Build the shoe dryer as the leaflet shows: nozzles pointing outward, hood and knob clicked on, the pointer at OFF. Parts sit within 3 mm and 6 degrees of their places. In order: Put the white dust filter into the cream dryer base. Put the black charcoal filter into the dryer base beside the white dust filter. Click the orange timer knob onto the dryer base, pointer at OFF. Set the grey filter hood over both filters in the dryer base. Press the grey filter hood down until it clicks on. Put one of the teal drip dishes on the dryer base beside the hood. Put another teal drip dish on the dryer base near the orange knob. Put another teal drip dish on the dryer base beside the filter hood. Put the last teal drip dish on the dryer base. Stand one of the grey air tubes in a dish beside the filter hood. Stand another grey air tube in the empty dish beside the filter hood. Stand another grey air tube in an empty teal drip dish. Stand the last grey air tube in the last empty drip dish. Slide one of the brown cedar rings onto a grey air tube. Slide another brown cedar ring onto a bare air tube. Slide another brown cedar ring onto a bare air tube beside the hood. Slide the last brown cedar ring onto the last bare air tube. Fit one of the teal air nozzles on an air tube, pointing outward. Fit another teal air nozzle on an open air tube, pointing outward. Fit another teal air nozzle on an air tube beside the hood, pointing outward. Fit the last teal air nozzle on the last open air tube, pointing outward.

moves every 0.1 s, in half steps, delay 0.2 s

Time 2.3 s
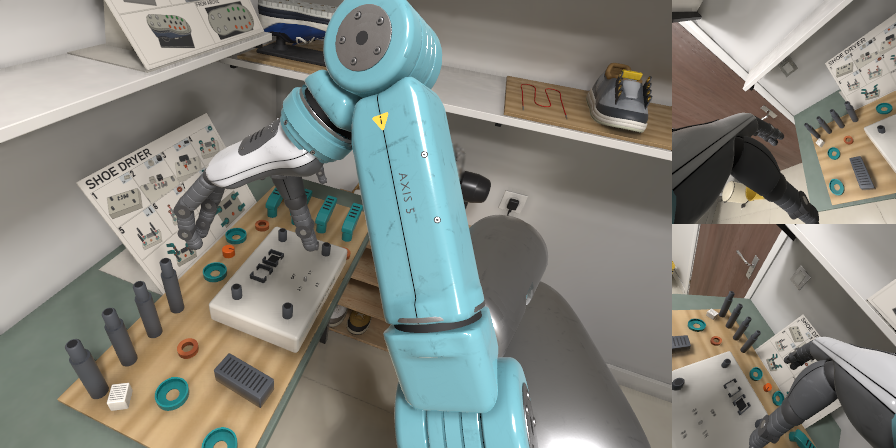C538 R487598405500600500400500503096t515488623i521606624m504606625e544600445 L484566321500600500600500497096t515512623i521394624m504394625e531572278

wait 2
R500502500 L500502500
Re505496503 Le494492485
Re508492506 L498502500e490486478
Re510488506 Le489484474
R498502500e510488508 Le489484474
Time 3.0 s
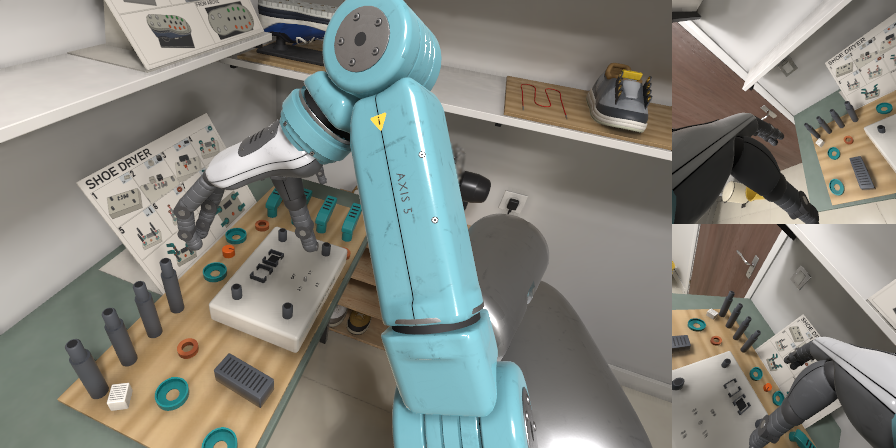C538 R487598405500600500400500503096t515488623i521606624m504606625e544600445 L484566321500600500600500497096t515512623i521394624m504394625e530571276

Re513486509 Le491480473
Re515484509 Le491478471
Re517482510 Le491476471
R500502500e519480510 Le491476471
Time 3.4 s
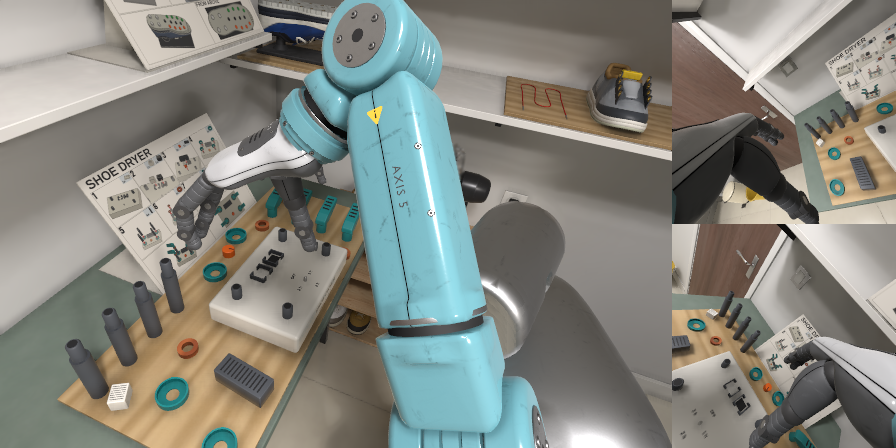C538 R487598405500600500400500503096t515488623i521606624m504606625e547597447 L484567322500600500600500497096t515512623i521394624m504394625e528567270

Re519478510 Le493474473
Re519476510 Le494474475
Re519476510 Le494474477
R500502500e518476508 Le496474476
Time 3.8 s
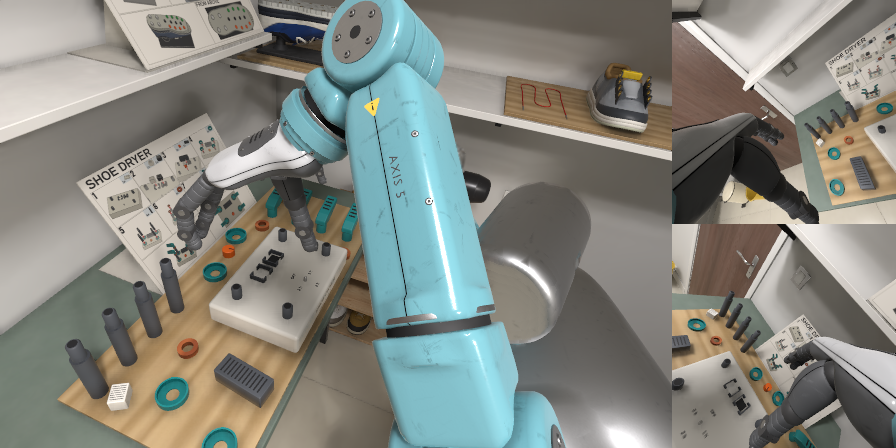C538 R487598405500600500400500503096t515488623i521606624m504606625e551592449 L484567322500600500600500497096t515512623i521394624m504394625e527561265

Re518476508 Le497474478
Re518474508 Le497474480
Re518472506 Le498474482
R500500500e516474506 Le500474482
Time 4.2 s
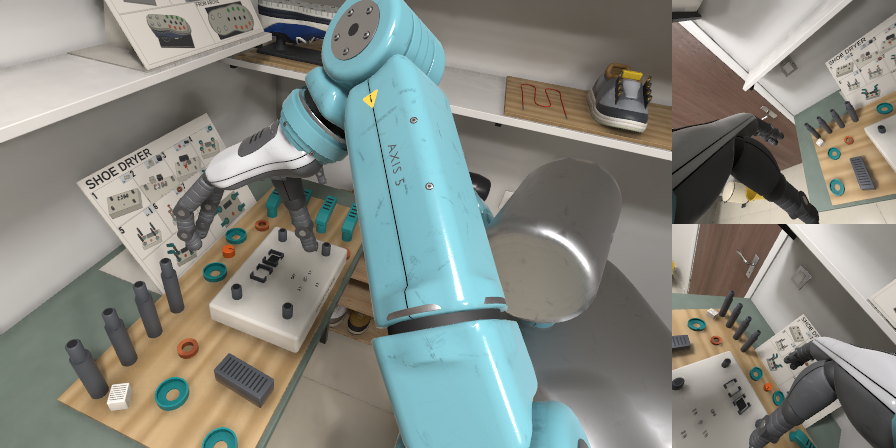C538 R487598405500600500400500503096t515488623i521606624m504606625e555586450 L484567322500600500600500497096t515512623i521394624m504394625e526555260

Re516474504 Le500474484
Re516472504 Le501474485
Re516472504 Le499476486
Re514472505 Le499474486
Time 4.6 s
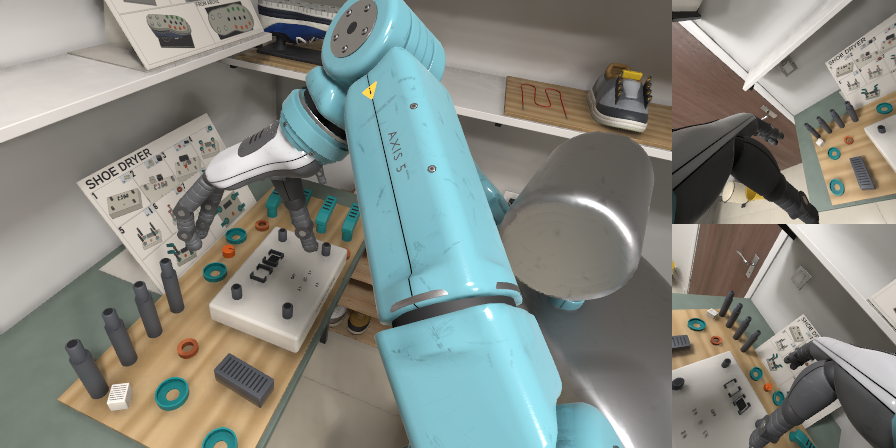C538 R487598405500600500400500503096t515488623i521606624m504606625e558581451 L484567322500600500600500497096t515512623i521394624m504394625e526550257

R500498500e514472505 L502498500e501474487
R500498500e511476503 Le501478489
Re509482502 Le500484494
Re507486502 Le501488496
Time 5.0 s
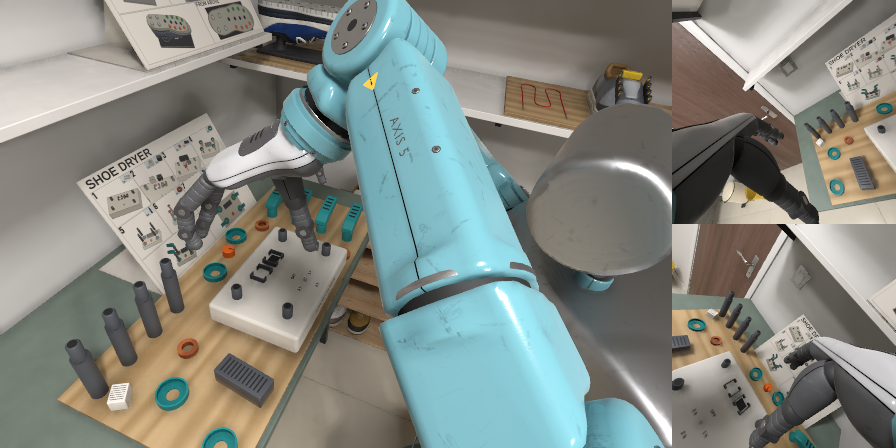C538 R487598405500600500400500503096t515488623i521606624m504606625e561575452 L484566321500600500600500497096t515512623i521394624m504394625e526545254

R500498500e504490501 Le501490496
Re502494501
hold
hold
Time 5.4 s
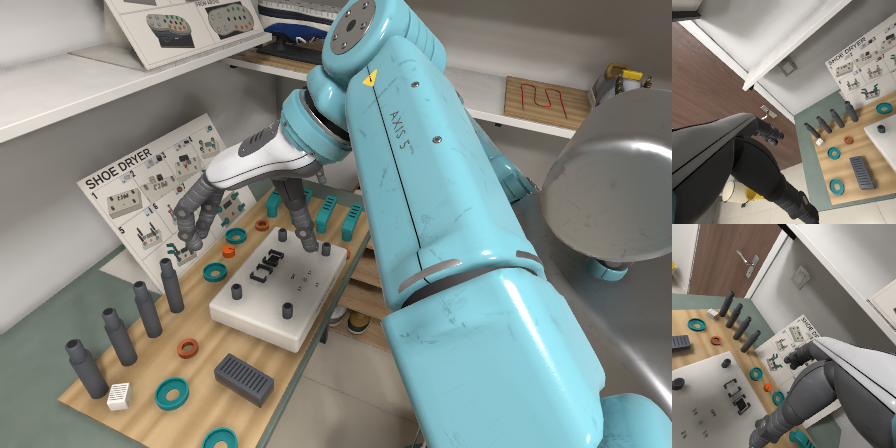C538 R487598405500600500400500503096t515488623i521606624m504606625e562573452 L484566321500600500600500497096t515512623i521394624m504394625e526542253

hold
hold
hold
B501500499
B508500490
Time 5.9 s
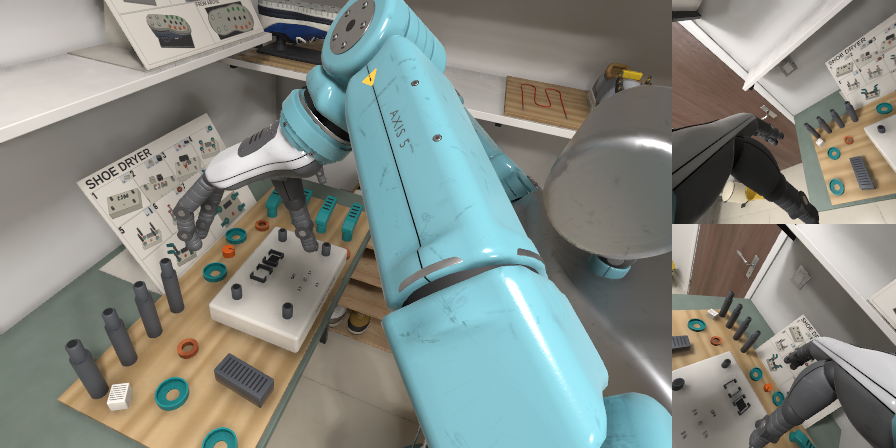C538 R487598405500600500400500503096t515488623i521606624m504606625e562573452 L484566321500600500600500497096t515512623i521394624m504394625e526542253

B519500475
B532500459
R495504503 B542500446
B549499438
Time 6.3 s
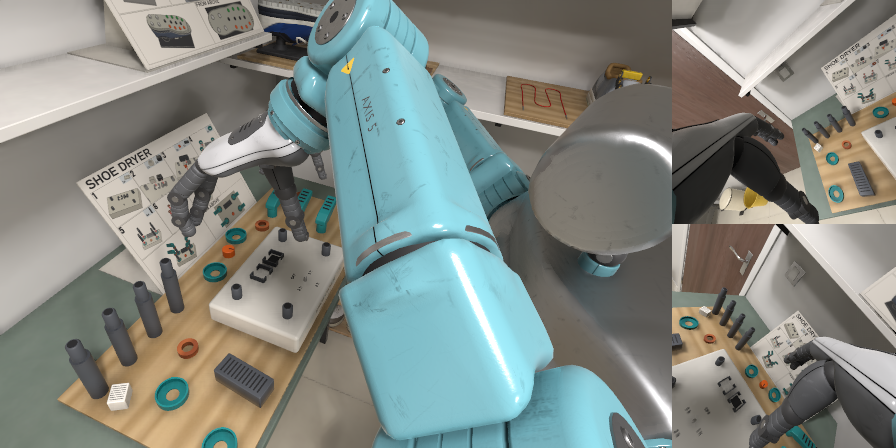C538 R486597413500600500401500510096t515488623i521606624m504606625e563573455 L477566330500600500599500490096t515512623i521394624m504394625e514542259

B552499434
B551499434
B547499438
L502498500 B540499447
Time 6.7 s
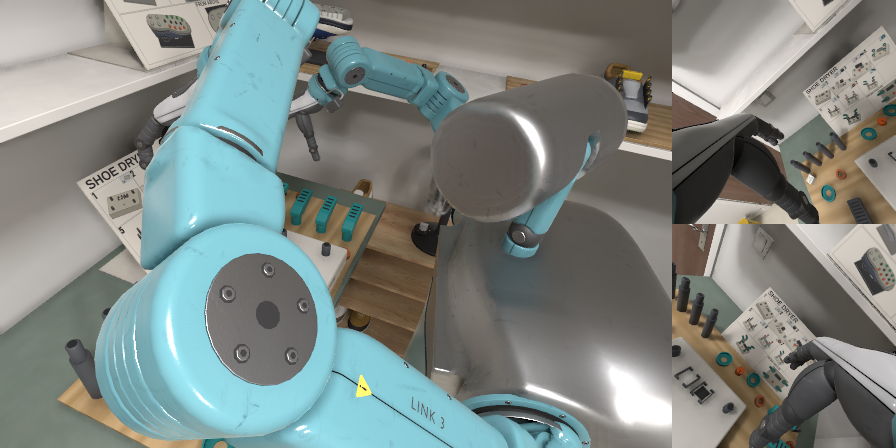C538 R483598437500600500405500530096t515488623i521606624m504606625e568573462 L458567357500600500595500470096t515512623i521394624m504394625e480542280

B531500460
B519500475
hold
hold
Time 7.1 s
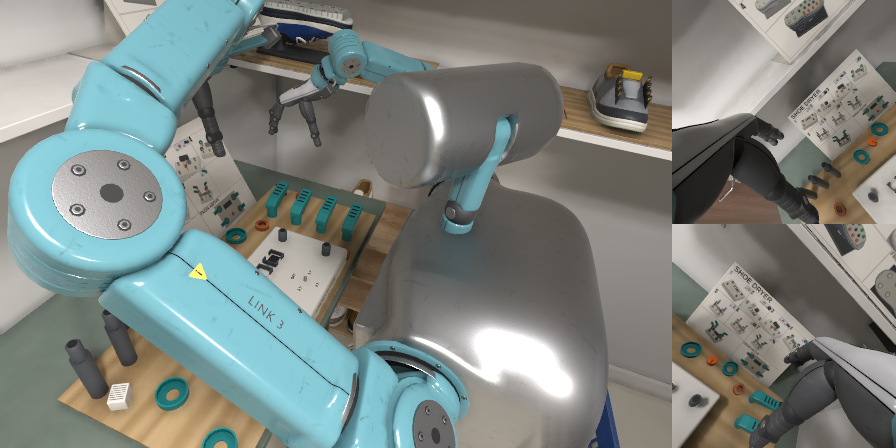C538 R484598453500600500409500542096t515488623i521606624m504606625e572573466 L449567377500600500591500458096t515512623i521394624m504394625e462542297

hold
hold
hold
hold
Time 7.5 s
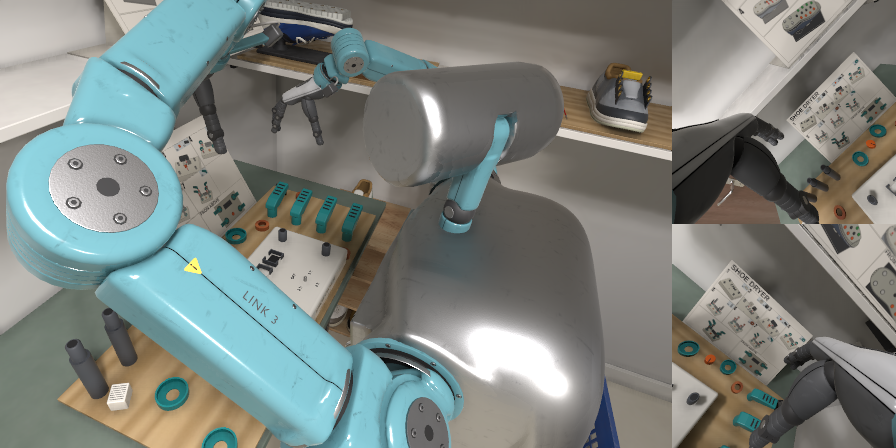C538 R485598452500600500409500542096t515488623i521606624m504606625e573573466 L450566376500600500591500458096t515512623i521394624m504394625e462542297

hold
hold
hold
Li501500500m501500500
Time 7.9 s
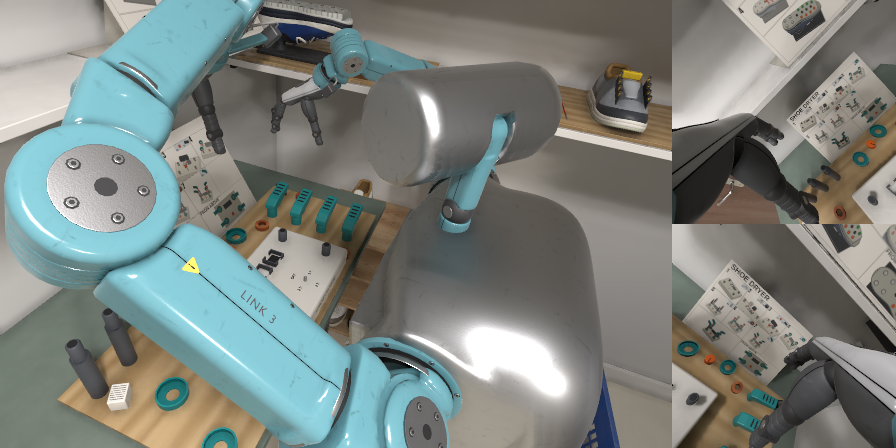C538 R485598452500600500409500542096t515488623i521606624m504606625e572573466 L449566376500600500591500458096t515512623i521394624m504394625e462542297

Li502500500m502500500
Li502500500
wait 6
Ri501500500m501500500
Ri502500500m502500500
hold
hold
Ri501500500
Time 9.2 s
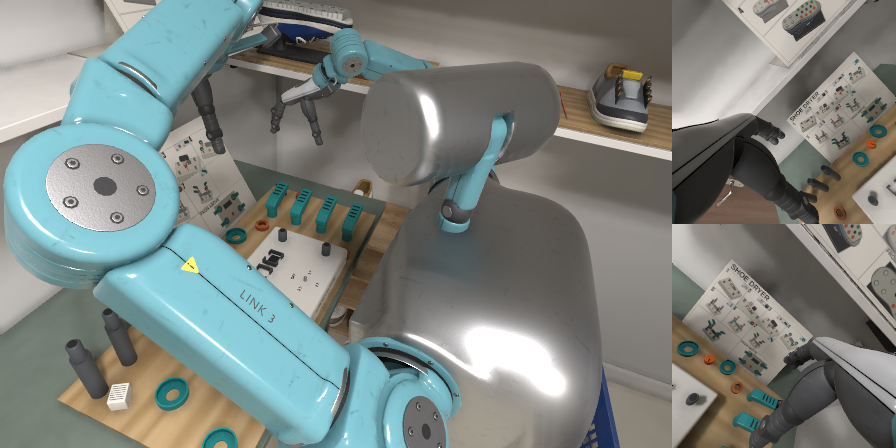C538 R485598452500600500409500542096t515488623i523605624m506606625e572573466 L449566376500600500591500458096t515512623i523394624m506394625e462542297

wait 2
L490522486500506500500t500497501i501506501m500503500
L480546470500512500500t500492501i501512501m500509500
L468570452500520500500t500489501i500514501m500512500
L461584442500528500500t500488500i500512500m500512500
L460592438500534498500t500489500i500511500m500512500
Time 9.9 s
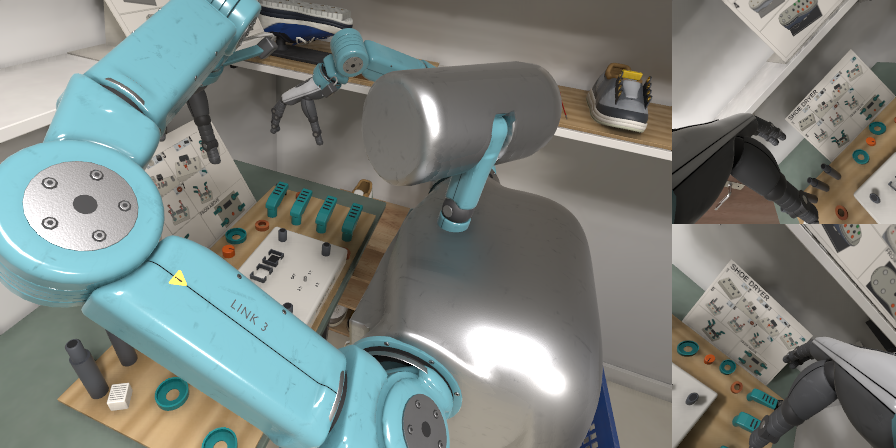C538 R485598452500600500409500542096t515488623i524605624m506606625e572573466 L447573372500600500588500453090t515507624i524404626m506400625e456548289

L459592436500536498500t500488500i500511500m500512500e470574404
L459592436500536500500t500487500i500504500m500512500e483572405
L459594436500536500500t500495500i500505500m500505500e491576407
L458594438500538500500t500496500m500505500e499578414
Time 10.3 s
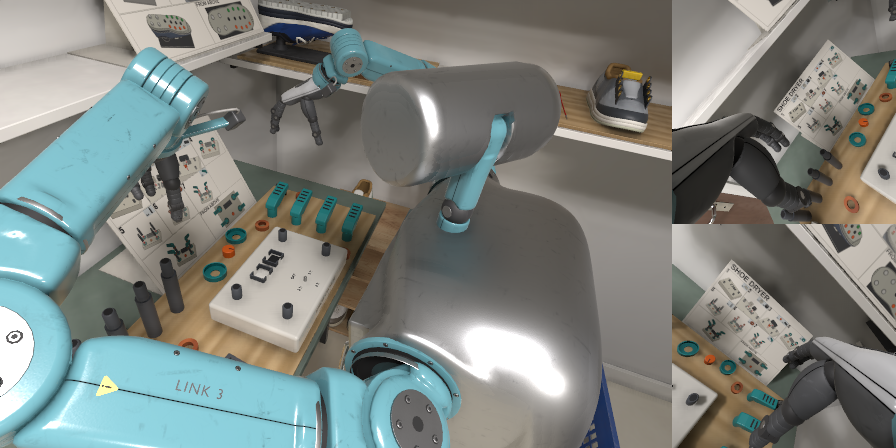C538 R485598452500600500409500542096t515488623i524605624m506606625e572573466 L438592359500600500574500433061t515492624i524418626m506415625e449564269

L458594438500538498500t500501500i500501500m500501500e507570422
L457594436500536498500t500488499i499505499m500507499
L459594436500536500500t500499500i500501500m500501500
L460596440500536500500t500492499i500505499m500504499
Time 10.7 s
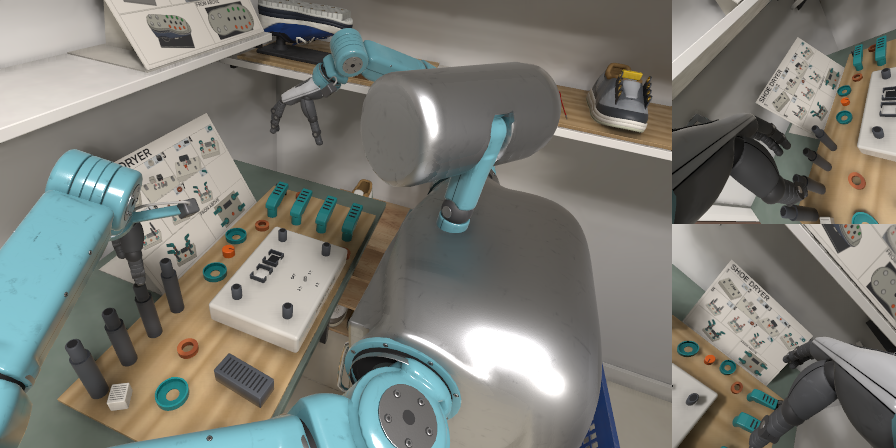C538 R485598452500600500409500542096t515488623i524605624m506606625e572573466 L429612346500600500553500415052t515487624i524421626m506420625e450579252

L461598444500536500500t500503500i500499500m500498500
L468604452500534500500
L476610463500528500500
L486614479500518502500e503538497
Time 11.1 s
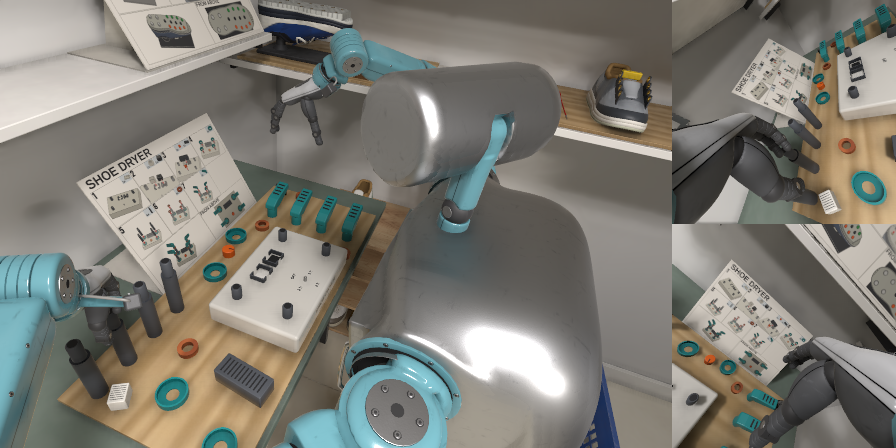C538 R485598452500600500409500542096t515488623i524605624m506606625e572573466 L421632333501600500529500404044t515482624i523424625m506423625e454590243

L494614493499510502500e499532504
L500596500e496528509
L500572500500500500500e498524507
L500540498
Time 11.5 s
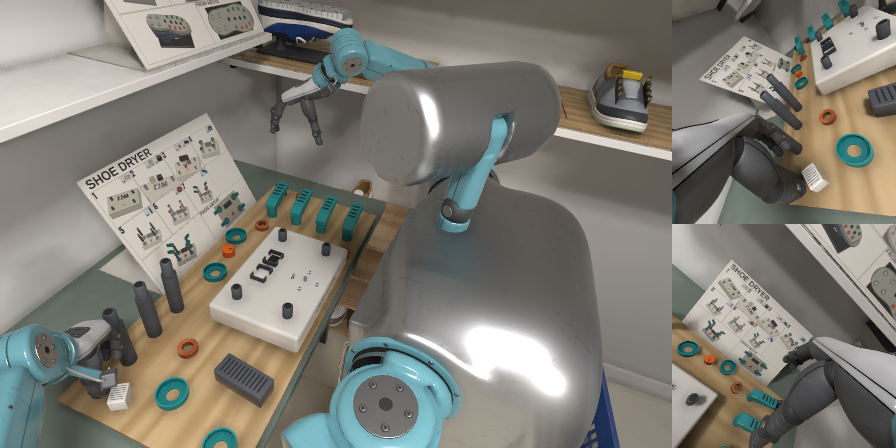C538 R485598452500600500409500542096t515488623i524605624m506606625e572573466 L419656330500600500518500402047t515484624i523422625m506422625e454598244

hold
hold
hold
hold
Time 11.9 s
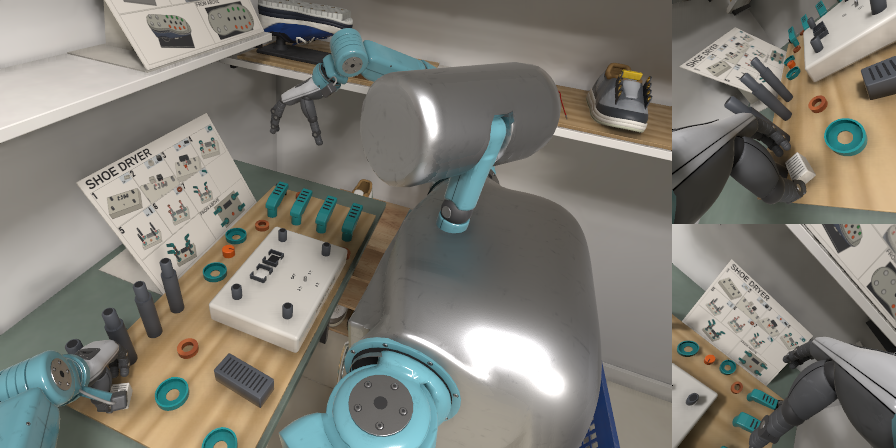C538 R485598452500600500409500542096t515488623i524605624m506606625e572573466 L419663329500600500518500402047t515484624i523422625m506422625e454600244

R495524520502496500500t500502501i500494501m500497500 L500520502t500497500i500502500m500502500
R487550540504492499500t500508501i500489501m500492500 L501536504t500495500i500504500m500504500
R481576563503484497500t500512501i500486501m500488500 L501530504
R478590576504478499500t500513501i500488500m500488500 L499510502t500496500i500504500m500504500
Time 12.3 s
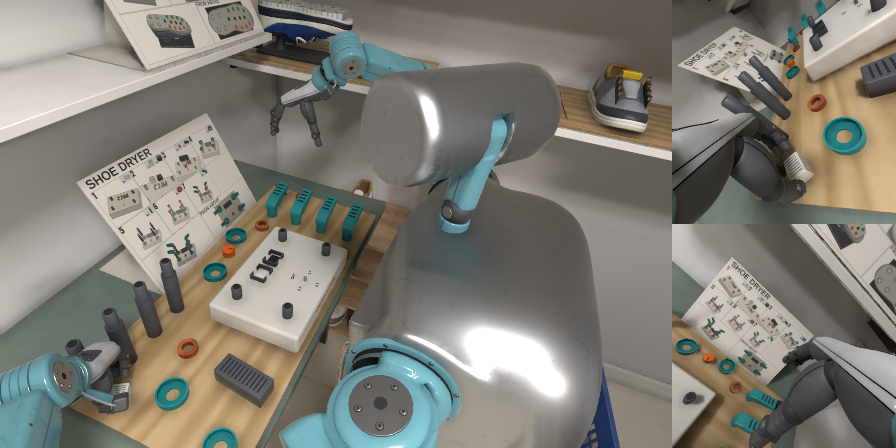C538 R484603456501600501408500539096t515490624i524599625m506603625e573575467 L419667330500600500518500402044t515482624i523424625m506423625e454601245

R477598582504476499500i500489500m500488500 Lt500496500i500504500m500504500
R478600584504474499500i500489500m500488500 Li500504500m501504500
R476600584502474500500t500503498i500495500m500488500e489520505 Li500501500m500501500
R476600584502474500500t500507499i500496500m501495500 L500496500t501482496i499508499m500508498
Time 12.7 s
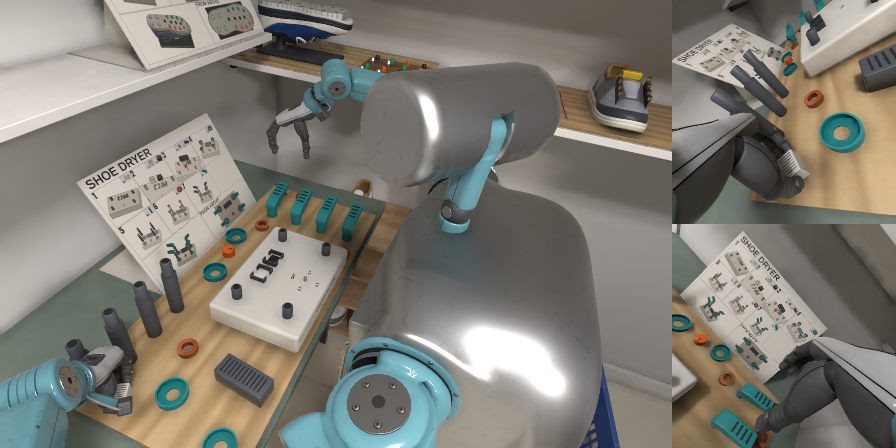C538 R479622473502600504403501523067t515504625i524584626m506587625e573583468 L419668330500600500518500402034t516478624i523429625m506428625e454602245

R476598584502474500500t500510500i500497500m501495500 L500478500t503465487i498517495m499516494
R478600584500474500500t500503500 L500458500t504459482i498521493m499520492
R479594580499476502500t501518499i499489499m499488498 L500446500t503466486i498519494m499517493
R479588573497478503500t500503500i500499500m500499500 L502442501500502500500t503470489i499518495m500516494
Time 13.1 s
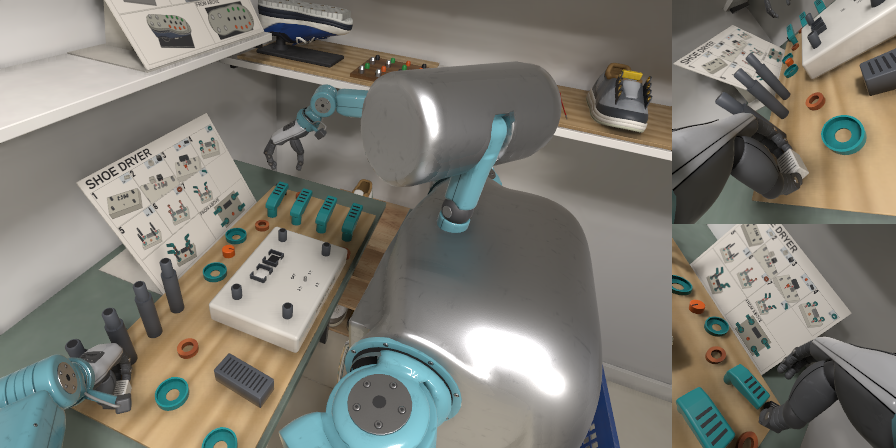C538 R474643491503600504400503504053t515511625i524579626m507580625e565588469 L419664330500600500518500402029t516474624i523430625m506430625e454600245

R480578561497482503500t500511499i500495499m500496499 L518436516498506499500t502476492i499514497m500513496
R485570547497488503500t499496500i501505500m500505501 L544430534497512497500t501482495i500510498m500509497
R491550529497494503500 L571438554497516495500t501488497i499507498m500507498e483472525
R497524511 L588460565496520493500t500492498i499506499m500505499e477478541
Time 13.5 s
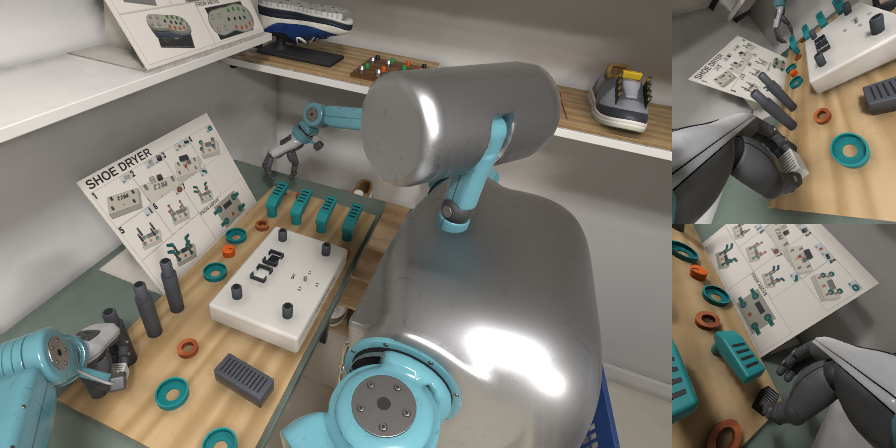C538 R470660503501600501400501491039t515520624i524574625m506575625e549598466 L423651333501600499514499401029t515474624i524430625m506430625e453596245

L592476572496522493500t500494499i499504499m500504499e474486552
L593482576496522493500t500495499i500503499m500503499
R500500500 L589486583494520493500
L582486591497520495500t501492498i500504499m500504499
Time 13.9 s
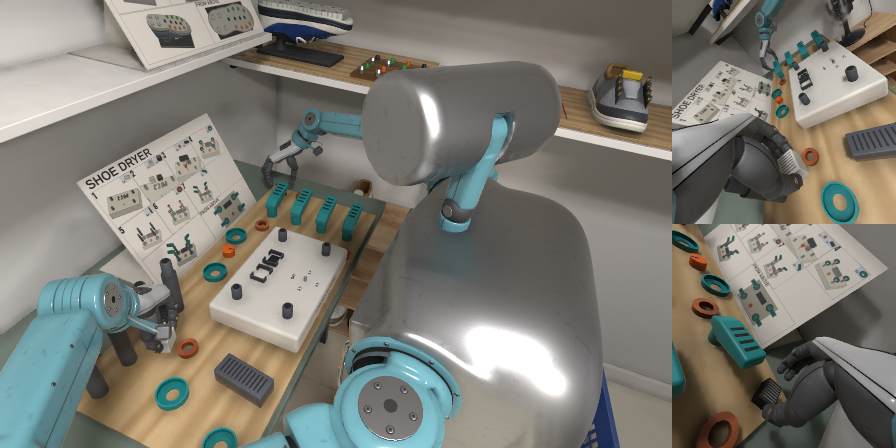C538 R470663505500600500401500490047t515516624i524578625m506578625e546600464 L442644348505600495498496400031t515476624i523430625m507430625e448592255

L572486598497522495500t501487497i499506499m499506498e475490607
L562486602494522493500t502483496i499508499m499508498e482488618
L554486608495522495500t502481495i499510498m499509497e492492626
L549488614497522495500t502481495e504496631
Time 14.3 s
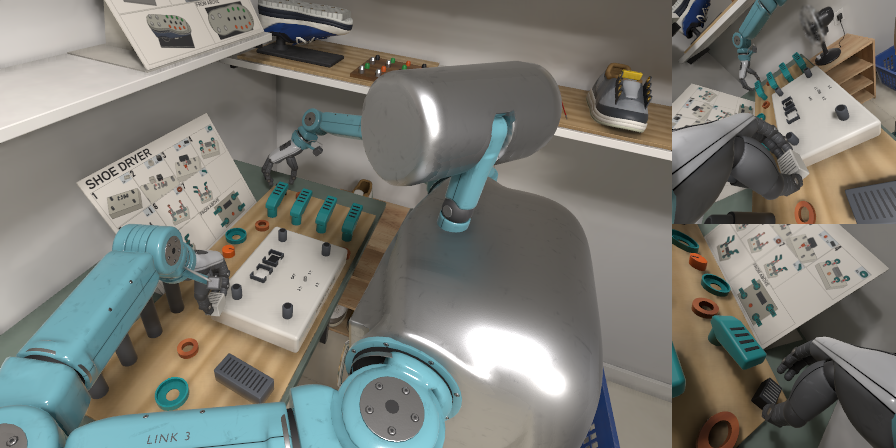C538 R470663505500600500400500490047t515516624i524578625m506578625e546601465 L458641368508599490483492402030t515476624i523430625m506430625e443590278

L544498613497520495500t502482496
L542512609495518497500t501484496i499508498m500507498
L534532586498516499500t501486496
L519550553500510498500t501488498i499506499m500505499
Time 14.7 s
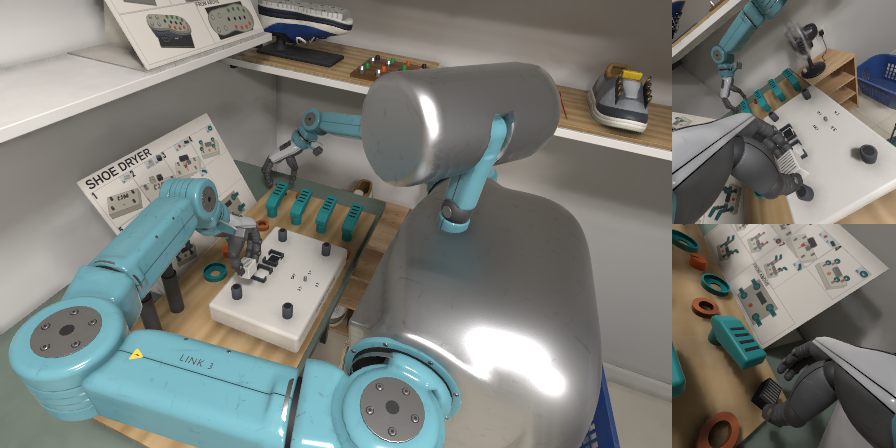C538 R470663505500600500400500490047t515516624i524578625m506578625e546601465 L468641391510598485468489406030t516475624i524431625m506430625e446591306

L507544521500504500500t501490498i500505499
L501522506500502500500t501491498
Lt501492498i500504499m500504499
Lt500493499m500503499
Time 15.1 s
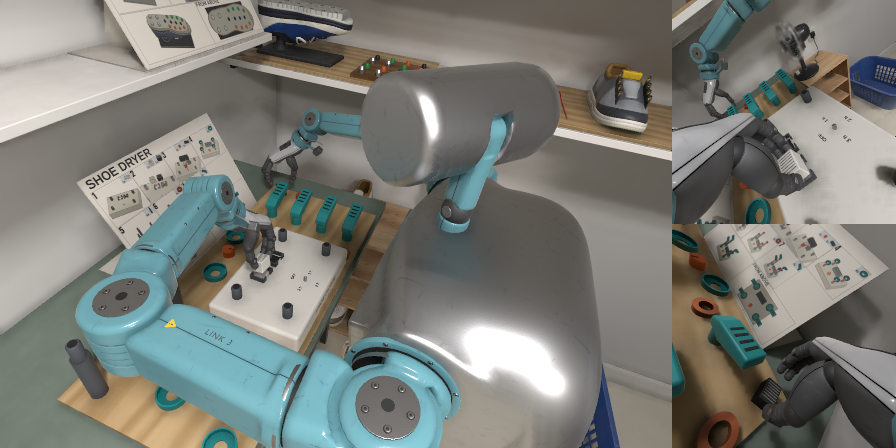C538 R470663505500600500400500490047t515516624i524578625m506578625e546601465 L470648398510598483463488408031t516476624i524430625m506430625e449596314

L498500499t500494499i499503499
Lt501492498i499504499m500504499
Lt501490498
Lt501489498i500505499
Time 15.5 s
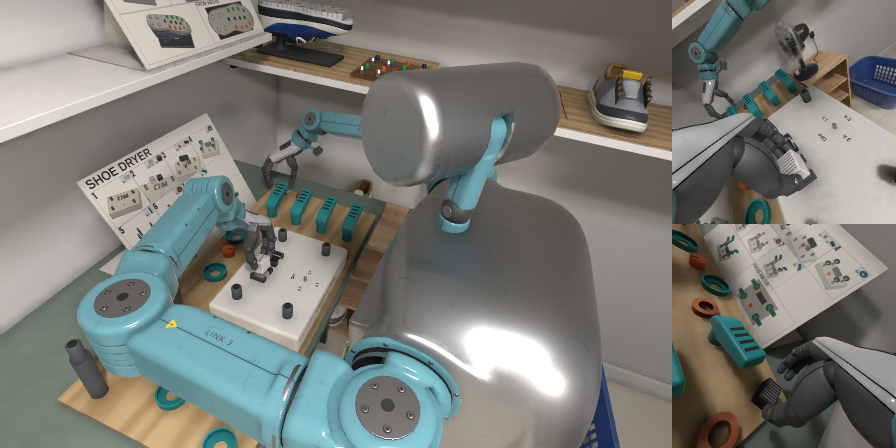C538 R470663505500600500400500490047t515516624i524578625m506578625e546601465 L470648398510598483463488408031t516476624i523430625m506430625e449596314

Lt501487497i499507499m500506498
L500502500t501486497
L500506500502500501500t501487497
L500510502t501488498i500506499
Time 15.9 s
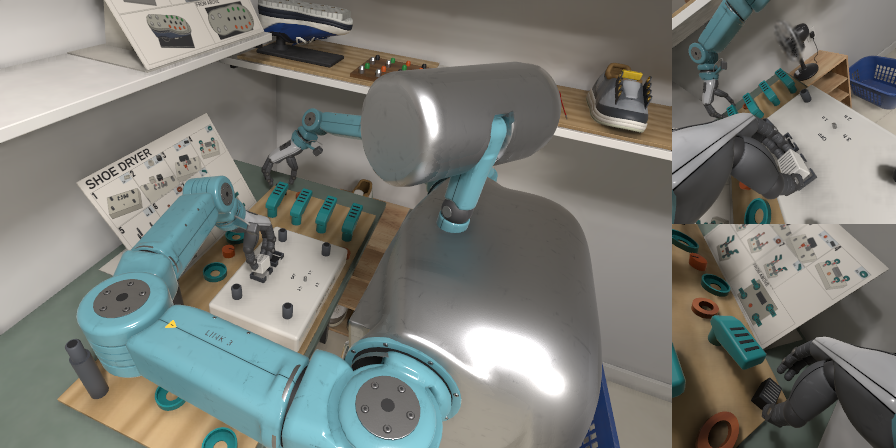C538 R470663505500600500400500490047t515516624i524578625m506578625e546601465 L470648398510598483463488408030t516476624i523431625m507430625e449596314

L500510502502498501500t501490498m499505499
L502508501t501491498i500505499m499504499
L503504503t500493498i499504499m500503499
L501502504502500500500t500495499i499503499m500502499
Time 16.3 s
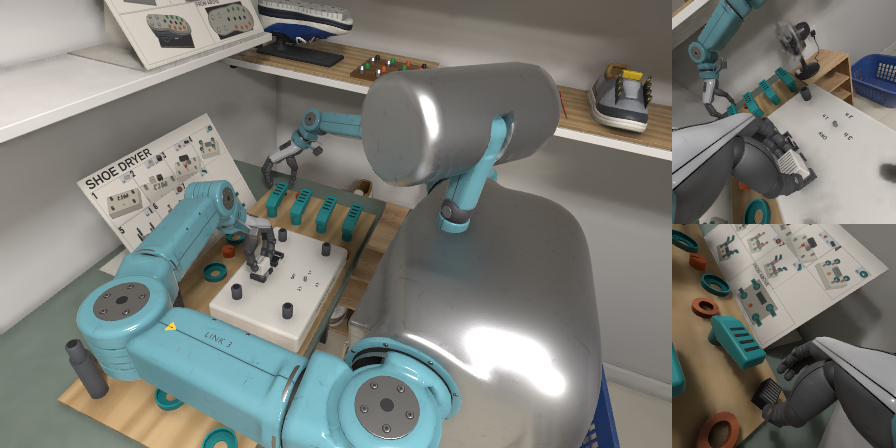C538 R470663505500600500400500490047t515516624i524578625m506578625e546601465 L470650399509598485464489408031t516476624i524431625m506430625e449597313

L500502500513498495500t500495499i500502499e492508477
L496502493520496491500t501492499i500504499m500503499
L494502493517498494500t501487497i500505499m500505499
L493502498509500502500t501482496i499508498m500507498
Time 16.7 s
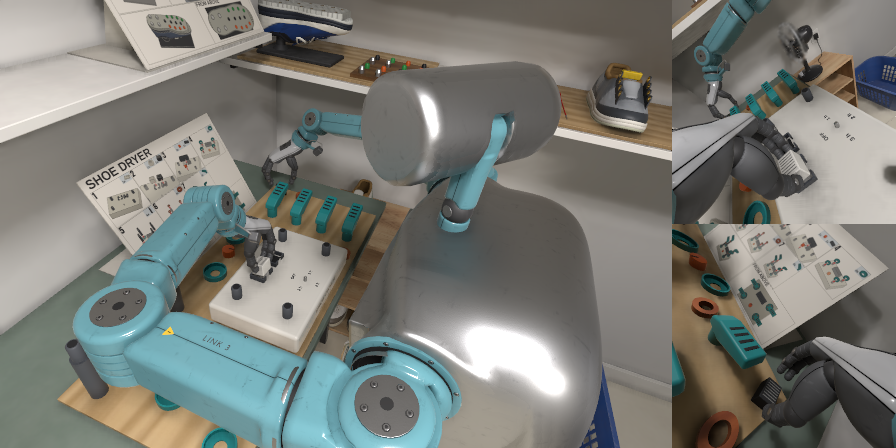C538 R470663505500600500400500490047t515516624i524578625m506578625e546600465 L470651399512599493465498406032t516477624i524431625m506430625e447599309

L502504500506500515500t501483496
L507508496508500525500t501485497
L507512496507500519500t501486497i499507499m499506498
L505516497504500509500t501488497i499506499
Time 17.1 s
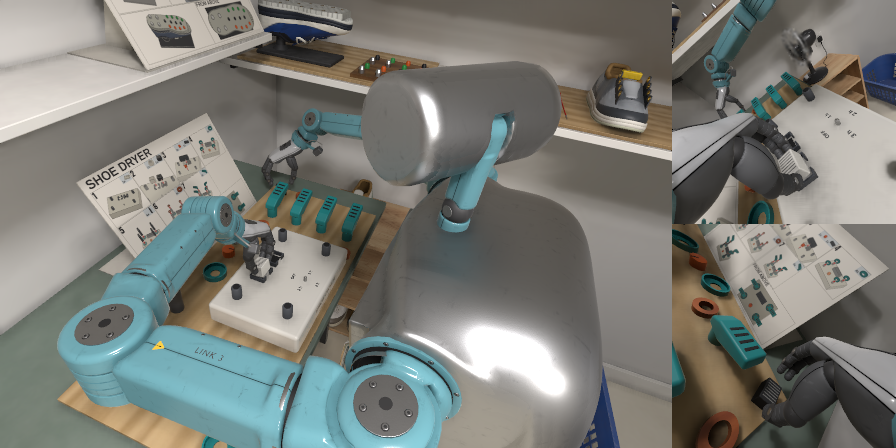C538 R470663505500600500400500490047t515516624i524578625m506578625e546601465 L470652398503600499465501406030t516476624i524431625m507431625e446598307

L504512499t501489498i499505499m500505499
Lt501491498m500504499
L500500500t500492498i500504499m500503499
Lt500493499
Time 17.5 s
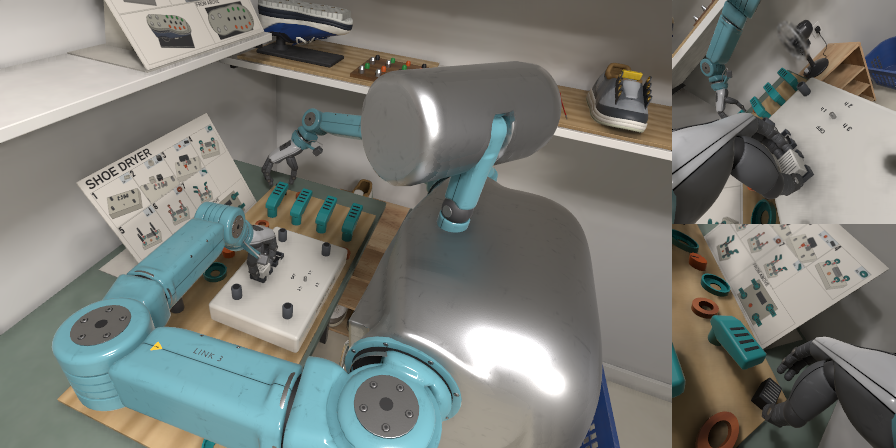C538 R470663505500600500400500490047t515516624i524578625m506578625e546601465 L471654398499600501465501406031t516476624i523430625m506430625e446599306

Lt500494499i500503499
Lt500497500i500502500m500501500
Lt500499500i499500500m500500501
Lt500501500i500499500m500499500
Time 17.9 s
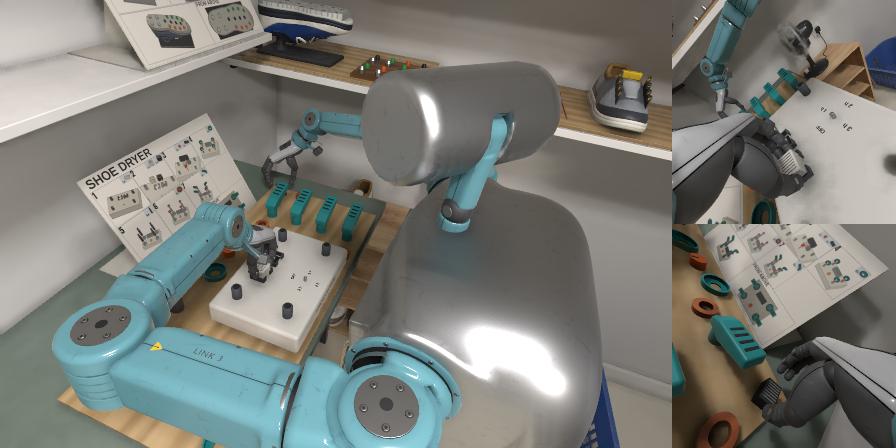C538 R470663505500600500400500490047t515516624i524578625m506578625e546600465 L471654398499600501465501406032t516477624i524430625m506430625e446599306

Lt500501500i500498500m500498500
Lt500502500i500497500m500497500
Lt500503500i500496500m500496500
Lt500504500i500496500m500496500
hold
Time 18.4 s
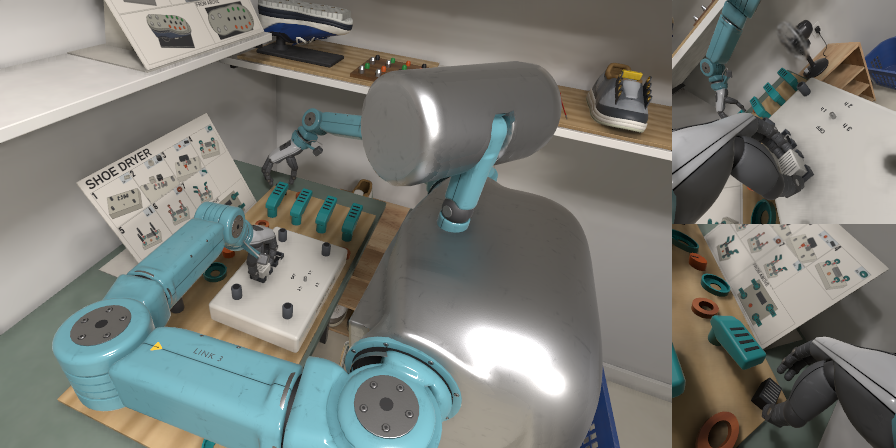C538 R470663505500600500400500490047t515516624i524578625m506578625e546600465 L471654398499600501465501406038t515479625i524427625m506427626e446599306

hold
Li500499500
Lt500501500
hold
L500498500
L500496500
L500486500
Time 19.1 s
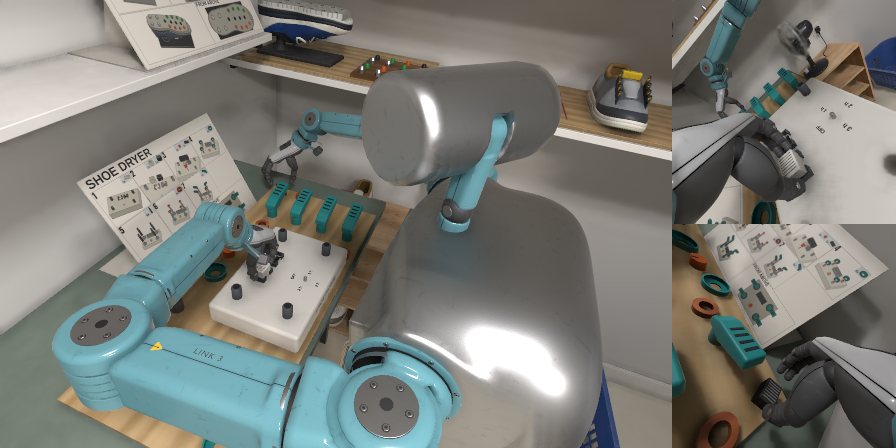C538 R470663505500600500400500490047t515516624i524578625m506578625e546600465 L471654398499600501465501406044t515483625i524424625m506424626e446599306

L500476500
L500468498498500499500
L500464498
L498474500
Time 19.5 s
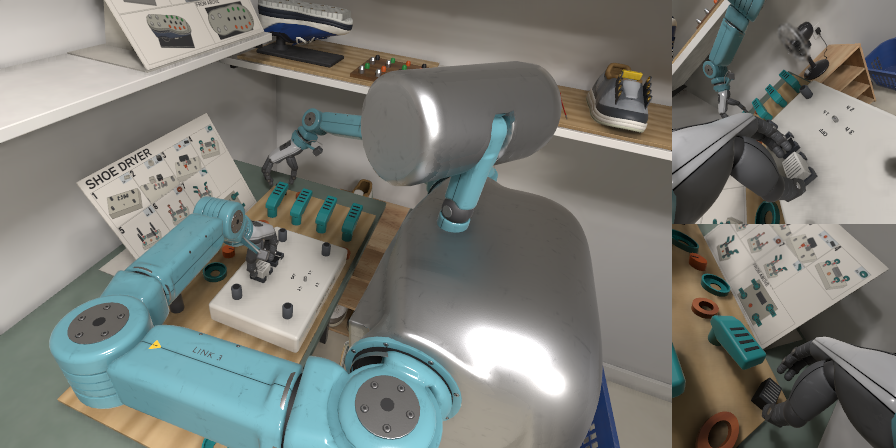C538 R470663505500600500400500490047t515516624i524578625m506578625e546600465 L471649398500600501465501406044t515483625i524424625m506424626e446596306

L500488500
hold
hold
hold
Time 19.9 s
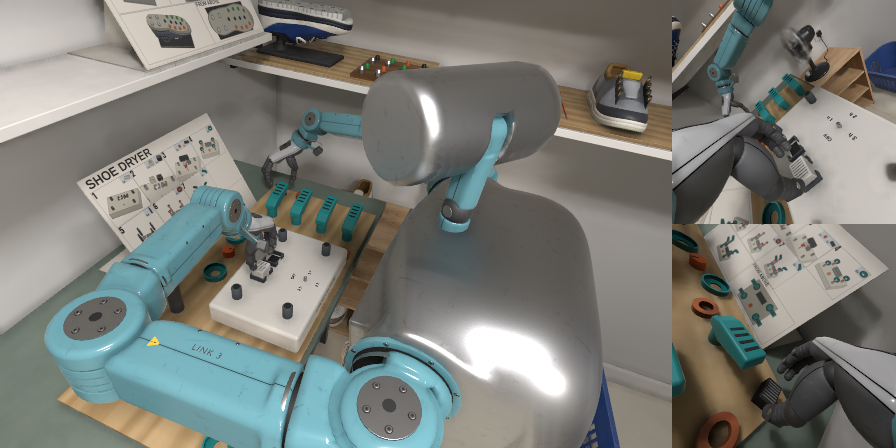C538 R470663505500600500400500490047t515516624i524578625m506578625e546601465 L471646398500600500465500406044t515483625i524424625m506424626e446595306

R500520500t500504500i500497500m500496500 L499492480500502500500t500503500i500497500m500497500e493488481
R500536498500498500500t500506500i500495500m500495500 L501484452500504500500t500507500i500493500m500493500e487482458
R499528496m500495500 L499494420500504500500t500506500i500494500
Rt500505500i500495500m500495500 L501510395500506498500
Rt500504500i500495500m500495500 L502524382498508499500
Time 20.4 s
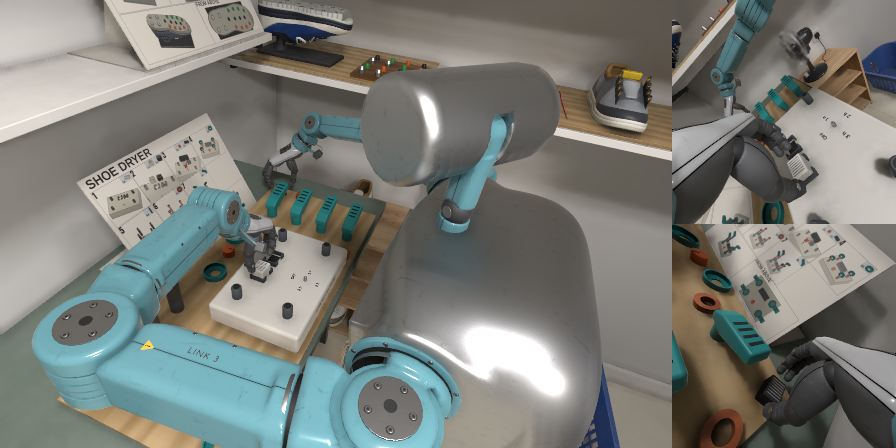C538 R470668505500600500401500489040t515520624i524575625m506575625e544603464 L471644391500600500463500407052t515487625i524419625m507420626e444593297

Rt500505499i500498500m500497499 L502528382498508500500
R500502502t502519495i499491498m500491497 L502530382498508500500e509510387
R500496502502500500500t503533488i498485496m500485494 L502532382500508498500e519510384
R500472498509496496500t503533488i498483495m499484494 L500538385500508498500e529516384
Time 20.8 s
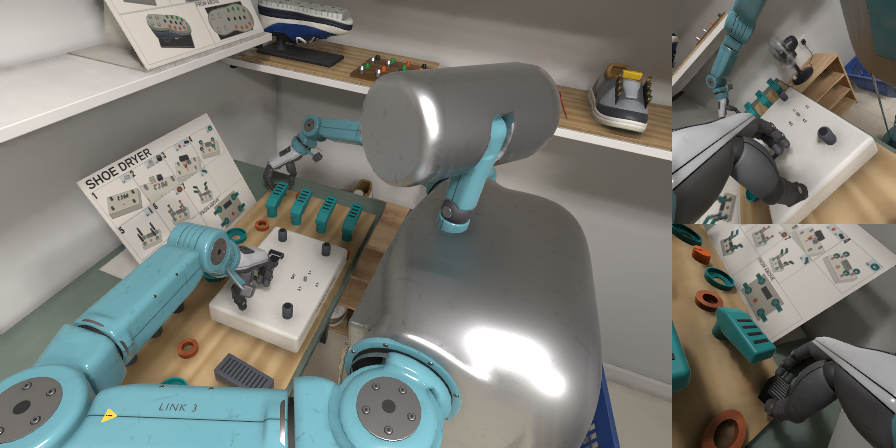C538 R470668505500600500401500489032t515524624i524571625m506571625e544603464 L471649367499600500458500409057t515489625i524417625m507417626e443596273

R499442496518492491500t503529490i498484496 L500542393498508499500e534514397
R496408493527484485500t503525492i498486496m499486495 L501546419
R499388486530478480500t502521494i499489498m500489497e508426508 L502546450498504500500
R500386465518472481500t501515496i499492498m500492498e504426501 L501532477
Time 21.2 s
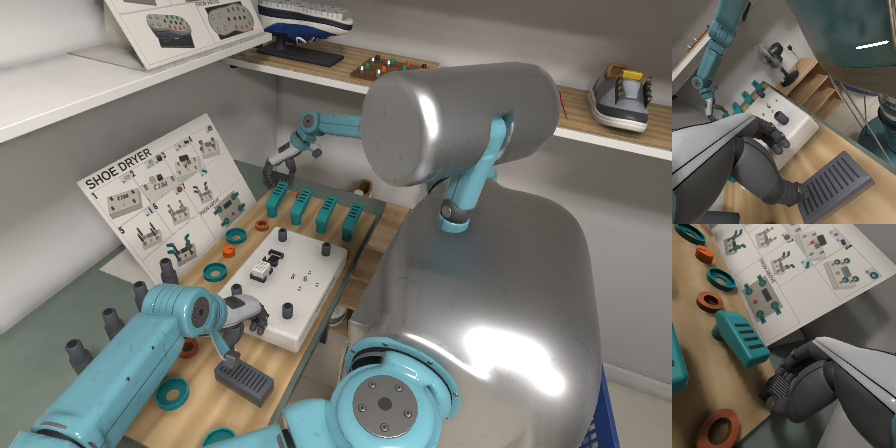C538 R470660504504599509401505485029t515526624i524570625m506570625e548595466 L471656344500600500454500411057t515489625i524417625m507417626e450599252

R503400439502468483500t501511498i499495499m500495499
R504436408492464485500t500507499i499496500m500496499
R505472386488464486500t500505499i500497500m500497499 L500500500
R506496375485464489500t500504499i500498499m500498499
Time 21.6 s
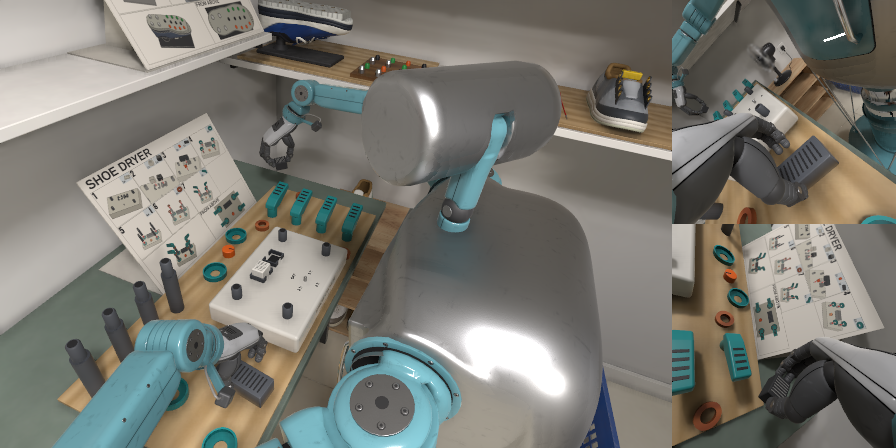C538 R470638495513597521408519466030t515525624i523570625m506570625e550583466 L471662340500600500452500412057t515489625i524417625m507417626e451600250

R505506371480464493500t500503499i500498499e502498501
R507512370476464494500i500499500m500499500
R506512373476464494500t501507499i500497500m500497500
R507514372476464496500t501513497i499494499m500494498
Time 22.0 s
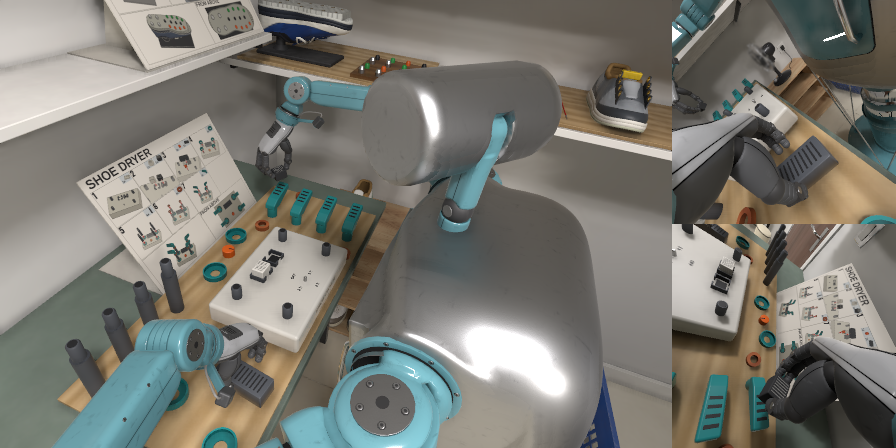C538 R472637469514598515422520441032t515523624i524570625m506570625e551583466 L471662340500600500452500412057t515489625i524417625m507417626e451600250

R507512370479464497500t502519495i499490497m500490496
R507512370483464496500t501516496i499492498m500492497e471504493
R505514371488462495500t501515497
R505516371493466496500
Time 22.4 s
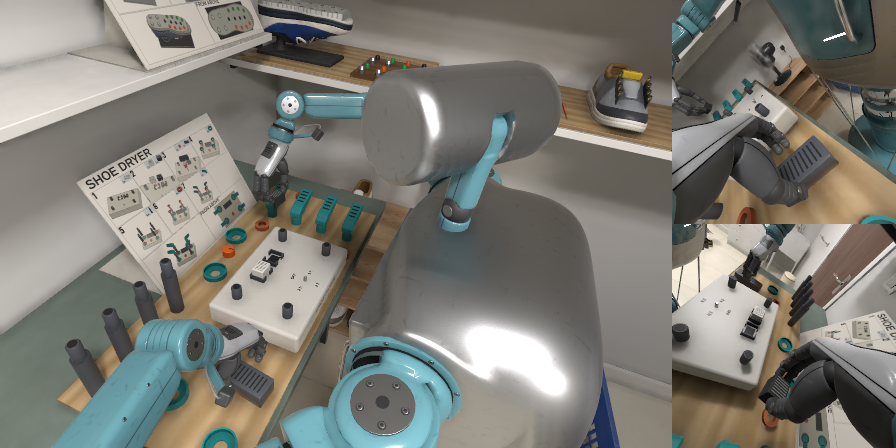C538 R473639442515599505440513421030t515525624i524570625m506569625e547585465 L471662340500600500453500412057t515489625i524417625m507417626e451600250

R505524377497470497500t501514497
R505534406499478496500t501513497i499494499m500494499e452506481
R503540437499484496500t501511498i500495499m500495499
R501526471t501509498i500496499m500496499
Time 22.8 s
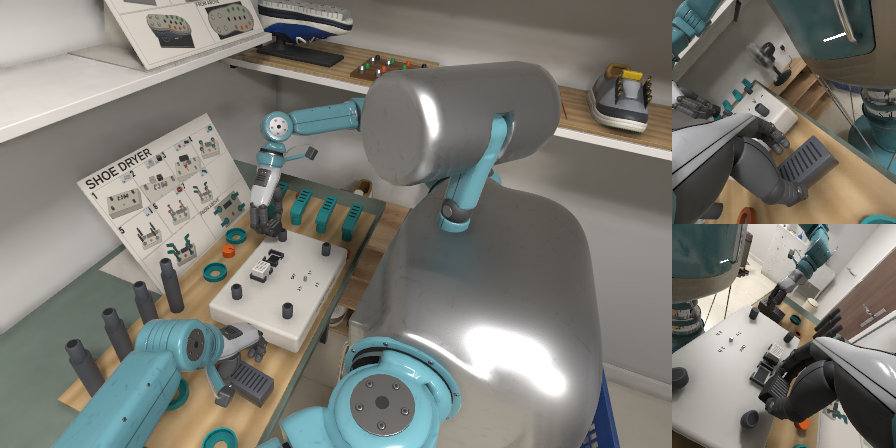C538 R475644417517598505462512408030t515524624i524570625m507569625e537586462 L471662340500600500452500412057t515489625i524417625m507417626e451600250

R500510492t500507499i500497500
Rt500505499m499497499
Rt500504499i499498499
R500500500t500504499i500498499m500498499
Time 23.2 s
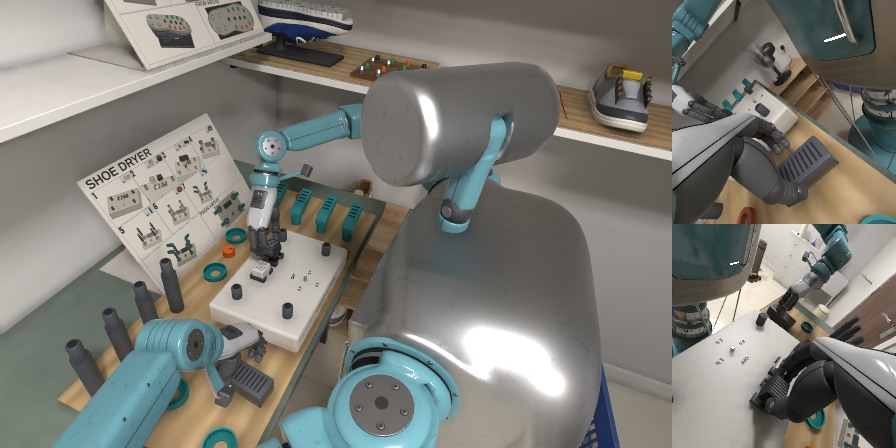C538 R475648411518598506466512407031t515524624i524570625m507570625e535587461 L471662340500600500452500412057t515489625i524417625m507417626e451600250

Rt500503500i500499500m500499500
Rt501507499i500497500m500497500
Rt501512497i499495499m500495498
Rt501513497i499494499m500493498
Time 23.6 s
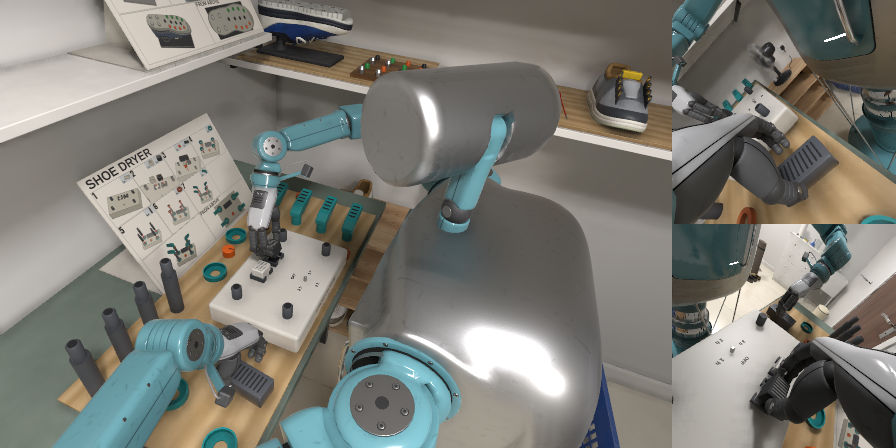C538 R475648411518598506466512407032t515523625i524570625m506570625e535587461 L471662340500600500453500412057t515489625i524417625m507417626e451600250

R502504500500498502500t501508498i499496499m500496498
R504508499501496504500t501507499m500496499
R504510499
R501510498t500509498i500496499
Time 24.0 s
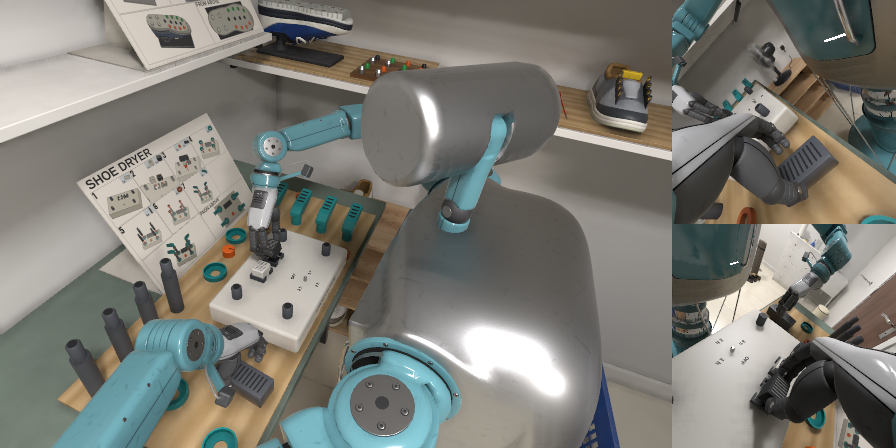C538 R475649411517598506467512406031t515524624i524570625m507570625e536588461 L471662340500600500453500412057t515489625i524417625m507417626e451600250

R499506496499500502500
R497502495t500509498
R498502499495502503500t501508499
R501504504483502506500
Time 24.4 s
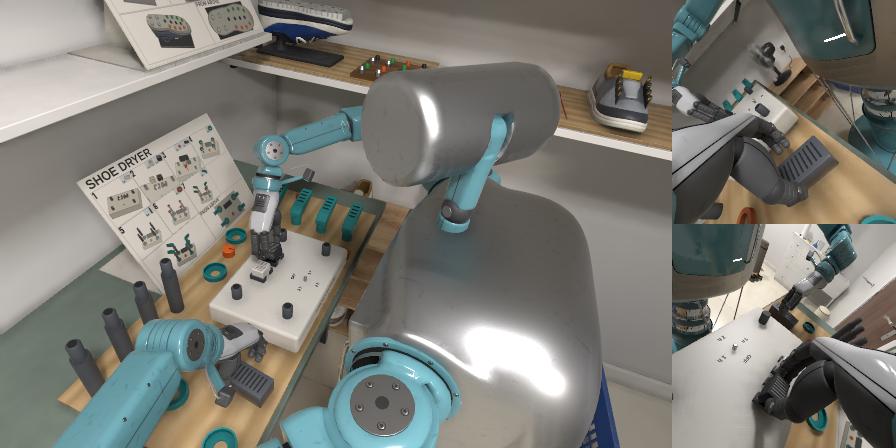C538 R475650410516599506467511406031t515524624i524570625m507570625e536588461 L471662340500600500453500412057t515489625i524417625m507417626e451600250

R502504508479502507500
R498502509487502505500
R499502504498502509500t500507499i500498500m499498500
R506504499507500521500t500505499i500499500
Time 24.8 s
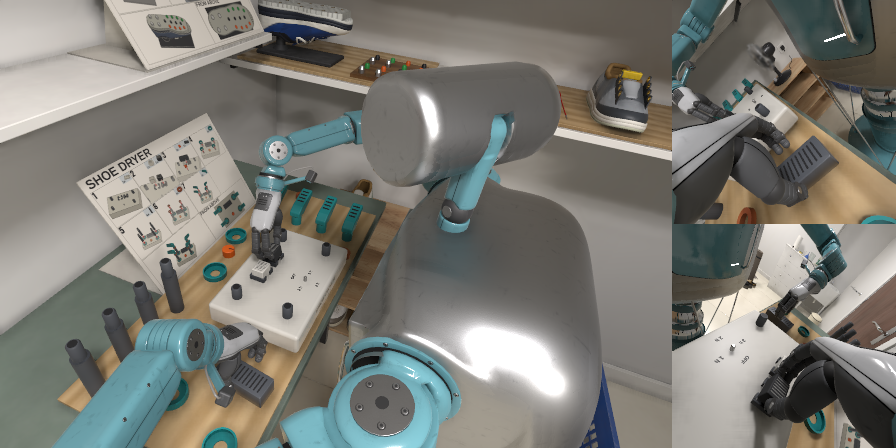C538 R475651411512599496466500406031t515523625i524570625m507569625e540592463 L471662340500600500452500412057t515489625i524417625m507417626e451600250

R509510496510500524500t500504499m500498499
R508514498506500515500t500503499m500498499
R504514499501500506500i500499500m500499499
R502508500t500505499m500498499
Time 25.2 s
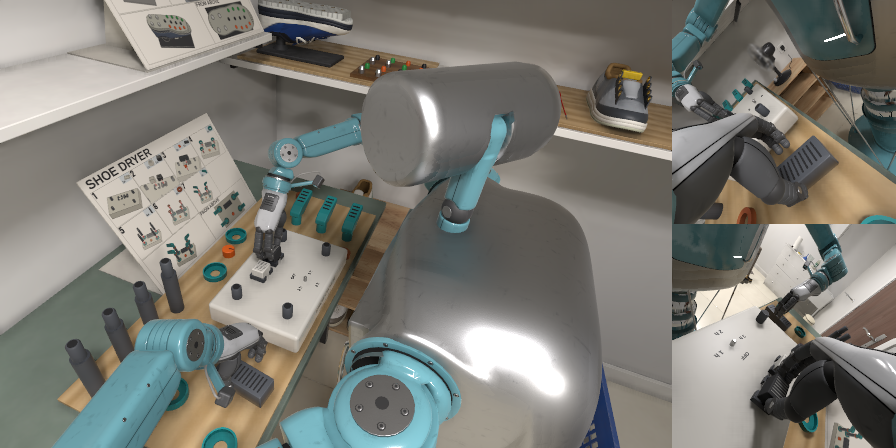C538 R476652411499600500465499406032t515523625i524570625m506570626e545592465 L471662340500600500452500412057t515489625i524417625m507417626e451600250

Rt500509498i499497499m500497499
Rt501513498i499494499m500495499
Rt501516496i499493498m500493498
Rt501512498i499495499m500495499
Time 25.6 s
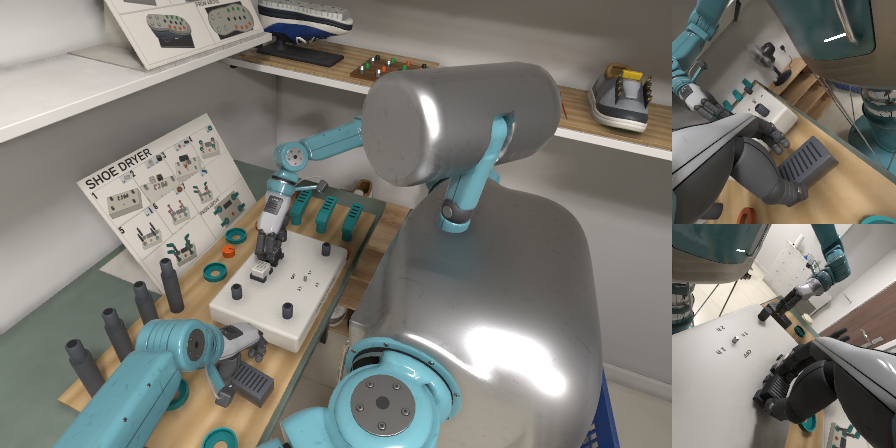C538 R476653411497600499465498406031t515524624i524570625m506570625e546593465 L471662340500600500453500412057t515489625i524417625m507417626e451600250

Rt500504499i500498499m500498499
Rt500499500i500501500m500501500
Rt500498500i500502500m500502500
Rt500498500i500503500m500503500
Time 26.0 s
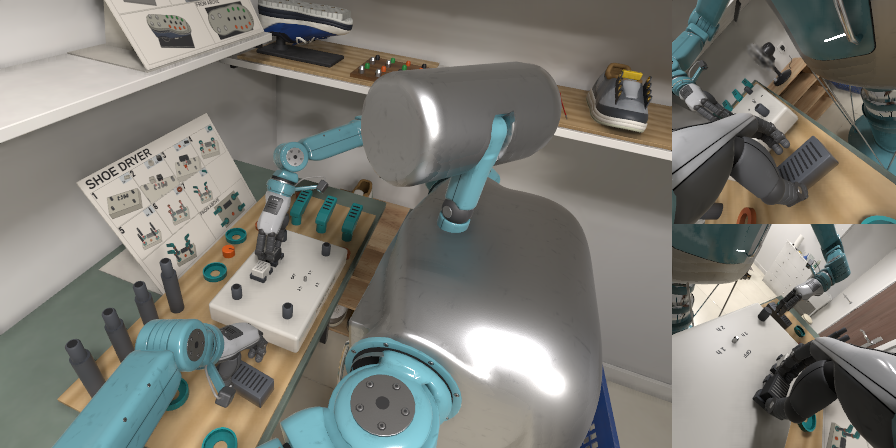C538 R476653411497600499465498406031t515523624i524570625m506570625e546593465 L471662340500600500453500412057t515489625i524417625m507417626e451600250

Rt500498500i500503500m500504500
Rt500496499i500504500m500506500
Rt500497500m500506501
Rm500507501
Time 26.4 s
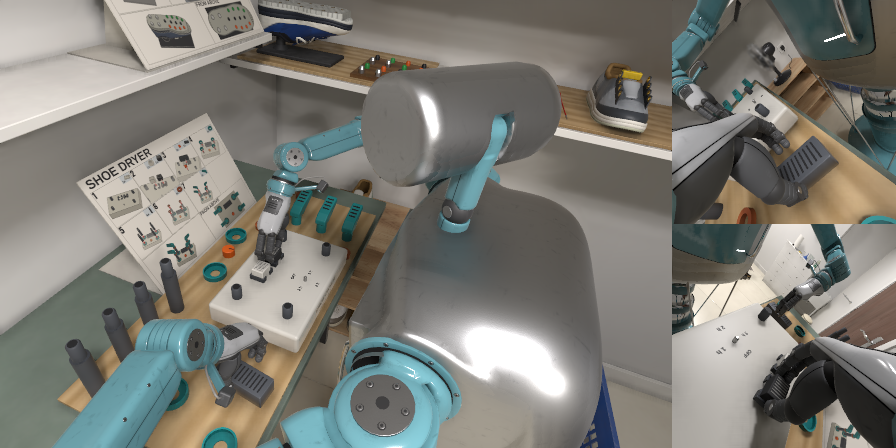C538 R476653411497600499465498406036t515521624i524573625m506571624e546593465 L471662340500600500452500412057t515489625i524417625m507417626e451600250

Rm500507501
Rm500508502
Rm500508502
Rm500509502
R499502496m500509502
R499496496m500509502
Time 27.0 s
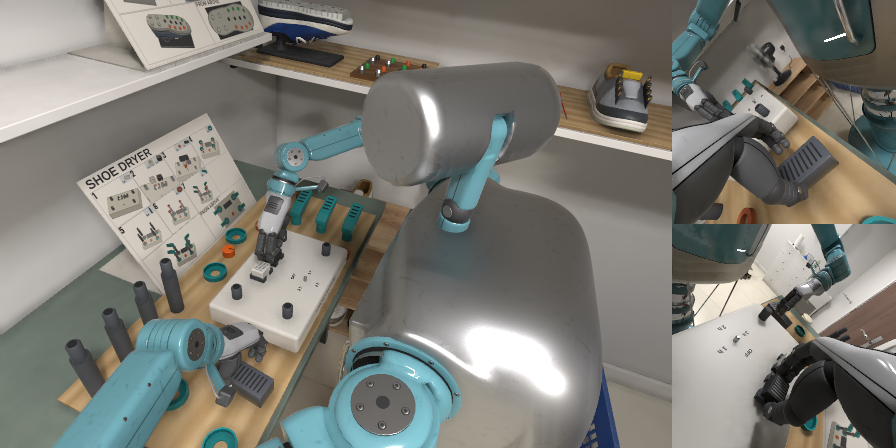C538 R476653411497600499465498406041t515518624i524575625m506573624e546593465 L471662340500600500452500412057t515489625i524417625m507417626e451600250

R499478496m500510502e496482499
R498460499502502500500
R489454505502516500500m500502500
R480462511500534498500m500496499
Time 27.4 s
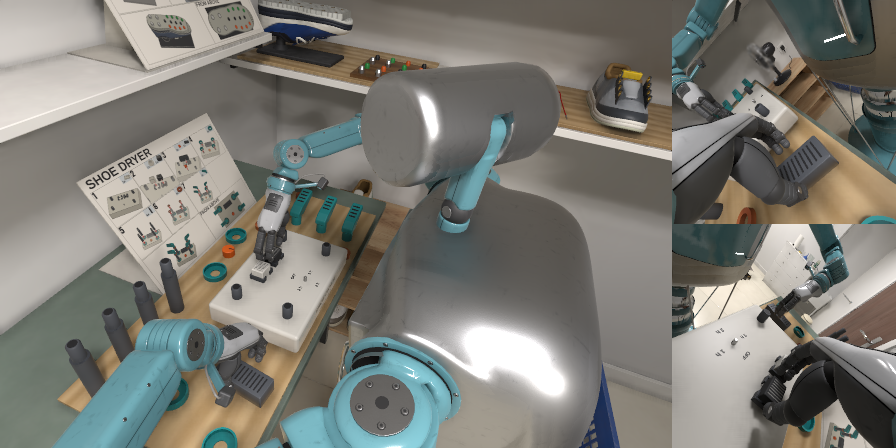C538 R476649411497600500465499406046t515518624i524575625m506582626e546590465 L471662340500600500453500412057t515489625i524417625m507417626e451600250

R471484517498550499500i500501500m500494499
R466504519498560500500t500499500
R466514519498566500500e506482500
R467516518498566500500
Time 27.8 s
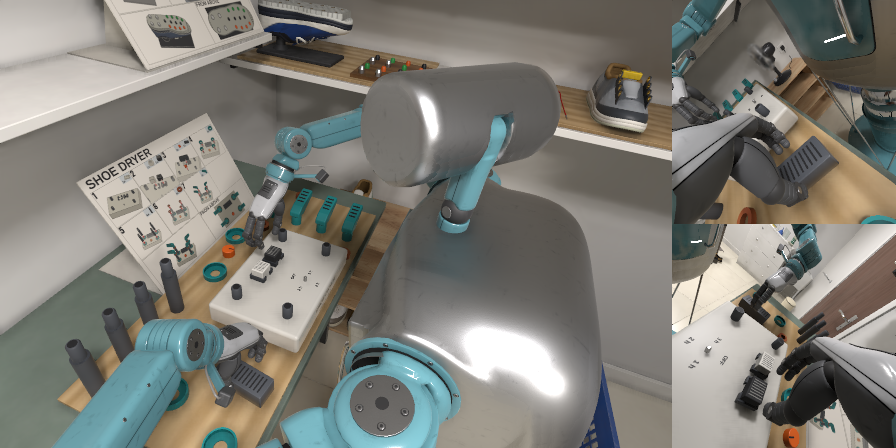C538 R470645414498600500436499423044t515518624i524576625m506577625e548587466 L471662340500600500453500412057t515489625i524417625m507417626e451600250

R469518516500566500500
R469520516500568500500
R469520516498568500500
R469522518498568500500
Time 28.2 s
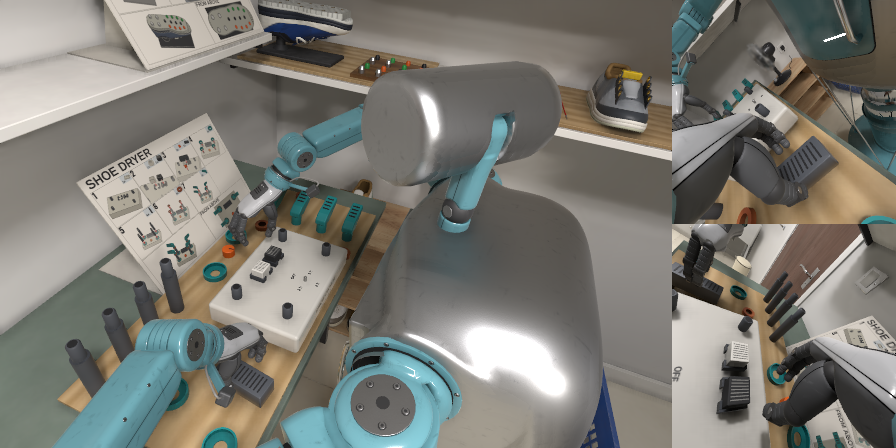C538 R464649418499600501408499462044t515517624i524576625m506576625e546584465 L471662340500600500453500412057t515489625i524417625m507417626e451600250

R469522516500566500500
R469522516500568500500
R469522516500568500500e449514478
R471522517500568500500e446512474
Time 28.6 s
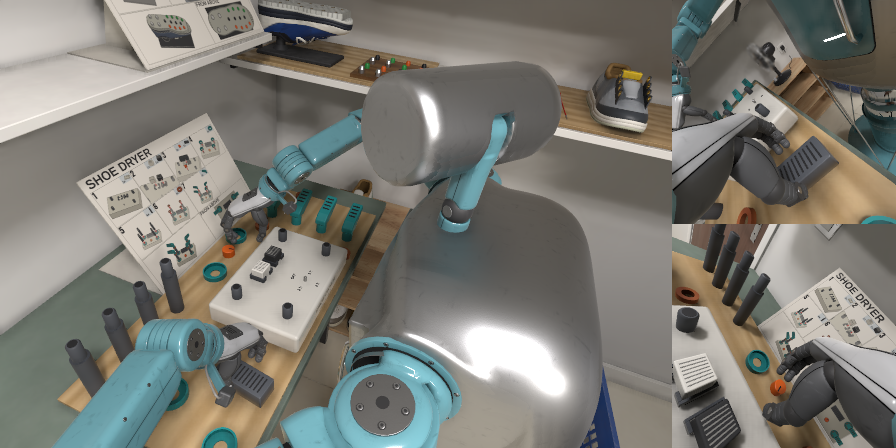C538 R457653421499600500400499509044t515517624i524576625m506576625e539588463 L471662340500600500453500412057t515489625i524417625m507417626e451600250

R471522517500568500500e446514472
R471522515500568500500e439518464
R469522516500566500500e441518461
R471524515500564500500e442522457
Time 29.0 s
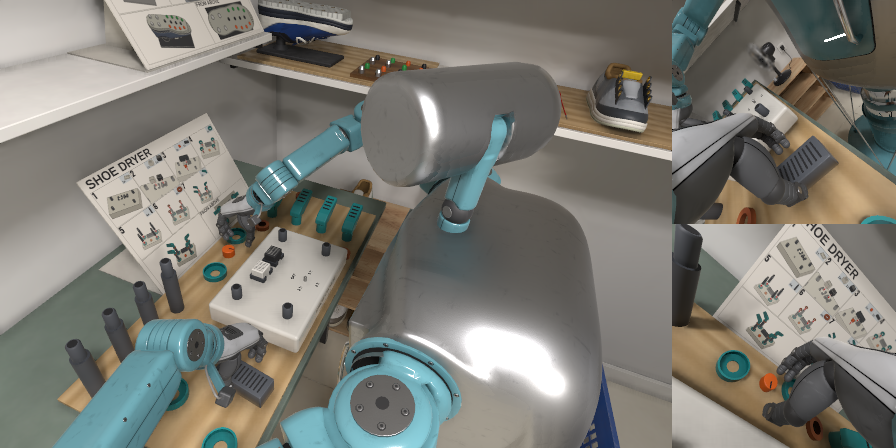C538 R451658425500600500417500556044t515517624i524576625m506576625e527591456 L471662340500600500453500412057t515489625i524417625m507417626e451600250

R473534515500560500500e448526457
R475534515502550500500
R485524508502528500500
R494508501500510500500
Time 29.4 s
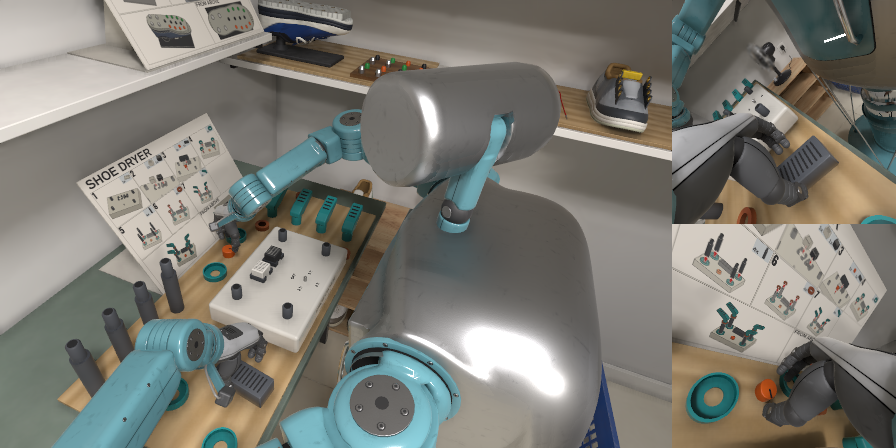C538 R445664428500600500448500585044t515517624i524576625m506576625e516596448 L471662340500600500453500412057t515489625i524417625m507417626e451600250

hold
R500500500
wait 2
R500520502t500505500i500495500m500495500
R501536504500498500500t500511500i500489500m500489500
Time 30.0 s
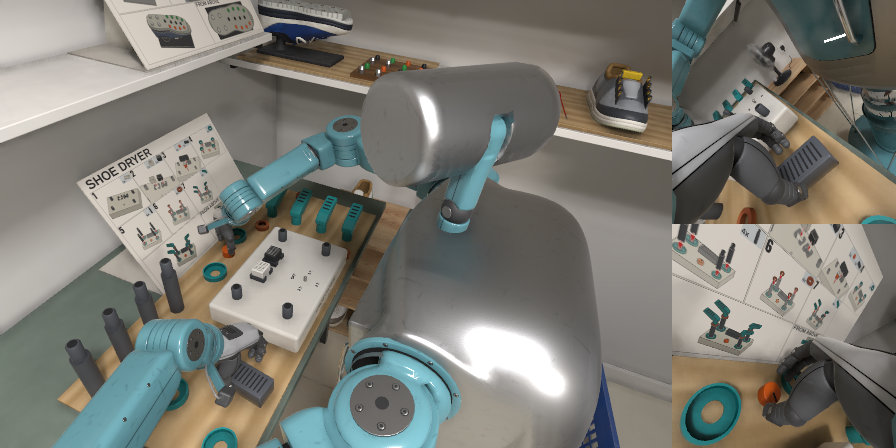C538 R444665428500600500452500588044t515517624i524576625m506576625e515597446 L471662340500600500453500412057t515489625i524417625m507417626e451600250

R500528502t500505500i500495500m500495500
R500510500t501512497i499495499m500495498
Rt503528491i498488497m500488495
Rt505542481i497479493m499480491
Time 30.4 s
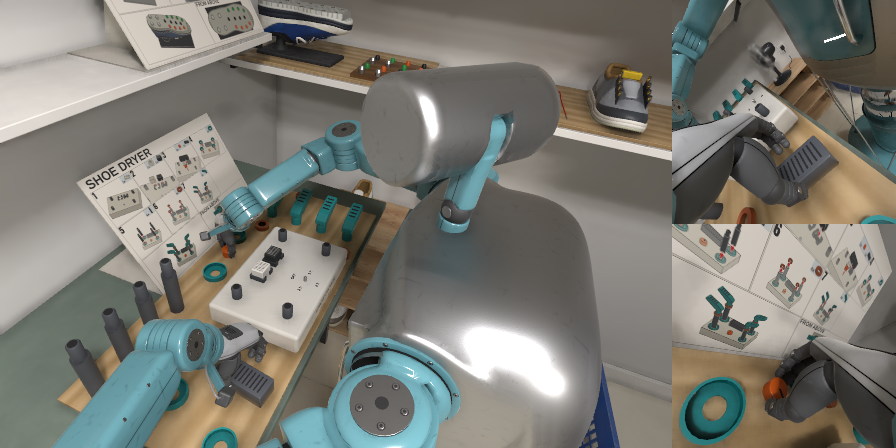C538 R444670429500600500451500587029t515524624i524569625m506569625e515600446 L471662340500600500453500412057t515489625i524417625m507417626e451600250

Rt505541480i497476492m499479491
R500496500500498500500i497476491m500479491
R500474500502488500500
R500448500500472500500
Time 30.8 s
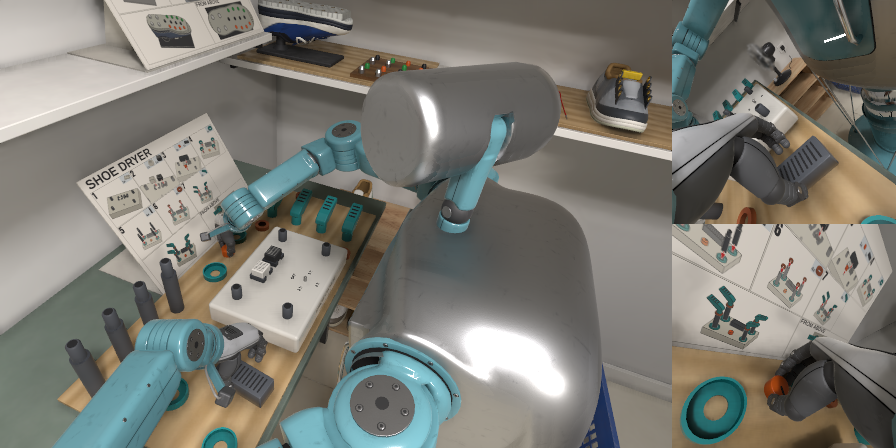C538 R444670429500600500451500587022t516530623i523568625m505566624e515600446 L471662340500600500453500412057t515489625i524417625m507417626e451600250

R503430497500454500500t504537483i498478493m498481492e535452534
R509428496500442500500t503534485i498480494m498483493e545450538
R516436490500436500500t503530487i498482494m499484494e553458540
R521446486500436498500t502527489i498484495m500487495
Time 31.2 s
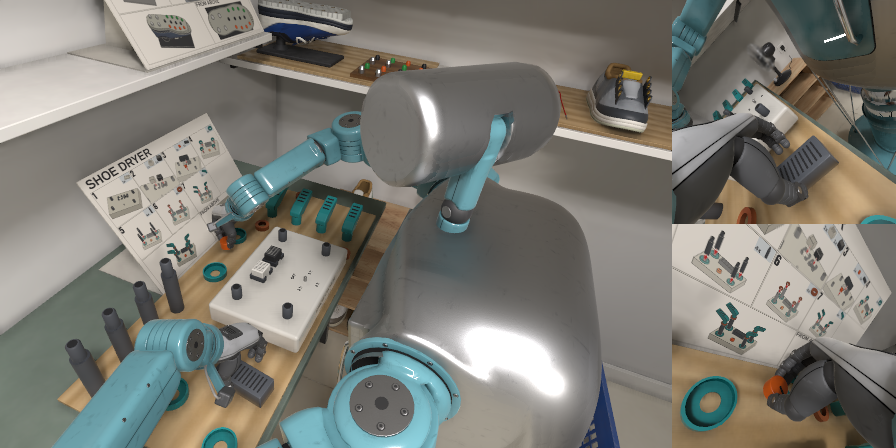C538 R445659428500600501431500572022t516530624i524568625m506567624e522591453 L471662340500600500453500412057t515489625i524417625m507417626e451600250

R529454483500436498500t502523492i498486496m500488496
R536460479500434500500t501521492i497487496m500489496
R541468475498434500500t501521493
R543474473498436499500t501520493i498488496m500490496
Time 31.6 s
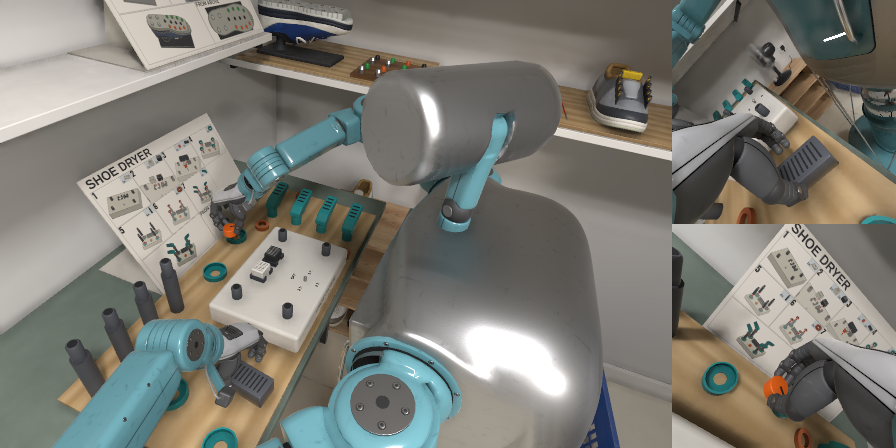C538 R450648425500600501406500533023t515529624i525568625m506567625e534586460 L471662340500600500453500412057t515489625i524417625m507417626e451600250

R546482470500436498500t502522493i498487497m500489496e546484518
R548488470500434500500t503526491i498486496m500488495
R548492470500434500500t503529488i498484495m500486494
R550496469500434498500t503529489
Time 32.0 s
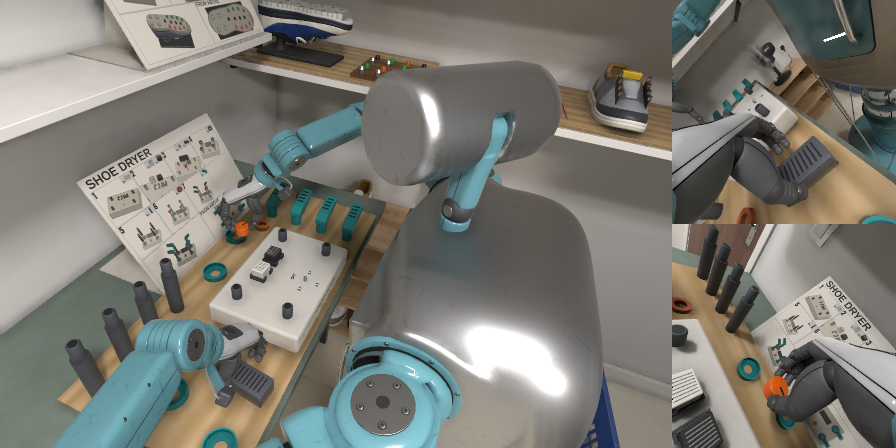C538 R459643419500600501401500486023t515528624i524567625m506567625e544583464 L471662340500600500453500412057t515489625i524417625m507417626e451600250

R550496467500436498500t503528489i498485495m500487495
R550496467500436498500
R548496470500434498500
R550498469499434496500t503526490i497486496
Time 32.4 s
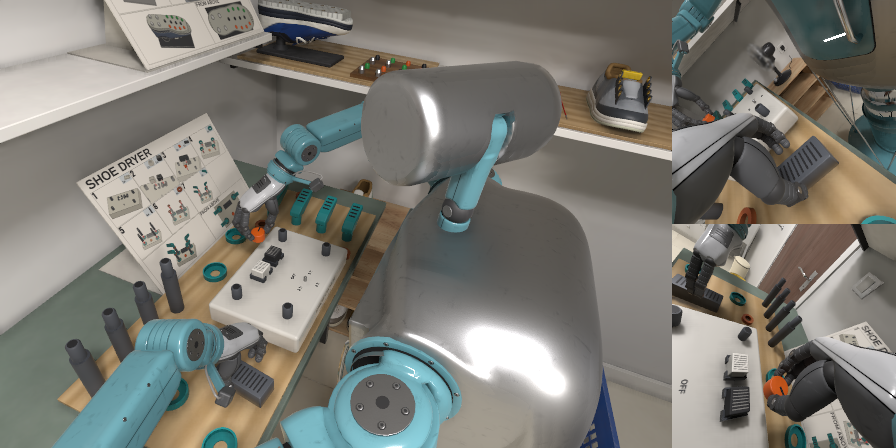C538 R470642412499600501418500442023t515529624i525567625m506567624e549585466 L471662340500600500453500412057t515489625i524417625m507417626e451600250

R550498467499434496500
R550498467500434498500t503525491m500488496e487506497
R550502467500434498500
R550504469500434498500
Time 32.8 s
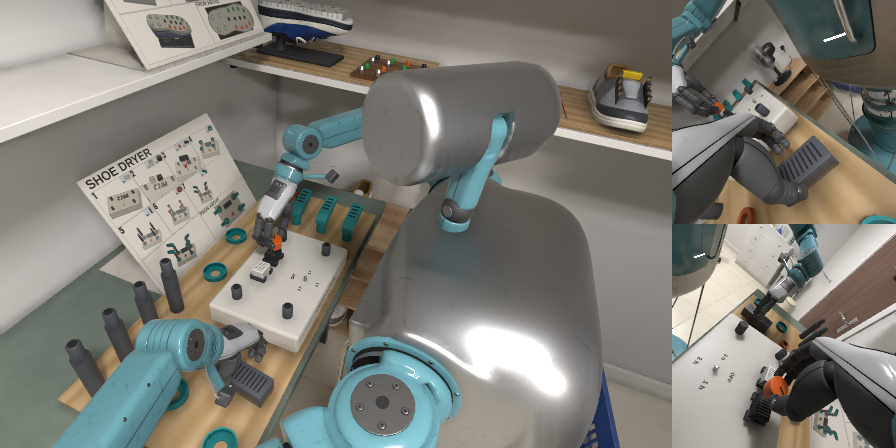C538 R480641406499600500454500411023t515529624i524567625m506567625e549587466 L471662340500600500453500412057t515489625i524417625m507417626e451600250

R551512467500434498500t503524492i498486496
R551524467501436498500
R541542473501444498500t502523492i498487496m499489495e466518488
R527550483500456498500t502522492e468518487
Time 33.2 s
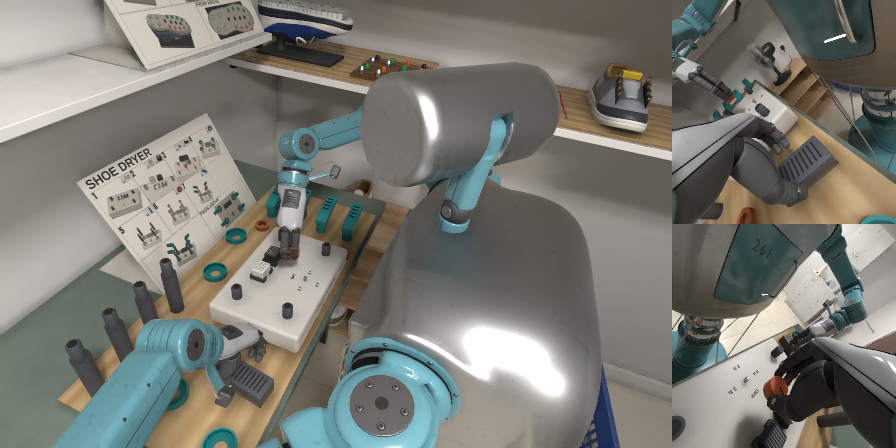C538 R491642399499600500501500400023t515529624i525567625m507567625e544590465 L471662340500600500452500412057t515489625i524417625m507417626e451600250

R513536493500474498500t502522493i497488497m499490496
Rt502523492i497487496m500490496
Rt503526490i497486495m500488495
Ri498485495
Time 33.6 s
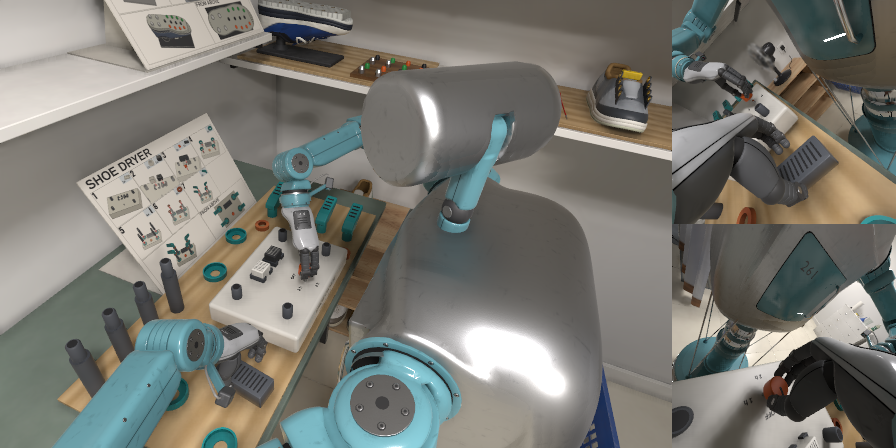C538 R496650396500600500527500404023t515528624i524567625m506566624e540593463 L471662340500600500452500412057t515489625i524417625m507417626e451600250

Rt503527490
Rt503529489i498484495m500487495
hold
hold
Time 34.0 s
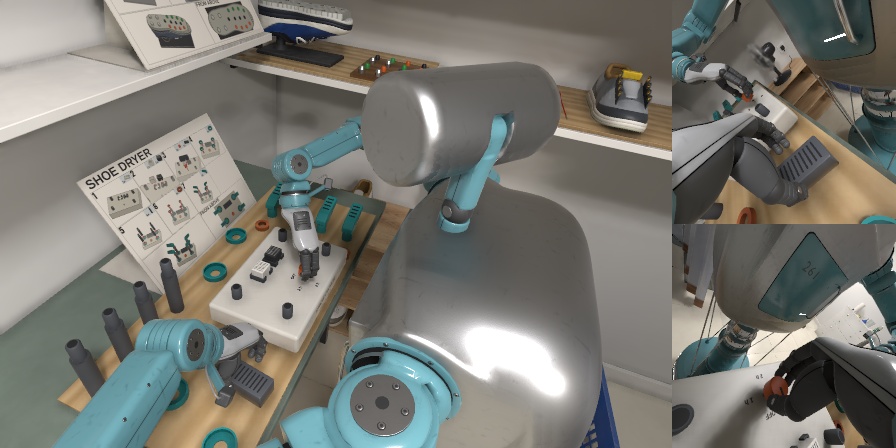C538 R496650396500600500527500404023t516528624i524567625m506566624e540592463 L471662340500600500453500412057t515489625i524417625m507417626e451600250

R498506500500496492500t502528489i498485495
R498514500501494485500
R496520501501494489500t502527490m500488495
R498520500501498496500
R500518500t503526491i497486496
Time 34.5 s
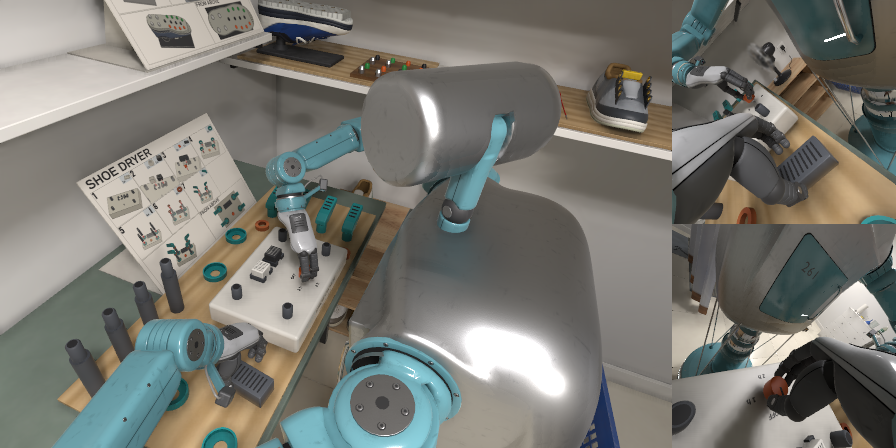C538 R496652396507600501530498405023t515529624i524567625m506566624e536594461 L471662340500600500453500412057t515489625i524417625m507417626e451600250

R500518500
R500520500t502525491m500489496
R500522500i498486496
R500524500
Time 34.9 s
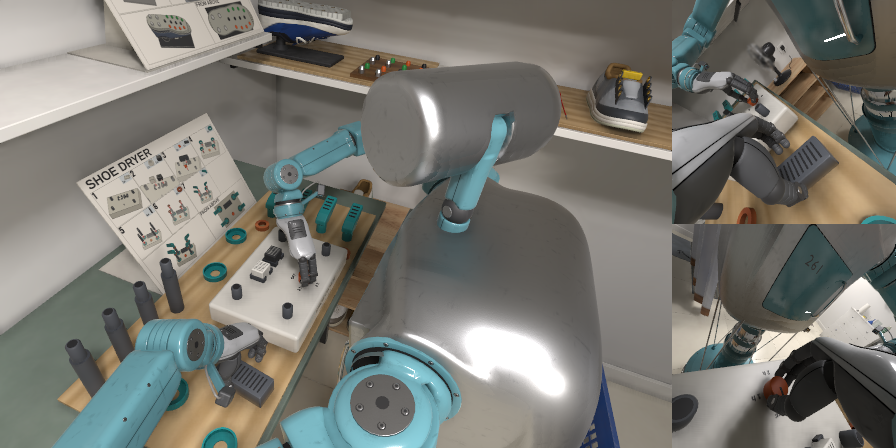C538 R496656396507600500530498405023t515528624i524567625m506566624e536596461 L471662340500600500453500412057t515489625i524417625m507417626e451600250

R500524500t502527490i498485495m500488496
R500522500t503530487m500487495
R500518502t504532487i498484495m500487495
R500508502t504534485m500486494
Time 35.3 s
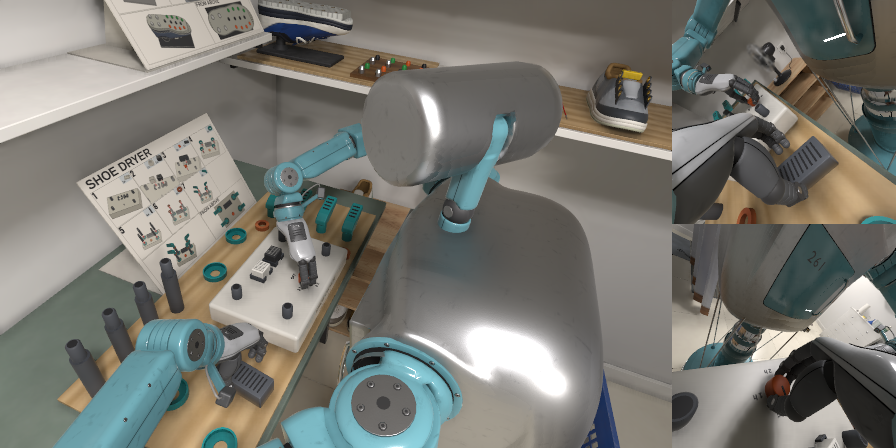C538 R496657396507600500530498405023t515528624i524566624m506565624e536597461 L471662340500600500453500412057t515489625i524417625m507417626e451600250

R500498502t504536484i497483495m499485494
R500492502
R500488500t504533486i497483495
R500488500t504530488i498484495m500486495
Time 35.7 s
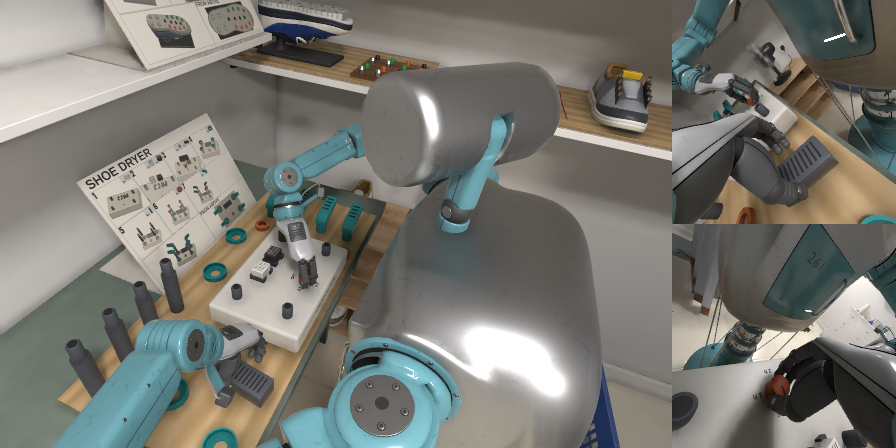C538 R496657396507600500530498405022t515529623i524567625m505566624e536597461 L471662340500600500453500412057t515489625i524417625m507417626e451600250

Rt504527489i498485495m501487495
Rt503525491i498487496m501489496
Rt503522493i498489497m501490496
Rt502520493i498490497m500491496
R500492500t501511497i499495499m500495498 L500514500t500494500i500506500m500506500
R500496500t500501500i500499500m499500500 L500538502500500498500i500511500m500511500
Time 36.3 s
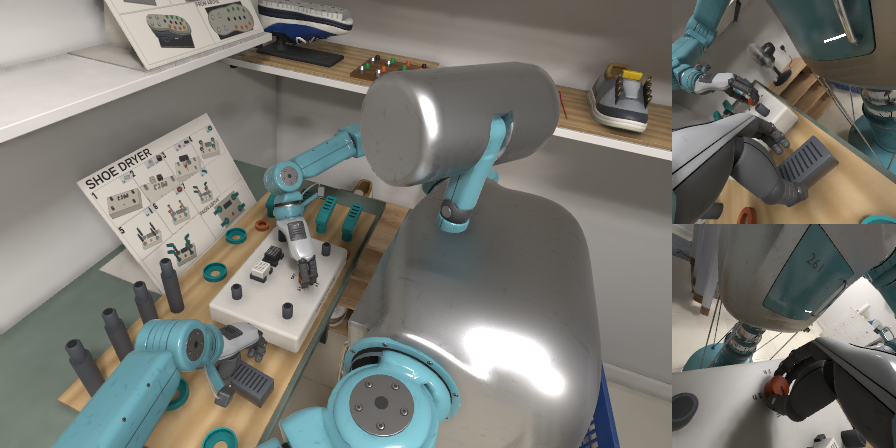C538 R496656396507600500530498405023t515528624i525567625m506566625e536597461 L471662340500600500453500412057t515489625i524417625m507417626e451600250

R500498500t500499500i500501500m500501500 L503544503t500494500m500511500
Rt500499500i500501500m500501500 L502526501t500496500i500505500m500506500
R500498500t500499500i500502500m500502500 Lt500500499i500499500m500501500
R500496500t500498500i500502500m500502500 Lt501482496i499507498m500507497
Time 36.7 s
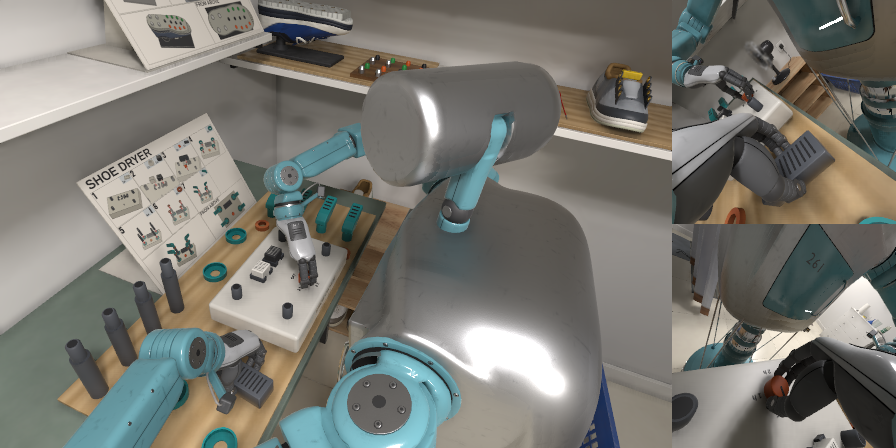C538 R496656396507600501530498405027t515526624i525569625m506568625e536596461 L471668340501600500452500412042t515484625i524427625m507427626e451603251

R500484500t500490500i500509500m500509500 Lt503464490i498517496m499516494
R500464500t500486500i499513500m501514500e503476503 Lt505453482i498524493m499523491
R491448513500508500500t500483500i499517500m501517500 L500486500500496500500t505455482m499522491
R469440532502520501500t500486500m500513500 L500462500500488500500i498524493m499524491
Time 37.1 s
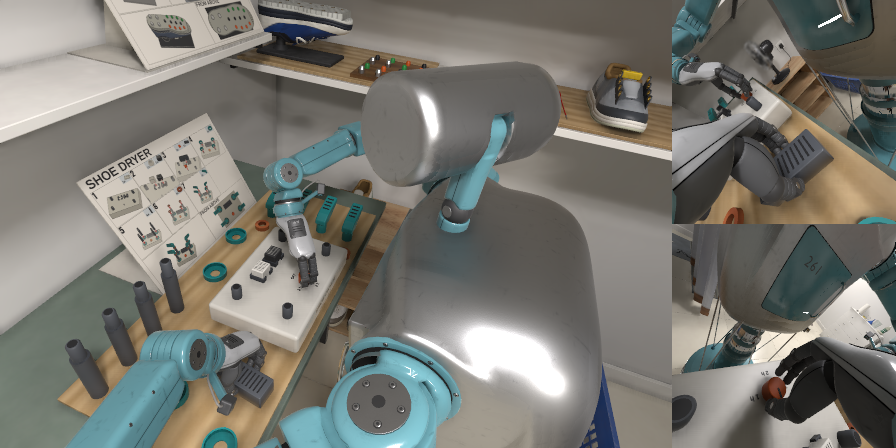C538 R495652396507600501530498405044t515518624i525578626m506576625e536594461 L471668340500600500452500412038t515481624i524428625m506428625e451603251

R446454555502532501500i500506500m500507500 L500436506498476500500t504460485i497521494m499521492
R426478574503542503500 L499414515498460500500t503467490i497518496m499518494
R415500587501550504500t501499500e509496504 L499410531496448499500t502474493i498514497m499514495
R411512590501552504500e500498500 L500420549496440499500t501481496i499510498m499510497
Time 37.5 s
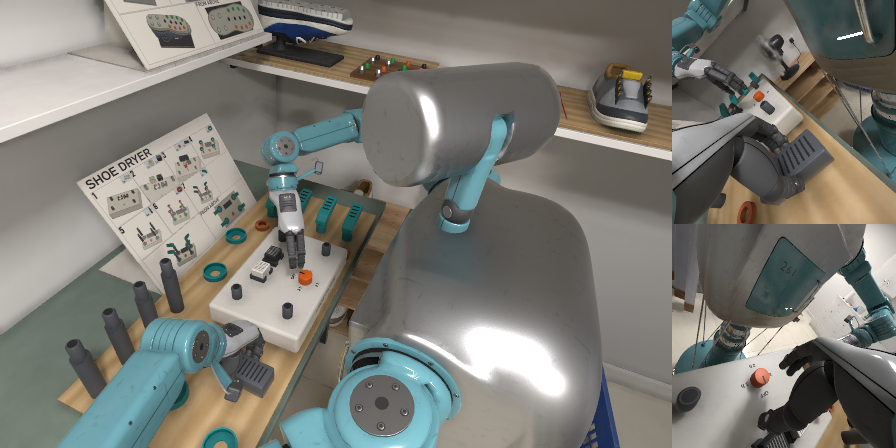C538 R485643406506600501509500400069t515505624i524589626m506589625e539590463 L471656341500600499468499405038t515481624i524428625m507428625e451598249

R412518592503552505500e493504498 L502438567496438499500t501487498i499507499m499508498
R411520590503552505500e484508494 L502458582495438497500t500490499i499506499m499506499
R411522590503554505500e479510491 L502474592497438497500t500492499i499504499m499505499
R411526588503554505500e472512486 L501486597498436499500t501490498i500505499
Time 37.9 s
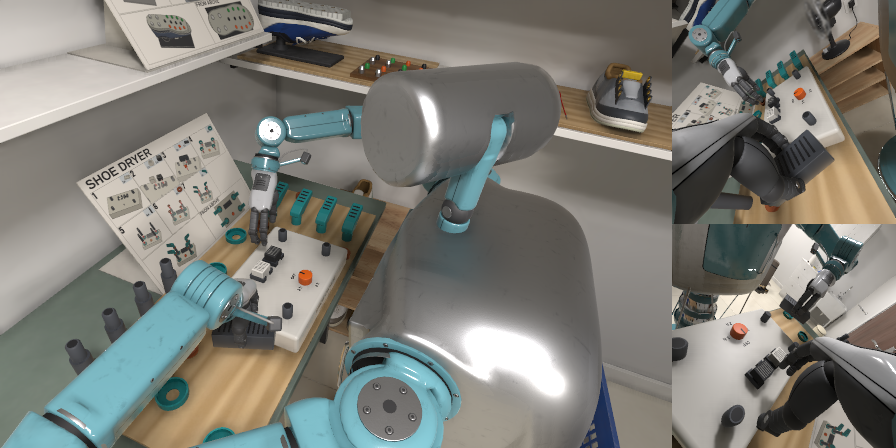C538 R466646425503600500471501404069t515505624i524589626m506589625e537591462 L471643354502600496512495401039t515483625i524428626m506428625e445592265

R419544582501552506500e471522484 L501492595498436499500t501484497i500507499m500507498
R431570569501548504500e468534481 L501494595497438497500t502477495i499510498m500511497
R450584549503540503500e475540483 L501494595499438496500t502471492i498514496m500514495
R472582528503528503500e487538489 L501494595499438496500
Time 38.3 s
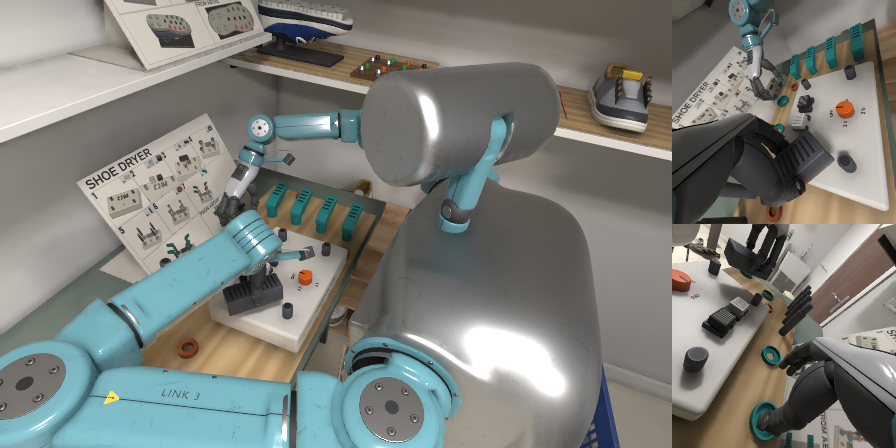C538 R449655442501600499438500421069t515505624i524589626m506589625e531595459 L472640374507600495554492416039t515482624i524428626m506428626e443590293

R488558511502516501500 L501496597500438498500t502472493m499514495
R498530500 L502502598500440498500i499514497
L501514588500450498500t502473493e554502600
R500502500500500502500 L501528564500464498500t502475494i499512497m500512496
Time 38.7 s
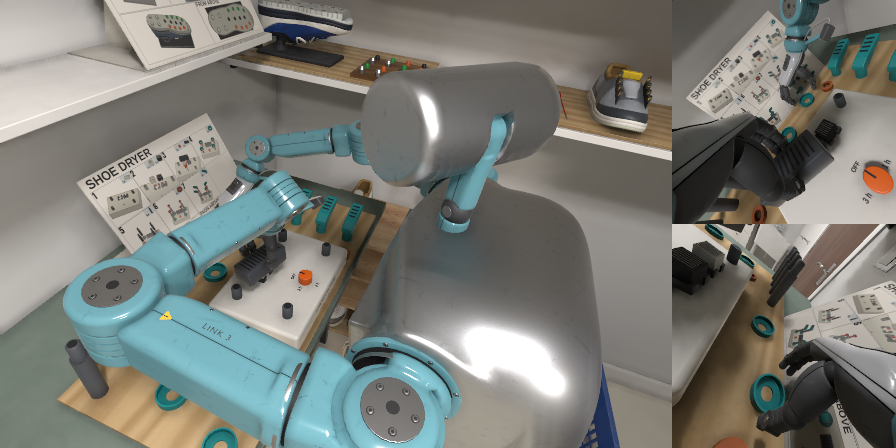C538 R446667446501600500428500431069t515505624i524589626m506589625e529601457 L472639395510599498585490448038t515482624i523429625m506429625e451590319

R500500500 L498530535500478500500t502478496i499511498m500511497
L497520513t501480496i499510498m500510497
L499506502502498500500t501482496i499509498m499509497
L500500500t501484497i499508498
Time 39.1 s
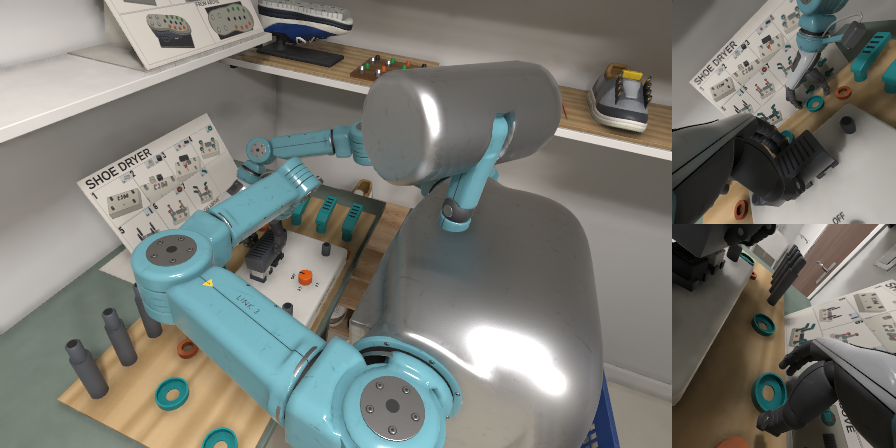C538 R446667446500600500428500431069t515505624i524589626m506589625e529601457 L472644404511599499593489464039t515482625i524429625m507429626e458592329

Lm500508497
Lt501480496i499509498m500510497
Lt502476495i499511498m500511497
Lt502474494i499512497m499512496
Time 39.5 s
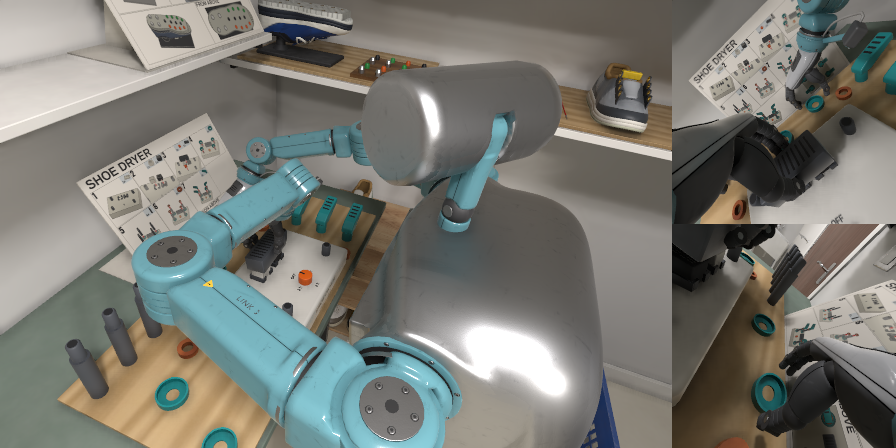C538 R446667446500600500428500431069t515505624i524589626m506589625e529601457 L472644404512599500593489464039t515482624i524429625m507429625e457592329

hold
L500502500t502477495
L499512502500500498500
L495522503501500496500t502478496i499511498m500511497
L494524501
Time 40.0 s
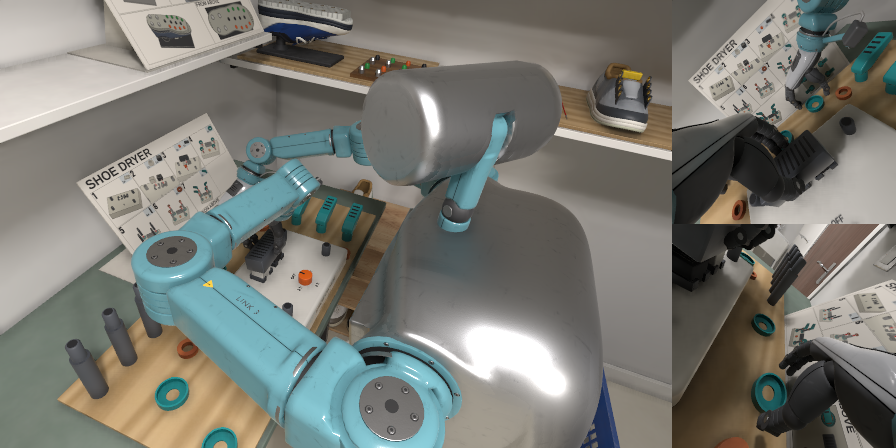C538 R446667446500600500428500431069t515505624i524589626m506589625e529601457 L472645404512599500593489464038t515482624i524429625m506429625e458592329

L496524499
L498518499t502479496i499510498
L500510500t501481496i499509498m499509497
L501504504t501483497i499508498m499508497
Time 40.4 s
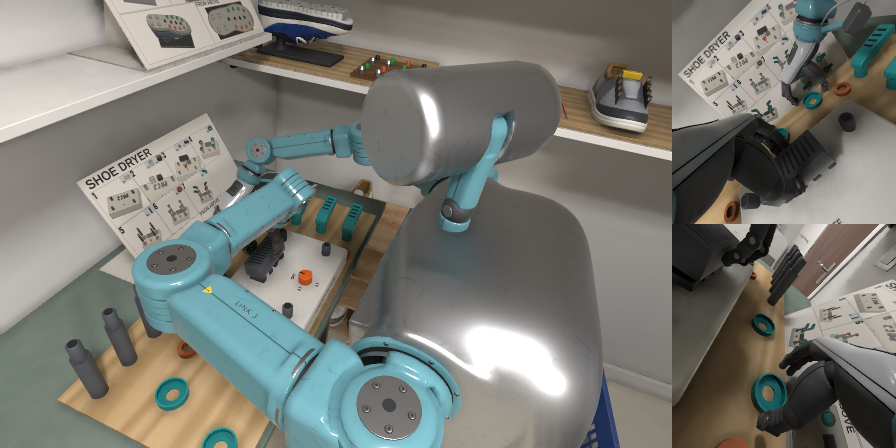C538 R446667446500600500428500431069t515505624i524589626m506589625e529601457 L471650405514599501593488464039t515482625i524429626m507429626e457595328

L504502507t501485497i499507498
L504502507496500501500m500507498
L503502503493500504500t501483497i499508499m500508498
L504502501t502477495i499511498m500511497
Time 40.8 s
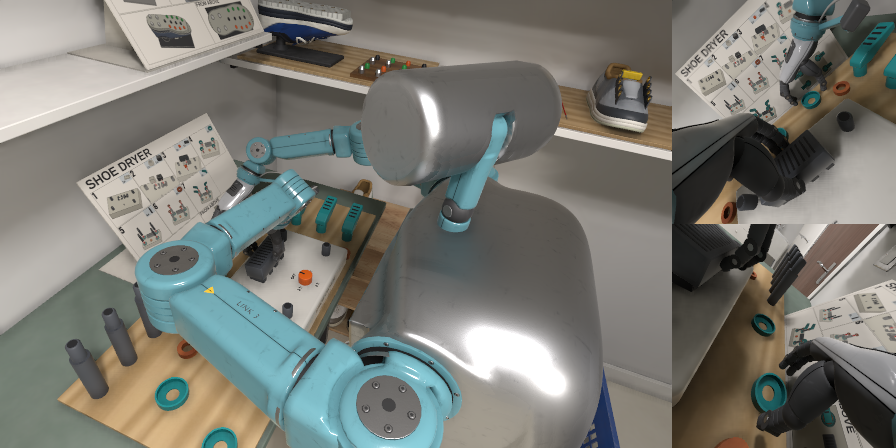C538 R446667446500600500428500431069t515505624i524589626m506589625e529601457 L472651405513599500593487464039t515483625i524429625m506429625e458596330

L505502497497500503500t502472493i498513497m499513496
L509502496502500510500t502474494
L509506496507502519500t502476495i499511497m499512496e502518501
L507512496506502515500t502478495m500511496
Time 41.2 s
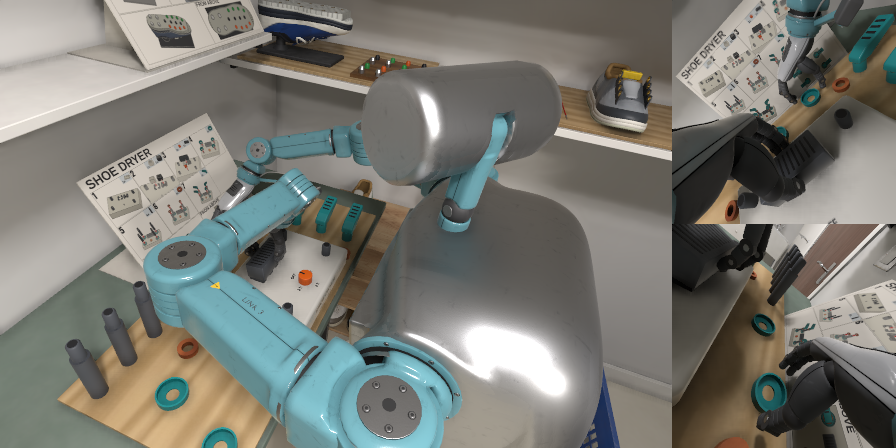C538 R446667446500600500428500431069t515505624i524589626m506589625e529601457 L472651405509600498593491465038t515482624i523429626m506429626e459595331

L502518500504500507500t502479496i499510498m500510497
L500524500t502480496e504526499
L500528500e503540497
L500532498e503536497
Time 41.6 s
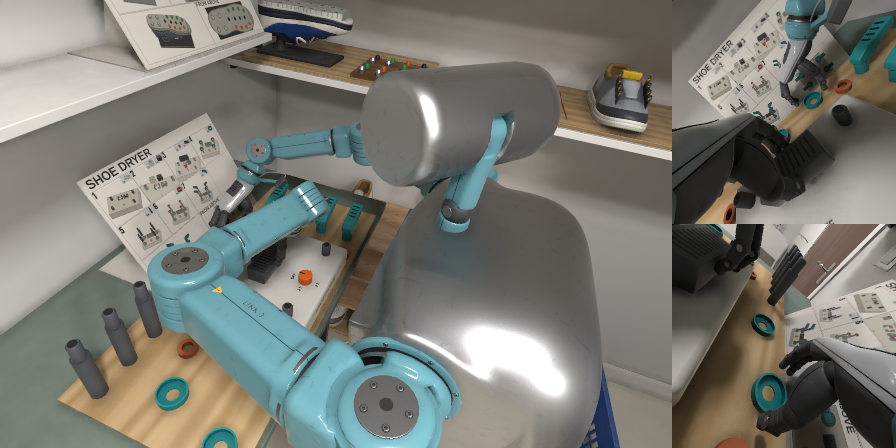C538 R446667446500600500428500431069t515505624i524589626m506589625e529601457 L473654405501600501593500464038t515482624i524429625m506429625e460600331

L500536498t502477495i499511498m500511497
Lt502474494i499512497m499512496
L500518498t502473493i499512497m499513496
L500504498t502473493i499513497
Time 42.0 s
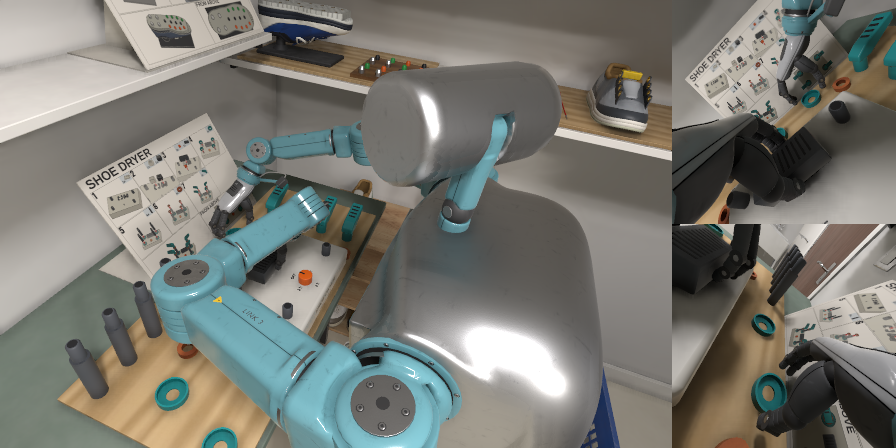C538 R446667446500600500428500431069t515505624i524589626m506589625e529601457 L473656405501600502593500464038t515482624i523429625m507429625e460604331

L500490498t502472493
L500484498t502471493i499514497m500514496
L500482500t502472493
L500488500t502475494i499512497m500513496
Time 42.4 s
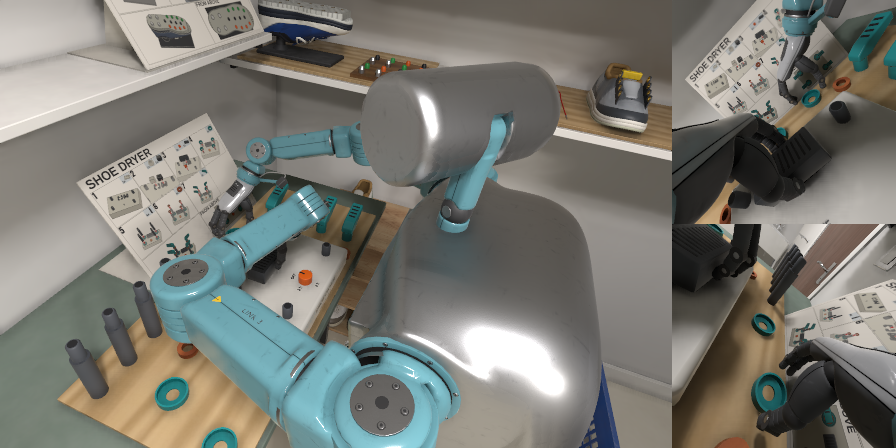C538 R446667446500600500428500431069t515505624i524589626m506589625e529601457 L473654405502600501593499464038t515482624i524429625m506429625e460603331

Lt502479496i499510498m499511497
Lt502482497i499508498m499509497
Lt501485497i499507498m499508497
Lt501486498i499506499m500507498
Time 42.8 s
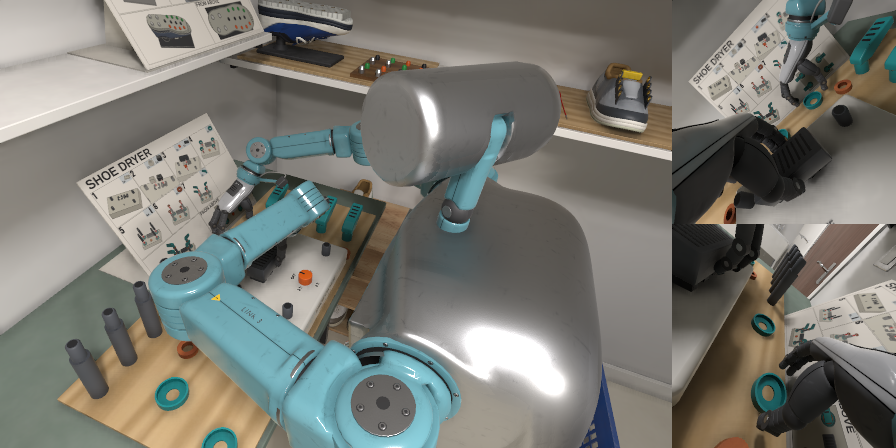C538 R446667446500600500428500431069t515505624i524589626m506589625e529601457 L473653405502600501593499464039t515483624i524429626m507429626e460602331

L498490500499500496500
L496474499500500490500t502480496i499509498m499510497
L494462500501500485500t502477495i499511497m499511496e489476490
L491458498500500484500i499510498e487462489
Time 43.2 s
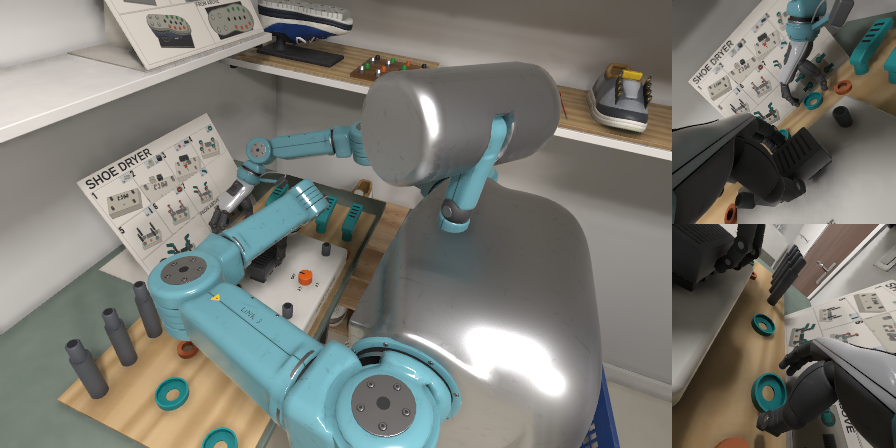C538 R446667446500600500428500431069t515505624i524589626m506589625e529601457 L472651405505600501593496464039t515483624i524429626m507429626e459601330

L494466500499500488500e490464492
L496482501500498494500t502476495i499511498e495482497
hold
L500500500500500500500
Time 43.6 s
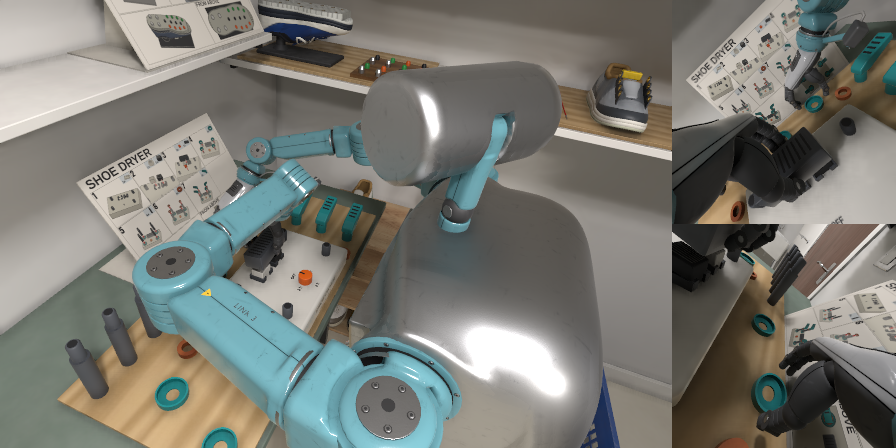C538 R446667446500600500428500431069t515505624i524589626m506589625e529601457 L472644405513599501593488464039t515483624i524429626m506429625e457595329

Lt502478496i499510498
hold
Lt501480496i499509498m500510497
Lt501481496m500509497
Lt501482497i499508498
L500502500t501483497m499508498
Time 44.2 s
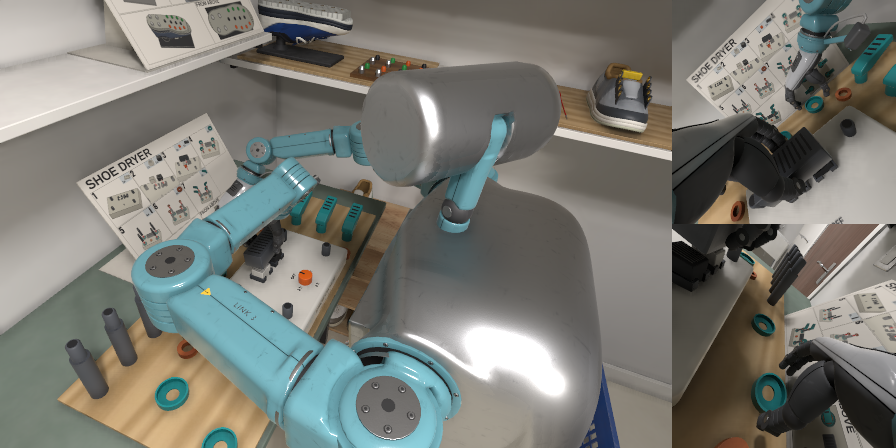C538 R446667446500600500428500431069t515505624i524589626m506589625e529601457 L472644405513599501593488464039t515483624i524429626m507429625e457595329

L500510500502500500500
L501518498t501482497
L501514498
L500506500
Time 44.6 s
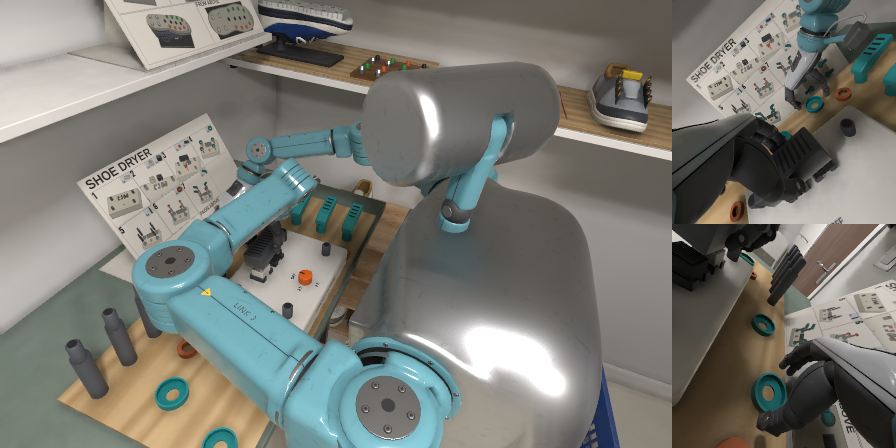C538 R446667446500600500428500431069t515505624i524589626m506589625e529601457 L472645405513599502593488464039t515483625i524429626m506429626e457597328

hold
hold
hold
L500510502
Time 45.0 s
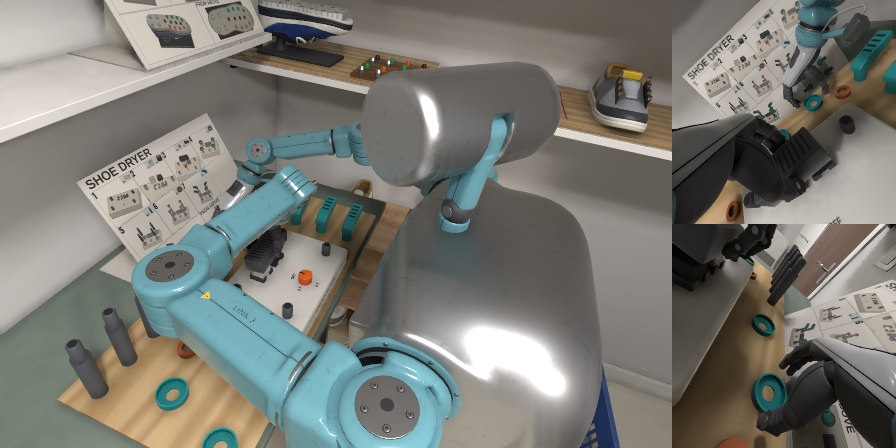C538 R446667446500600500428500431069t515505624i524589626m506589625e529601457 L472647405513599502593488464039t515483625i524429626m506429626e457597328

L500520502498502500500
L498526500
L496524499
L498518499
L500510500m500509497
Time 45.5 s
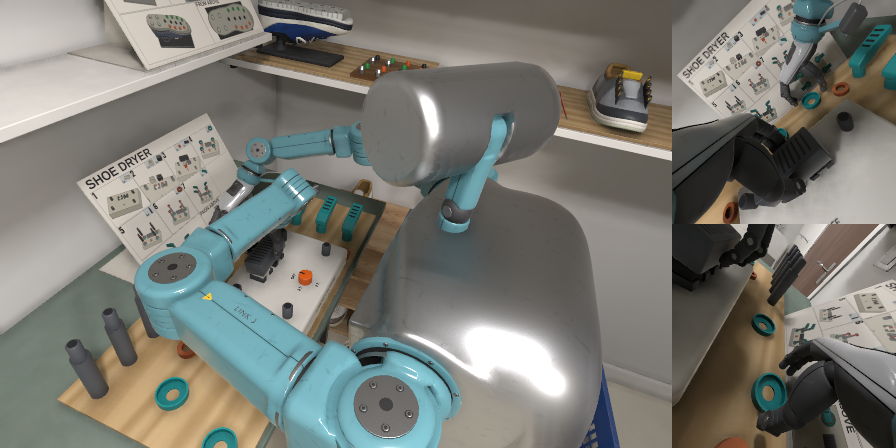C538 R446667446500600500428500431069t515505624i524589626m506589625e529601457 L472651405513599501592488463039t515483625i524429626m506429626e457600328

L500506502
L501502504
L501500506
L504500507498500500500
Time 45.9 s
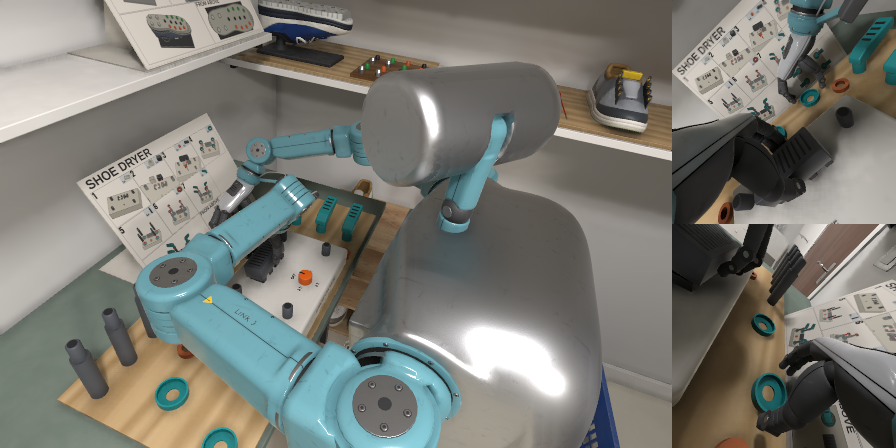C538 R446667446500600500428500431069t515505624i524589626m506589625e529601457 L471653405513599501592488464039t515483625i524429626m507429625e458600328

L503502505494500501500
L503502503493502504500
L504500501
L504500499498500500500
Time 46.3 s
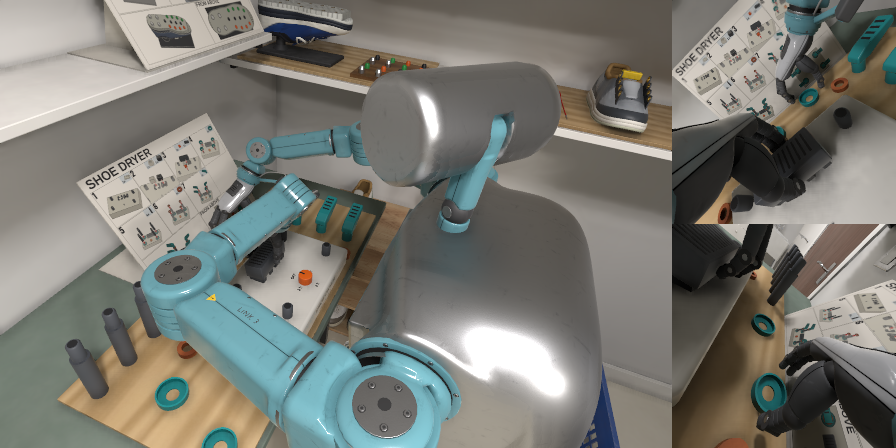C538 R446667446500600500428500431069t515505624i524589626m506589625e529601457 L472653406513599498592488464039t515483625i524429626m507429625e459600331

L503500497
L505500497
L505500497501500506500
L506502499505500511500
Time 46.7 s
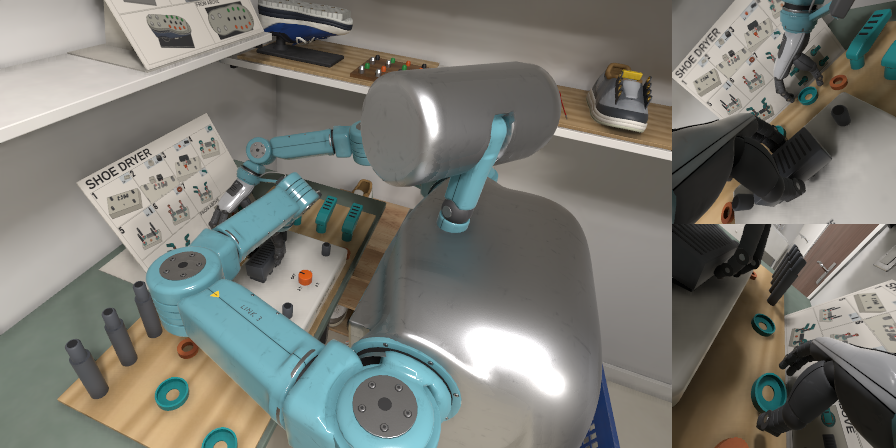C538 R446667446500600500428500431069t515505624i524589626m506589625e529601457 L472653405512599496592488464039t515483625i524429626m507429625e460600331

L506502499505500513500
L504504499505500511500
L502510500502500508500
L500518500t501481497i499509498m499510497
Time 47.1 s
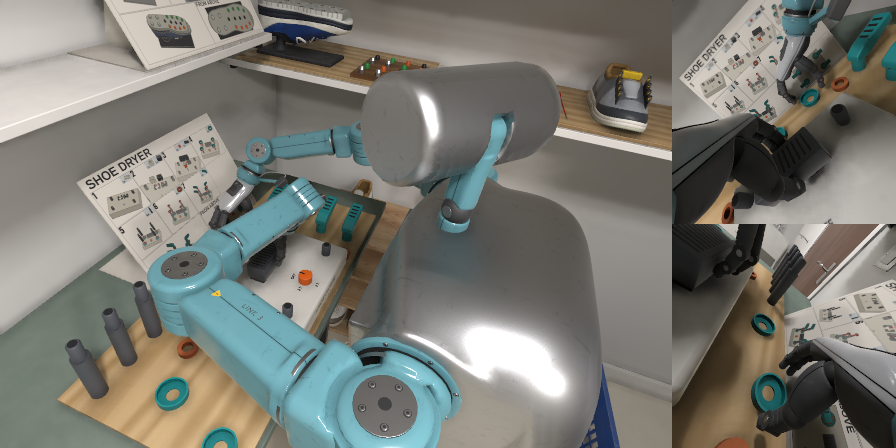C538 R446667446500600500428500431069t515505624i524589626m506589625e529601457 L473654405504600499593496464039t515483625i524429626m507429625e460600331

L498524500500500502500e503528497
L500528500e503532495
L500532500t503479496i499509498m500510497e503530497
L500534500t503476495i499510498m500511497e506530499
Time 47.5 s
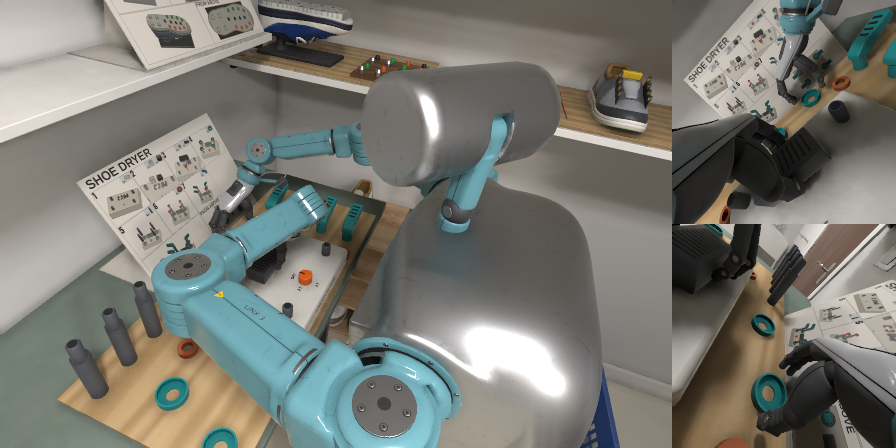C538 R446667446500600500428500431069t515505624i524589626m506589625e529601457 L473656405501600501593499464039t514483625i524430625m506430625e461604331

L500530498t503475495i499511498
L500528498t503471493i499512497m500513496
L500514498t503469492i499513497
L500500498
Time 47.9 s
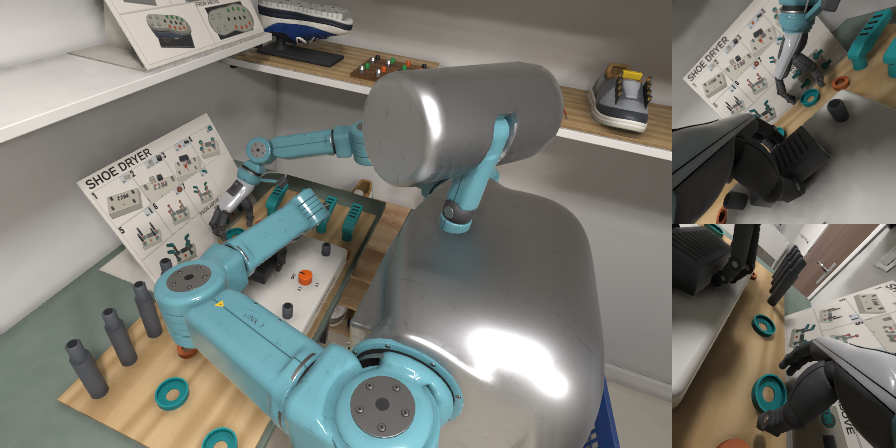C538 R446667445500600500428500431069t515505624i524589626m506589625e529601457 L473657405501600501593499464039t514484625i524430625m506430625e461606331

L500492500t503470492
L500488500t502472493i498512497
L500490500t502475494i498511497m499511496
L500496500t502479496i498509498m499510497
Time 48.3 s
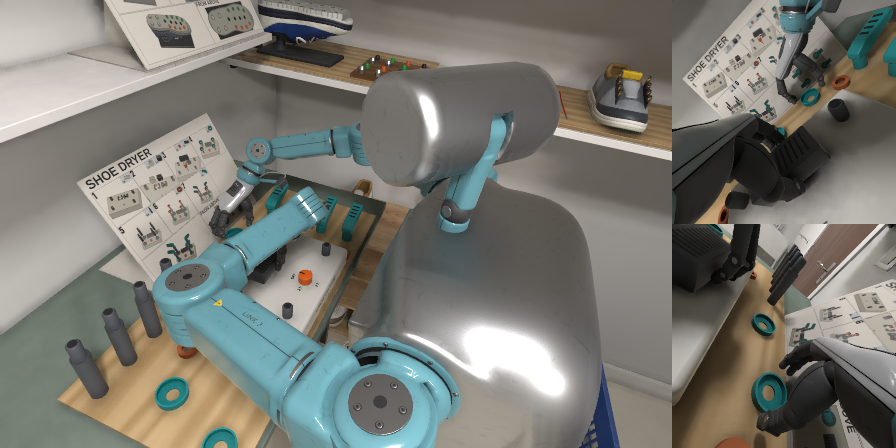C538 R446667446500600500428500431069t515505624i524589626m506589625e529601457 L473656405501600500593499464038t515483624i524430625m507430625e461605331

Lt502482497i499508499m499509498
Lt501484498i499507499m500508498
hold
L498490500499500496500t500486498i500506499m500507498
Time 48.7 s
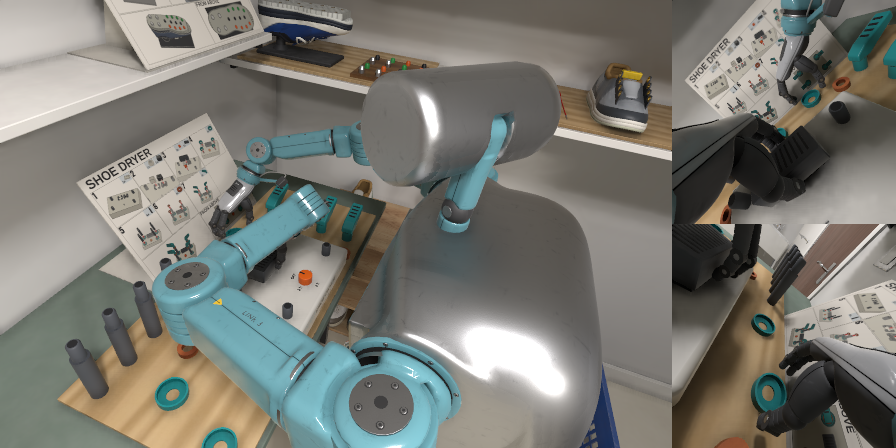C538 R446667446500600500428500431069t515505624i524589626m506589625e529601457 L473655405501600500593499464039t515483625i524429626m506429626e461605331

L496474499500500490500t500488498m500506498
L493462498501500485500t500489498i500505499e487476489
L493458498500500484500t500490499i499505499e485462489
L496464499501500487500t501488498i499506499e488464493
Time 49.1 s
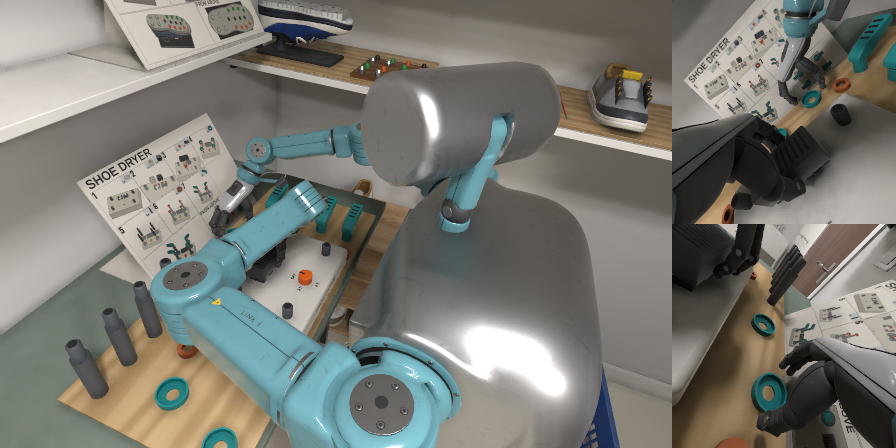C538 R446667446500600500428500431069t515505624i524589626m506589625e529601457 L472652405506600500593494464039t515483625i524429626m507429626e459603330

L498482500t501483497i499508498m499508497
Lt501479496i499509498m499510497
Lt501478496i499510498
Lm500511497
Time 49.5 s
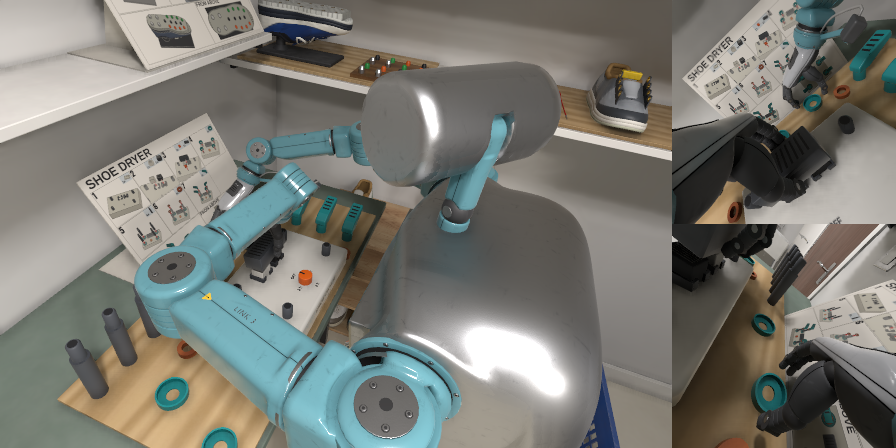C538 R446667446500600500428500431069t515505624i524589626m506589625e529601457 L472646405513599501592488464039t515483625i524430626m507429625e458598329

Lm500510497
Lt502480496i499509498
Lt502482497i499508498m499509497
Lt502484497i499507498m499508497
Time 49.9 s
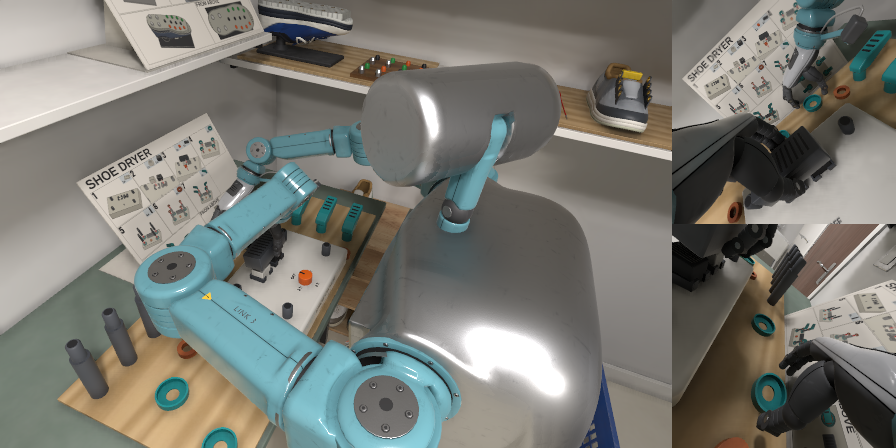C538 R446667446500600500428500431069t515505624i524589626m506589625e529601457 L472646405513599501592488464039t514483625i524430626m507429625e458598329

L500502500t501485498
L500516500498498500500
L502530500499494502500t501481496i499508498m500509497
L500532498t501478496i499509498m500510497
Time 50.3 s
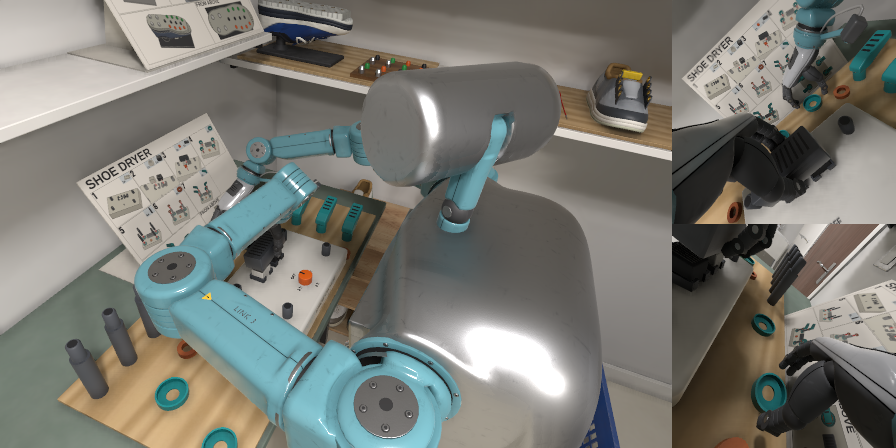C538 R446667446500600500428500431069t515505624i524589626m506589625e529601457 L472647405513599500593488464039t515484625i524430625m506430625e458599329

L498526499
L498520499i498510498
L500512498
L500506502i499509498
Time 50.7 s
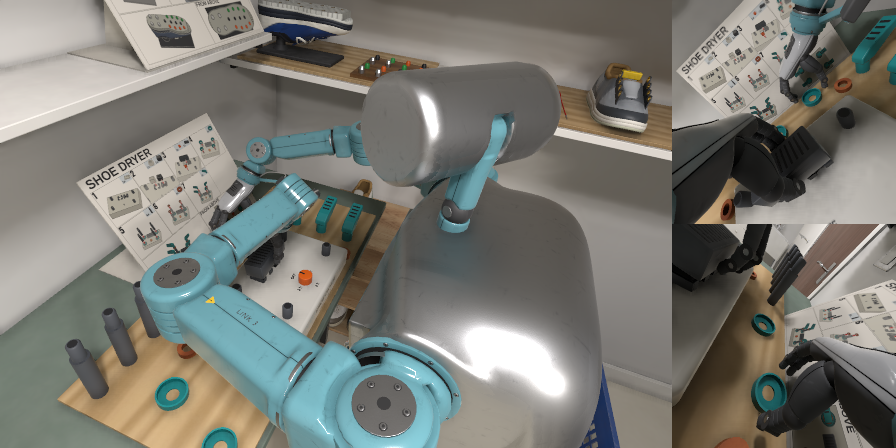C538 R446667446500600500428500431069t515505624i524589626m506589625e529601457 L472653405512599500593489466039t515483625i524430625m507430625e458602329

L501502504t502480496
L501500506
L503500505t502481496i499508498m499509497
L503502505496500501500
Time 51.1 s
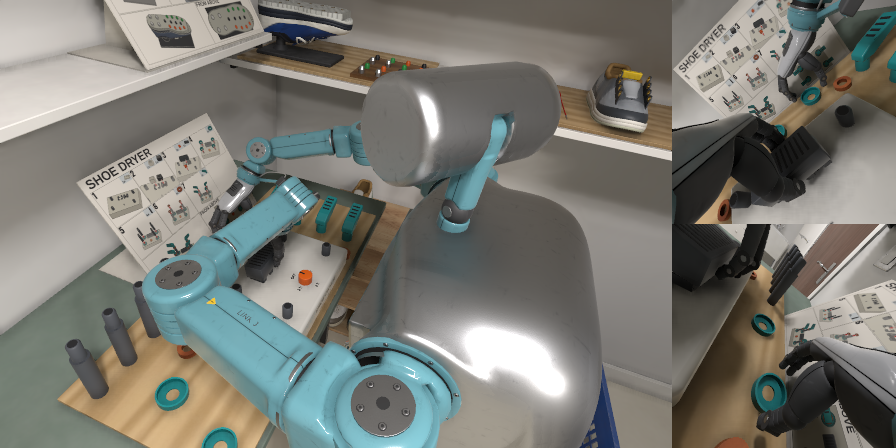C538 R446667446500600500428500431069t515505624i524589626m506589625e529601457 L472654405512599500593489466039t515483625i524430625m507430625e459602330

L503502503492502502500t501482497
L502502500t502480496i499509498m500510497
L503500497498500500500t502478496
L503500497i499510498m500511497
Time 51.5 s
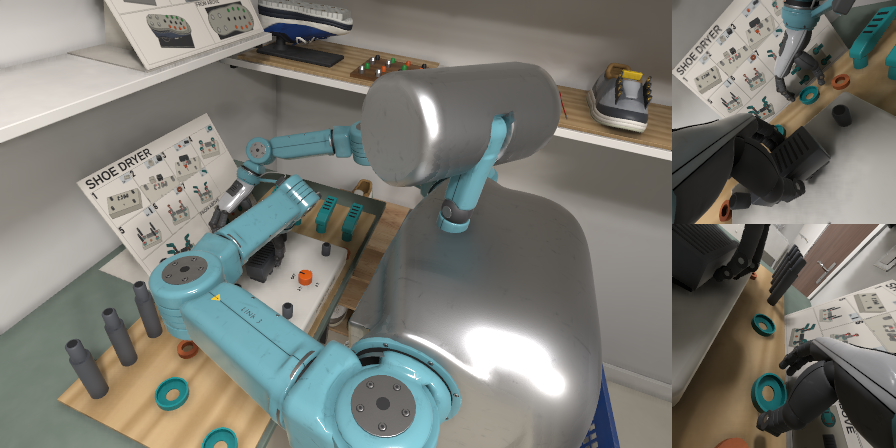C538 R446667446500600500428500431069t515505624i524589626m506589625e529601457 L472655406511599497593488466039t514483624i524430625m506429625e460602331

L503500497500500502500
L505500497501500506500t502479496
L506502499502500510500t502481497i498509498
L506502499505500511500t502483497m499510497
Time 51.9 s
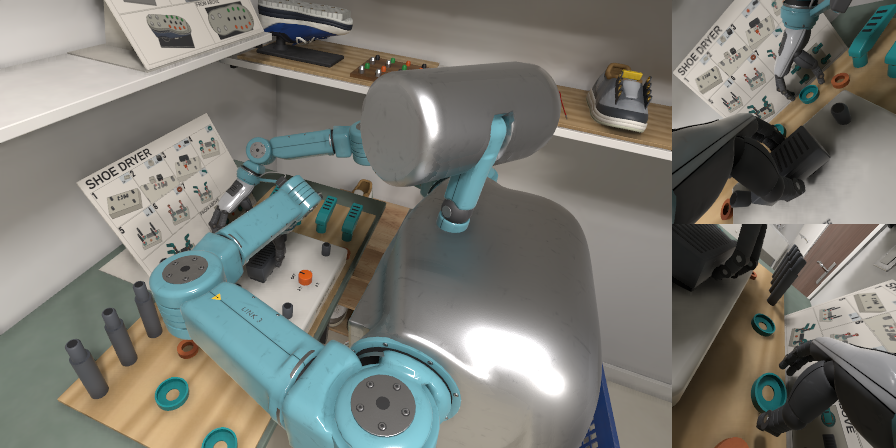C538 R446667446500600500428500431069t515505624i524589626m506589625e529601457 L473655405509600497594490466039t515483625i524429626m507429626e460602331

L506504499505500511500t502484497i499508498m499509497
L503510497502500508500t502486498
L500516498501500506500
L500514500t502485498
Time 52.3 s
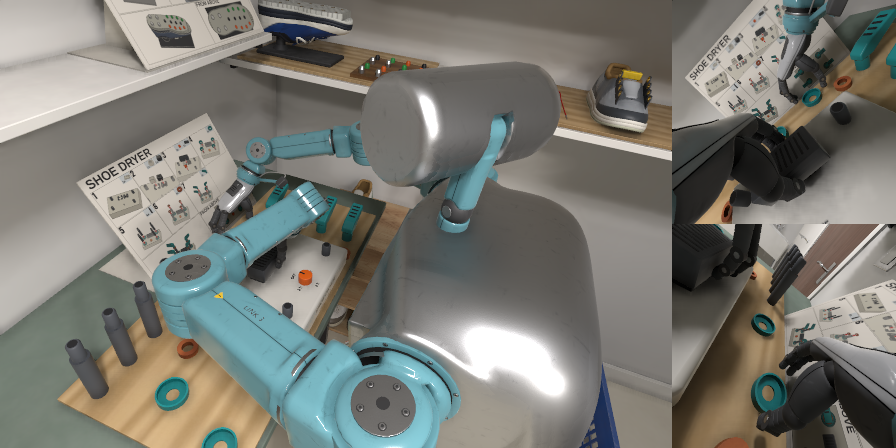C538 R446667446500600500428500431069t515505624i524589626m506589625e529601457 L473655405501600500594499466039t515483625i524429625m507429626e461602332

Lt501482497m499510497
Lt501480496i499509498m499510497
Lt502479496m499511496
Li498510498
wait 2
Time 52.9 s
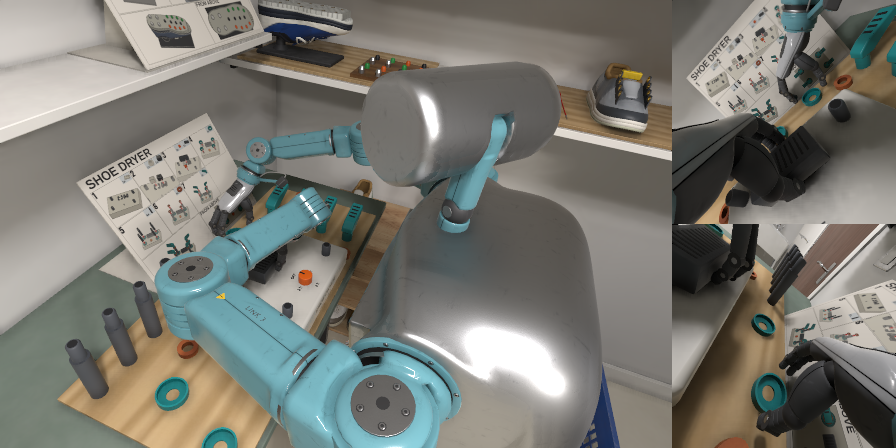C538 R446667446500600500428500431069t515505624i524589626m506589625e529601457 L473657405500600501594500466040t515484625i524429625m506429625e461603332

Lt501489498i500505499m500506498
L500502498t501500500i501500500m500501500
Lt500501500i500499500m500499500
Lt500501500i500498500m500498500
Lt500502500i500498500m500498500
L500500500t500503500i500497500m500497500
Lt500507500i500489500m500490500
Lt500504500i500489500m500489500
L500500500i500493500m500493500
Lt501499500m500497500
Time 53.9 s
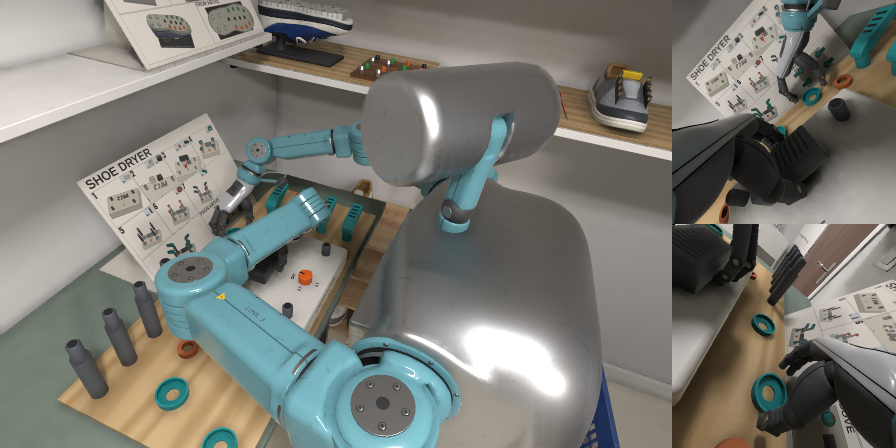C538 R446667446500600500428500431069t515505624i524589626m506589625e529601457 L473657405500600500594500466053t515489625i524421626m506421625e461603332

Lm501500500
Li500501500m500501500
L500498500
L501494498500502500500
L503484497
L501474498500502500500
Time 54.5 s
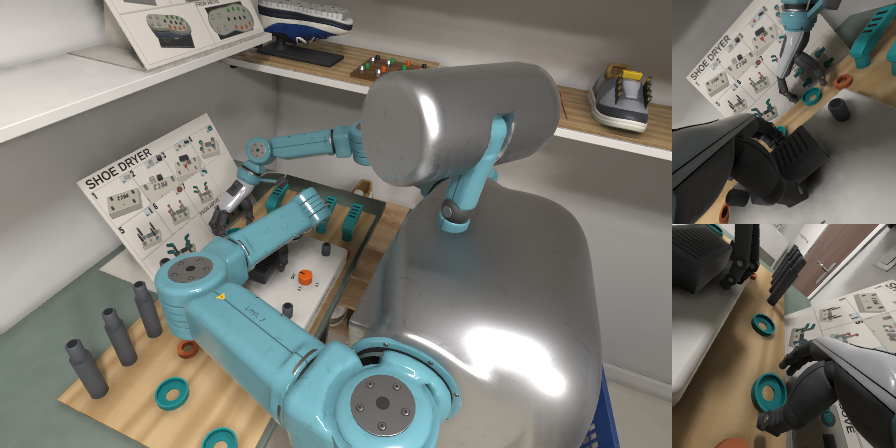C538 R446667446500600500428500431069t515505624i524589626m506589625e529601457 L473657405500600500594500466057t515489625i524417625m506417625e461603332

L500466500
L500464500
L504468499
L508476498
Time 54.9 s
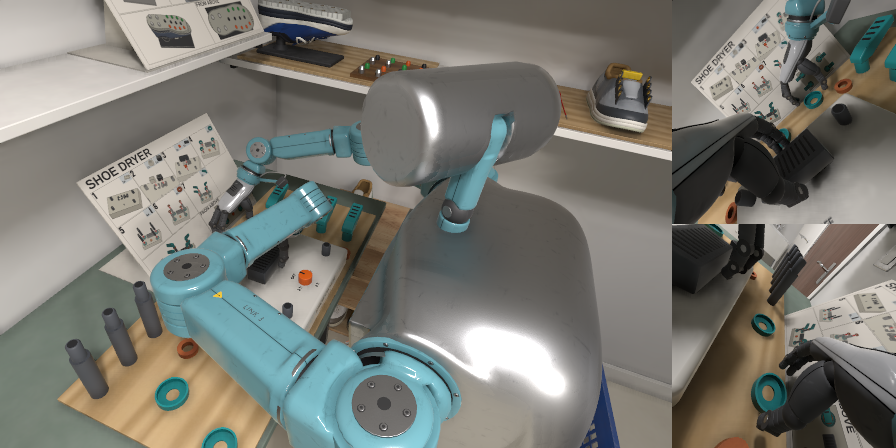C538 R446667446500600500428500431069t515505624i524589626m506589625e529601457 L473651405500600500593500464057t515489625i524417625m506418625e460600332

L515486494
L526494489
L532500488
L530504488
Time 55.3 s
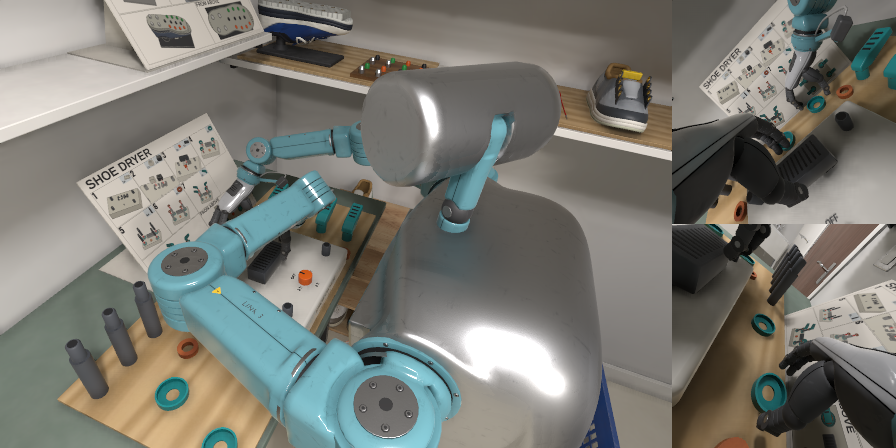C538 R446667446500600500428500431069t515505624i524589626m506589625e529601457 L475647404500600500593500464057t515489625i524417625m506418625e460599332

L523508492
L513510495
L506514499
L502520500
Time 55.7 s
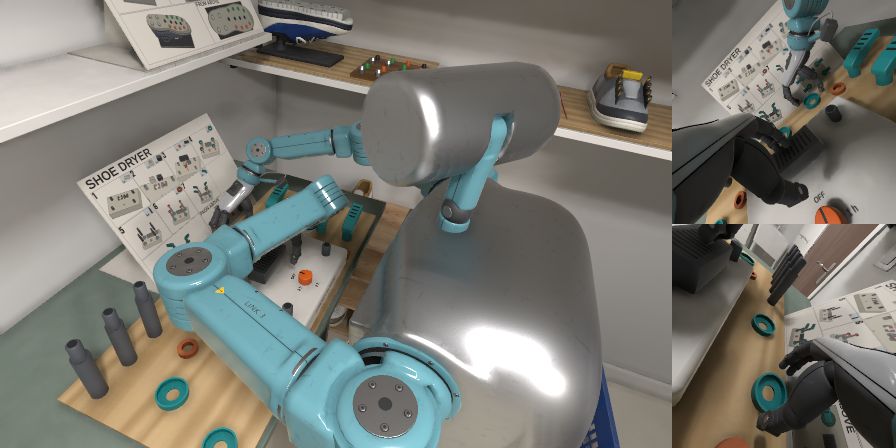C538 R446667446500600500428500431069t515505624i524589626m506589625e529601457 L481648402500600500593500464057t515489625i524417625m506418625e461600333

L502526500
L502532500i500499500m500499501
L502534500
L502532500495502495500
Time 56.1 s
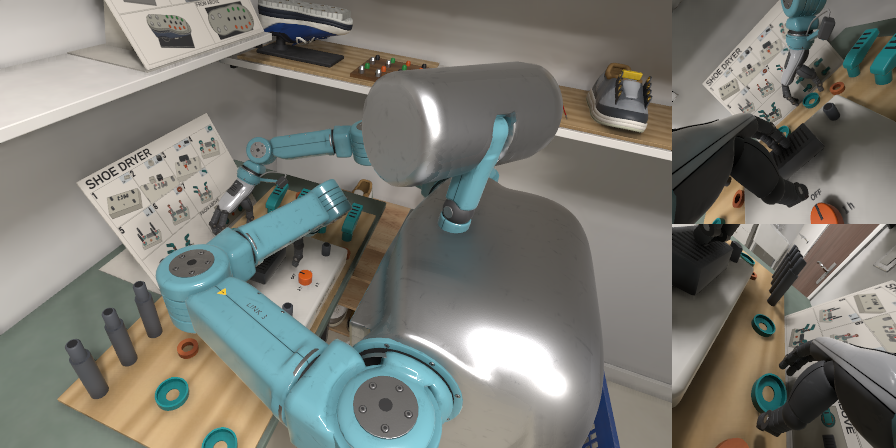C538 R446667445500600500428500431069t515505624i524589626m506589625e529601457 L481649401498600502594502465057t515489625i524418625m506418624e462601333

Lm501498502
hold
L500524498
L500512500
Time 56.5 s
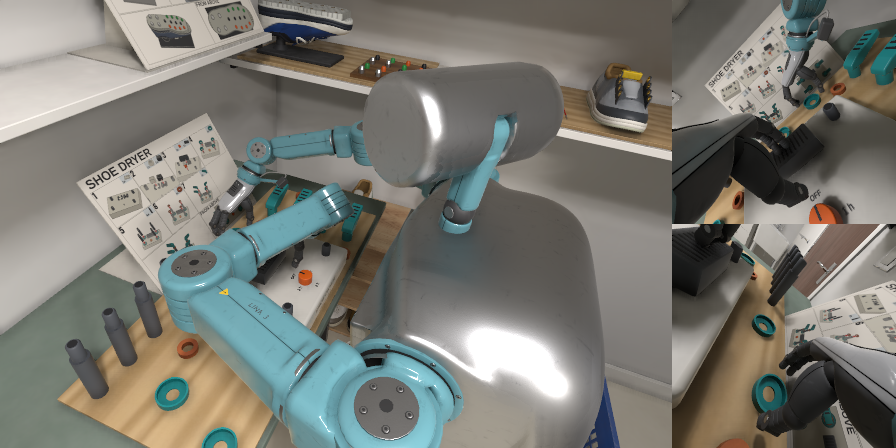C538 R446667445500600500428500431069t515505624i524589626m506589625e529601457 L481649402496600503593505465056t515489625i523418625m506418624e462601334

L500502500m502498503
L498492500i500499501
L489488505
L476490510m500499500
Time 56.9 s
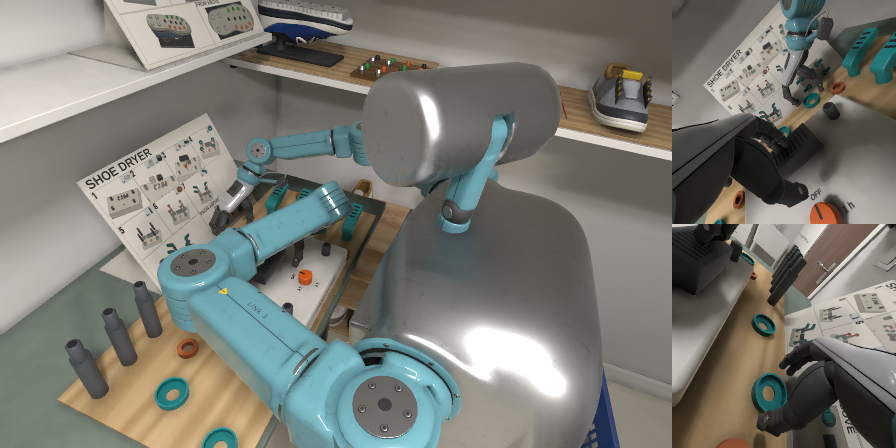C538 R446667446500600500428500431069t515505624i524589626m506589625e529601457 L481648401498600501593502464057t515489625i524417625m506417626e462601333

L470496512i500501500m499501499
L466500513e495490495
L471506509m499501499
L483516506
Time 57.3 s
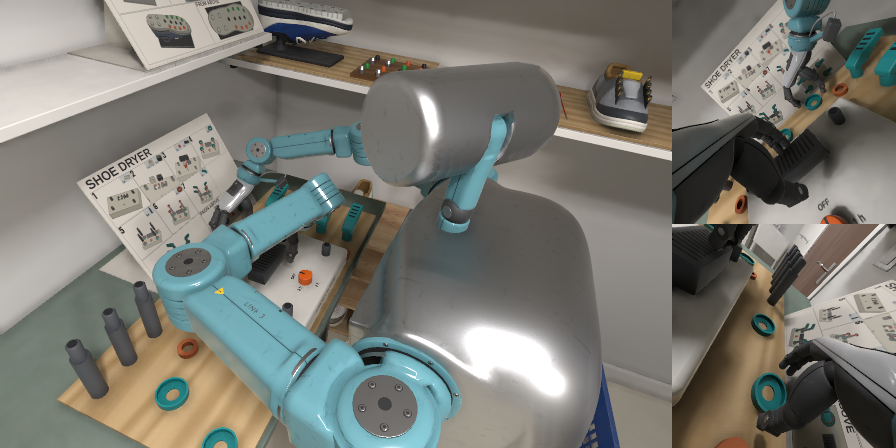C538 R446667446500600500428500431069t515505624i524589626m506589625e529601457 L477647403500600500593500464058t515489625i524417626m507416626e461599332

L492524502
L496526501
L500524500
L502518500
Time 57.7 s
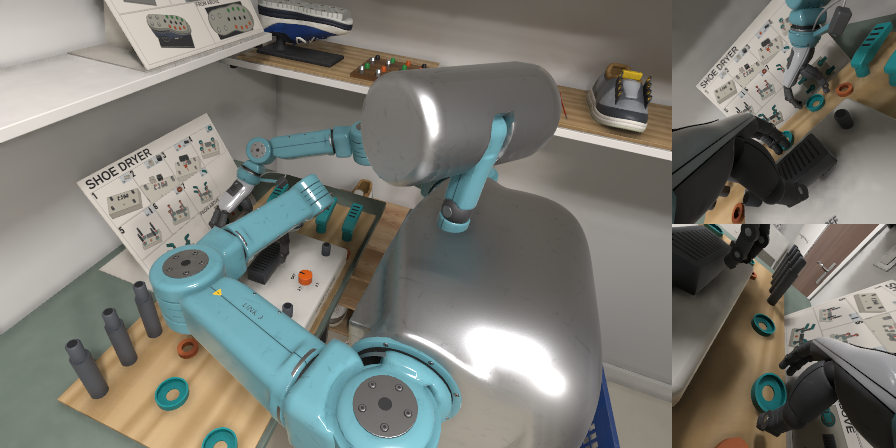C538 R446667446500600500428500431069t515505624i524589626m506589625e529601457 L473650404500600500593500464057t515489625i524417626m506417626e460601332

L500510500
L500504500
hold
hold
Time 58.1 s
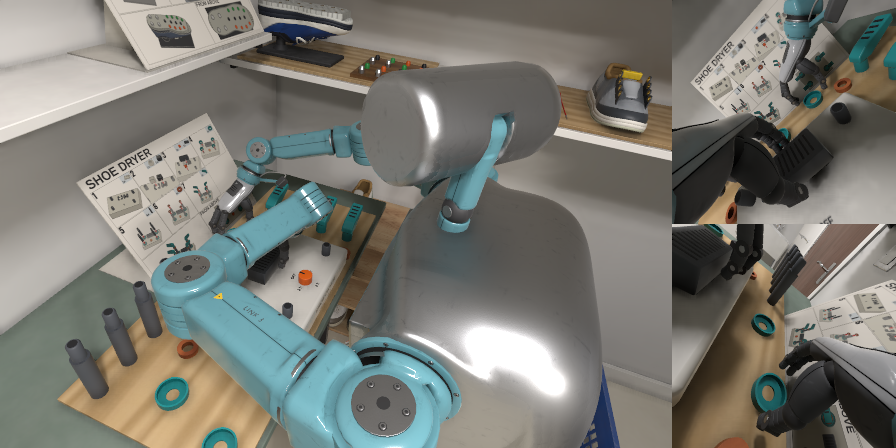C538 R446667446500600500428500431069t515505624i524589626m506589625e529601457 L473654404500600500593500464057t515489625i524417626m506417626e460602331

hold
Lt500498500i500502500m500503500
Lt500492500i500508500m500509500
Lt500489500i500511500m500511500
Lt500494499i500503499m500503499
Lt501480496i499509498m500509497
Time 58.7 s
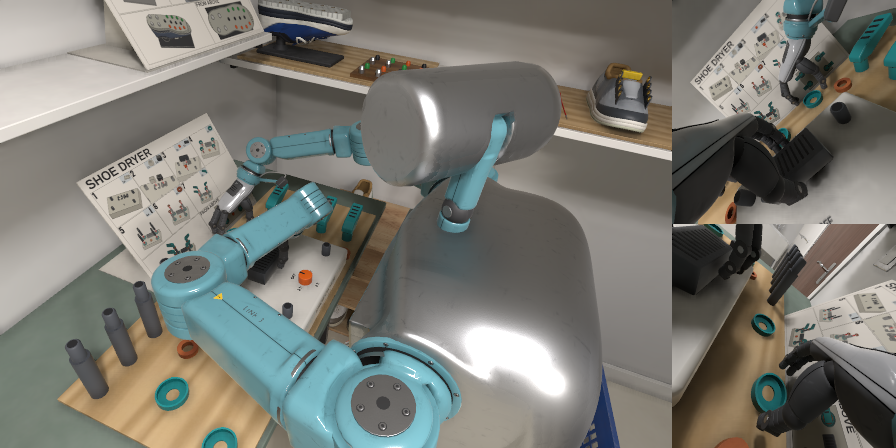C538 R446667446500600500428500431069t515505624i524589626m506589625e529601457 L473654404500600500593500464044t515483625i524424626m506424626e460602332

Lt503465488i498517495m499517493
Lt505456482i498523494m499523492
Lm499522492
Lt505456480i498525493m499524491
Lt504458483i497523494m500523492
Lt503463486i498520495m500520493
Lt503469490i498516497m500517495
Lt502476494i499512498m499513497
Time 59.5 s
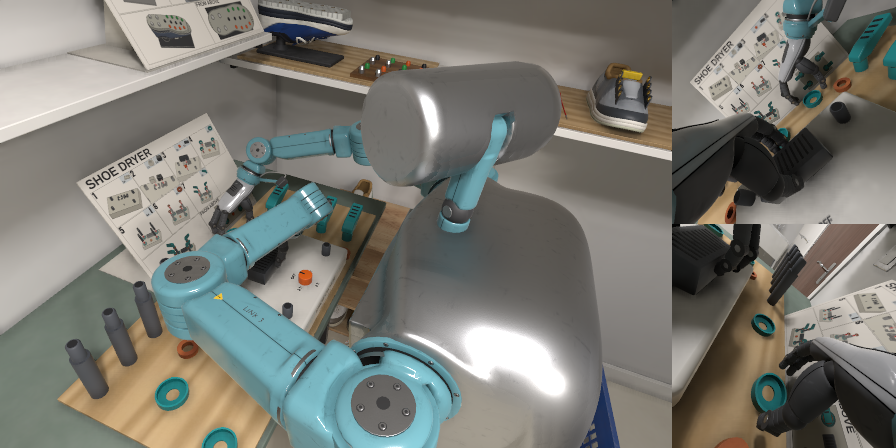C538 R446667446500600500428500431069t515505624i524589626m506589625e529601457 L473654404500600500593500464038t516479624i524426625m507426625e460602331

Lt501483496i499509499m499509498
Lt500488497i499506499m500507498
L500496500t500491498i500505499m500506498
L500492500t500488498i499506499m500507498
Lt501480496i499510498m499511497
Lt502469491i498515497m499516495
Lt503465488i498517496m499518494
Li498518496m500519494
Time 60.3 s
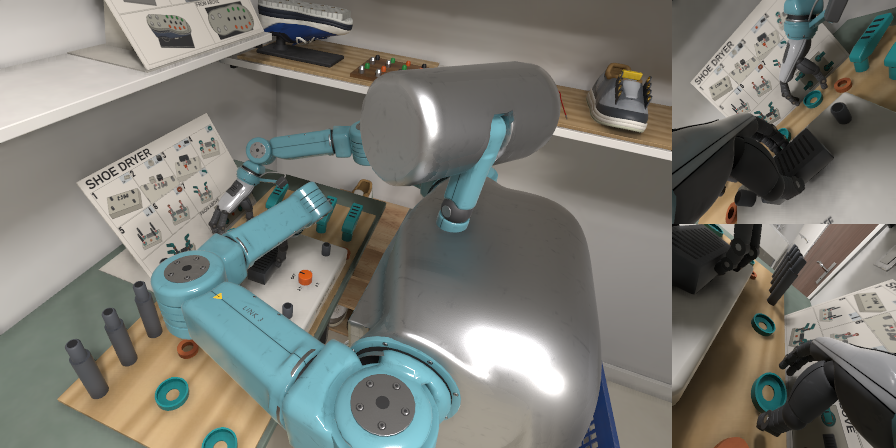C538 R446667446500600500428500431069t515505624i524589626m506589625e529601457 L473653404500600500593500464038t515479624i523426625m506427626e460602332

Lt503467489i499517496m500517494
Lt502470491i499516497m500516495
Lt501475493i499513497m499514496
L500496500t500487497i499507499m500507498
L500500500t500499500i499500500m500501500
L500502500t500501500i500499500m500499500
L502502500i500498500m500498500
Lt500501500i500498500m500498500
L502498500t500502500i500497500m500497500
L500486500t500508499i500492499m500492499
L500466500t500512499i500488499m500488499
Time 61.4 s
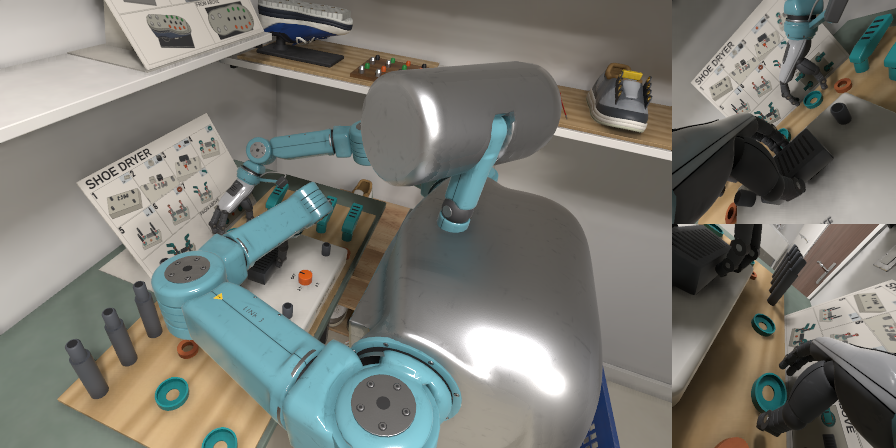C538 R446667446500600500428500431069t515505624i524589626m506589625e529601457 L473653404500600500593500464044t515483625i524423626m507424626e461602332

L492458483500504500500t500511500i500489500
L479460456500510500500i500494500m500494500e462474456
L466474428500520500500e446480423
L455490408500528500500e438490390
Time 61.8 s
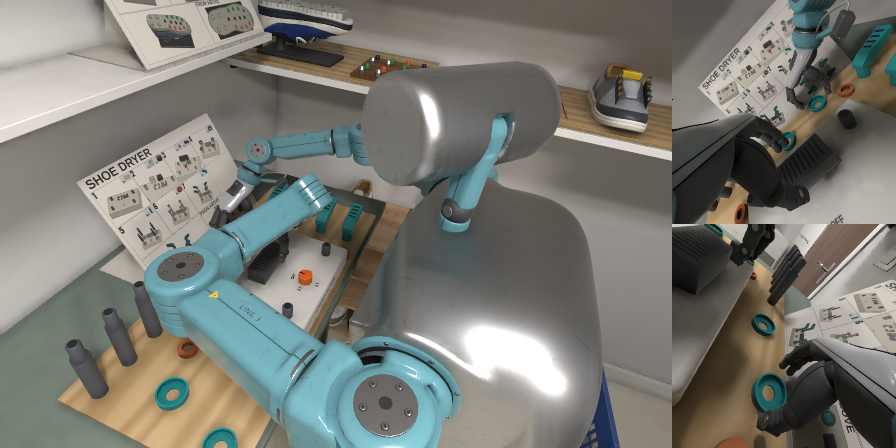C538 R446667446500600500428500431069t515505624i524589626m506589625e529601457 L472646400500600500592500461068t515495624i524411625m507412625e457598327

L451504395500532498500e440496367
L450510391498534499500
L450510391498536499500
L451510393500536500500
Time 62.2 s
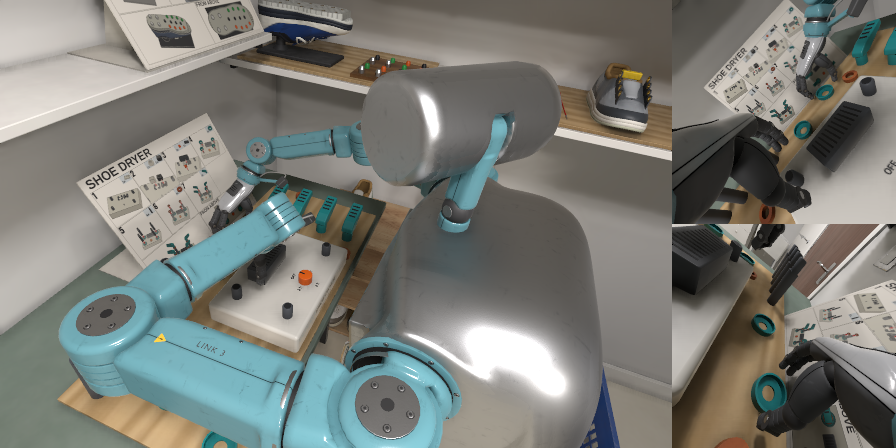C538 R446667446500600500428500431069t515505624i524589626m506589625e529601457 L462645380500600500581500441070t515496624i524411625m507411625e445597301

L451510393500536500500e503498338
L449512393498536499500e520492338
L449516393498536499500e536490347
L451522395500536500500e550492360
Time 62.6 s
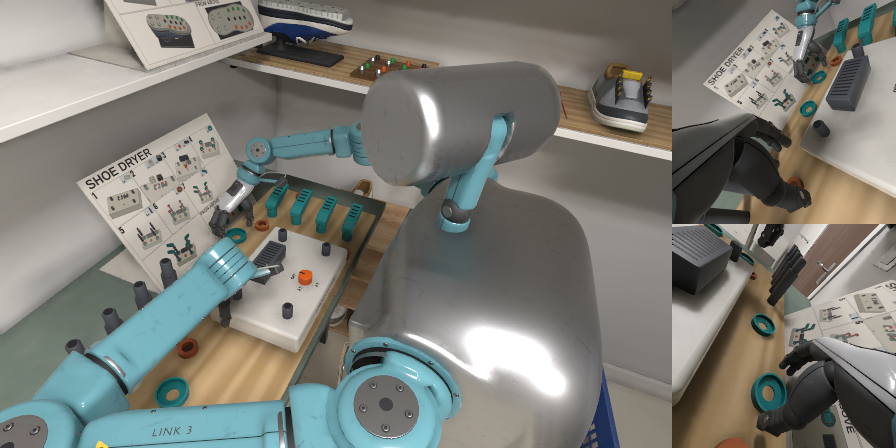C538 R446667446500600500428500431069t515505624i524589626m506589625e529601457 L451647357500600500562500422070t515496624i524411625m507411625e445597267

L456540404500534500500
L461564419500532500500
L471578443500526500500
L485574471500518500500
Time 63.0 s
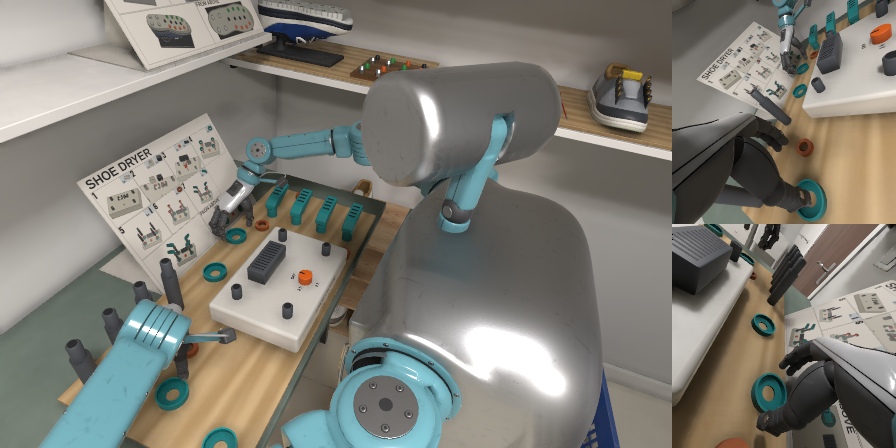C538 R446667446500600500428500431069t515505624i524589626m506589625e529601457 L442656337500600500541500409070t515496624i524411625m507411625e455597242

L495552489498510500500
L500524498
hold
L500500500
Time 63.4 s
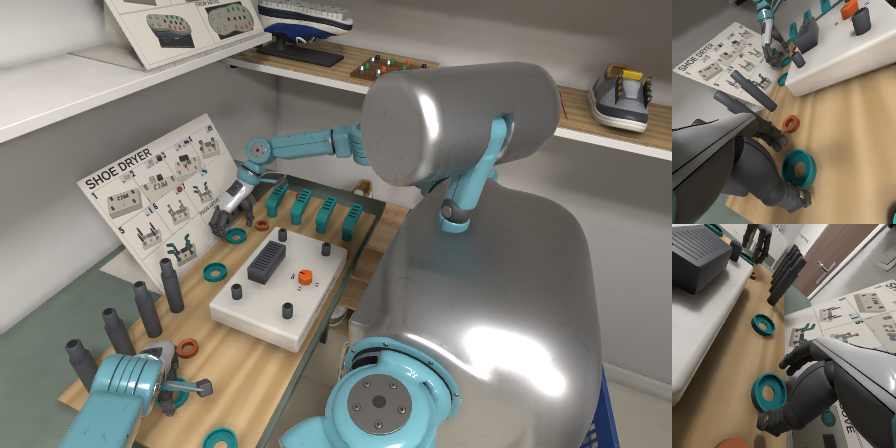C538 R446667446500600500428500431069t515505624i524589626m506589625e529601457 L440667333500600500533500405070t515496624i524411625m507411625e457601240

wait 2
R500516498t500505500i500495500m500495500 L498518500502500500500t500495500i500506500m500505500
R500530498i500490500 L499532502
R500526498i500496500m500495500 L499526502t500495500i500506500m500505500
Rt500504500i500496500m500495500 Lt500496500i500505500m500505500
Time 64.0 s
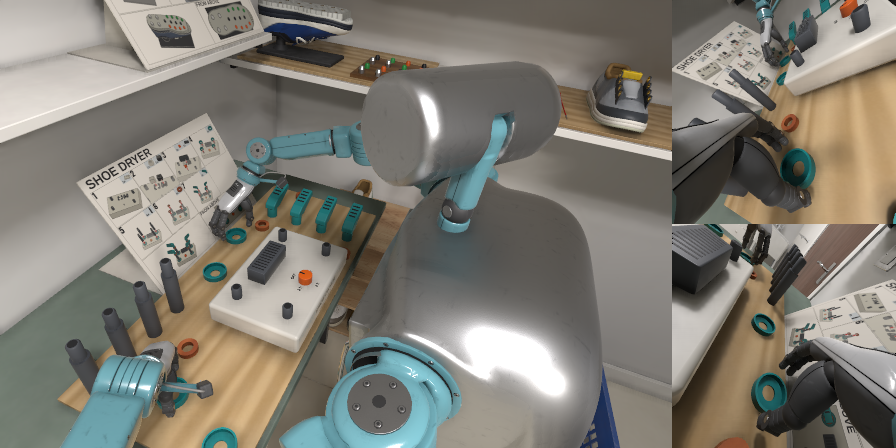C538 R446669446500600500428500431064t516507624i524586626m506586625e529603456 L440670333500600500533500405065t515494625i524414625m507414625e457602241

Rt500504500i500498500m500495500 Lt500496500m500505500
Rt500504500 Lt500496500
Rt500505500i499497500 Lt500496500i500503500
R502498500t501519497i499490498m500491498 L502498501t501482498i499509499m500508498
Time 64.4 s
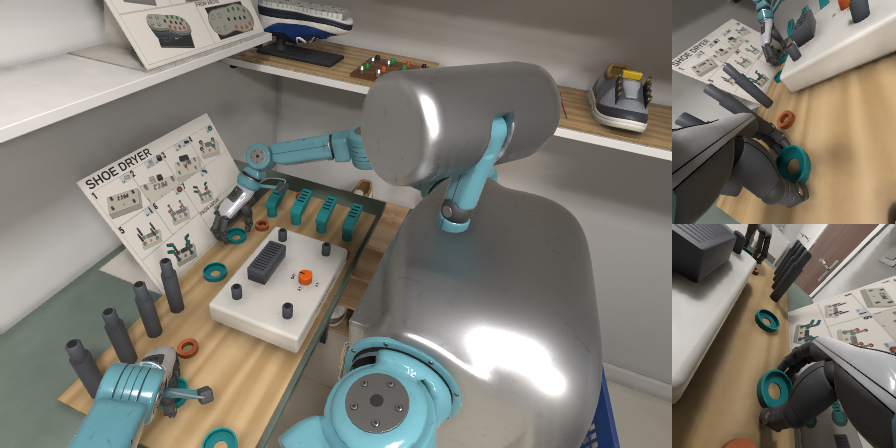C538 R446671445500600500428500431054t516512624i524580626m506580625e528604456 L440672333500600501533501405054t515489624i524420625m507420625e457603241

R511478495500502500500t502532493i498484497m500485496 L513480509500506498500t502470494i499515498m499514496
R522456490500508500500t502528494 L528460522500514500500t502473494
R547434482500518500500t501522496i499488499m500488498 L556446544500528500500t501480497i499512499m500511498e480478526
R571424470500528500500t500515498i499491499m500491499 L581444562500540500500t500489498i499508499m500506499e468478547
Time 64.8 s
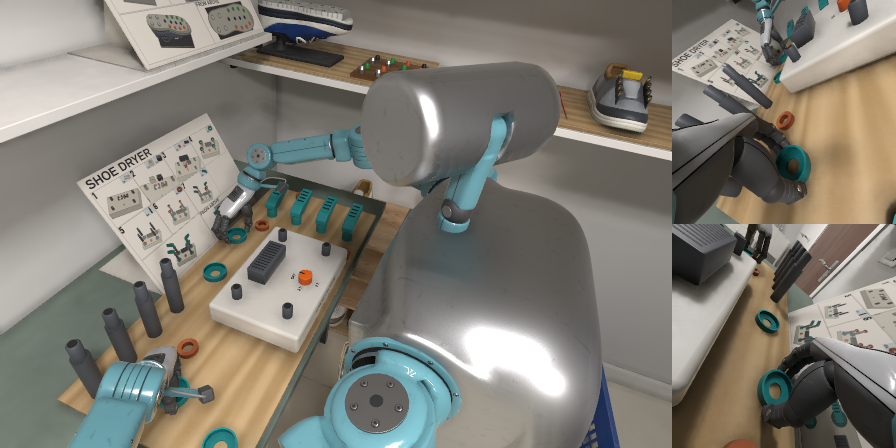C538 R447668445500600500427500432048t516515624i524578625m506579625e532601459 L441669334501600500530500405049t515485624i524421625m506422625e456601242

R583418463498532500500t500511498i500493499m500494499 L592446572500550500500t500495500i500505500m500503500e463480565
R588418457498534499500t500508499i500495499m500495499 L596448573500554500500t500496500i500504500e462482578
R592426455498534499500t500507499i500496499m500496499 L596446573500554500500t501496500i500503500m500502500e463478590
R590442457498532499500t500506500i499498500m500497500 L597446575500552500500t501496500e465476601
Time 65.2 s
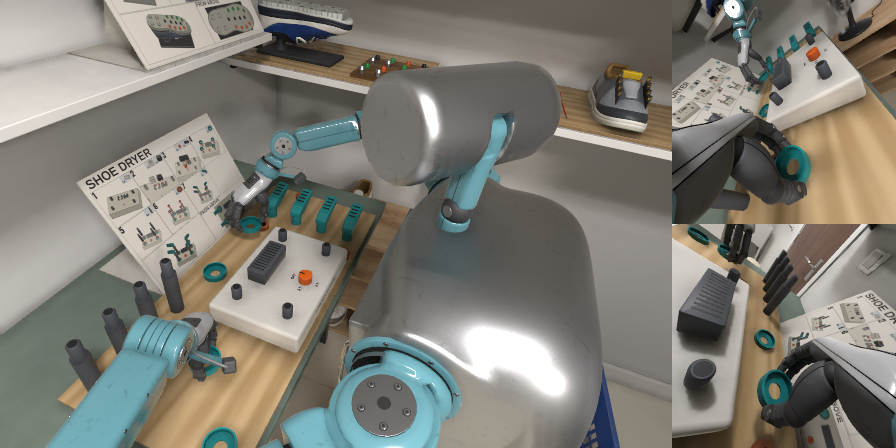C538 R462652439499600501415500448049t515514624i524578625m506578625e552587467 L458657347500600500500500400050t515487624i524422625m506422625e449597255

R568484469498524499500t500505500 L597450575500552500500t501497500i499502500m500501500e472478612
R541524482500514498500t500504500i499498500m500498499 L594460573500550500500e481482614
R518528491500506498500t500503500i500498500m500498499 L575484560500538498500e490494593
L551508541500522498500t500497500
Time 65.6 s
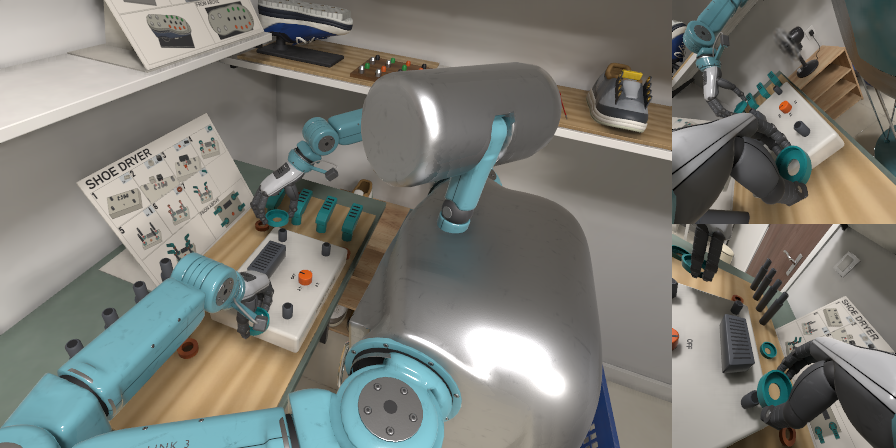C538 R478645431499600500406499466051t515513624i524578625m506579626e566585468 L479647363499600500462500407052t515488625i524422626m506422625e443592278

Ri500499500 L527512518502510500500
Rt500505500i500498500 L510506506502504500500
Rt500506500 Lt500495500
Rm500497500 L498500500t500494500
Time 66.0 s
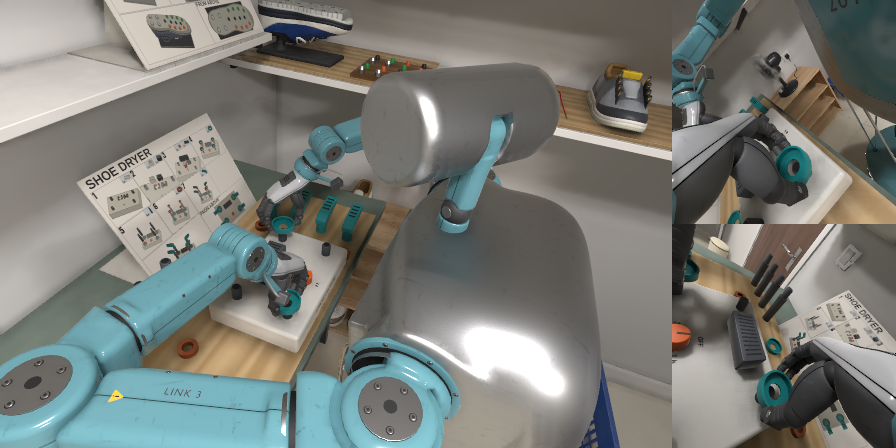C538 R479647430500600500405500467051t515512624i524578625m506579625e567586469 L488647370500600500448500414052t515488625i523422626m506422625e442593287

hold
Rt500504500m500497500 Lt500495499
Lt500496499
Rt501503500m500498500
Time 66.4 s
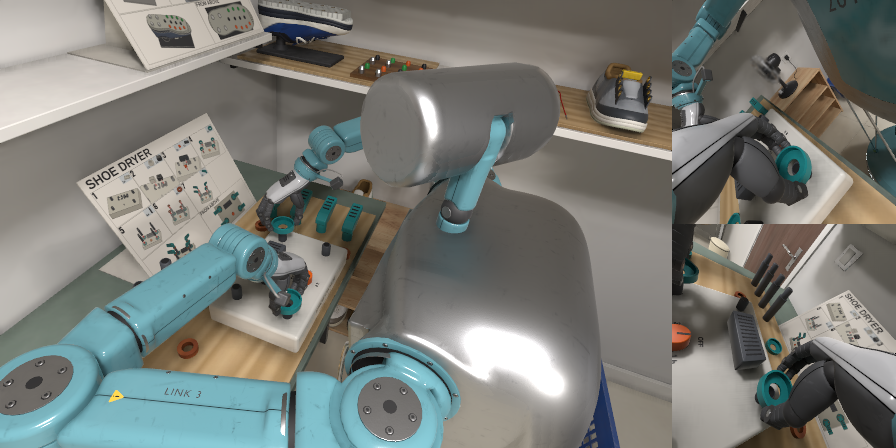C538 R479647430500600500405500467051t515513625i524579625m506579626e566586469 L488647370500600500448500414051t515487625i523421626m506421625e442593287

Ri499499500 Lt500497500
R500504498 L500504500500500498500
R499508496504500501500 L499508502497498495500t500498500
R499518496i500498500 L499518504
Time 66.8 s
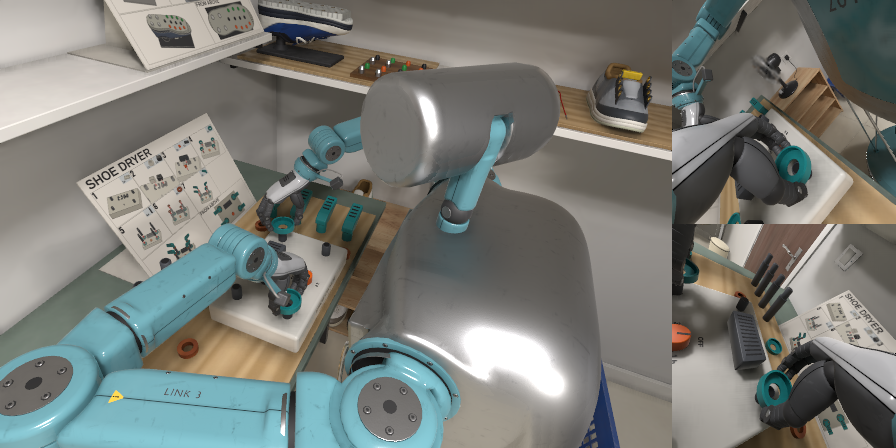C538 R479647430500600500405500467051t516512625i524579626m506579626e566586469 L488647370500600500448500414052t515488624i523421626m506421625e442594287

R500532498502500501500t500505499m500498499e489502499 L500532502
R500538500 L500538500t500497500
R500538500 L500538500
R500530500t499504500 L500530500t500496500
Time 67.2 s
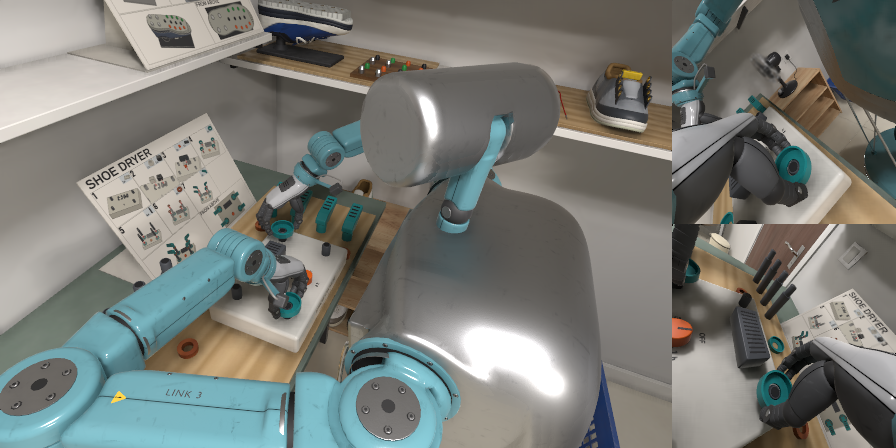C538 R479652430499600502405500467051t516512624i524579626m506579625e565586468 L488652371503600499449500414052t515488624i523422626m506421625e443597287

Rt500503500
R500502500
Rt500503500i500499500
Lt500497500
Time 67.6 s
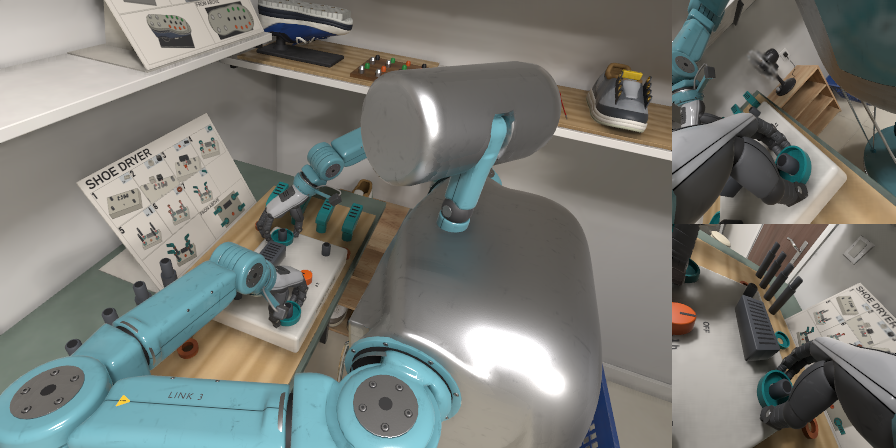C538 R479657430499600502405500467051t516512624i524579626m506579625e564588469 L488657371502600499449500414052t515488624i523421626m506421625e443599287

Rt500502500m500499500 Lt500498500i500501500m500501500
Rt500501500 Lt500499500m500501500
Rt500499500i500501500m500501500 Lt500501500i500499500m500499500
Ri500502500m500501500 Li500499500m500498500
Rt500498500i500503500m500502500 Lt500502500i500498500m500497500
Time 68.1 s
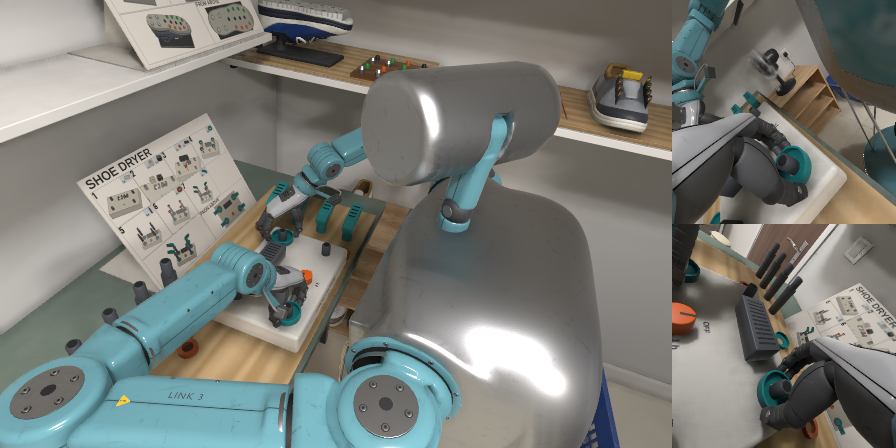C538 R479657430499600502405500467052t516512624i524579626m506579625e564588469 L488657371502600499449500414052t515488624i524421626m506421626e443599287

Rt500497500i500503500m500503500 Lt500503500i500497500m500497500
Rt500494500i500507500m500507500 Lt500506500i500493500m500494500
Ri500508500m500508500 Lt500506500i500492500m500493500
Lt500504500m500494500
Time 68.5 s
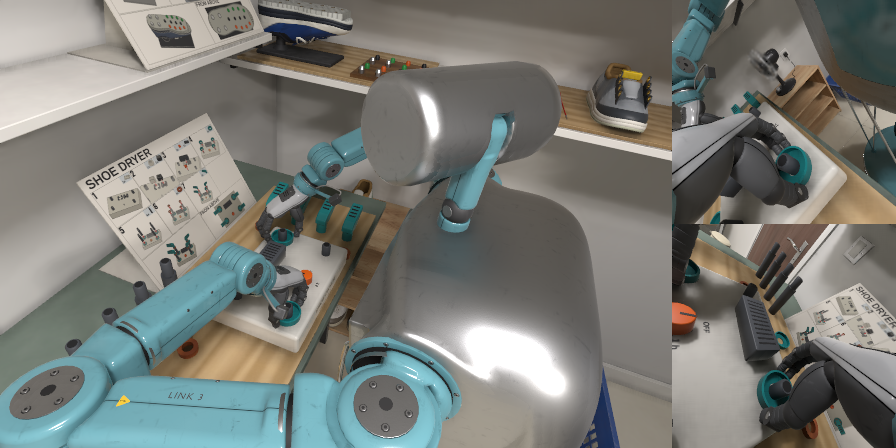C538 R479657430499600502405500467057t515509624i524582626m507582625e564588469 L488657371502600499449500414058t515491624i524418626m506418626e443599287

Lt500501500
hold
hold
hold
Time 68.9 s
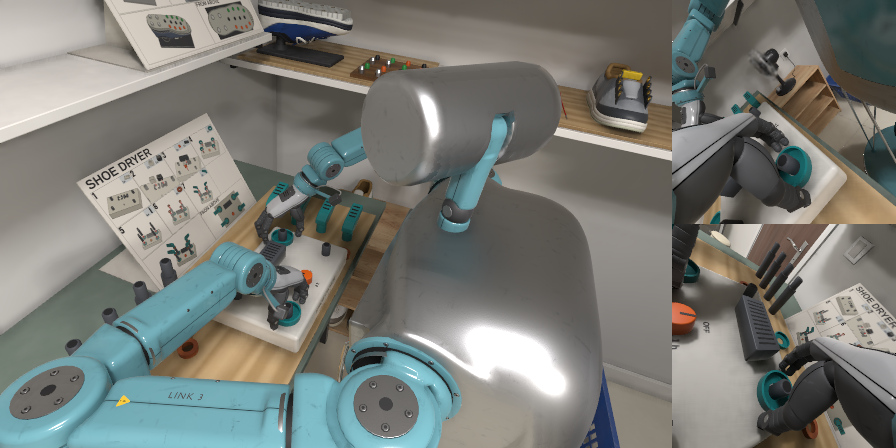C538 R479657430499600502405500467069t515505624i524589626m507589625e564588469 L488657371502600499449500414069t515495624i524411626m506411625e443599287

R500498500 L500498500
R500492500 L500492500
R500472500 L500472498
R495454497 L498450492500502500500
R474440486500496500500 L488436468500504500500
R448442474500492500500 L477438440500506500500
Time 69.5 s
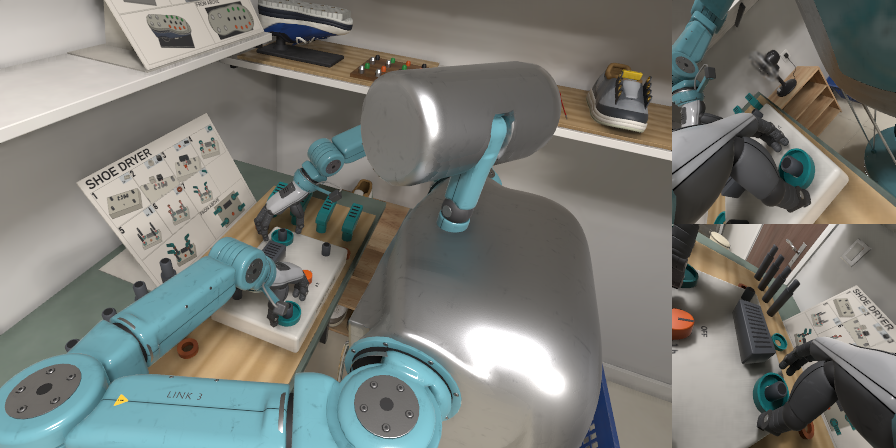C538 R479651430499600502405500467069t515505624i524589626m507589625e565586469 L488651370502600499449500414069t515495624i524411626m506411625e443596286

R422478462500490498500 L465474410500508500500e508484399
R408520453500488498500 L459514393500510500500e519506378
R402548452498488500500 L458540389500510500500e531522375
R404556452498488500500 L460550388500510500500e542524380
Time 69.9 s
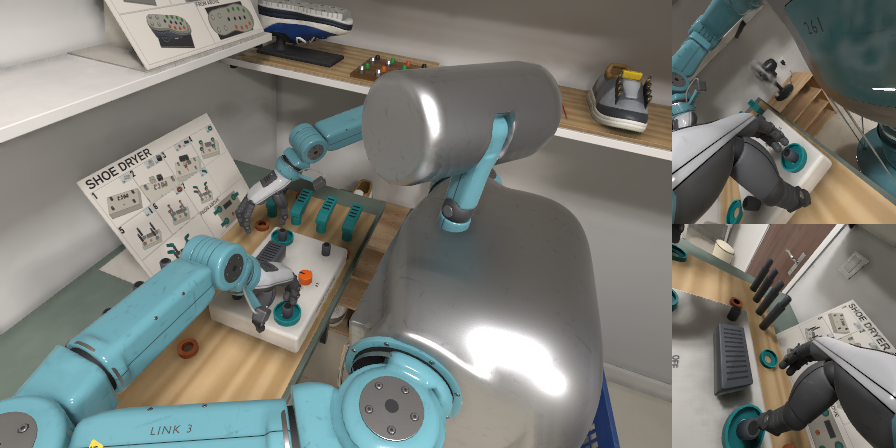C538 R464647423500600502408501461069t515505624i524589626m507589625e548583465 L482645353502600499444500417069t515495624i524411626m506411625e444593267

R408564455498490500500 L460552388500510502500
R415568457498490500500 L460552388500510502500
R439566470499492502500e434538459 L460552390499510502500
R463556482 L462552396499508502500
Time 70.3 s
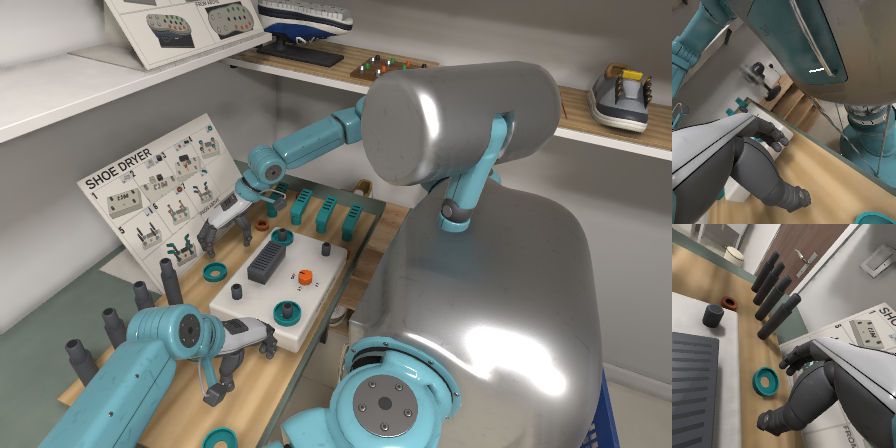C538 R445659413501600500411501453069t515505624i524589626m507589625e527590456 L473656330501600501438501421069t515495624i524411626m506411625e455598242

R484534496500498502500 L470550419499506502500
R496514499 L480544445498504500500
L489526472
R500502502 L496510491
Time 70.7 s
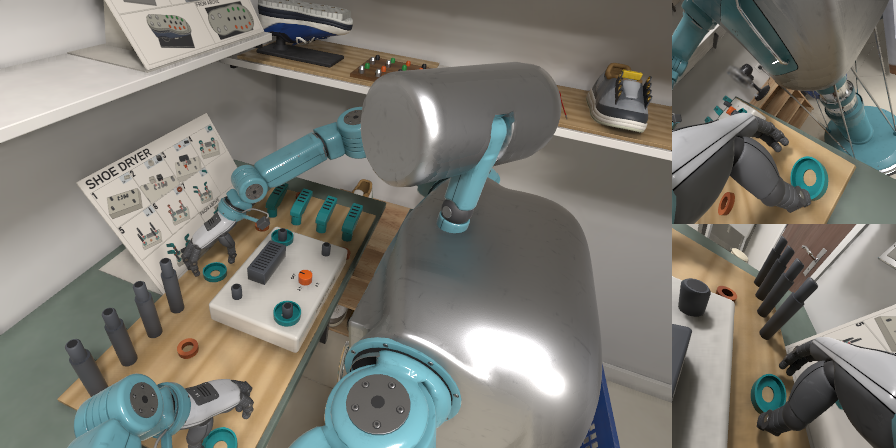C538 R440667410500600500413500451069t515505624i524589626m507589625e521594452 L467666312500600500435500424069t515495624i524411626m506411625e465599230

hold
hold
hold
R502518500t500506500i500496500m500495500 L500516502t500495500i500503500m500505500
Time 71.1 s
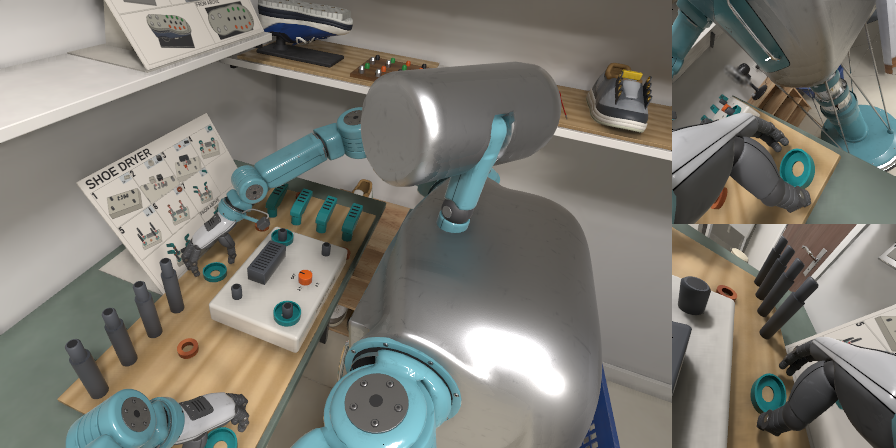C538 R440667410500600500413500451069t515505624i524589626m507589625e521594452 L466667311500600500435500424069t515495624i524411626m506411625e466599230

R502532501i500490500 L499530502500502500500i500509500
R502526501t500506500m500495500 L498526500m500505500
Rt500505500i500496500m500495500 Lt500496500i500503500m500505500
Rt500501500m500499500 Lt500496500i500502500m500505500
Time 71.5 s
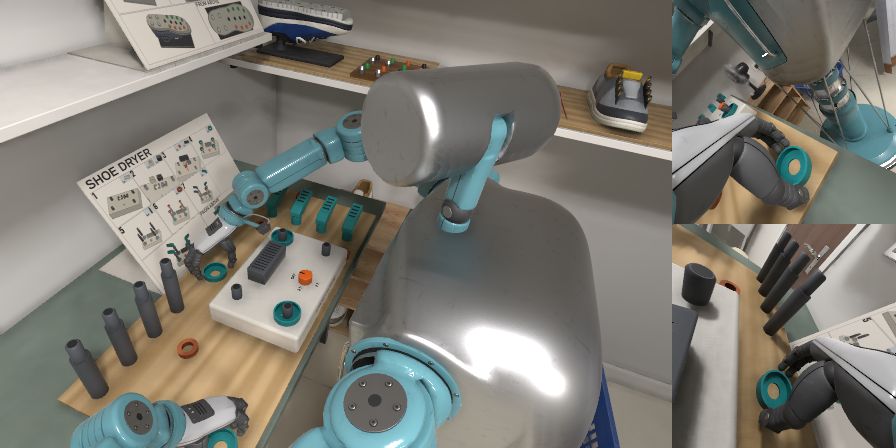C538 R440672411500600500413500451057t515510624i524581626m506584625e521597452 L466671311500600500434500425059t515491624i524418626m506416626e465601231

Rt500514499i499493499m500493499 Lt500496500
Rt502532493i498483497m499485496 Lt500496499i500503499m500502499
R500496500t504543487i498477495m499479494 L500496502t501481497i499510498m500509497
R500474500500498500500t503534491i498481497m500484496 L499482515500494502500t502468493i499517497m500515496
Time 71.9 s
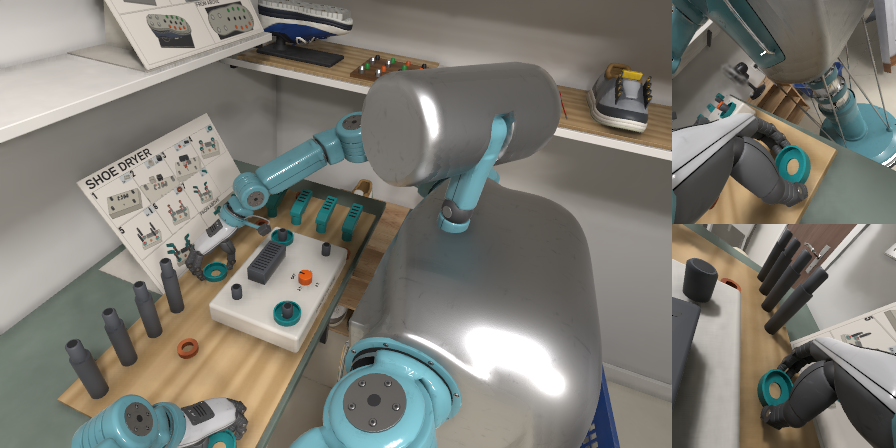C538 R440672410500600500413500451049t515515624i524579625m506580625e521597452 L466672311500600500434500425053t515488624i524420626m506420625e465601231

R500448500500492500500t502528493i499483497m500486497 L496464534500488502500t502471494i499515498m500513497
R511420501500482500500t501520496i499488498m500490498 L494454567500474500500t502477496i499513498m500512498e470488530
R526402504500474500500t500512498i499491499m500493499 L493452595500460500500t502484498i499509499m500508499
R554406509500468500500t500509499i499493500m500495500 L493454611500452500500t502488499i499507499m500506499
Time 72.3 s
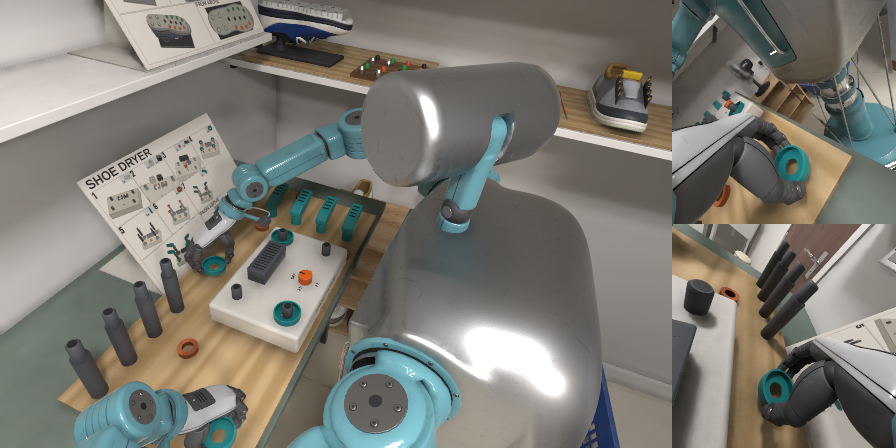C538 R441662410500600500416500446048t515516624i525579625m506580625e523593454 L465665319500600500442499419049t515485624i524422625m506421625e462599234

R581424511500462498500t500507500i499495500m500497500e563472538 L492454615502448500500t501491499i499505499m500505499
R600450514500460498500t501506500i499496500m500498500e574484539 L492456617502446500500t501493500i499504500m500504500
R613472515500462498500t501505500e584498539 L492456617502446500500t501495500i499503500m500503500
R619486516500462498500t501504500i499497500m500499500e587508534 L490456618502444500500t500496500m500502500
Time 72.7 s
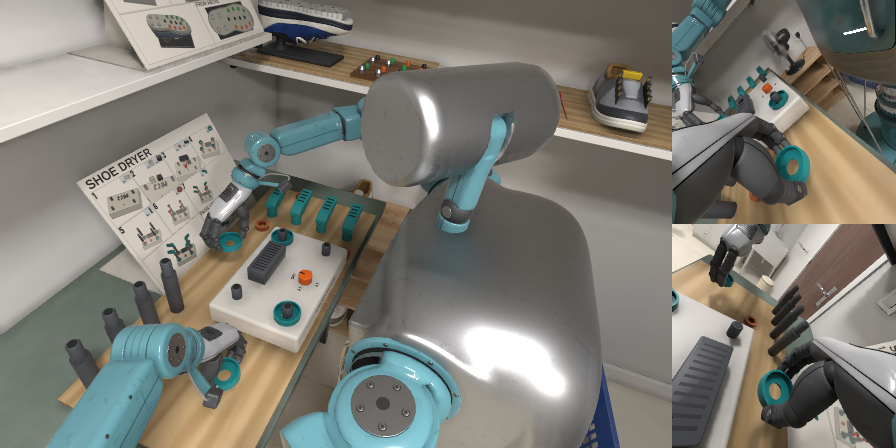C538 R456645413499600500432500426050t515513625i524578626m506579625e536587461 L463656342500600499475499403051t515487624i524422625m506421625e451598249

R622492517500460498500e592508529 L490456616500444502500t500496500i500502500
R620494518500460498500t500503500i500498500e588506521 L490458618500446502500t500497500m500501500
R619496516500462498500e591506517 L491466613502452501500
R619500516499464496500e589508511 L492492591502464501500t500496500
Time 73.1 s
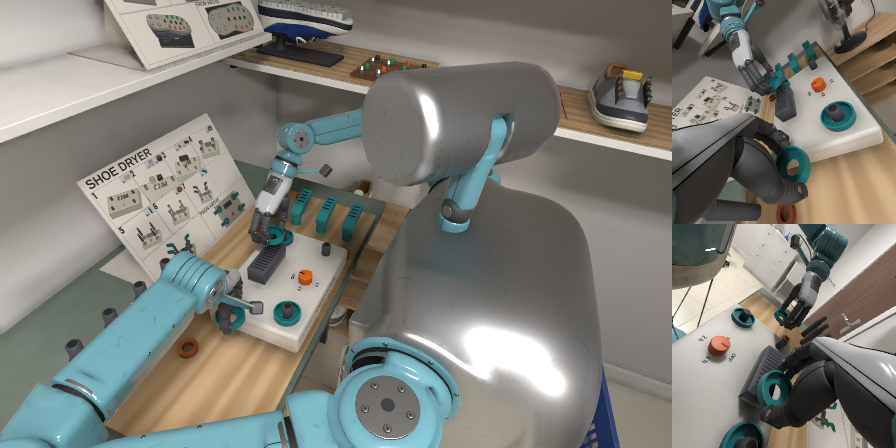C538 R481643416499600500455500410051t515513625i524579626m506580626e555588467 L462647367500600499514499401052t515488625i524422625m506421626e443595273

R615506515499466496500e588508505 L495512561500476502500t500494500
R589520511500474498500 L497516530500488500500
R557530506500484498500 Lm500502499
R527524501501492498500 Lm500503499
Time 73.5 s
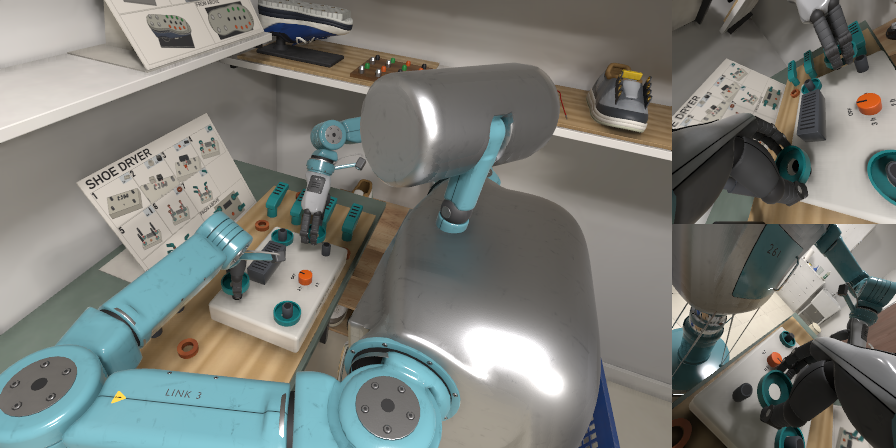C538 R504644419499600500477500403051t515513625i524579626m506580626e572590469 L461647381500600499532499405052t515487625i524421626m506421626e443596289

R508510500
Lt500494499i499504499
R500502502500500498500 L500500500t501493499
hold
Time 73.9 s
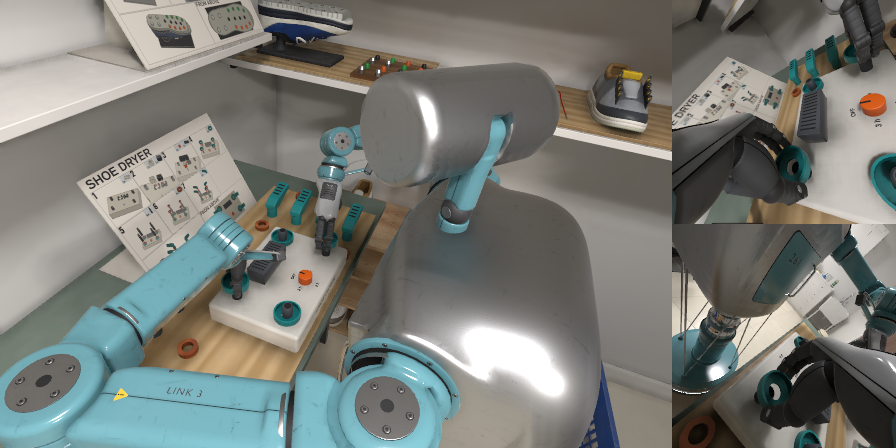C538 R507647420499600500481500402051t515513625i524579626m506580626e574591469 L460647381500600500532500405051t515487625i524422625m506421625e443596289

R500500500 Li500503500
Lt500495500
Li500503500
Lt500496500m500502500
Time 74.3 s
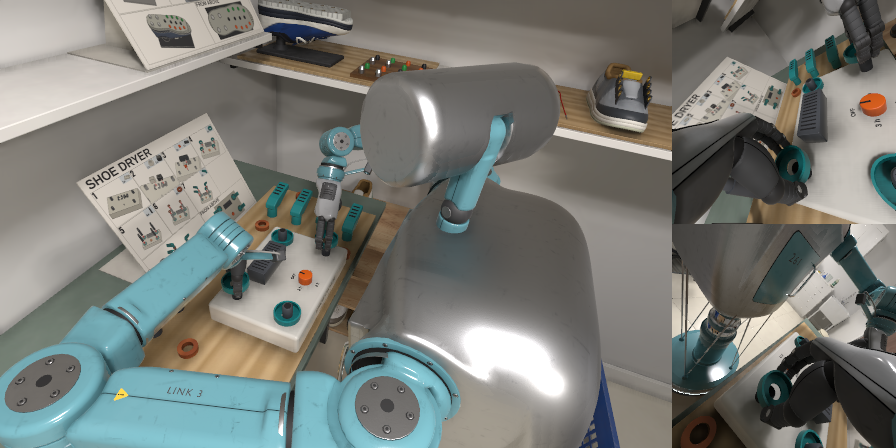C538 R507647420500600500481500402051t515513625i524579626m506580626e574591469 L460647381500600500532500405051t515487624i524421625m506421625e443596289

R501504498 L500504502500500502500t500496500i500502500
R503510495500500502500 L501510504497498505500t500495500
R503520497 L501520504t500494500
R502532500 L499532502499500502500i499503500
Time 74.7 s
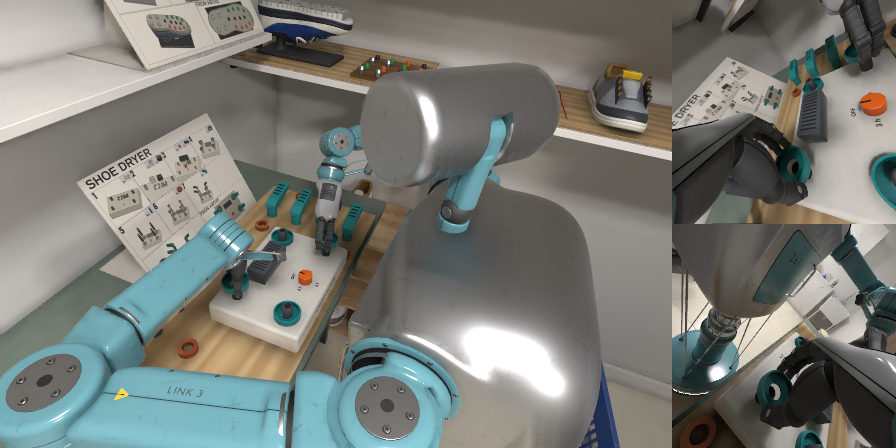C538 R507648419500600500481500402051t515513625i524579626m506580626e574591469 L460648381499600499533500406052t515488625i524421625m506421625e443597290

R498538500 L500538500t500494499m500503499
R498538499 L500538500t500495499
R500528500t500504499 L500528500
R502514500500500502500t500505499 L500514500t500496500m500502500
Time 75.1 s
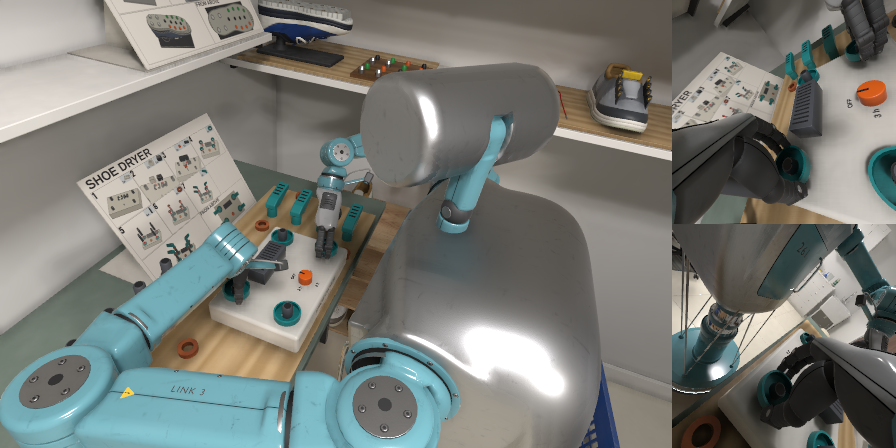C538 R507655419499600500481500402051t515512625i524579626m506580626e574593469 L460655382498600498533499406051t515487624i524421626m506421625e443601291

Ri499497499 Lt500496500i500502500
R500500500t500504500 Lt500497500m500501500
Ri500498500
Rt500503500m501500500 Lt500497500i500501500
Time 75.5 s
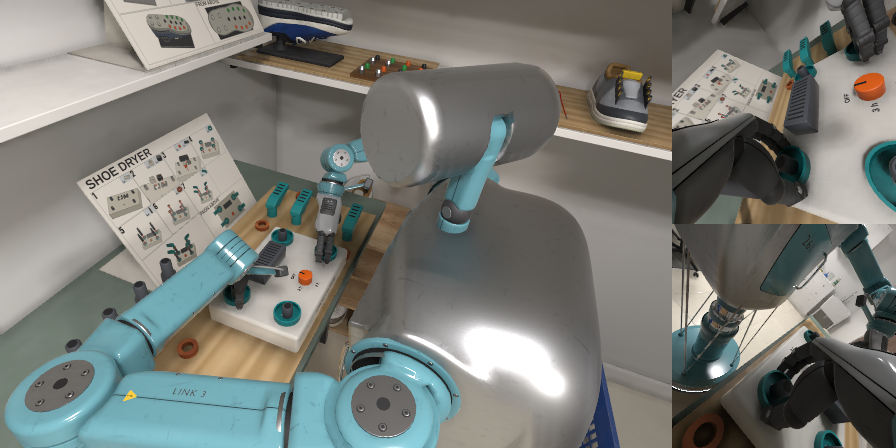C538 R508657419499600501481500402051t515513624i524578625m506580626e574594469 L460657382498600499533499406052t515488624i524422626m506421625e443602291

Rt500501500i500499500m501500500 Lt500499500m500501500
Rt500499500i499500500m500501500 Lt500501500i500499500m500499500
Ri500501500m499501500 Lt500501500i500498500
Rt500498500i500502500m499502500 Lt500502500i500497500m500497500
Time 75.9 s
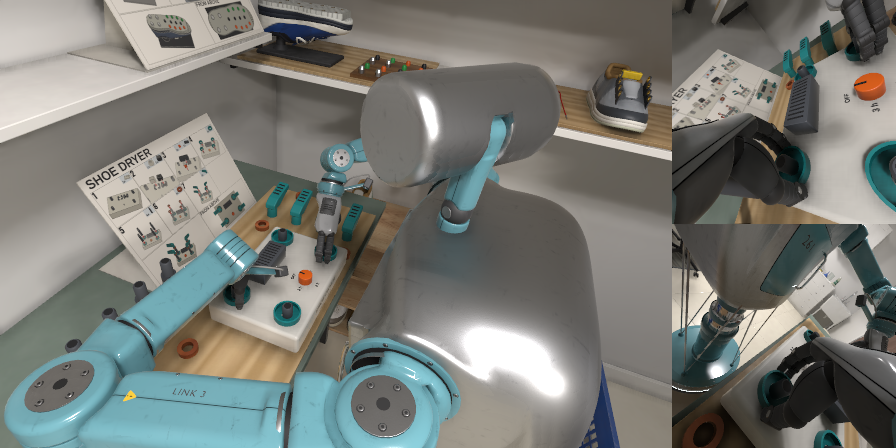C538 R507657419499600501481500402052t515512624i524579626m507580626e574594469 L460657382498600499533499406053t515489624i524421626m506421625e443602291

Rt500497500i500503500m500503500 Lt500503500i500497500m500497500
Rt500494500i500507500m500506500 Lt500505500i500492500m500493500
Rt500496500 Lt500503500i500492500
Rt500498500 Li500493500
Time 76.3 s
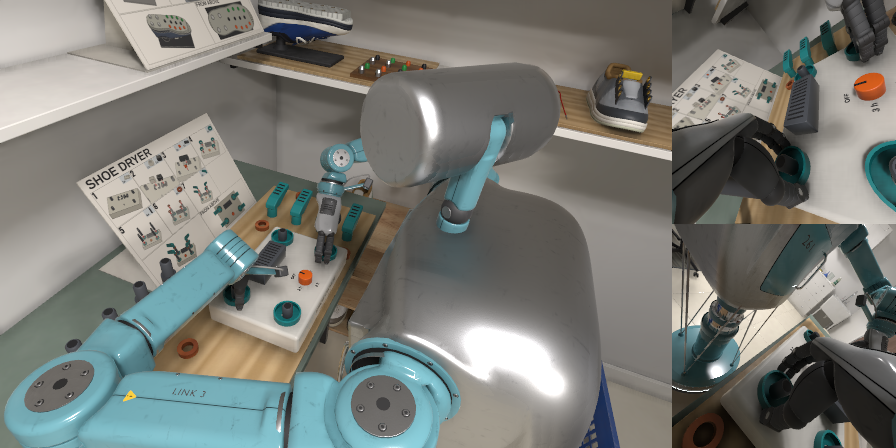C538 R507657419499600501481500402059t515509624i524582626m506583626e574594469 L460657382498600499533499406060t515492624i524418626m506417625e443602291

Lm500499500
Li500501500
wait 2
R500496500 L500498500
R498492500 L498492499
R491478498500502500500 L495472497
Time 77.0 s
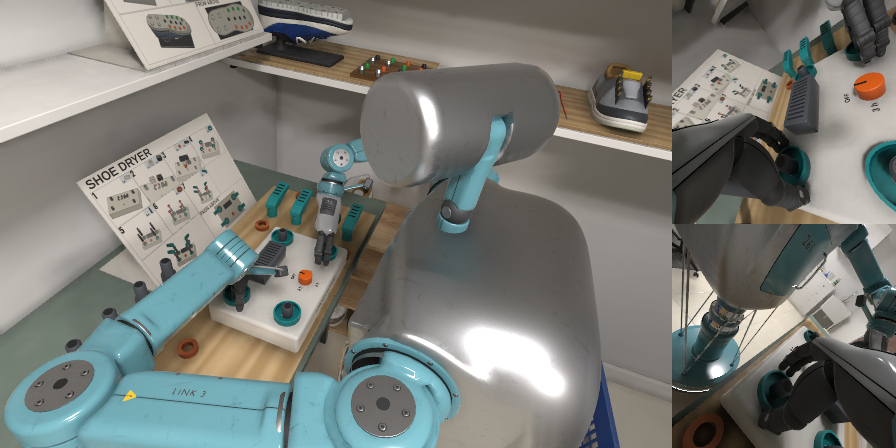C538 R507657419499600501481500402065t515506624i524586626m506587626e574594469 L460657382498600499533499406066t515493624i524413626m506413625e443602291

R478462495500506500500 L485452491500498500500
R446456491500514500500 L460440471500496500500
R412458487500524500500e432482500 L430434451500496500500e496454435
R391462484498534499500e419478496 L411438440501494498500e501456421
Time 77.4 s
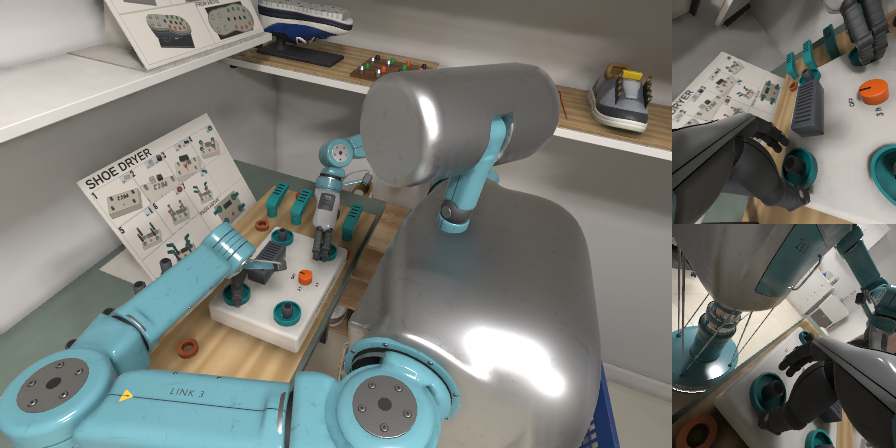C538 R504651419498600501478500403065t515506624i524586626m506587626e570592469 L458650380498600499534499406066t515493624i524413626m506413625e443597287

R387462483498540500500 L405440435501492498500
R388464480500542500500 L403444433500492498500
R387464477500542502500 L403448433500494498500
R387464468500542502500e417466473 L399456432501494498500
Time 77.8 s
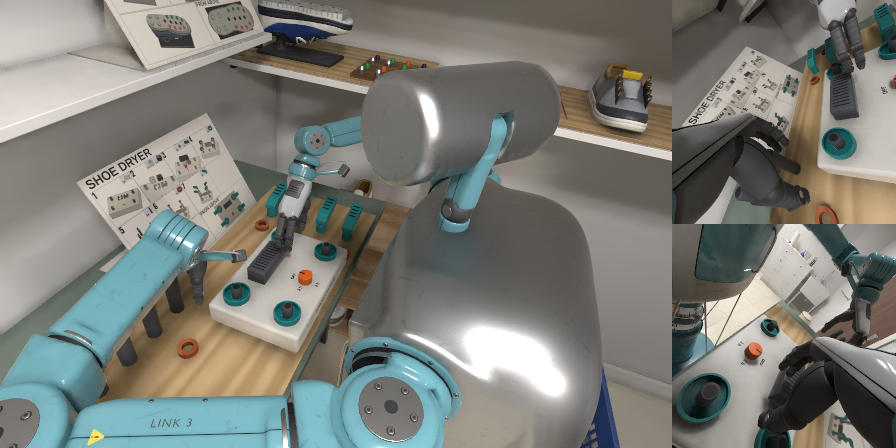C538 R482643415500600500454500411065t515506624i524586626m506587626e552588467 L440637367499600499538500408066t515493624i524413626m506413625e444589271

R391462459500542502500 L401472432502492500500
R396462447500542502500 L418520444500492500500
R403464440499542502500 L442570459500494500500
R405464435499542502500e414456437 L468586477
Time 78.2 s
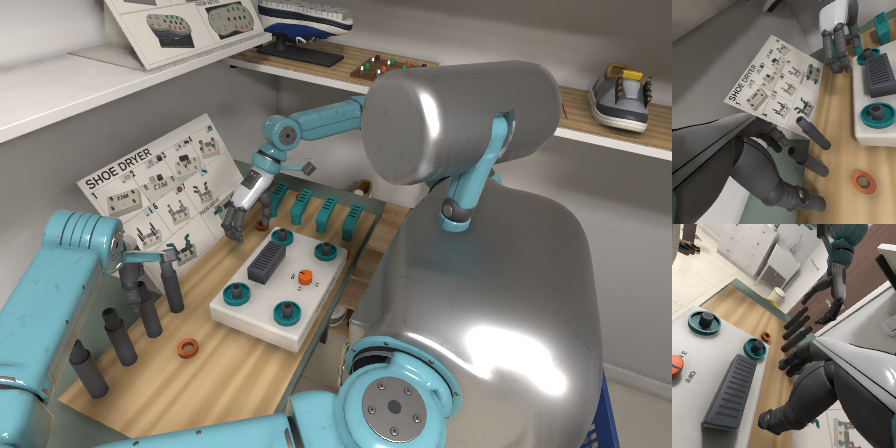C538 R459635408500600501430501429065t515506624i524586626m506587626e534581460 L419629353500600500543500410066t515493624i524413626m506413625e446589261

R408466430500542502500e418454428 L488574493
R409478426500542502500e420460417 L500544500
R414500427500542502500
R432542443500536502500
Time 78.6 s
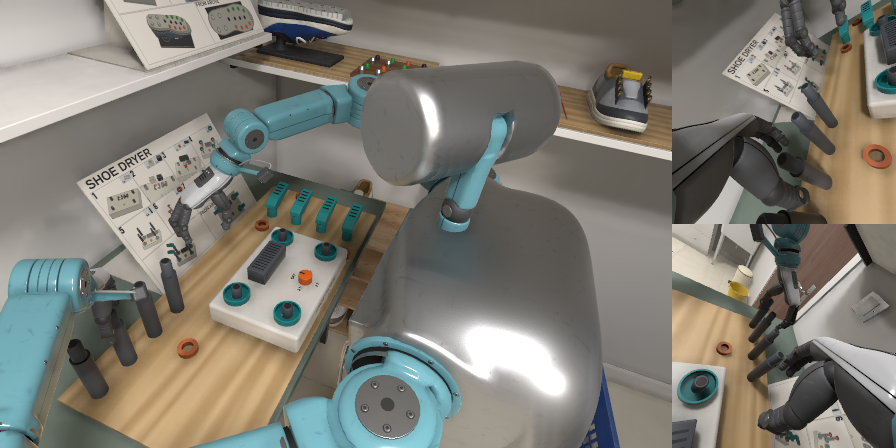C538 R439628393500600500412500453065t515506624i524586626m506587626e516572445 L413645349500600500544500410066t515493624i524413626m506413625e447596259

R454580464500528502500
R478590485500516502500
R493574496e484530487
R500544500
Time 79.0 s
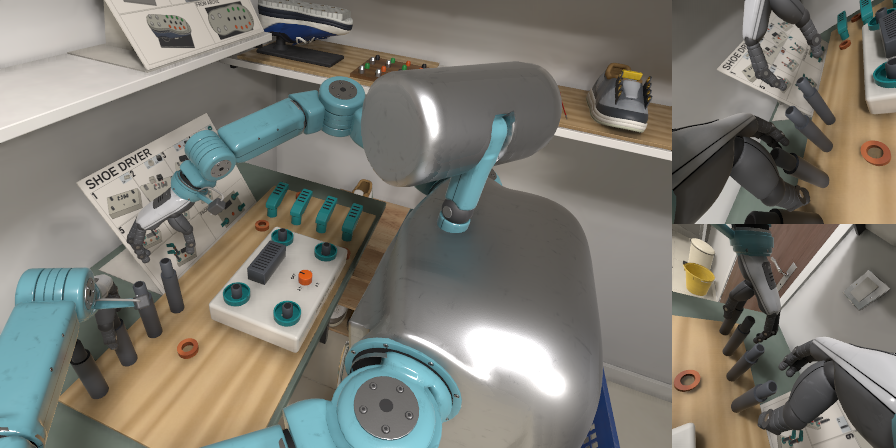C538 R426638383501600500403501475065t515506624i524586626m506587626e506576433 L413646349500600500544500410066t515493624i524413626m506413625e447596259

hold
hold
hold
hold
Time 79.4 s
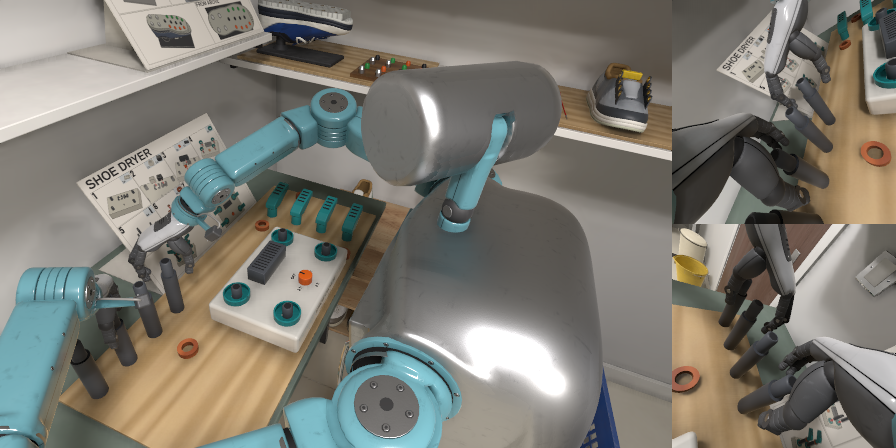C538 R426646382500600500403500476065t515506624i524586626m506587626e505578432 L413646349500600500544500410066t515493624i524413626m506413625e447596259

R502528500498500500500t500503500i500499500m500497500 L500528500t500497500i500502500m500503500e498504507
R502552500t500509500i500493500m500492500 L499550502500498498500t500491500i500507500m500508500
R500542502t500512500i500489500m500488500 L499542502t500488500i500511500m500512500
R500514500t500511500i500489500m500488500 Lt500489500i500511500m500512500
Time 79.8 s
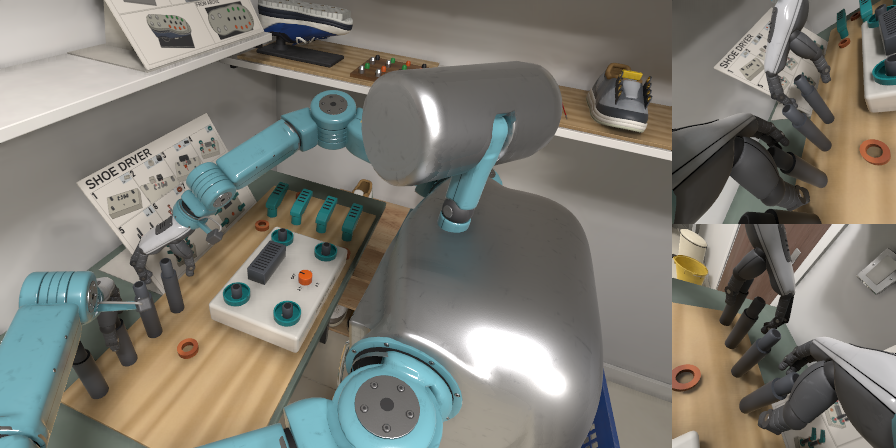C538 R426651382500600500403500476060t515509625i524585626m506584626e505581432 L414651350501600500545500411060t515491624i524415626m506416626e447597260

Rt500510500i500488500m500487500 Lt500490500i500512500m500512500
Rt500510500i500487500m500489500 Lt500491500i500513500m500512500
Rt500510500i500493500m500494500 Lt500491500i500506500m500506500
Rt500503500i500495500m500496500 Lt500497500i500506500m500505500
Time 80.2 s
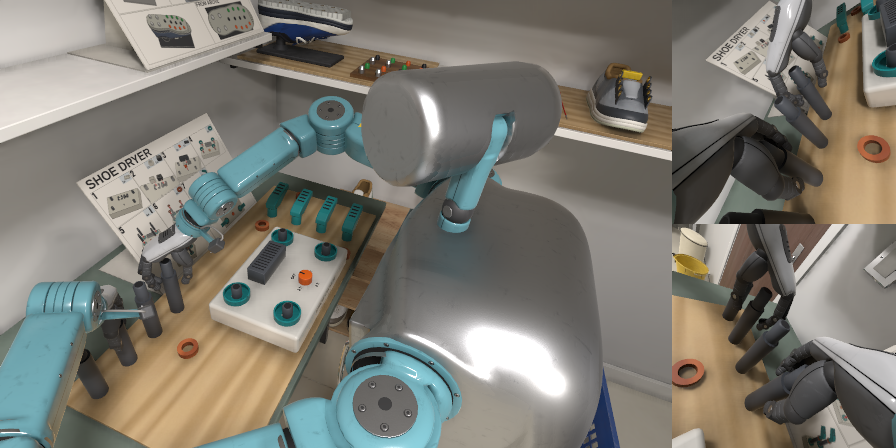C538 R427653382500600500403500476031t515523625i524569626m506568626e504582432 L413653350501600500545500411032t515478625i524430626m506432626e447598260

Ri500497499m500498499 Lt500501500i500502500m500501500
Rt502516495i499489497m500490496 Lt501484495i499511497m500510496
Rt503532488i497483494m500484493 Lt504467487i497517494m499516492
Rt504536485i497482494m499484493 Lt505461483i497519492m499518491
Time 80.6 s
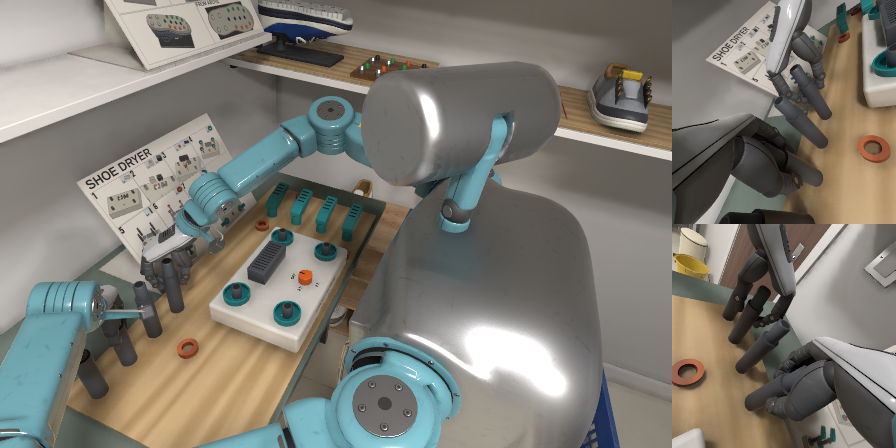C538 R426653382500600500403500476024t515525625i524564625m506564625e504582432 L413653350501600500545500411024t515475624i524435626m506436625e447598260

Rt503533487m499483493 Lt504465485i497518493m499516492
Rt503530488i497483494m499484493 Lt504466486m499517492
Rt503526491i498485495m500486495 Lt503470488i497517494m500515493
R500496500t502520494i498488497m500489496 L500496500t503475491i498514495m500513495
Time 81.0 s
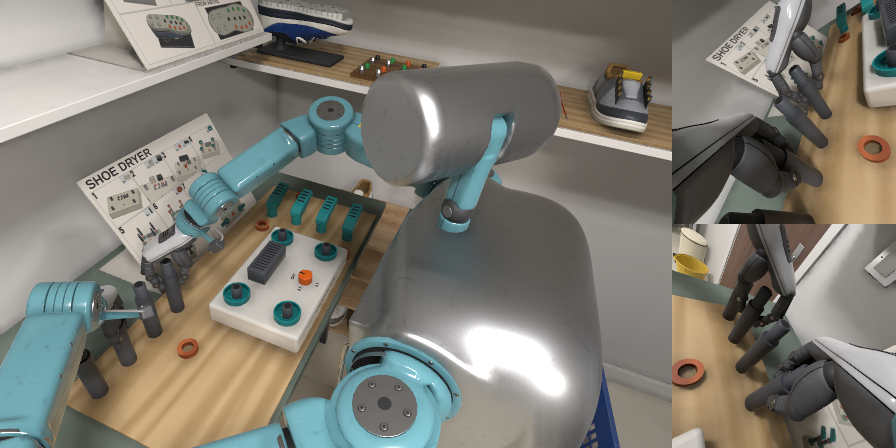C538 R426653382500600500403500476021t515528624i524564626m506564625e504582432 L413653350501600500545500411021t515472624i524436625m506436625e447598260

R500478500t501515496i499491497m500492497 L500480500t502483495i498510497m501509497
R500458502t501511497i499493498m500494498 L500460500t501489497i499507498m500506498
R511446510t501508498i499494498m500495498 L502442500t501492498i499506498m500505498
R527444524t501506499i499496499m500496499e528460528 L509434502t501493499i499505499m500504499
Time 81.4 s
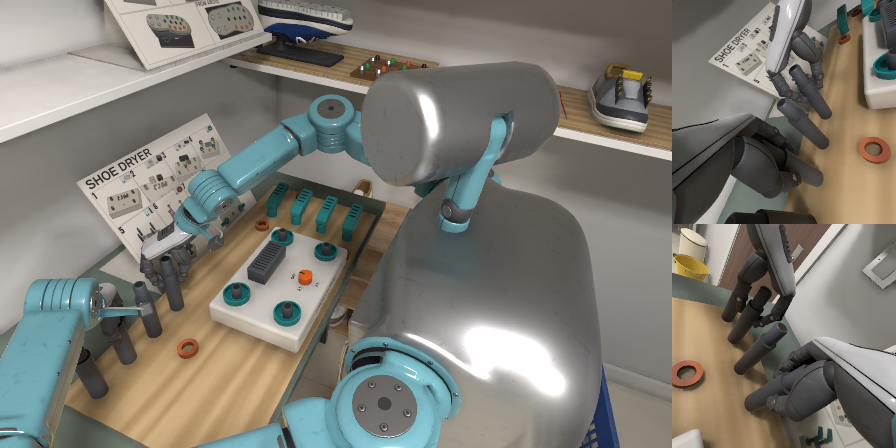C538 R426649383500600499403499476022t515526624i524564626m506564626e505580433 L413649350501600500545500411022t515473624i524436625m506436625e447597259

R553448547500498498500t501508498i499495499m500496498e550458553 L537430507t501491498
R577456568500496498500t501513497i499493499m500494498e572462573 L567428512500498500500t502485496i498507498m500506498
R590462581500496498500t501517496i498492498m500493497 L591440519t502481495i498510497m500508497
R591462583500496500500t501518495i498491497m500492497 L605458525498498500500t502479494i498511497m499509496
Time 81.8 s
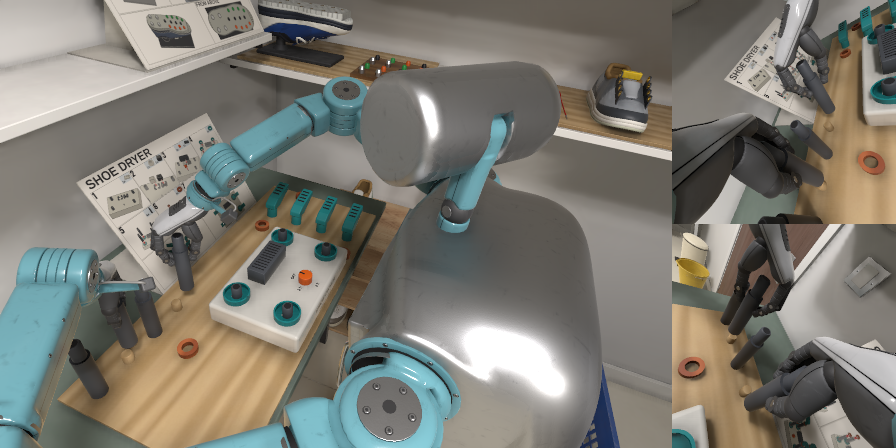C538 R436638392500600500403500475023t515526624i524564626m506564625e515572443 L421635351501600500546500411023t515474624i524436626m506436625e447591258

R591464583500494500500t501516496i498492497 L608470537498498500500t502476492i498513496m499511495
R591464583501494498500t501515496m500493497e610492561 L601472551500498500500e486470551
R591464583501496498500t502514497i499493498e613496550 L589472569
R593466582500496498500t502516496i499492498e618508543 L580474581500498498500t503477493
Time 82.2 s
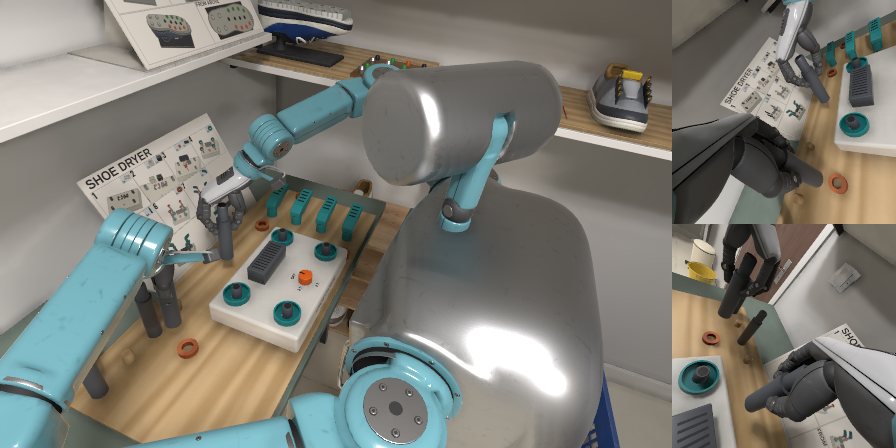C538 R455630409499600500404499471022t515526624i524564626m507564625e537570459 L442627359500600500547500412022t515473624i524436626m506437625e445585264

R593470582500496498500t502517495m499492497 L570482590t503478493m500510496
R588480579501496498500t501516496 L561492590500498500500t502480494i498511496
R564508558501496498500t501515496m500493498 L543516566t502483495i498510497m500508497
R537532534t501514497m500494498 L521536534t502484495m500507497
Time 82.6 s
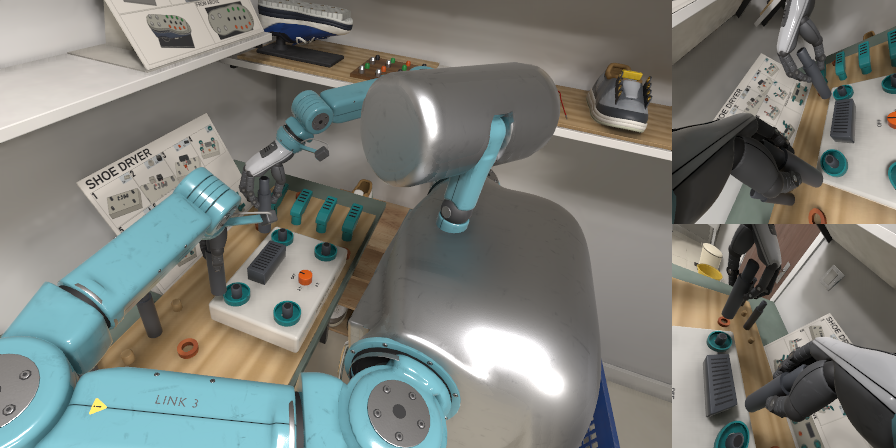C538 R474624426499600500405499469022t515526624i524564626m506564625e562574466 L458623377500600499548499412022t515473624i524436625m506437625e443580286

R516530515t501513497i498493498 L505532511t502485496i499509498m500507498
Rt501512497
Rt501511497i499494498m500495498 Lt502481495i498511497m500509497
hold
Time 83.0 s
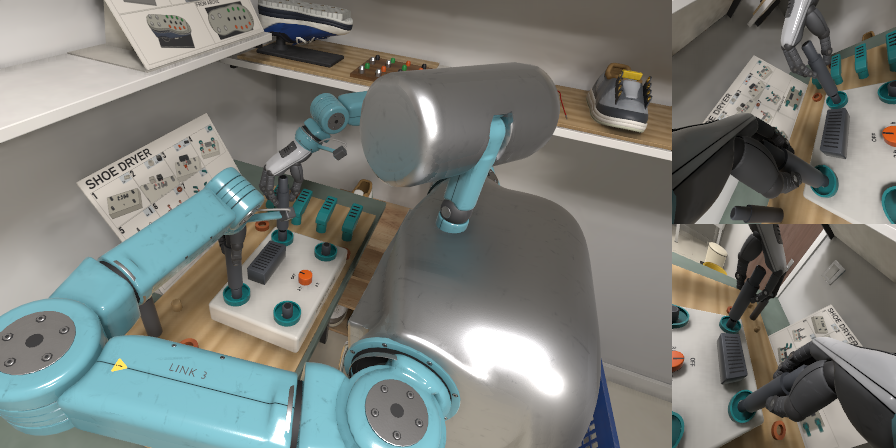C538 R479628430500600500405500467023t515526624i524564626m506564625e568578468 L460629381500600500549500413022t515473624i524436626m506437625e443583292

Lt501483496i498510497m500508497
Rt501516496i498492498m500493497 Lt501485496i499509497m500507497
Rt502520494i498490497m500491496 Lt501486496i499508497m500506497
Rt502521494 Lt501488497i499507498m500505498
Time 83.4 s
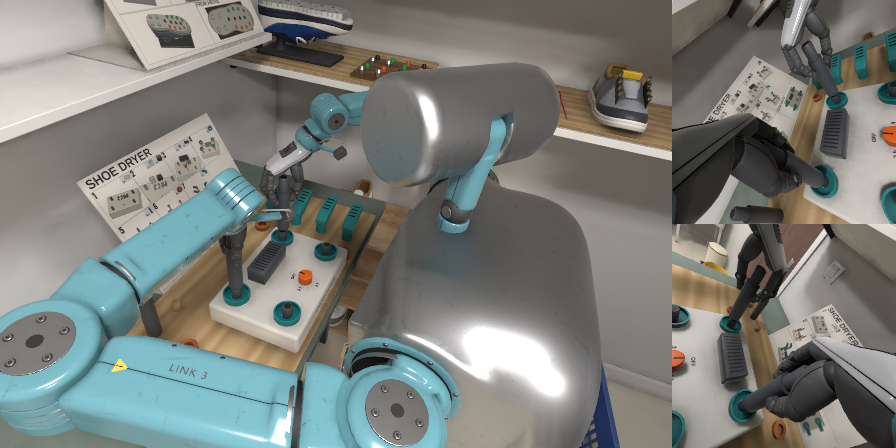C538 R479628430500600500405500468023t515526624i524564626m506564625e568578468 L460628381500600500548500413022t515474624i524436626m506437625e443583292

hold
R498504499t502520494 L500504500502500500500t502482495i498510497m500507497
R498512499498500500500 L498510500t502481495m500508497
R498522499496500501500 L496518501504500499500
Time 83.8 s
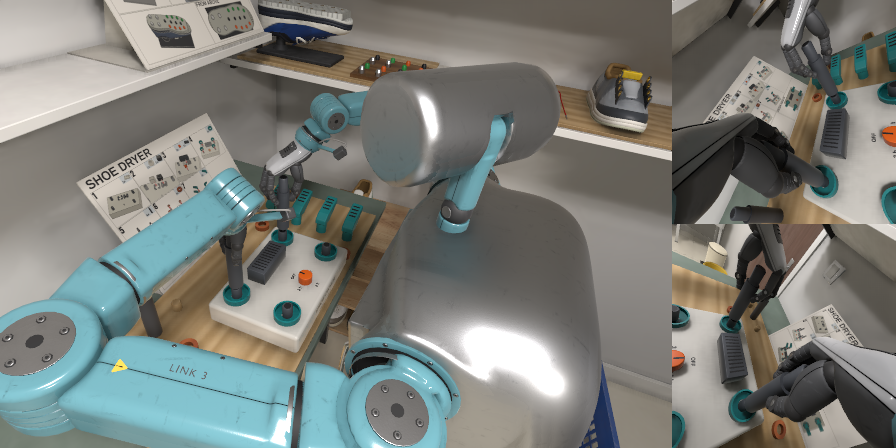C538 R479629430500600500405500468022t515526624i524564626m507564625e568578468 L460629381500600500548500412022t515474624i524436626m506437625e443583292

R499528502496500501500t502519495m499491497 L498526499505500497500t502482495
R500524502496500501500 L500526498
R500512500 L500514500502500500500t501484495m500507497
Rt502518495m500492497
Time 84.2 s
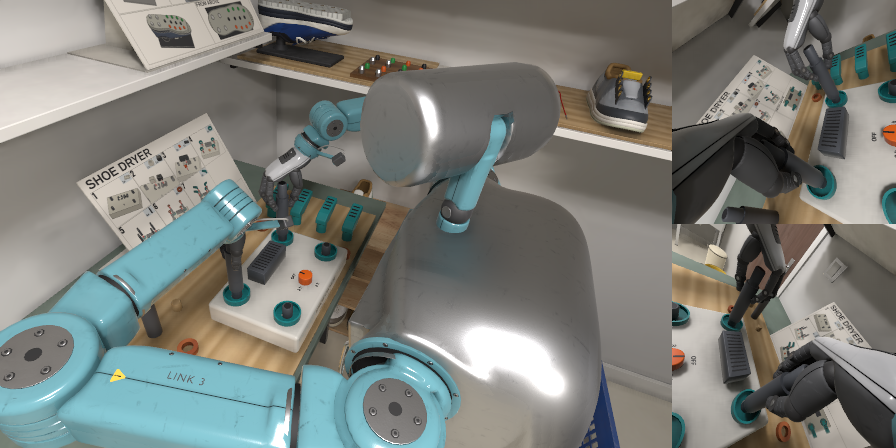C538 R479634430499600498405499468022t515526624i524564626m506564625e568580468 L460633381502600503548502413022t515473624i524436626m506437625e443587290

R500500500t501516495i498491497
Rt501516496m500493497 Lt502482495m500508497
R500502500t501512497i499494498m500495498 L500502498t502485496i498508497m500507497
R500516500496500501500t500504499i500498499m500498499 L500516498504500499500t500495499i499503499m500502499
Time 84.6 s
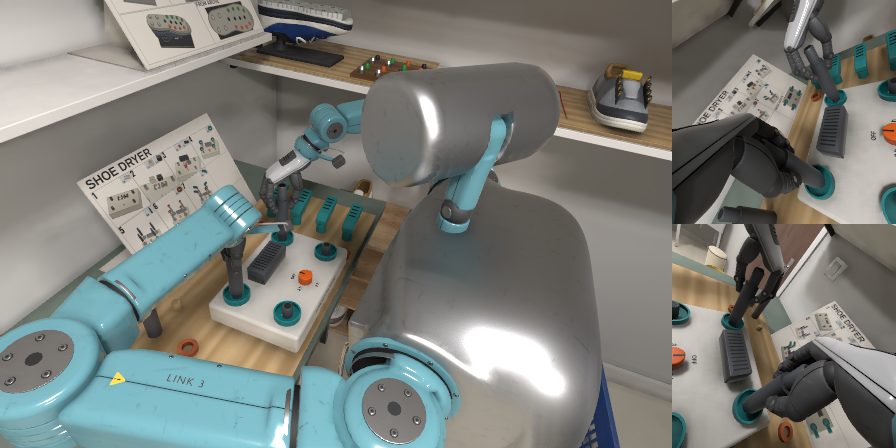C538 R479634430499600497405499468022t515526624i524563626m506564625e568580468 L460634381501600503548502413022t515473624i524436625m506437625e443587290

R500528502495500503500t500499500i500501500m500501500 L500528498506500499500t500501500i500499500m500499500
R500522502i500501500m500501500 L500522500t500501500i500499500m500499500
Rt500499500i500502500m500502500 Lt500502500i500498500m500498500e499498496
Rt500498500i500502500m500502500 L500500500t500502500i500498500m500498500
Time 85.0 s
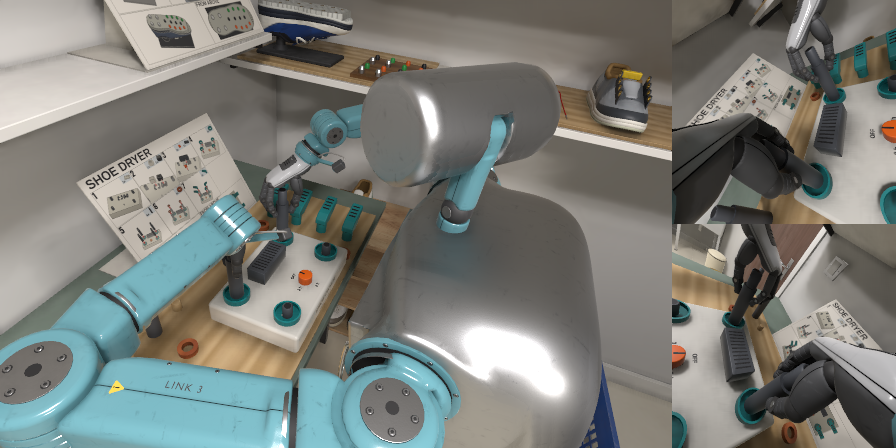C538 R479638430498600495405496468026t515524624i524565626m506565626e569582468 L460638381502600506548504413026t515475624i524434626m506435625e443591289

R500498500t500495500i500507500m500507500 L500496498t500505500i500493500m500492500
R500478500t500492500i500509500m500509500e501488498 L500478500t500507500i500492500m500491500
R500454500t500495500e503480497 L500458500t500504500e500484500
R500432500t500499500i499504500 L500440500e502466501
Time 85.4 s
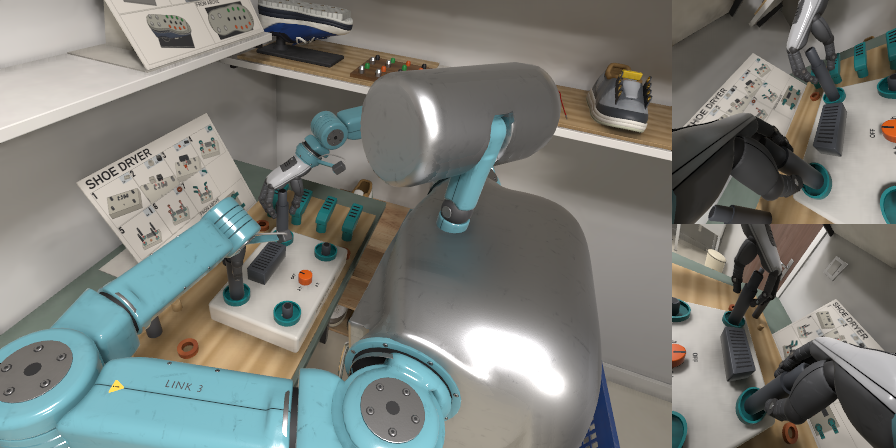C538 R479636430498600495405496468036t515520624i524571626m506572626e569581468 L460636381502600506548504413037t515480624i524428626m506429625e443589289

R498422499 L498430499
R492404492500498500500 L496406499
R482406478500494498500 L489404490
R452440448501486498500 L460440463
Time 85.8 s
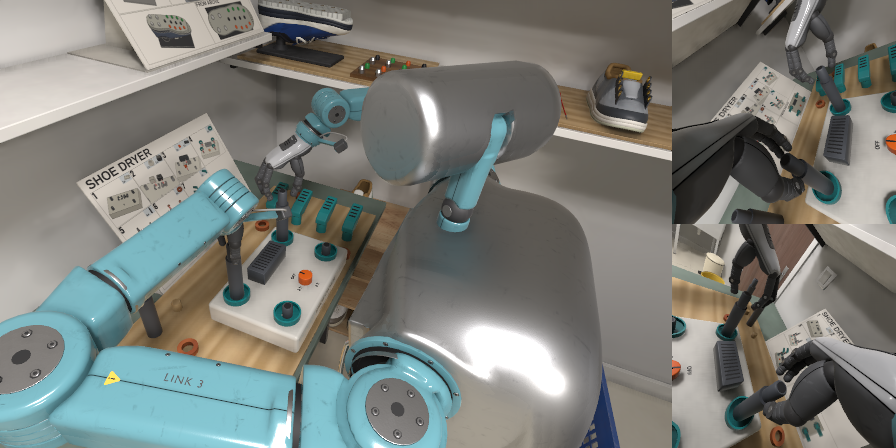C538 R478620430498600495406496467041t515519624i524575626m506575626e569576467 L460621381502600506548504413041t515482624i524425625m506425625e443580288

R424484420502478500500 L428490435498500500500
R411514407502472500500e383472469 L410524421496502499500
R412522404502470500500e381480460 L410536421e508526407
R413524408502470501500e381494451 L415540422496502501500
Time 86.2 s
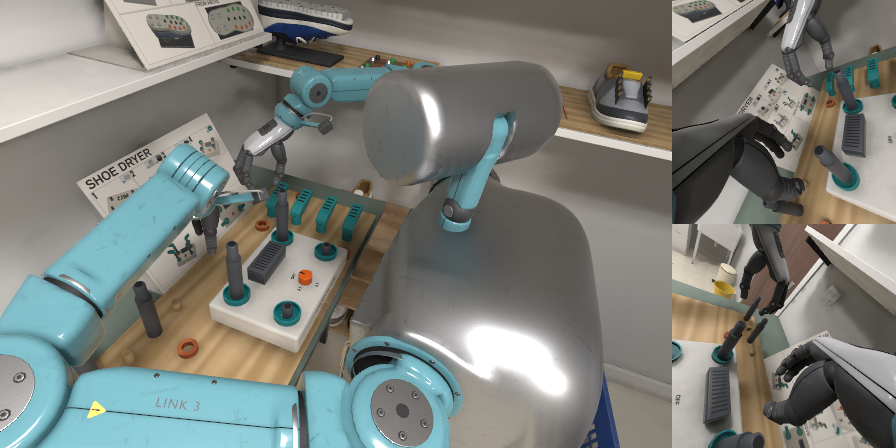C538 R465613415500600496411498454041t515519624i523575626m506575626e550568463 L447615369502600505548503412041t515482624i524425626m506425625e444580275

R413524406502470501500e383510445 L417538422497502503500
R413524406502468501500e387518435 L414540420
R413524406502468501500e393522426 L412540421498502500500
R413524408502470501500e401530415 L413540423496504501500
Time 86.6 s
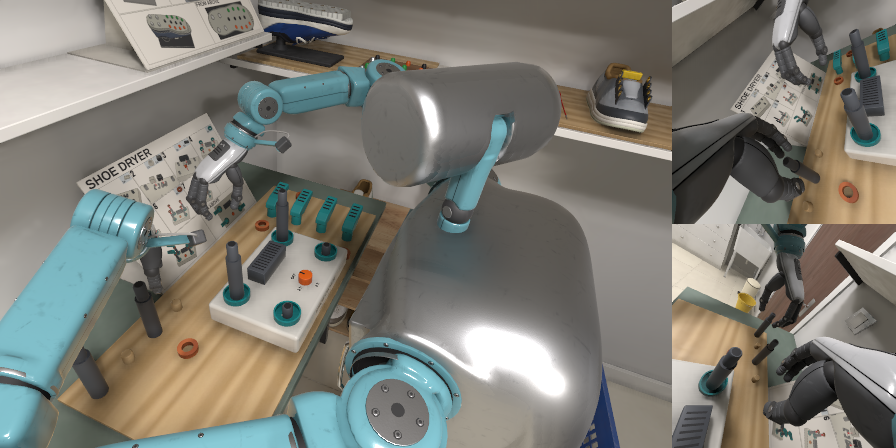C538 R447618395501600498424499435041t515519624i523575626m506575626e525569451 L429623353501600503547502412041t515482624i524425625m506425625e447586258

R413526408503470503500e406538404 L418544426
R412530411503470503500e410548388 L426556434497502503500
R417538414502474501500e421550373 L439564445
R441568436500482502500e444554399 L465570467
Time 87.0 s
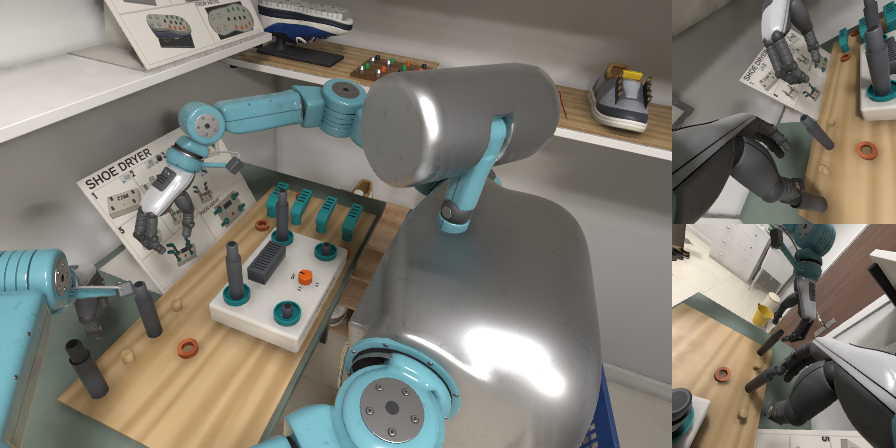C538 R428623376501600500441500420041t515519624i523575626m506575626e504576430 L412633337501600501545500411041t515482624i524425626m506425625e451591250

R464594464500490502500e470562437 L488566486
R483596488e487566472 L500542500
R495580497
R500546500500500502500
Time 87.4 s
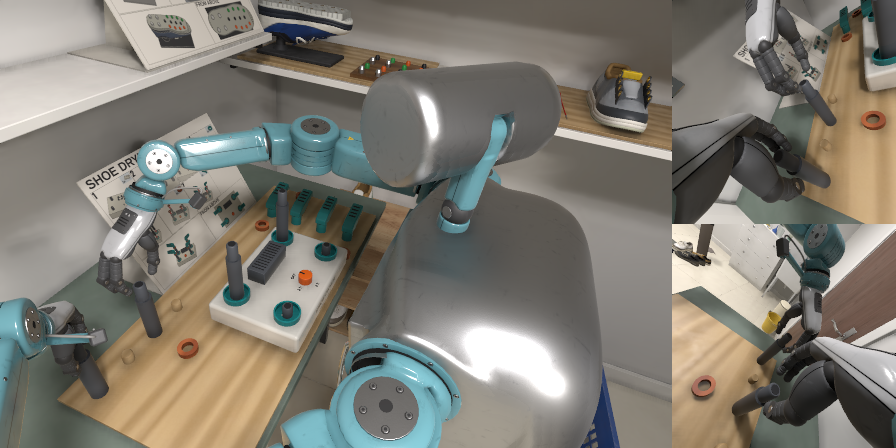C538 R420640366501600500448500414041t515519624i523575626m506575626e496589414 L407646333500600500544500410041t515482624i524425625m506425625e452596248

hold
hold
hold
hold
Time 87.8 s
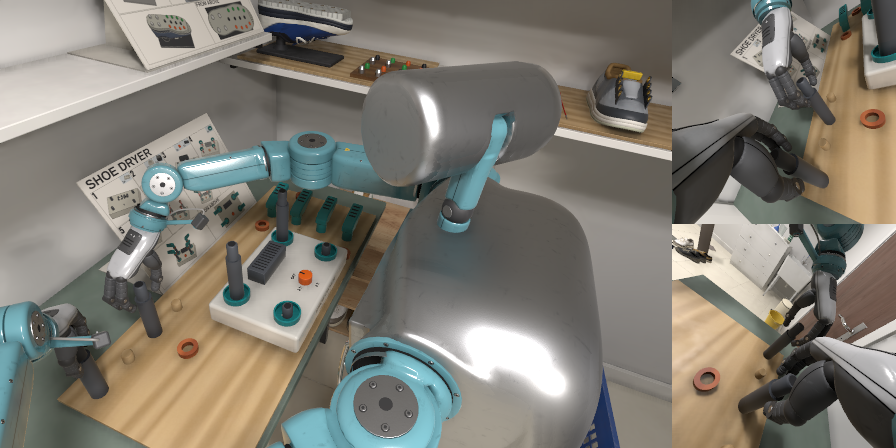C538 R420646366500600500448500414041t515519624i523575626m506575626e496593414 L407646333500600500545500410041t515482624i524425625m506425625e452596248

R500526502t500506500i500494500m500494500 L499526502t501494500i500506500m500506500
R500550502500500502500t500511500i500489500m500489500 L499550502t501489500i500511500m500511500
R500542500t501512498i500494499m500494498 L500542502t501488498i499506499m500505498
Rt500501500i500498500m500498500 L500514500t500500501i500502500m500501500
Rt500501499i500497499m500498499 Lt500495499i499505499m500504499
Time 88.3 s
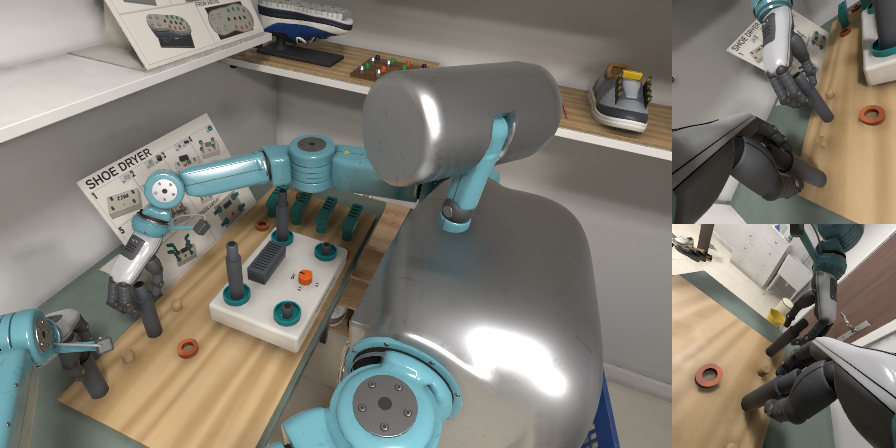C538 R420652366500600500448500414027t515526624i524568626m506568626e496597414 L407652333500600500545500410027t515475624i524432626m506433625e451598249

Rt502519495i499487497m499488497 Lt502478493i498515496m499513496
Rt504536485i498480493m499481492 Lt505461482i497522492m499520491
R500496500t506544478i497477491m499479490 Lt506457478i497523491m499521490
R500478500 Lt505457478i497524491m499521490
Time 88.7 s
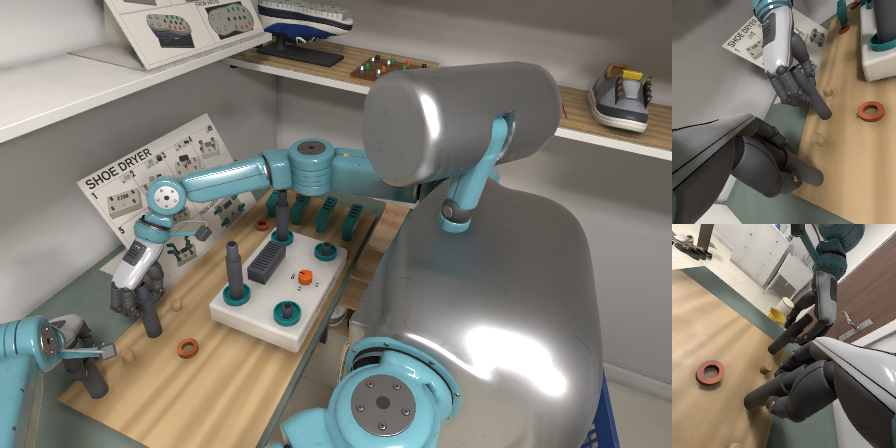C538 R420653366499600500448500414022t515528624i524566625m506565625e496597414 L407653333500600500545500410022t515472624i523435625m506435624e451598249

R500456502500498500500i496477491m499479490 L500500500t505459479
R505438503500494500500t505538482i496479492m500481491 Lt504463483i497522492m499519492
R511428512500488500500t504532486i496482494m501484493 L500496500t503469487i496518494m501515494
R533428535500476500500t503526490i495484495m501488495 L500478500t502475491i496515495m502512496
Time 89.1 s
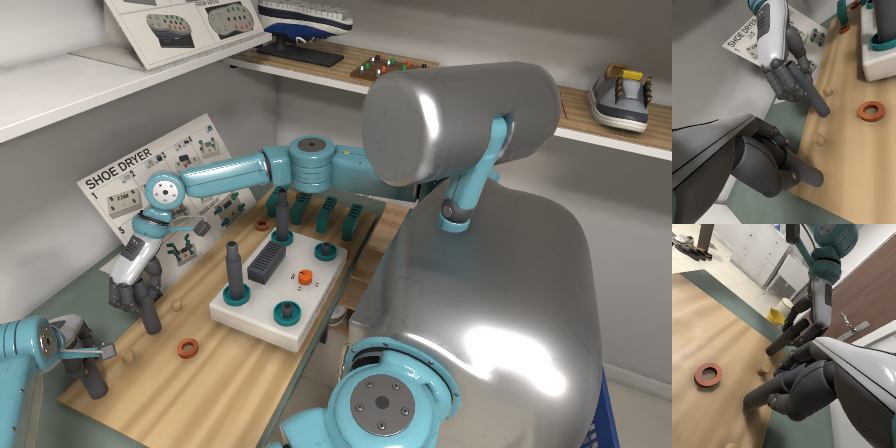C538 R420647367499600500449500414019t515530623i526566625m504563624e496593415 L407653333500600500545500410020t515470623i525435625m504436624e451598249

R560434559500466498500t502520493i495487496m500491496e527466567 L503456503t502481494i497512496m502509497
R578450580500456498500t502513497i496491498m500494498e536476580 L519446510500504500500t501487496i498510497m501507497
R585466586501448498500t501510497i498492498m501496498e539490573 L539444517500510500500t501490497i498508498m500505498
R588476587501446498500t501511497i498491498e542498568 L569452530500522500500t501491497i498507498m500504498
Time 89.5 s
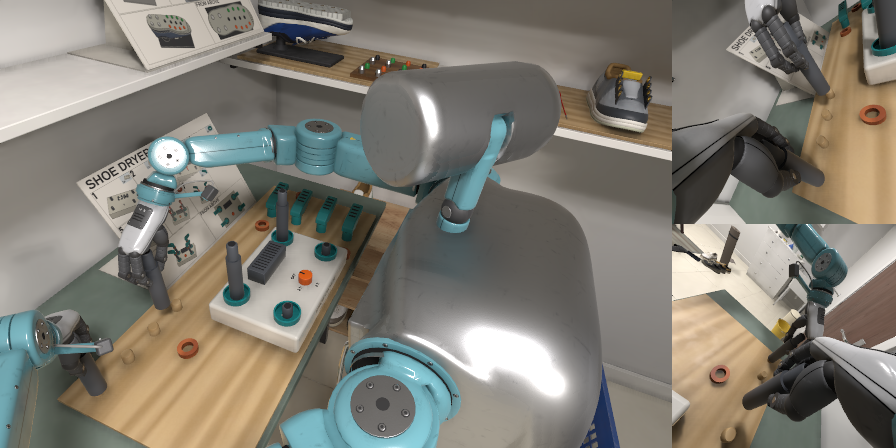C538 R429632375499600500467500406021t515529624i525566625m506564625e501587427 L408647334500600500544500410022t515472624i525435625m506436625e451596248

R589478585500446498500t501513496m500495498e545498563 L597460544500534500500t501488497i498508498m500505498
R594480582500444498500t501518495i498488497m500493498e546498559 L614468552500540498500t502480494i498512497m500508497
R599478576500444498500t502526491i497484495m500489496e549498556 L616468554500542498500t503469488i497517494m500514494
R606480569501446498500t503528490i497483494m500488495e553496555 L616470554500544498500t504465485i497519493m500516493
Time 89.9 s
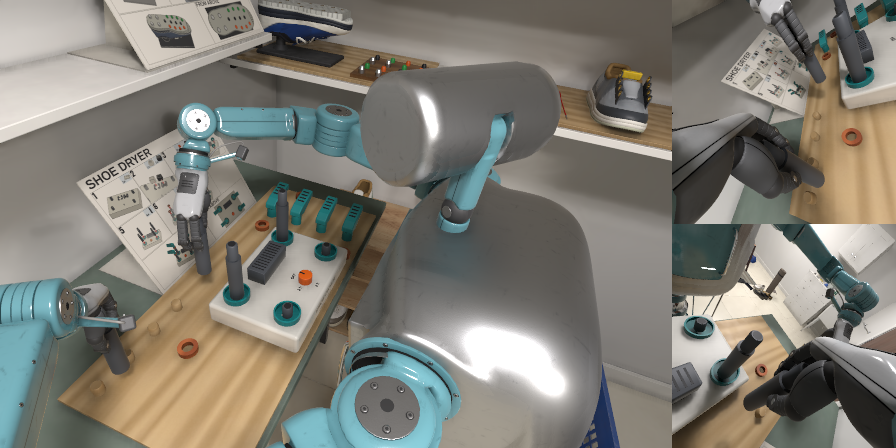C538 R447627393499600500505500400022t516528624i524566626m506564625e510586441 L424637341500600500527500404022t515473624i524435625m506436625e451593250

R610478559501446498500t503526490 L616468554500546500500t504467486m500515493
R613478550501444496500t502525491i497484495m500489496 L616470554500546500500t503469488m499514494
R616480545501444496500t502523492i497486495m500490496 L616468552500544498500t503472489i497516494m499513494
R619482540501446498500t502522493i498486496m500491497e562496542 L614468552500544498500t502476492i497514495m499511496e479480573
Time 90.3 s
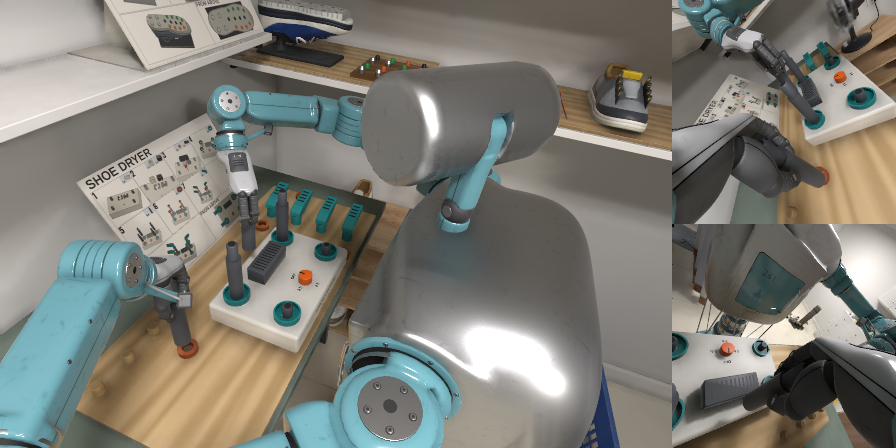C538 R469622407498600500543501410021t515529624i524566625m506564625e522585453 L449631352499600500495500400021t515471624i525435625m507436625e447591259

R621486538500446498500t502519494i498488496m500492497e565496539 L616470554500544498500t502481494i498512496m500509497e481478583
R618500537499450496500t502518495i498489497m500493498e569504536 L616476554500542500500t502484495i498510497m500507497e486482592
R607520533501458496500t501516495m500494497e568512533 L611486551502536500500t502485496m500506498e492488593
R572544523501470498500t501515496i498490497m500494498e551510522 L581512537501526498500t502487497i498509498
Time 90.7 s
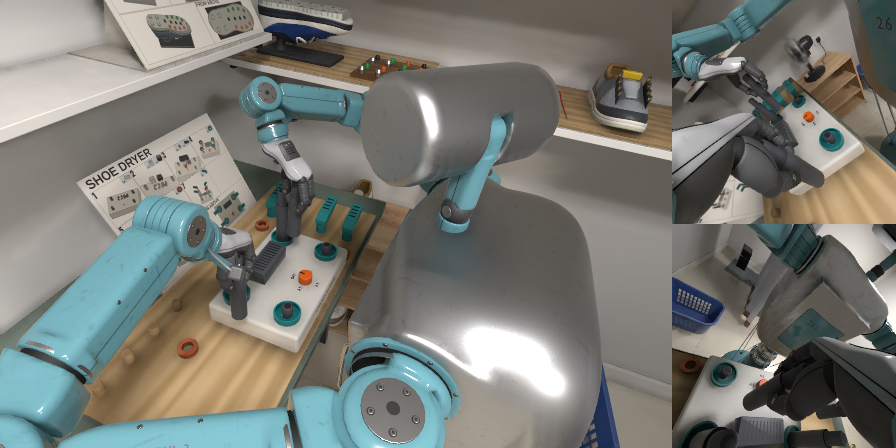C538 R494619416498600500574501433021t515529624i525566626m506564625e536585461 L473625363500600499464499407022t515472624i525435625m506436625e443586276

R533558510500482498500t501514496m500495498e525510510 L548534521500516498500t502484496i498510497
R511542501t501517495i498489497m500494498 L518530508t502480494i498511496m500508497
R502516500500496498500t502518494m500493497
Rt502519494i497488496
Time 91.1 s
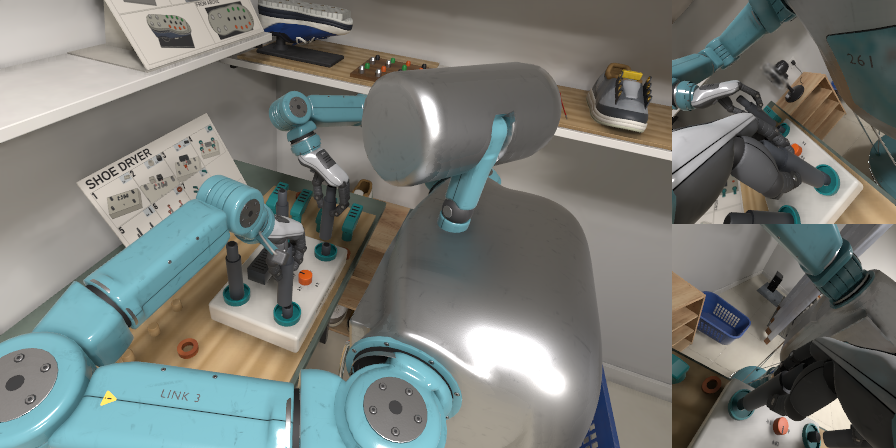C538 R507628420499600500585501448022t515528624i524566626m506564625e543588464 L488628370500600499448499414022t515473624i524435626m506436625e443588287

Rm500492497 L500500500502500500500t503478493i497512496m500509496
Rt502521493i497486496 Lt503476492i497514496m500510496
Rt502523492m501491496 Lt503475492
Rt502524491i498485495m501490496 Lt503474491m500511496
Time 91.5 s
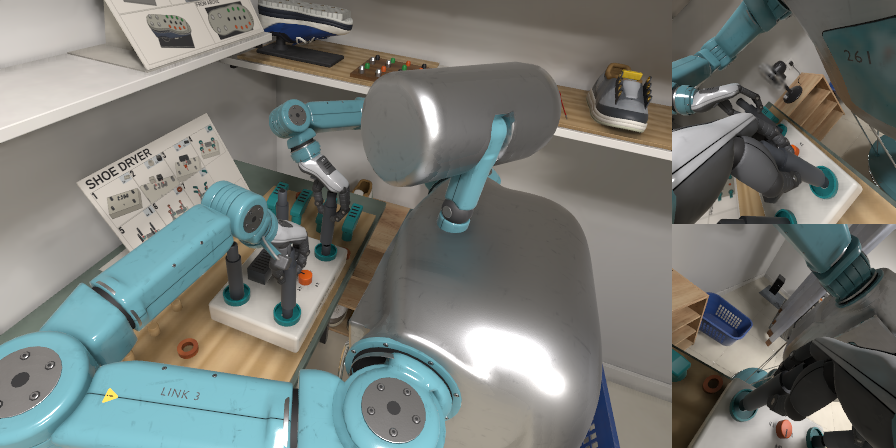C538 R507628420500600500586500449021t515529624i524566625m505564625e543588464 L488628370500600500448500414022t515472624i524435625m506436625e443588287

Rt502523492 Lt503475491
Rm500491496 Lt502478492m500510496
R501500498t502522493i497486496 Lt502481494i498513496m500508497
R501500496500502498500 Lt502482495i498512496
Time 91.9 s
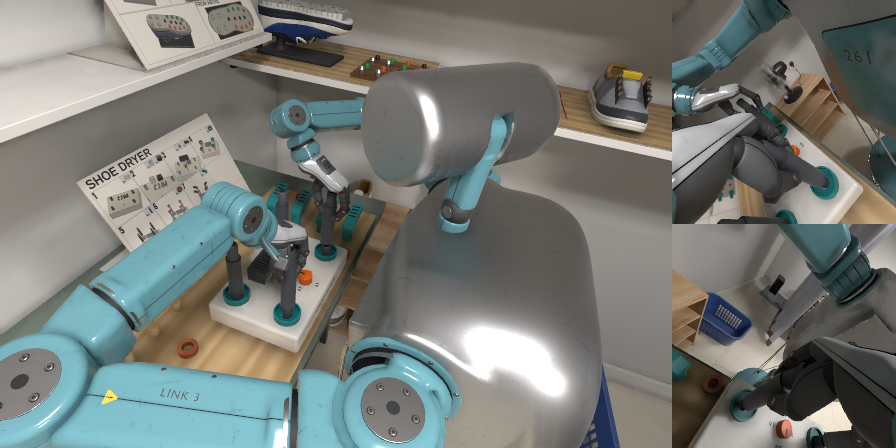C538 R507628420500600500586500449021t515529624i524566625m507564625e543588464 L488628370500600500448500414021t515472624i524435626m506436625e443588287

R501504496499502496500t502520493i498487496m500492497 Lt502483495m500507497
R500510498t502519494i498488496m500493497 Lt502484495i498511496
R500518500t502518494 Li498510497
R500526500499500502500m500493498 Lt502482495i498511497
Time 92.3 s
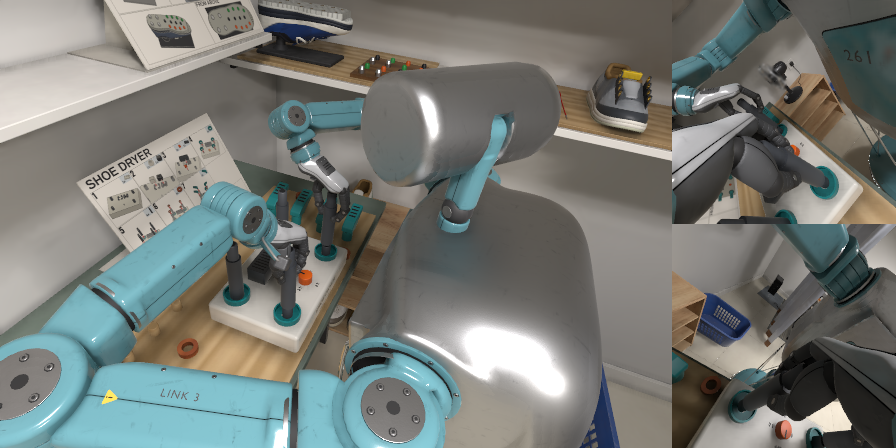C538 R507629419502600500585498448021t515529624i524566626m506564625e543588464 L488628370500600500448500414022t515472624i524435625m506436625e443588287

R502524500497500503500 Lt502476492i498514496m500509496
Rt502521493i497487496m500492497 Lt503473490i497516494m500511495
R500502500t502522492i497486495m500491496 Lt503474491i497515495
Rt502522493i498486496 Lt503475491m500510496
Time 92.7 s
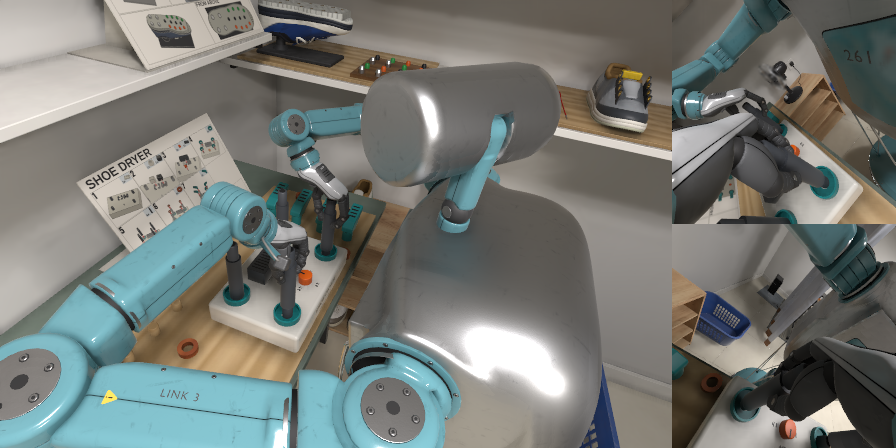C538 R507634419500600498585499448021t515528624i524566625m506564625e544590465 L488628370500600500448500414022t515472624i524435625m506436625e443588287

hold
R500502500t502517495i498489497m500493498 Lt502477493i498513496m500509497
R500516502498500500500t501506498i499496499m500498499 L498506500t502479494
R500528502494500501500t500499500i499501500m500501500 L496512501501500498500t502480494i498512496m500508497
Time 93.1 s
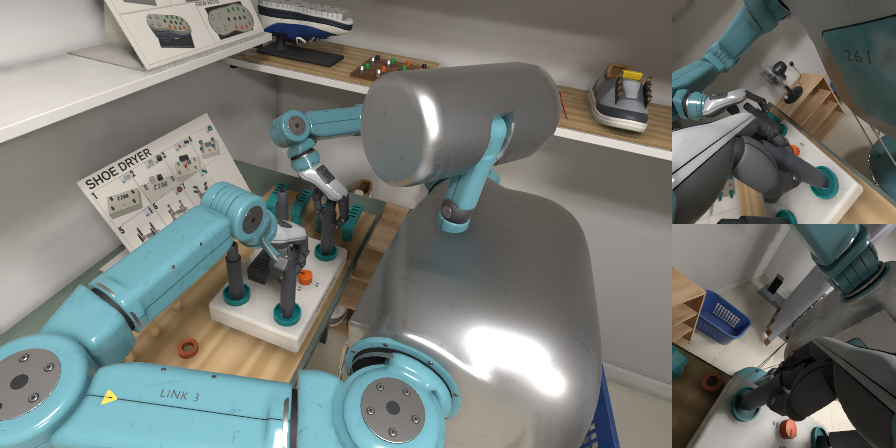C538 R507634419500600498585499448021t515528624i525566625m506564625e544591465 L488628370500600500448500414021t515472624i524435625m506436625e443588287

R500522502t500499500i499501500m500501500 L496522501503500497500t502482495m500507497
Rt500499500i499502500m500502500 L498526499503500497500t501484496i498510497m500506498
Rt500498500i500502500m500502500 L501520498t501485496m500505498
R500496500t500495500i500506500m500507500
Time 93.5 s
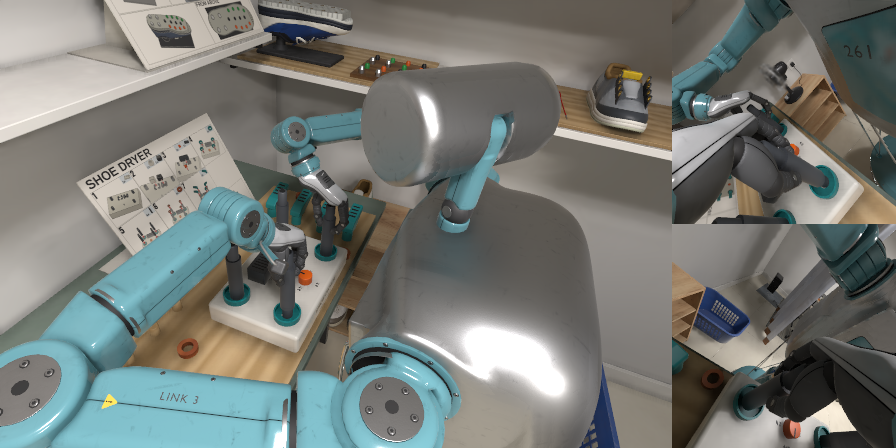C538 R507638419500600495585498448025t515526624i524568626m506565625e545593465 L488632371502600502448502414022t515473624i524435625m506436625e442592285

R500480500t500489500i500511500m500512500
R500458500t500489500i500510500m500512500 Lt502483495m500506498
R500440500e498468499
R502436501 Lt502482494i498511496m500507497
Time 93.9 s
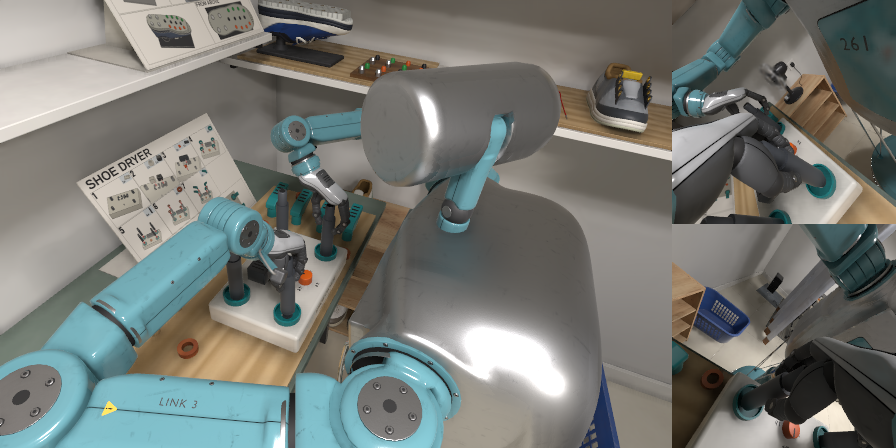C538 R507635419500600495585498448041t515519624i524576626m506575625e544591465 L488634370502600502448503414022t515473624i524435625m506436625e442592285

R512460514 Lt502481494
R521496528502500500500 Lt502480494i498512496m500508497
R531544540 Lt503476492i498514496m500509496
R536584547504500499500 Lt503474490i497515495m500511495
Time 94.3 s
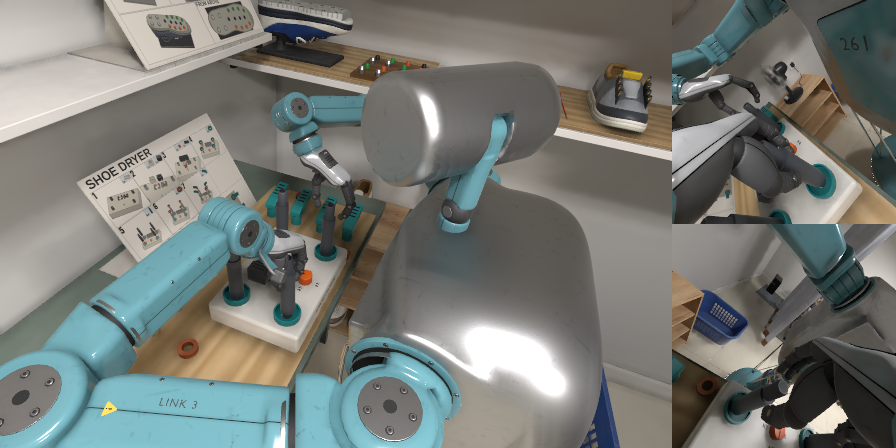C538 R509625421499600496586498448051t515514624i524580626m506580625e547587466 L488633370502600502448503414022t515473624i524435625m506436625e442592285

R539604548504500499500 Lt503474491
R536610545504498499500e547532507 Lm500510496
R527614534504498501500e532528502 Lt503475491
R518612522504500501500 Lt503477492i498514495m500509496
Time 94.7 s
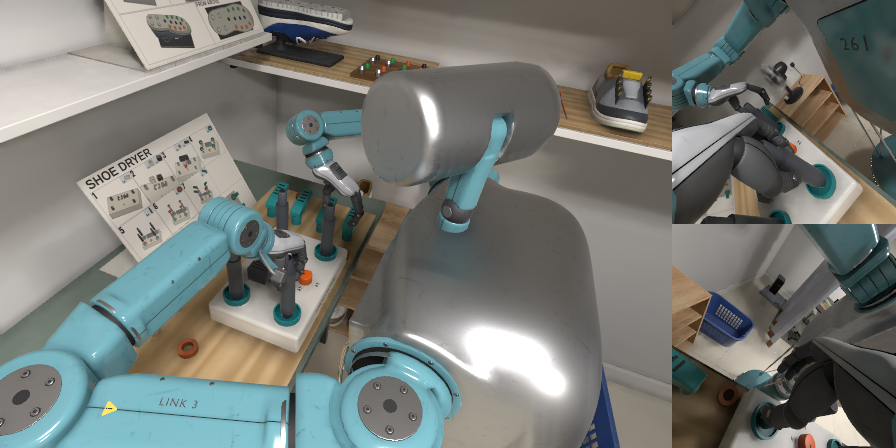C538 R516642431500600498585499448051t515514624i524580626m506580625e558595468 L488633370502600502448503414022t515472624i523435625m506436625e442592285

R509594510 Lt502479493i498513496
R503572503 Lt502480494m500508497
R500540500 Lt502481494i498512496
Lm500507497
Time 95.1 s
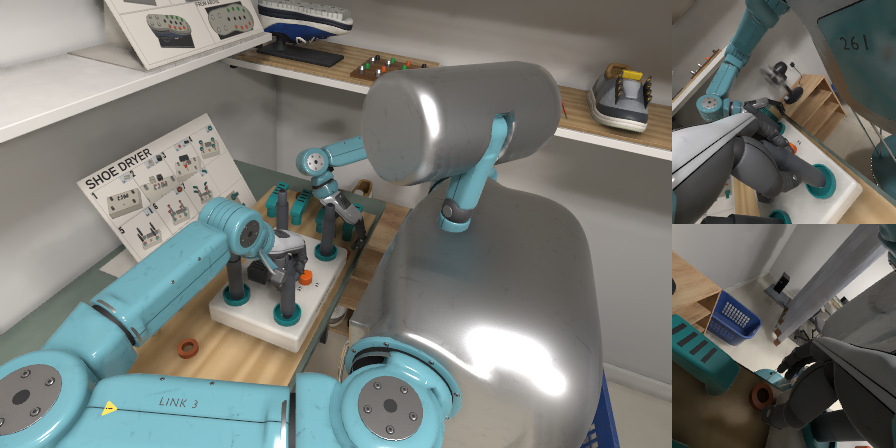C538 R519664435500600500586500448051t515514624i524580626m506580625e560601468 L488633370502600502448503414022t515472624i524435625m506436625e443592285

Lt502482494
Lt502481494
Lt502479494i498513496m501508497
Lt502475491i498515495m500510496
Lt502474491
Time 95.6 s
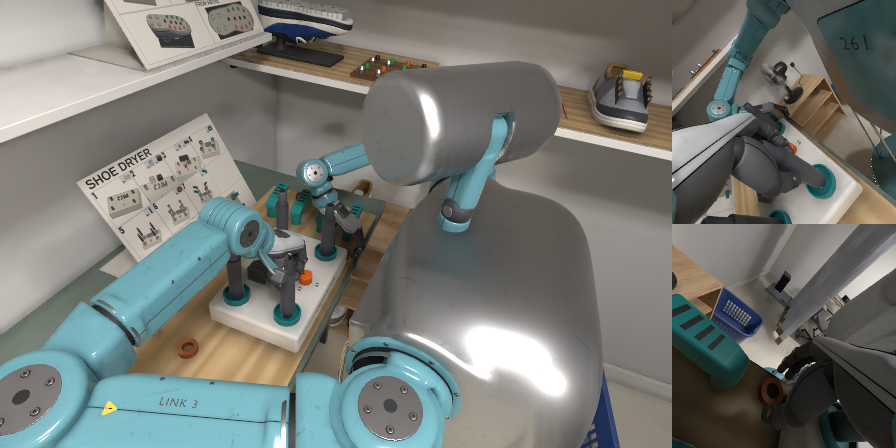C538 R519667435500600500586500448051t515514624i524580626m506580625e559602467 L488633370502600502448503414022t515473624i524435625m506436624e443592285

hold
Lt503475492
R500510500t500506500i500495499m500495500 L500508500502500500500t501487497i499507498m500505498
R502526500 L500524498504500499500t501500500i500501500m500501500
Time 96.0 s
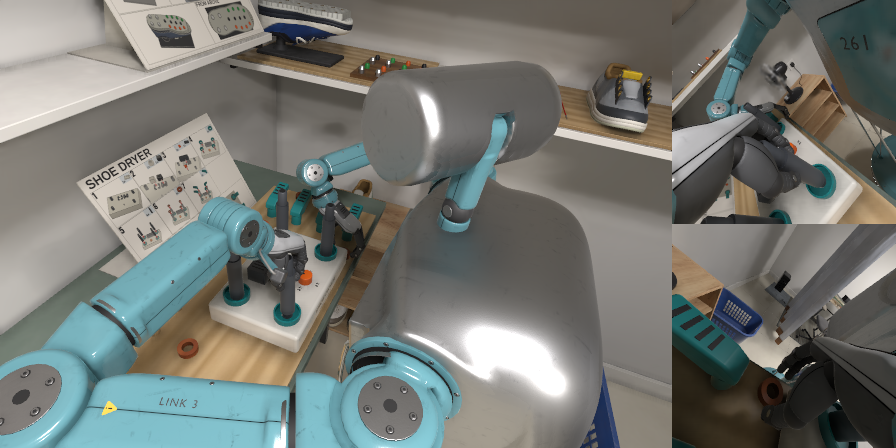C538 R519667435500600500586500448051t515514624i524580626m506580625e559602467 L488633370502600502448503414021t515472624i524435625m506436625e442592285

R504528499i500495500m500495500 L498526499506500499500t500501500i500499500m500499500
Rt500504500i500496500m500495500 L500514500t500501500i500498500m500498500
Rt500503500i500496500m500495500 Lt500501500i500498500m500497500
R500500500t500503500m500497500 Lt500502500i500497500m500497500
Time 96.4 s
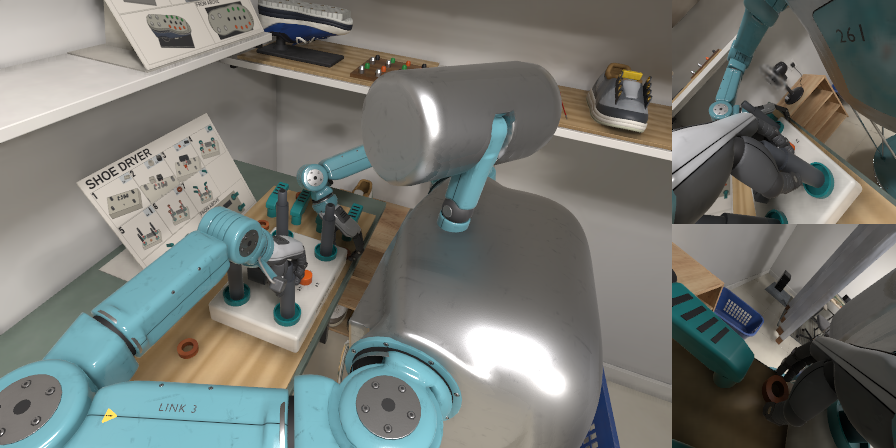C538 R520672435500600500586500448041t515519624i524575625m506575625e559603467 L488637370503600505449506414025t515475624i524434625m506435625e443596283

Rt500507499i500497500m500497499 L500488500t500508500i499491500m500491500
Rt502525493i499489497m499489496 L500468500t500512500i499488500m500487500
R500488500t504539485i498481495m499481493 L500450500t500510500
R500468500m499481493 L500436500m501494500
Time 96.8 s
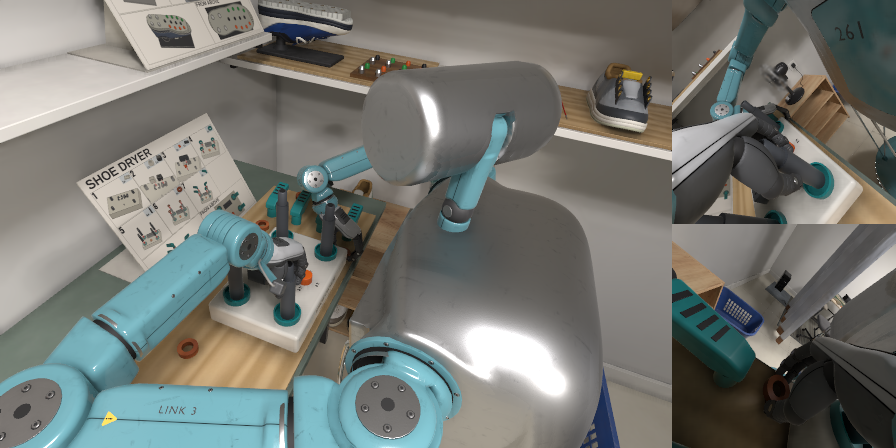C538 R520672435500600500586500448034t515522624i524571625m506572625e559603467 L488636370503600505448506414036t515479624i524427626m506429625e443594283

R500448500t503533488 L498420499
R500434500t502527491i498486496m500485495 L494402500e503440505
R500416498500504498500t501520494i498489497m501489496 L469422493498500500500e502460491
R500394500500514498500t501514497i498493499m501493498e514460505 L431474480e500500467
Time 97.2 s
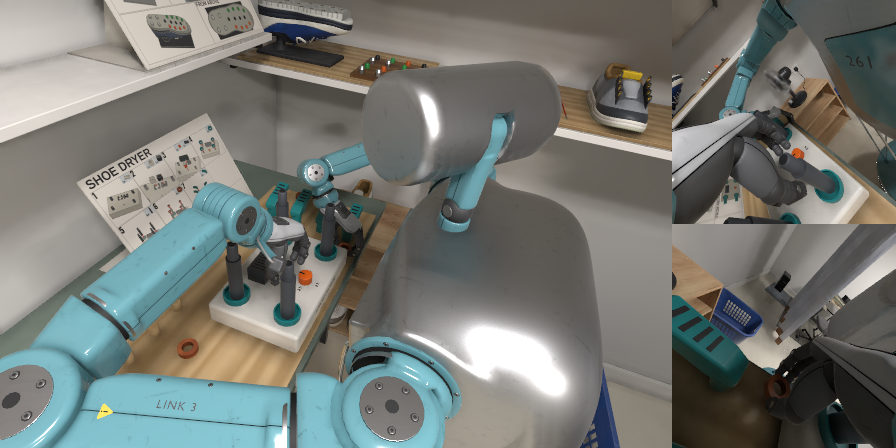C538 R520664435500600500586500448030t516525624i525570625m505570625e561600468 L487621370503600505448506415052t515487624i524420625m507420625e443585284

R500380500500524498500t500509498i498495499m501495499e520454505 L400524469498502500500e500532451
R498376499500532500500t500507499i498496499m501496499 L391546467496502501500
R495376495500536500500t500505499i499497499m501497499 L394552471496502501500
R491376490498538499500t500504500i499498500m501498500 L396556470497502503500
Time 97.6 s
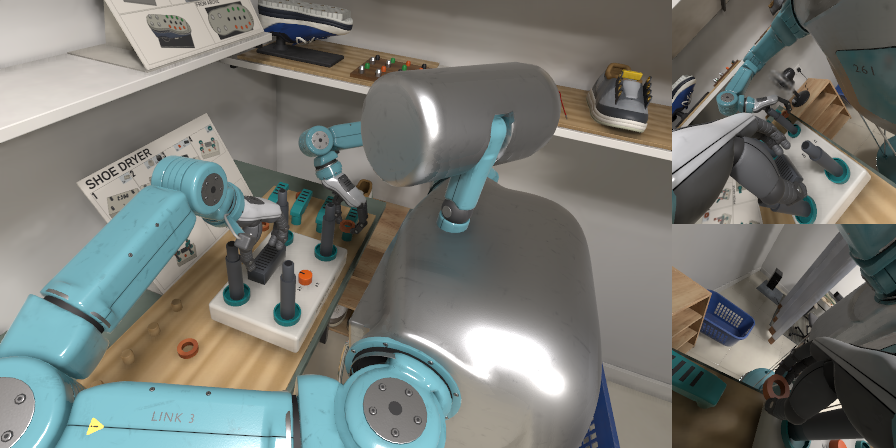C538 R520641435500600500579500438032t515523624i524571625m506570625e564592469 L472617366502600504448505415052t515487624i524420625m507420625e443589276

R474396469498536499500 L400562469497502503500
R451428442500536498500t500508498i499496499m500497499e455470495 L404570472497504503500
R440468432500530500500t500507499e447478493 L420584479
R449502445500522500500t500505499i500497499m500498499e455490493 L442600483497502503500
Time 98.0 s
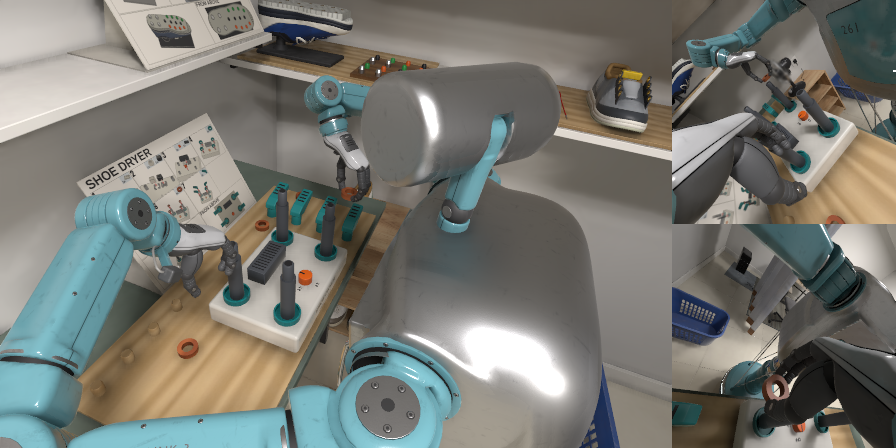C538 R516618430500600500560500420034t515522625i524571625m507570625e561585468 L451629359502600502446502416052t515487624i524420625m507420625e444597271

R469518465t501506499 L467612490
R486512485498504500500t501511498i499495499m500496499 L487616497e508546500
R497504495498502500500t501513497i499494499m500495498 L498608500e509540502
Ri499493499m500494498 L502588501
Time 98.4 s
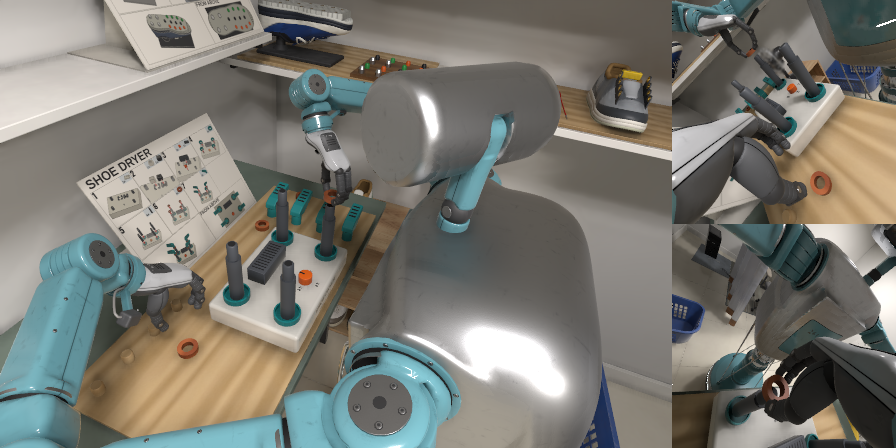C538 R507617420500600501549500413034t515522624i524571625m506570625e554584467 L440651356501600500445501417052t515487624i524420625m507420625e445606271

L502558500500500502500
L500526500
Rt501511498i499494499m500495499
Rt501510498
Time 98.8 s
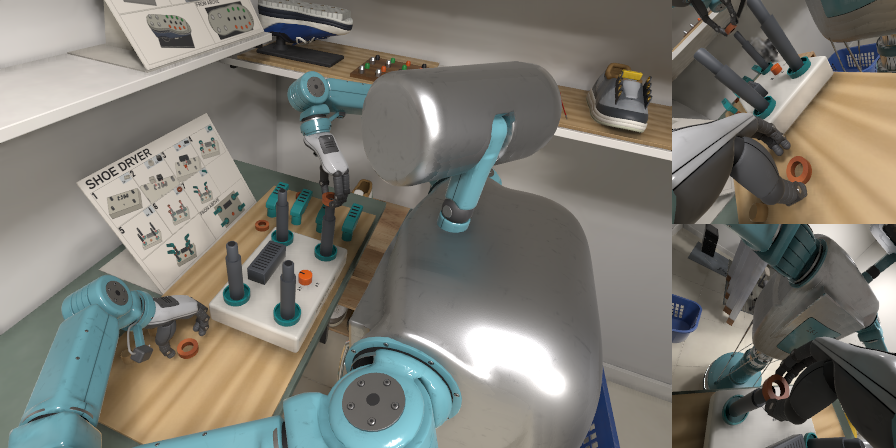C538 R507617420500600500548500412032t515523624i524571625m506570625e554584467 L440667356500600500445500417052t515487624i524420625m507420625e446612271

Rt501509498m500496499
Rt501508499i499495499
hold
Rt501508499m500497499
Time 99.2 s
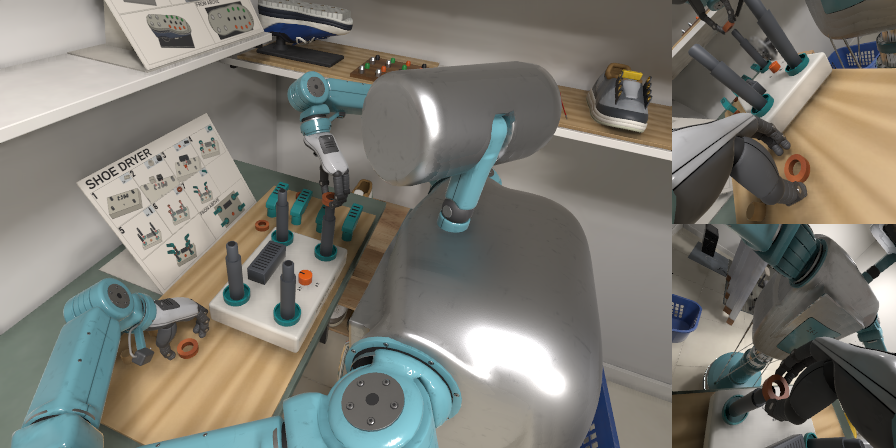C538 R507617420500600500548500412033t515523624i524571625m506570625e554584467 L440667356500600500445500417052t515487624i524420625m507420625e446612271

Ri499496499
Rt501506499m500498500
R500506500500500498500i499497500
R500514500499500496500
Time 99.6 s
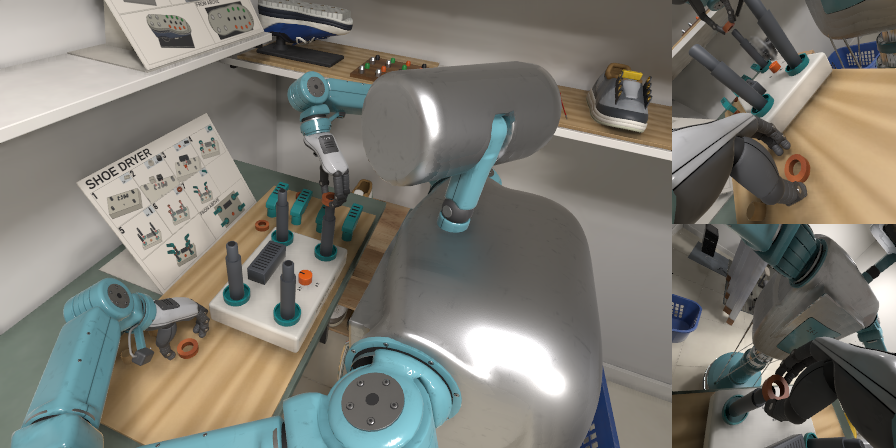C538 R507617420500600500548500412033t515522624i524571625m506570625e554584467 L440667356500600500445500417052t515487624i524420625m507420625e446612271

R500528500
R500540500t500504499
R500546500t500503499i500498499m500499499
R500542500t500502499
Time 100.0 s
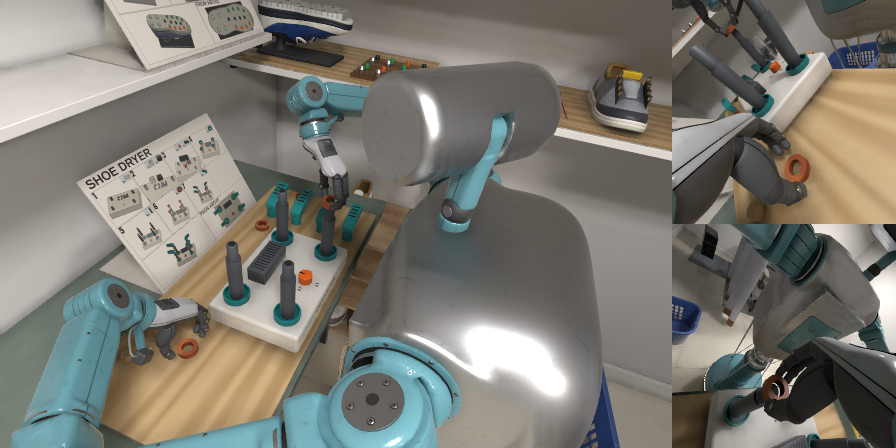C538 R507622420502600499548499412034t515522624i523571626m506571626e554586467 L440667356500600500445500417052t515487624i524420625m507420625e446612271

R500526500t500503499
Rt501507499i499496499m500497499
Rt501515497i499492498m500494498
Rt502524494i499488497m500489497
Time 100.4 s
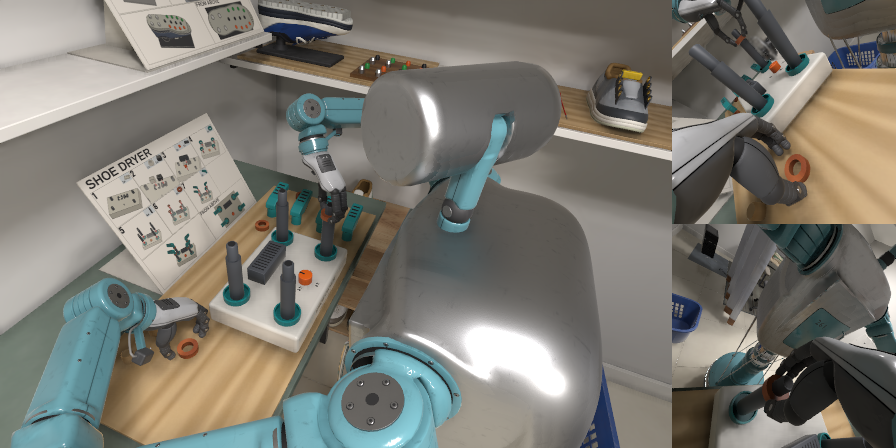C538 R507629420502600499548499413034t515521624i524571625m506571625e555589467 L440667356500600500445500417052t515487624i524420625m507420625e446612271

Rt502526493i498487497m500488497
Rt501513498i499493499m500494499
Rt500499500i499500500m500501500
Rt500498500i500501500
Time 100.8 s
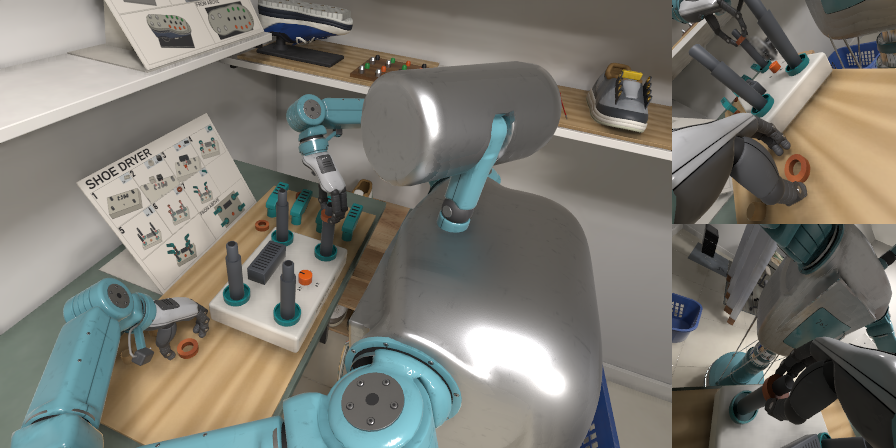C538 R507629420502600499548499412032t515523624i524571625m506570625e555589467 L440667356500600500445500417052t515487624i524420625m507420625e446612271

Rt500498500i500502500m500502500
Rt500498500i500502500m500502500
Rt500497500i500503500m500503500
Rt500493500i500507500m500508500
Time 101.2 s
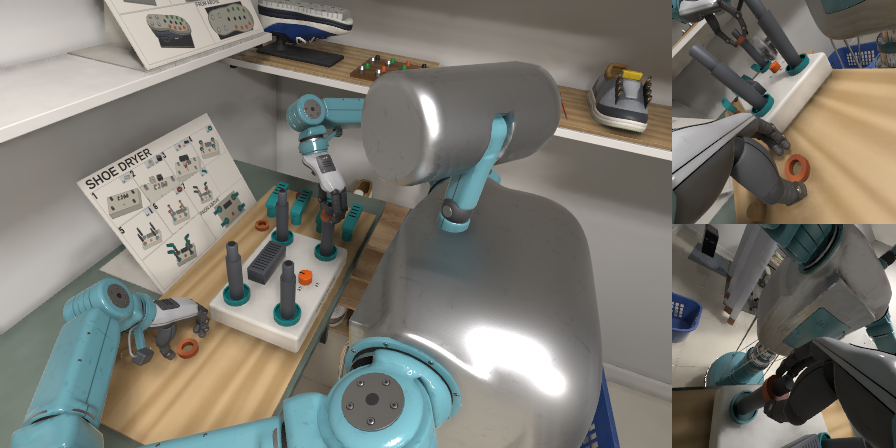C538 R507629420502600499548499412037t515520624i524573625m506572625e555589467 L440667356500600500445500417052t515487624i524420625m507420625e446612271

Rt500494500
hold
hold
hold
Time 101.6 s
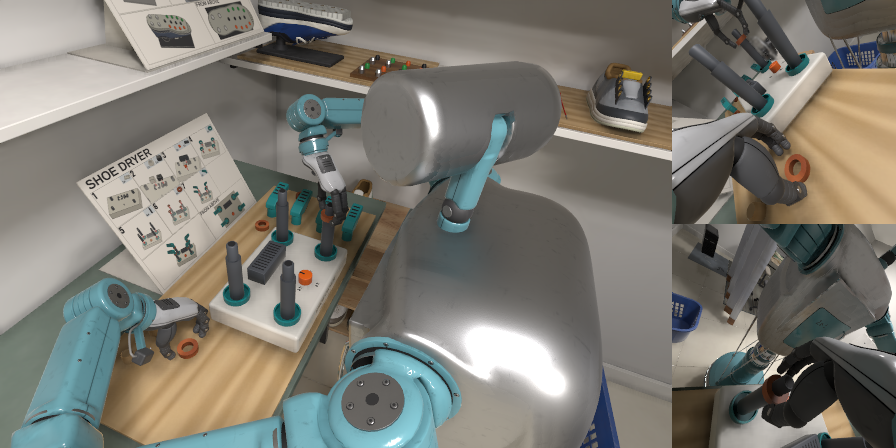C538 R507629420502600499548499412051t515514624i524580625m506580625e555589467 L440667356500600500445500417052t515487624i524420625m507420625e446612271

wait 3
R500498500
R500496500
R500484500
R500464500
R497448505500502500500
R495440512500508500500e500474498
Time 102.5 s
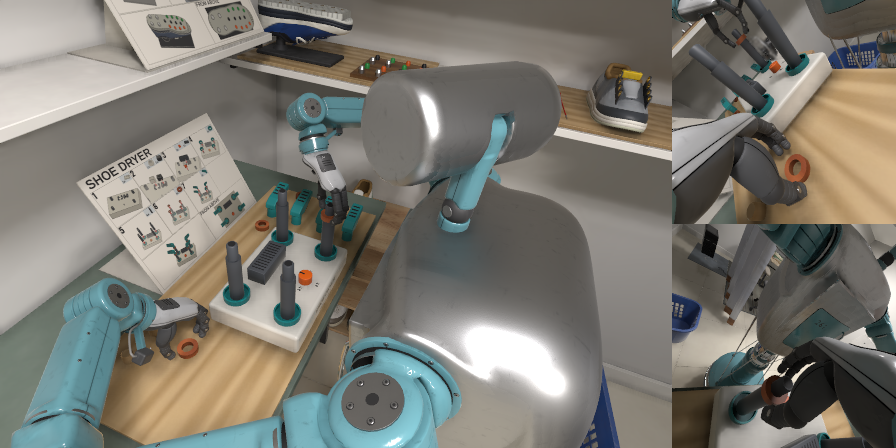C538 R507626420502600499548499412051t515514624i524580625m506580625e554587467 L440667356500600500445500417052t515487624i524420625m507420625e446612271

R482452535500522500500e508480500
R466478570500542500500e521492503
R454500590500556500500e526500504 L500500500
R451512593502562500500
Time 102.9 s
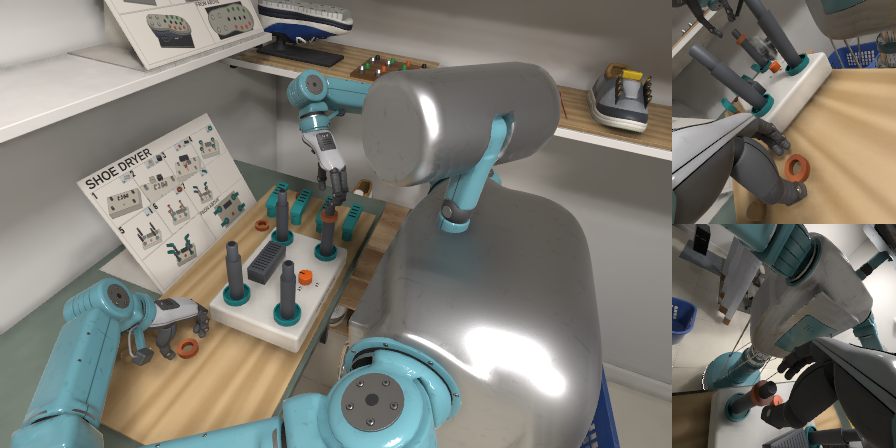C538 R504616425501600499538499408051t515514624i524580625m506580625e556584467 L440667356500600500445500417052t515487624i524420625m507420625e446612271

R445518584502564500500
R434518576502566501500
R426518566502566501500
R417518556504566501500
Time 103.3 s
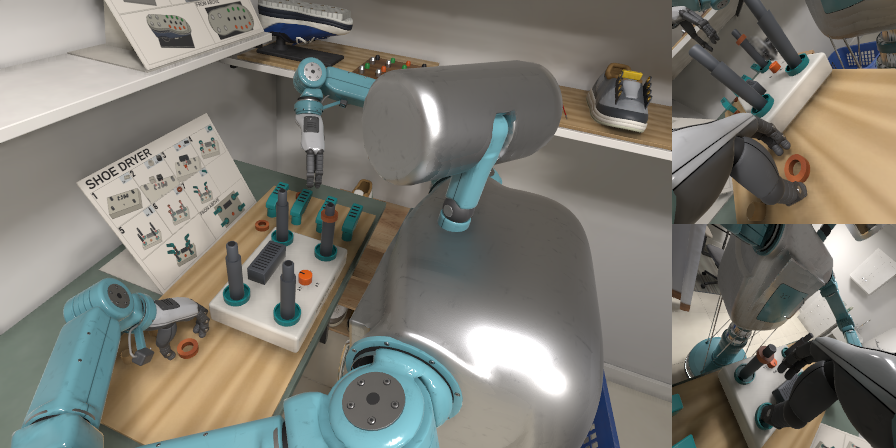C538 R493618443502600498494499400051t515514624i524580625m506580625e558585468 L440667356500600500445500417052t515487624i524420625m507420625e446612271

R410522545504566501500e472498495
R408528535503566503500e470496495
R415542529503566503500
R428564524503566503500
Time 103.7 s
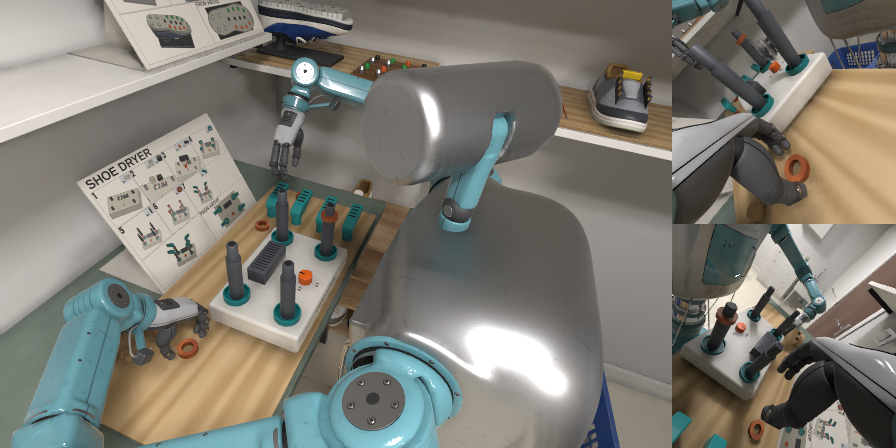C538 R476622454502600499448500414051t515514624i524580625m506580625e552585467 L440667356500600500445500417052t515487624i524420625m507420625e446612271

R449588517500556502500
R471610507500544502500
R488624501500528502500
R496628499e504542499
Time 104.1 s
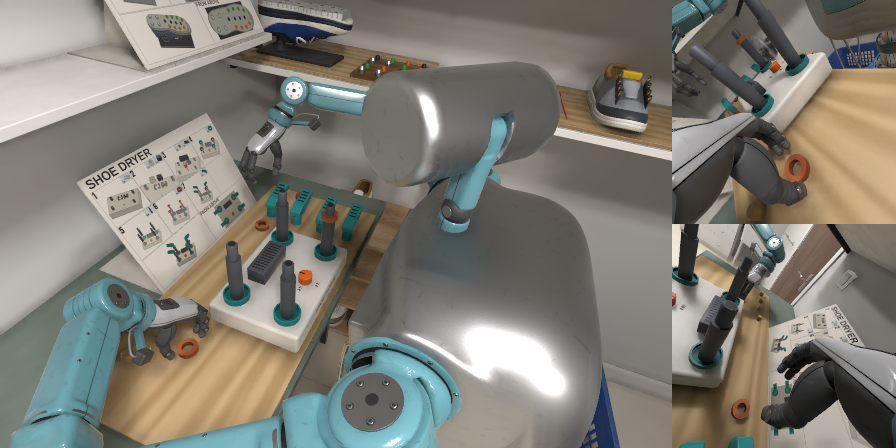C538 R462637459501600499417501444051t515514624i524580625m506580625e551590467 L440667356500600500445500417052t515487624i524420625m507420625e446612271

R500618498e493538496
R500596498
R502562500
R502530500
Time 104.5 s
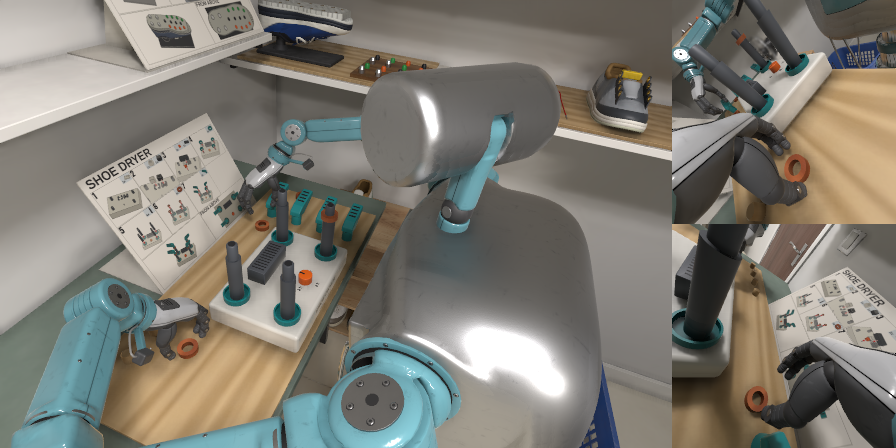C538 R461662459501600499413500451051t515514624i524580625m506580625e550599466 L440667356500600500445500417052t515487624i524420625m507420625e446612271

hold
hold
hold
hold
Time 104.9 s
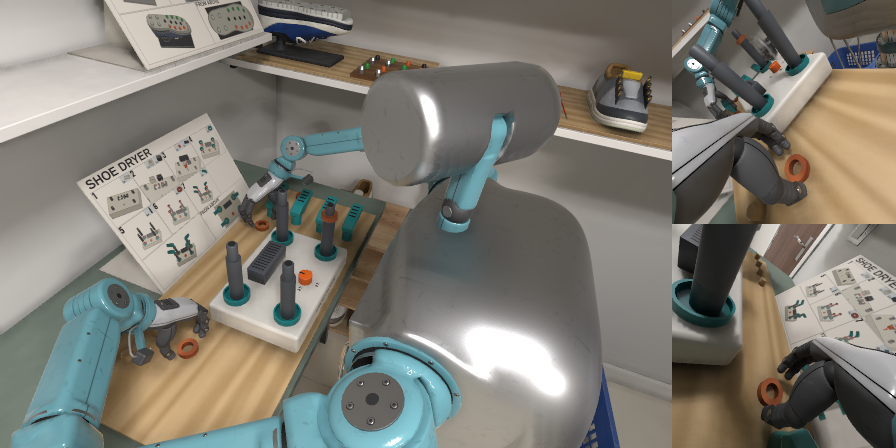C538 R462667459500600500413500451051t515514624i524580625m506580625e549601466 L440667356500600500445500417052t515487624i524420625m507420625e446612271

R500516498500502502500t500506500i500495500m500495500
R500530498
R500524498t500506500i500495500m500495500
R498508500502500500500t500504500i500495500m500495500
Rt500504500i500495500m500495500
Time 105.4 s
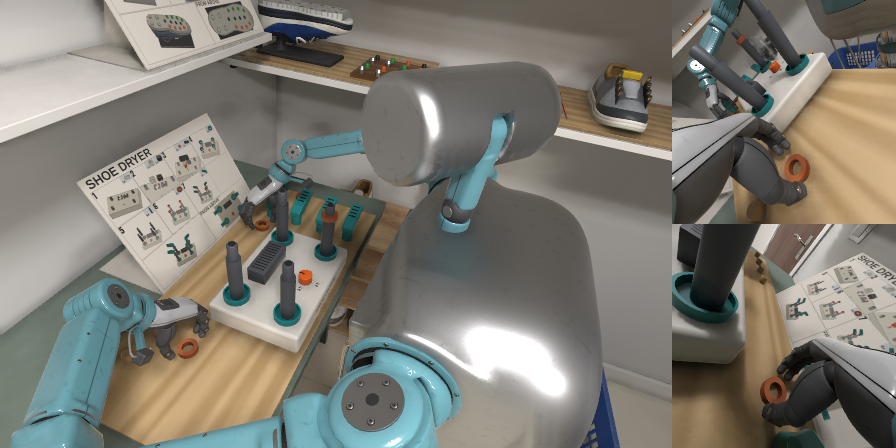C538 R462671459499600500412499452042t515518624i524576625m506576625e549603465 L440667356500600500445500417052t515487624i524420625m507420625e446612271

Rt500504500i500498500m500498500
Rt501519495i499491498m500491497
R500494500t503534489i498484496m499485494
R500472500t503533488i498483496m499484494
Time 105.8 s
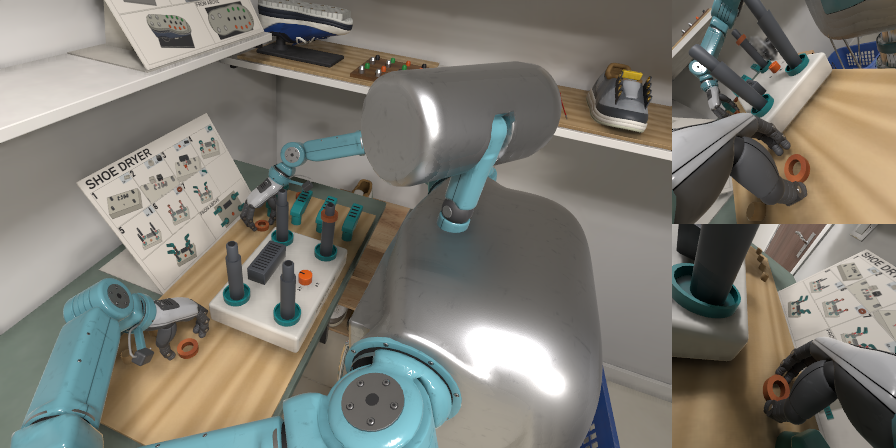C538 R461672459500600501412500452035t515522624i524572625m506572625e549602465 L440667356500600500445500417052t515487624i524420625m507420625e446612271

R500444498500502500500t503528491i498484496
R499412488498504500500t502522493i498488497m500488496
R500394473500504500500t501516496i498491498m501491498e518448508
R501392452500506500500t501511498i499494499m501493499e516446506
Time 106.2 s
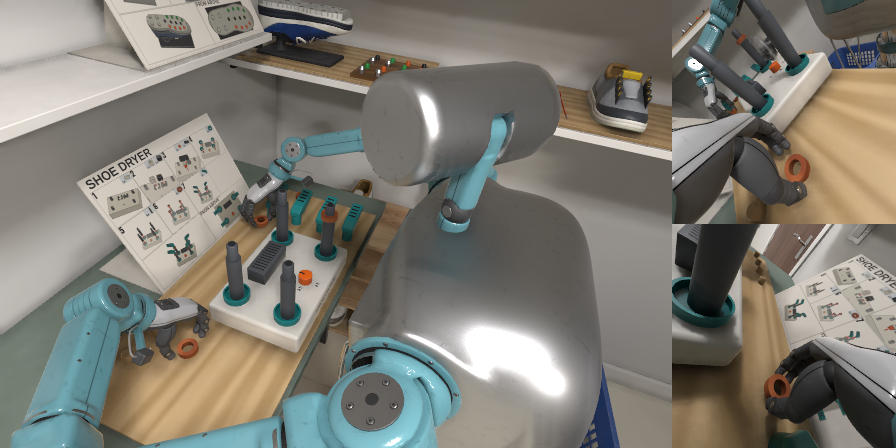C538 R461664458500600501412500453030t515525624i524570625m505571625e551598466 L440667356500600500445500417052t515487624i524420625m507420625e446612271

R499402430500506498500t500508498i499496499m501495499e509450502
R498420410500506498500t500505499i499497499m500496499
R498434393498506500500t500504499i499498499m500497499
R499444387498506500500t500503500i499498500m500498499
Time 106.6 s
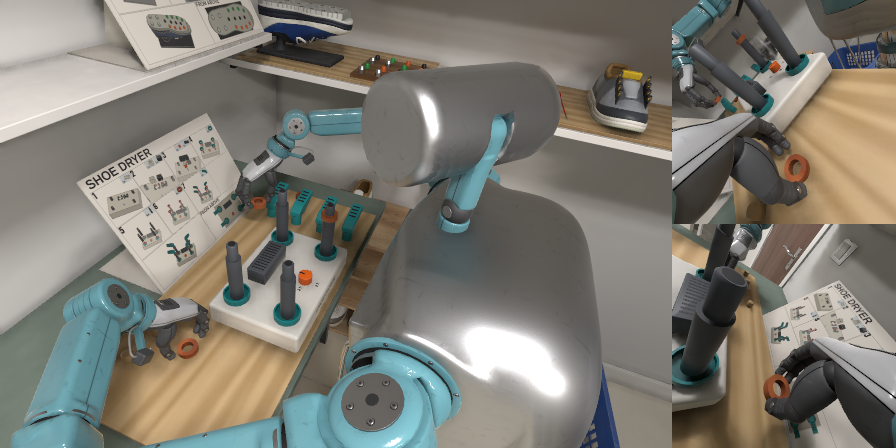C538 R461642447500600501410500457032t515523624i524571625m506571625e553588467 L440667356500600500445500417052t515487624i524420625m507420625e446612271

R498446385498506500500
R498448385500506498500t501508499i499496500m500496499e459458483
R498450383498506499500t501509498
R498450383498506500500t501507498i500497499
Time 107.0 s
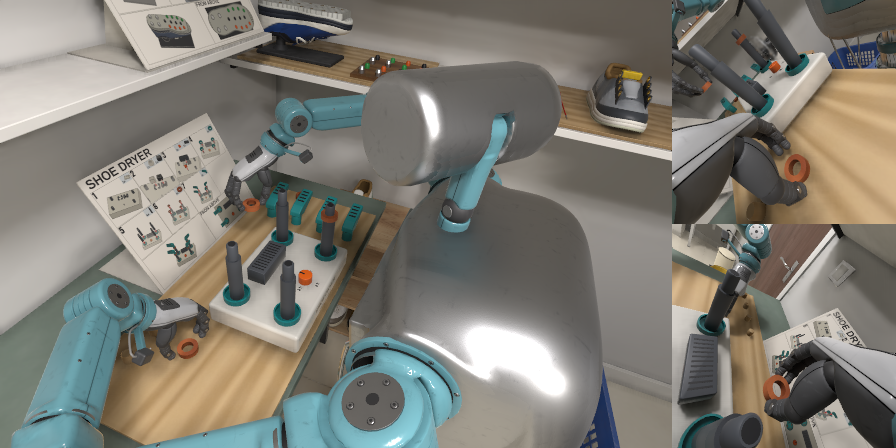C538 R461630423499600501408500461034t515522625i524571625m506571625e546581465 L440667356500600500445500417052t515487624i524420625m507420625e446611271

R498450385498506500500t500505499m501498499
R498452385498506500500t500503499i500498499e437450456
R499462387500506498500t500507499i499497499m500497499
R500486409t500512498i499495499m500495499
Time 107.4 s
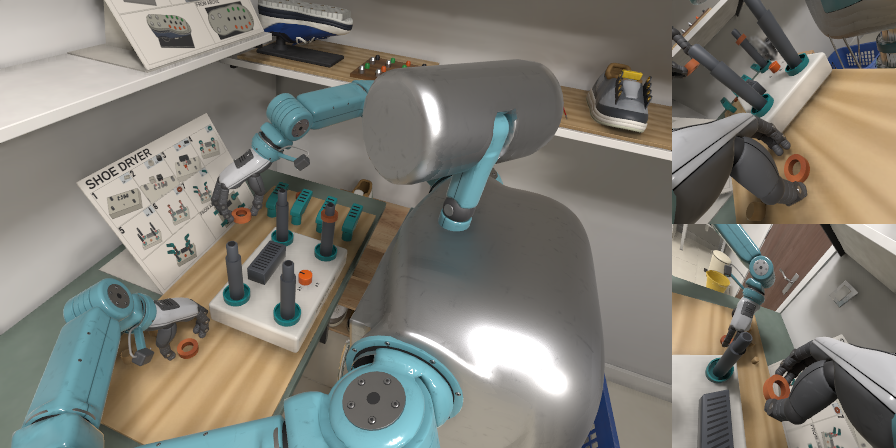C538 R461619399500600500406500465033t515522624i524571625m506571625e534571457 L440667356500600500445500417052t515487624i524420625m507420625e446612271

R499506436498502500500t501518496i499492499m500492498
R501512469t501519495i499491498m500491497
Rt501516496
Rt501512497i499493498m500494498
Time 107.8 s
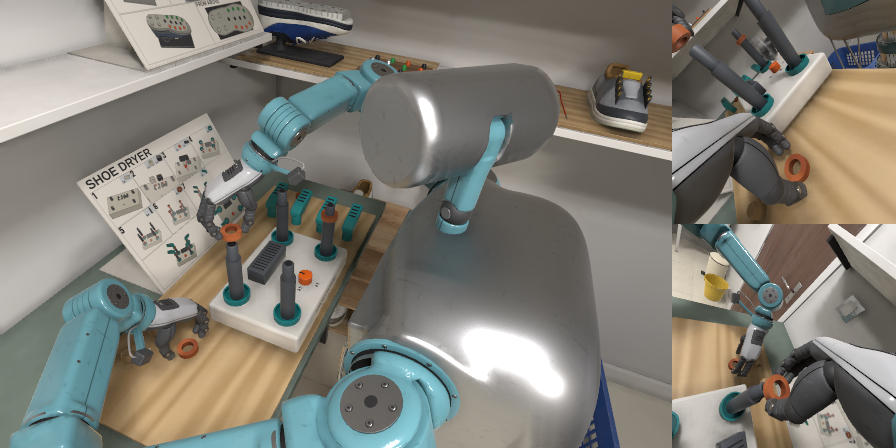C538 R460617382500600500406500467032t515524624i524571625m506571625e525567450 L440667356500600500445500417052t515487624i524420625m507420625e446612271

Rt501510498i499495499m500495499
Rt501509498
Rt501510498
hold
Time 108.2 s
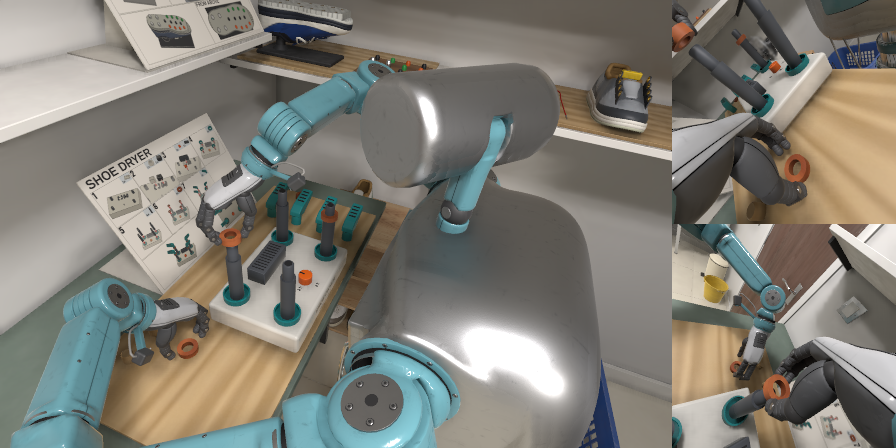C538 R461617381500600500406500467032t515523624i524571625m506571625e525568450 L440667356500600500445500417052t515487624i524420625m507420625e446612271

hold
R500508500502502500500
R502516500
R502530500t501509498
R500540502500500502500
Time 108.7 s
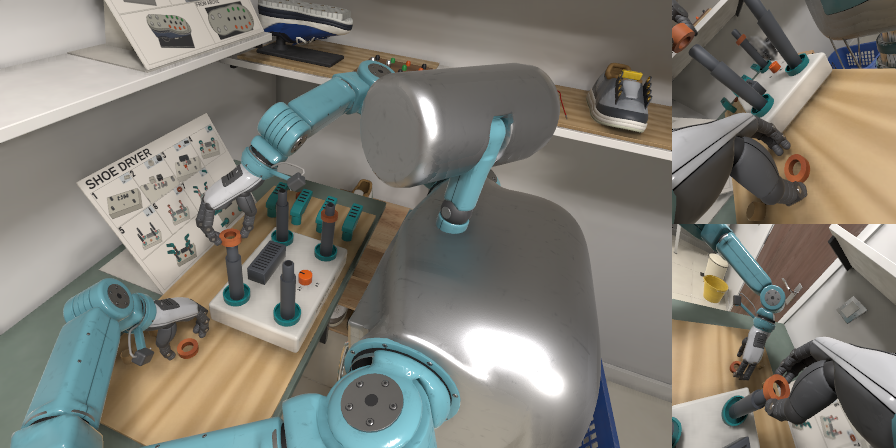C538 R461618381500600500405500468033t515523624i524571625m506571625e525568450 L440667356500600500445500417052t515487624i524420625m507420625e446612271

R500544500
R500542500
R500526500t501511498
R500510500
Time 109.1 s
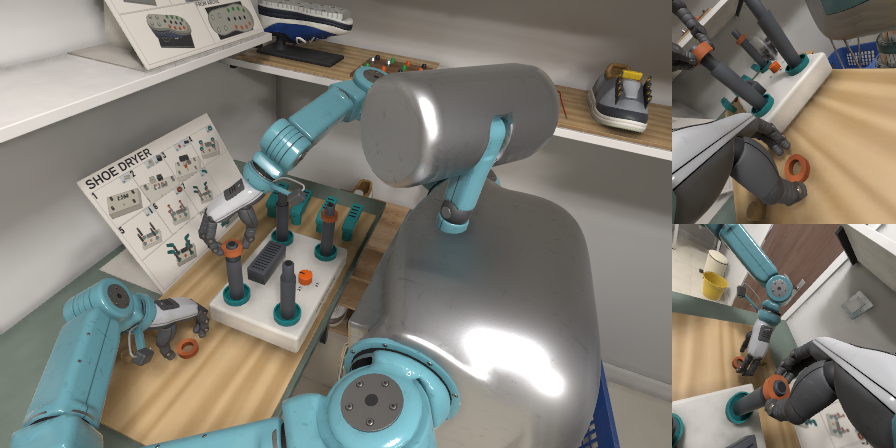C538 R461627381499600501405500468033t515523624i524571625m506571625e523573451 L440667356500600500445500417052t515487624i524420625m507420625e446612271

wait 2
Rt501508499i499496500m500496499
Rt500503500i500499500m500499500
Rt500499500i500501500m500501500
Rt500499500m500501500
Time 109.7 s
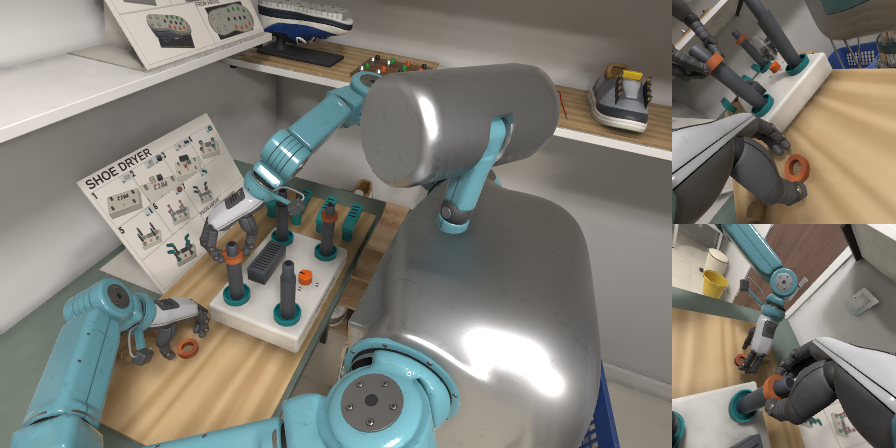C538 R461629381499600501405500468033t515523624i524571625m506571625e523573451 L440667356500600500445500417052t515487624i524420625m507420625e446612271

Rt500498500i500502500m500502500
Rt500498500i500503500m500503500
Rt500494500i500506500m500507500
Rt500493500i500506500m500507500
hold
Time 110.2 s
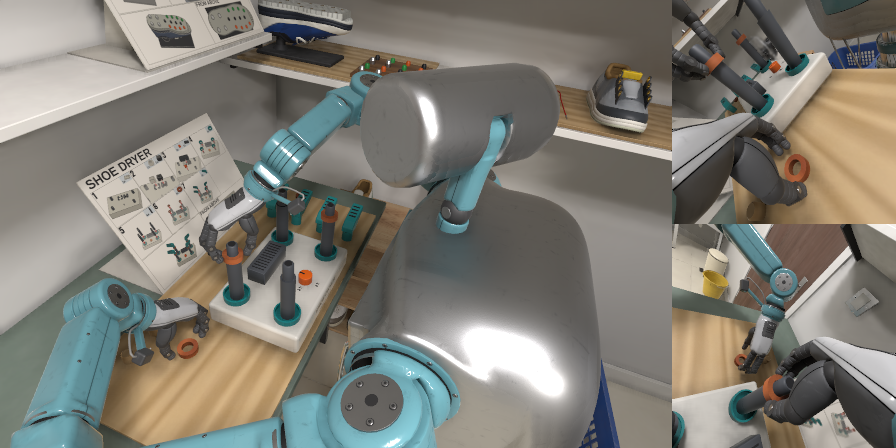C538 R461629381499600501405500468039t515520624i524574625m506574626e523573451 L440667356500600500445500417052t515487624i524420625m507420625e446612271

Ri499503500
hold
hold
hold
hold
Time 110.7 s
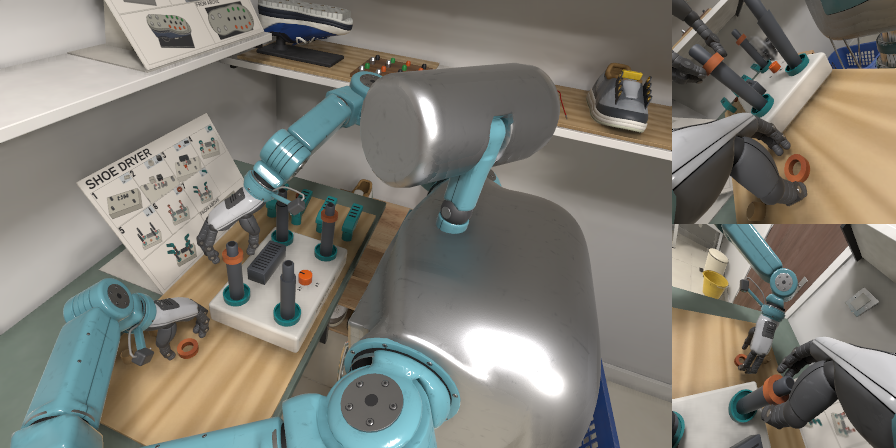C538 R461629381499600501405500468051t515514624i523580625m506580626e523573451 L440667356500600500445500417052t515487624i524420625m507420625e446612271

hold
R500496500
R500492502
R498476509
R495462522500502500500e518478506
R488470559500504500500e534490520
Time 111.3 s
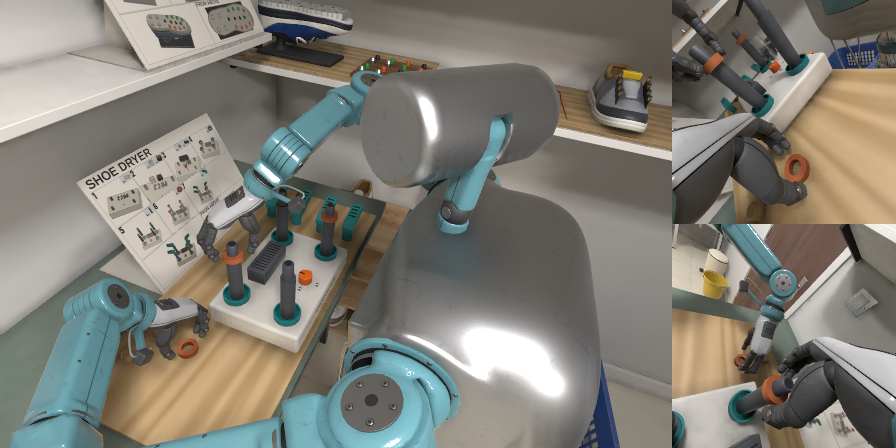C538 R461627382499600501405500468052t515514624i523580625m506580626e524572451 L440667356500600500445500417052t515487624i524420625m507420625e446612271

R480490594500506500500e547508534
R477508613500510498500e551522539
R476516617500512498500e547524534
R476518617500512500500e542522527
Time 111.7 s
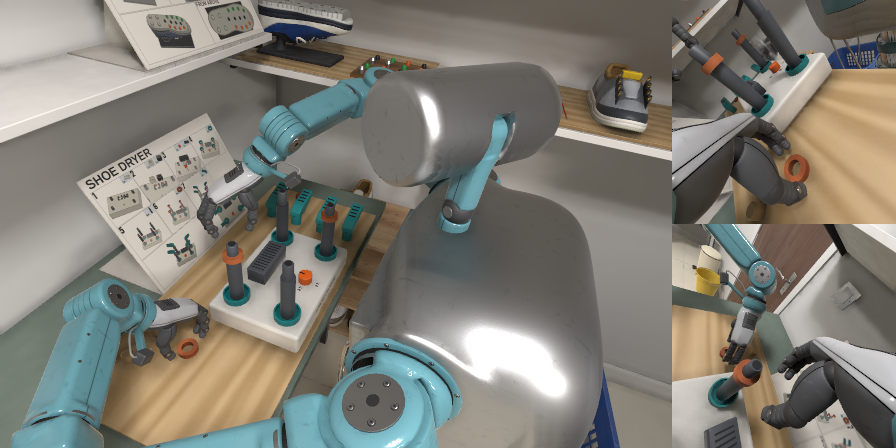C538 R457624399500600500404500472052t515514624i523580625m506580626e533573457 L440668356500600500445500417052t515487624i524420625m507420625e446612271

R476520619500512500500
R476520619500512500500
R480522618502512500500
R491520620502512501500
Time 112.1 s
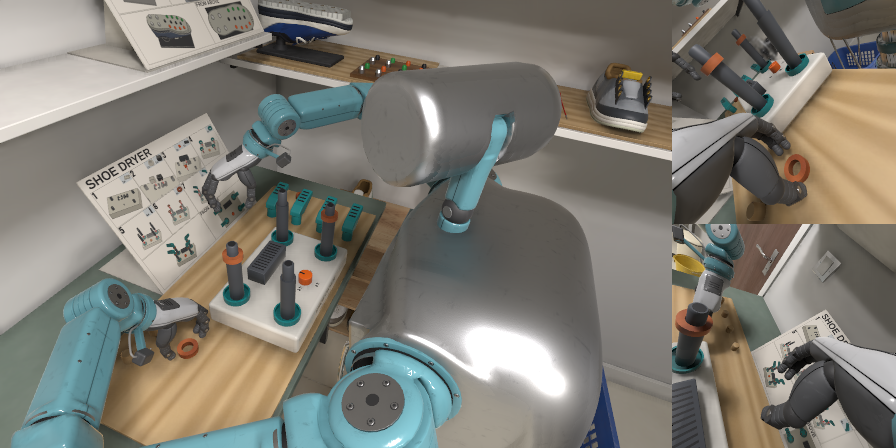C538 R452628424500600499402500481052t515514624i523580625m506580626e540578462 L440667356500600500445500417052t515487624i524420625m507420625e446612271

R505522618500512502500e534514514
R523522616500512500500
R538520612502512500500
R553522606502514500500
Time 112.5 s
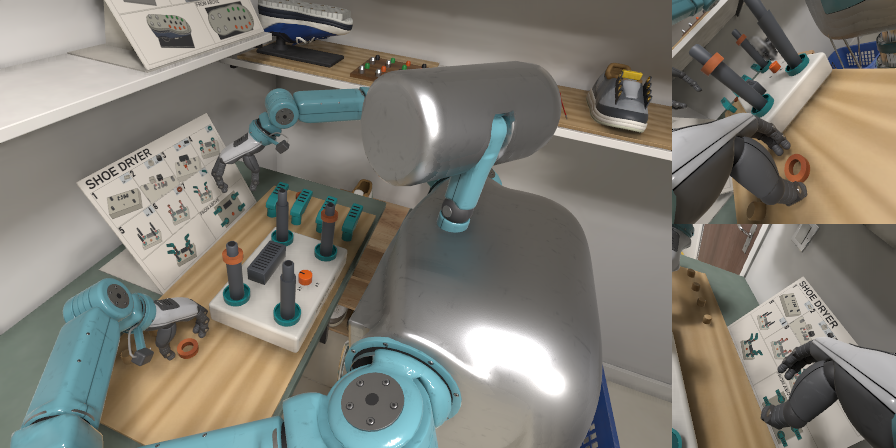C538 R452632449500600500401500489052t515514624i523580625m506580626e547582465 L440667356500600500445500417052t515487624i524420625m507420625e446611271

R564522601500514500500
R572520598500512500500
R573520595500512500500
R571520596500512500500
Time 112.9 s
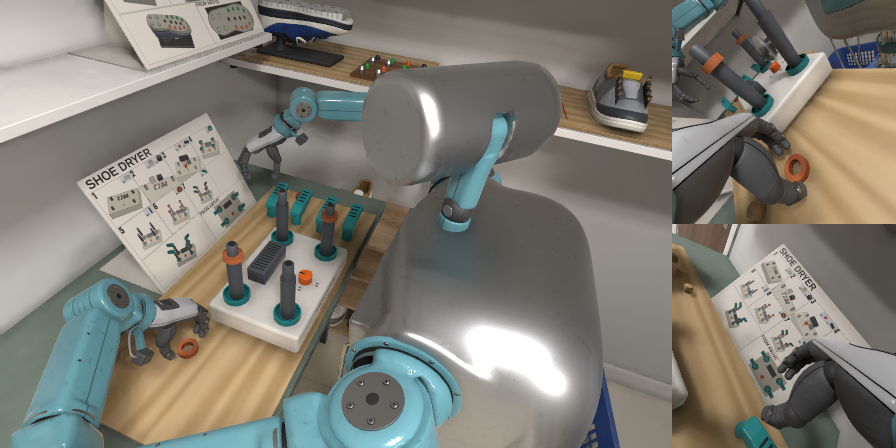C538 R465637471500600500400500498052t515514624i523580625m506580626e561587468 L440667356500600500445500417052t515487624i524420625m507420625e446612271

R571526594500512500500
R567544588500512500500e541510500
R559562578500512500500
R544586559501510498500
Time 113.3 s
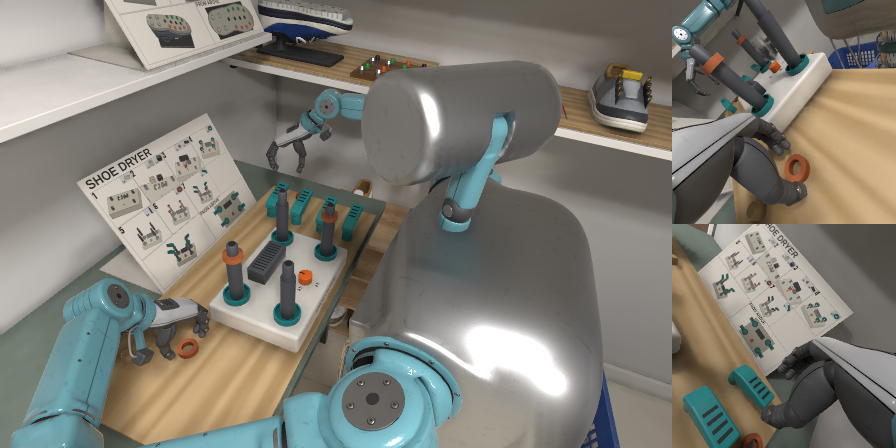C538 R480643490499600500400499507052t515514624i523580625m506580626e572590469 L440667356500600500445500417052t515487624i524420625m507420625e446612271

R528602538501508498500
R515594519500508500500
R506574507
R500542502
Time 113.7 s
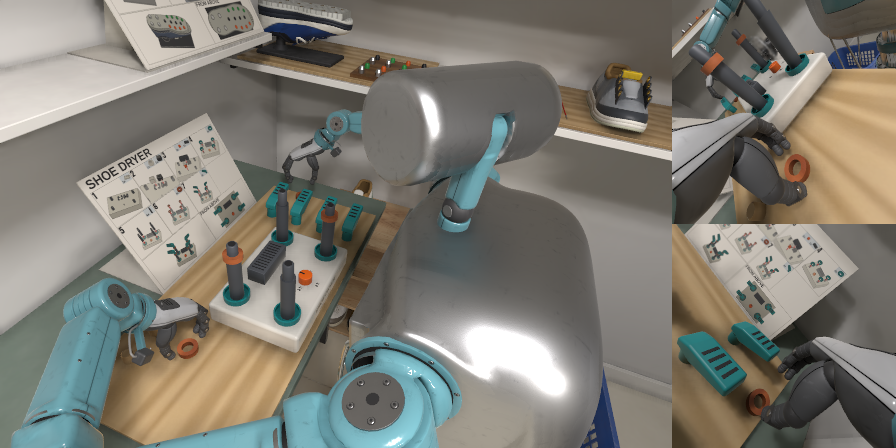C538 R487662500500600499401500514052t515513624i523580625m506580626e573595468 L440667356500600500445500417052t515487624i524420625m507420625e446612271

R500516500
hold
hold
hold
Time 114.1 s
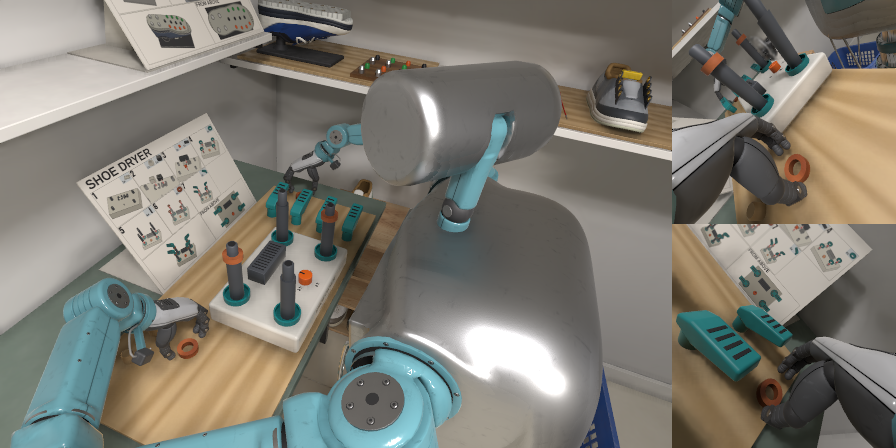C538 R487667500500600500401500514052t515513624i523580625m506580626e572596468 L440667356500600500445500417052t515487624i524420625m507420625e446612271

R500516498502502500500t500504500i500497500m500497500 L500518502t500496500i500503500m500502500
R500530498t500506500i500495500m500494500 L499532502t500494500i500505500m500505500
R500526498 L500526502i500505500
Rt500504500i500495500m500494500 Lt500495500i500505500m500504500
Rt500504500i500495500m500495500 Lt500496500i500505500m500504500
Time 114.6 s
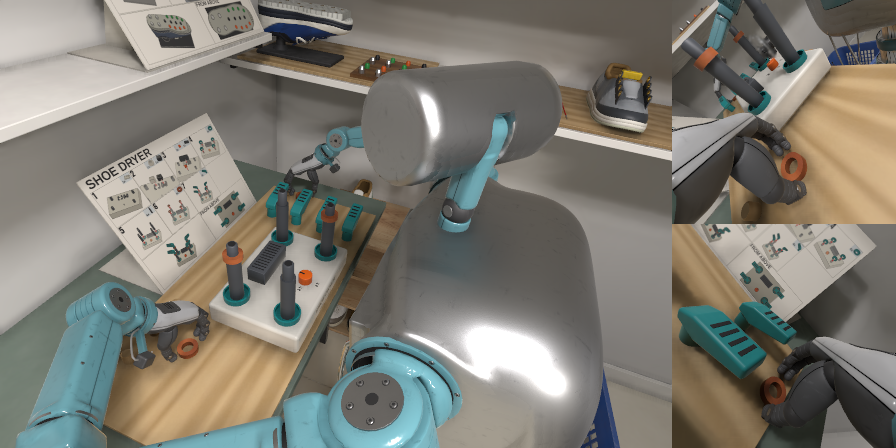C538 R487671500500600501401500515044t515517624i523577625m506576626e571598468 L440671357500600500445500417045t515483624i524424626m507423625e447614272

Rt500504500i500495500 Lt500496500m500504500
Rt500505499i500498500m500497499 Lt500495500
R500496500t501519495i499491498m500490496 L498498500t502482496i499509498m499507498
R500478500t503531490i499485496m499485494 L500478500t504465489i498517495m499515495
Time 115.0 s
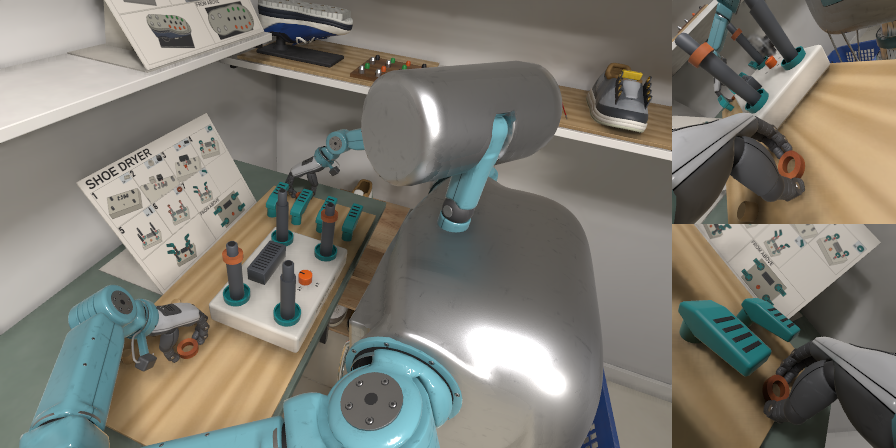C538 R487672500500600501401500515036t515521625i523572625m506571626e571598468 L440672357500600500445500417038t515481625i524428626m507428625e447614272

R500454500t503528491 L500450500t504462485i498520494m499518493
R500434500t502525493m500487496e516472500 L500416500500498500500t503471491i498517496m500515495
R501420496t501520495i498489498m500489497 L502396501t501479494i499512497m500510497
R497406478500494500500t501515497i498492499m501492498 L514386505t501487497i499508498m500505498e489444497
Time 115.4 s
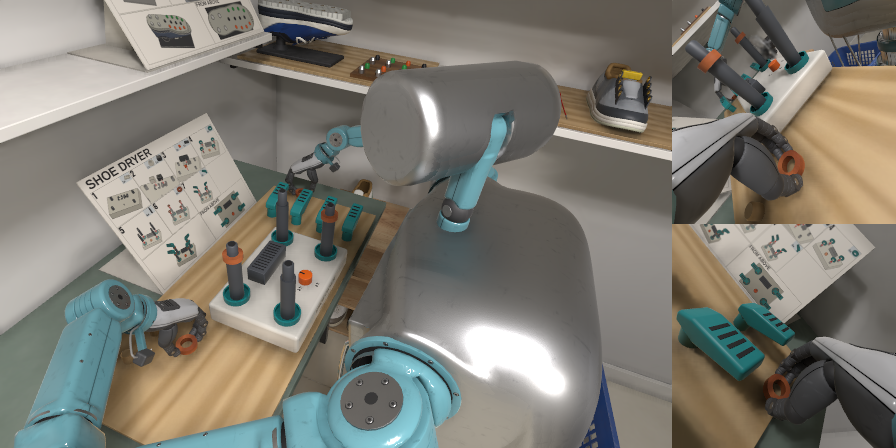C538 R487665500500600501401500515031t516524624i525570625m505570625e573595469 L440665357500600500445500417031t515476624i524430625m506430624e446610271

R496398458500488500500t501511498i498495499m500494499 L529388507t500493499i499505499m500502500e490442500
R492404428500482500500t500508499i499496499m501495499 L550396512500498500500t500496499i499504499m501501500
R488420404498478499500t500506499i499498499m500496499 L568408518t500497499i499503499m501501500
R487434390498476499500t500505499m500497499 L584422524500498498500t501498500i499502500m501500500
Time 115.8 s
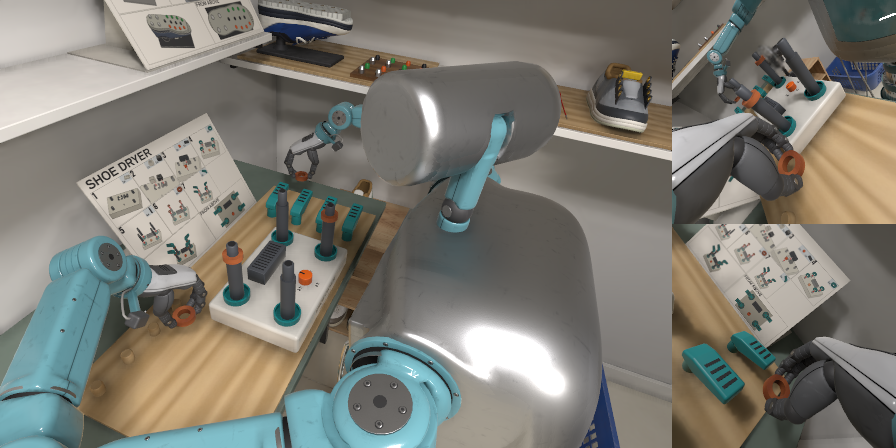C538 R486645493499600501400499510032t515523624i524570625m506570625e578590468 L444641358500600500446500416033t515477624i524430625m506430625e444598271

R487440388498476499500t500504499i499499499m500498499 L596436528500498498500m500501500
R486442386498476500500t500503500i499499500 L600442529t501493499i499504499m500503499
R486442384500476500500 L602446528500498500500t501488497i499506498m500505498e497454538
R485444382500476500500t501507499i500497500m500497499 L602450528t501490498i499505499
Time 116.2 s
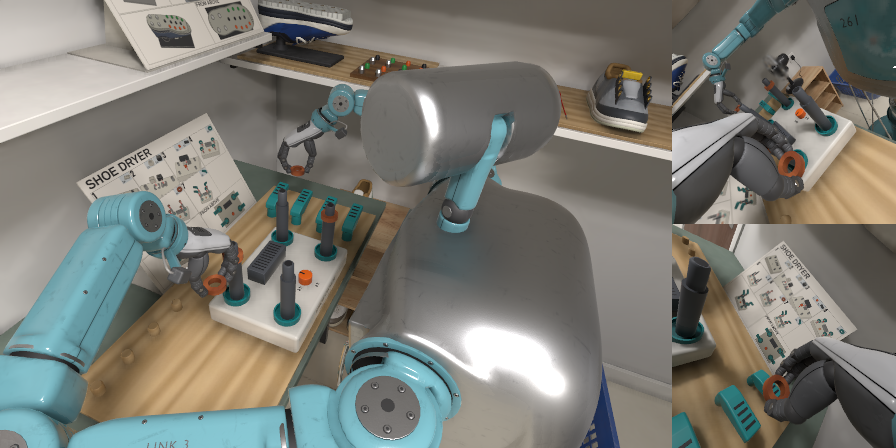C538 R484631471500600500400500493034t515522624i524571625m506570625e579587468 L462625363500600500447500415035t515479624i524430626m506429625e443591276

R485444382498476499500t501511498i500495499m500495499 L599460527i499506499m500505499
R488446384498478499500t501509498i500496499m500496499 L580484523t501486497i499508498m500507498
R487454390498480500500t500507498e458466498 L553506516t501484497i499509498m500508498e499494523
R489484416498486500500t500505499m500497500 L528512505t501485497
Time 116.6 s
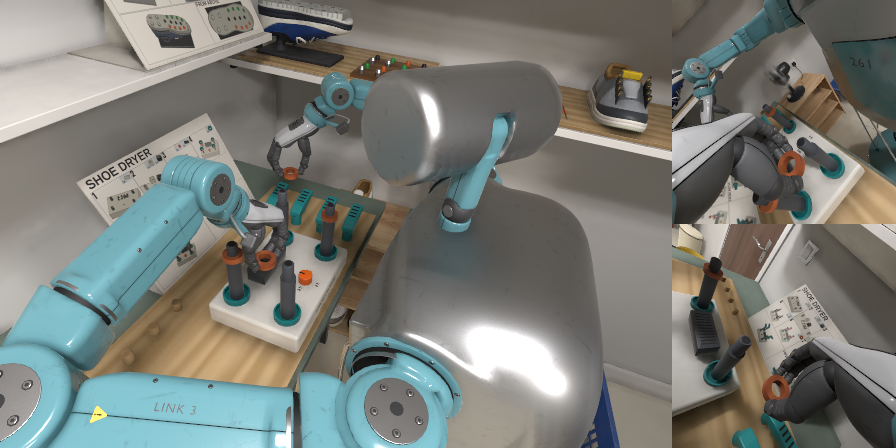C538 R481619446500600501403500476033t515522625i524571625m506570625e572583468 L483616369499600500448499415033t515478624i524430625m507429625e443583286

R494512450 Lt501486497m500507498
R499520480t501509499i499495500m500496499 L500502502t501488498i499506499m500505499
R500510494498498500500t501511498i499495499m500495498 Lt501490498i499505499m500504499
Rt501510498 Lt501492499m500503499
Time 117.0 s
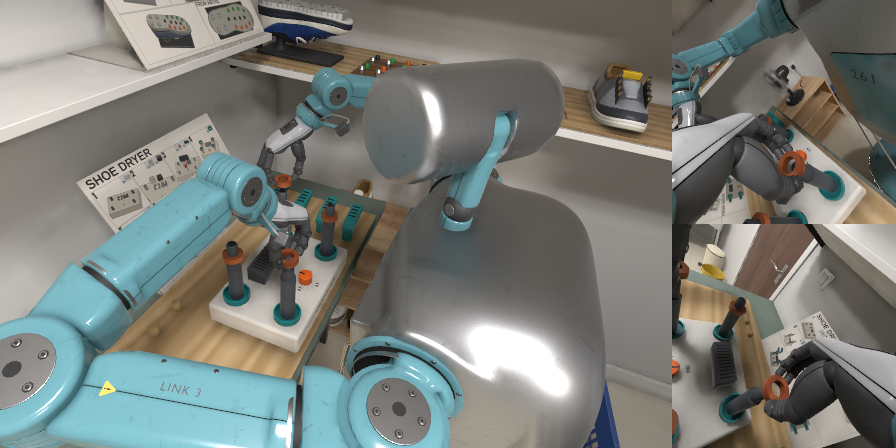C538 R479617431500600500405500468034t515521624i524571625m506570626e567580468 L488618370500600500448500415033t515478624i524431625m507430625e443583288

Rt500507499i500497499m500497499 Lt500493499i499504499
Rt500506499m500498499 Lt500494499m500502499
R499500502t500505500i500498500 L500500500i500503499
L500500500500498500500t501495500i500502500
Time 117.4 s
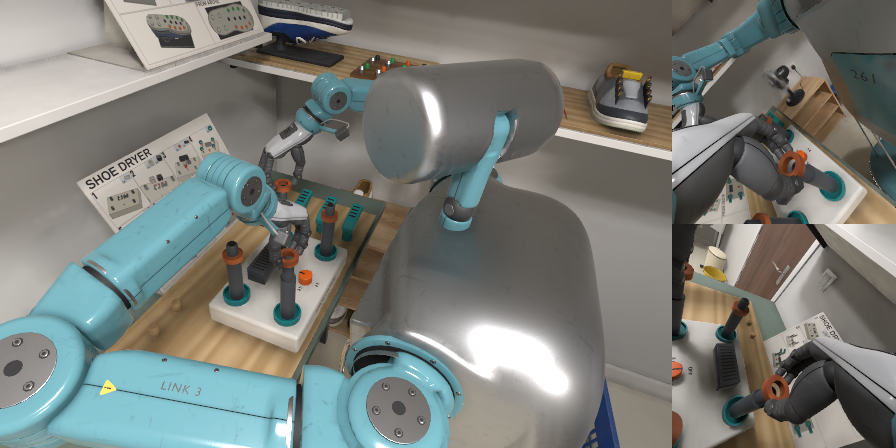C538 R479618430500600500405500467033t515522624i524571625m506569625e567580468 L488617370500600500448500415034t515479624i524431625m507430625e443583288

Rt500507499i499497500 Lt501494499i500503499m500503499
Rt500506499m500498500 Lt501492499i499504500
R500502500t500504499i500498500 Lt501493499
R498508500
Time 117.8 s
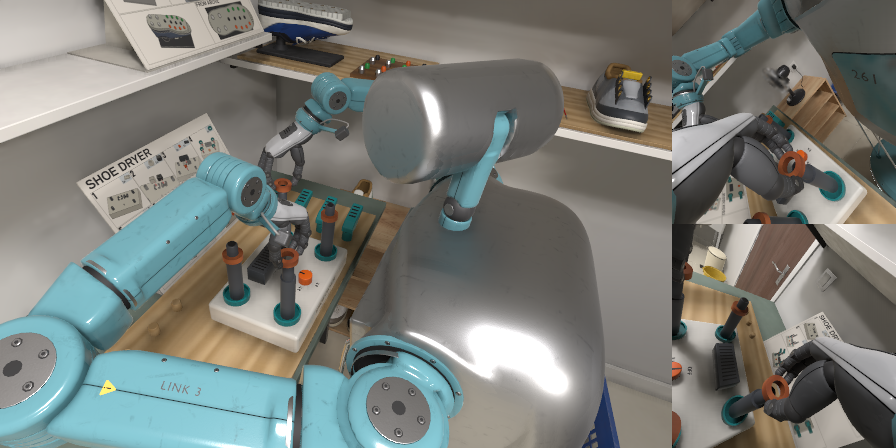C538 R479618430500600500405500467034t515522625i524571626m506570625e567581468 L488617370500600500449500414034t515479625i524430625m507429625e443582288

R499522502498500500500t500503499 Lt500495499m500502500
R499536502i500498499m500498499 Lt500496499i500503499
R500544502t500502500
R500544500i500499500 Li500502499
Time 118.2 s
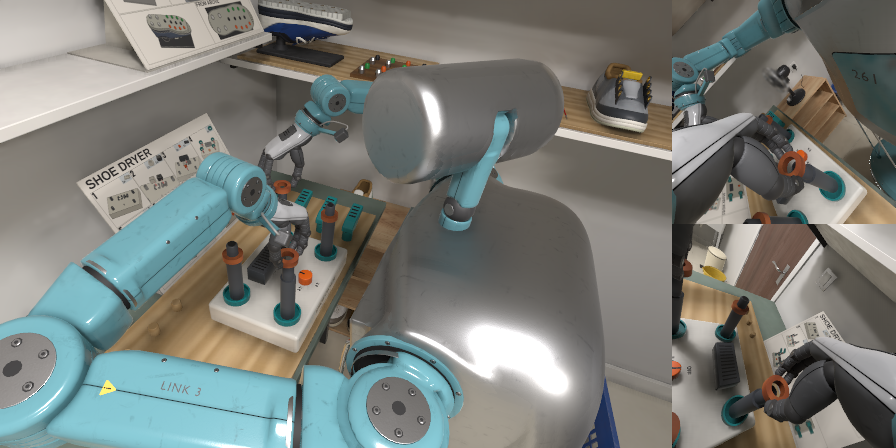C538 R479621431500600499405499467034t515521624i524571626m506570626e567582468 L488617370500600500449500414034t515479624i524430626m507429625e443582287

R500534500t501507499i499498500m500498500
R500518500t501511498i499496499m500496499 Lt501494499i499503499m500503499
R500504500t501506499i499497500m500498500 Lt501492499i499504499
Lt501491499m500504499
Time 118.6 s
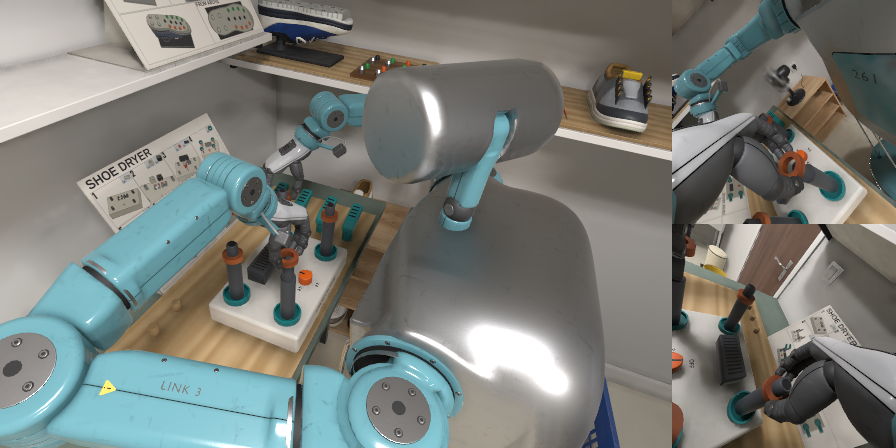C538 R479629431500600499405499467034t515521625i524571626m506570626e568584468 L488617370500600500449500414034t515479624i524430625m507429625e443582288

Lt501490499i499505500
Rt500503499i500498499 L500502500
Rt500501500i500499500m500499500 L502508501502500500500t501492499i499505499
Rt500499500i500501500m500501500 L502516501t500494499i500504499m500503499
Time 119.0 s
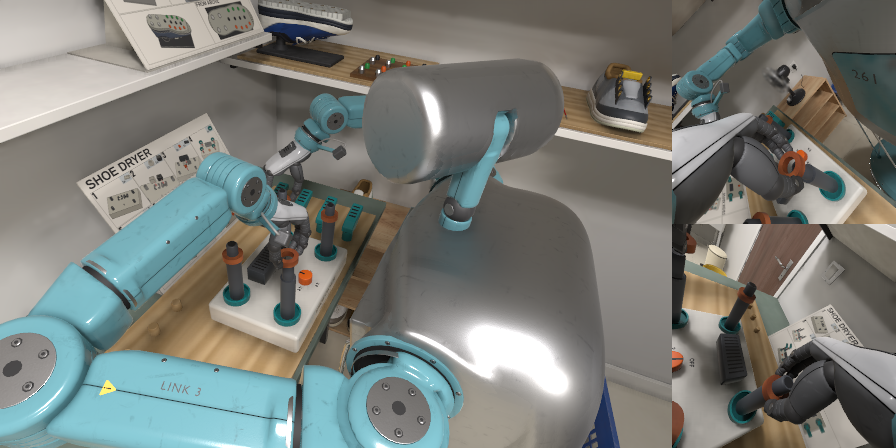C538 R479629431500600499405499467034t515522624i524571626m506570626e568584468 L488617370500600500449500414034t515478625i524430626m507429625e443583288

Rt500499500i500502500m500502500 L502528501502502501500t500496499i500503499m500502499
Rt500499500i500502500m500503500 L500540500
R500498500t500498500i500503500m500503500 L500546500500500500500
R500492500t500495500i500506500m500507500 L500542500i499502500
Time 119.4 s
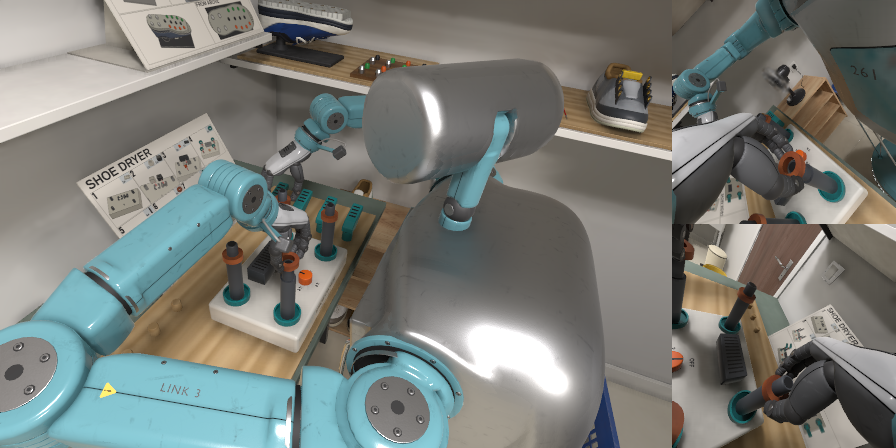C538 R479629431500600499405499467037t515520624i524573626m506571626e568584468 L489622371499600501448501415034t515479625i524431625m507430625e443586287

R499476504500502500500 L500526500
R497470513502504500500t500497500m500504499 Lt501494499
R492496541506514500500i500500499 Li500503499
R483530574511528501500
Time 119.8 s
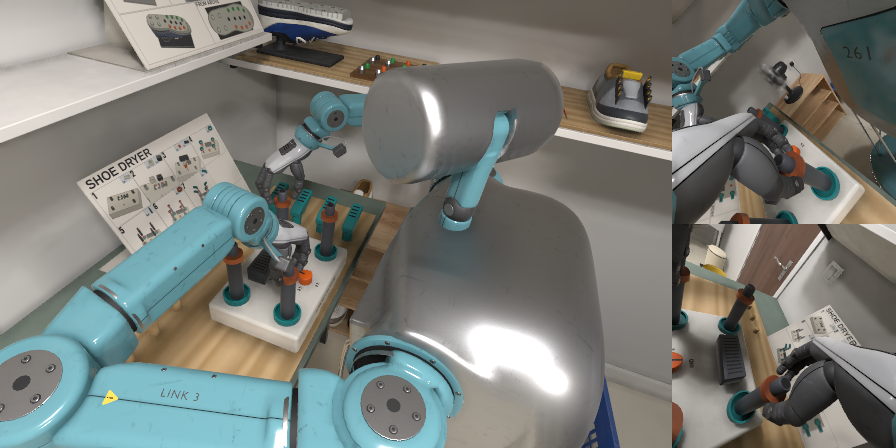C538 R479625431499600499405499468047t515516624i524578626m506578626e568583468 L489629371499600501448501414034t515479624i523430626m507429625e443589287

R478554594513538501500 L500500500
R478562600517544502500e500510502 Lt500494499i499504499m500503499
R476566601519546501500e488508501 Lt501492499m499504499
R476564601518548500500 Lt501491499i499505499
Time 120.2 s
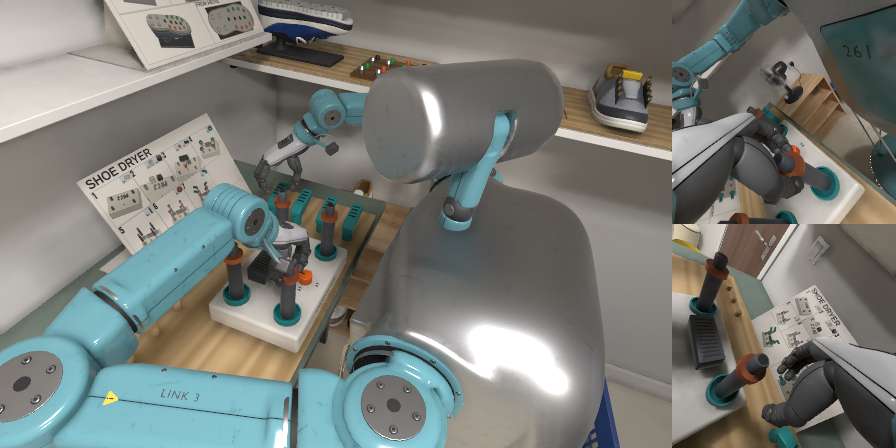C538 R475632447500600506401501489048t515515624i524578625m506579625e568586469 L489629371499600501448501414034t515479624i524430625m507429625e443590287

R476566601518548498500
R477568596518544498500 Lm500504499
R480562575514532499500 Lt500492498i500504499
R486552551510520500500 Lt500494499m500503500
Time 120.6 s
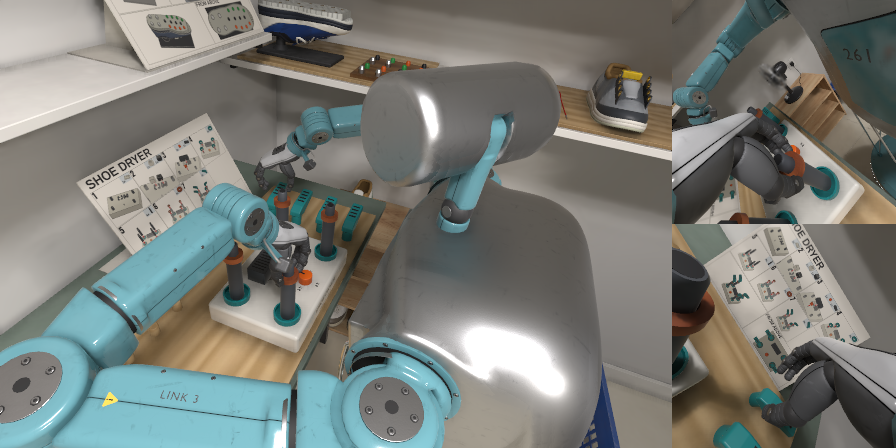C538 R471646469505598518403501523048t515515624i524578625m506579625e561589468 L489629371499600501448501414034t515479625i523431625m506430625e442590287

R494532526506510500500 Lt500495499i500503500m500502500
hold
hold
R500500500500500500500
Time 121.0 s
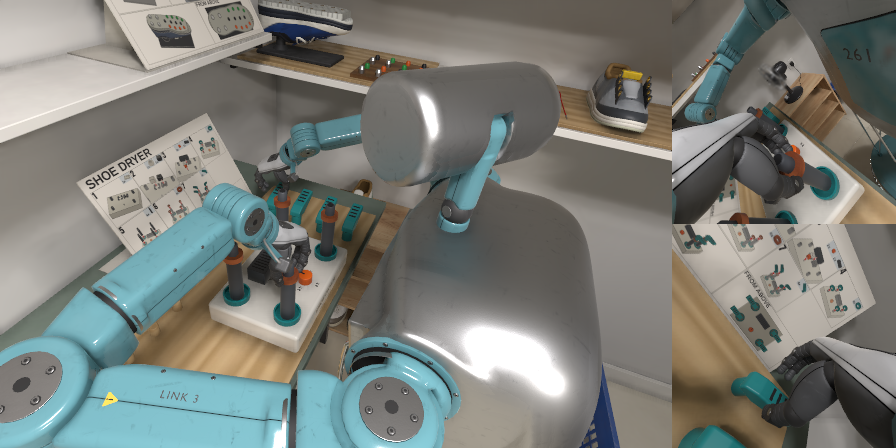C538 R468655479509597523407500536048t515515624i524578625m506579625e558591468 L489629371499600501448501414034t515479624i524430626m506429625e442590287

Lt500496499
Lm500502499
Lt500497500i499502500m500501500
Lt500496500
Lt500495499i499502499m500502499
R500516500498500500500t500506500i500495500m500495500 Lt500497499i500501499m500501499
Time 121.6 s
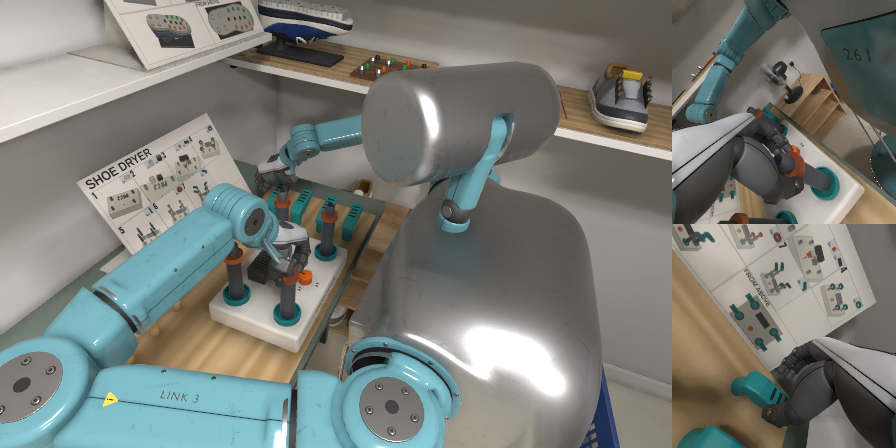C538 R468655479509597523407500536048t515515624i524578625m506579625e558591468 L489629371499600501448501414035t515480624i524431626m506429625e442590287

R500544502496500501500t500512500i500489500m500489500 Lt500501500i501500500
R503550503496502501500t500504500i500499501m500498500 Li500499500m500499500
R502528501t502519496i499492499m500492498 Lt500502500i500498500m500498500
Rt500502500i500497500m500497500 Lt500502500i500497500m500497500
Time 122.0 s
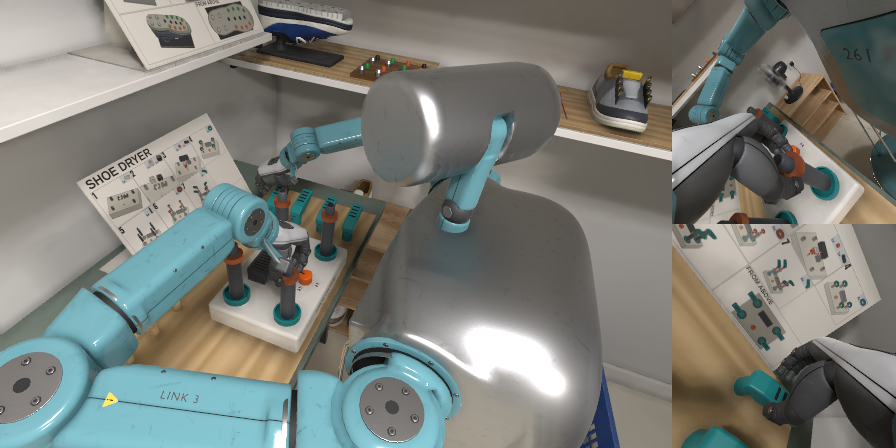C538 R468661479509597521407500536034t515522625i524571625m506572625e557594468 L489629371499600501448501414036t514480624i524430626m506429625e443590287

Rt500502500i500495500 L500496500t500503500i500497500m500497500e500490498
Rt500511498i500494499m500495499 L500484500t501508500i500490500m500492500
Rt503530489i498487496m499488495 L500466500t501513500i500485500m500487501
R500500500t505542479i498480493m499481491 L500452498t501513500i500485500m500486501
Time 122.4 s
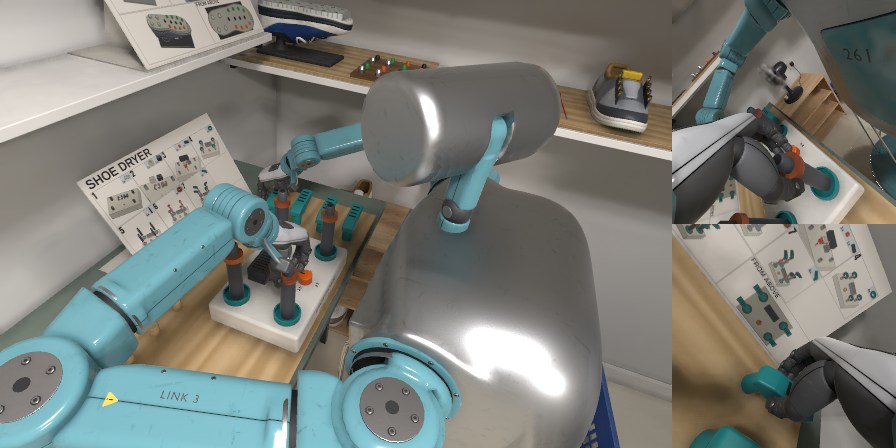C538 R468662479508597521407500536029t515525624i524569626m506570625e557594468 L489628371499600501448501414042t514483624i524427626m506426625e443588287

Rt505537483i498482494m499483493e500492500 L497444495t500507500m500491500
R498496499504500499500t504536484i498480494m500481493 L482452476t500503500
R497488495512500497500t504533486i497481494m500482493 L456474441i500499500
R496474491513500495500t503529489i498484496m499485495 L439498414
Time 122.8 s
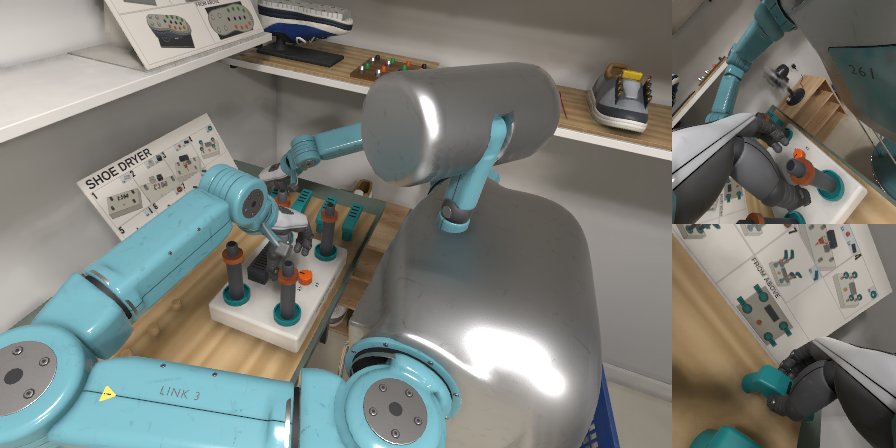C538 R469662479508597521407500536025t516529624i524569625m506569625e557593468 L488618370499600501448501414070t515496624i524411626m506411625e443583285

R498458492t502522493i498488497m499489496 L433512405
R499440496502492500500t501516495i499491498m499491497 L433518405498500499500e524522389
R501428496500482500500t501512497i499493498m500493498 L433520405e533518393
R495416479500466500500t501510498i500494499m500495499 L433522405e539516402
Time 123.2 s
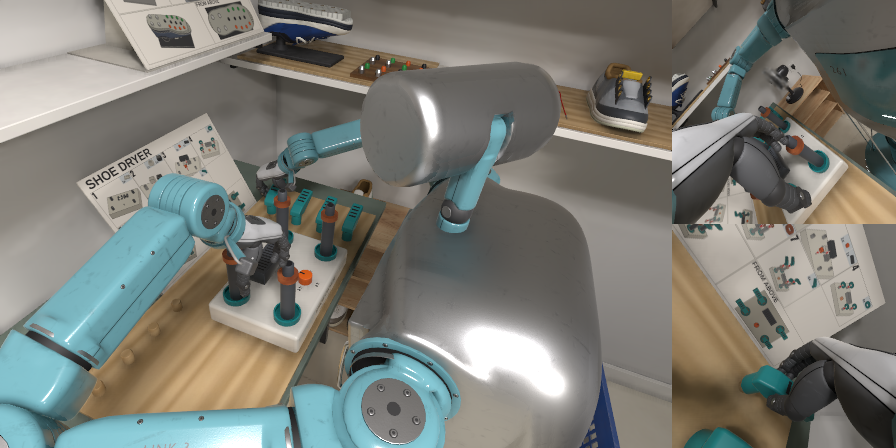C538 R468656478511596528407500536026t516528624i524569625m506570625e557591468 L475618352500600502448501414071t515496624i524410626m506411625e446588262

R488410453500450500500t501511497m500494498 L431524406
R483420432500440500500t502518495i499492498m499492497 L434530407
R481440422500436500500t502519495i499491498m499491497 L437540413
R478458419502434500500t502520494i498490498 L453550433
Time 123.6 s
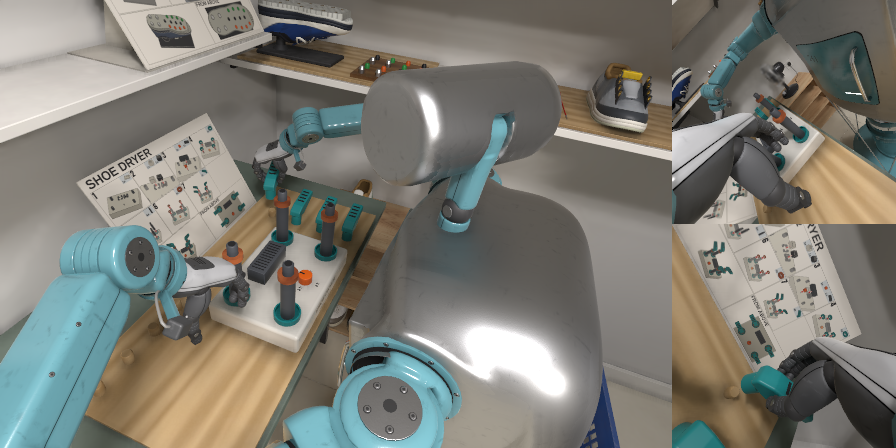C538 R466638471502595530400500508027t515527624i524569626m507570625e561585468 L461622332500600501449501414071t515496624i524410626m506411625e455592242

R475468416500432500500t502522493i499489497m500490497e481486497 L475558467
R477474415500432500500e472486495 L492548492
R477476415500434500500t502520494 L500524500
R476476413500434500500 L500504502498500500500
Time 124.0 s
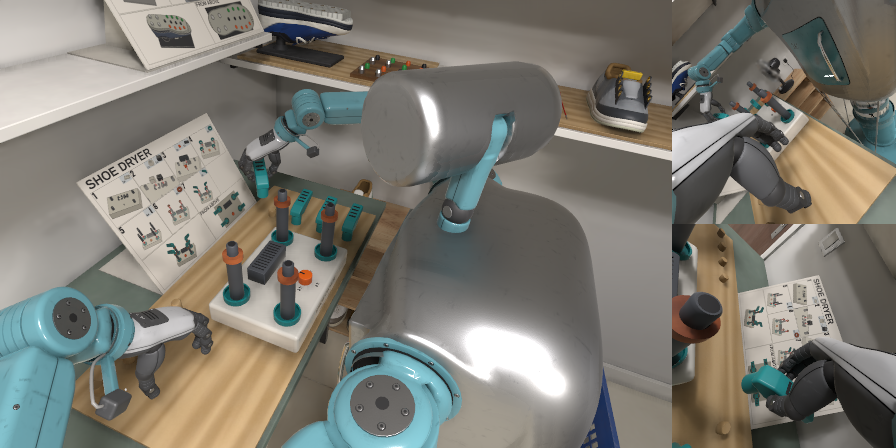C538 R461629454488595528408500460026t516527624i524569626m506569625e558582467 L453633321500600501448501414071t515496624i524410626m506411625e460595235

R476476413500432500500t501519494i498491498m499491497 L500500500
R481476414500432500500
R487476415500432500500
R495474413500432500500e446496481
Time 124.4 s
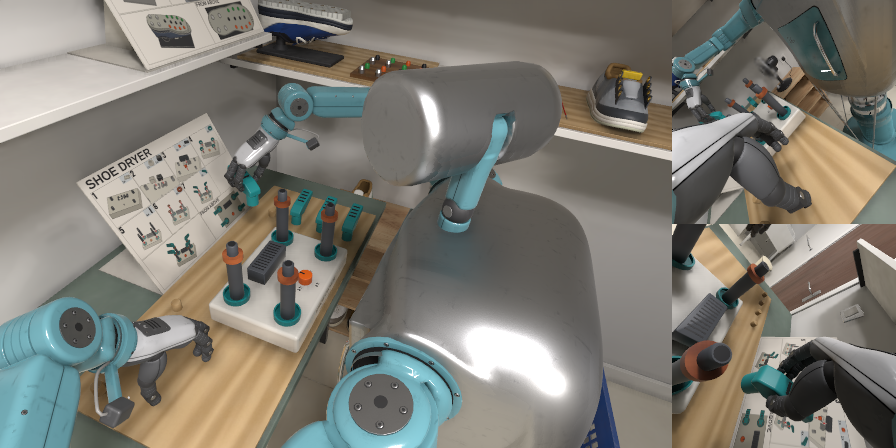C538 R456624435476595519438500422026t516527624i524569626m506569625e547582465 L453635321500600500448500414071t515496624i524410626m506411625e460596235

R505472412500434500500
R516472416500434500500
R527474419500432500500
R538474422500432500500
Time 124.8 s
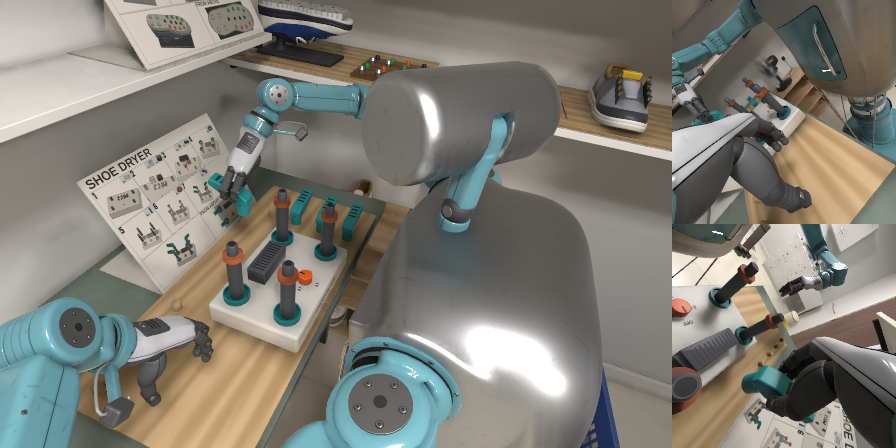C538 R456618416469595506482500402026t516527624i523569626m506569625e536582461 L453635321500600500448500414071t515496624i524410626m506411625e460595235

R545474425500434500500e464492478
R548474426500434500500e463490476
R550476428500434500500e458492471
R551476430500434500500e457490467
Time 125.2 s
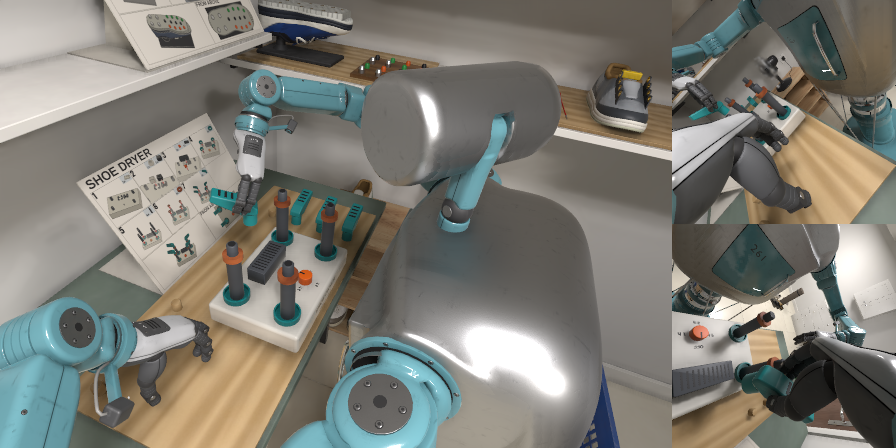C538 R464613399470595490531500405026t516527624i523569626m506569625e528581456 L453635321500600500448500414071t515496624i524410626m506411625e460596235

R550476428500432500500e453486460
R555476422500434498500
R559478413500436498500
R554490419500444500500
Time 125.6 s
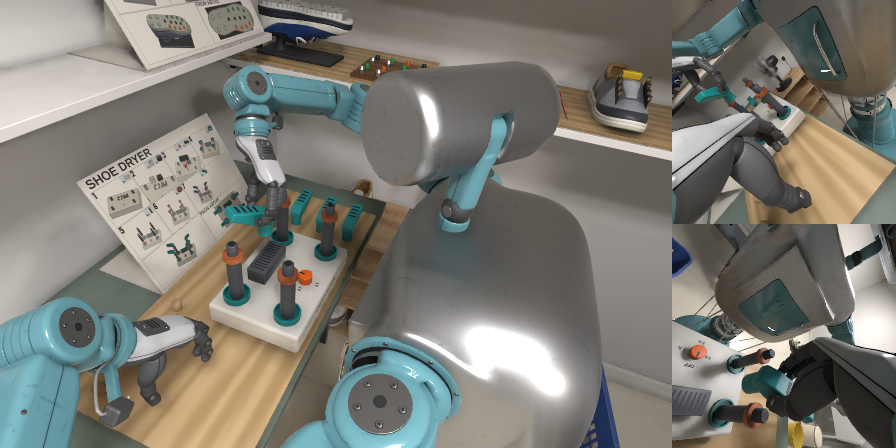C538 R475607383477595477572500431026t516527624i523569626m506569625e518578448 L453635321500600500448500414071t515496624i524410626m506411625e460595235

R544510436500458500500e466502463
R529518460498474499500e477504475
R513512484498488499500
hold
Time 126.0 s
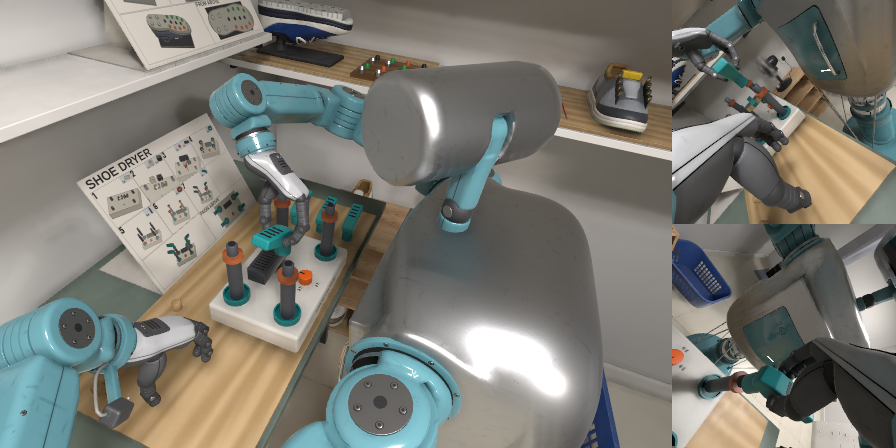C538 R486607368487595471592500461026t516527624i523569626m506569625e510578440 L453635321500600500448500414071t515496624i524410626m506411625e460596235

hold
hold
hold
R498508500503502495500
R498516499504504493500
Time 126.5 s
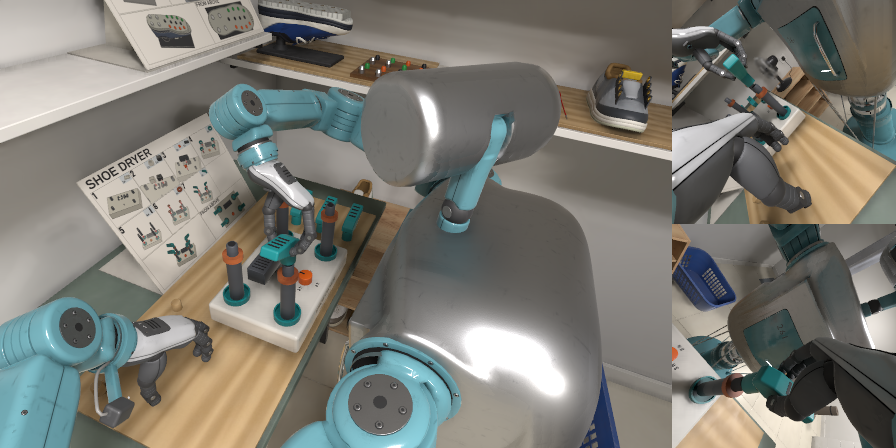C538 R487608367489595469593499464026t516527624i523569626m506569625e510579440 L453635321500600500448500414071t515496624i524410626m506411625e460596235

R498522499
R498526500
R500530498501500498500
R499530494503500497500
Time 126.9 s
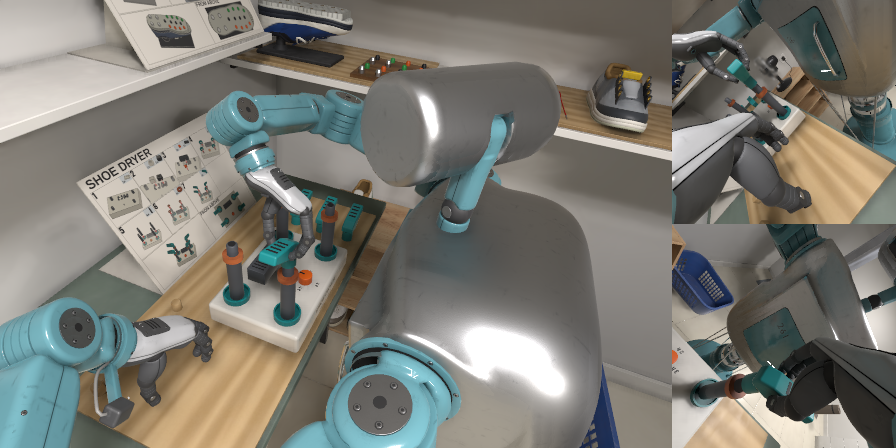C538 R487611367491595471593497463026t516527624i523569626m506569625e509581439 L453635321500600500448500414071t515496624i524410626m506411625e460596235

R497520495504500499500 L500500500
hold
hold
hold
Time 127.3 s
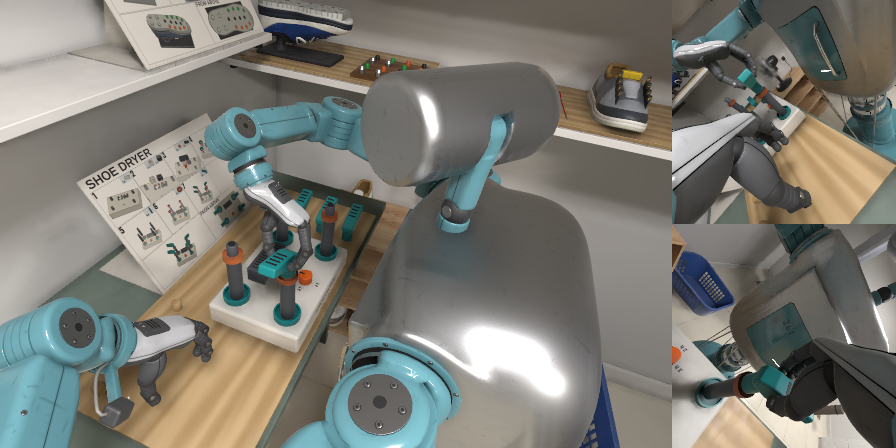C538 R486616366493596473593497463026t516527624i523569626m506569625e508583438 L453635321500600500448500414071t515496624i524410626m506411625e460596235

Rt500509498i500495499m500495499
Rt499500500i500499500m500499500
Rt500499500i500501500m500501500
Rt500499500i500502500m500502500
Rt500499500i500503500m500503500
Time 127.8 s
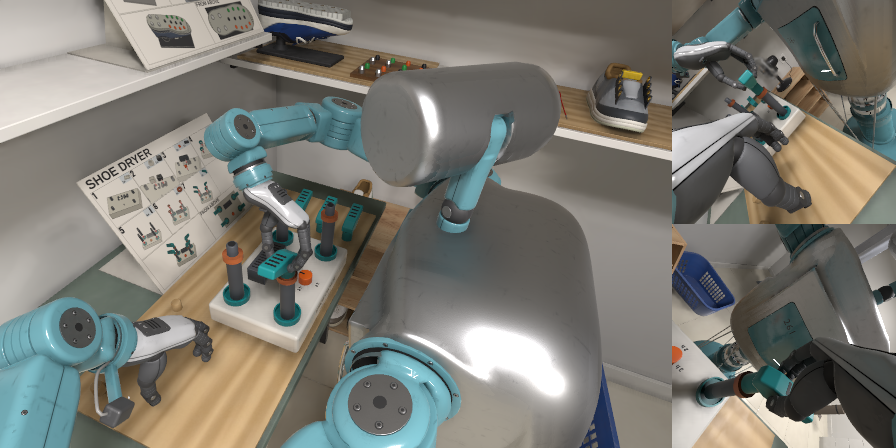C538 R486616366493596473593497463029t515526624i523569626m506570626e508583438 L453635321500600500448500414071t515496624i524410626m506411625e460596235

Rt500498500i500503500m500503500
Rt500492500i500506500m500506500
Rm500504500
Ri500503500
hold
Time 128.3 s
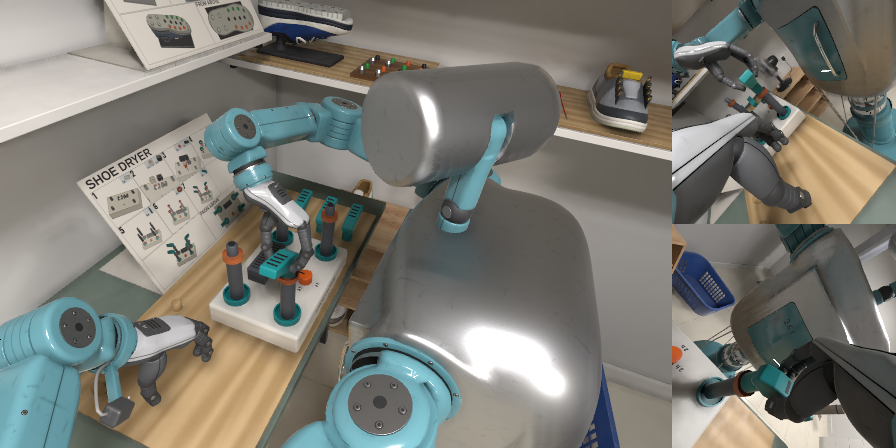C538 R486616366492596473593497463039t515521624i523575626m506576626e508583438 L453635321500600500448500414071t515496624i524410626m506411625e460596235

hold
hold
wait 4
R502488500
R502466500e501474496
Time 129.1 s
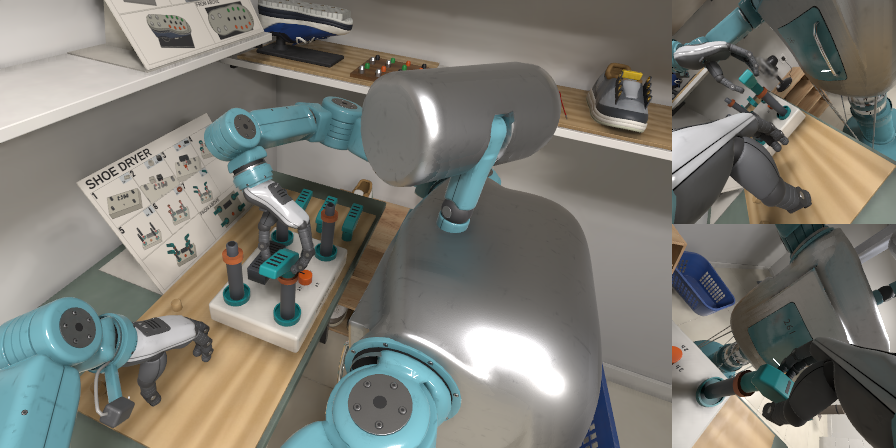C538 R486616366492596473593497463044t515517624i524577626m506577626e508583438 L453635321500600500448500414071t515496624i524410626m506411625e460596235

R508456506
R521462517502500500500
R546486536504500499500
R572518556504498499500e555510563
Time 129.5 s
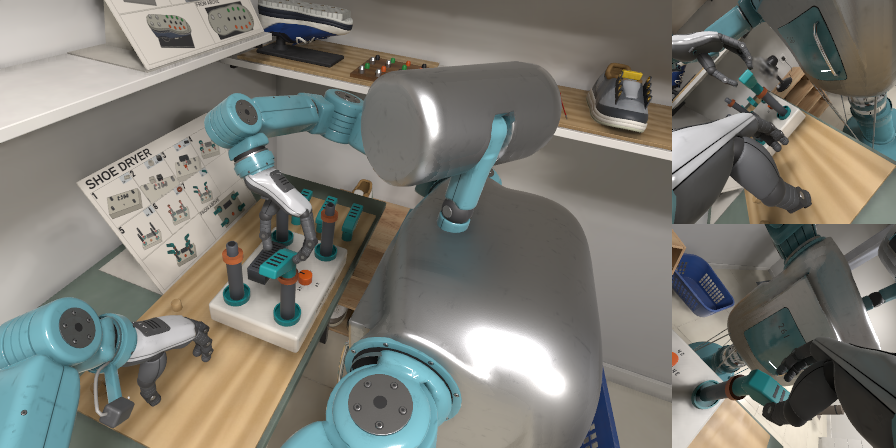C538 R488609368492596474593497463044t515517624i524577626m506577626e510578439 L453635321500600500448500414071t515496624i524410626m506411625e460596235

R587540569505498497500e570522573
R594546573507498496500e577526569
R594548573509500496500e584526564
R593550574509500496500e593524559
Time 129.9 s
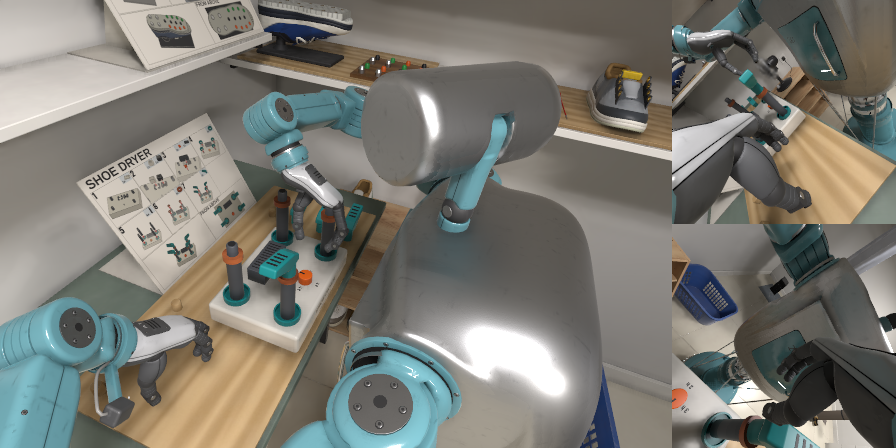C538 R505615381493597478593498463044t515517624i524577626m506577626e523582453 L453635321500600500448500414071t515496624i524410626m506411625e460596235

R585552578509498496500e597524552
R575552586509498496500
R559552597510498498500
R541554605510498498500
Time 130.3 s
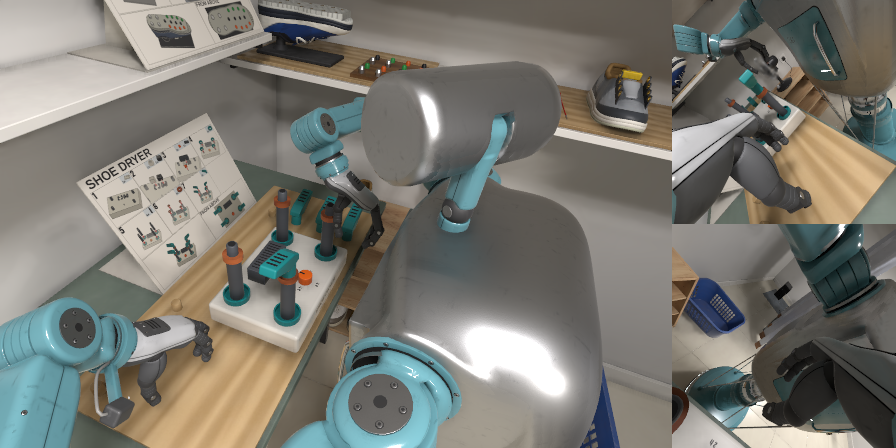C538 R523626398495599484593498463044t515517624i524577626m506577626e544587465 L453635321500600500448500414071t515496624i524410626m506411625e460596235

R520554613511500495500
R502552617511500495500
R490550618512498497500e549508504
R486550619512498497500
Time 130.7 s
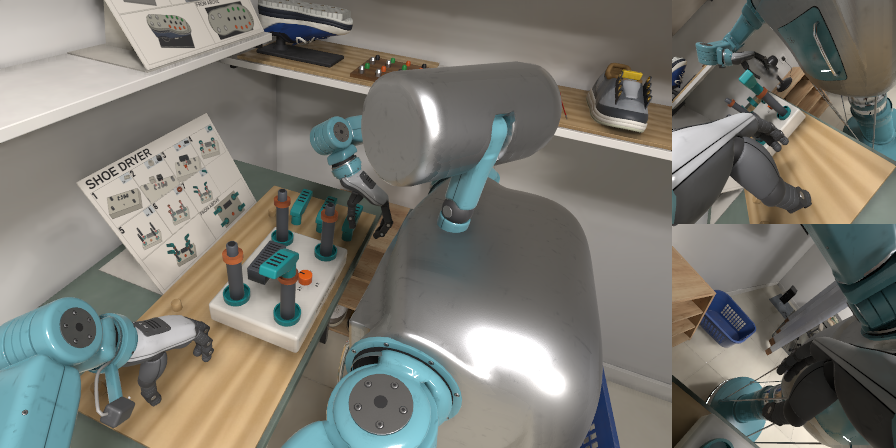C538 R528637421497599490593499463044t515517624i524577626m506577626e563593469 L453635321500600500448500414071t515496624i524410626m506411625e460596235

R486550619512498497500
R486552617510498498500
R488550602508500498500
R491548579506500500500
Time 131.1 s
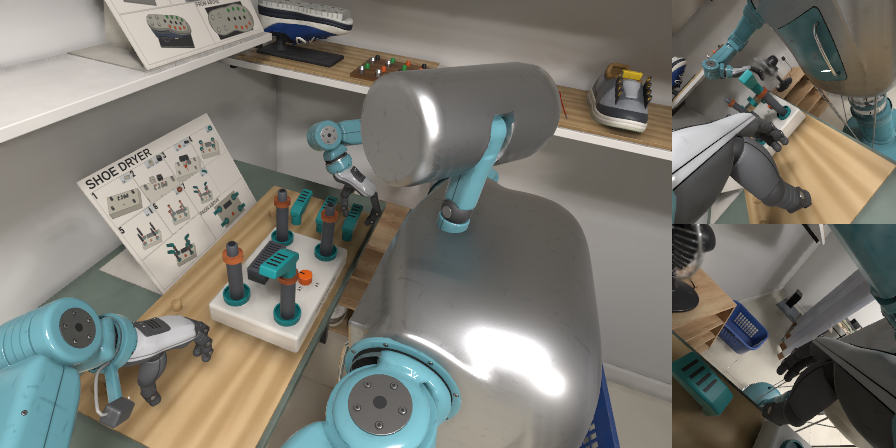C538 R525647446499600496593499464044t515517624i524577626m506577626e568595469 L453635321500600500448500414071t515496624i524410626m506411625e460596235

R496538549506498500500
R498520523
hold
hold
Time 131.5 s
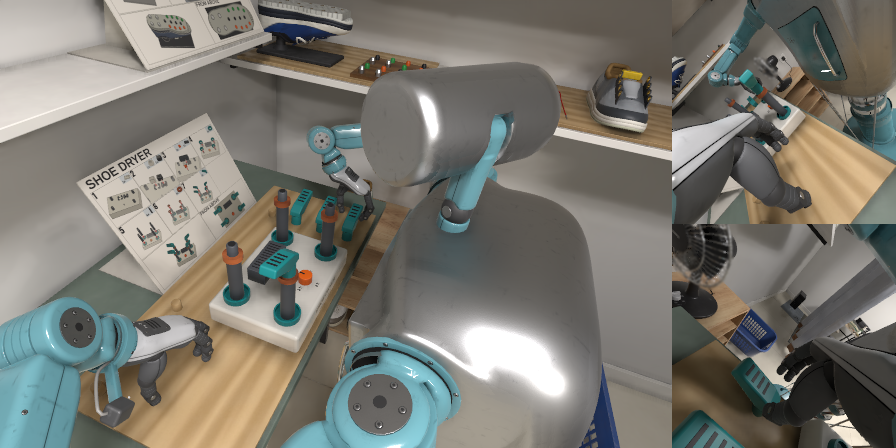C538 R524655457500600498594500465044t515517624i524577626m506577626e568597469 L453635321500600500448500414071t515496624i524410626m506411625e460596235

hold
hold
R502530500496500501500t500506500i500494500m500494500
R504554501494500501500
R505544503t500506500i500494500m500494500
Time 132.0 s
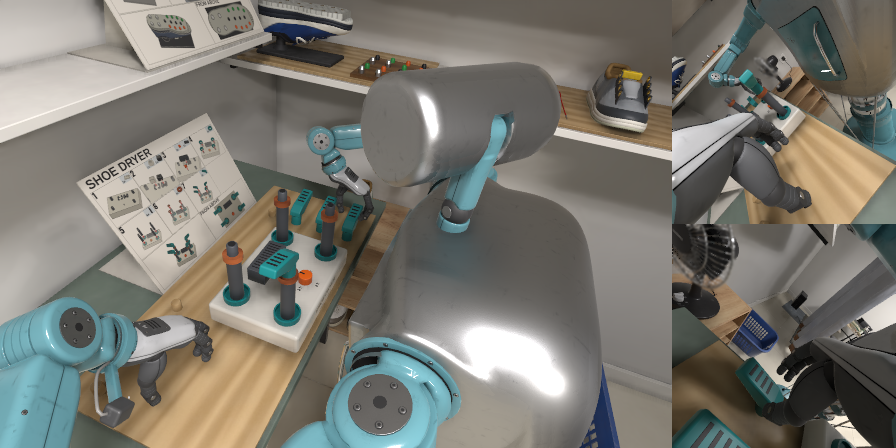C538 R524657457499600498594500465042t515518624i524576626m506576626e568597469 L453635321500600500448500414071t515496624i524410626m506411625e460596235

Rt500505500i500494500m500494500
Rt500504500
Rt500508498i500495498m500496498
Rt502525492i499487496m500489495
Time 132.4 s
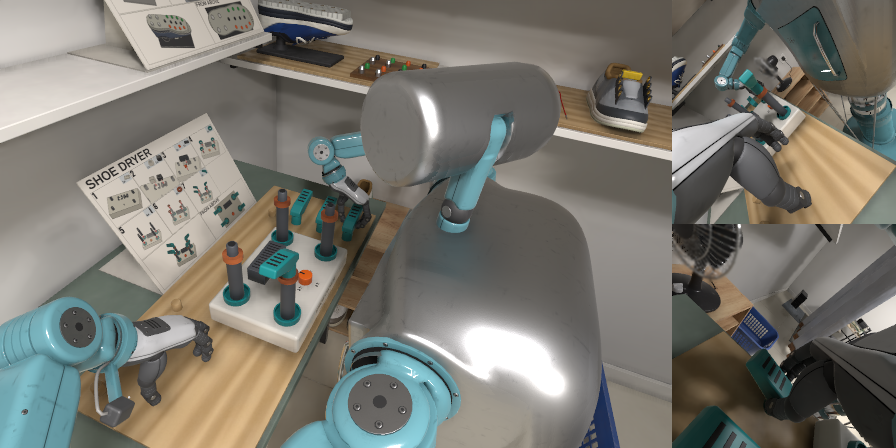C538 R525662457499600496594500465029t515524625i524568626m506568626e568599468 L453635321500600500448500414071t515496624i524410626m506411625e460596235

R498498500t504537485i498482494m500483492
R497492497506502499500t504533487i498484495m499485494
R498484492512502497500i497483495m499484494
R499468494510500498500t503529489i498484495m499485494
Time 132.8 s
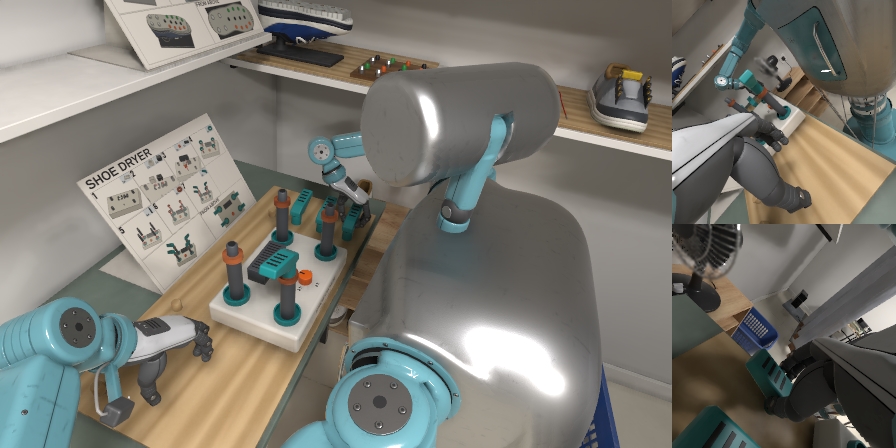C538 R525662457499600498593500464026t515527624i524567625m507568625e568599468 L453635321500600500448500414071t515496624i524410626m506411625e460596235

R500452498t502525491i498486496m500487495e502482501
R500438498t502520494i499488497m499489496e500466502
R500426498t501515496i499491498m499492498e500448502
R496414491t501512497i499492498m499493498e492430500
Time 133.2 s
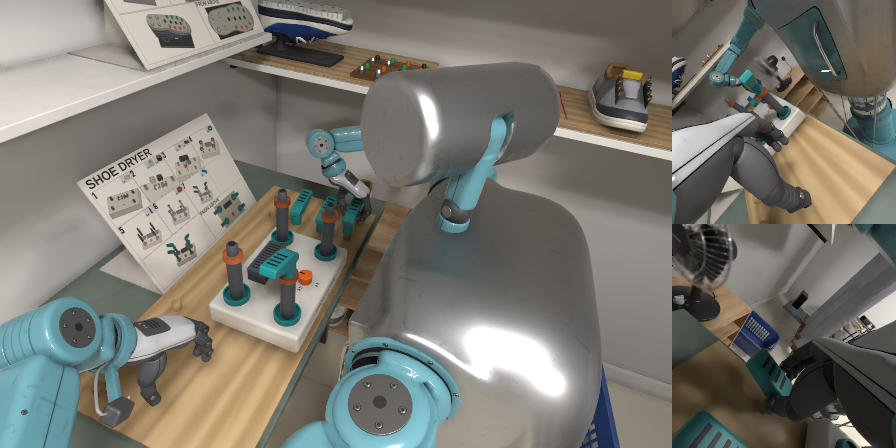C538 R524652457500600502593501464026t515526624i524568625m507568625e568595469 L453635321500600500448500414071t515496624i524410626m506411625e460596235

R492408485t501510498i499494499m500495499e491418496 Le500500500
R485402473502500500500t501509498e483414490 Le500496500
R479396456t501514497i499492498m500493498e471418484
R470400437501500498500t502516496e460422479
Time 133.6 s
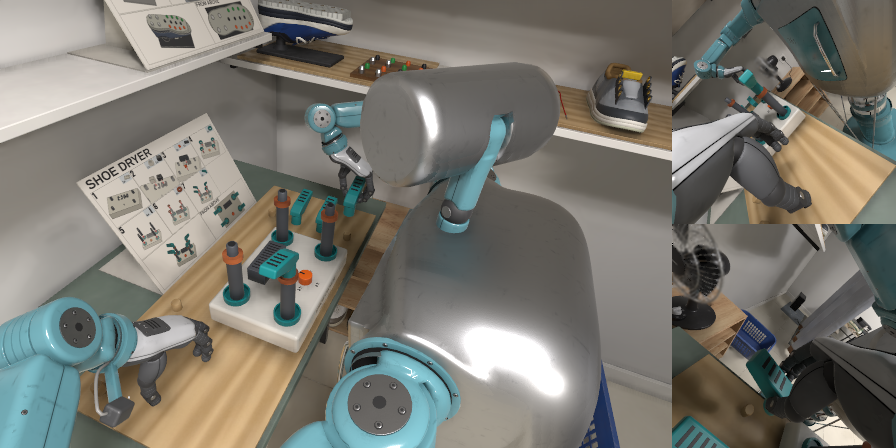C538 R523633453500600503593501464027t515525624i524568626m506568625e566579468 L453635321500600500448500414071t515496624i524410626m506411625e460595235

R462408423m500493497e449432476
R455420412t502515496e441440471
R454426406500500500500e436442465
R458448416e440454465
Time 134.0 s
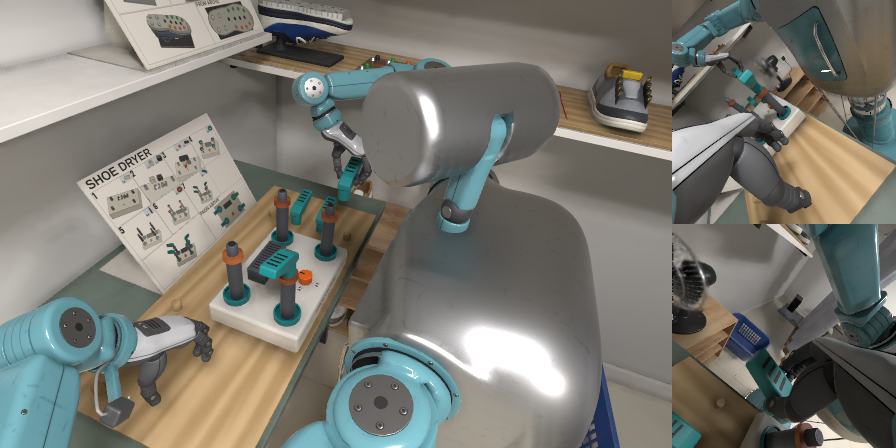C538 R516614438501600504593500464027t516525624i524567625m507567625e556564463 L453635321500600500448500414071t515496624i524410626m506411625e460595235

R467480434500502500500t501518495i499491497m499492497e452474475
R480502460t501519495e469490485
R492506483
Rt502521494i498490498m500491497
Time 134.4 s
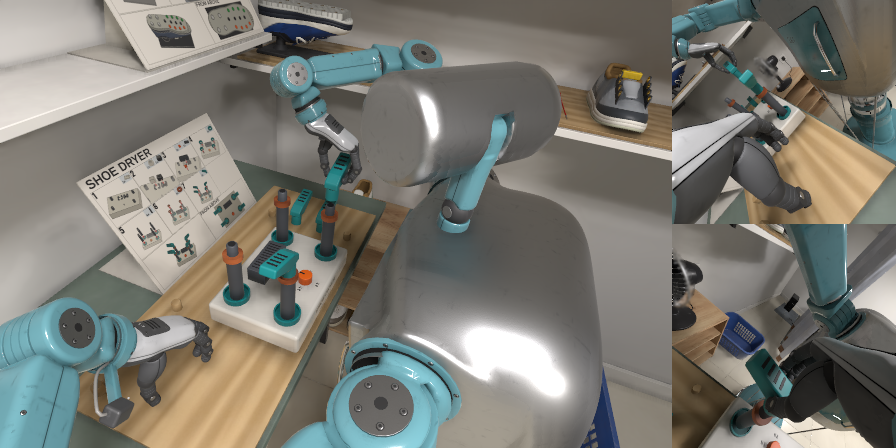C538 R509607424502600505593500464027t515525624i524567625m506567625e546557457 L453635321500600500448500414071t515496624i524410626m506411625e460595235

Rt502523493i498489497m500490496
hold
Rt502522493
Rt502521494i499489497m500491497
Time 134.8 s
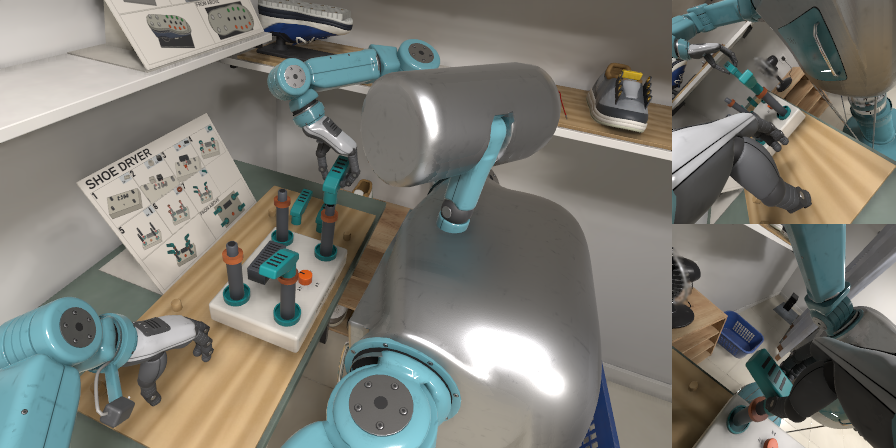C538 R509608424501600505593500464026t515526624i523567625m506567625e546557457 L453635321500600500448500414071t515496624i524410626m506411625e460595235

hold
hold
R500508500502498500500t502520494i499490497m499491497
R502518500504496499500t502519495i499491498
R502526500t502518495m499492497
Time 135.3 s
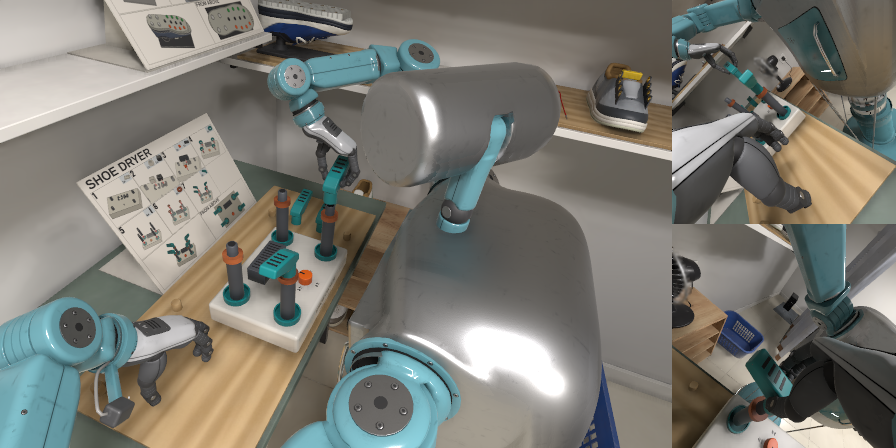C538 R509608424501600505593500464026t515526624i524567625m507567625e546557457 L453635321500600500448500414071t515496624i524410626m506411625e460595235

R500528502
R501532504498500500500t502517496
R503530505496500501500t502516496m500493498
R503518503i499491498
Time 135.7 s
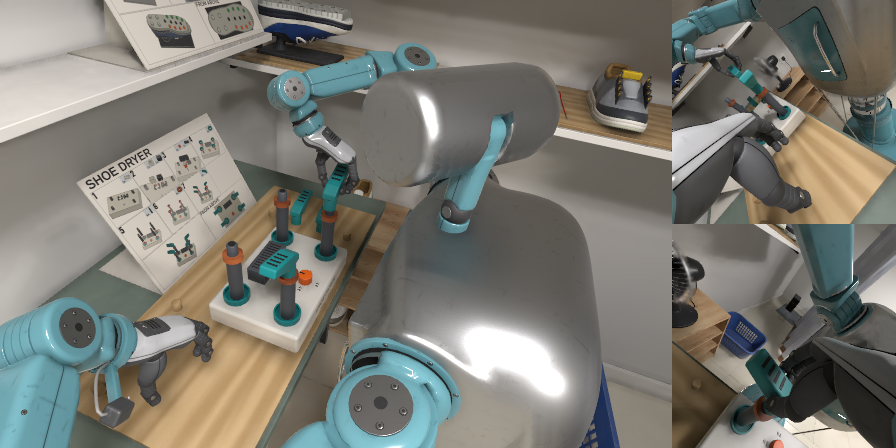C538 R509614424502600506594500465027t516526624i524567625m506567625e545560458 L453635321500600500448500414071t515496624i524410626m506411625e460595235

Rt501516496i499492498
Rt501515496
Rt501514496m500494498
Ri499493498
R500502500t501507499i499496499m500497499
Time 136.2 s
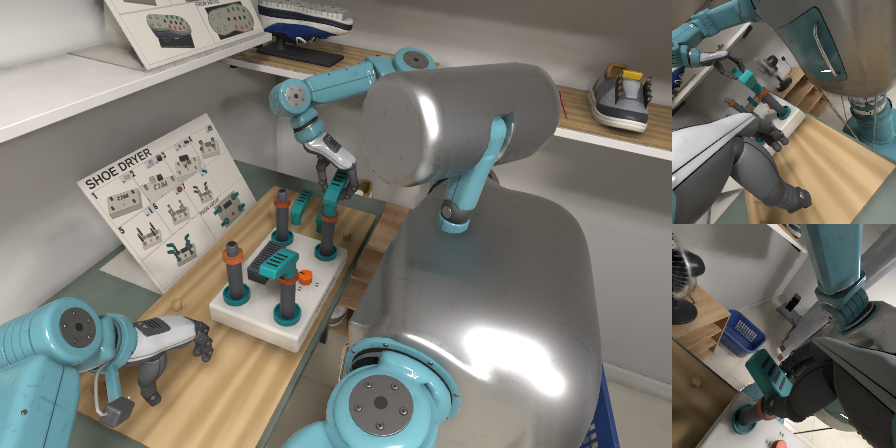C538 R509617424501600505594500465027t516525624i524567626m507567625e545562459 L453635321500600500448500414071t515496624i524410626m506411625e460595235

Rt500500501i500500501m499500500
Rt500499500i500501500m500501500
Rt500499500i500502500m500502500
Rt500499499i500502499m500502500
Rt500498500i500503500m500503500
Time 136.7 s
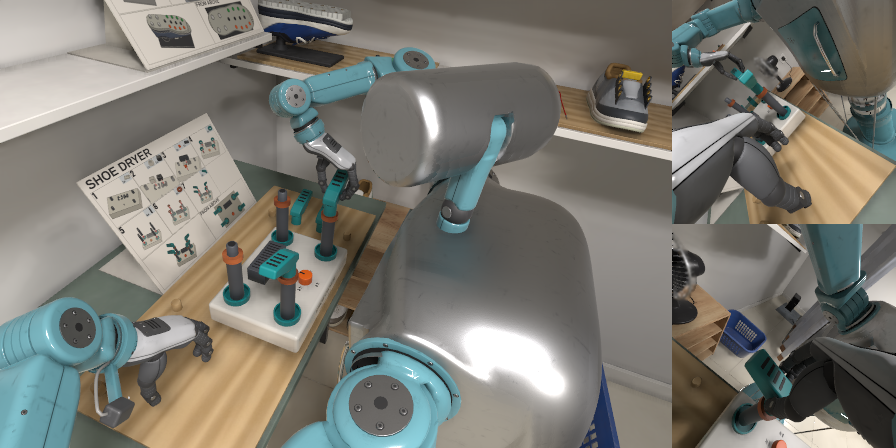C538 R509617424501600505594500465031t515523625i524569626m506569625e545562459 L453635321500600500448500414071t515496624i524410626m506411625e460595235

Rt500493500i500507500m500507500
Rt500494500
Rt500496500
hold
hold
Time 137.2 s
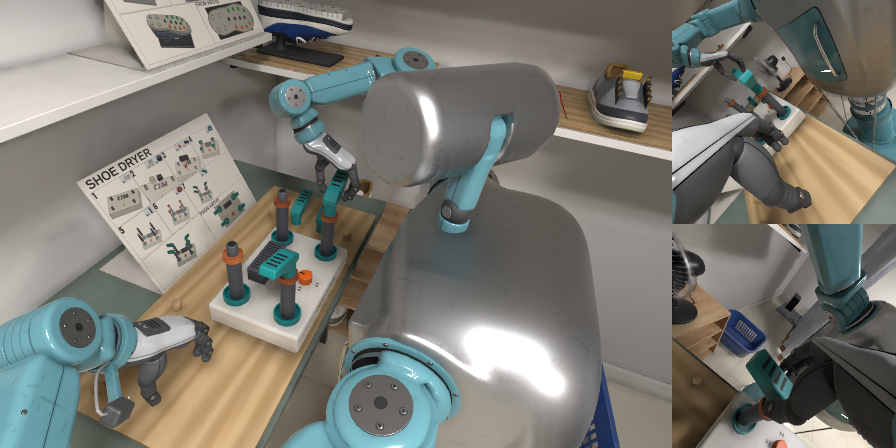C538 R509617424501600505594500465043t515517624i524576626m506576625e545562459 L453635321500600500448500414071t515496624i524410626m506411625e460595235

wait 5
R500488500
R500468500e505484495
R500448500e508472490
R499434502
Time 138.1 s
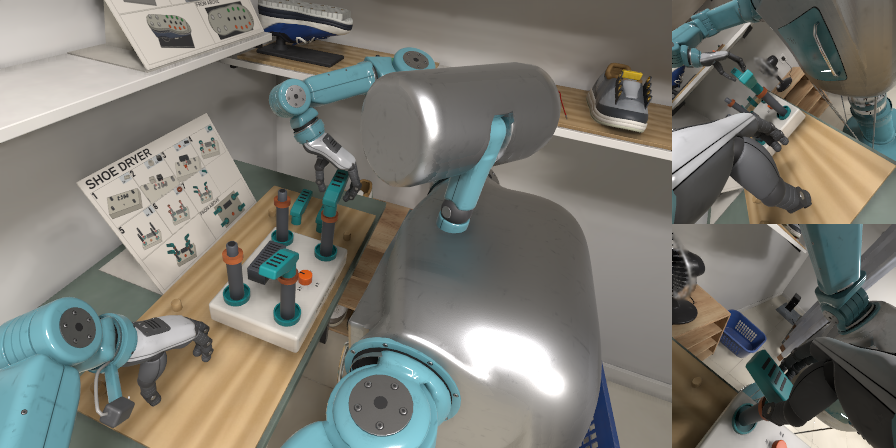C538 R509615424501600505594500465044t515517624i524576626m506576625e546560458 L453635321500600500448500414071t515496624i524410626m506411625e460595235

R498432523502500500500e511470487
R494438557505500497500e519438468
R493466586507502496500e521428460
R491504603508502498500e510458475
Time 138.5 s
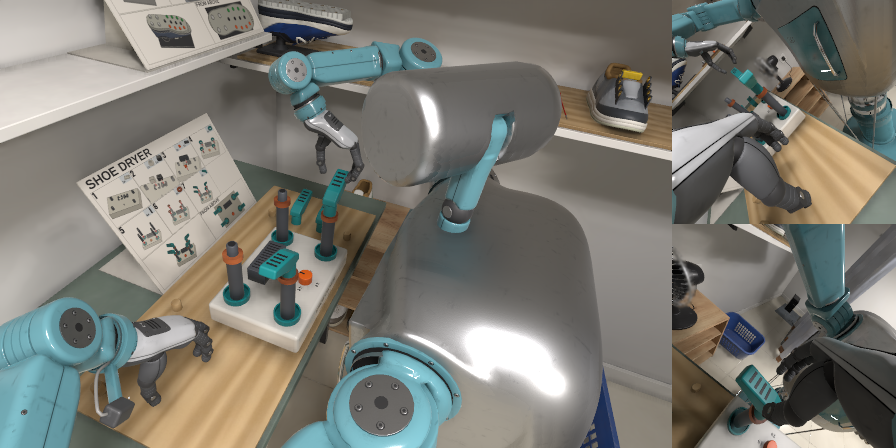C538 R509602428502600505594500465044t515517624i524576626m506576625e548552454 L453635321500600500448500414071t515496624i524410626m506411625e460595235

R490542610508500498500e496502501
R490564608510500498500e486534520
R490582593512500497500e485558532
R494598574511500495500e482572535
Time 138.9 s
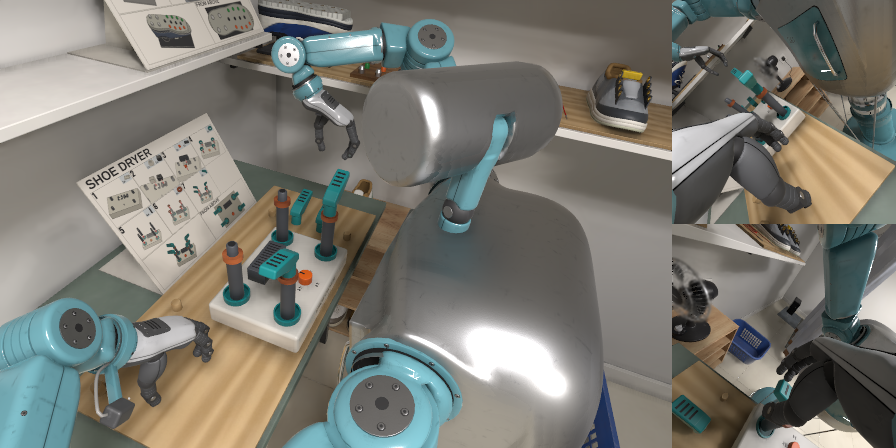C538 R507604449504599510593500464044t515517624i524576626m506576625e549550453 L453635321500600500448500414071t515496624i524410626m506411625e460595235

R494612551509500496500e480566528
R497622530510500498500e483568525
R497624513510500498500
R499626504510500498500
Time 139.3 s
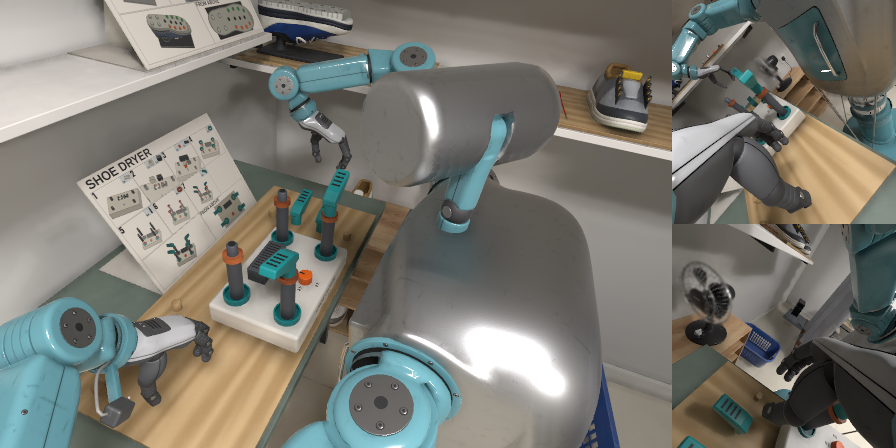C538 R506625463507598516593499464044t515517624i524576626m506576625e544564459 L453635321500600500448500414071t515496624i524410626m506411625e460595235

R500612500508500498500e478562512
R501590498506500499500
R500558500
R500526500
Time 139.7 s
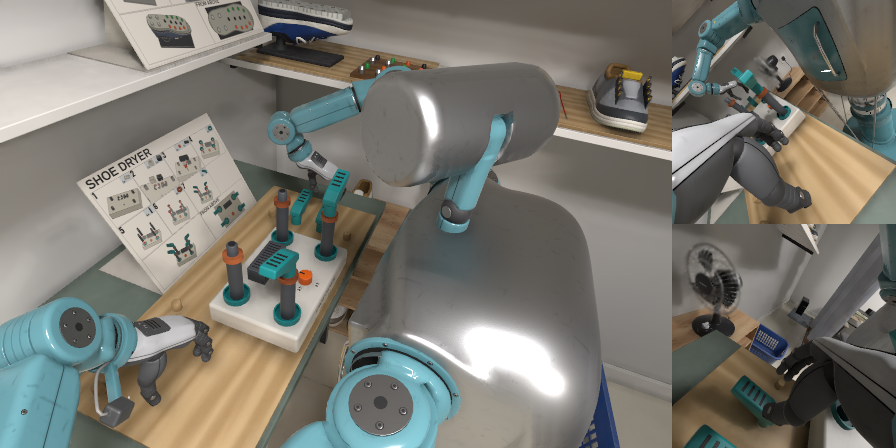C538 R506649464509597522593499464044t515517624i524576626m506576625e539577461 L453635321500600500448500414071t515496624i524410626m506411625e460595235

hold
hold
hold
hold
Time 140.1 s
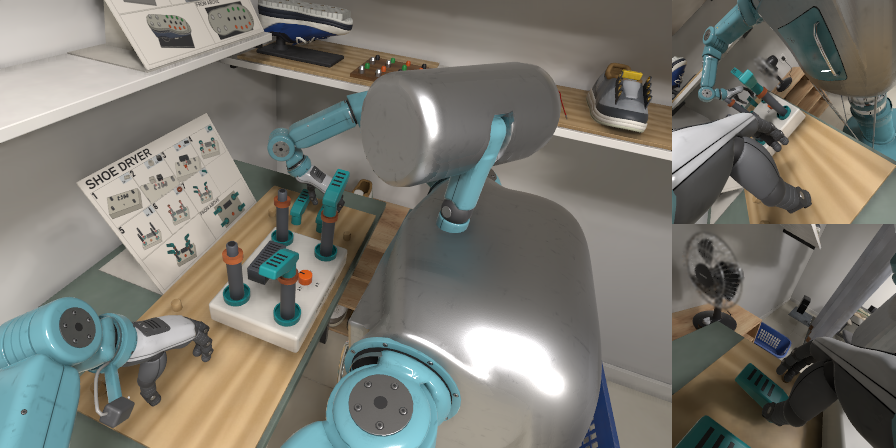C538 R506655464509597523593500464044t515517624i524576626m506576625e539578461 L453635321500600500448500414071t515496624i524410626m506411625e460595235

R502530500499500502500t500507500i500494500m500495500e503524505
R504554499e500540506
R504544501498498500500i500494500m500495500
Rt500505500i500494500m500495500
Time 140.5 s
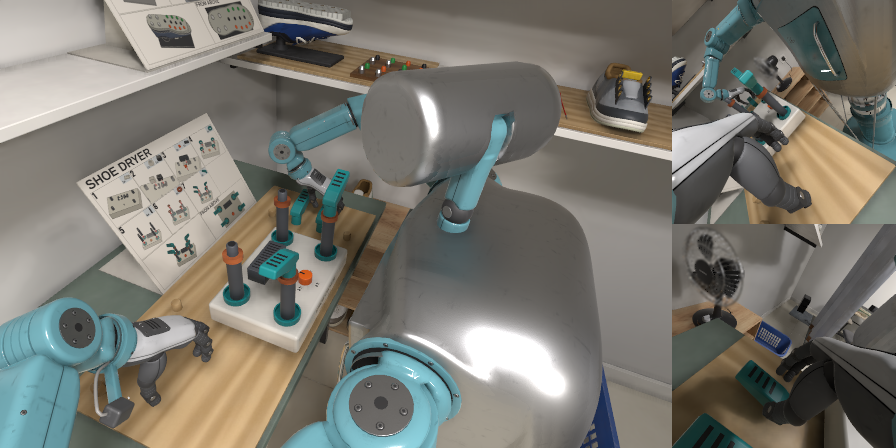C538 R506660464509597522593500464036t515521624i524572626m506573625e539583462 L453635321500600500448500414071t515496624i524410626m506411625e460595235

Rt500501500i500498500m500498500
Rt501513497i499493498m500494498
Rt503530489i498485495m499487494
Rt505541482i497479493m499481492
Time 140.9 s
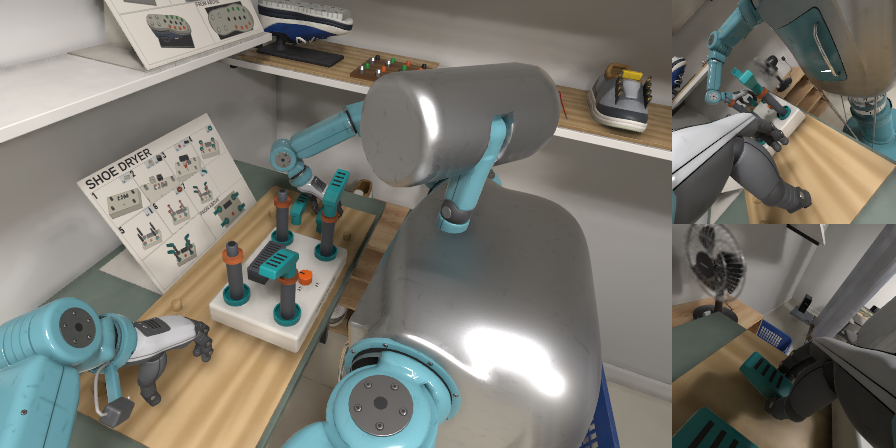C538 R506662464508597522593500464028t515525624i524568625m506568625e539584462 L453635321500600500448500414071t515496624i524410626m506411625e460595235

R499492496508500498500t504537484i497481493m499483493
R498484492514500497500i497480493m499483493
R497468495509500496500t503533486i498481494m499484494
R498450499503502497500t503528490i499484496m500487496
R498434499500514500500t502523493i499487497m500490497
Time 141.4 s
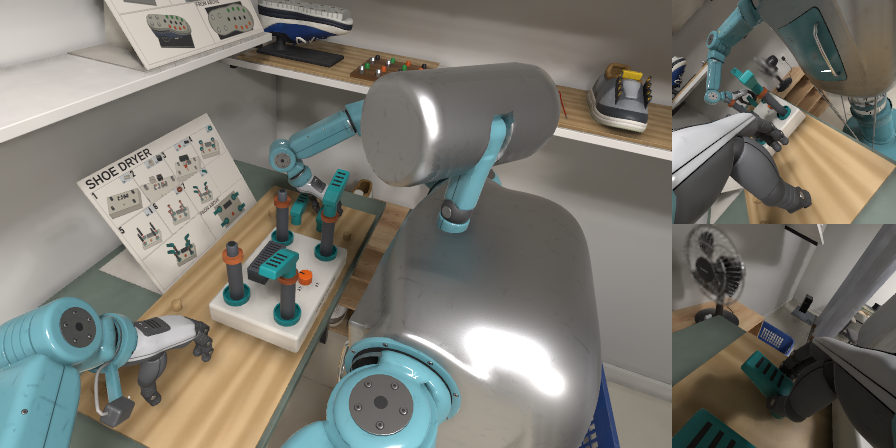C538 R506660463510596527593501465025t516527624i523568625m506568624e538582462 L453635321500600500448500414071t515496624i524410626m506411625e460595235

R497422497500528500500t501517495i499489497m500492497e510468500
R486408493500544500500t501512497i499492498m500494498e503466497
R472402486500558500500t501509498i499494499m500496499e493468489
R460414479500564498500t501508498i499495499m500497499e478478485
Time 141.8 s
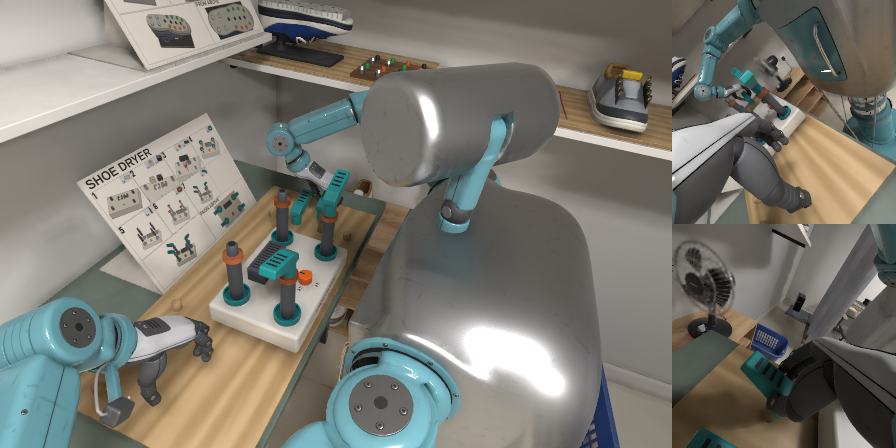C538 R505645463514595526588500452026t515526624i524568626m506568625e540576461 L453635321500600500448500414071t515496624i524410626m506411625e460595235

R450432471500566498500t501512497i499493498m500495498e467486482
R438452466500566500500t501516496i499491498m500493498e460492479
R433466461500566500500t502521494i499489497m500491497e464496478
R430474460500566500500t502524493i498487497m499490497
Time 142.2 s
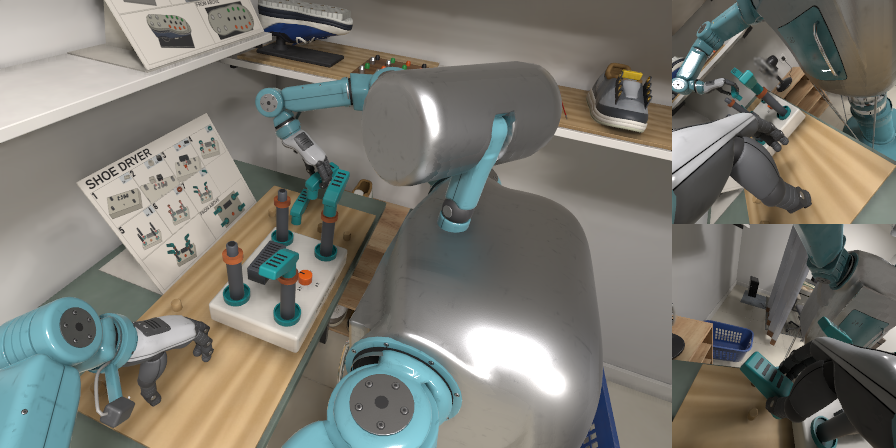C538 R497628458525595517556500417027t515526624i524568625m506568625e534572458 L453635321500600500448500414071t515496624i524410626m506411625e460595235

R428480458500566500500t502523493
R428482458500566500500t502521494i498488497
R428484458500566500500t502519494i499489497m500491497e486514495 Le500498500
R431484455500566500500t502517495i499490497m500492497e499514502
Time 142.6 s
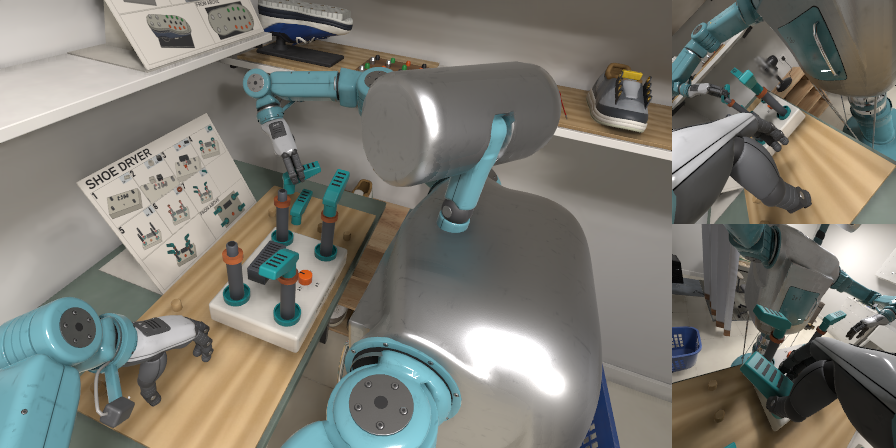C538 R482623448531595504512500401026t515526624i524568626m506568625e527573454 L453635321500600500448500414071t515496624i524410626m506411625e460595235

R435484452500566500500t502515496i499491497m500493498e511512510 Le500496500
R441482445500568500500t502515496i499492498m500494498e521512517
R450480438500568502500e533510525
R460480432499566502500t502517495i499491497m500493497
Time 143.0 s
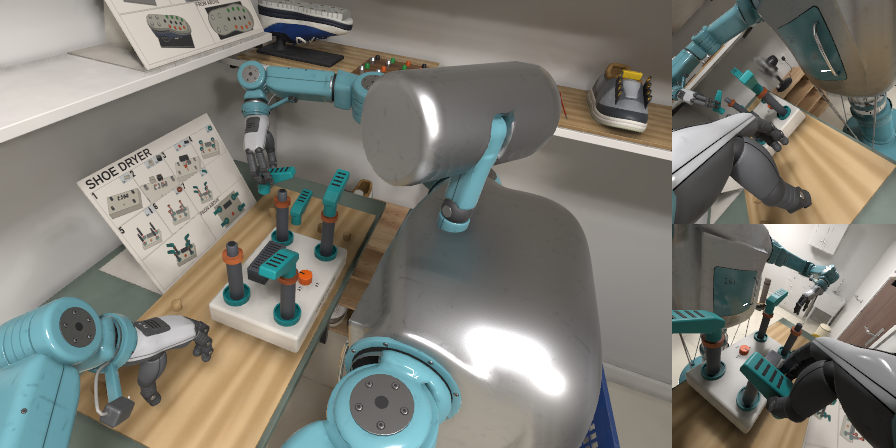C538 R467619438530595489464501407027t515526624i524567625m506568625e528575455 L453635321500600500448500414071t515496624i524410626m506411625e460594235

R469480425499566502500
R480480420500568502500
R492480418500568502500t503522493i498489497m499491497
R500480416500566502500t503527491i498486496m499488496e541442498
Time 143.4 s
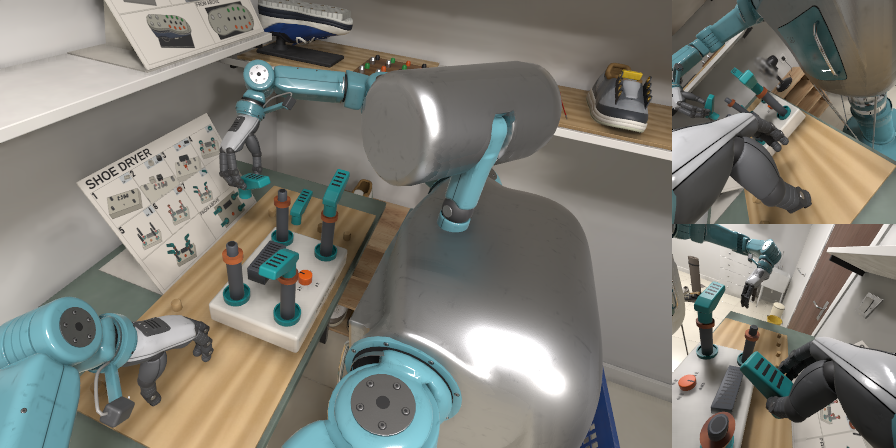C538 R459615423522595476425501434027t515526624i524567625m507568625e537572459 L453635321500600500448500414071t515496624i524410626m506411625e460594235

R504482415499566502500t503528490i498485496e533420482
R506482416499564502500m500487496e522408466
R506482418499560502500t503527491m500488496e508396442
R506482416499558502500t503525492i498486496m500489496
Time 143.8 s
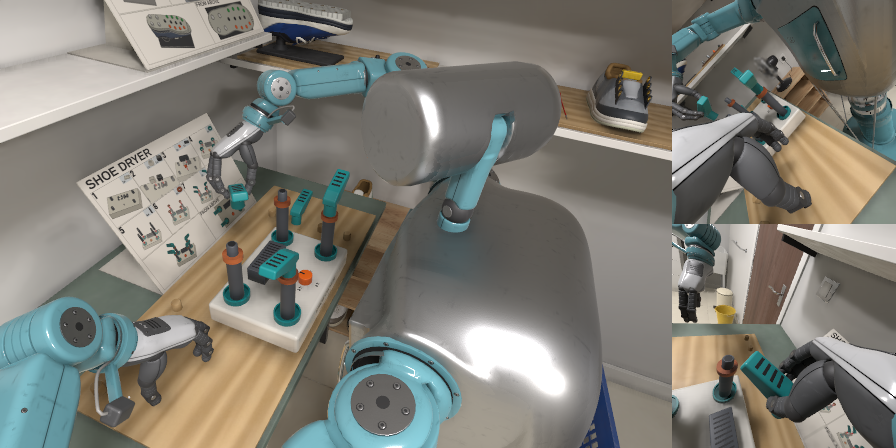C538 R458611405508595469403501478026t515527624i524567625m506568625e543557456 L453635321500600500448500414071t515496624i524410626m506411625e460594235

R506482410498556500500t503522493i498488496m499490496e485394399
R505488412498552500500t502518495i498490497m499492497e472428410
R502500425498544500500t502516496i499491498m499493498e461466435
R501506446498530500500t502515496i499492498m500494498e463490460
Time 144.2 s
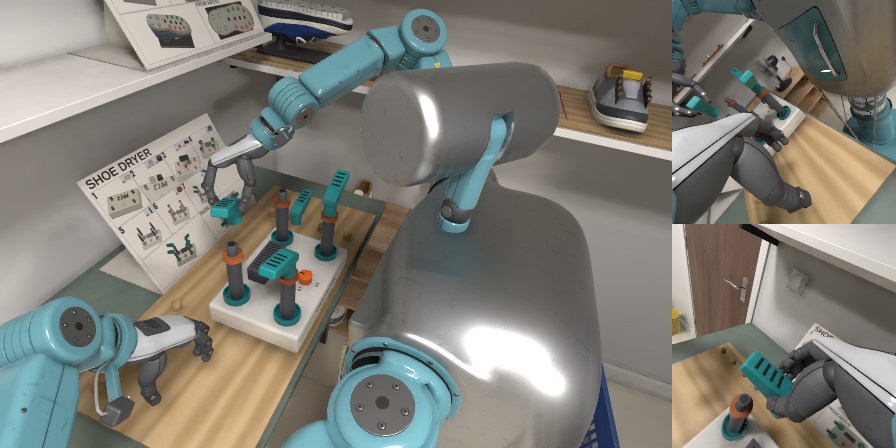C538 R459607387494595469402500518026t515526624i524567625m506568625e540536437 L453635321500600500448500414071t515496624i524410626m506411625e460594235

R500506473498514500500e479500483
Rt502516496i499491498e493502498
Rt502519495i499490497m500492497
Rt502520494i499489497
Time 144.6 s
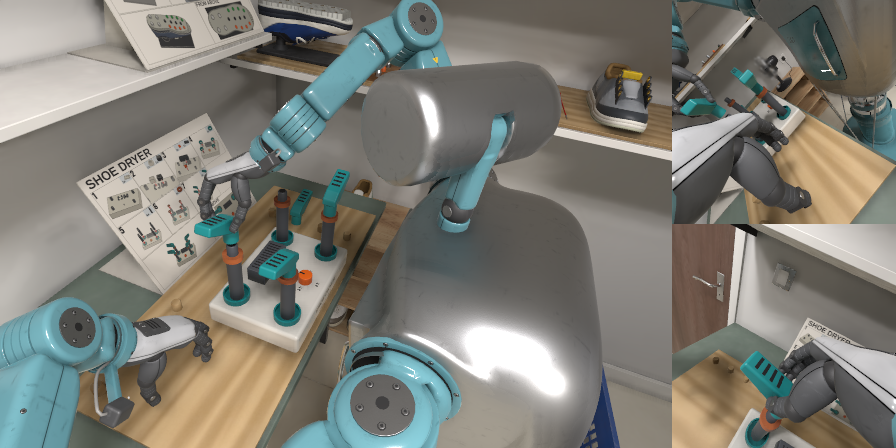C538 R459608378488595470407500536027t515526624i524568625m506568625e535535432 L453635321500600500448500414071t515496624i524410626m506411625e460594235

R500500500
Rm499492497
hold
hold
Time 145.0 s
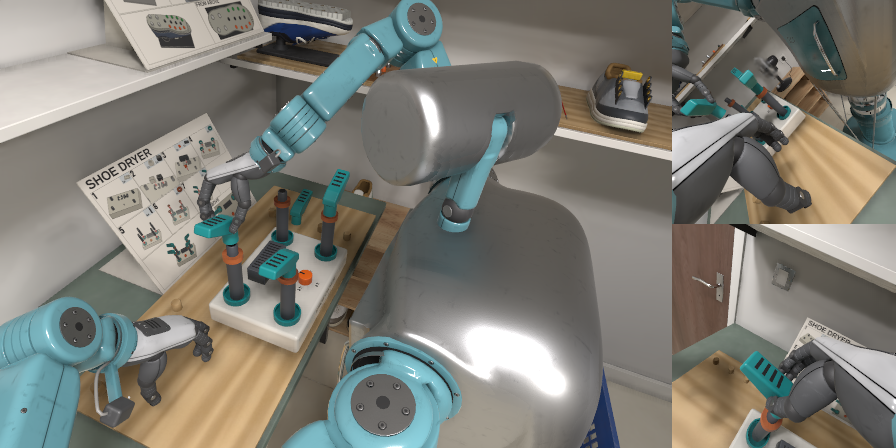C538 R459608378488595470406500535026t515526624i524567625m507568625e535535432 L453635321500600500448500414071t515496624i524410626m506411625e460594235

R502506500502502500500t502521494e493504498
R502514500506504500500e487508499
R501524498e481516505
R501528498e481518507
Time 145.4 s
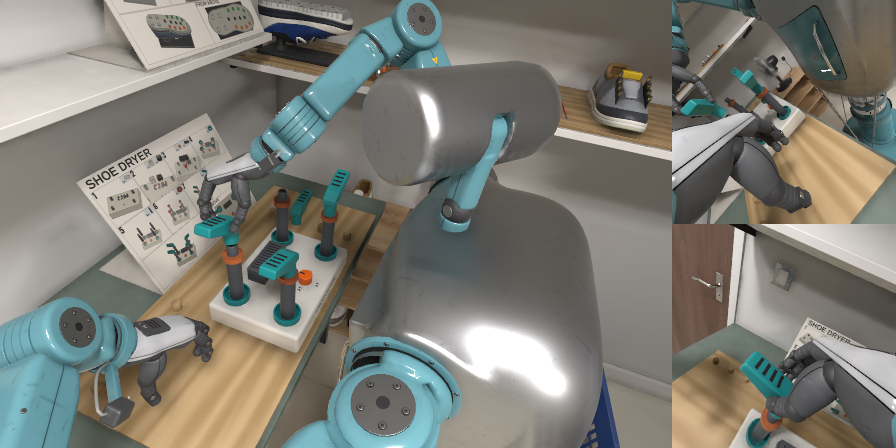C538 R459609378488595471407499536026t515526624i524567625m506568625e534536432 L453635321500600500448500414071t515496624i524410626m506411625e460594235

R499532496502500500500
R499530496503500497500
R499520496504500499500
R500508498502500500500
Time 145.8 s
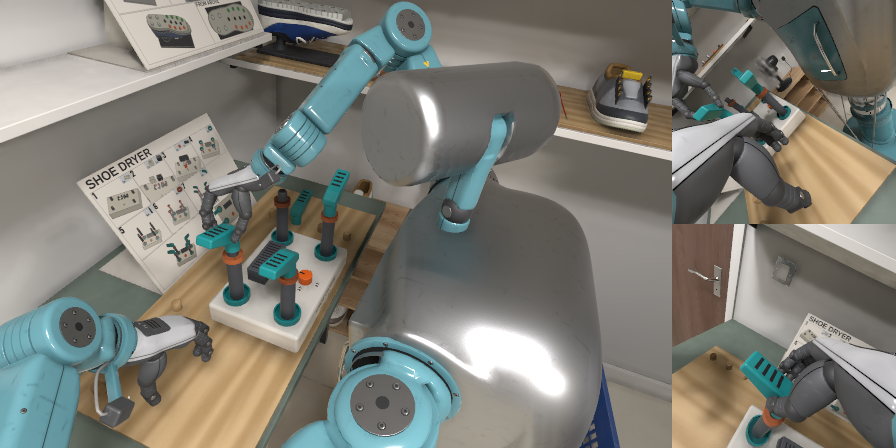C538 R459615377488596473407499537026t515526624i524567625m506568625e530539432 L453635321500600500448500414071t515496624i524410626m506411625e460594235

R500500500
hold
hold
Rt501510498i499495499m500496499
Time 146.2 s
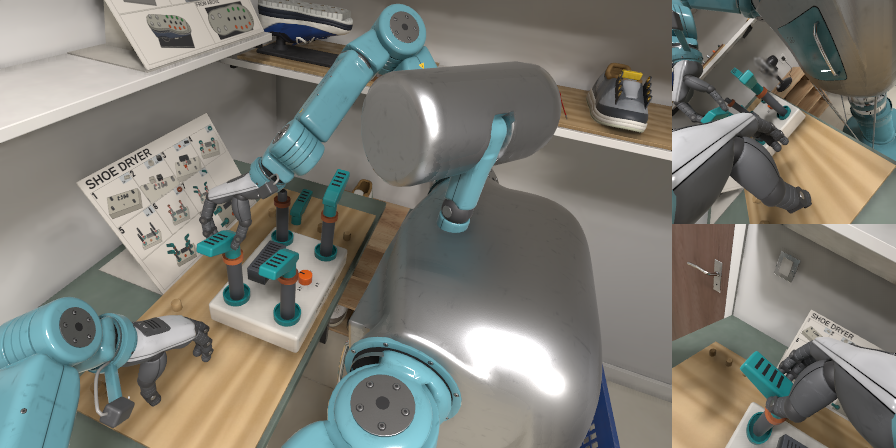C538 R459617377489596475407499537026t515526624i524567625m506568625e529539431 L453635321500600500448500414071t515496624i524410626m506411625e460594235

Rt500499500i500499500m500499500
R500500500i500501500m500501500
Rt500499500i500502500m500502500
Rt500499500i500503500m500503500
Rt500498500i500503500m500503500
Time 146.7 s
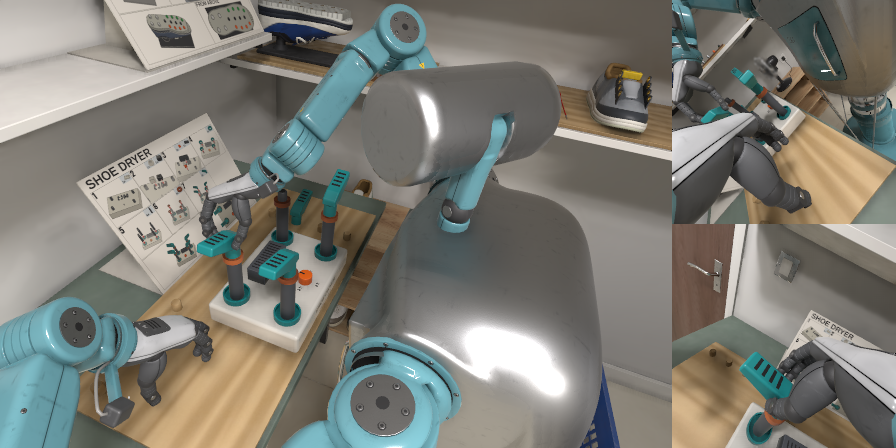C538 R459616377489596475407499537030t515524624i524569625m506569625e529539431 L453635321500600500448500414071t515496624i524410626m506411625e460594235

Rt500493500i500506500m500506500
Rt500494500
Ri500504500m500504500
hold
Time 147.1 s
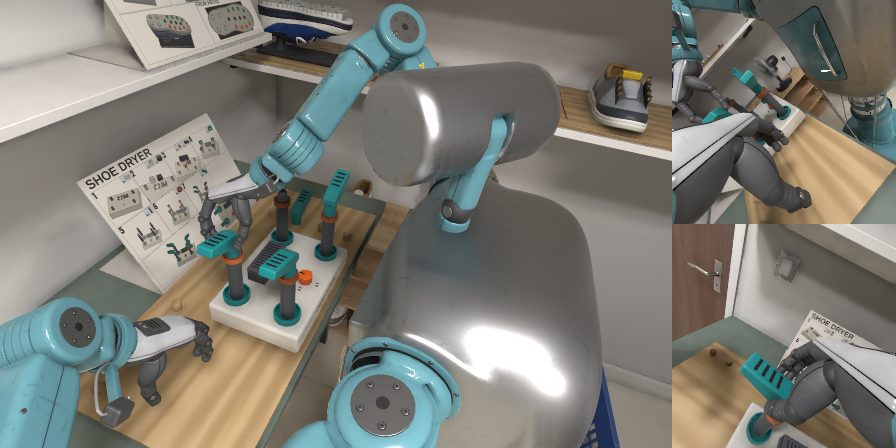C538 R459616377489596475407499537041t515519624i524575626m506575625e529539431 L453635321500600500448500414071t515496624i524410626m506411625e460594235

hold
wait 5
R500488500
R500466500
R499456511
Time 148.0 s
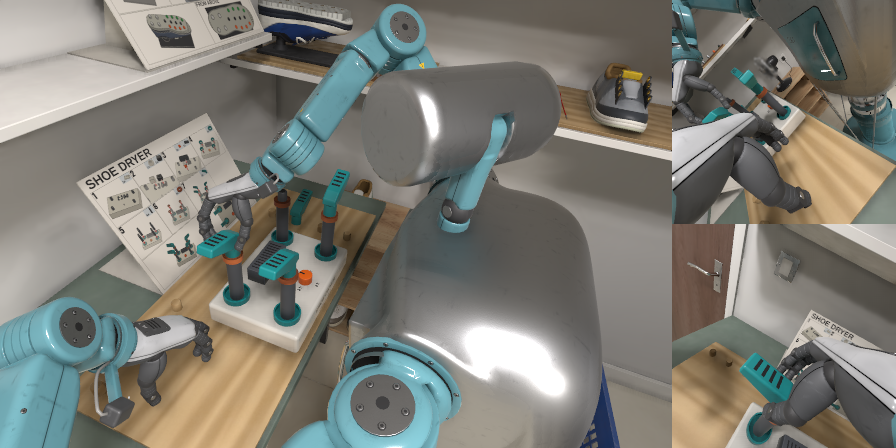C538 R459616377489596475407499537044t515517624i524576626m506576625e529539431 L453635321500600500448500414071t515496624i524410626m506411625e460594235

R495462528502500500500
R487486557504500499500
R479516588505500497500e514538554
R474540610505500497500e510554565
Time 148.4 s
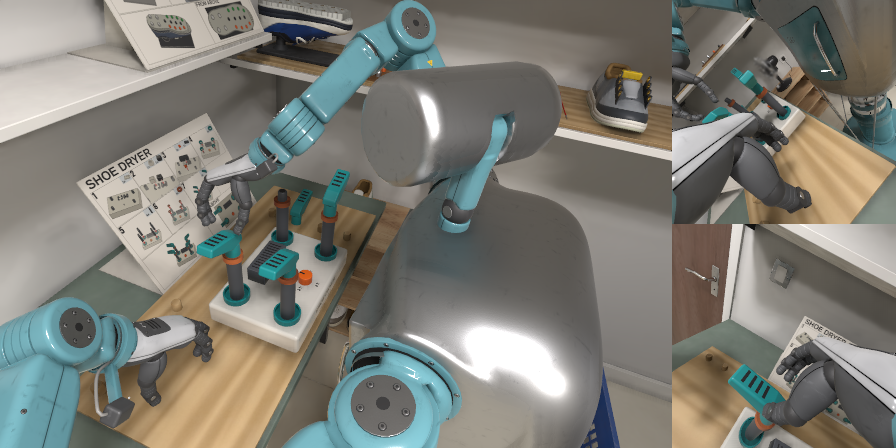C538 R458609383489596476407498537044t515517624i524576626m506576625e534538435 L453635321500600500448500414071t515496624i524410626m506411625e460594235

R473548616507500496500e511554559
R475548615510500498500e512560557
R477548613510500498500e511566553
R483550615509500496500e515572552
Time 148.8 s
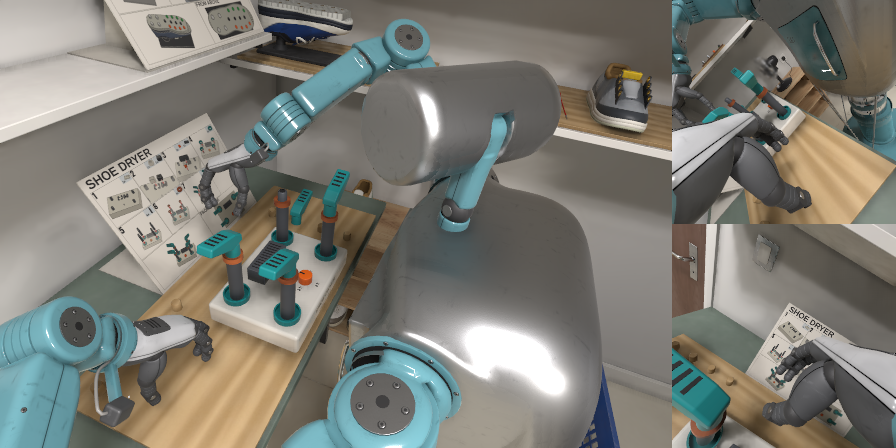C538 R452618406491598481407499537044t515517624i524576626m506576625e537550448 L453635321500600500448500414071t515496624i524410626m506411625e460594235

R495552614509500496500
R515552612510500498500e540560546
R537552606510500498500e557558546
R558552599509500496500e571562544
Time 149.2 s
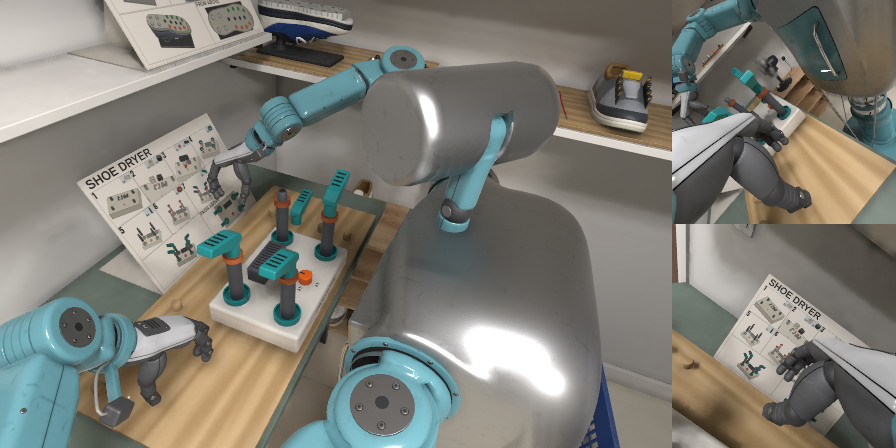C538 R451629431494599487407500536044t515517624i524576626m506576625e542564459 L453635321500600500448500414071t515496624i524410626m506411625e460594235

R572550589509500496500
R580550583507500496500
R582548581508500498500e592554522
R584550580509500496500
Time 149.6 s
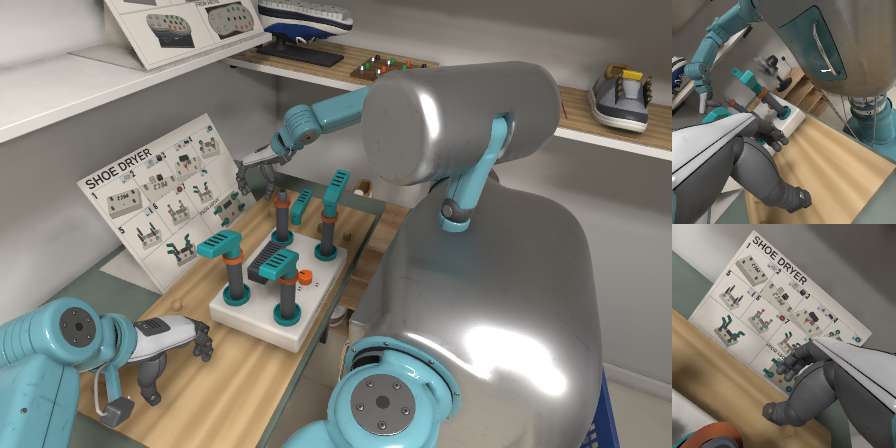C538 R466639451497600493407500536044t515517624i524576626m506576625e559575466 L453635321500600500448500414071t515496624i524410626m506411625e460594235

R584550580509500496500
R573550568505500497500
R554548552503500497500
R533536533
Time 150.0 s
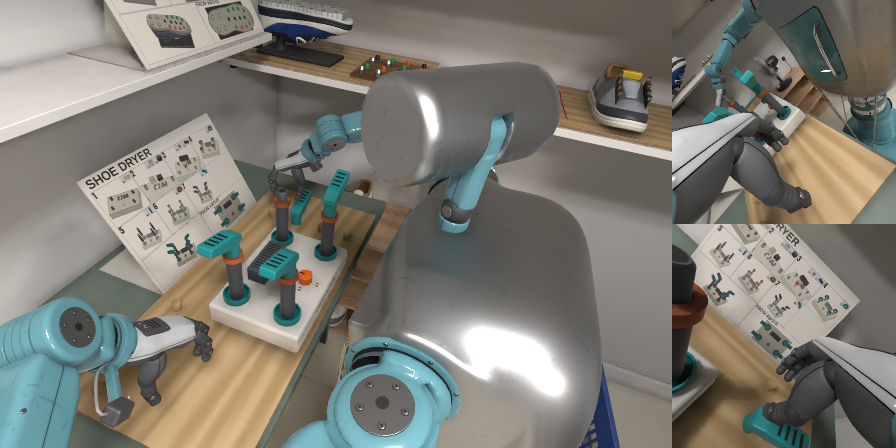C538 R483650467499600498407500536044t515517624i524576626m506576625e577585468 L453635321500600500448500414071t515496624i524410626m506411625e460594235

R514518513502500500500
hold
hold
hold
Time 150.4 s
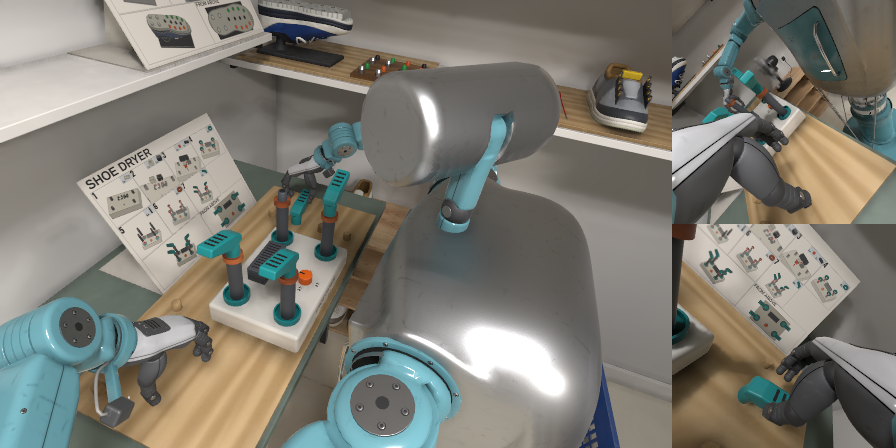C538 R487655471500600499407500536044t515517624i524576626m506576625e581588468 L453635321500600500448500414071t515496624i524410626m506411625e460594235

hold
R499528504496500501500t500506500i500494500m500495500
R500554506492502502500m500490500
R501544506492502502500t500506500i500494500m500495500
R500516502t500505500i500495500m500495500
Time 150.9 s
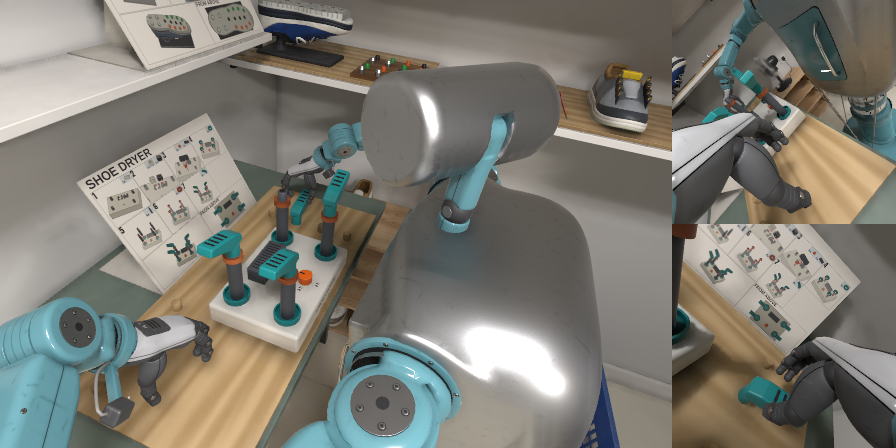C538 R487659472499600498407500536039t515520624i524573626m506574625e579589468 L453635321500600500448500414071t515496624i524410626m506411625e460594235

Rt500504500
Rt500507499i499496499m500496499
Rt502524492i498488496m500488495
R501500498502500500500t504538484i497481494m499482492
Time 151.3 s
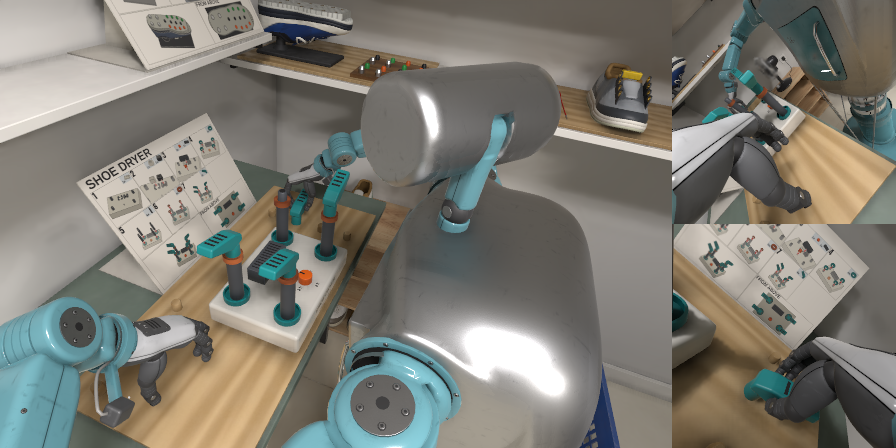C538 R487662472498600495407500537029t515524625i524568626m506569626e579589468 L453635321500600500448500414071t515496624i524410626m506411625e460594235

R499492494508500498500t504535486i498483495m499484493
R496482493514500497500t504533487m499483493
R497466495t503529489i498483495m499484494
R500452498504500499500t502524492i498487496m499487496
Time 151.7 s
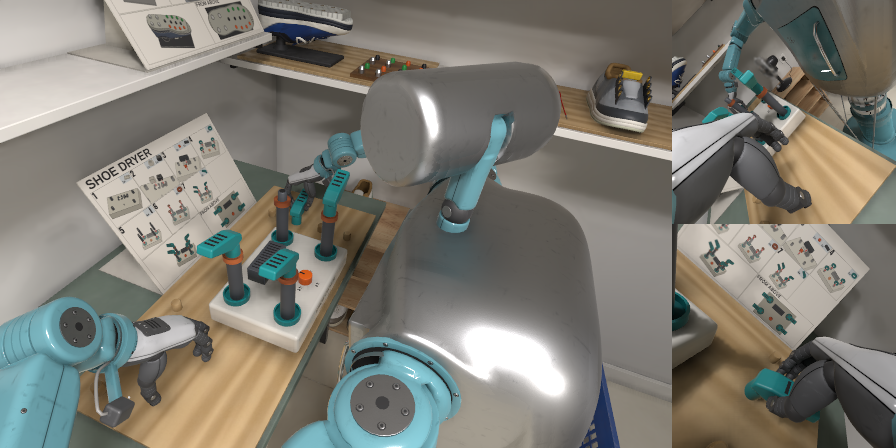C538 R487661471499600499407500537026t515527624i524567625m506568625e579589468 L453635321500600500448500414071t515496624i524410626m506411625e460594235

R500436500t502518495i499490497m500490497
R500424498t501513497i499493498m500493498
R497404488t501509498i500495499m500494498
R496388474501500498500t500507498i500496499m500496498
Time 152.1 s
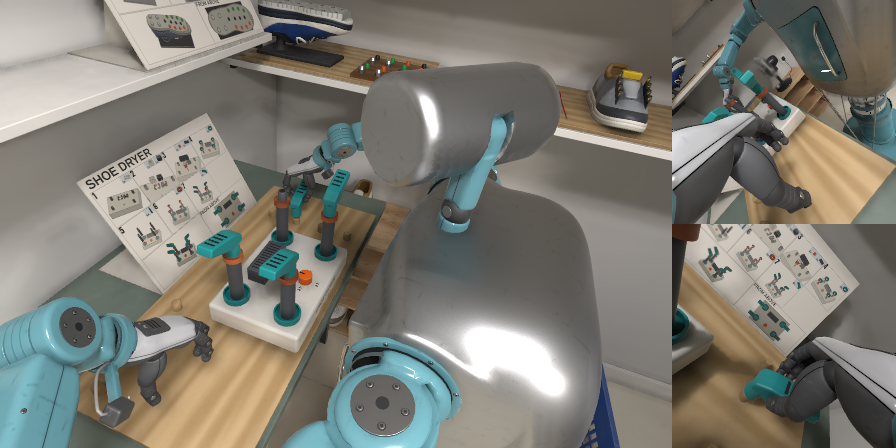C538 R487650471500600502407499537026t515526624i524567625m506568625e581587468 L453635321500600500448500414071t515496624i524410626m506411625e460594235

R493386456t500508498
R488392437t501513497i499494499m500494498
R486404419502498500500t502520495i499491498m499491497e462452497
R485414407t503527491i498487496m499487495e455444495
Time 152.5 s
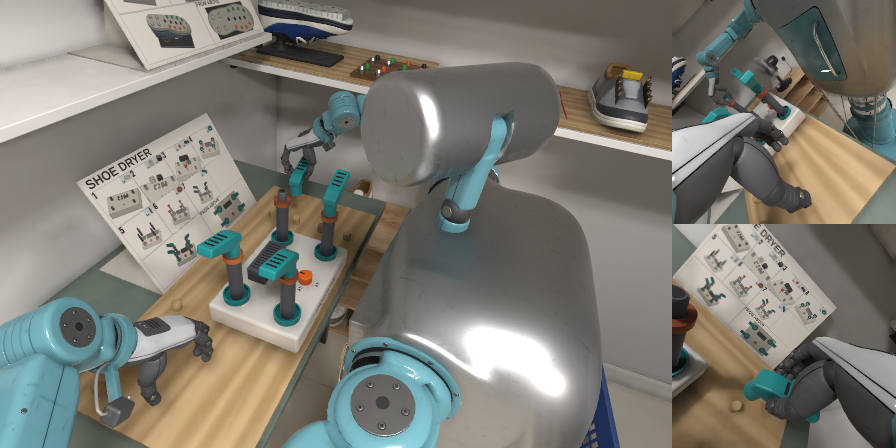C538 R486628464501600503407500537028t515525624i524567625m507568625e579582467 L453635321500600500448500414071t515496624i524410626m506411625e460594235

R484424401501500498500t502526492m499487496e444440491
R481436400501500498500t502524493i498488497e439438486
R486464417t502523493m500489496
R491494440t502521494i499490498m500490497
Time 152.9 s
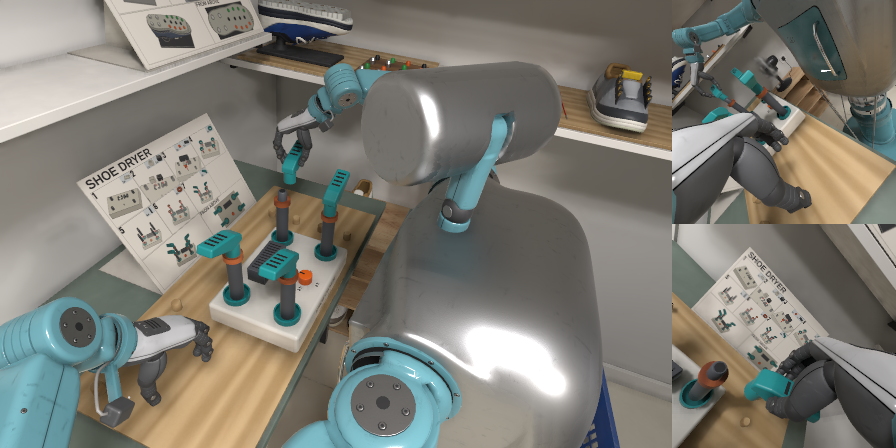C538 R482610445501600504407500536026t515526624i524567625m506567625e569570466 L453635321500600500448500414071t515496624i524410626m506411625e460594235

R495506470t501517495i499492498m500492497
Rt501513497i499494498m499493498
R500500500t501510498i499495499m499495498
Rt501509498i500496499
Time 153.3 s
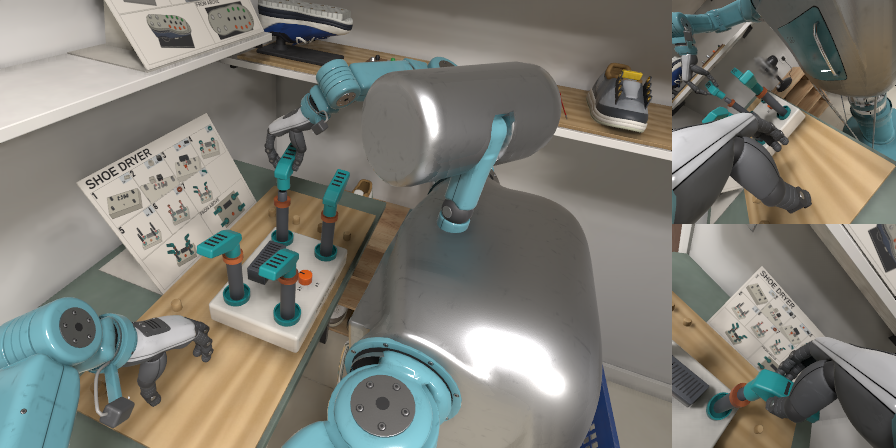C538 R481608434502600505407500536027t515525624i524567626m507567625e564566464 L453635321500600500448500414071t515496624i524410626m506411625e460594235

hold
hold
R500506500502502501500t501512497i499494498
R500514500503504503500t501515497m500493498
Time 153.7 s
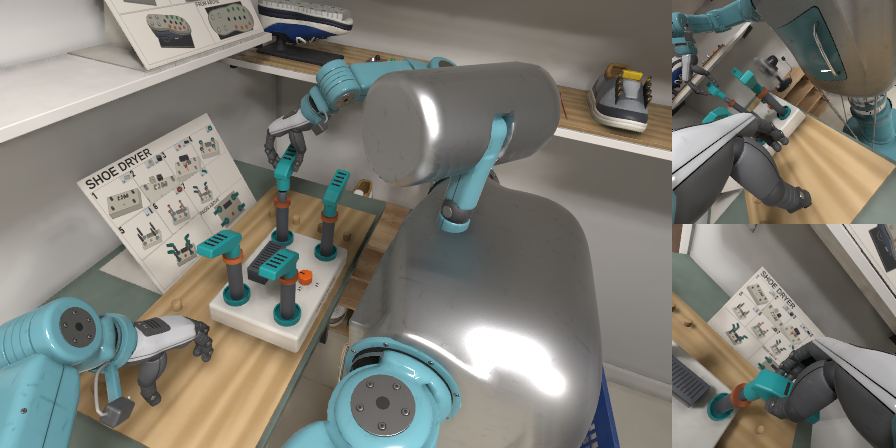C538 R481608434502600505407500536027t515524624i524567626m506567625e564566464 L453635321500600500448500414071t515496624i524410626m506411625e460594235

R498522500t501516496i499493498
R499528502500500502500t501519495i499491498m500491497
R501532504499500502500
R503530505495500503500
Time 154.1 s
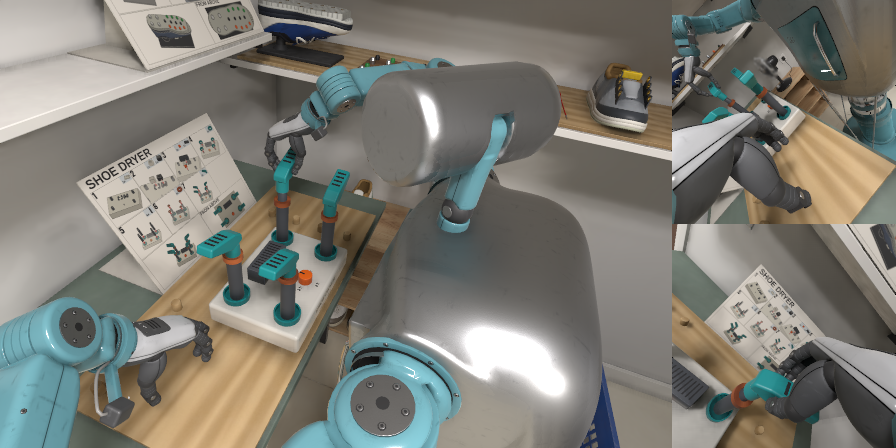C538 R480611434500600506407498538027t515525624i524567625m506567625e564568465 L453635321500600500448500414071t515496624i524410626m506411625e460594235

R503520503t501517496i499492498
Rt501516496i499493498m499492497
R500500500t501515496
Rt501514497m500493498
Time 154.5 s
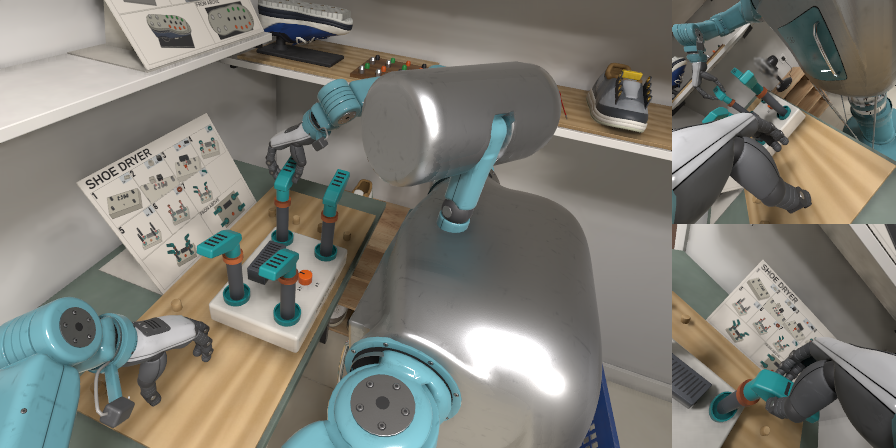C538 R481616435499600504407497537027t515525624i524567625m506567625e565571466 L453635321500600500448500414071t515496624i524410626m506411625e460594235

Ri499494499
Rt501507499i500497500m500497499
Rt500501500i500499500m499500500
Rt500499500i500501500m499501500
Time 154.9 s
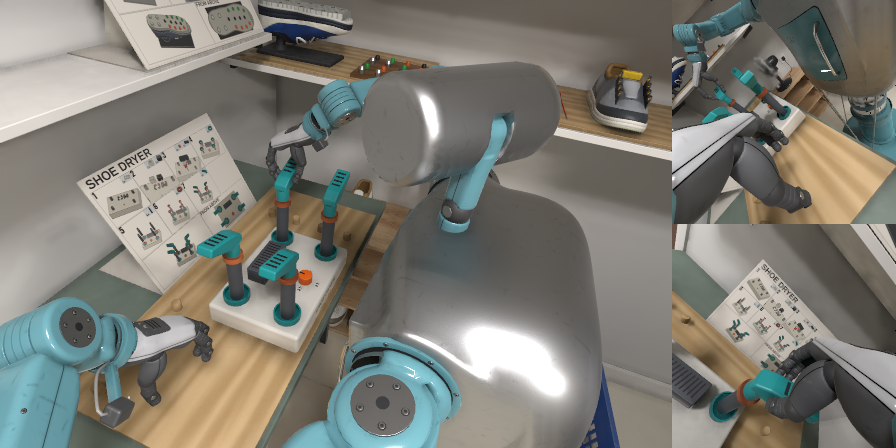C538 R481616435499600504407497537027t515525624i524567626m507567626e565571466 L453635321500600500448500414071t515496624i524410626m506411625e460594235

Rt500499500i500502500m500501500
Rt500498500i500502500m500502500
Rt500498500i500503500m500503500
Rt500492500i500508500m500508500
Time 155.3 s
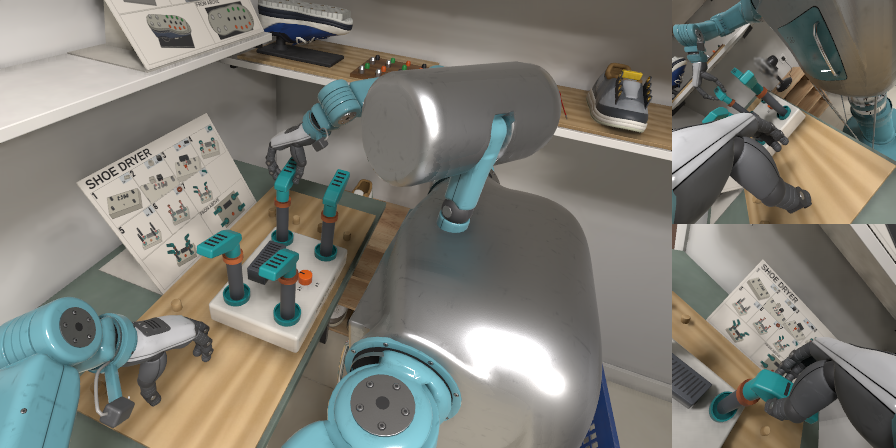C538 R481616435499600504407497537031t515523625i524569626m506569626e565571466 L453635321500600500448500414071t515496624i524410626m506411625e460594235

Rt500488500i500513500m500513500
Rt500484500i500517500m500516500
Rm500513499
hold
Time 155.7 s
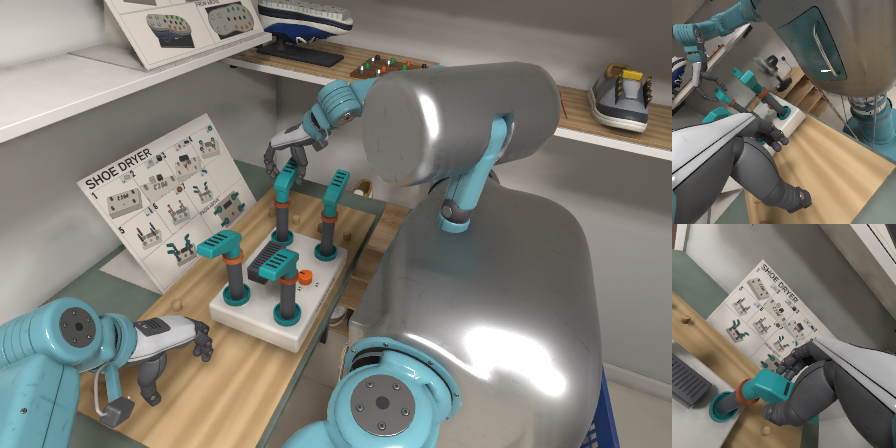C538 R481616435499600504407497537056t515511625i524582626m506582626e565571466 L453635321500600500448500414071t515496624i524410626m506411625e460594235

hold
hold
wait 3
R500488500
R500468500
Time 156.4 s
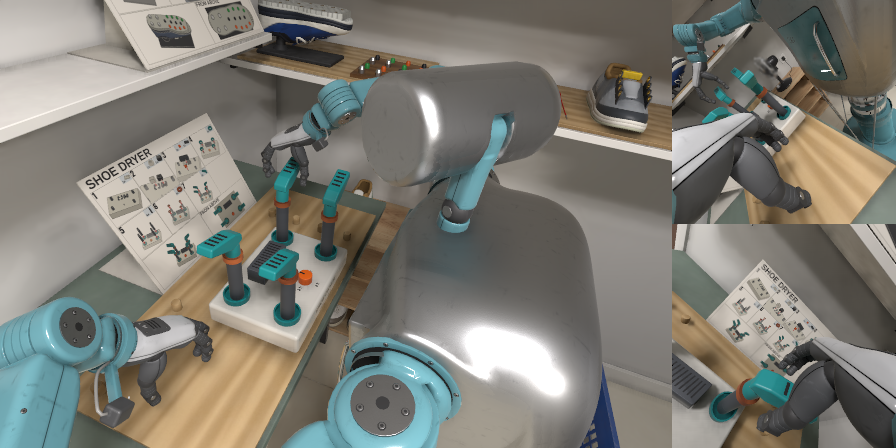C538 R481616435499600504407497537070t515504625i524589626m506590625e565571466 L453635321500600500448500414071t515496624i524410626m506411625e460594235

R501448506
R505436513e511478493
R515434537e528490497
R529436573498500499500e550508502
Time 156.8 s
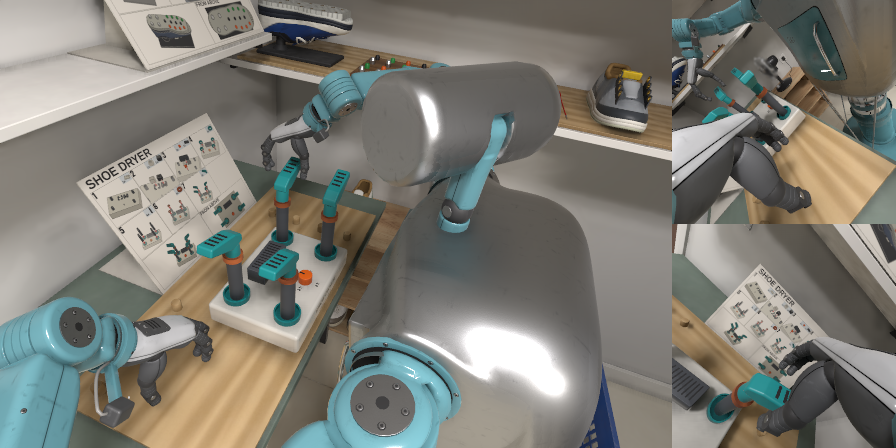C538 R481608436499600504407497537070t515504625i524589626m506590625e566568465 L453635321500600500448500414071t515496624i524410626m506411625e460594235

R537444600496502499500
R542452609496502499500
R539460599498500499500
R532468579500500498500
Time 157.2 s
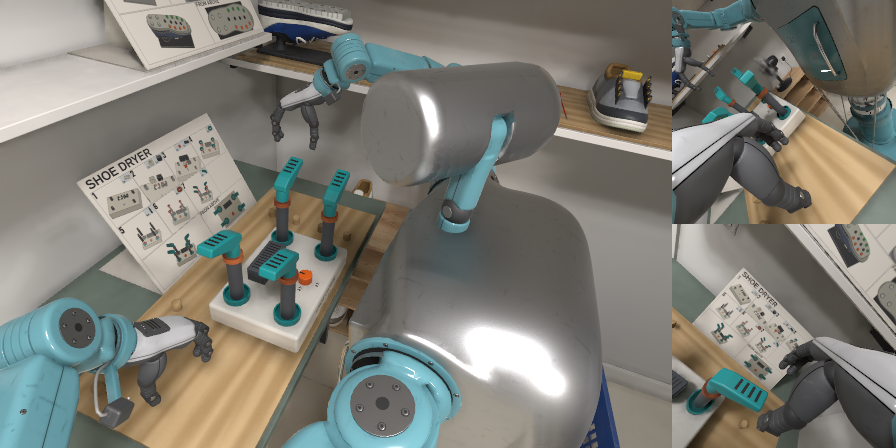C538 R487596452499600501408498538070t515504625i524589626m506590625e577572466 L453635321500600500448500414071t515496624i524410626m506411625e460594235

R521480550500500498500
R508490523
R501498506
hold
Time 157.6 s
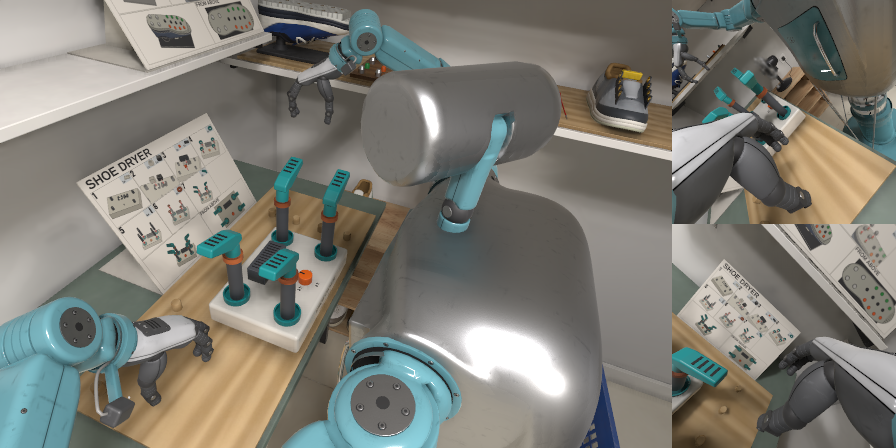C538 R493590466500600500407500538070t515504625i524589626m506590625e580574466 L453635321500600500448500414071t515496624i524410626m506411625e460594235

hold
hold
hold
hold
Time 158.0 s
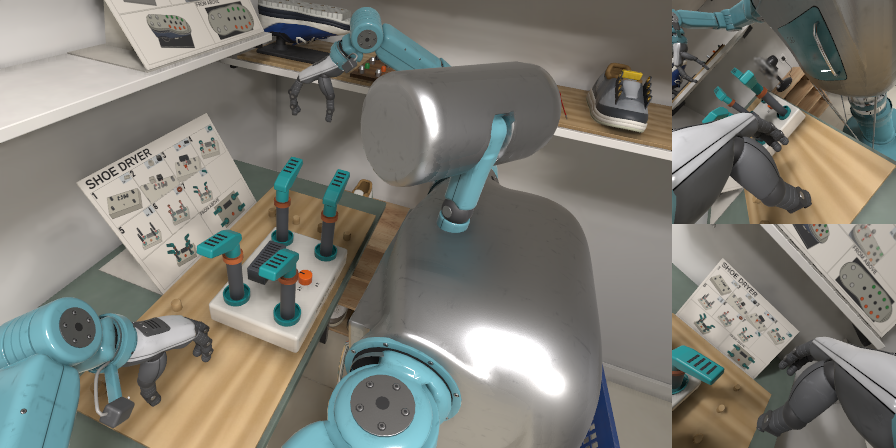C538 R493590466500600500407500538070t515504625i524589626m506590625e580574466 L453635321500600500448500414071t515496624i524410626m506411625e460594235

hold
hold
hold
hold
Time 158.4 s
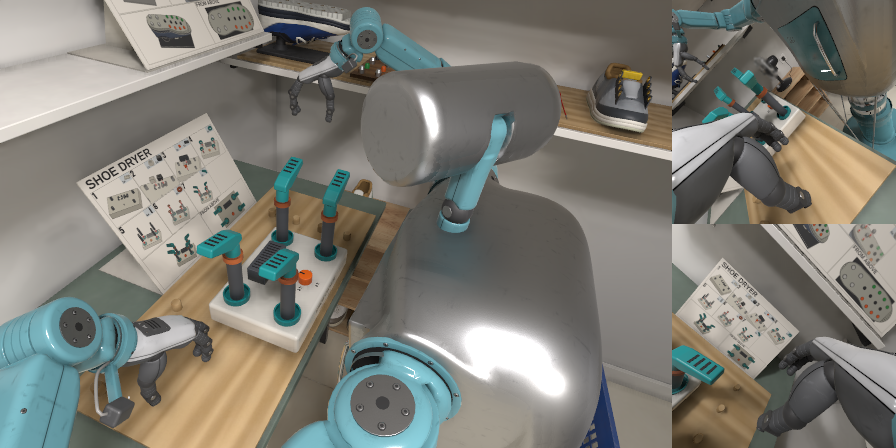C538 R493590466500600500407500538070t515504625i524589626m506590625e580574466 L453635321500600500448500414071t515496624i524410626m506411625e460594235

done
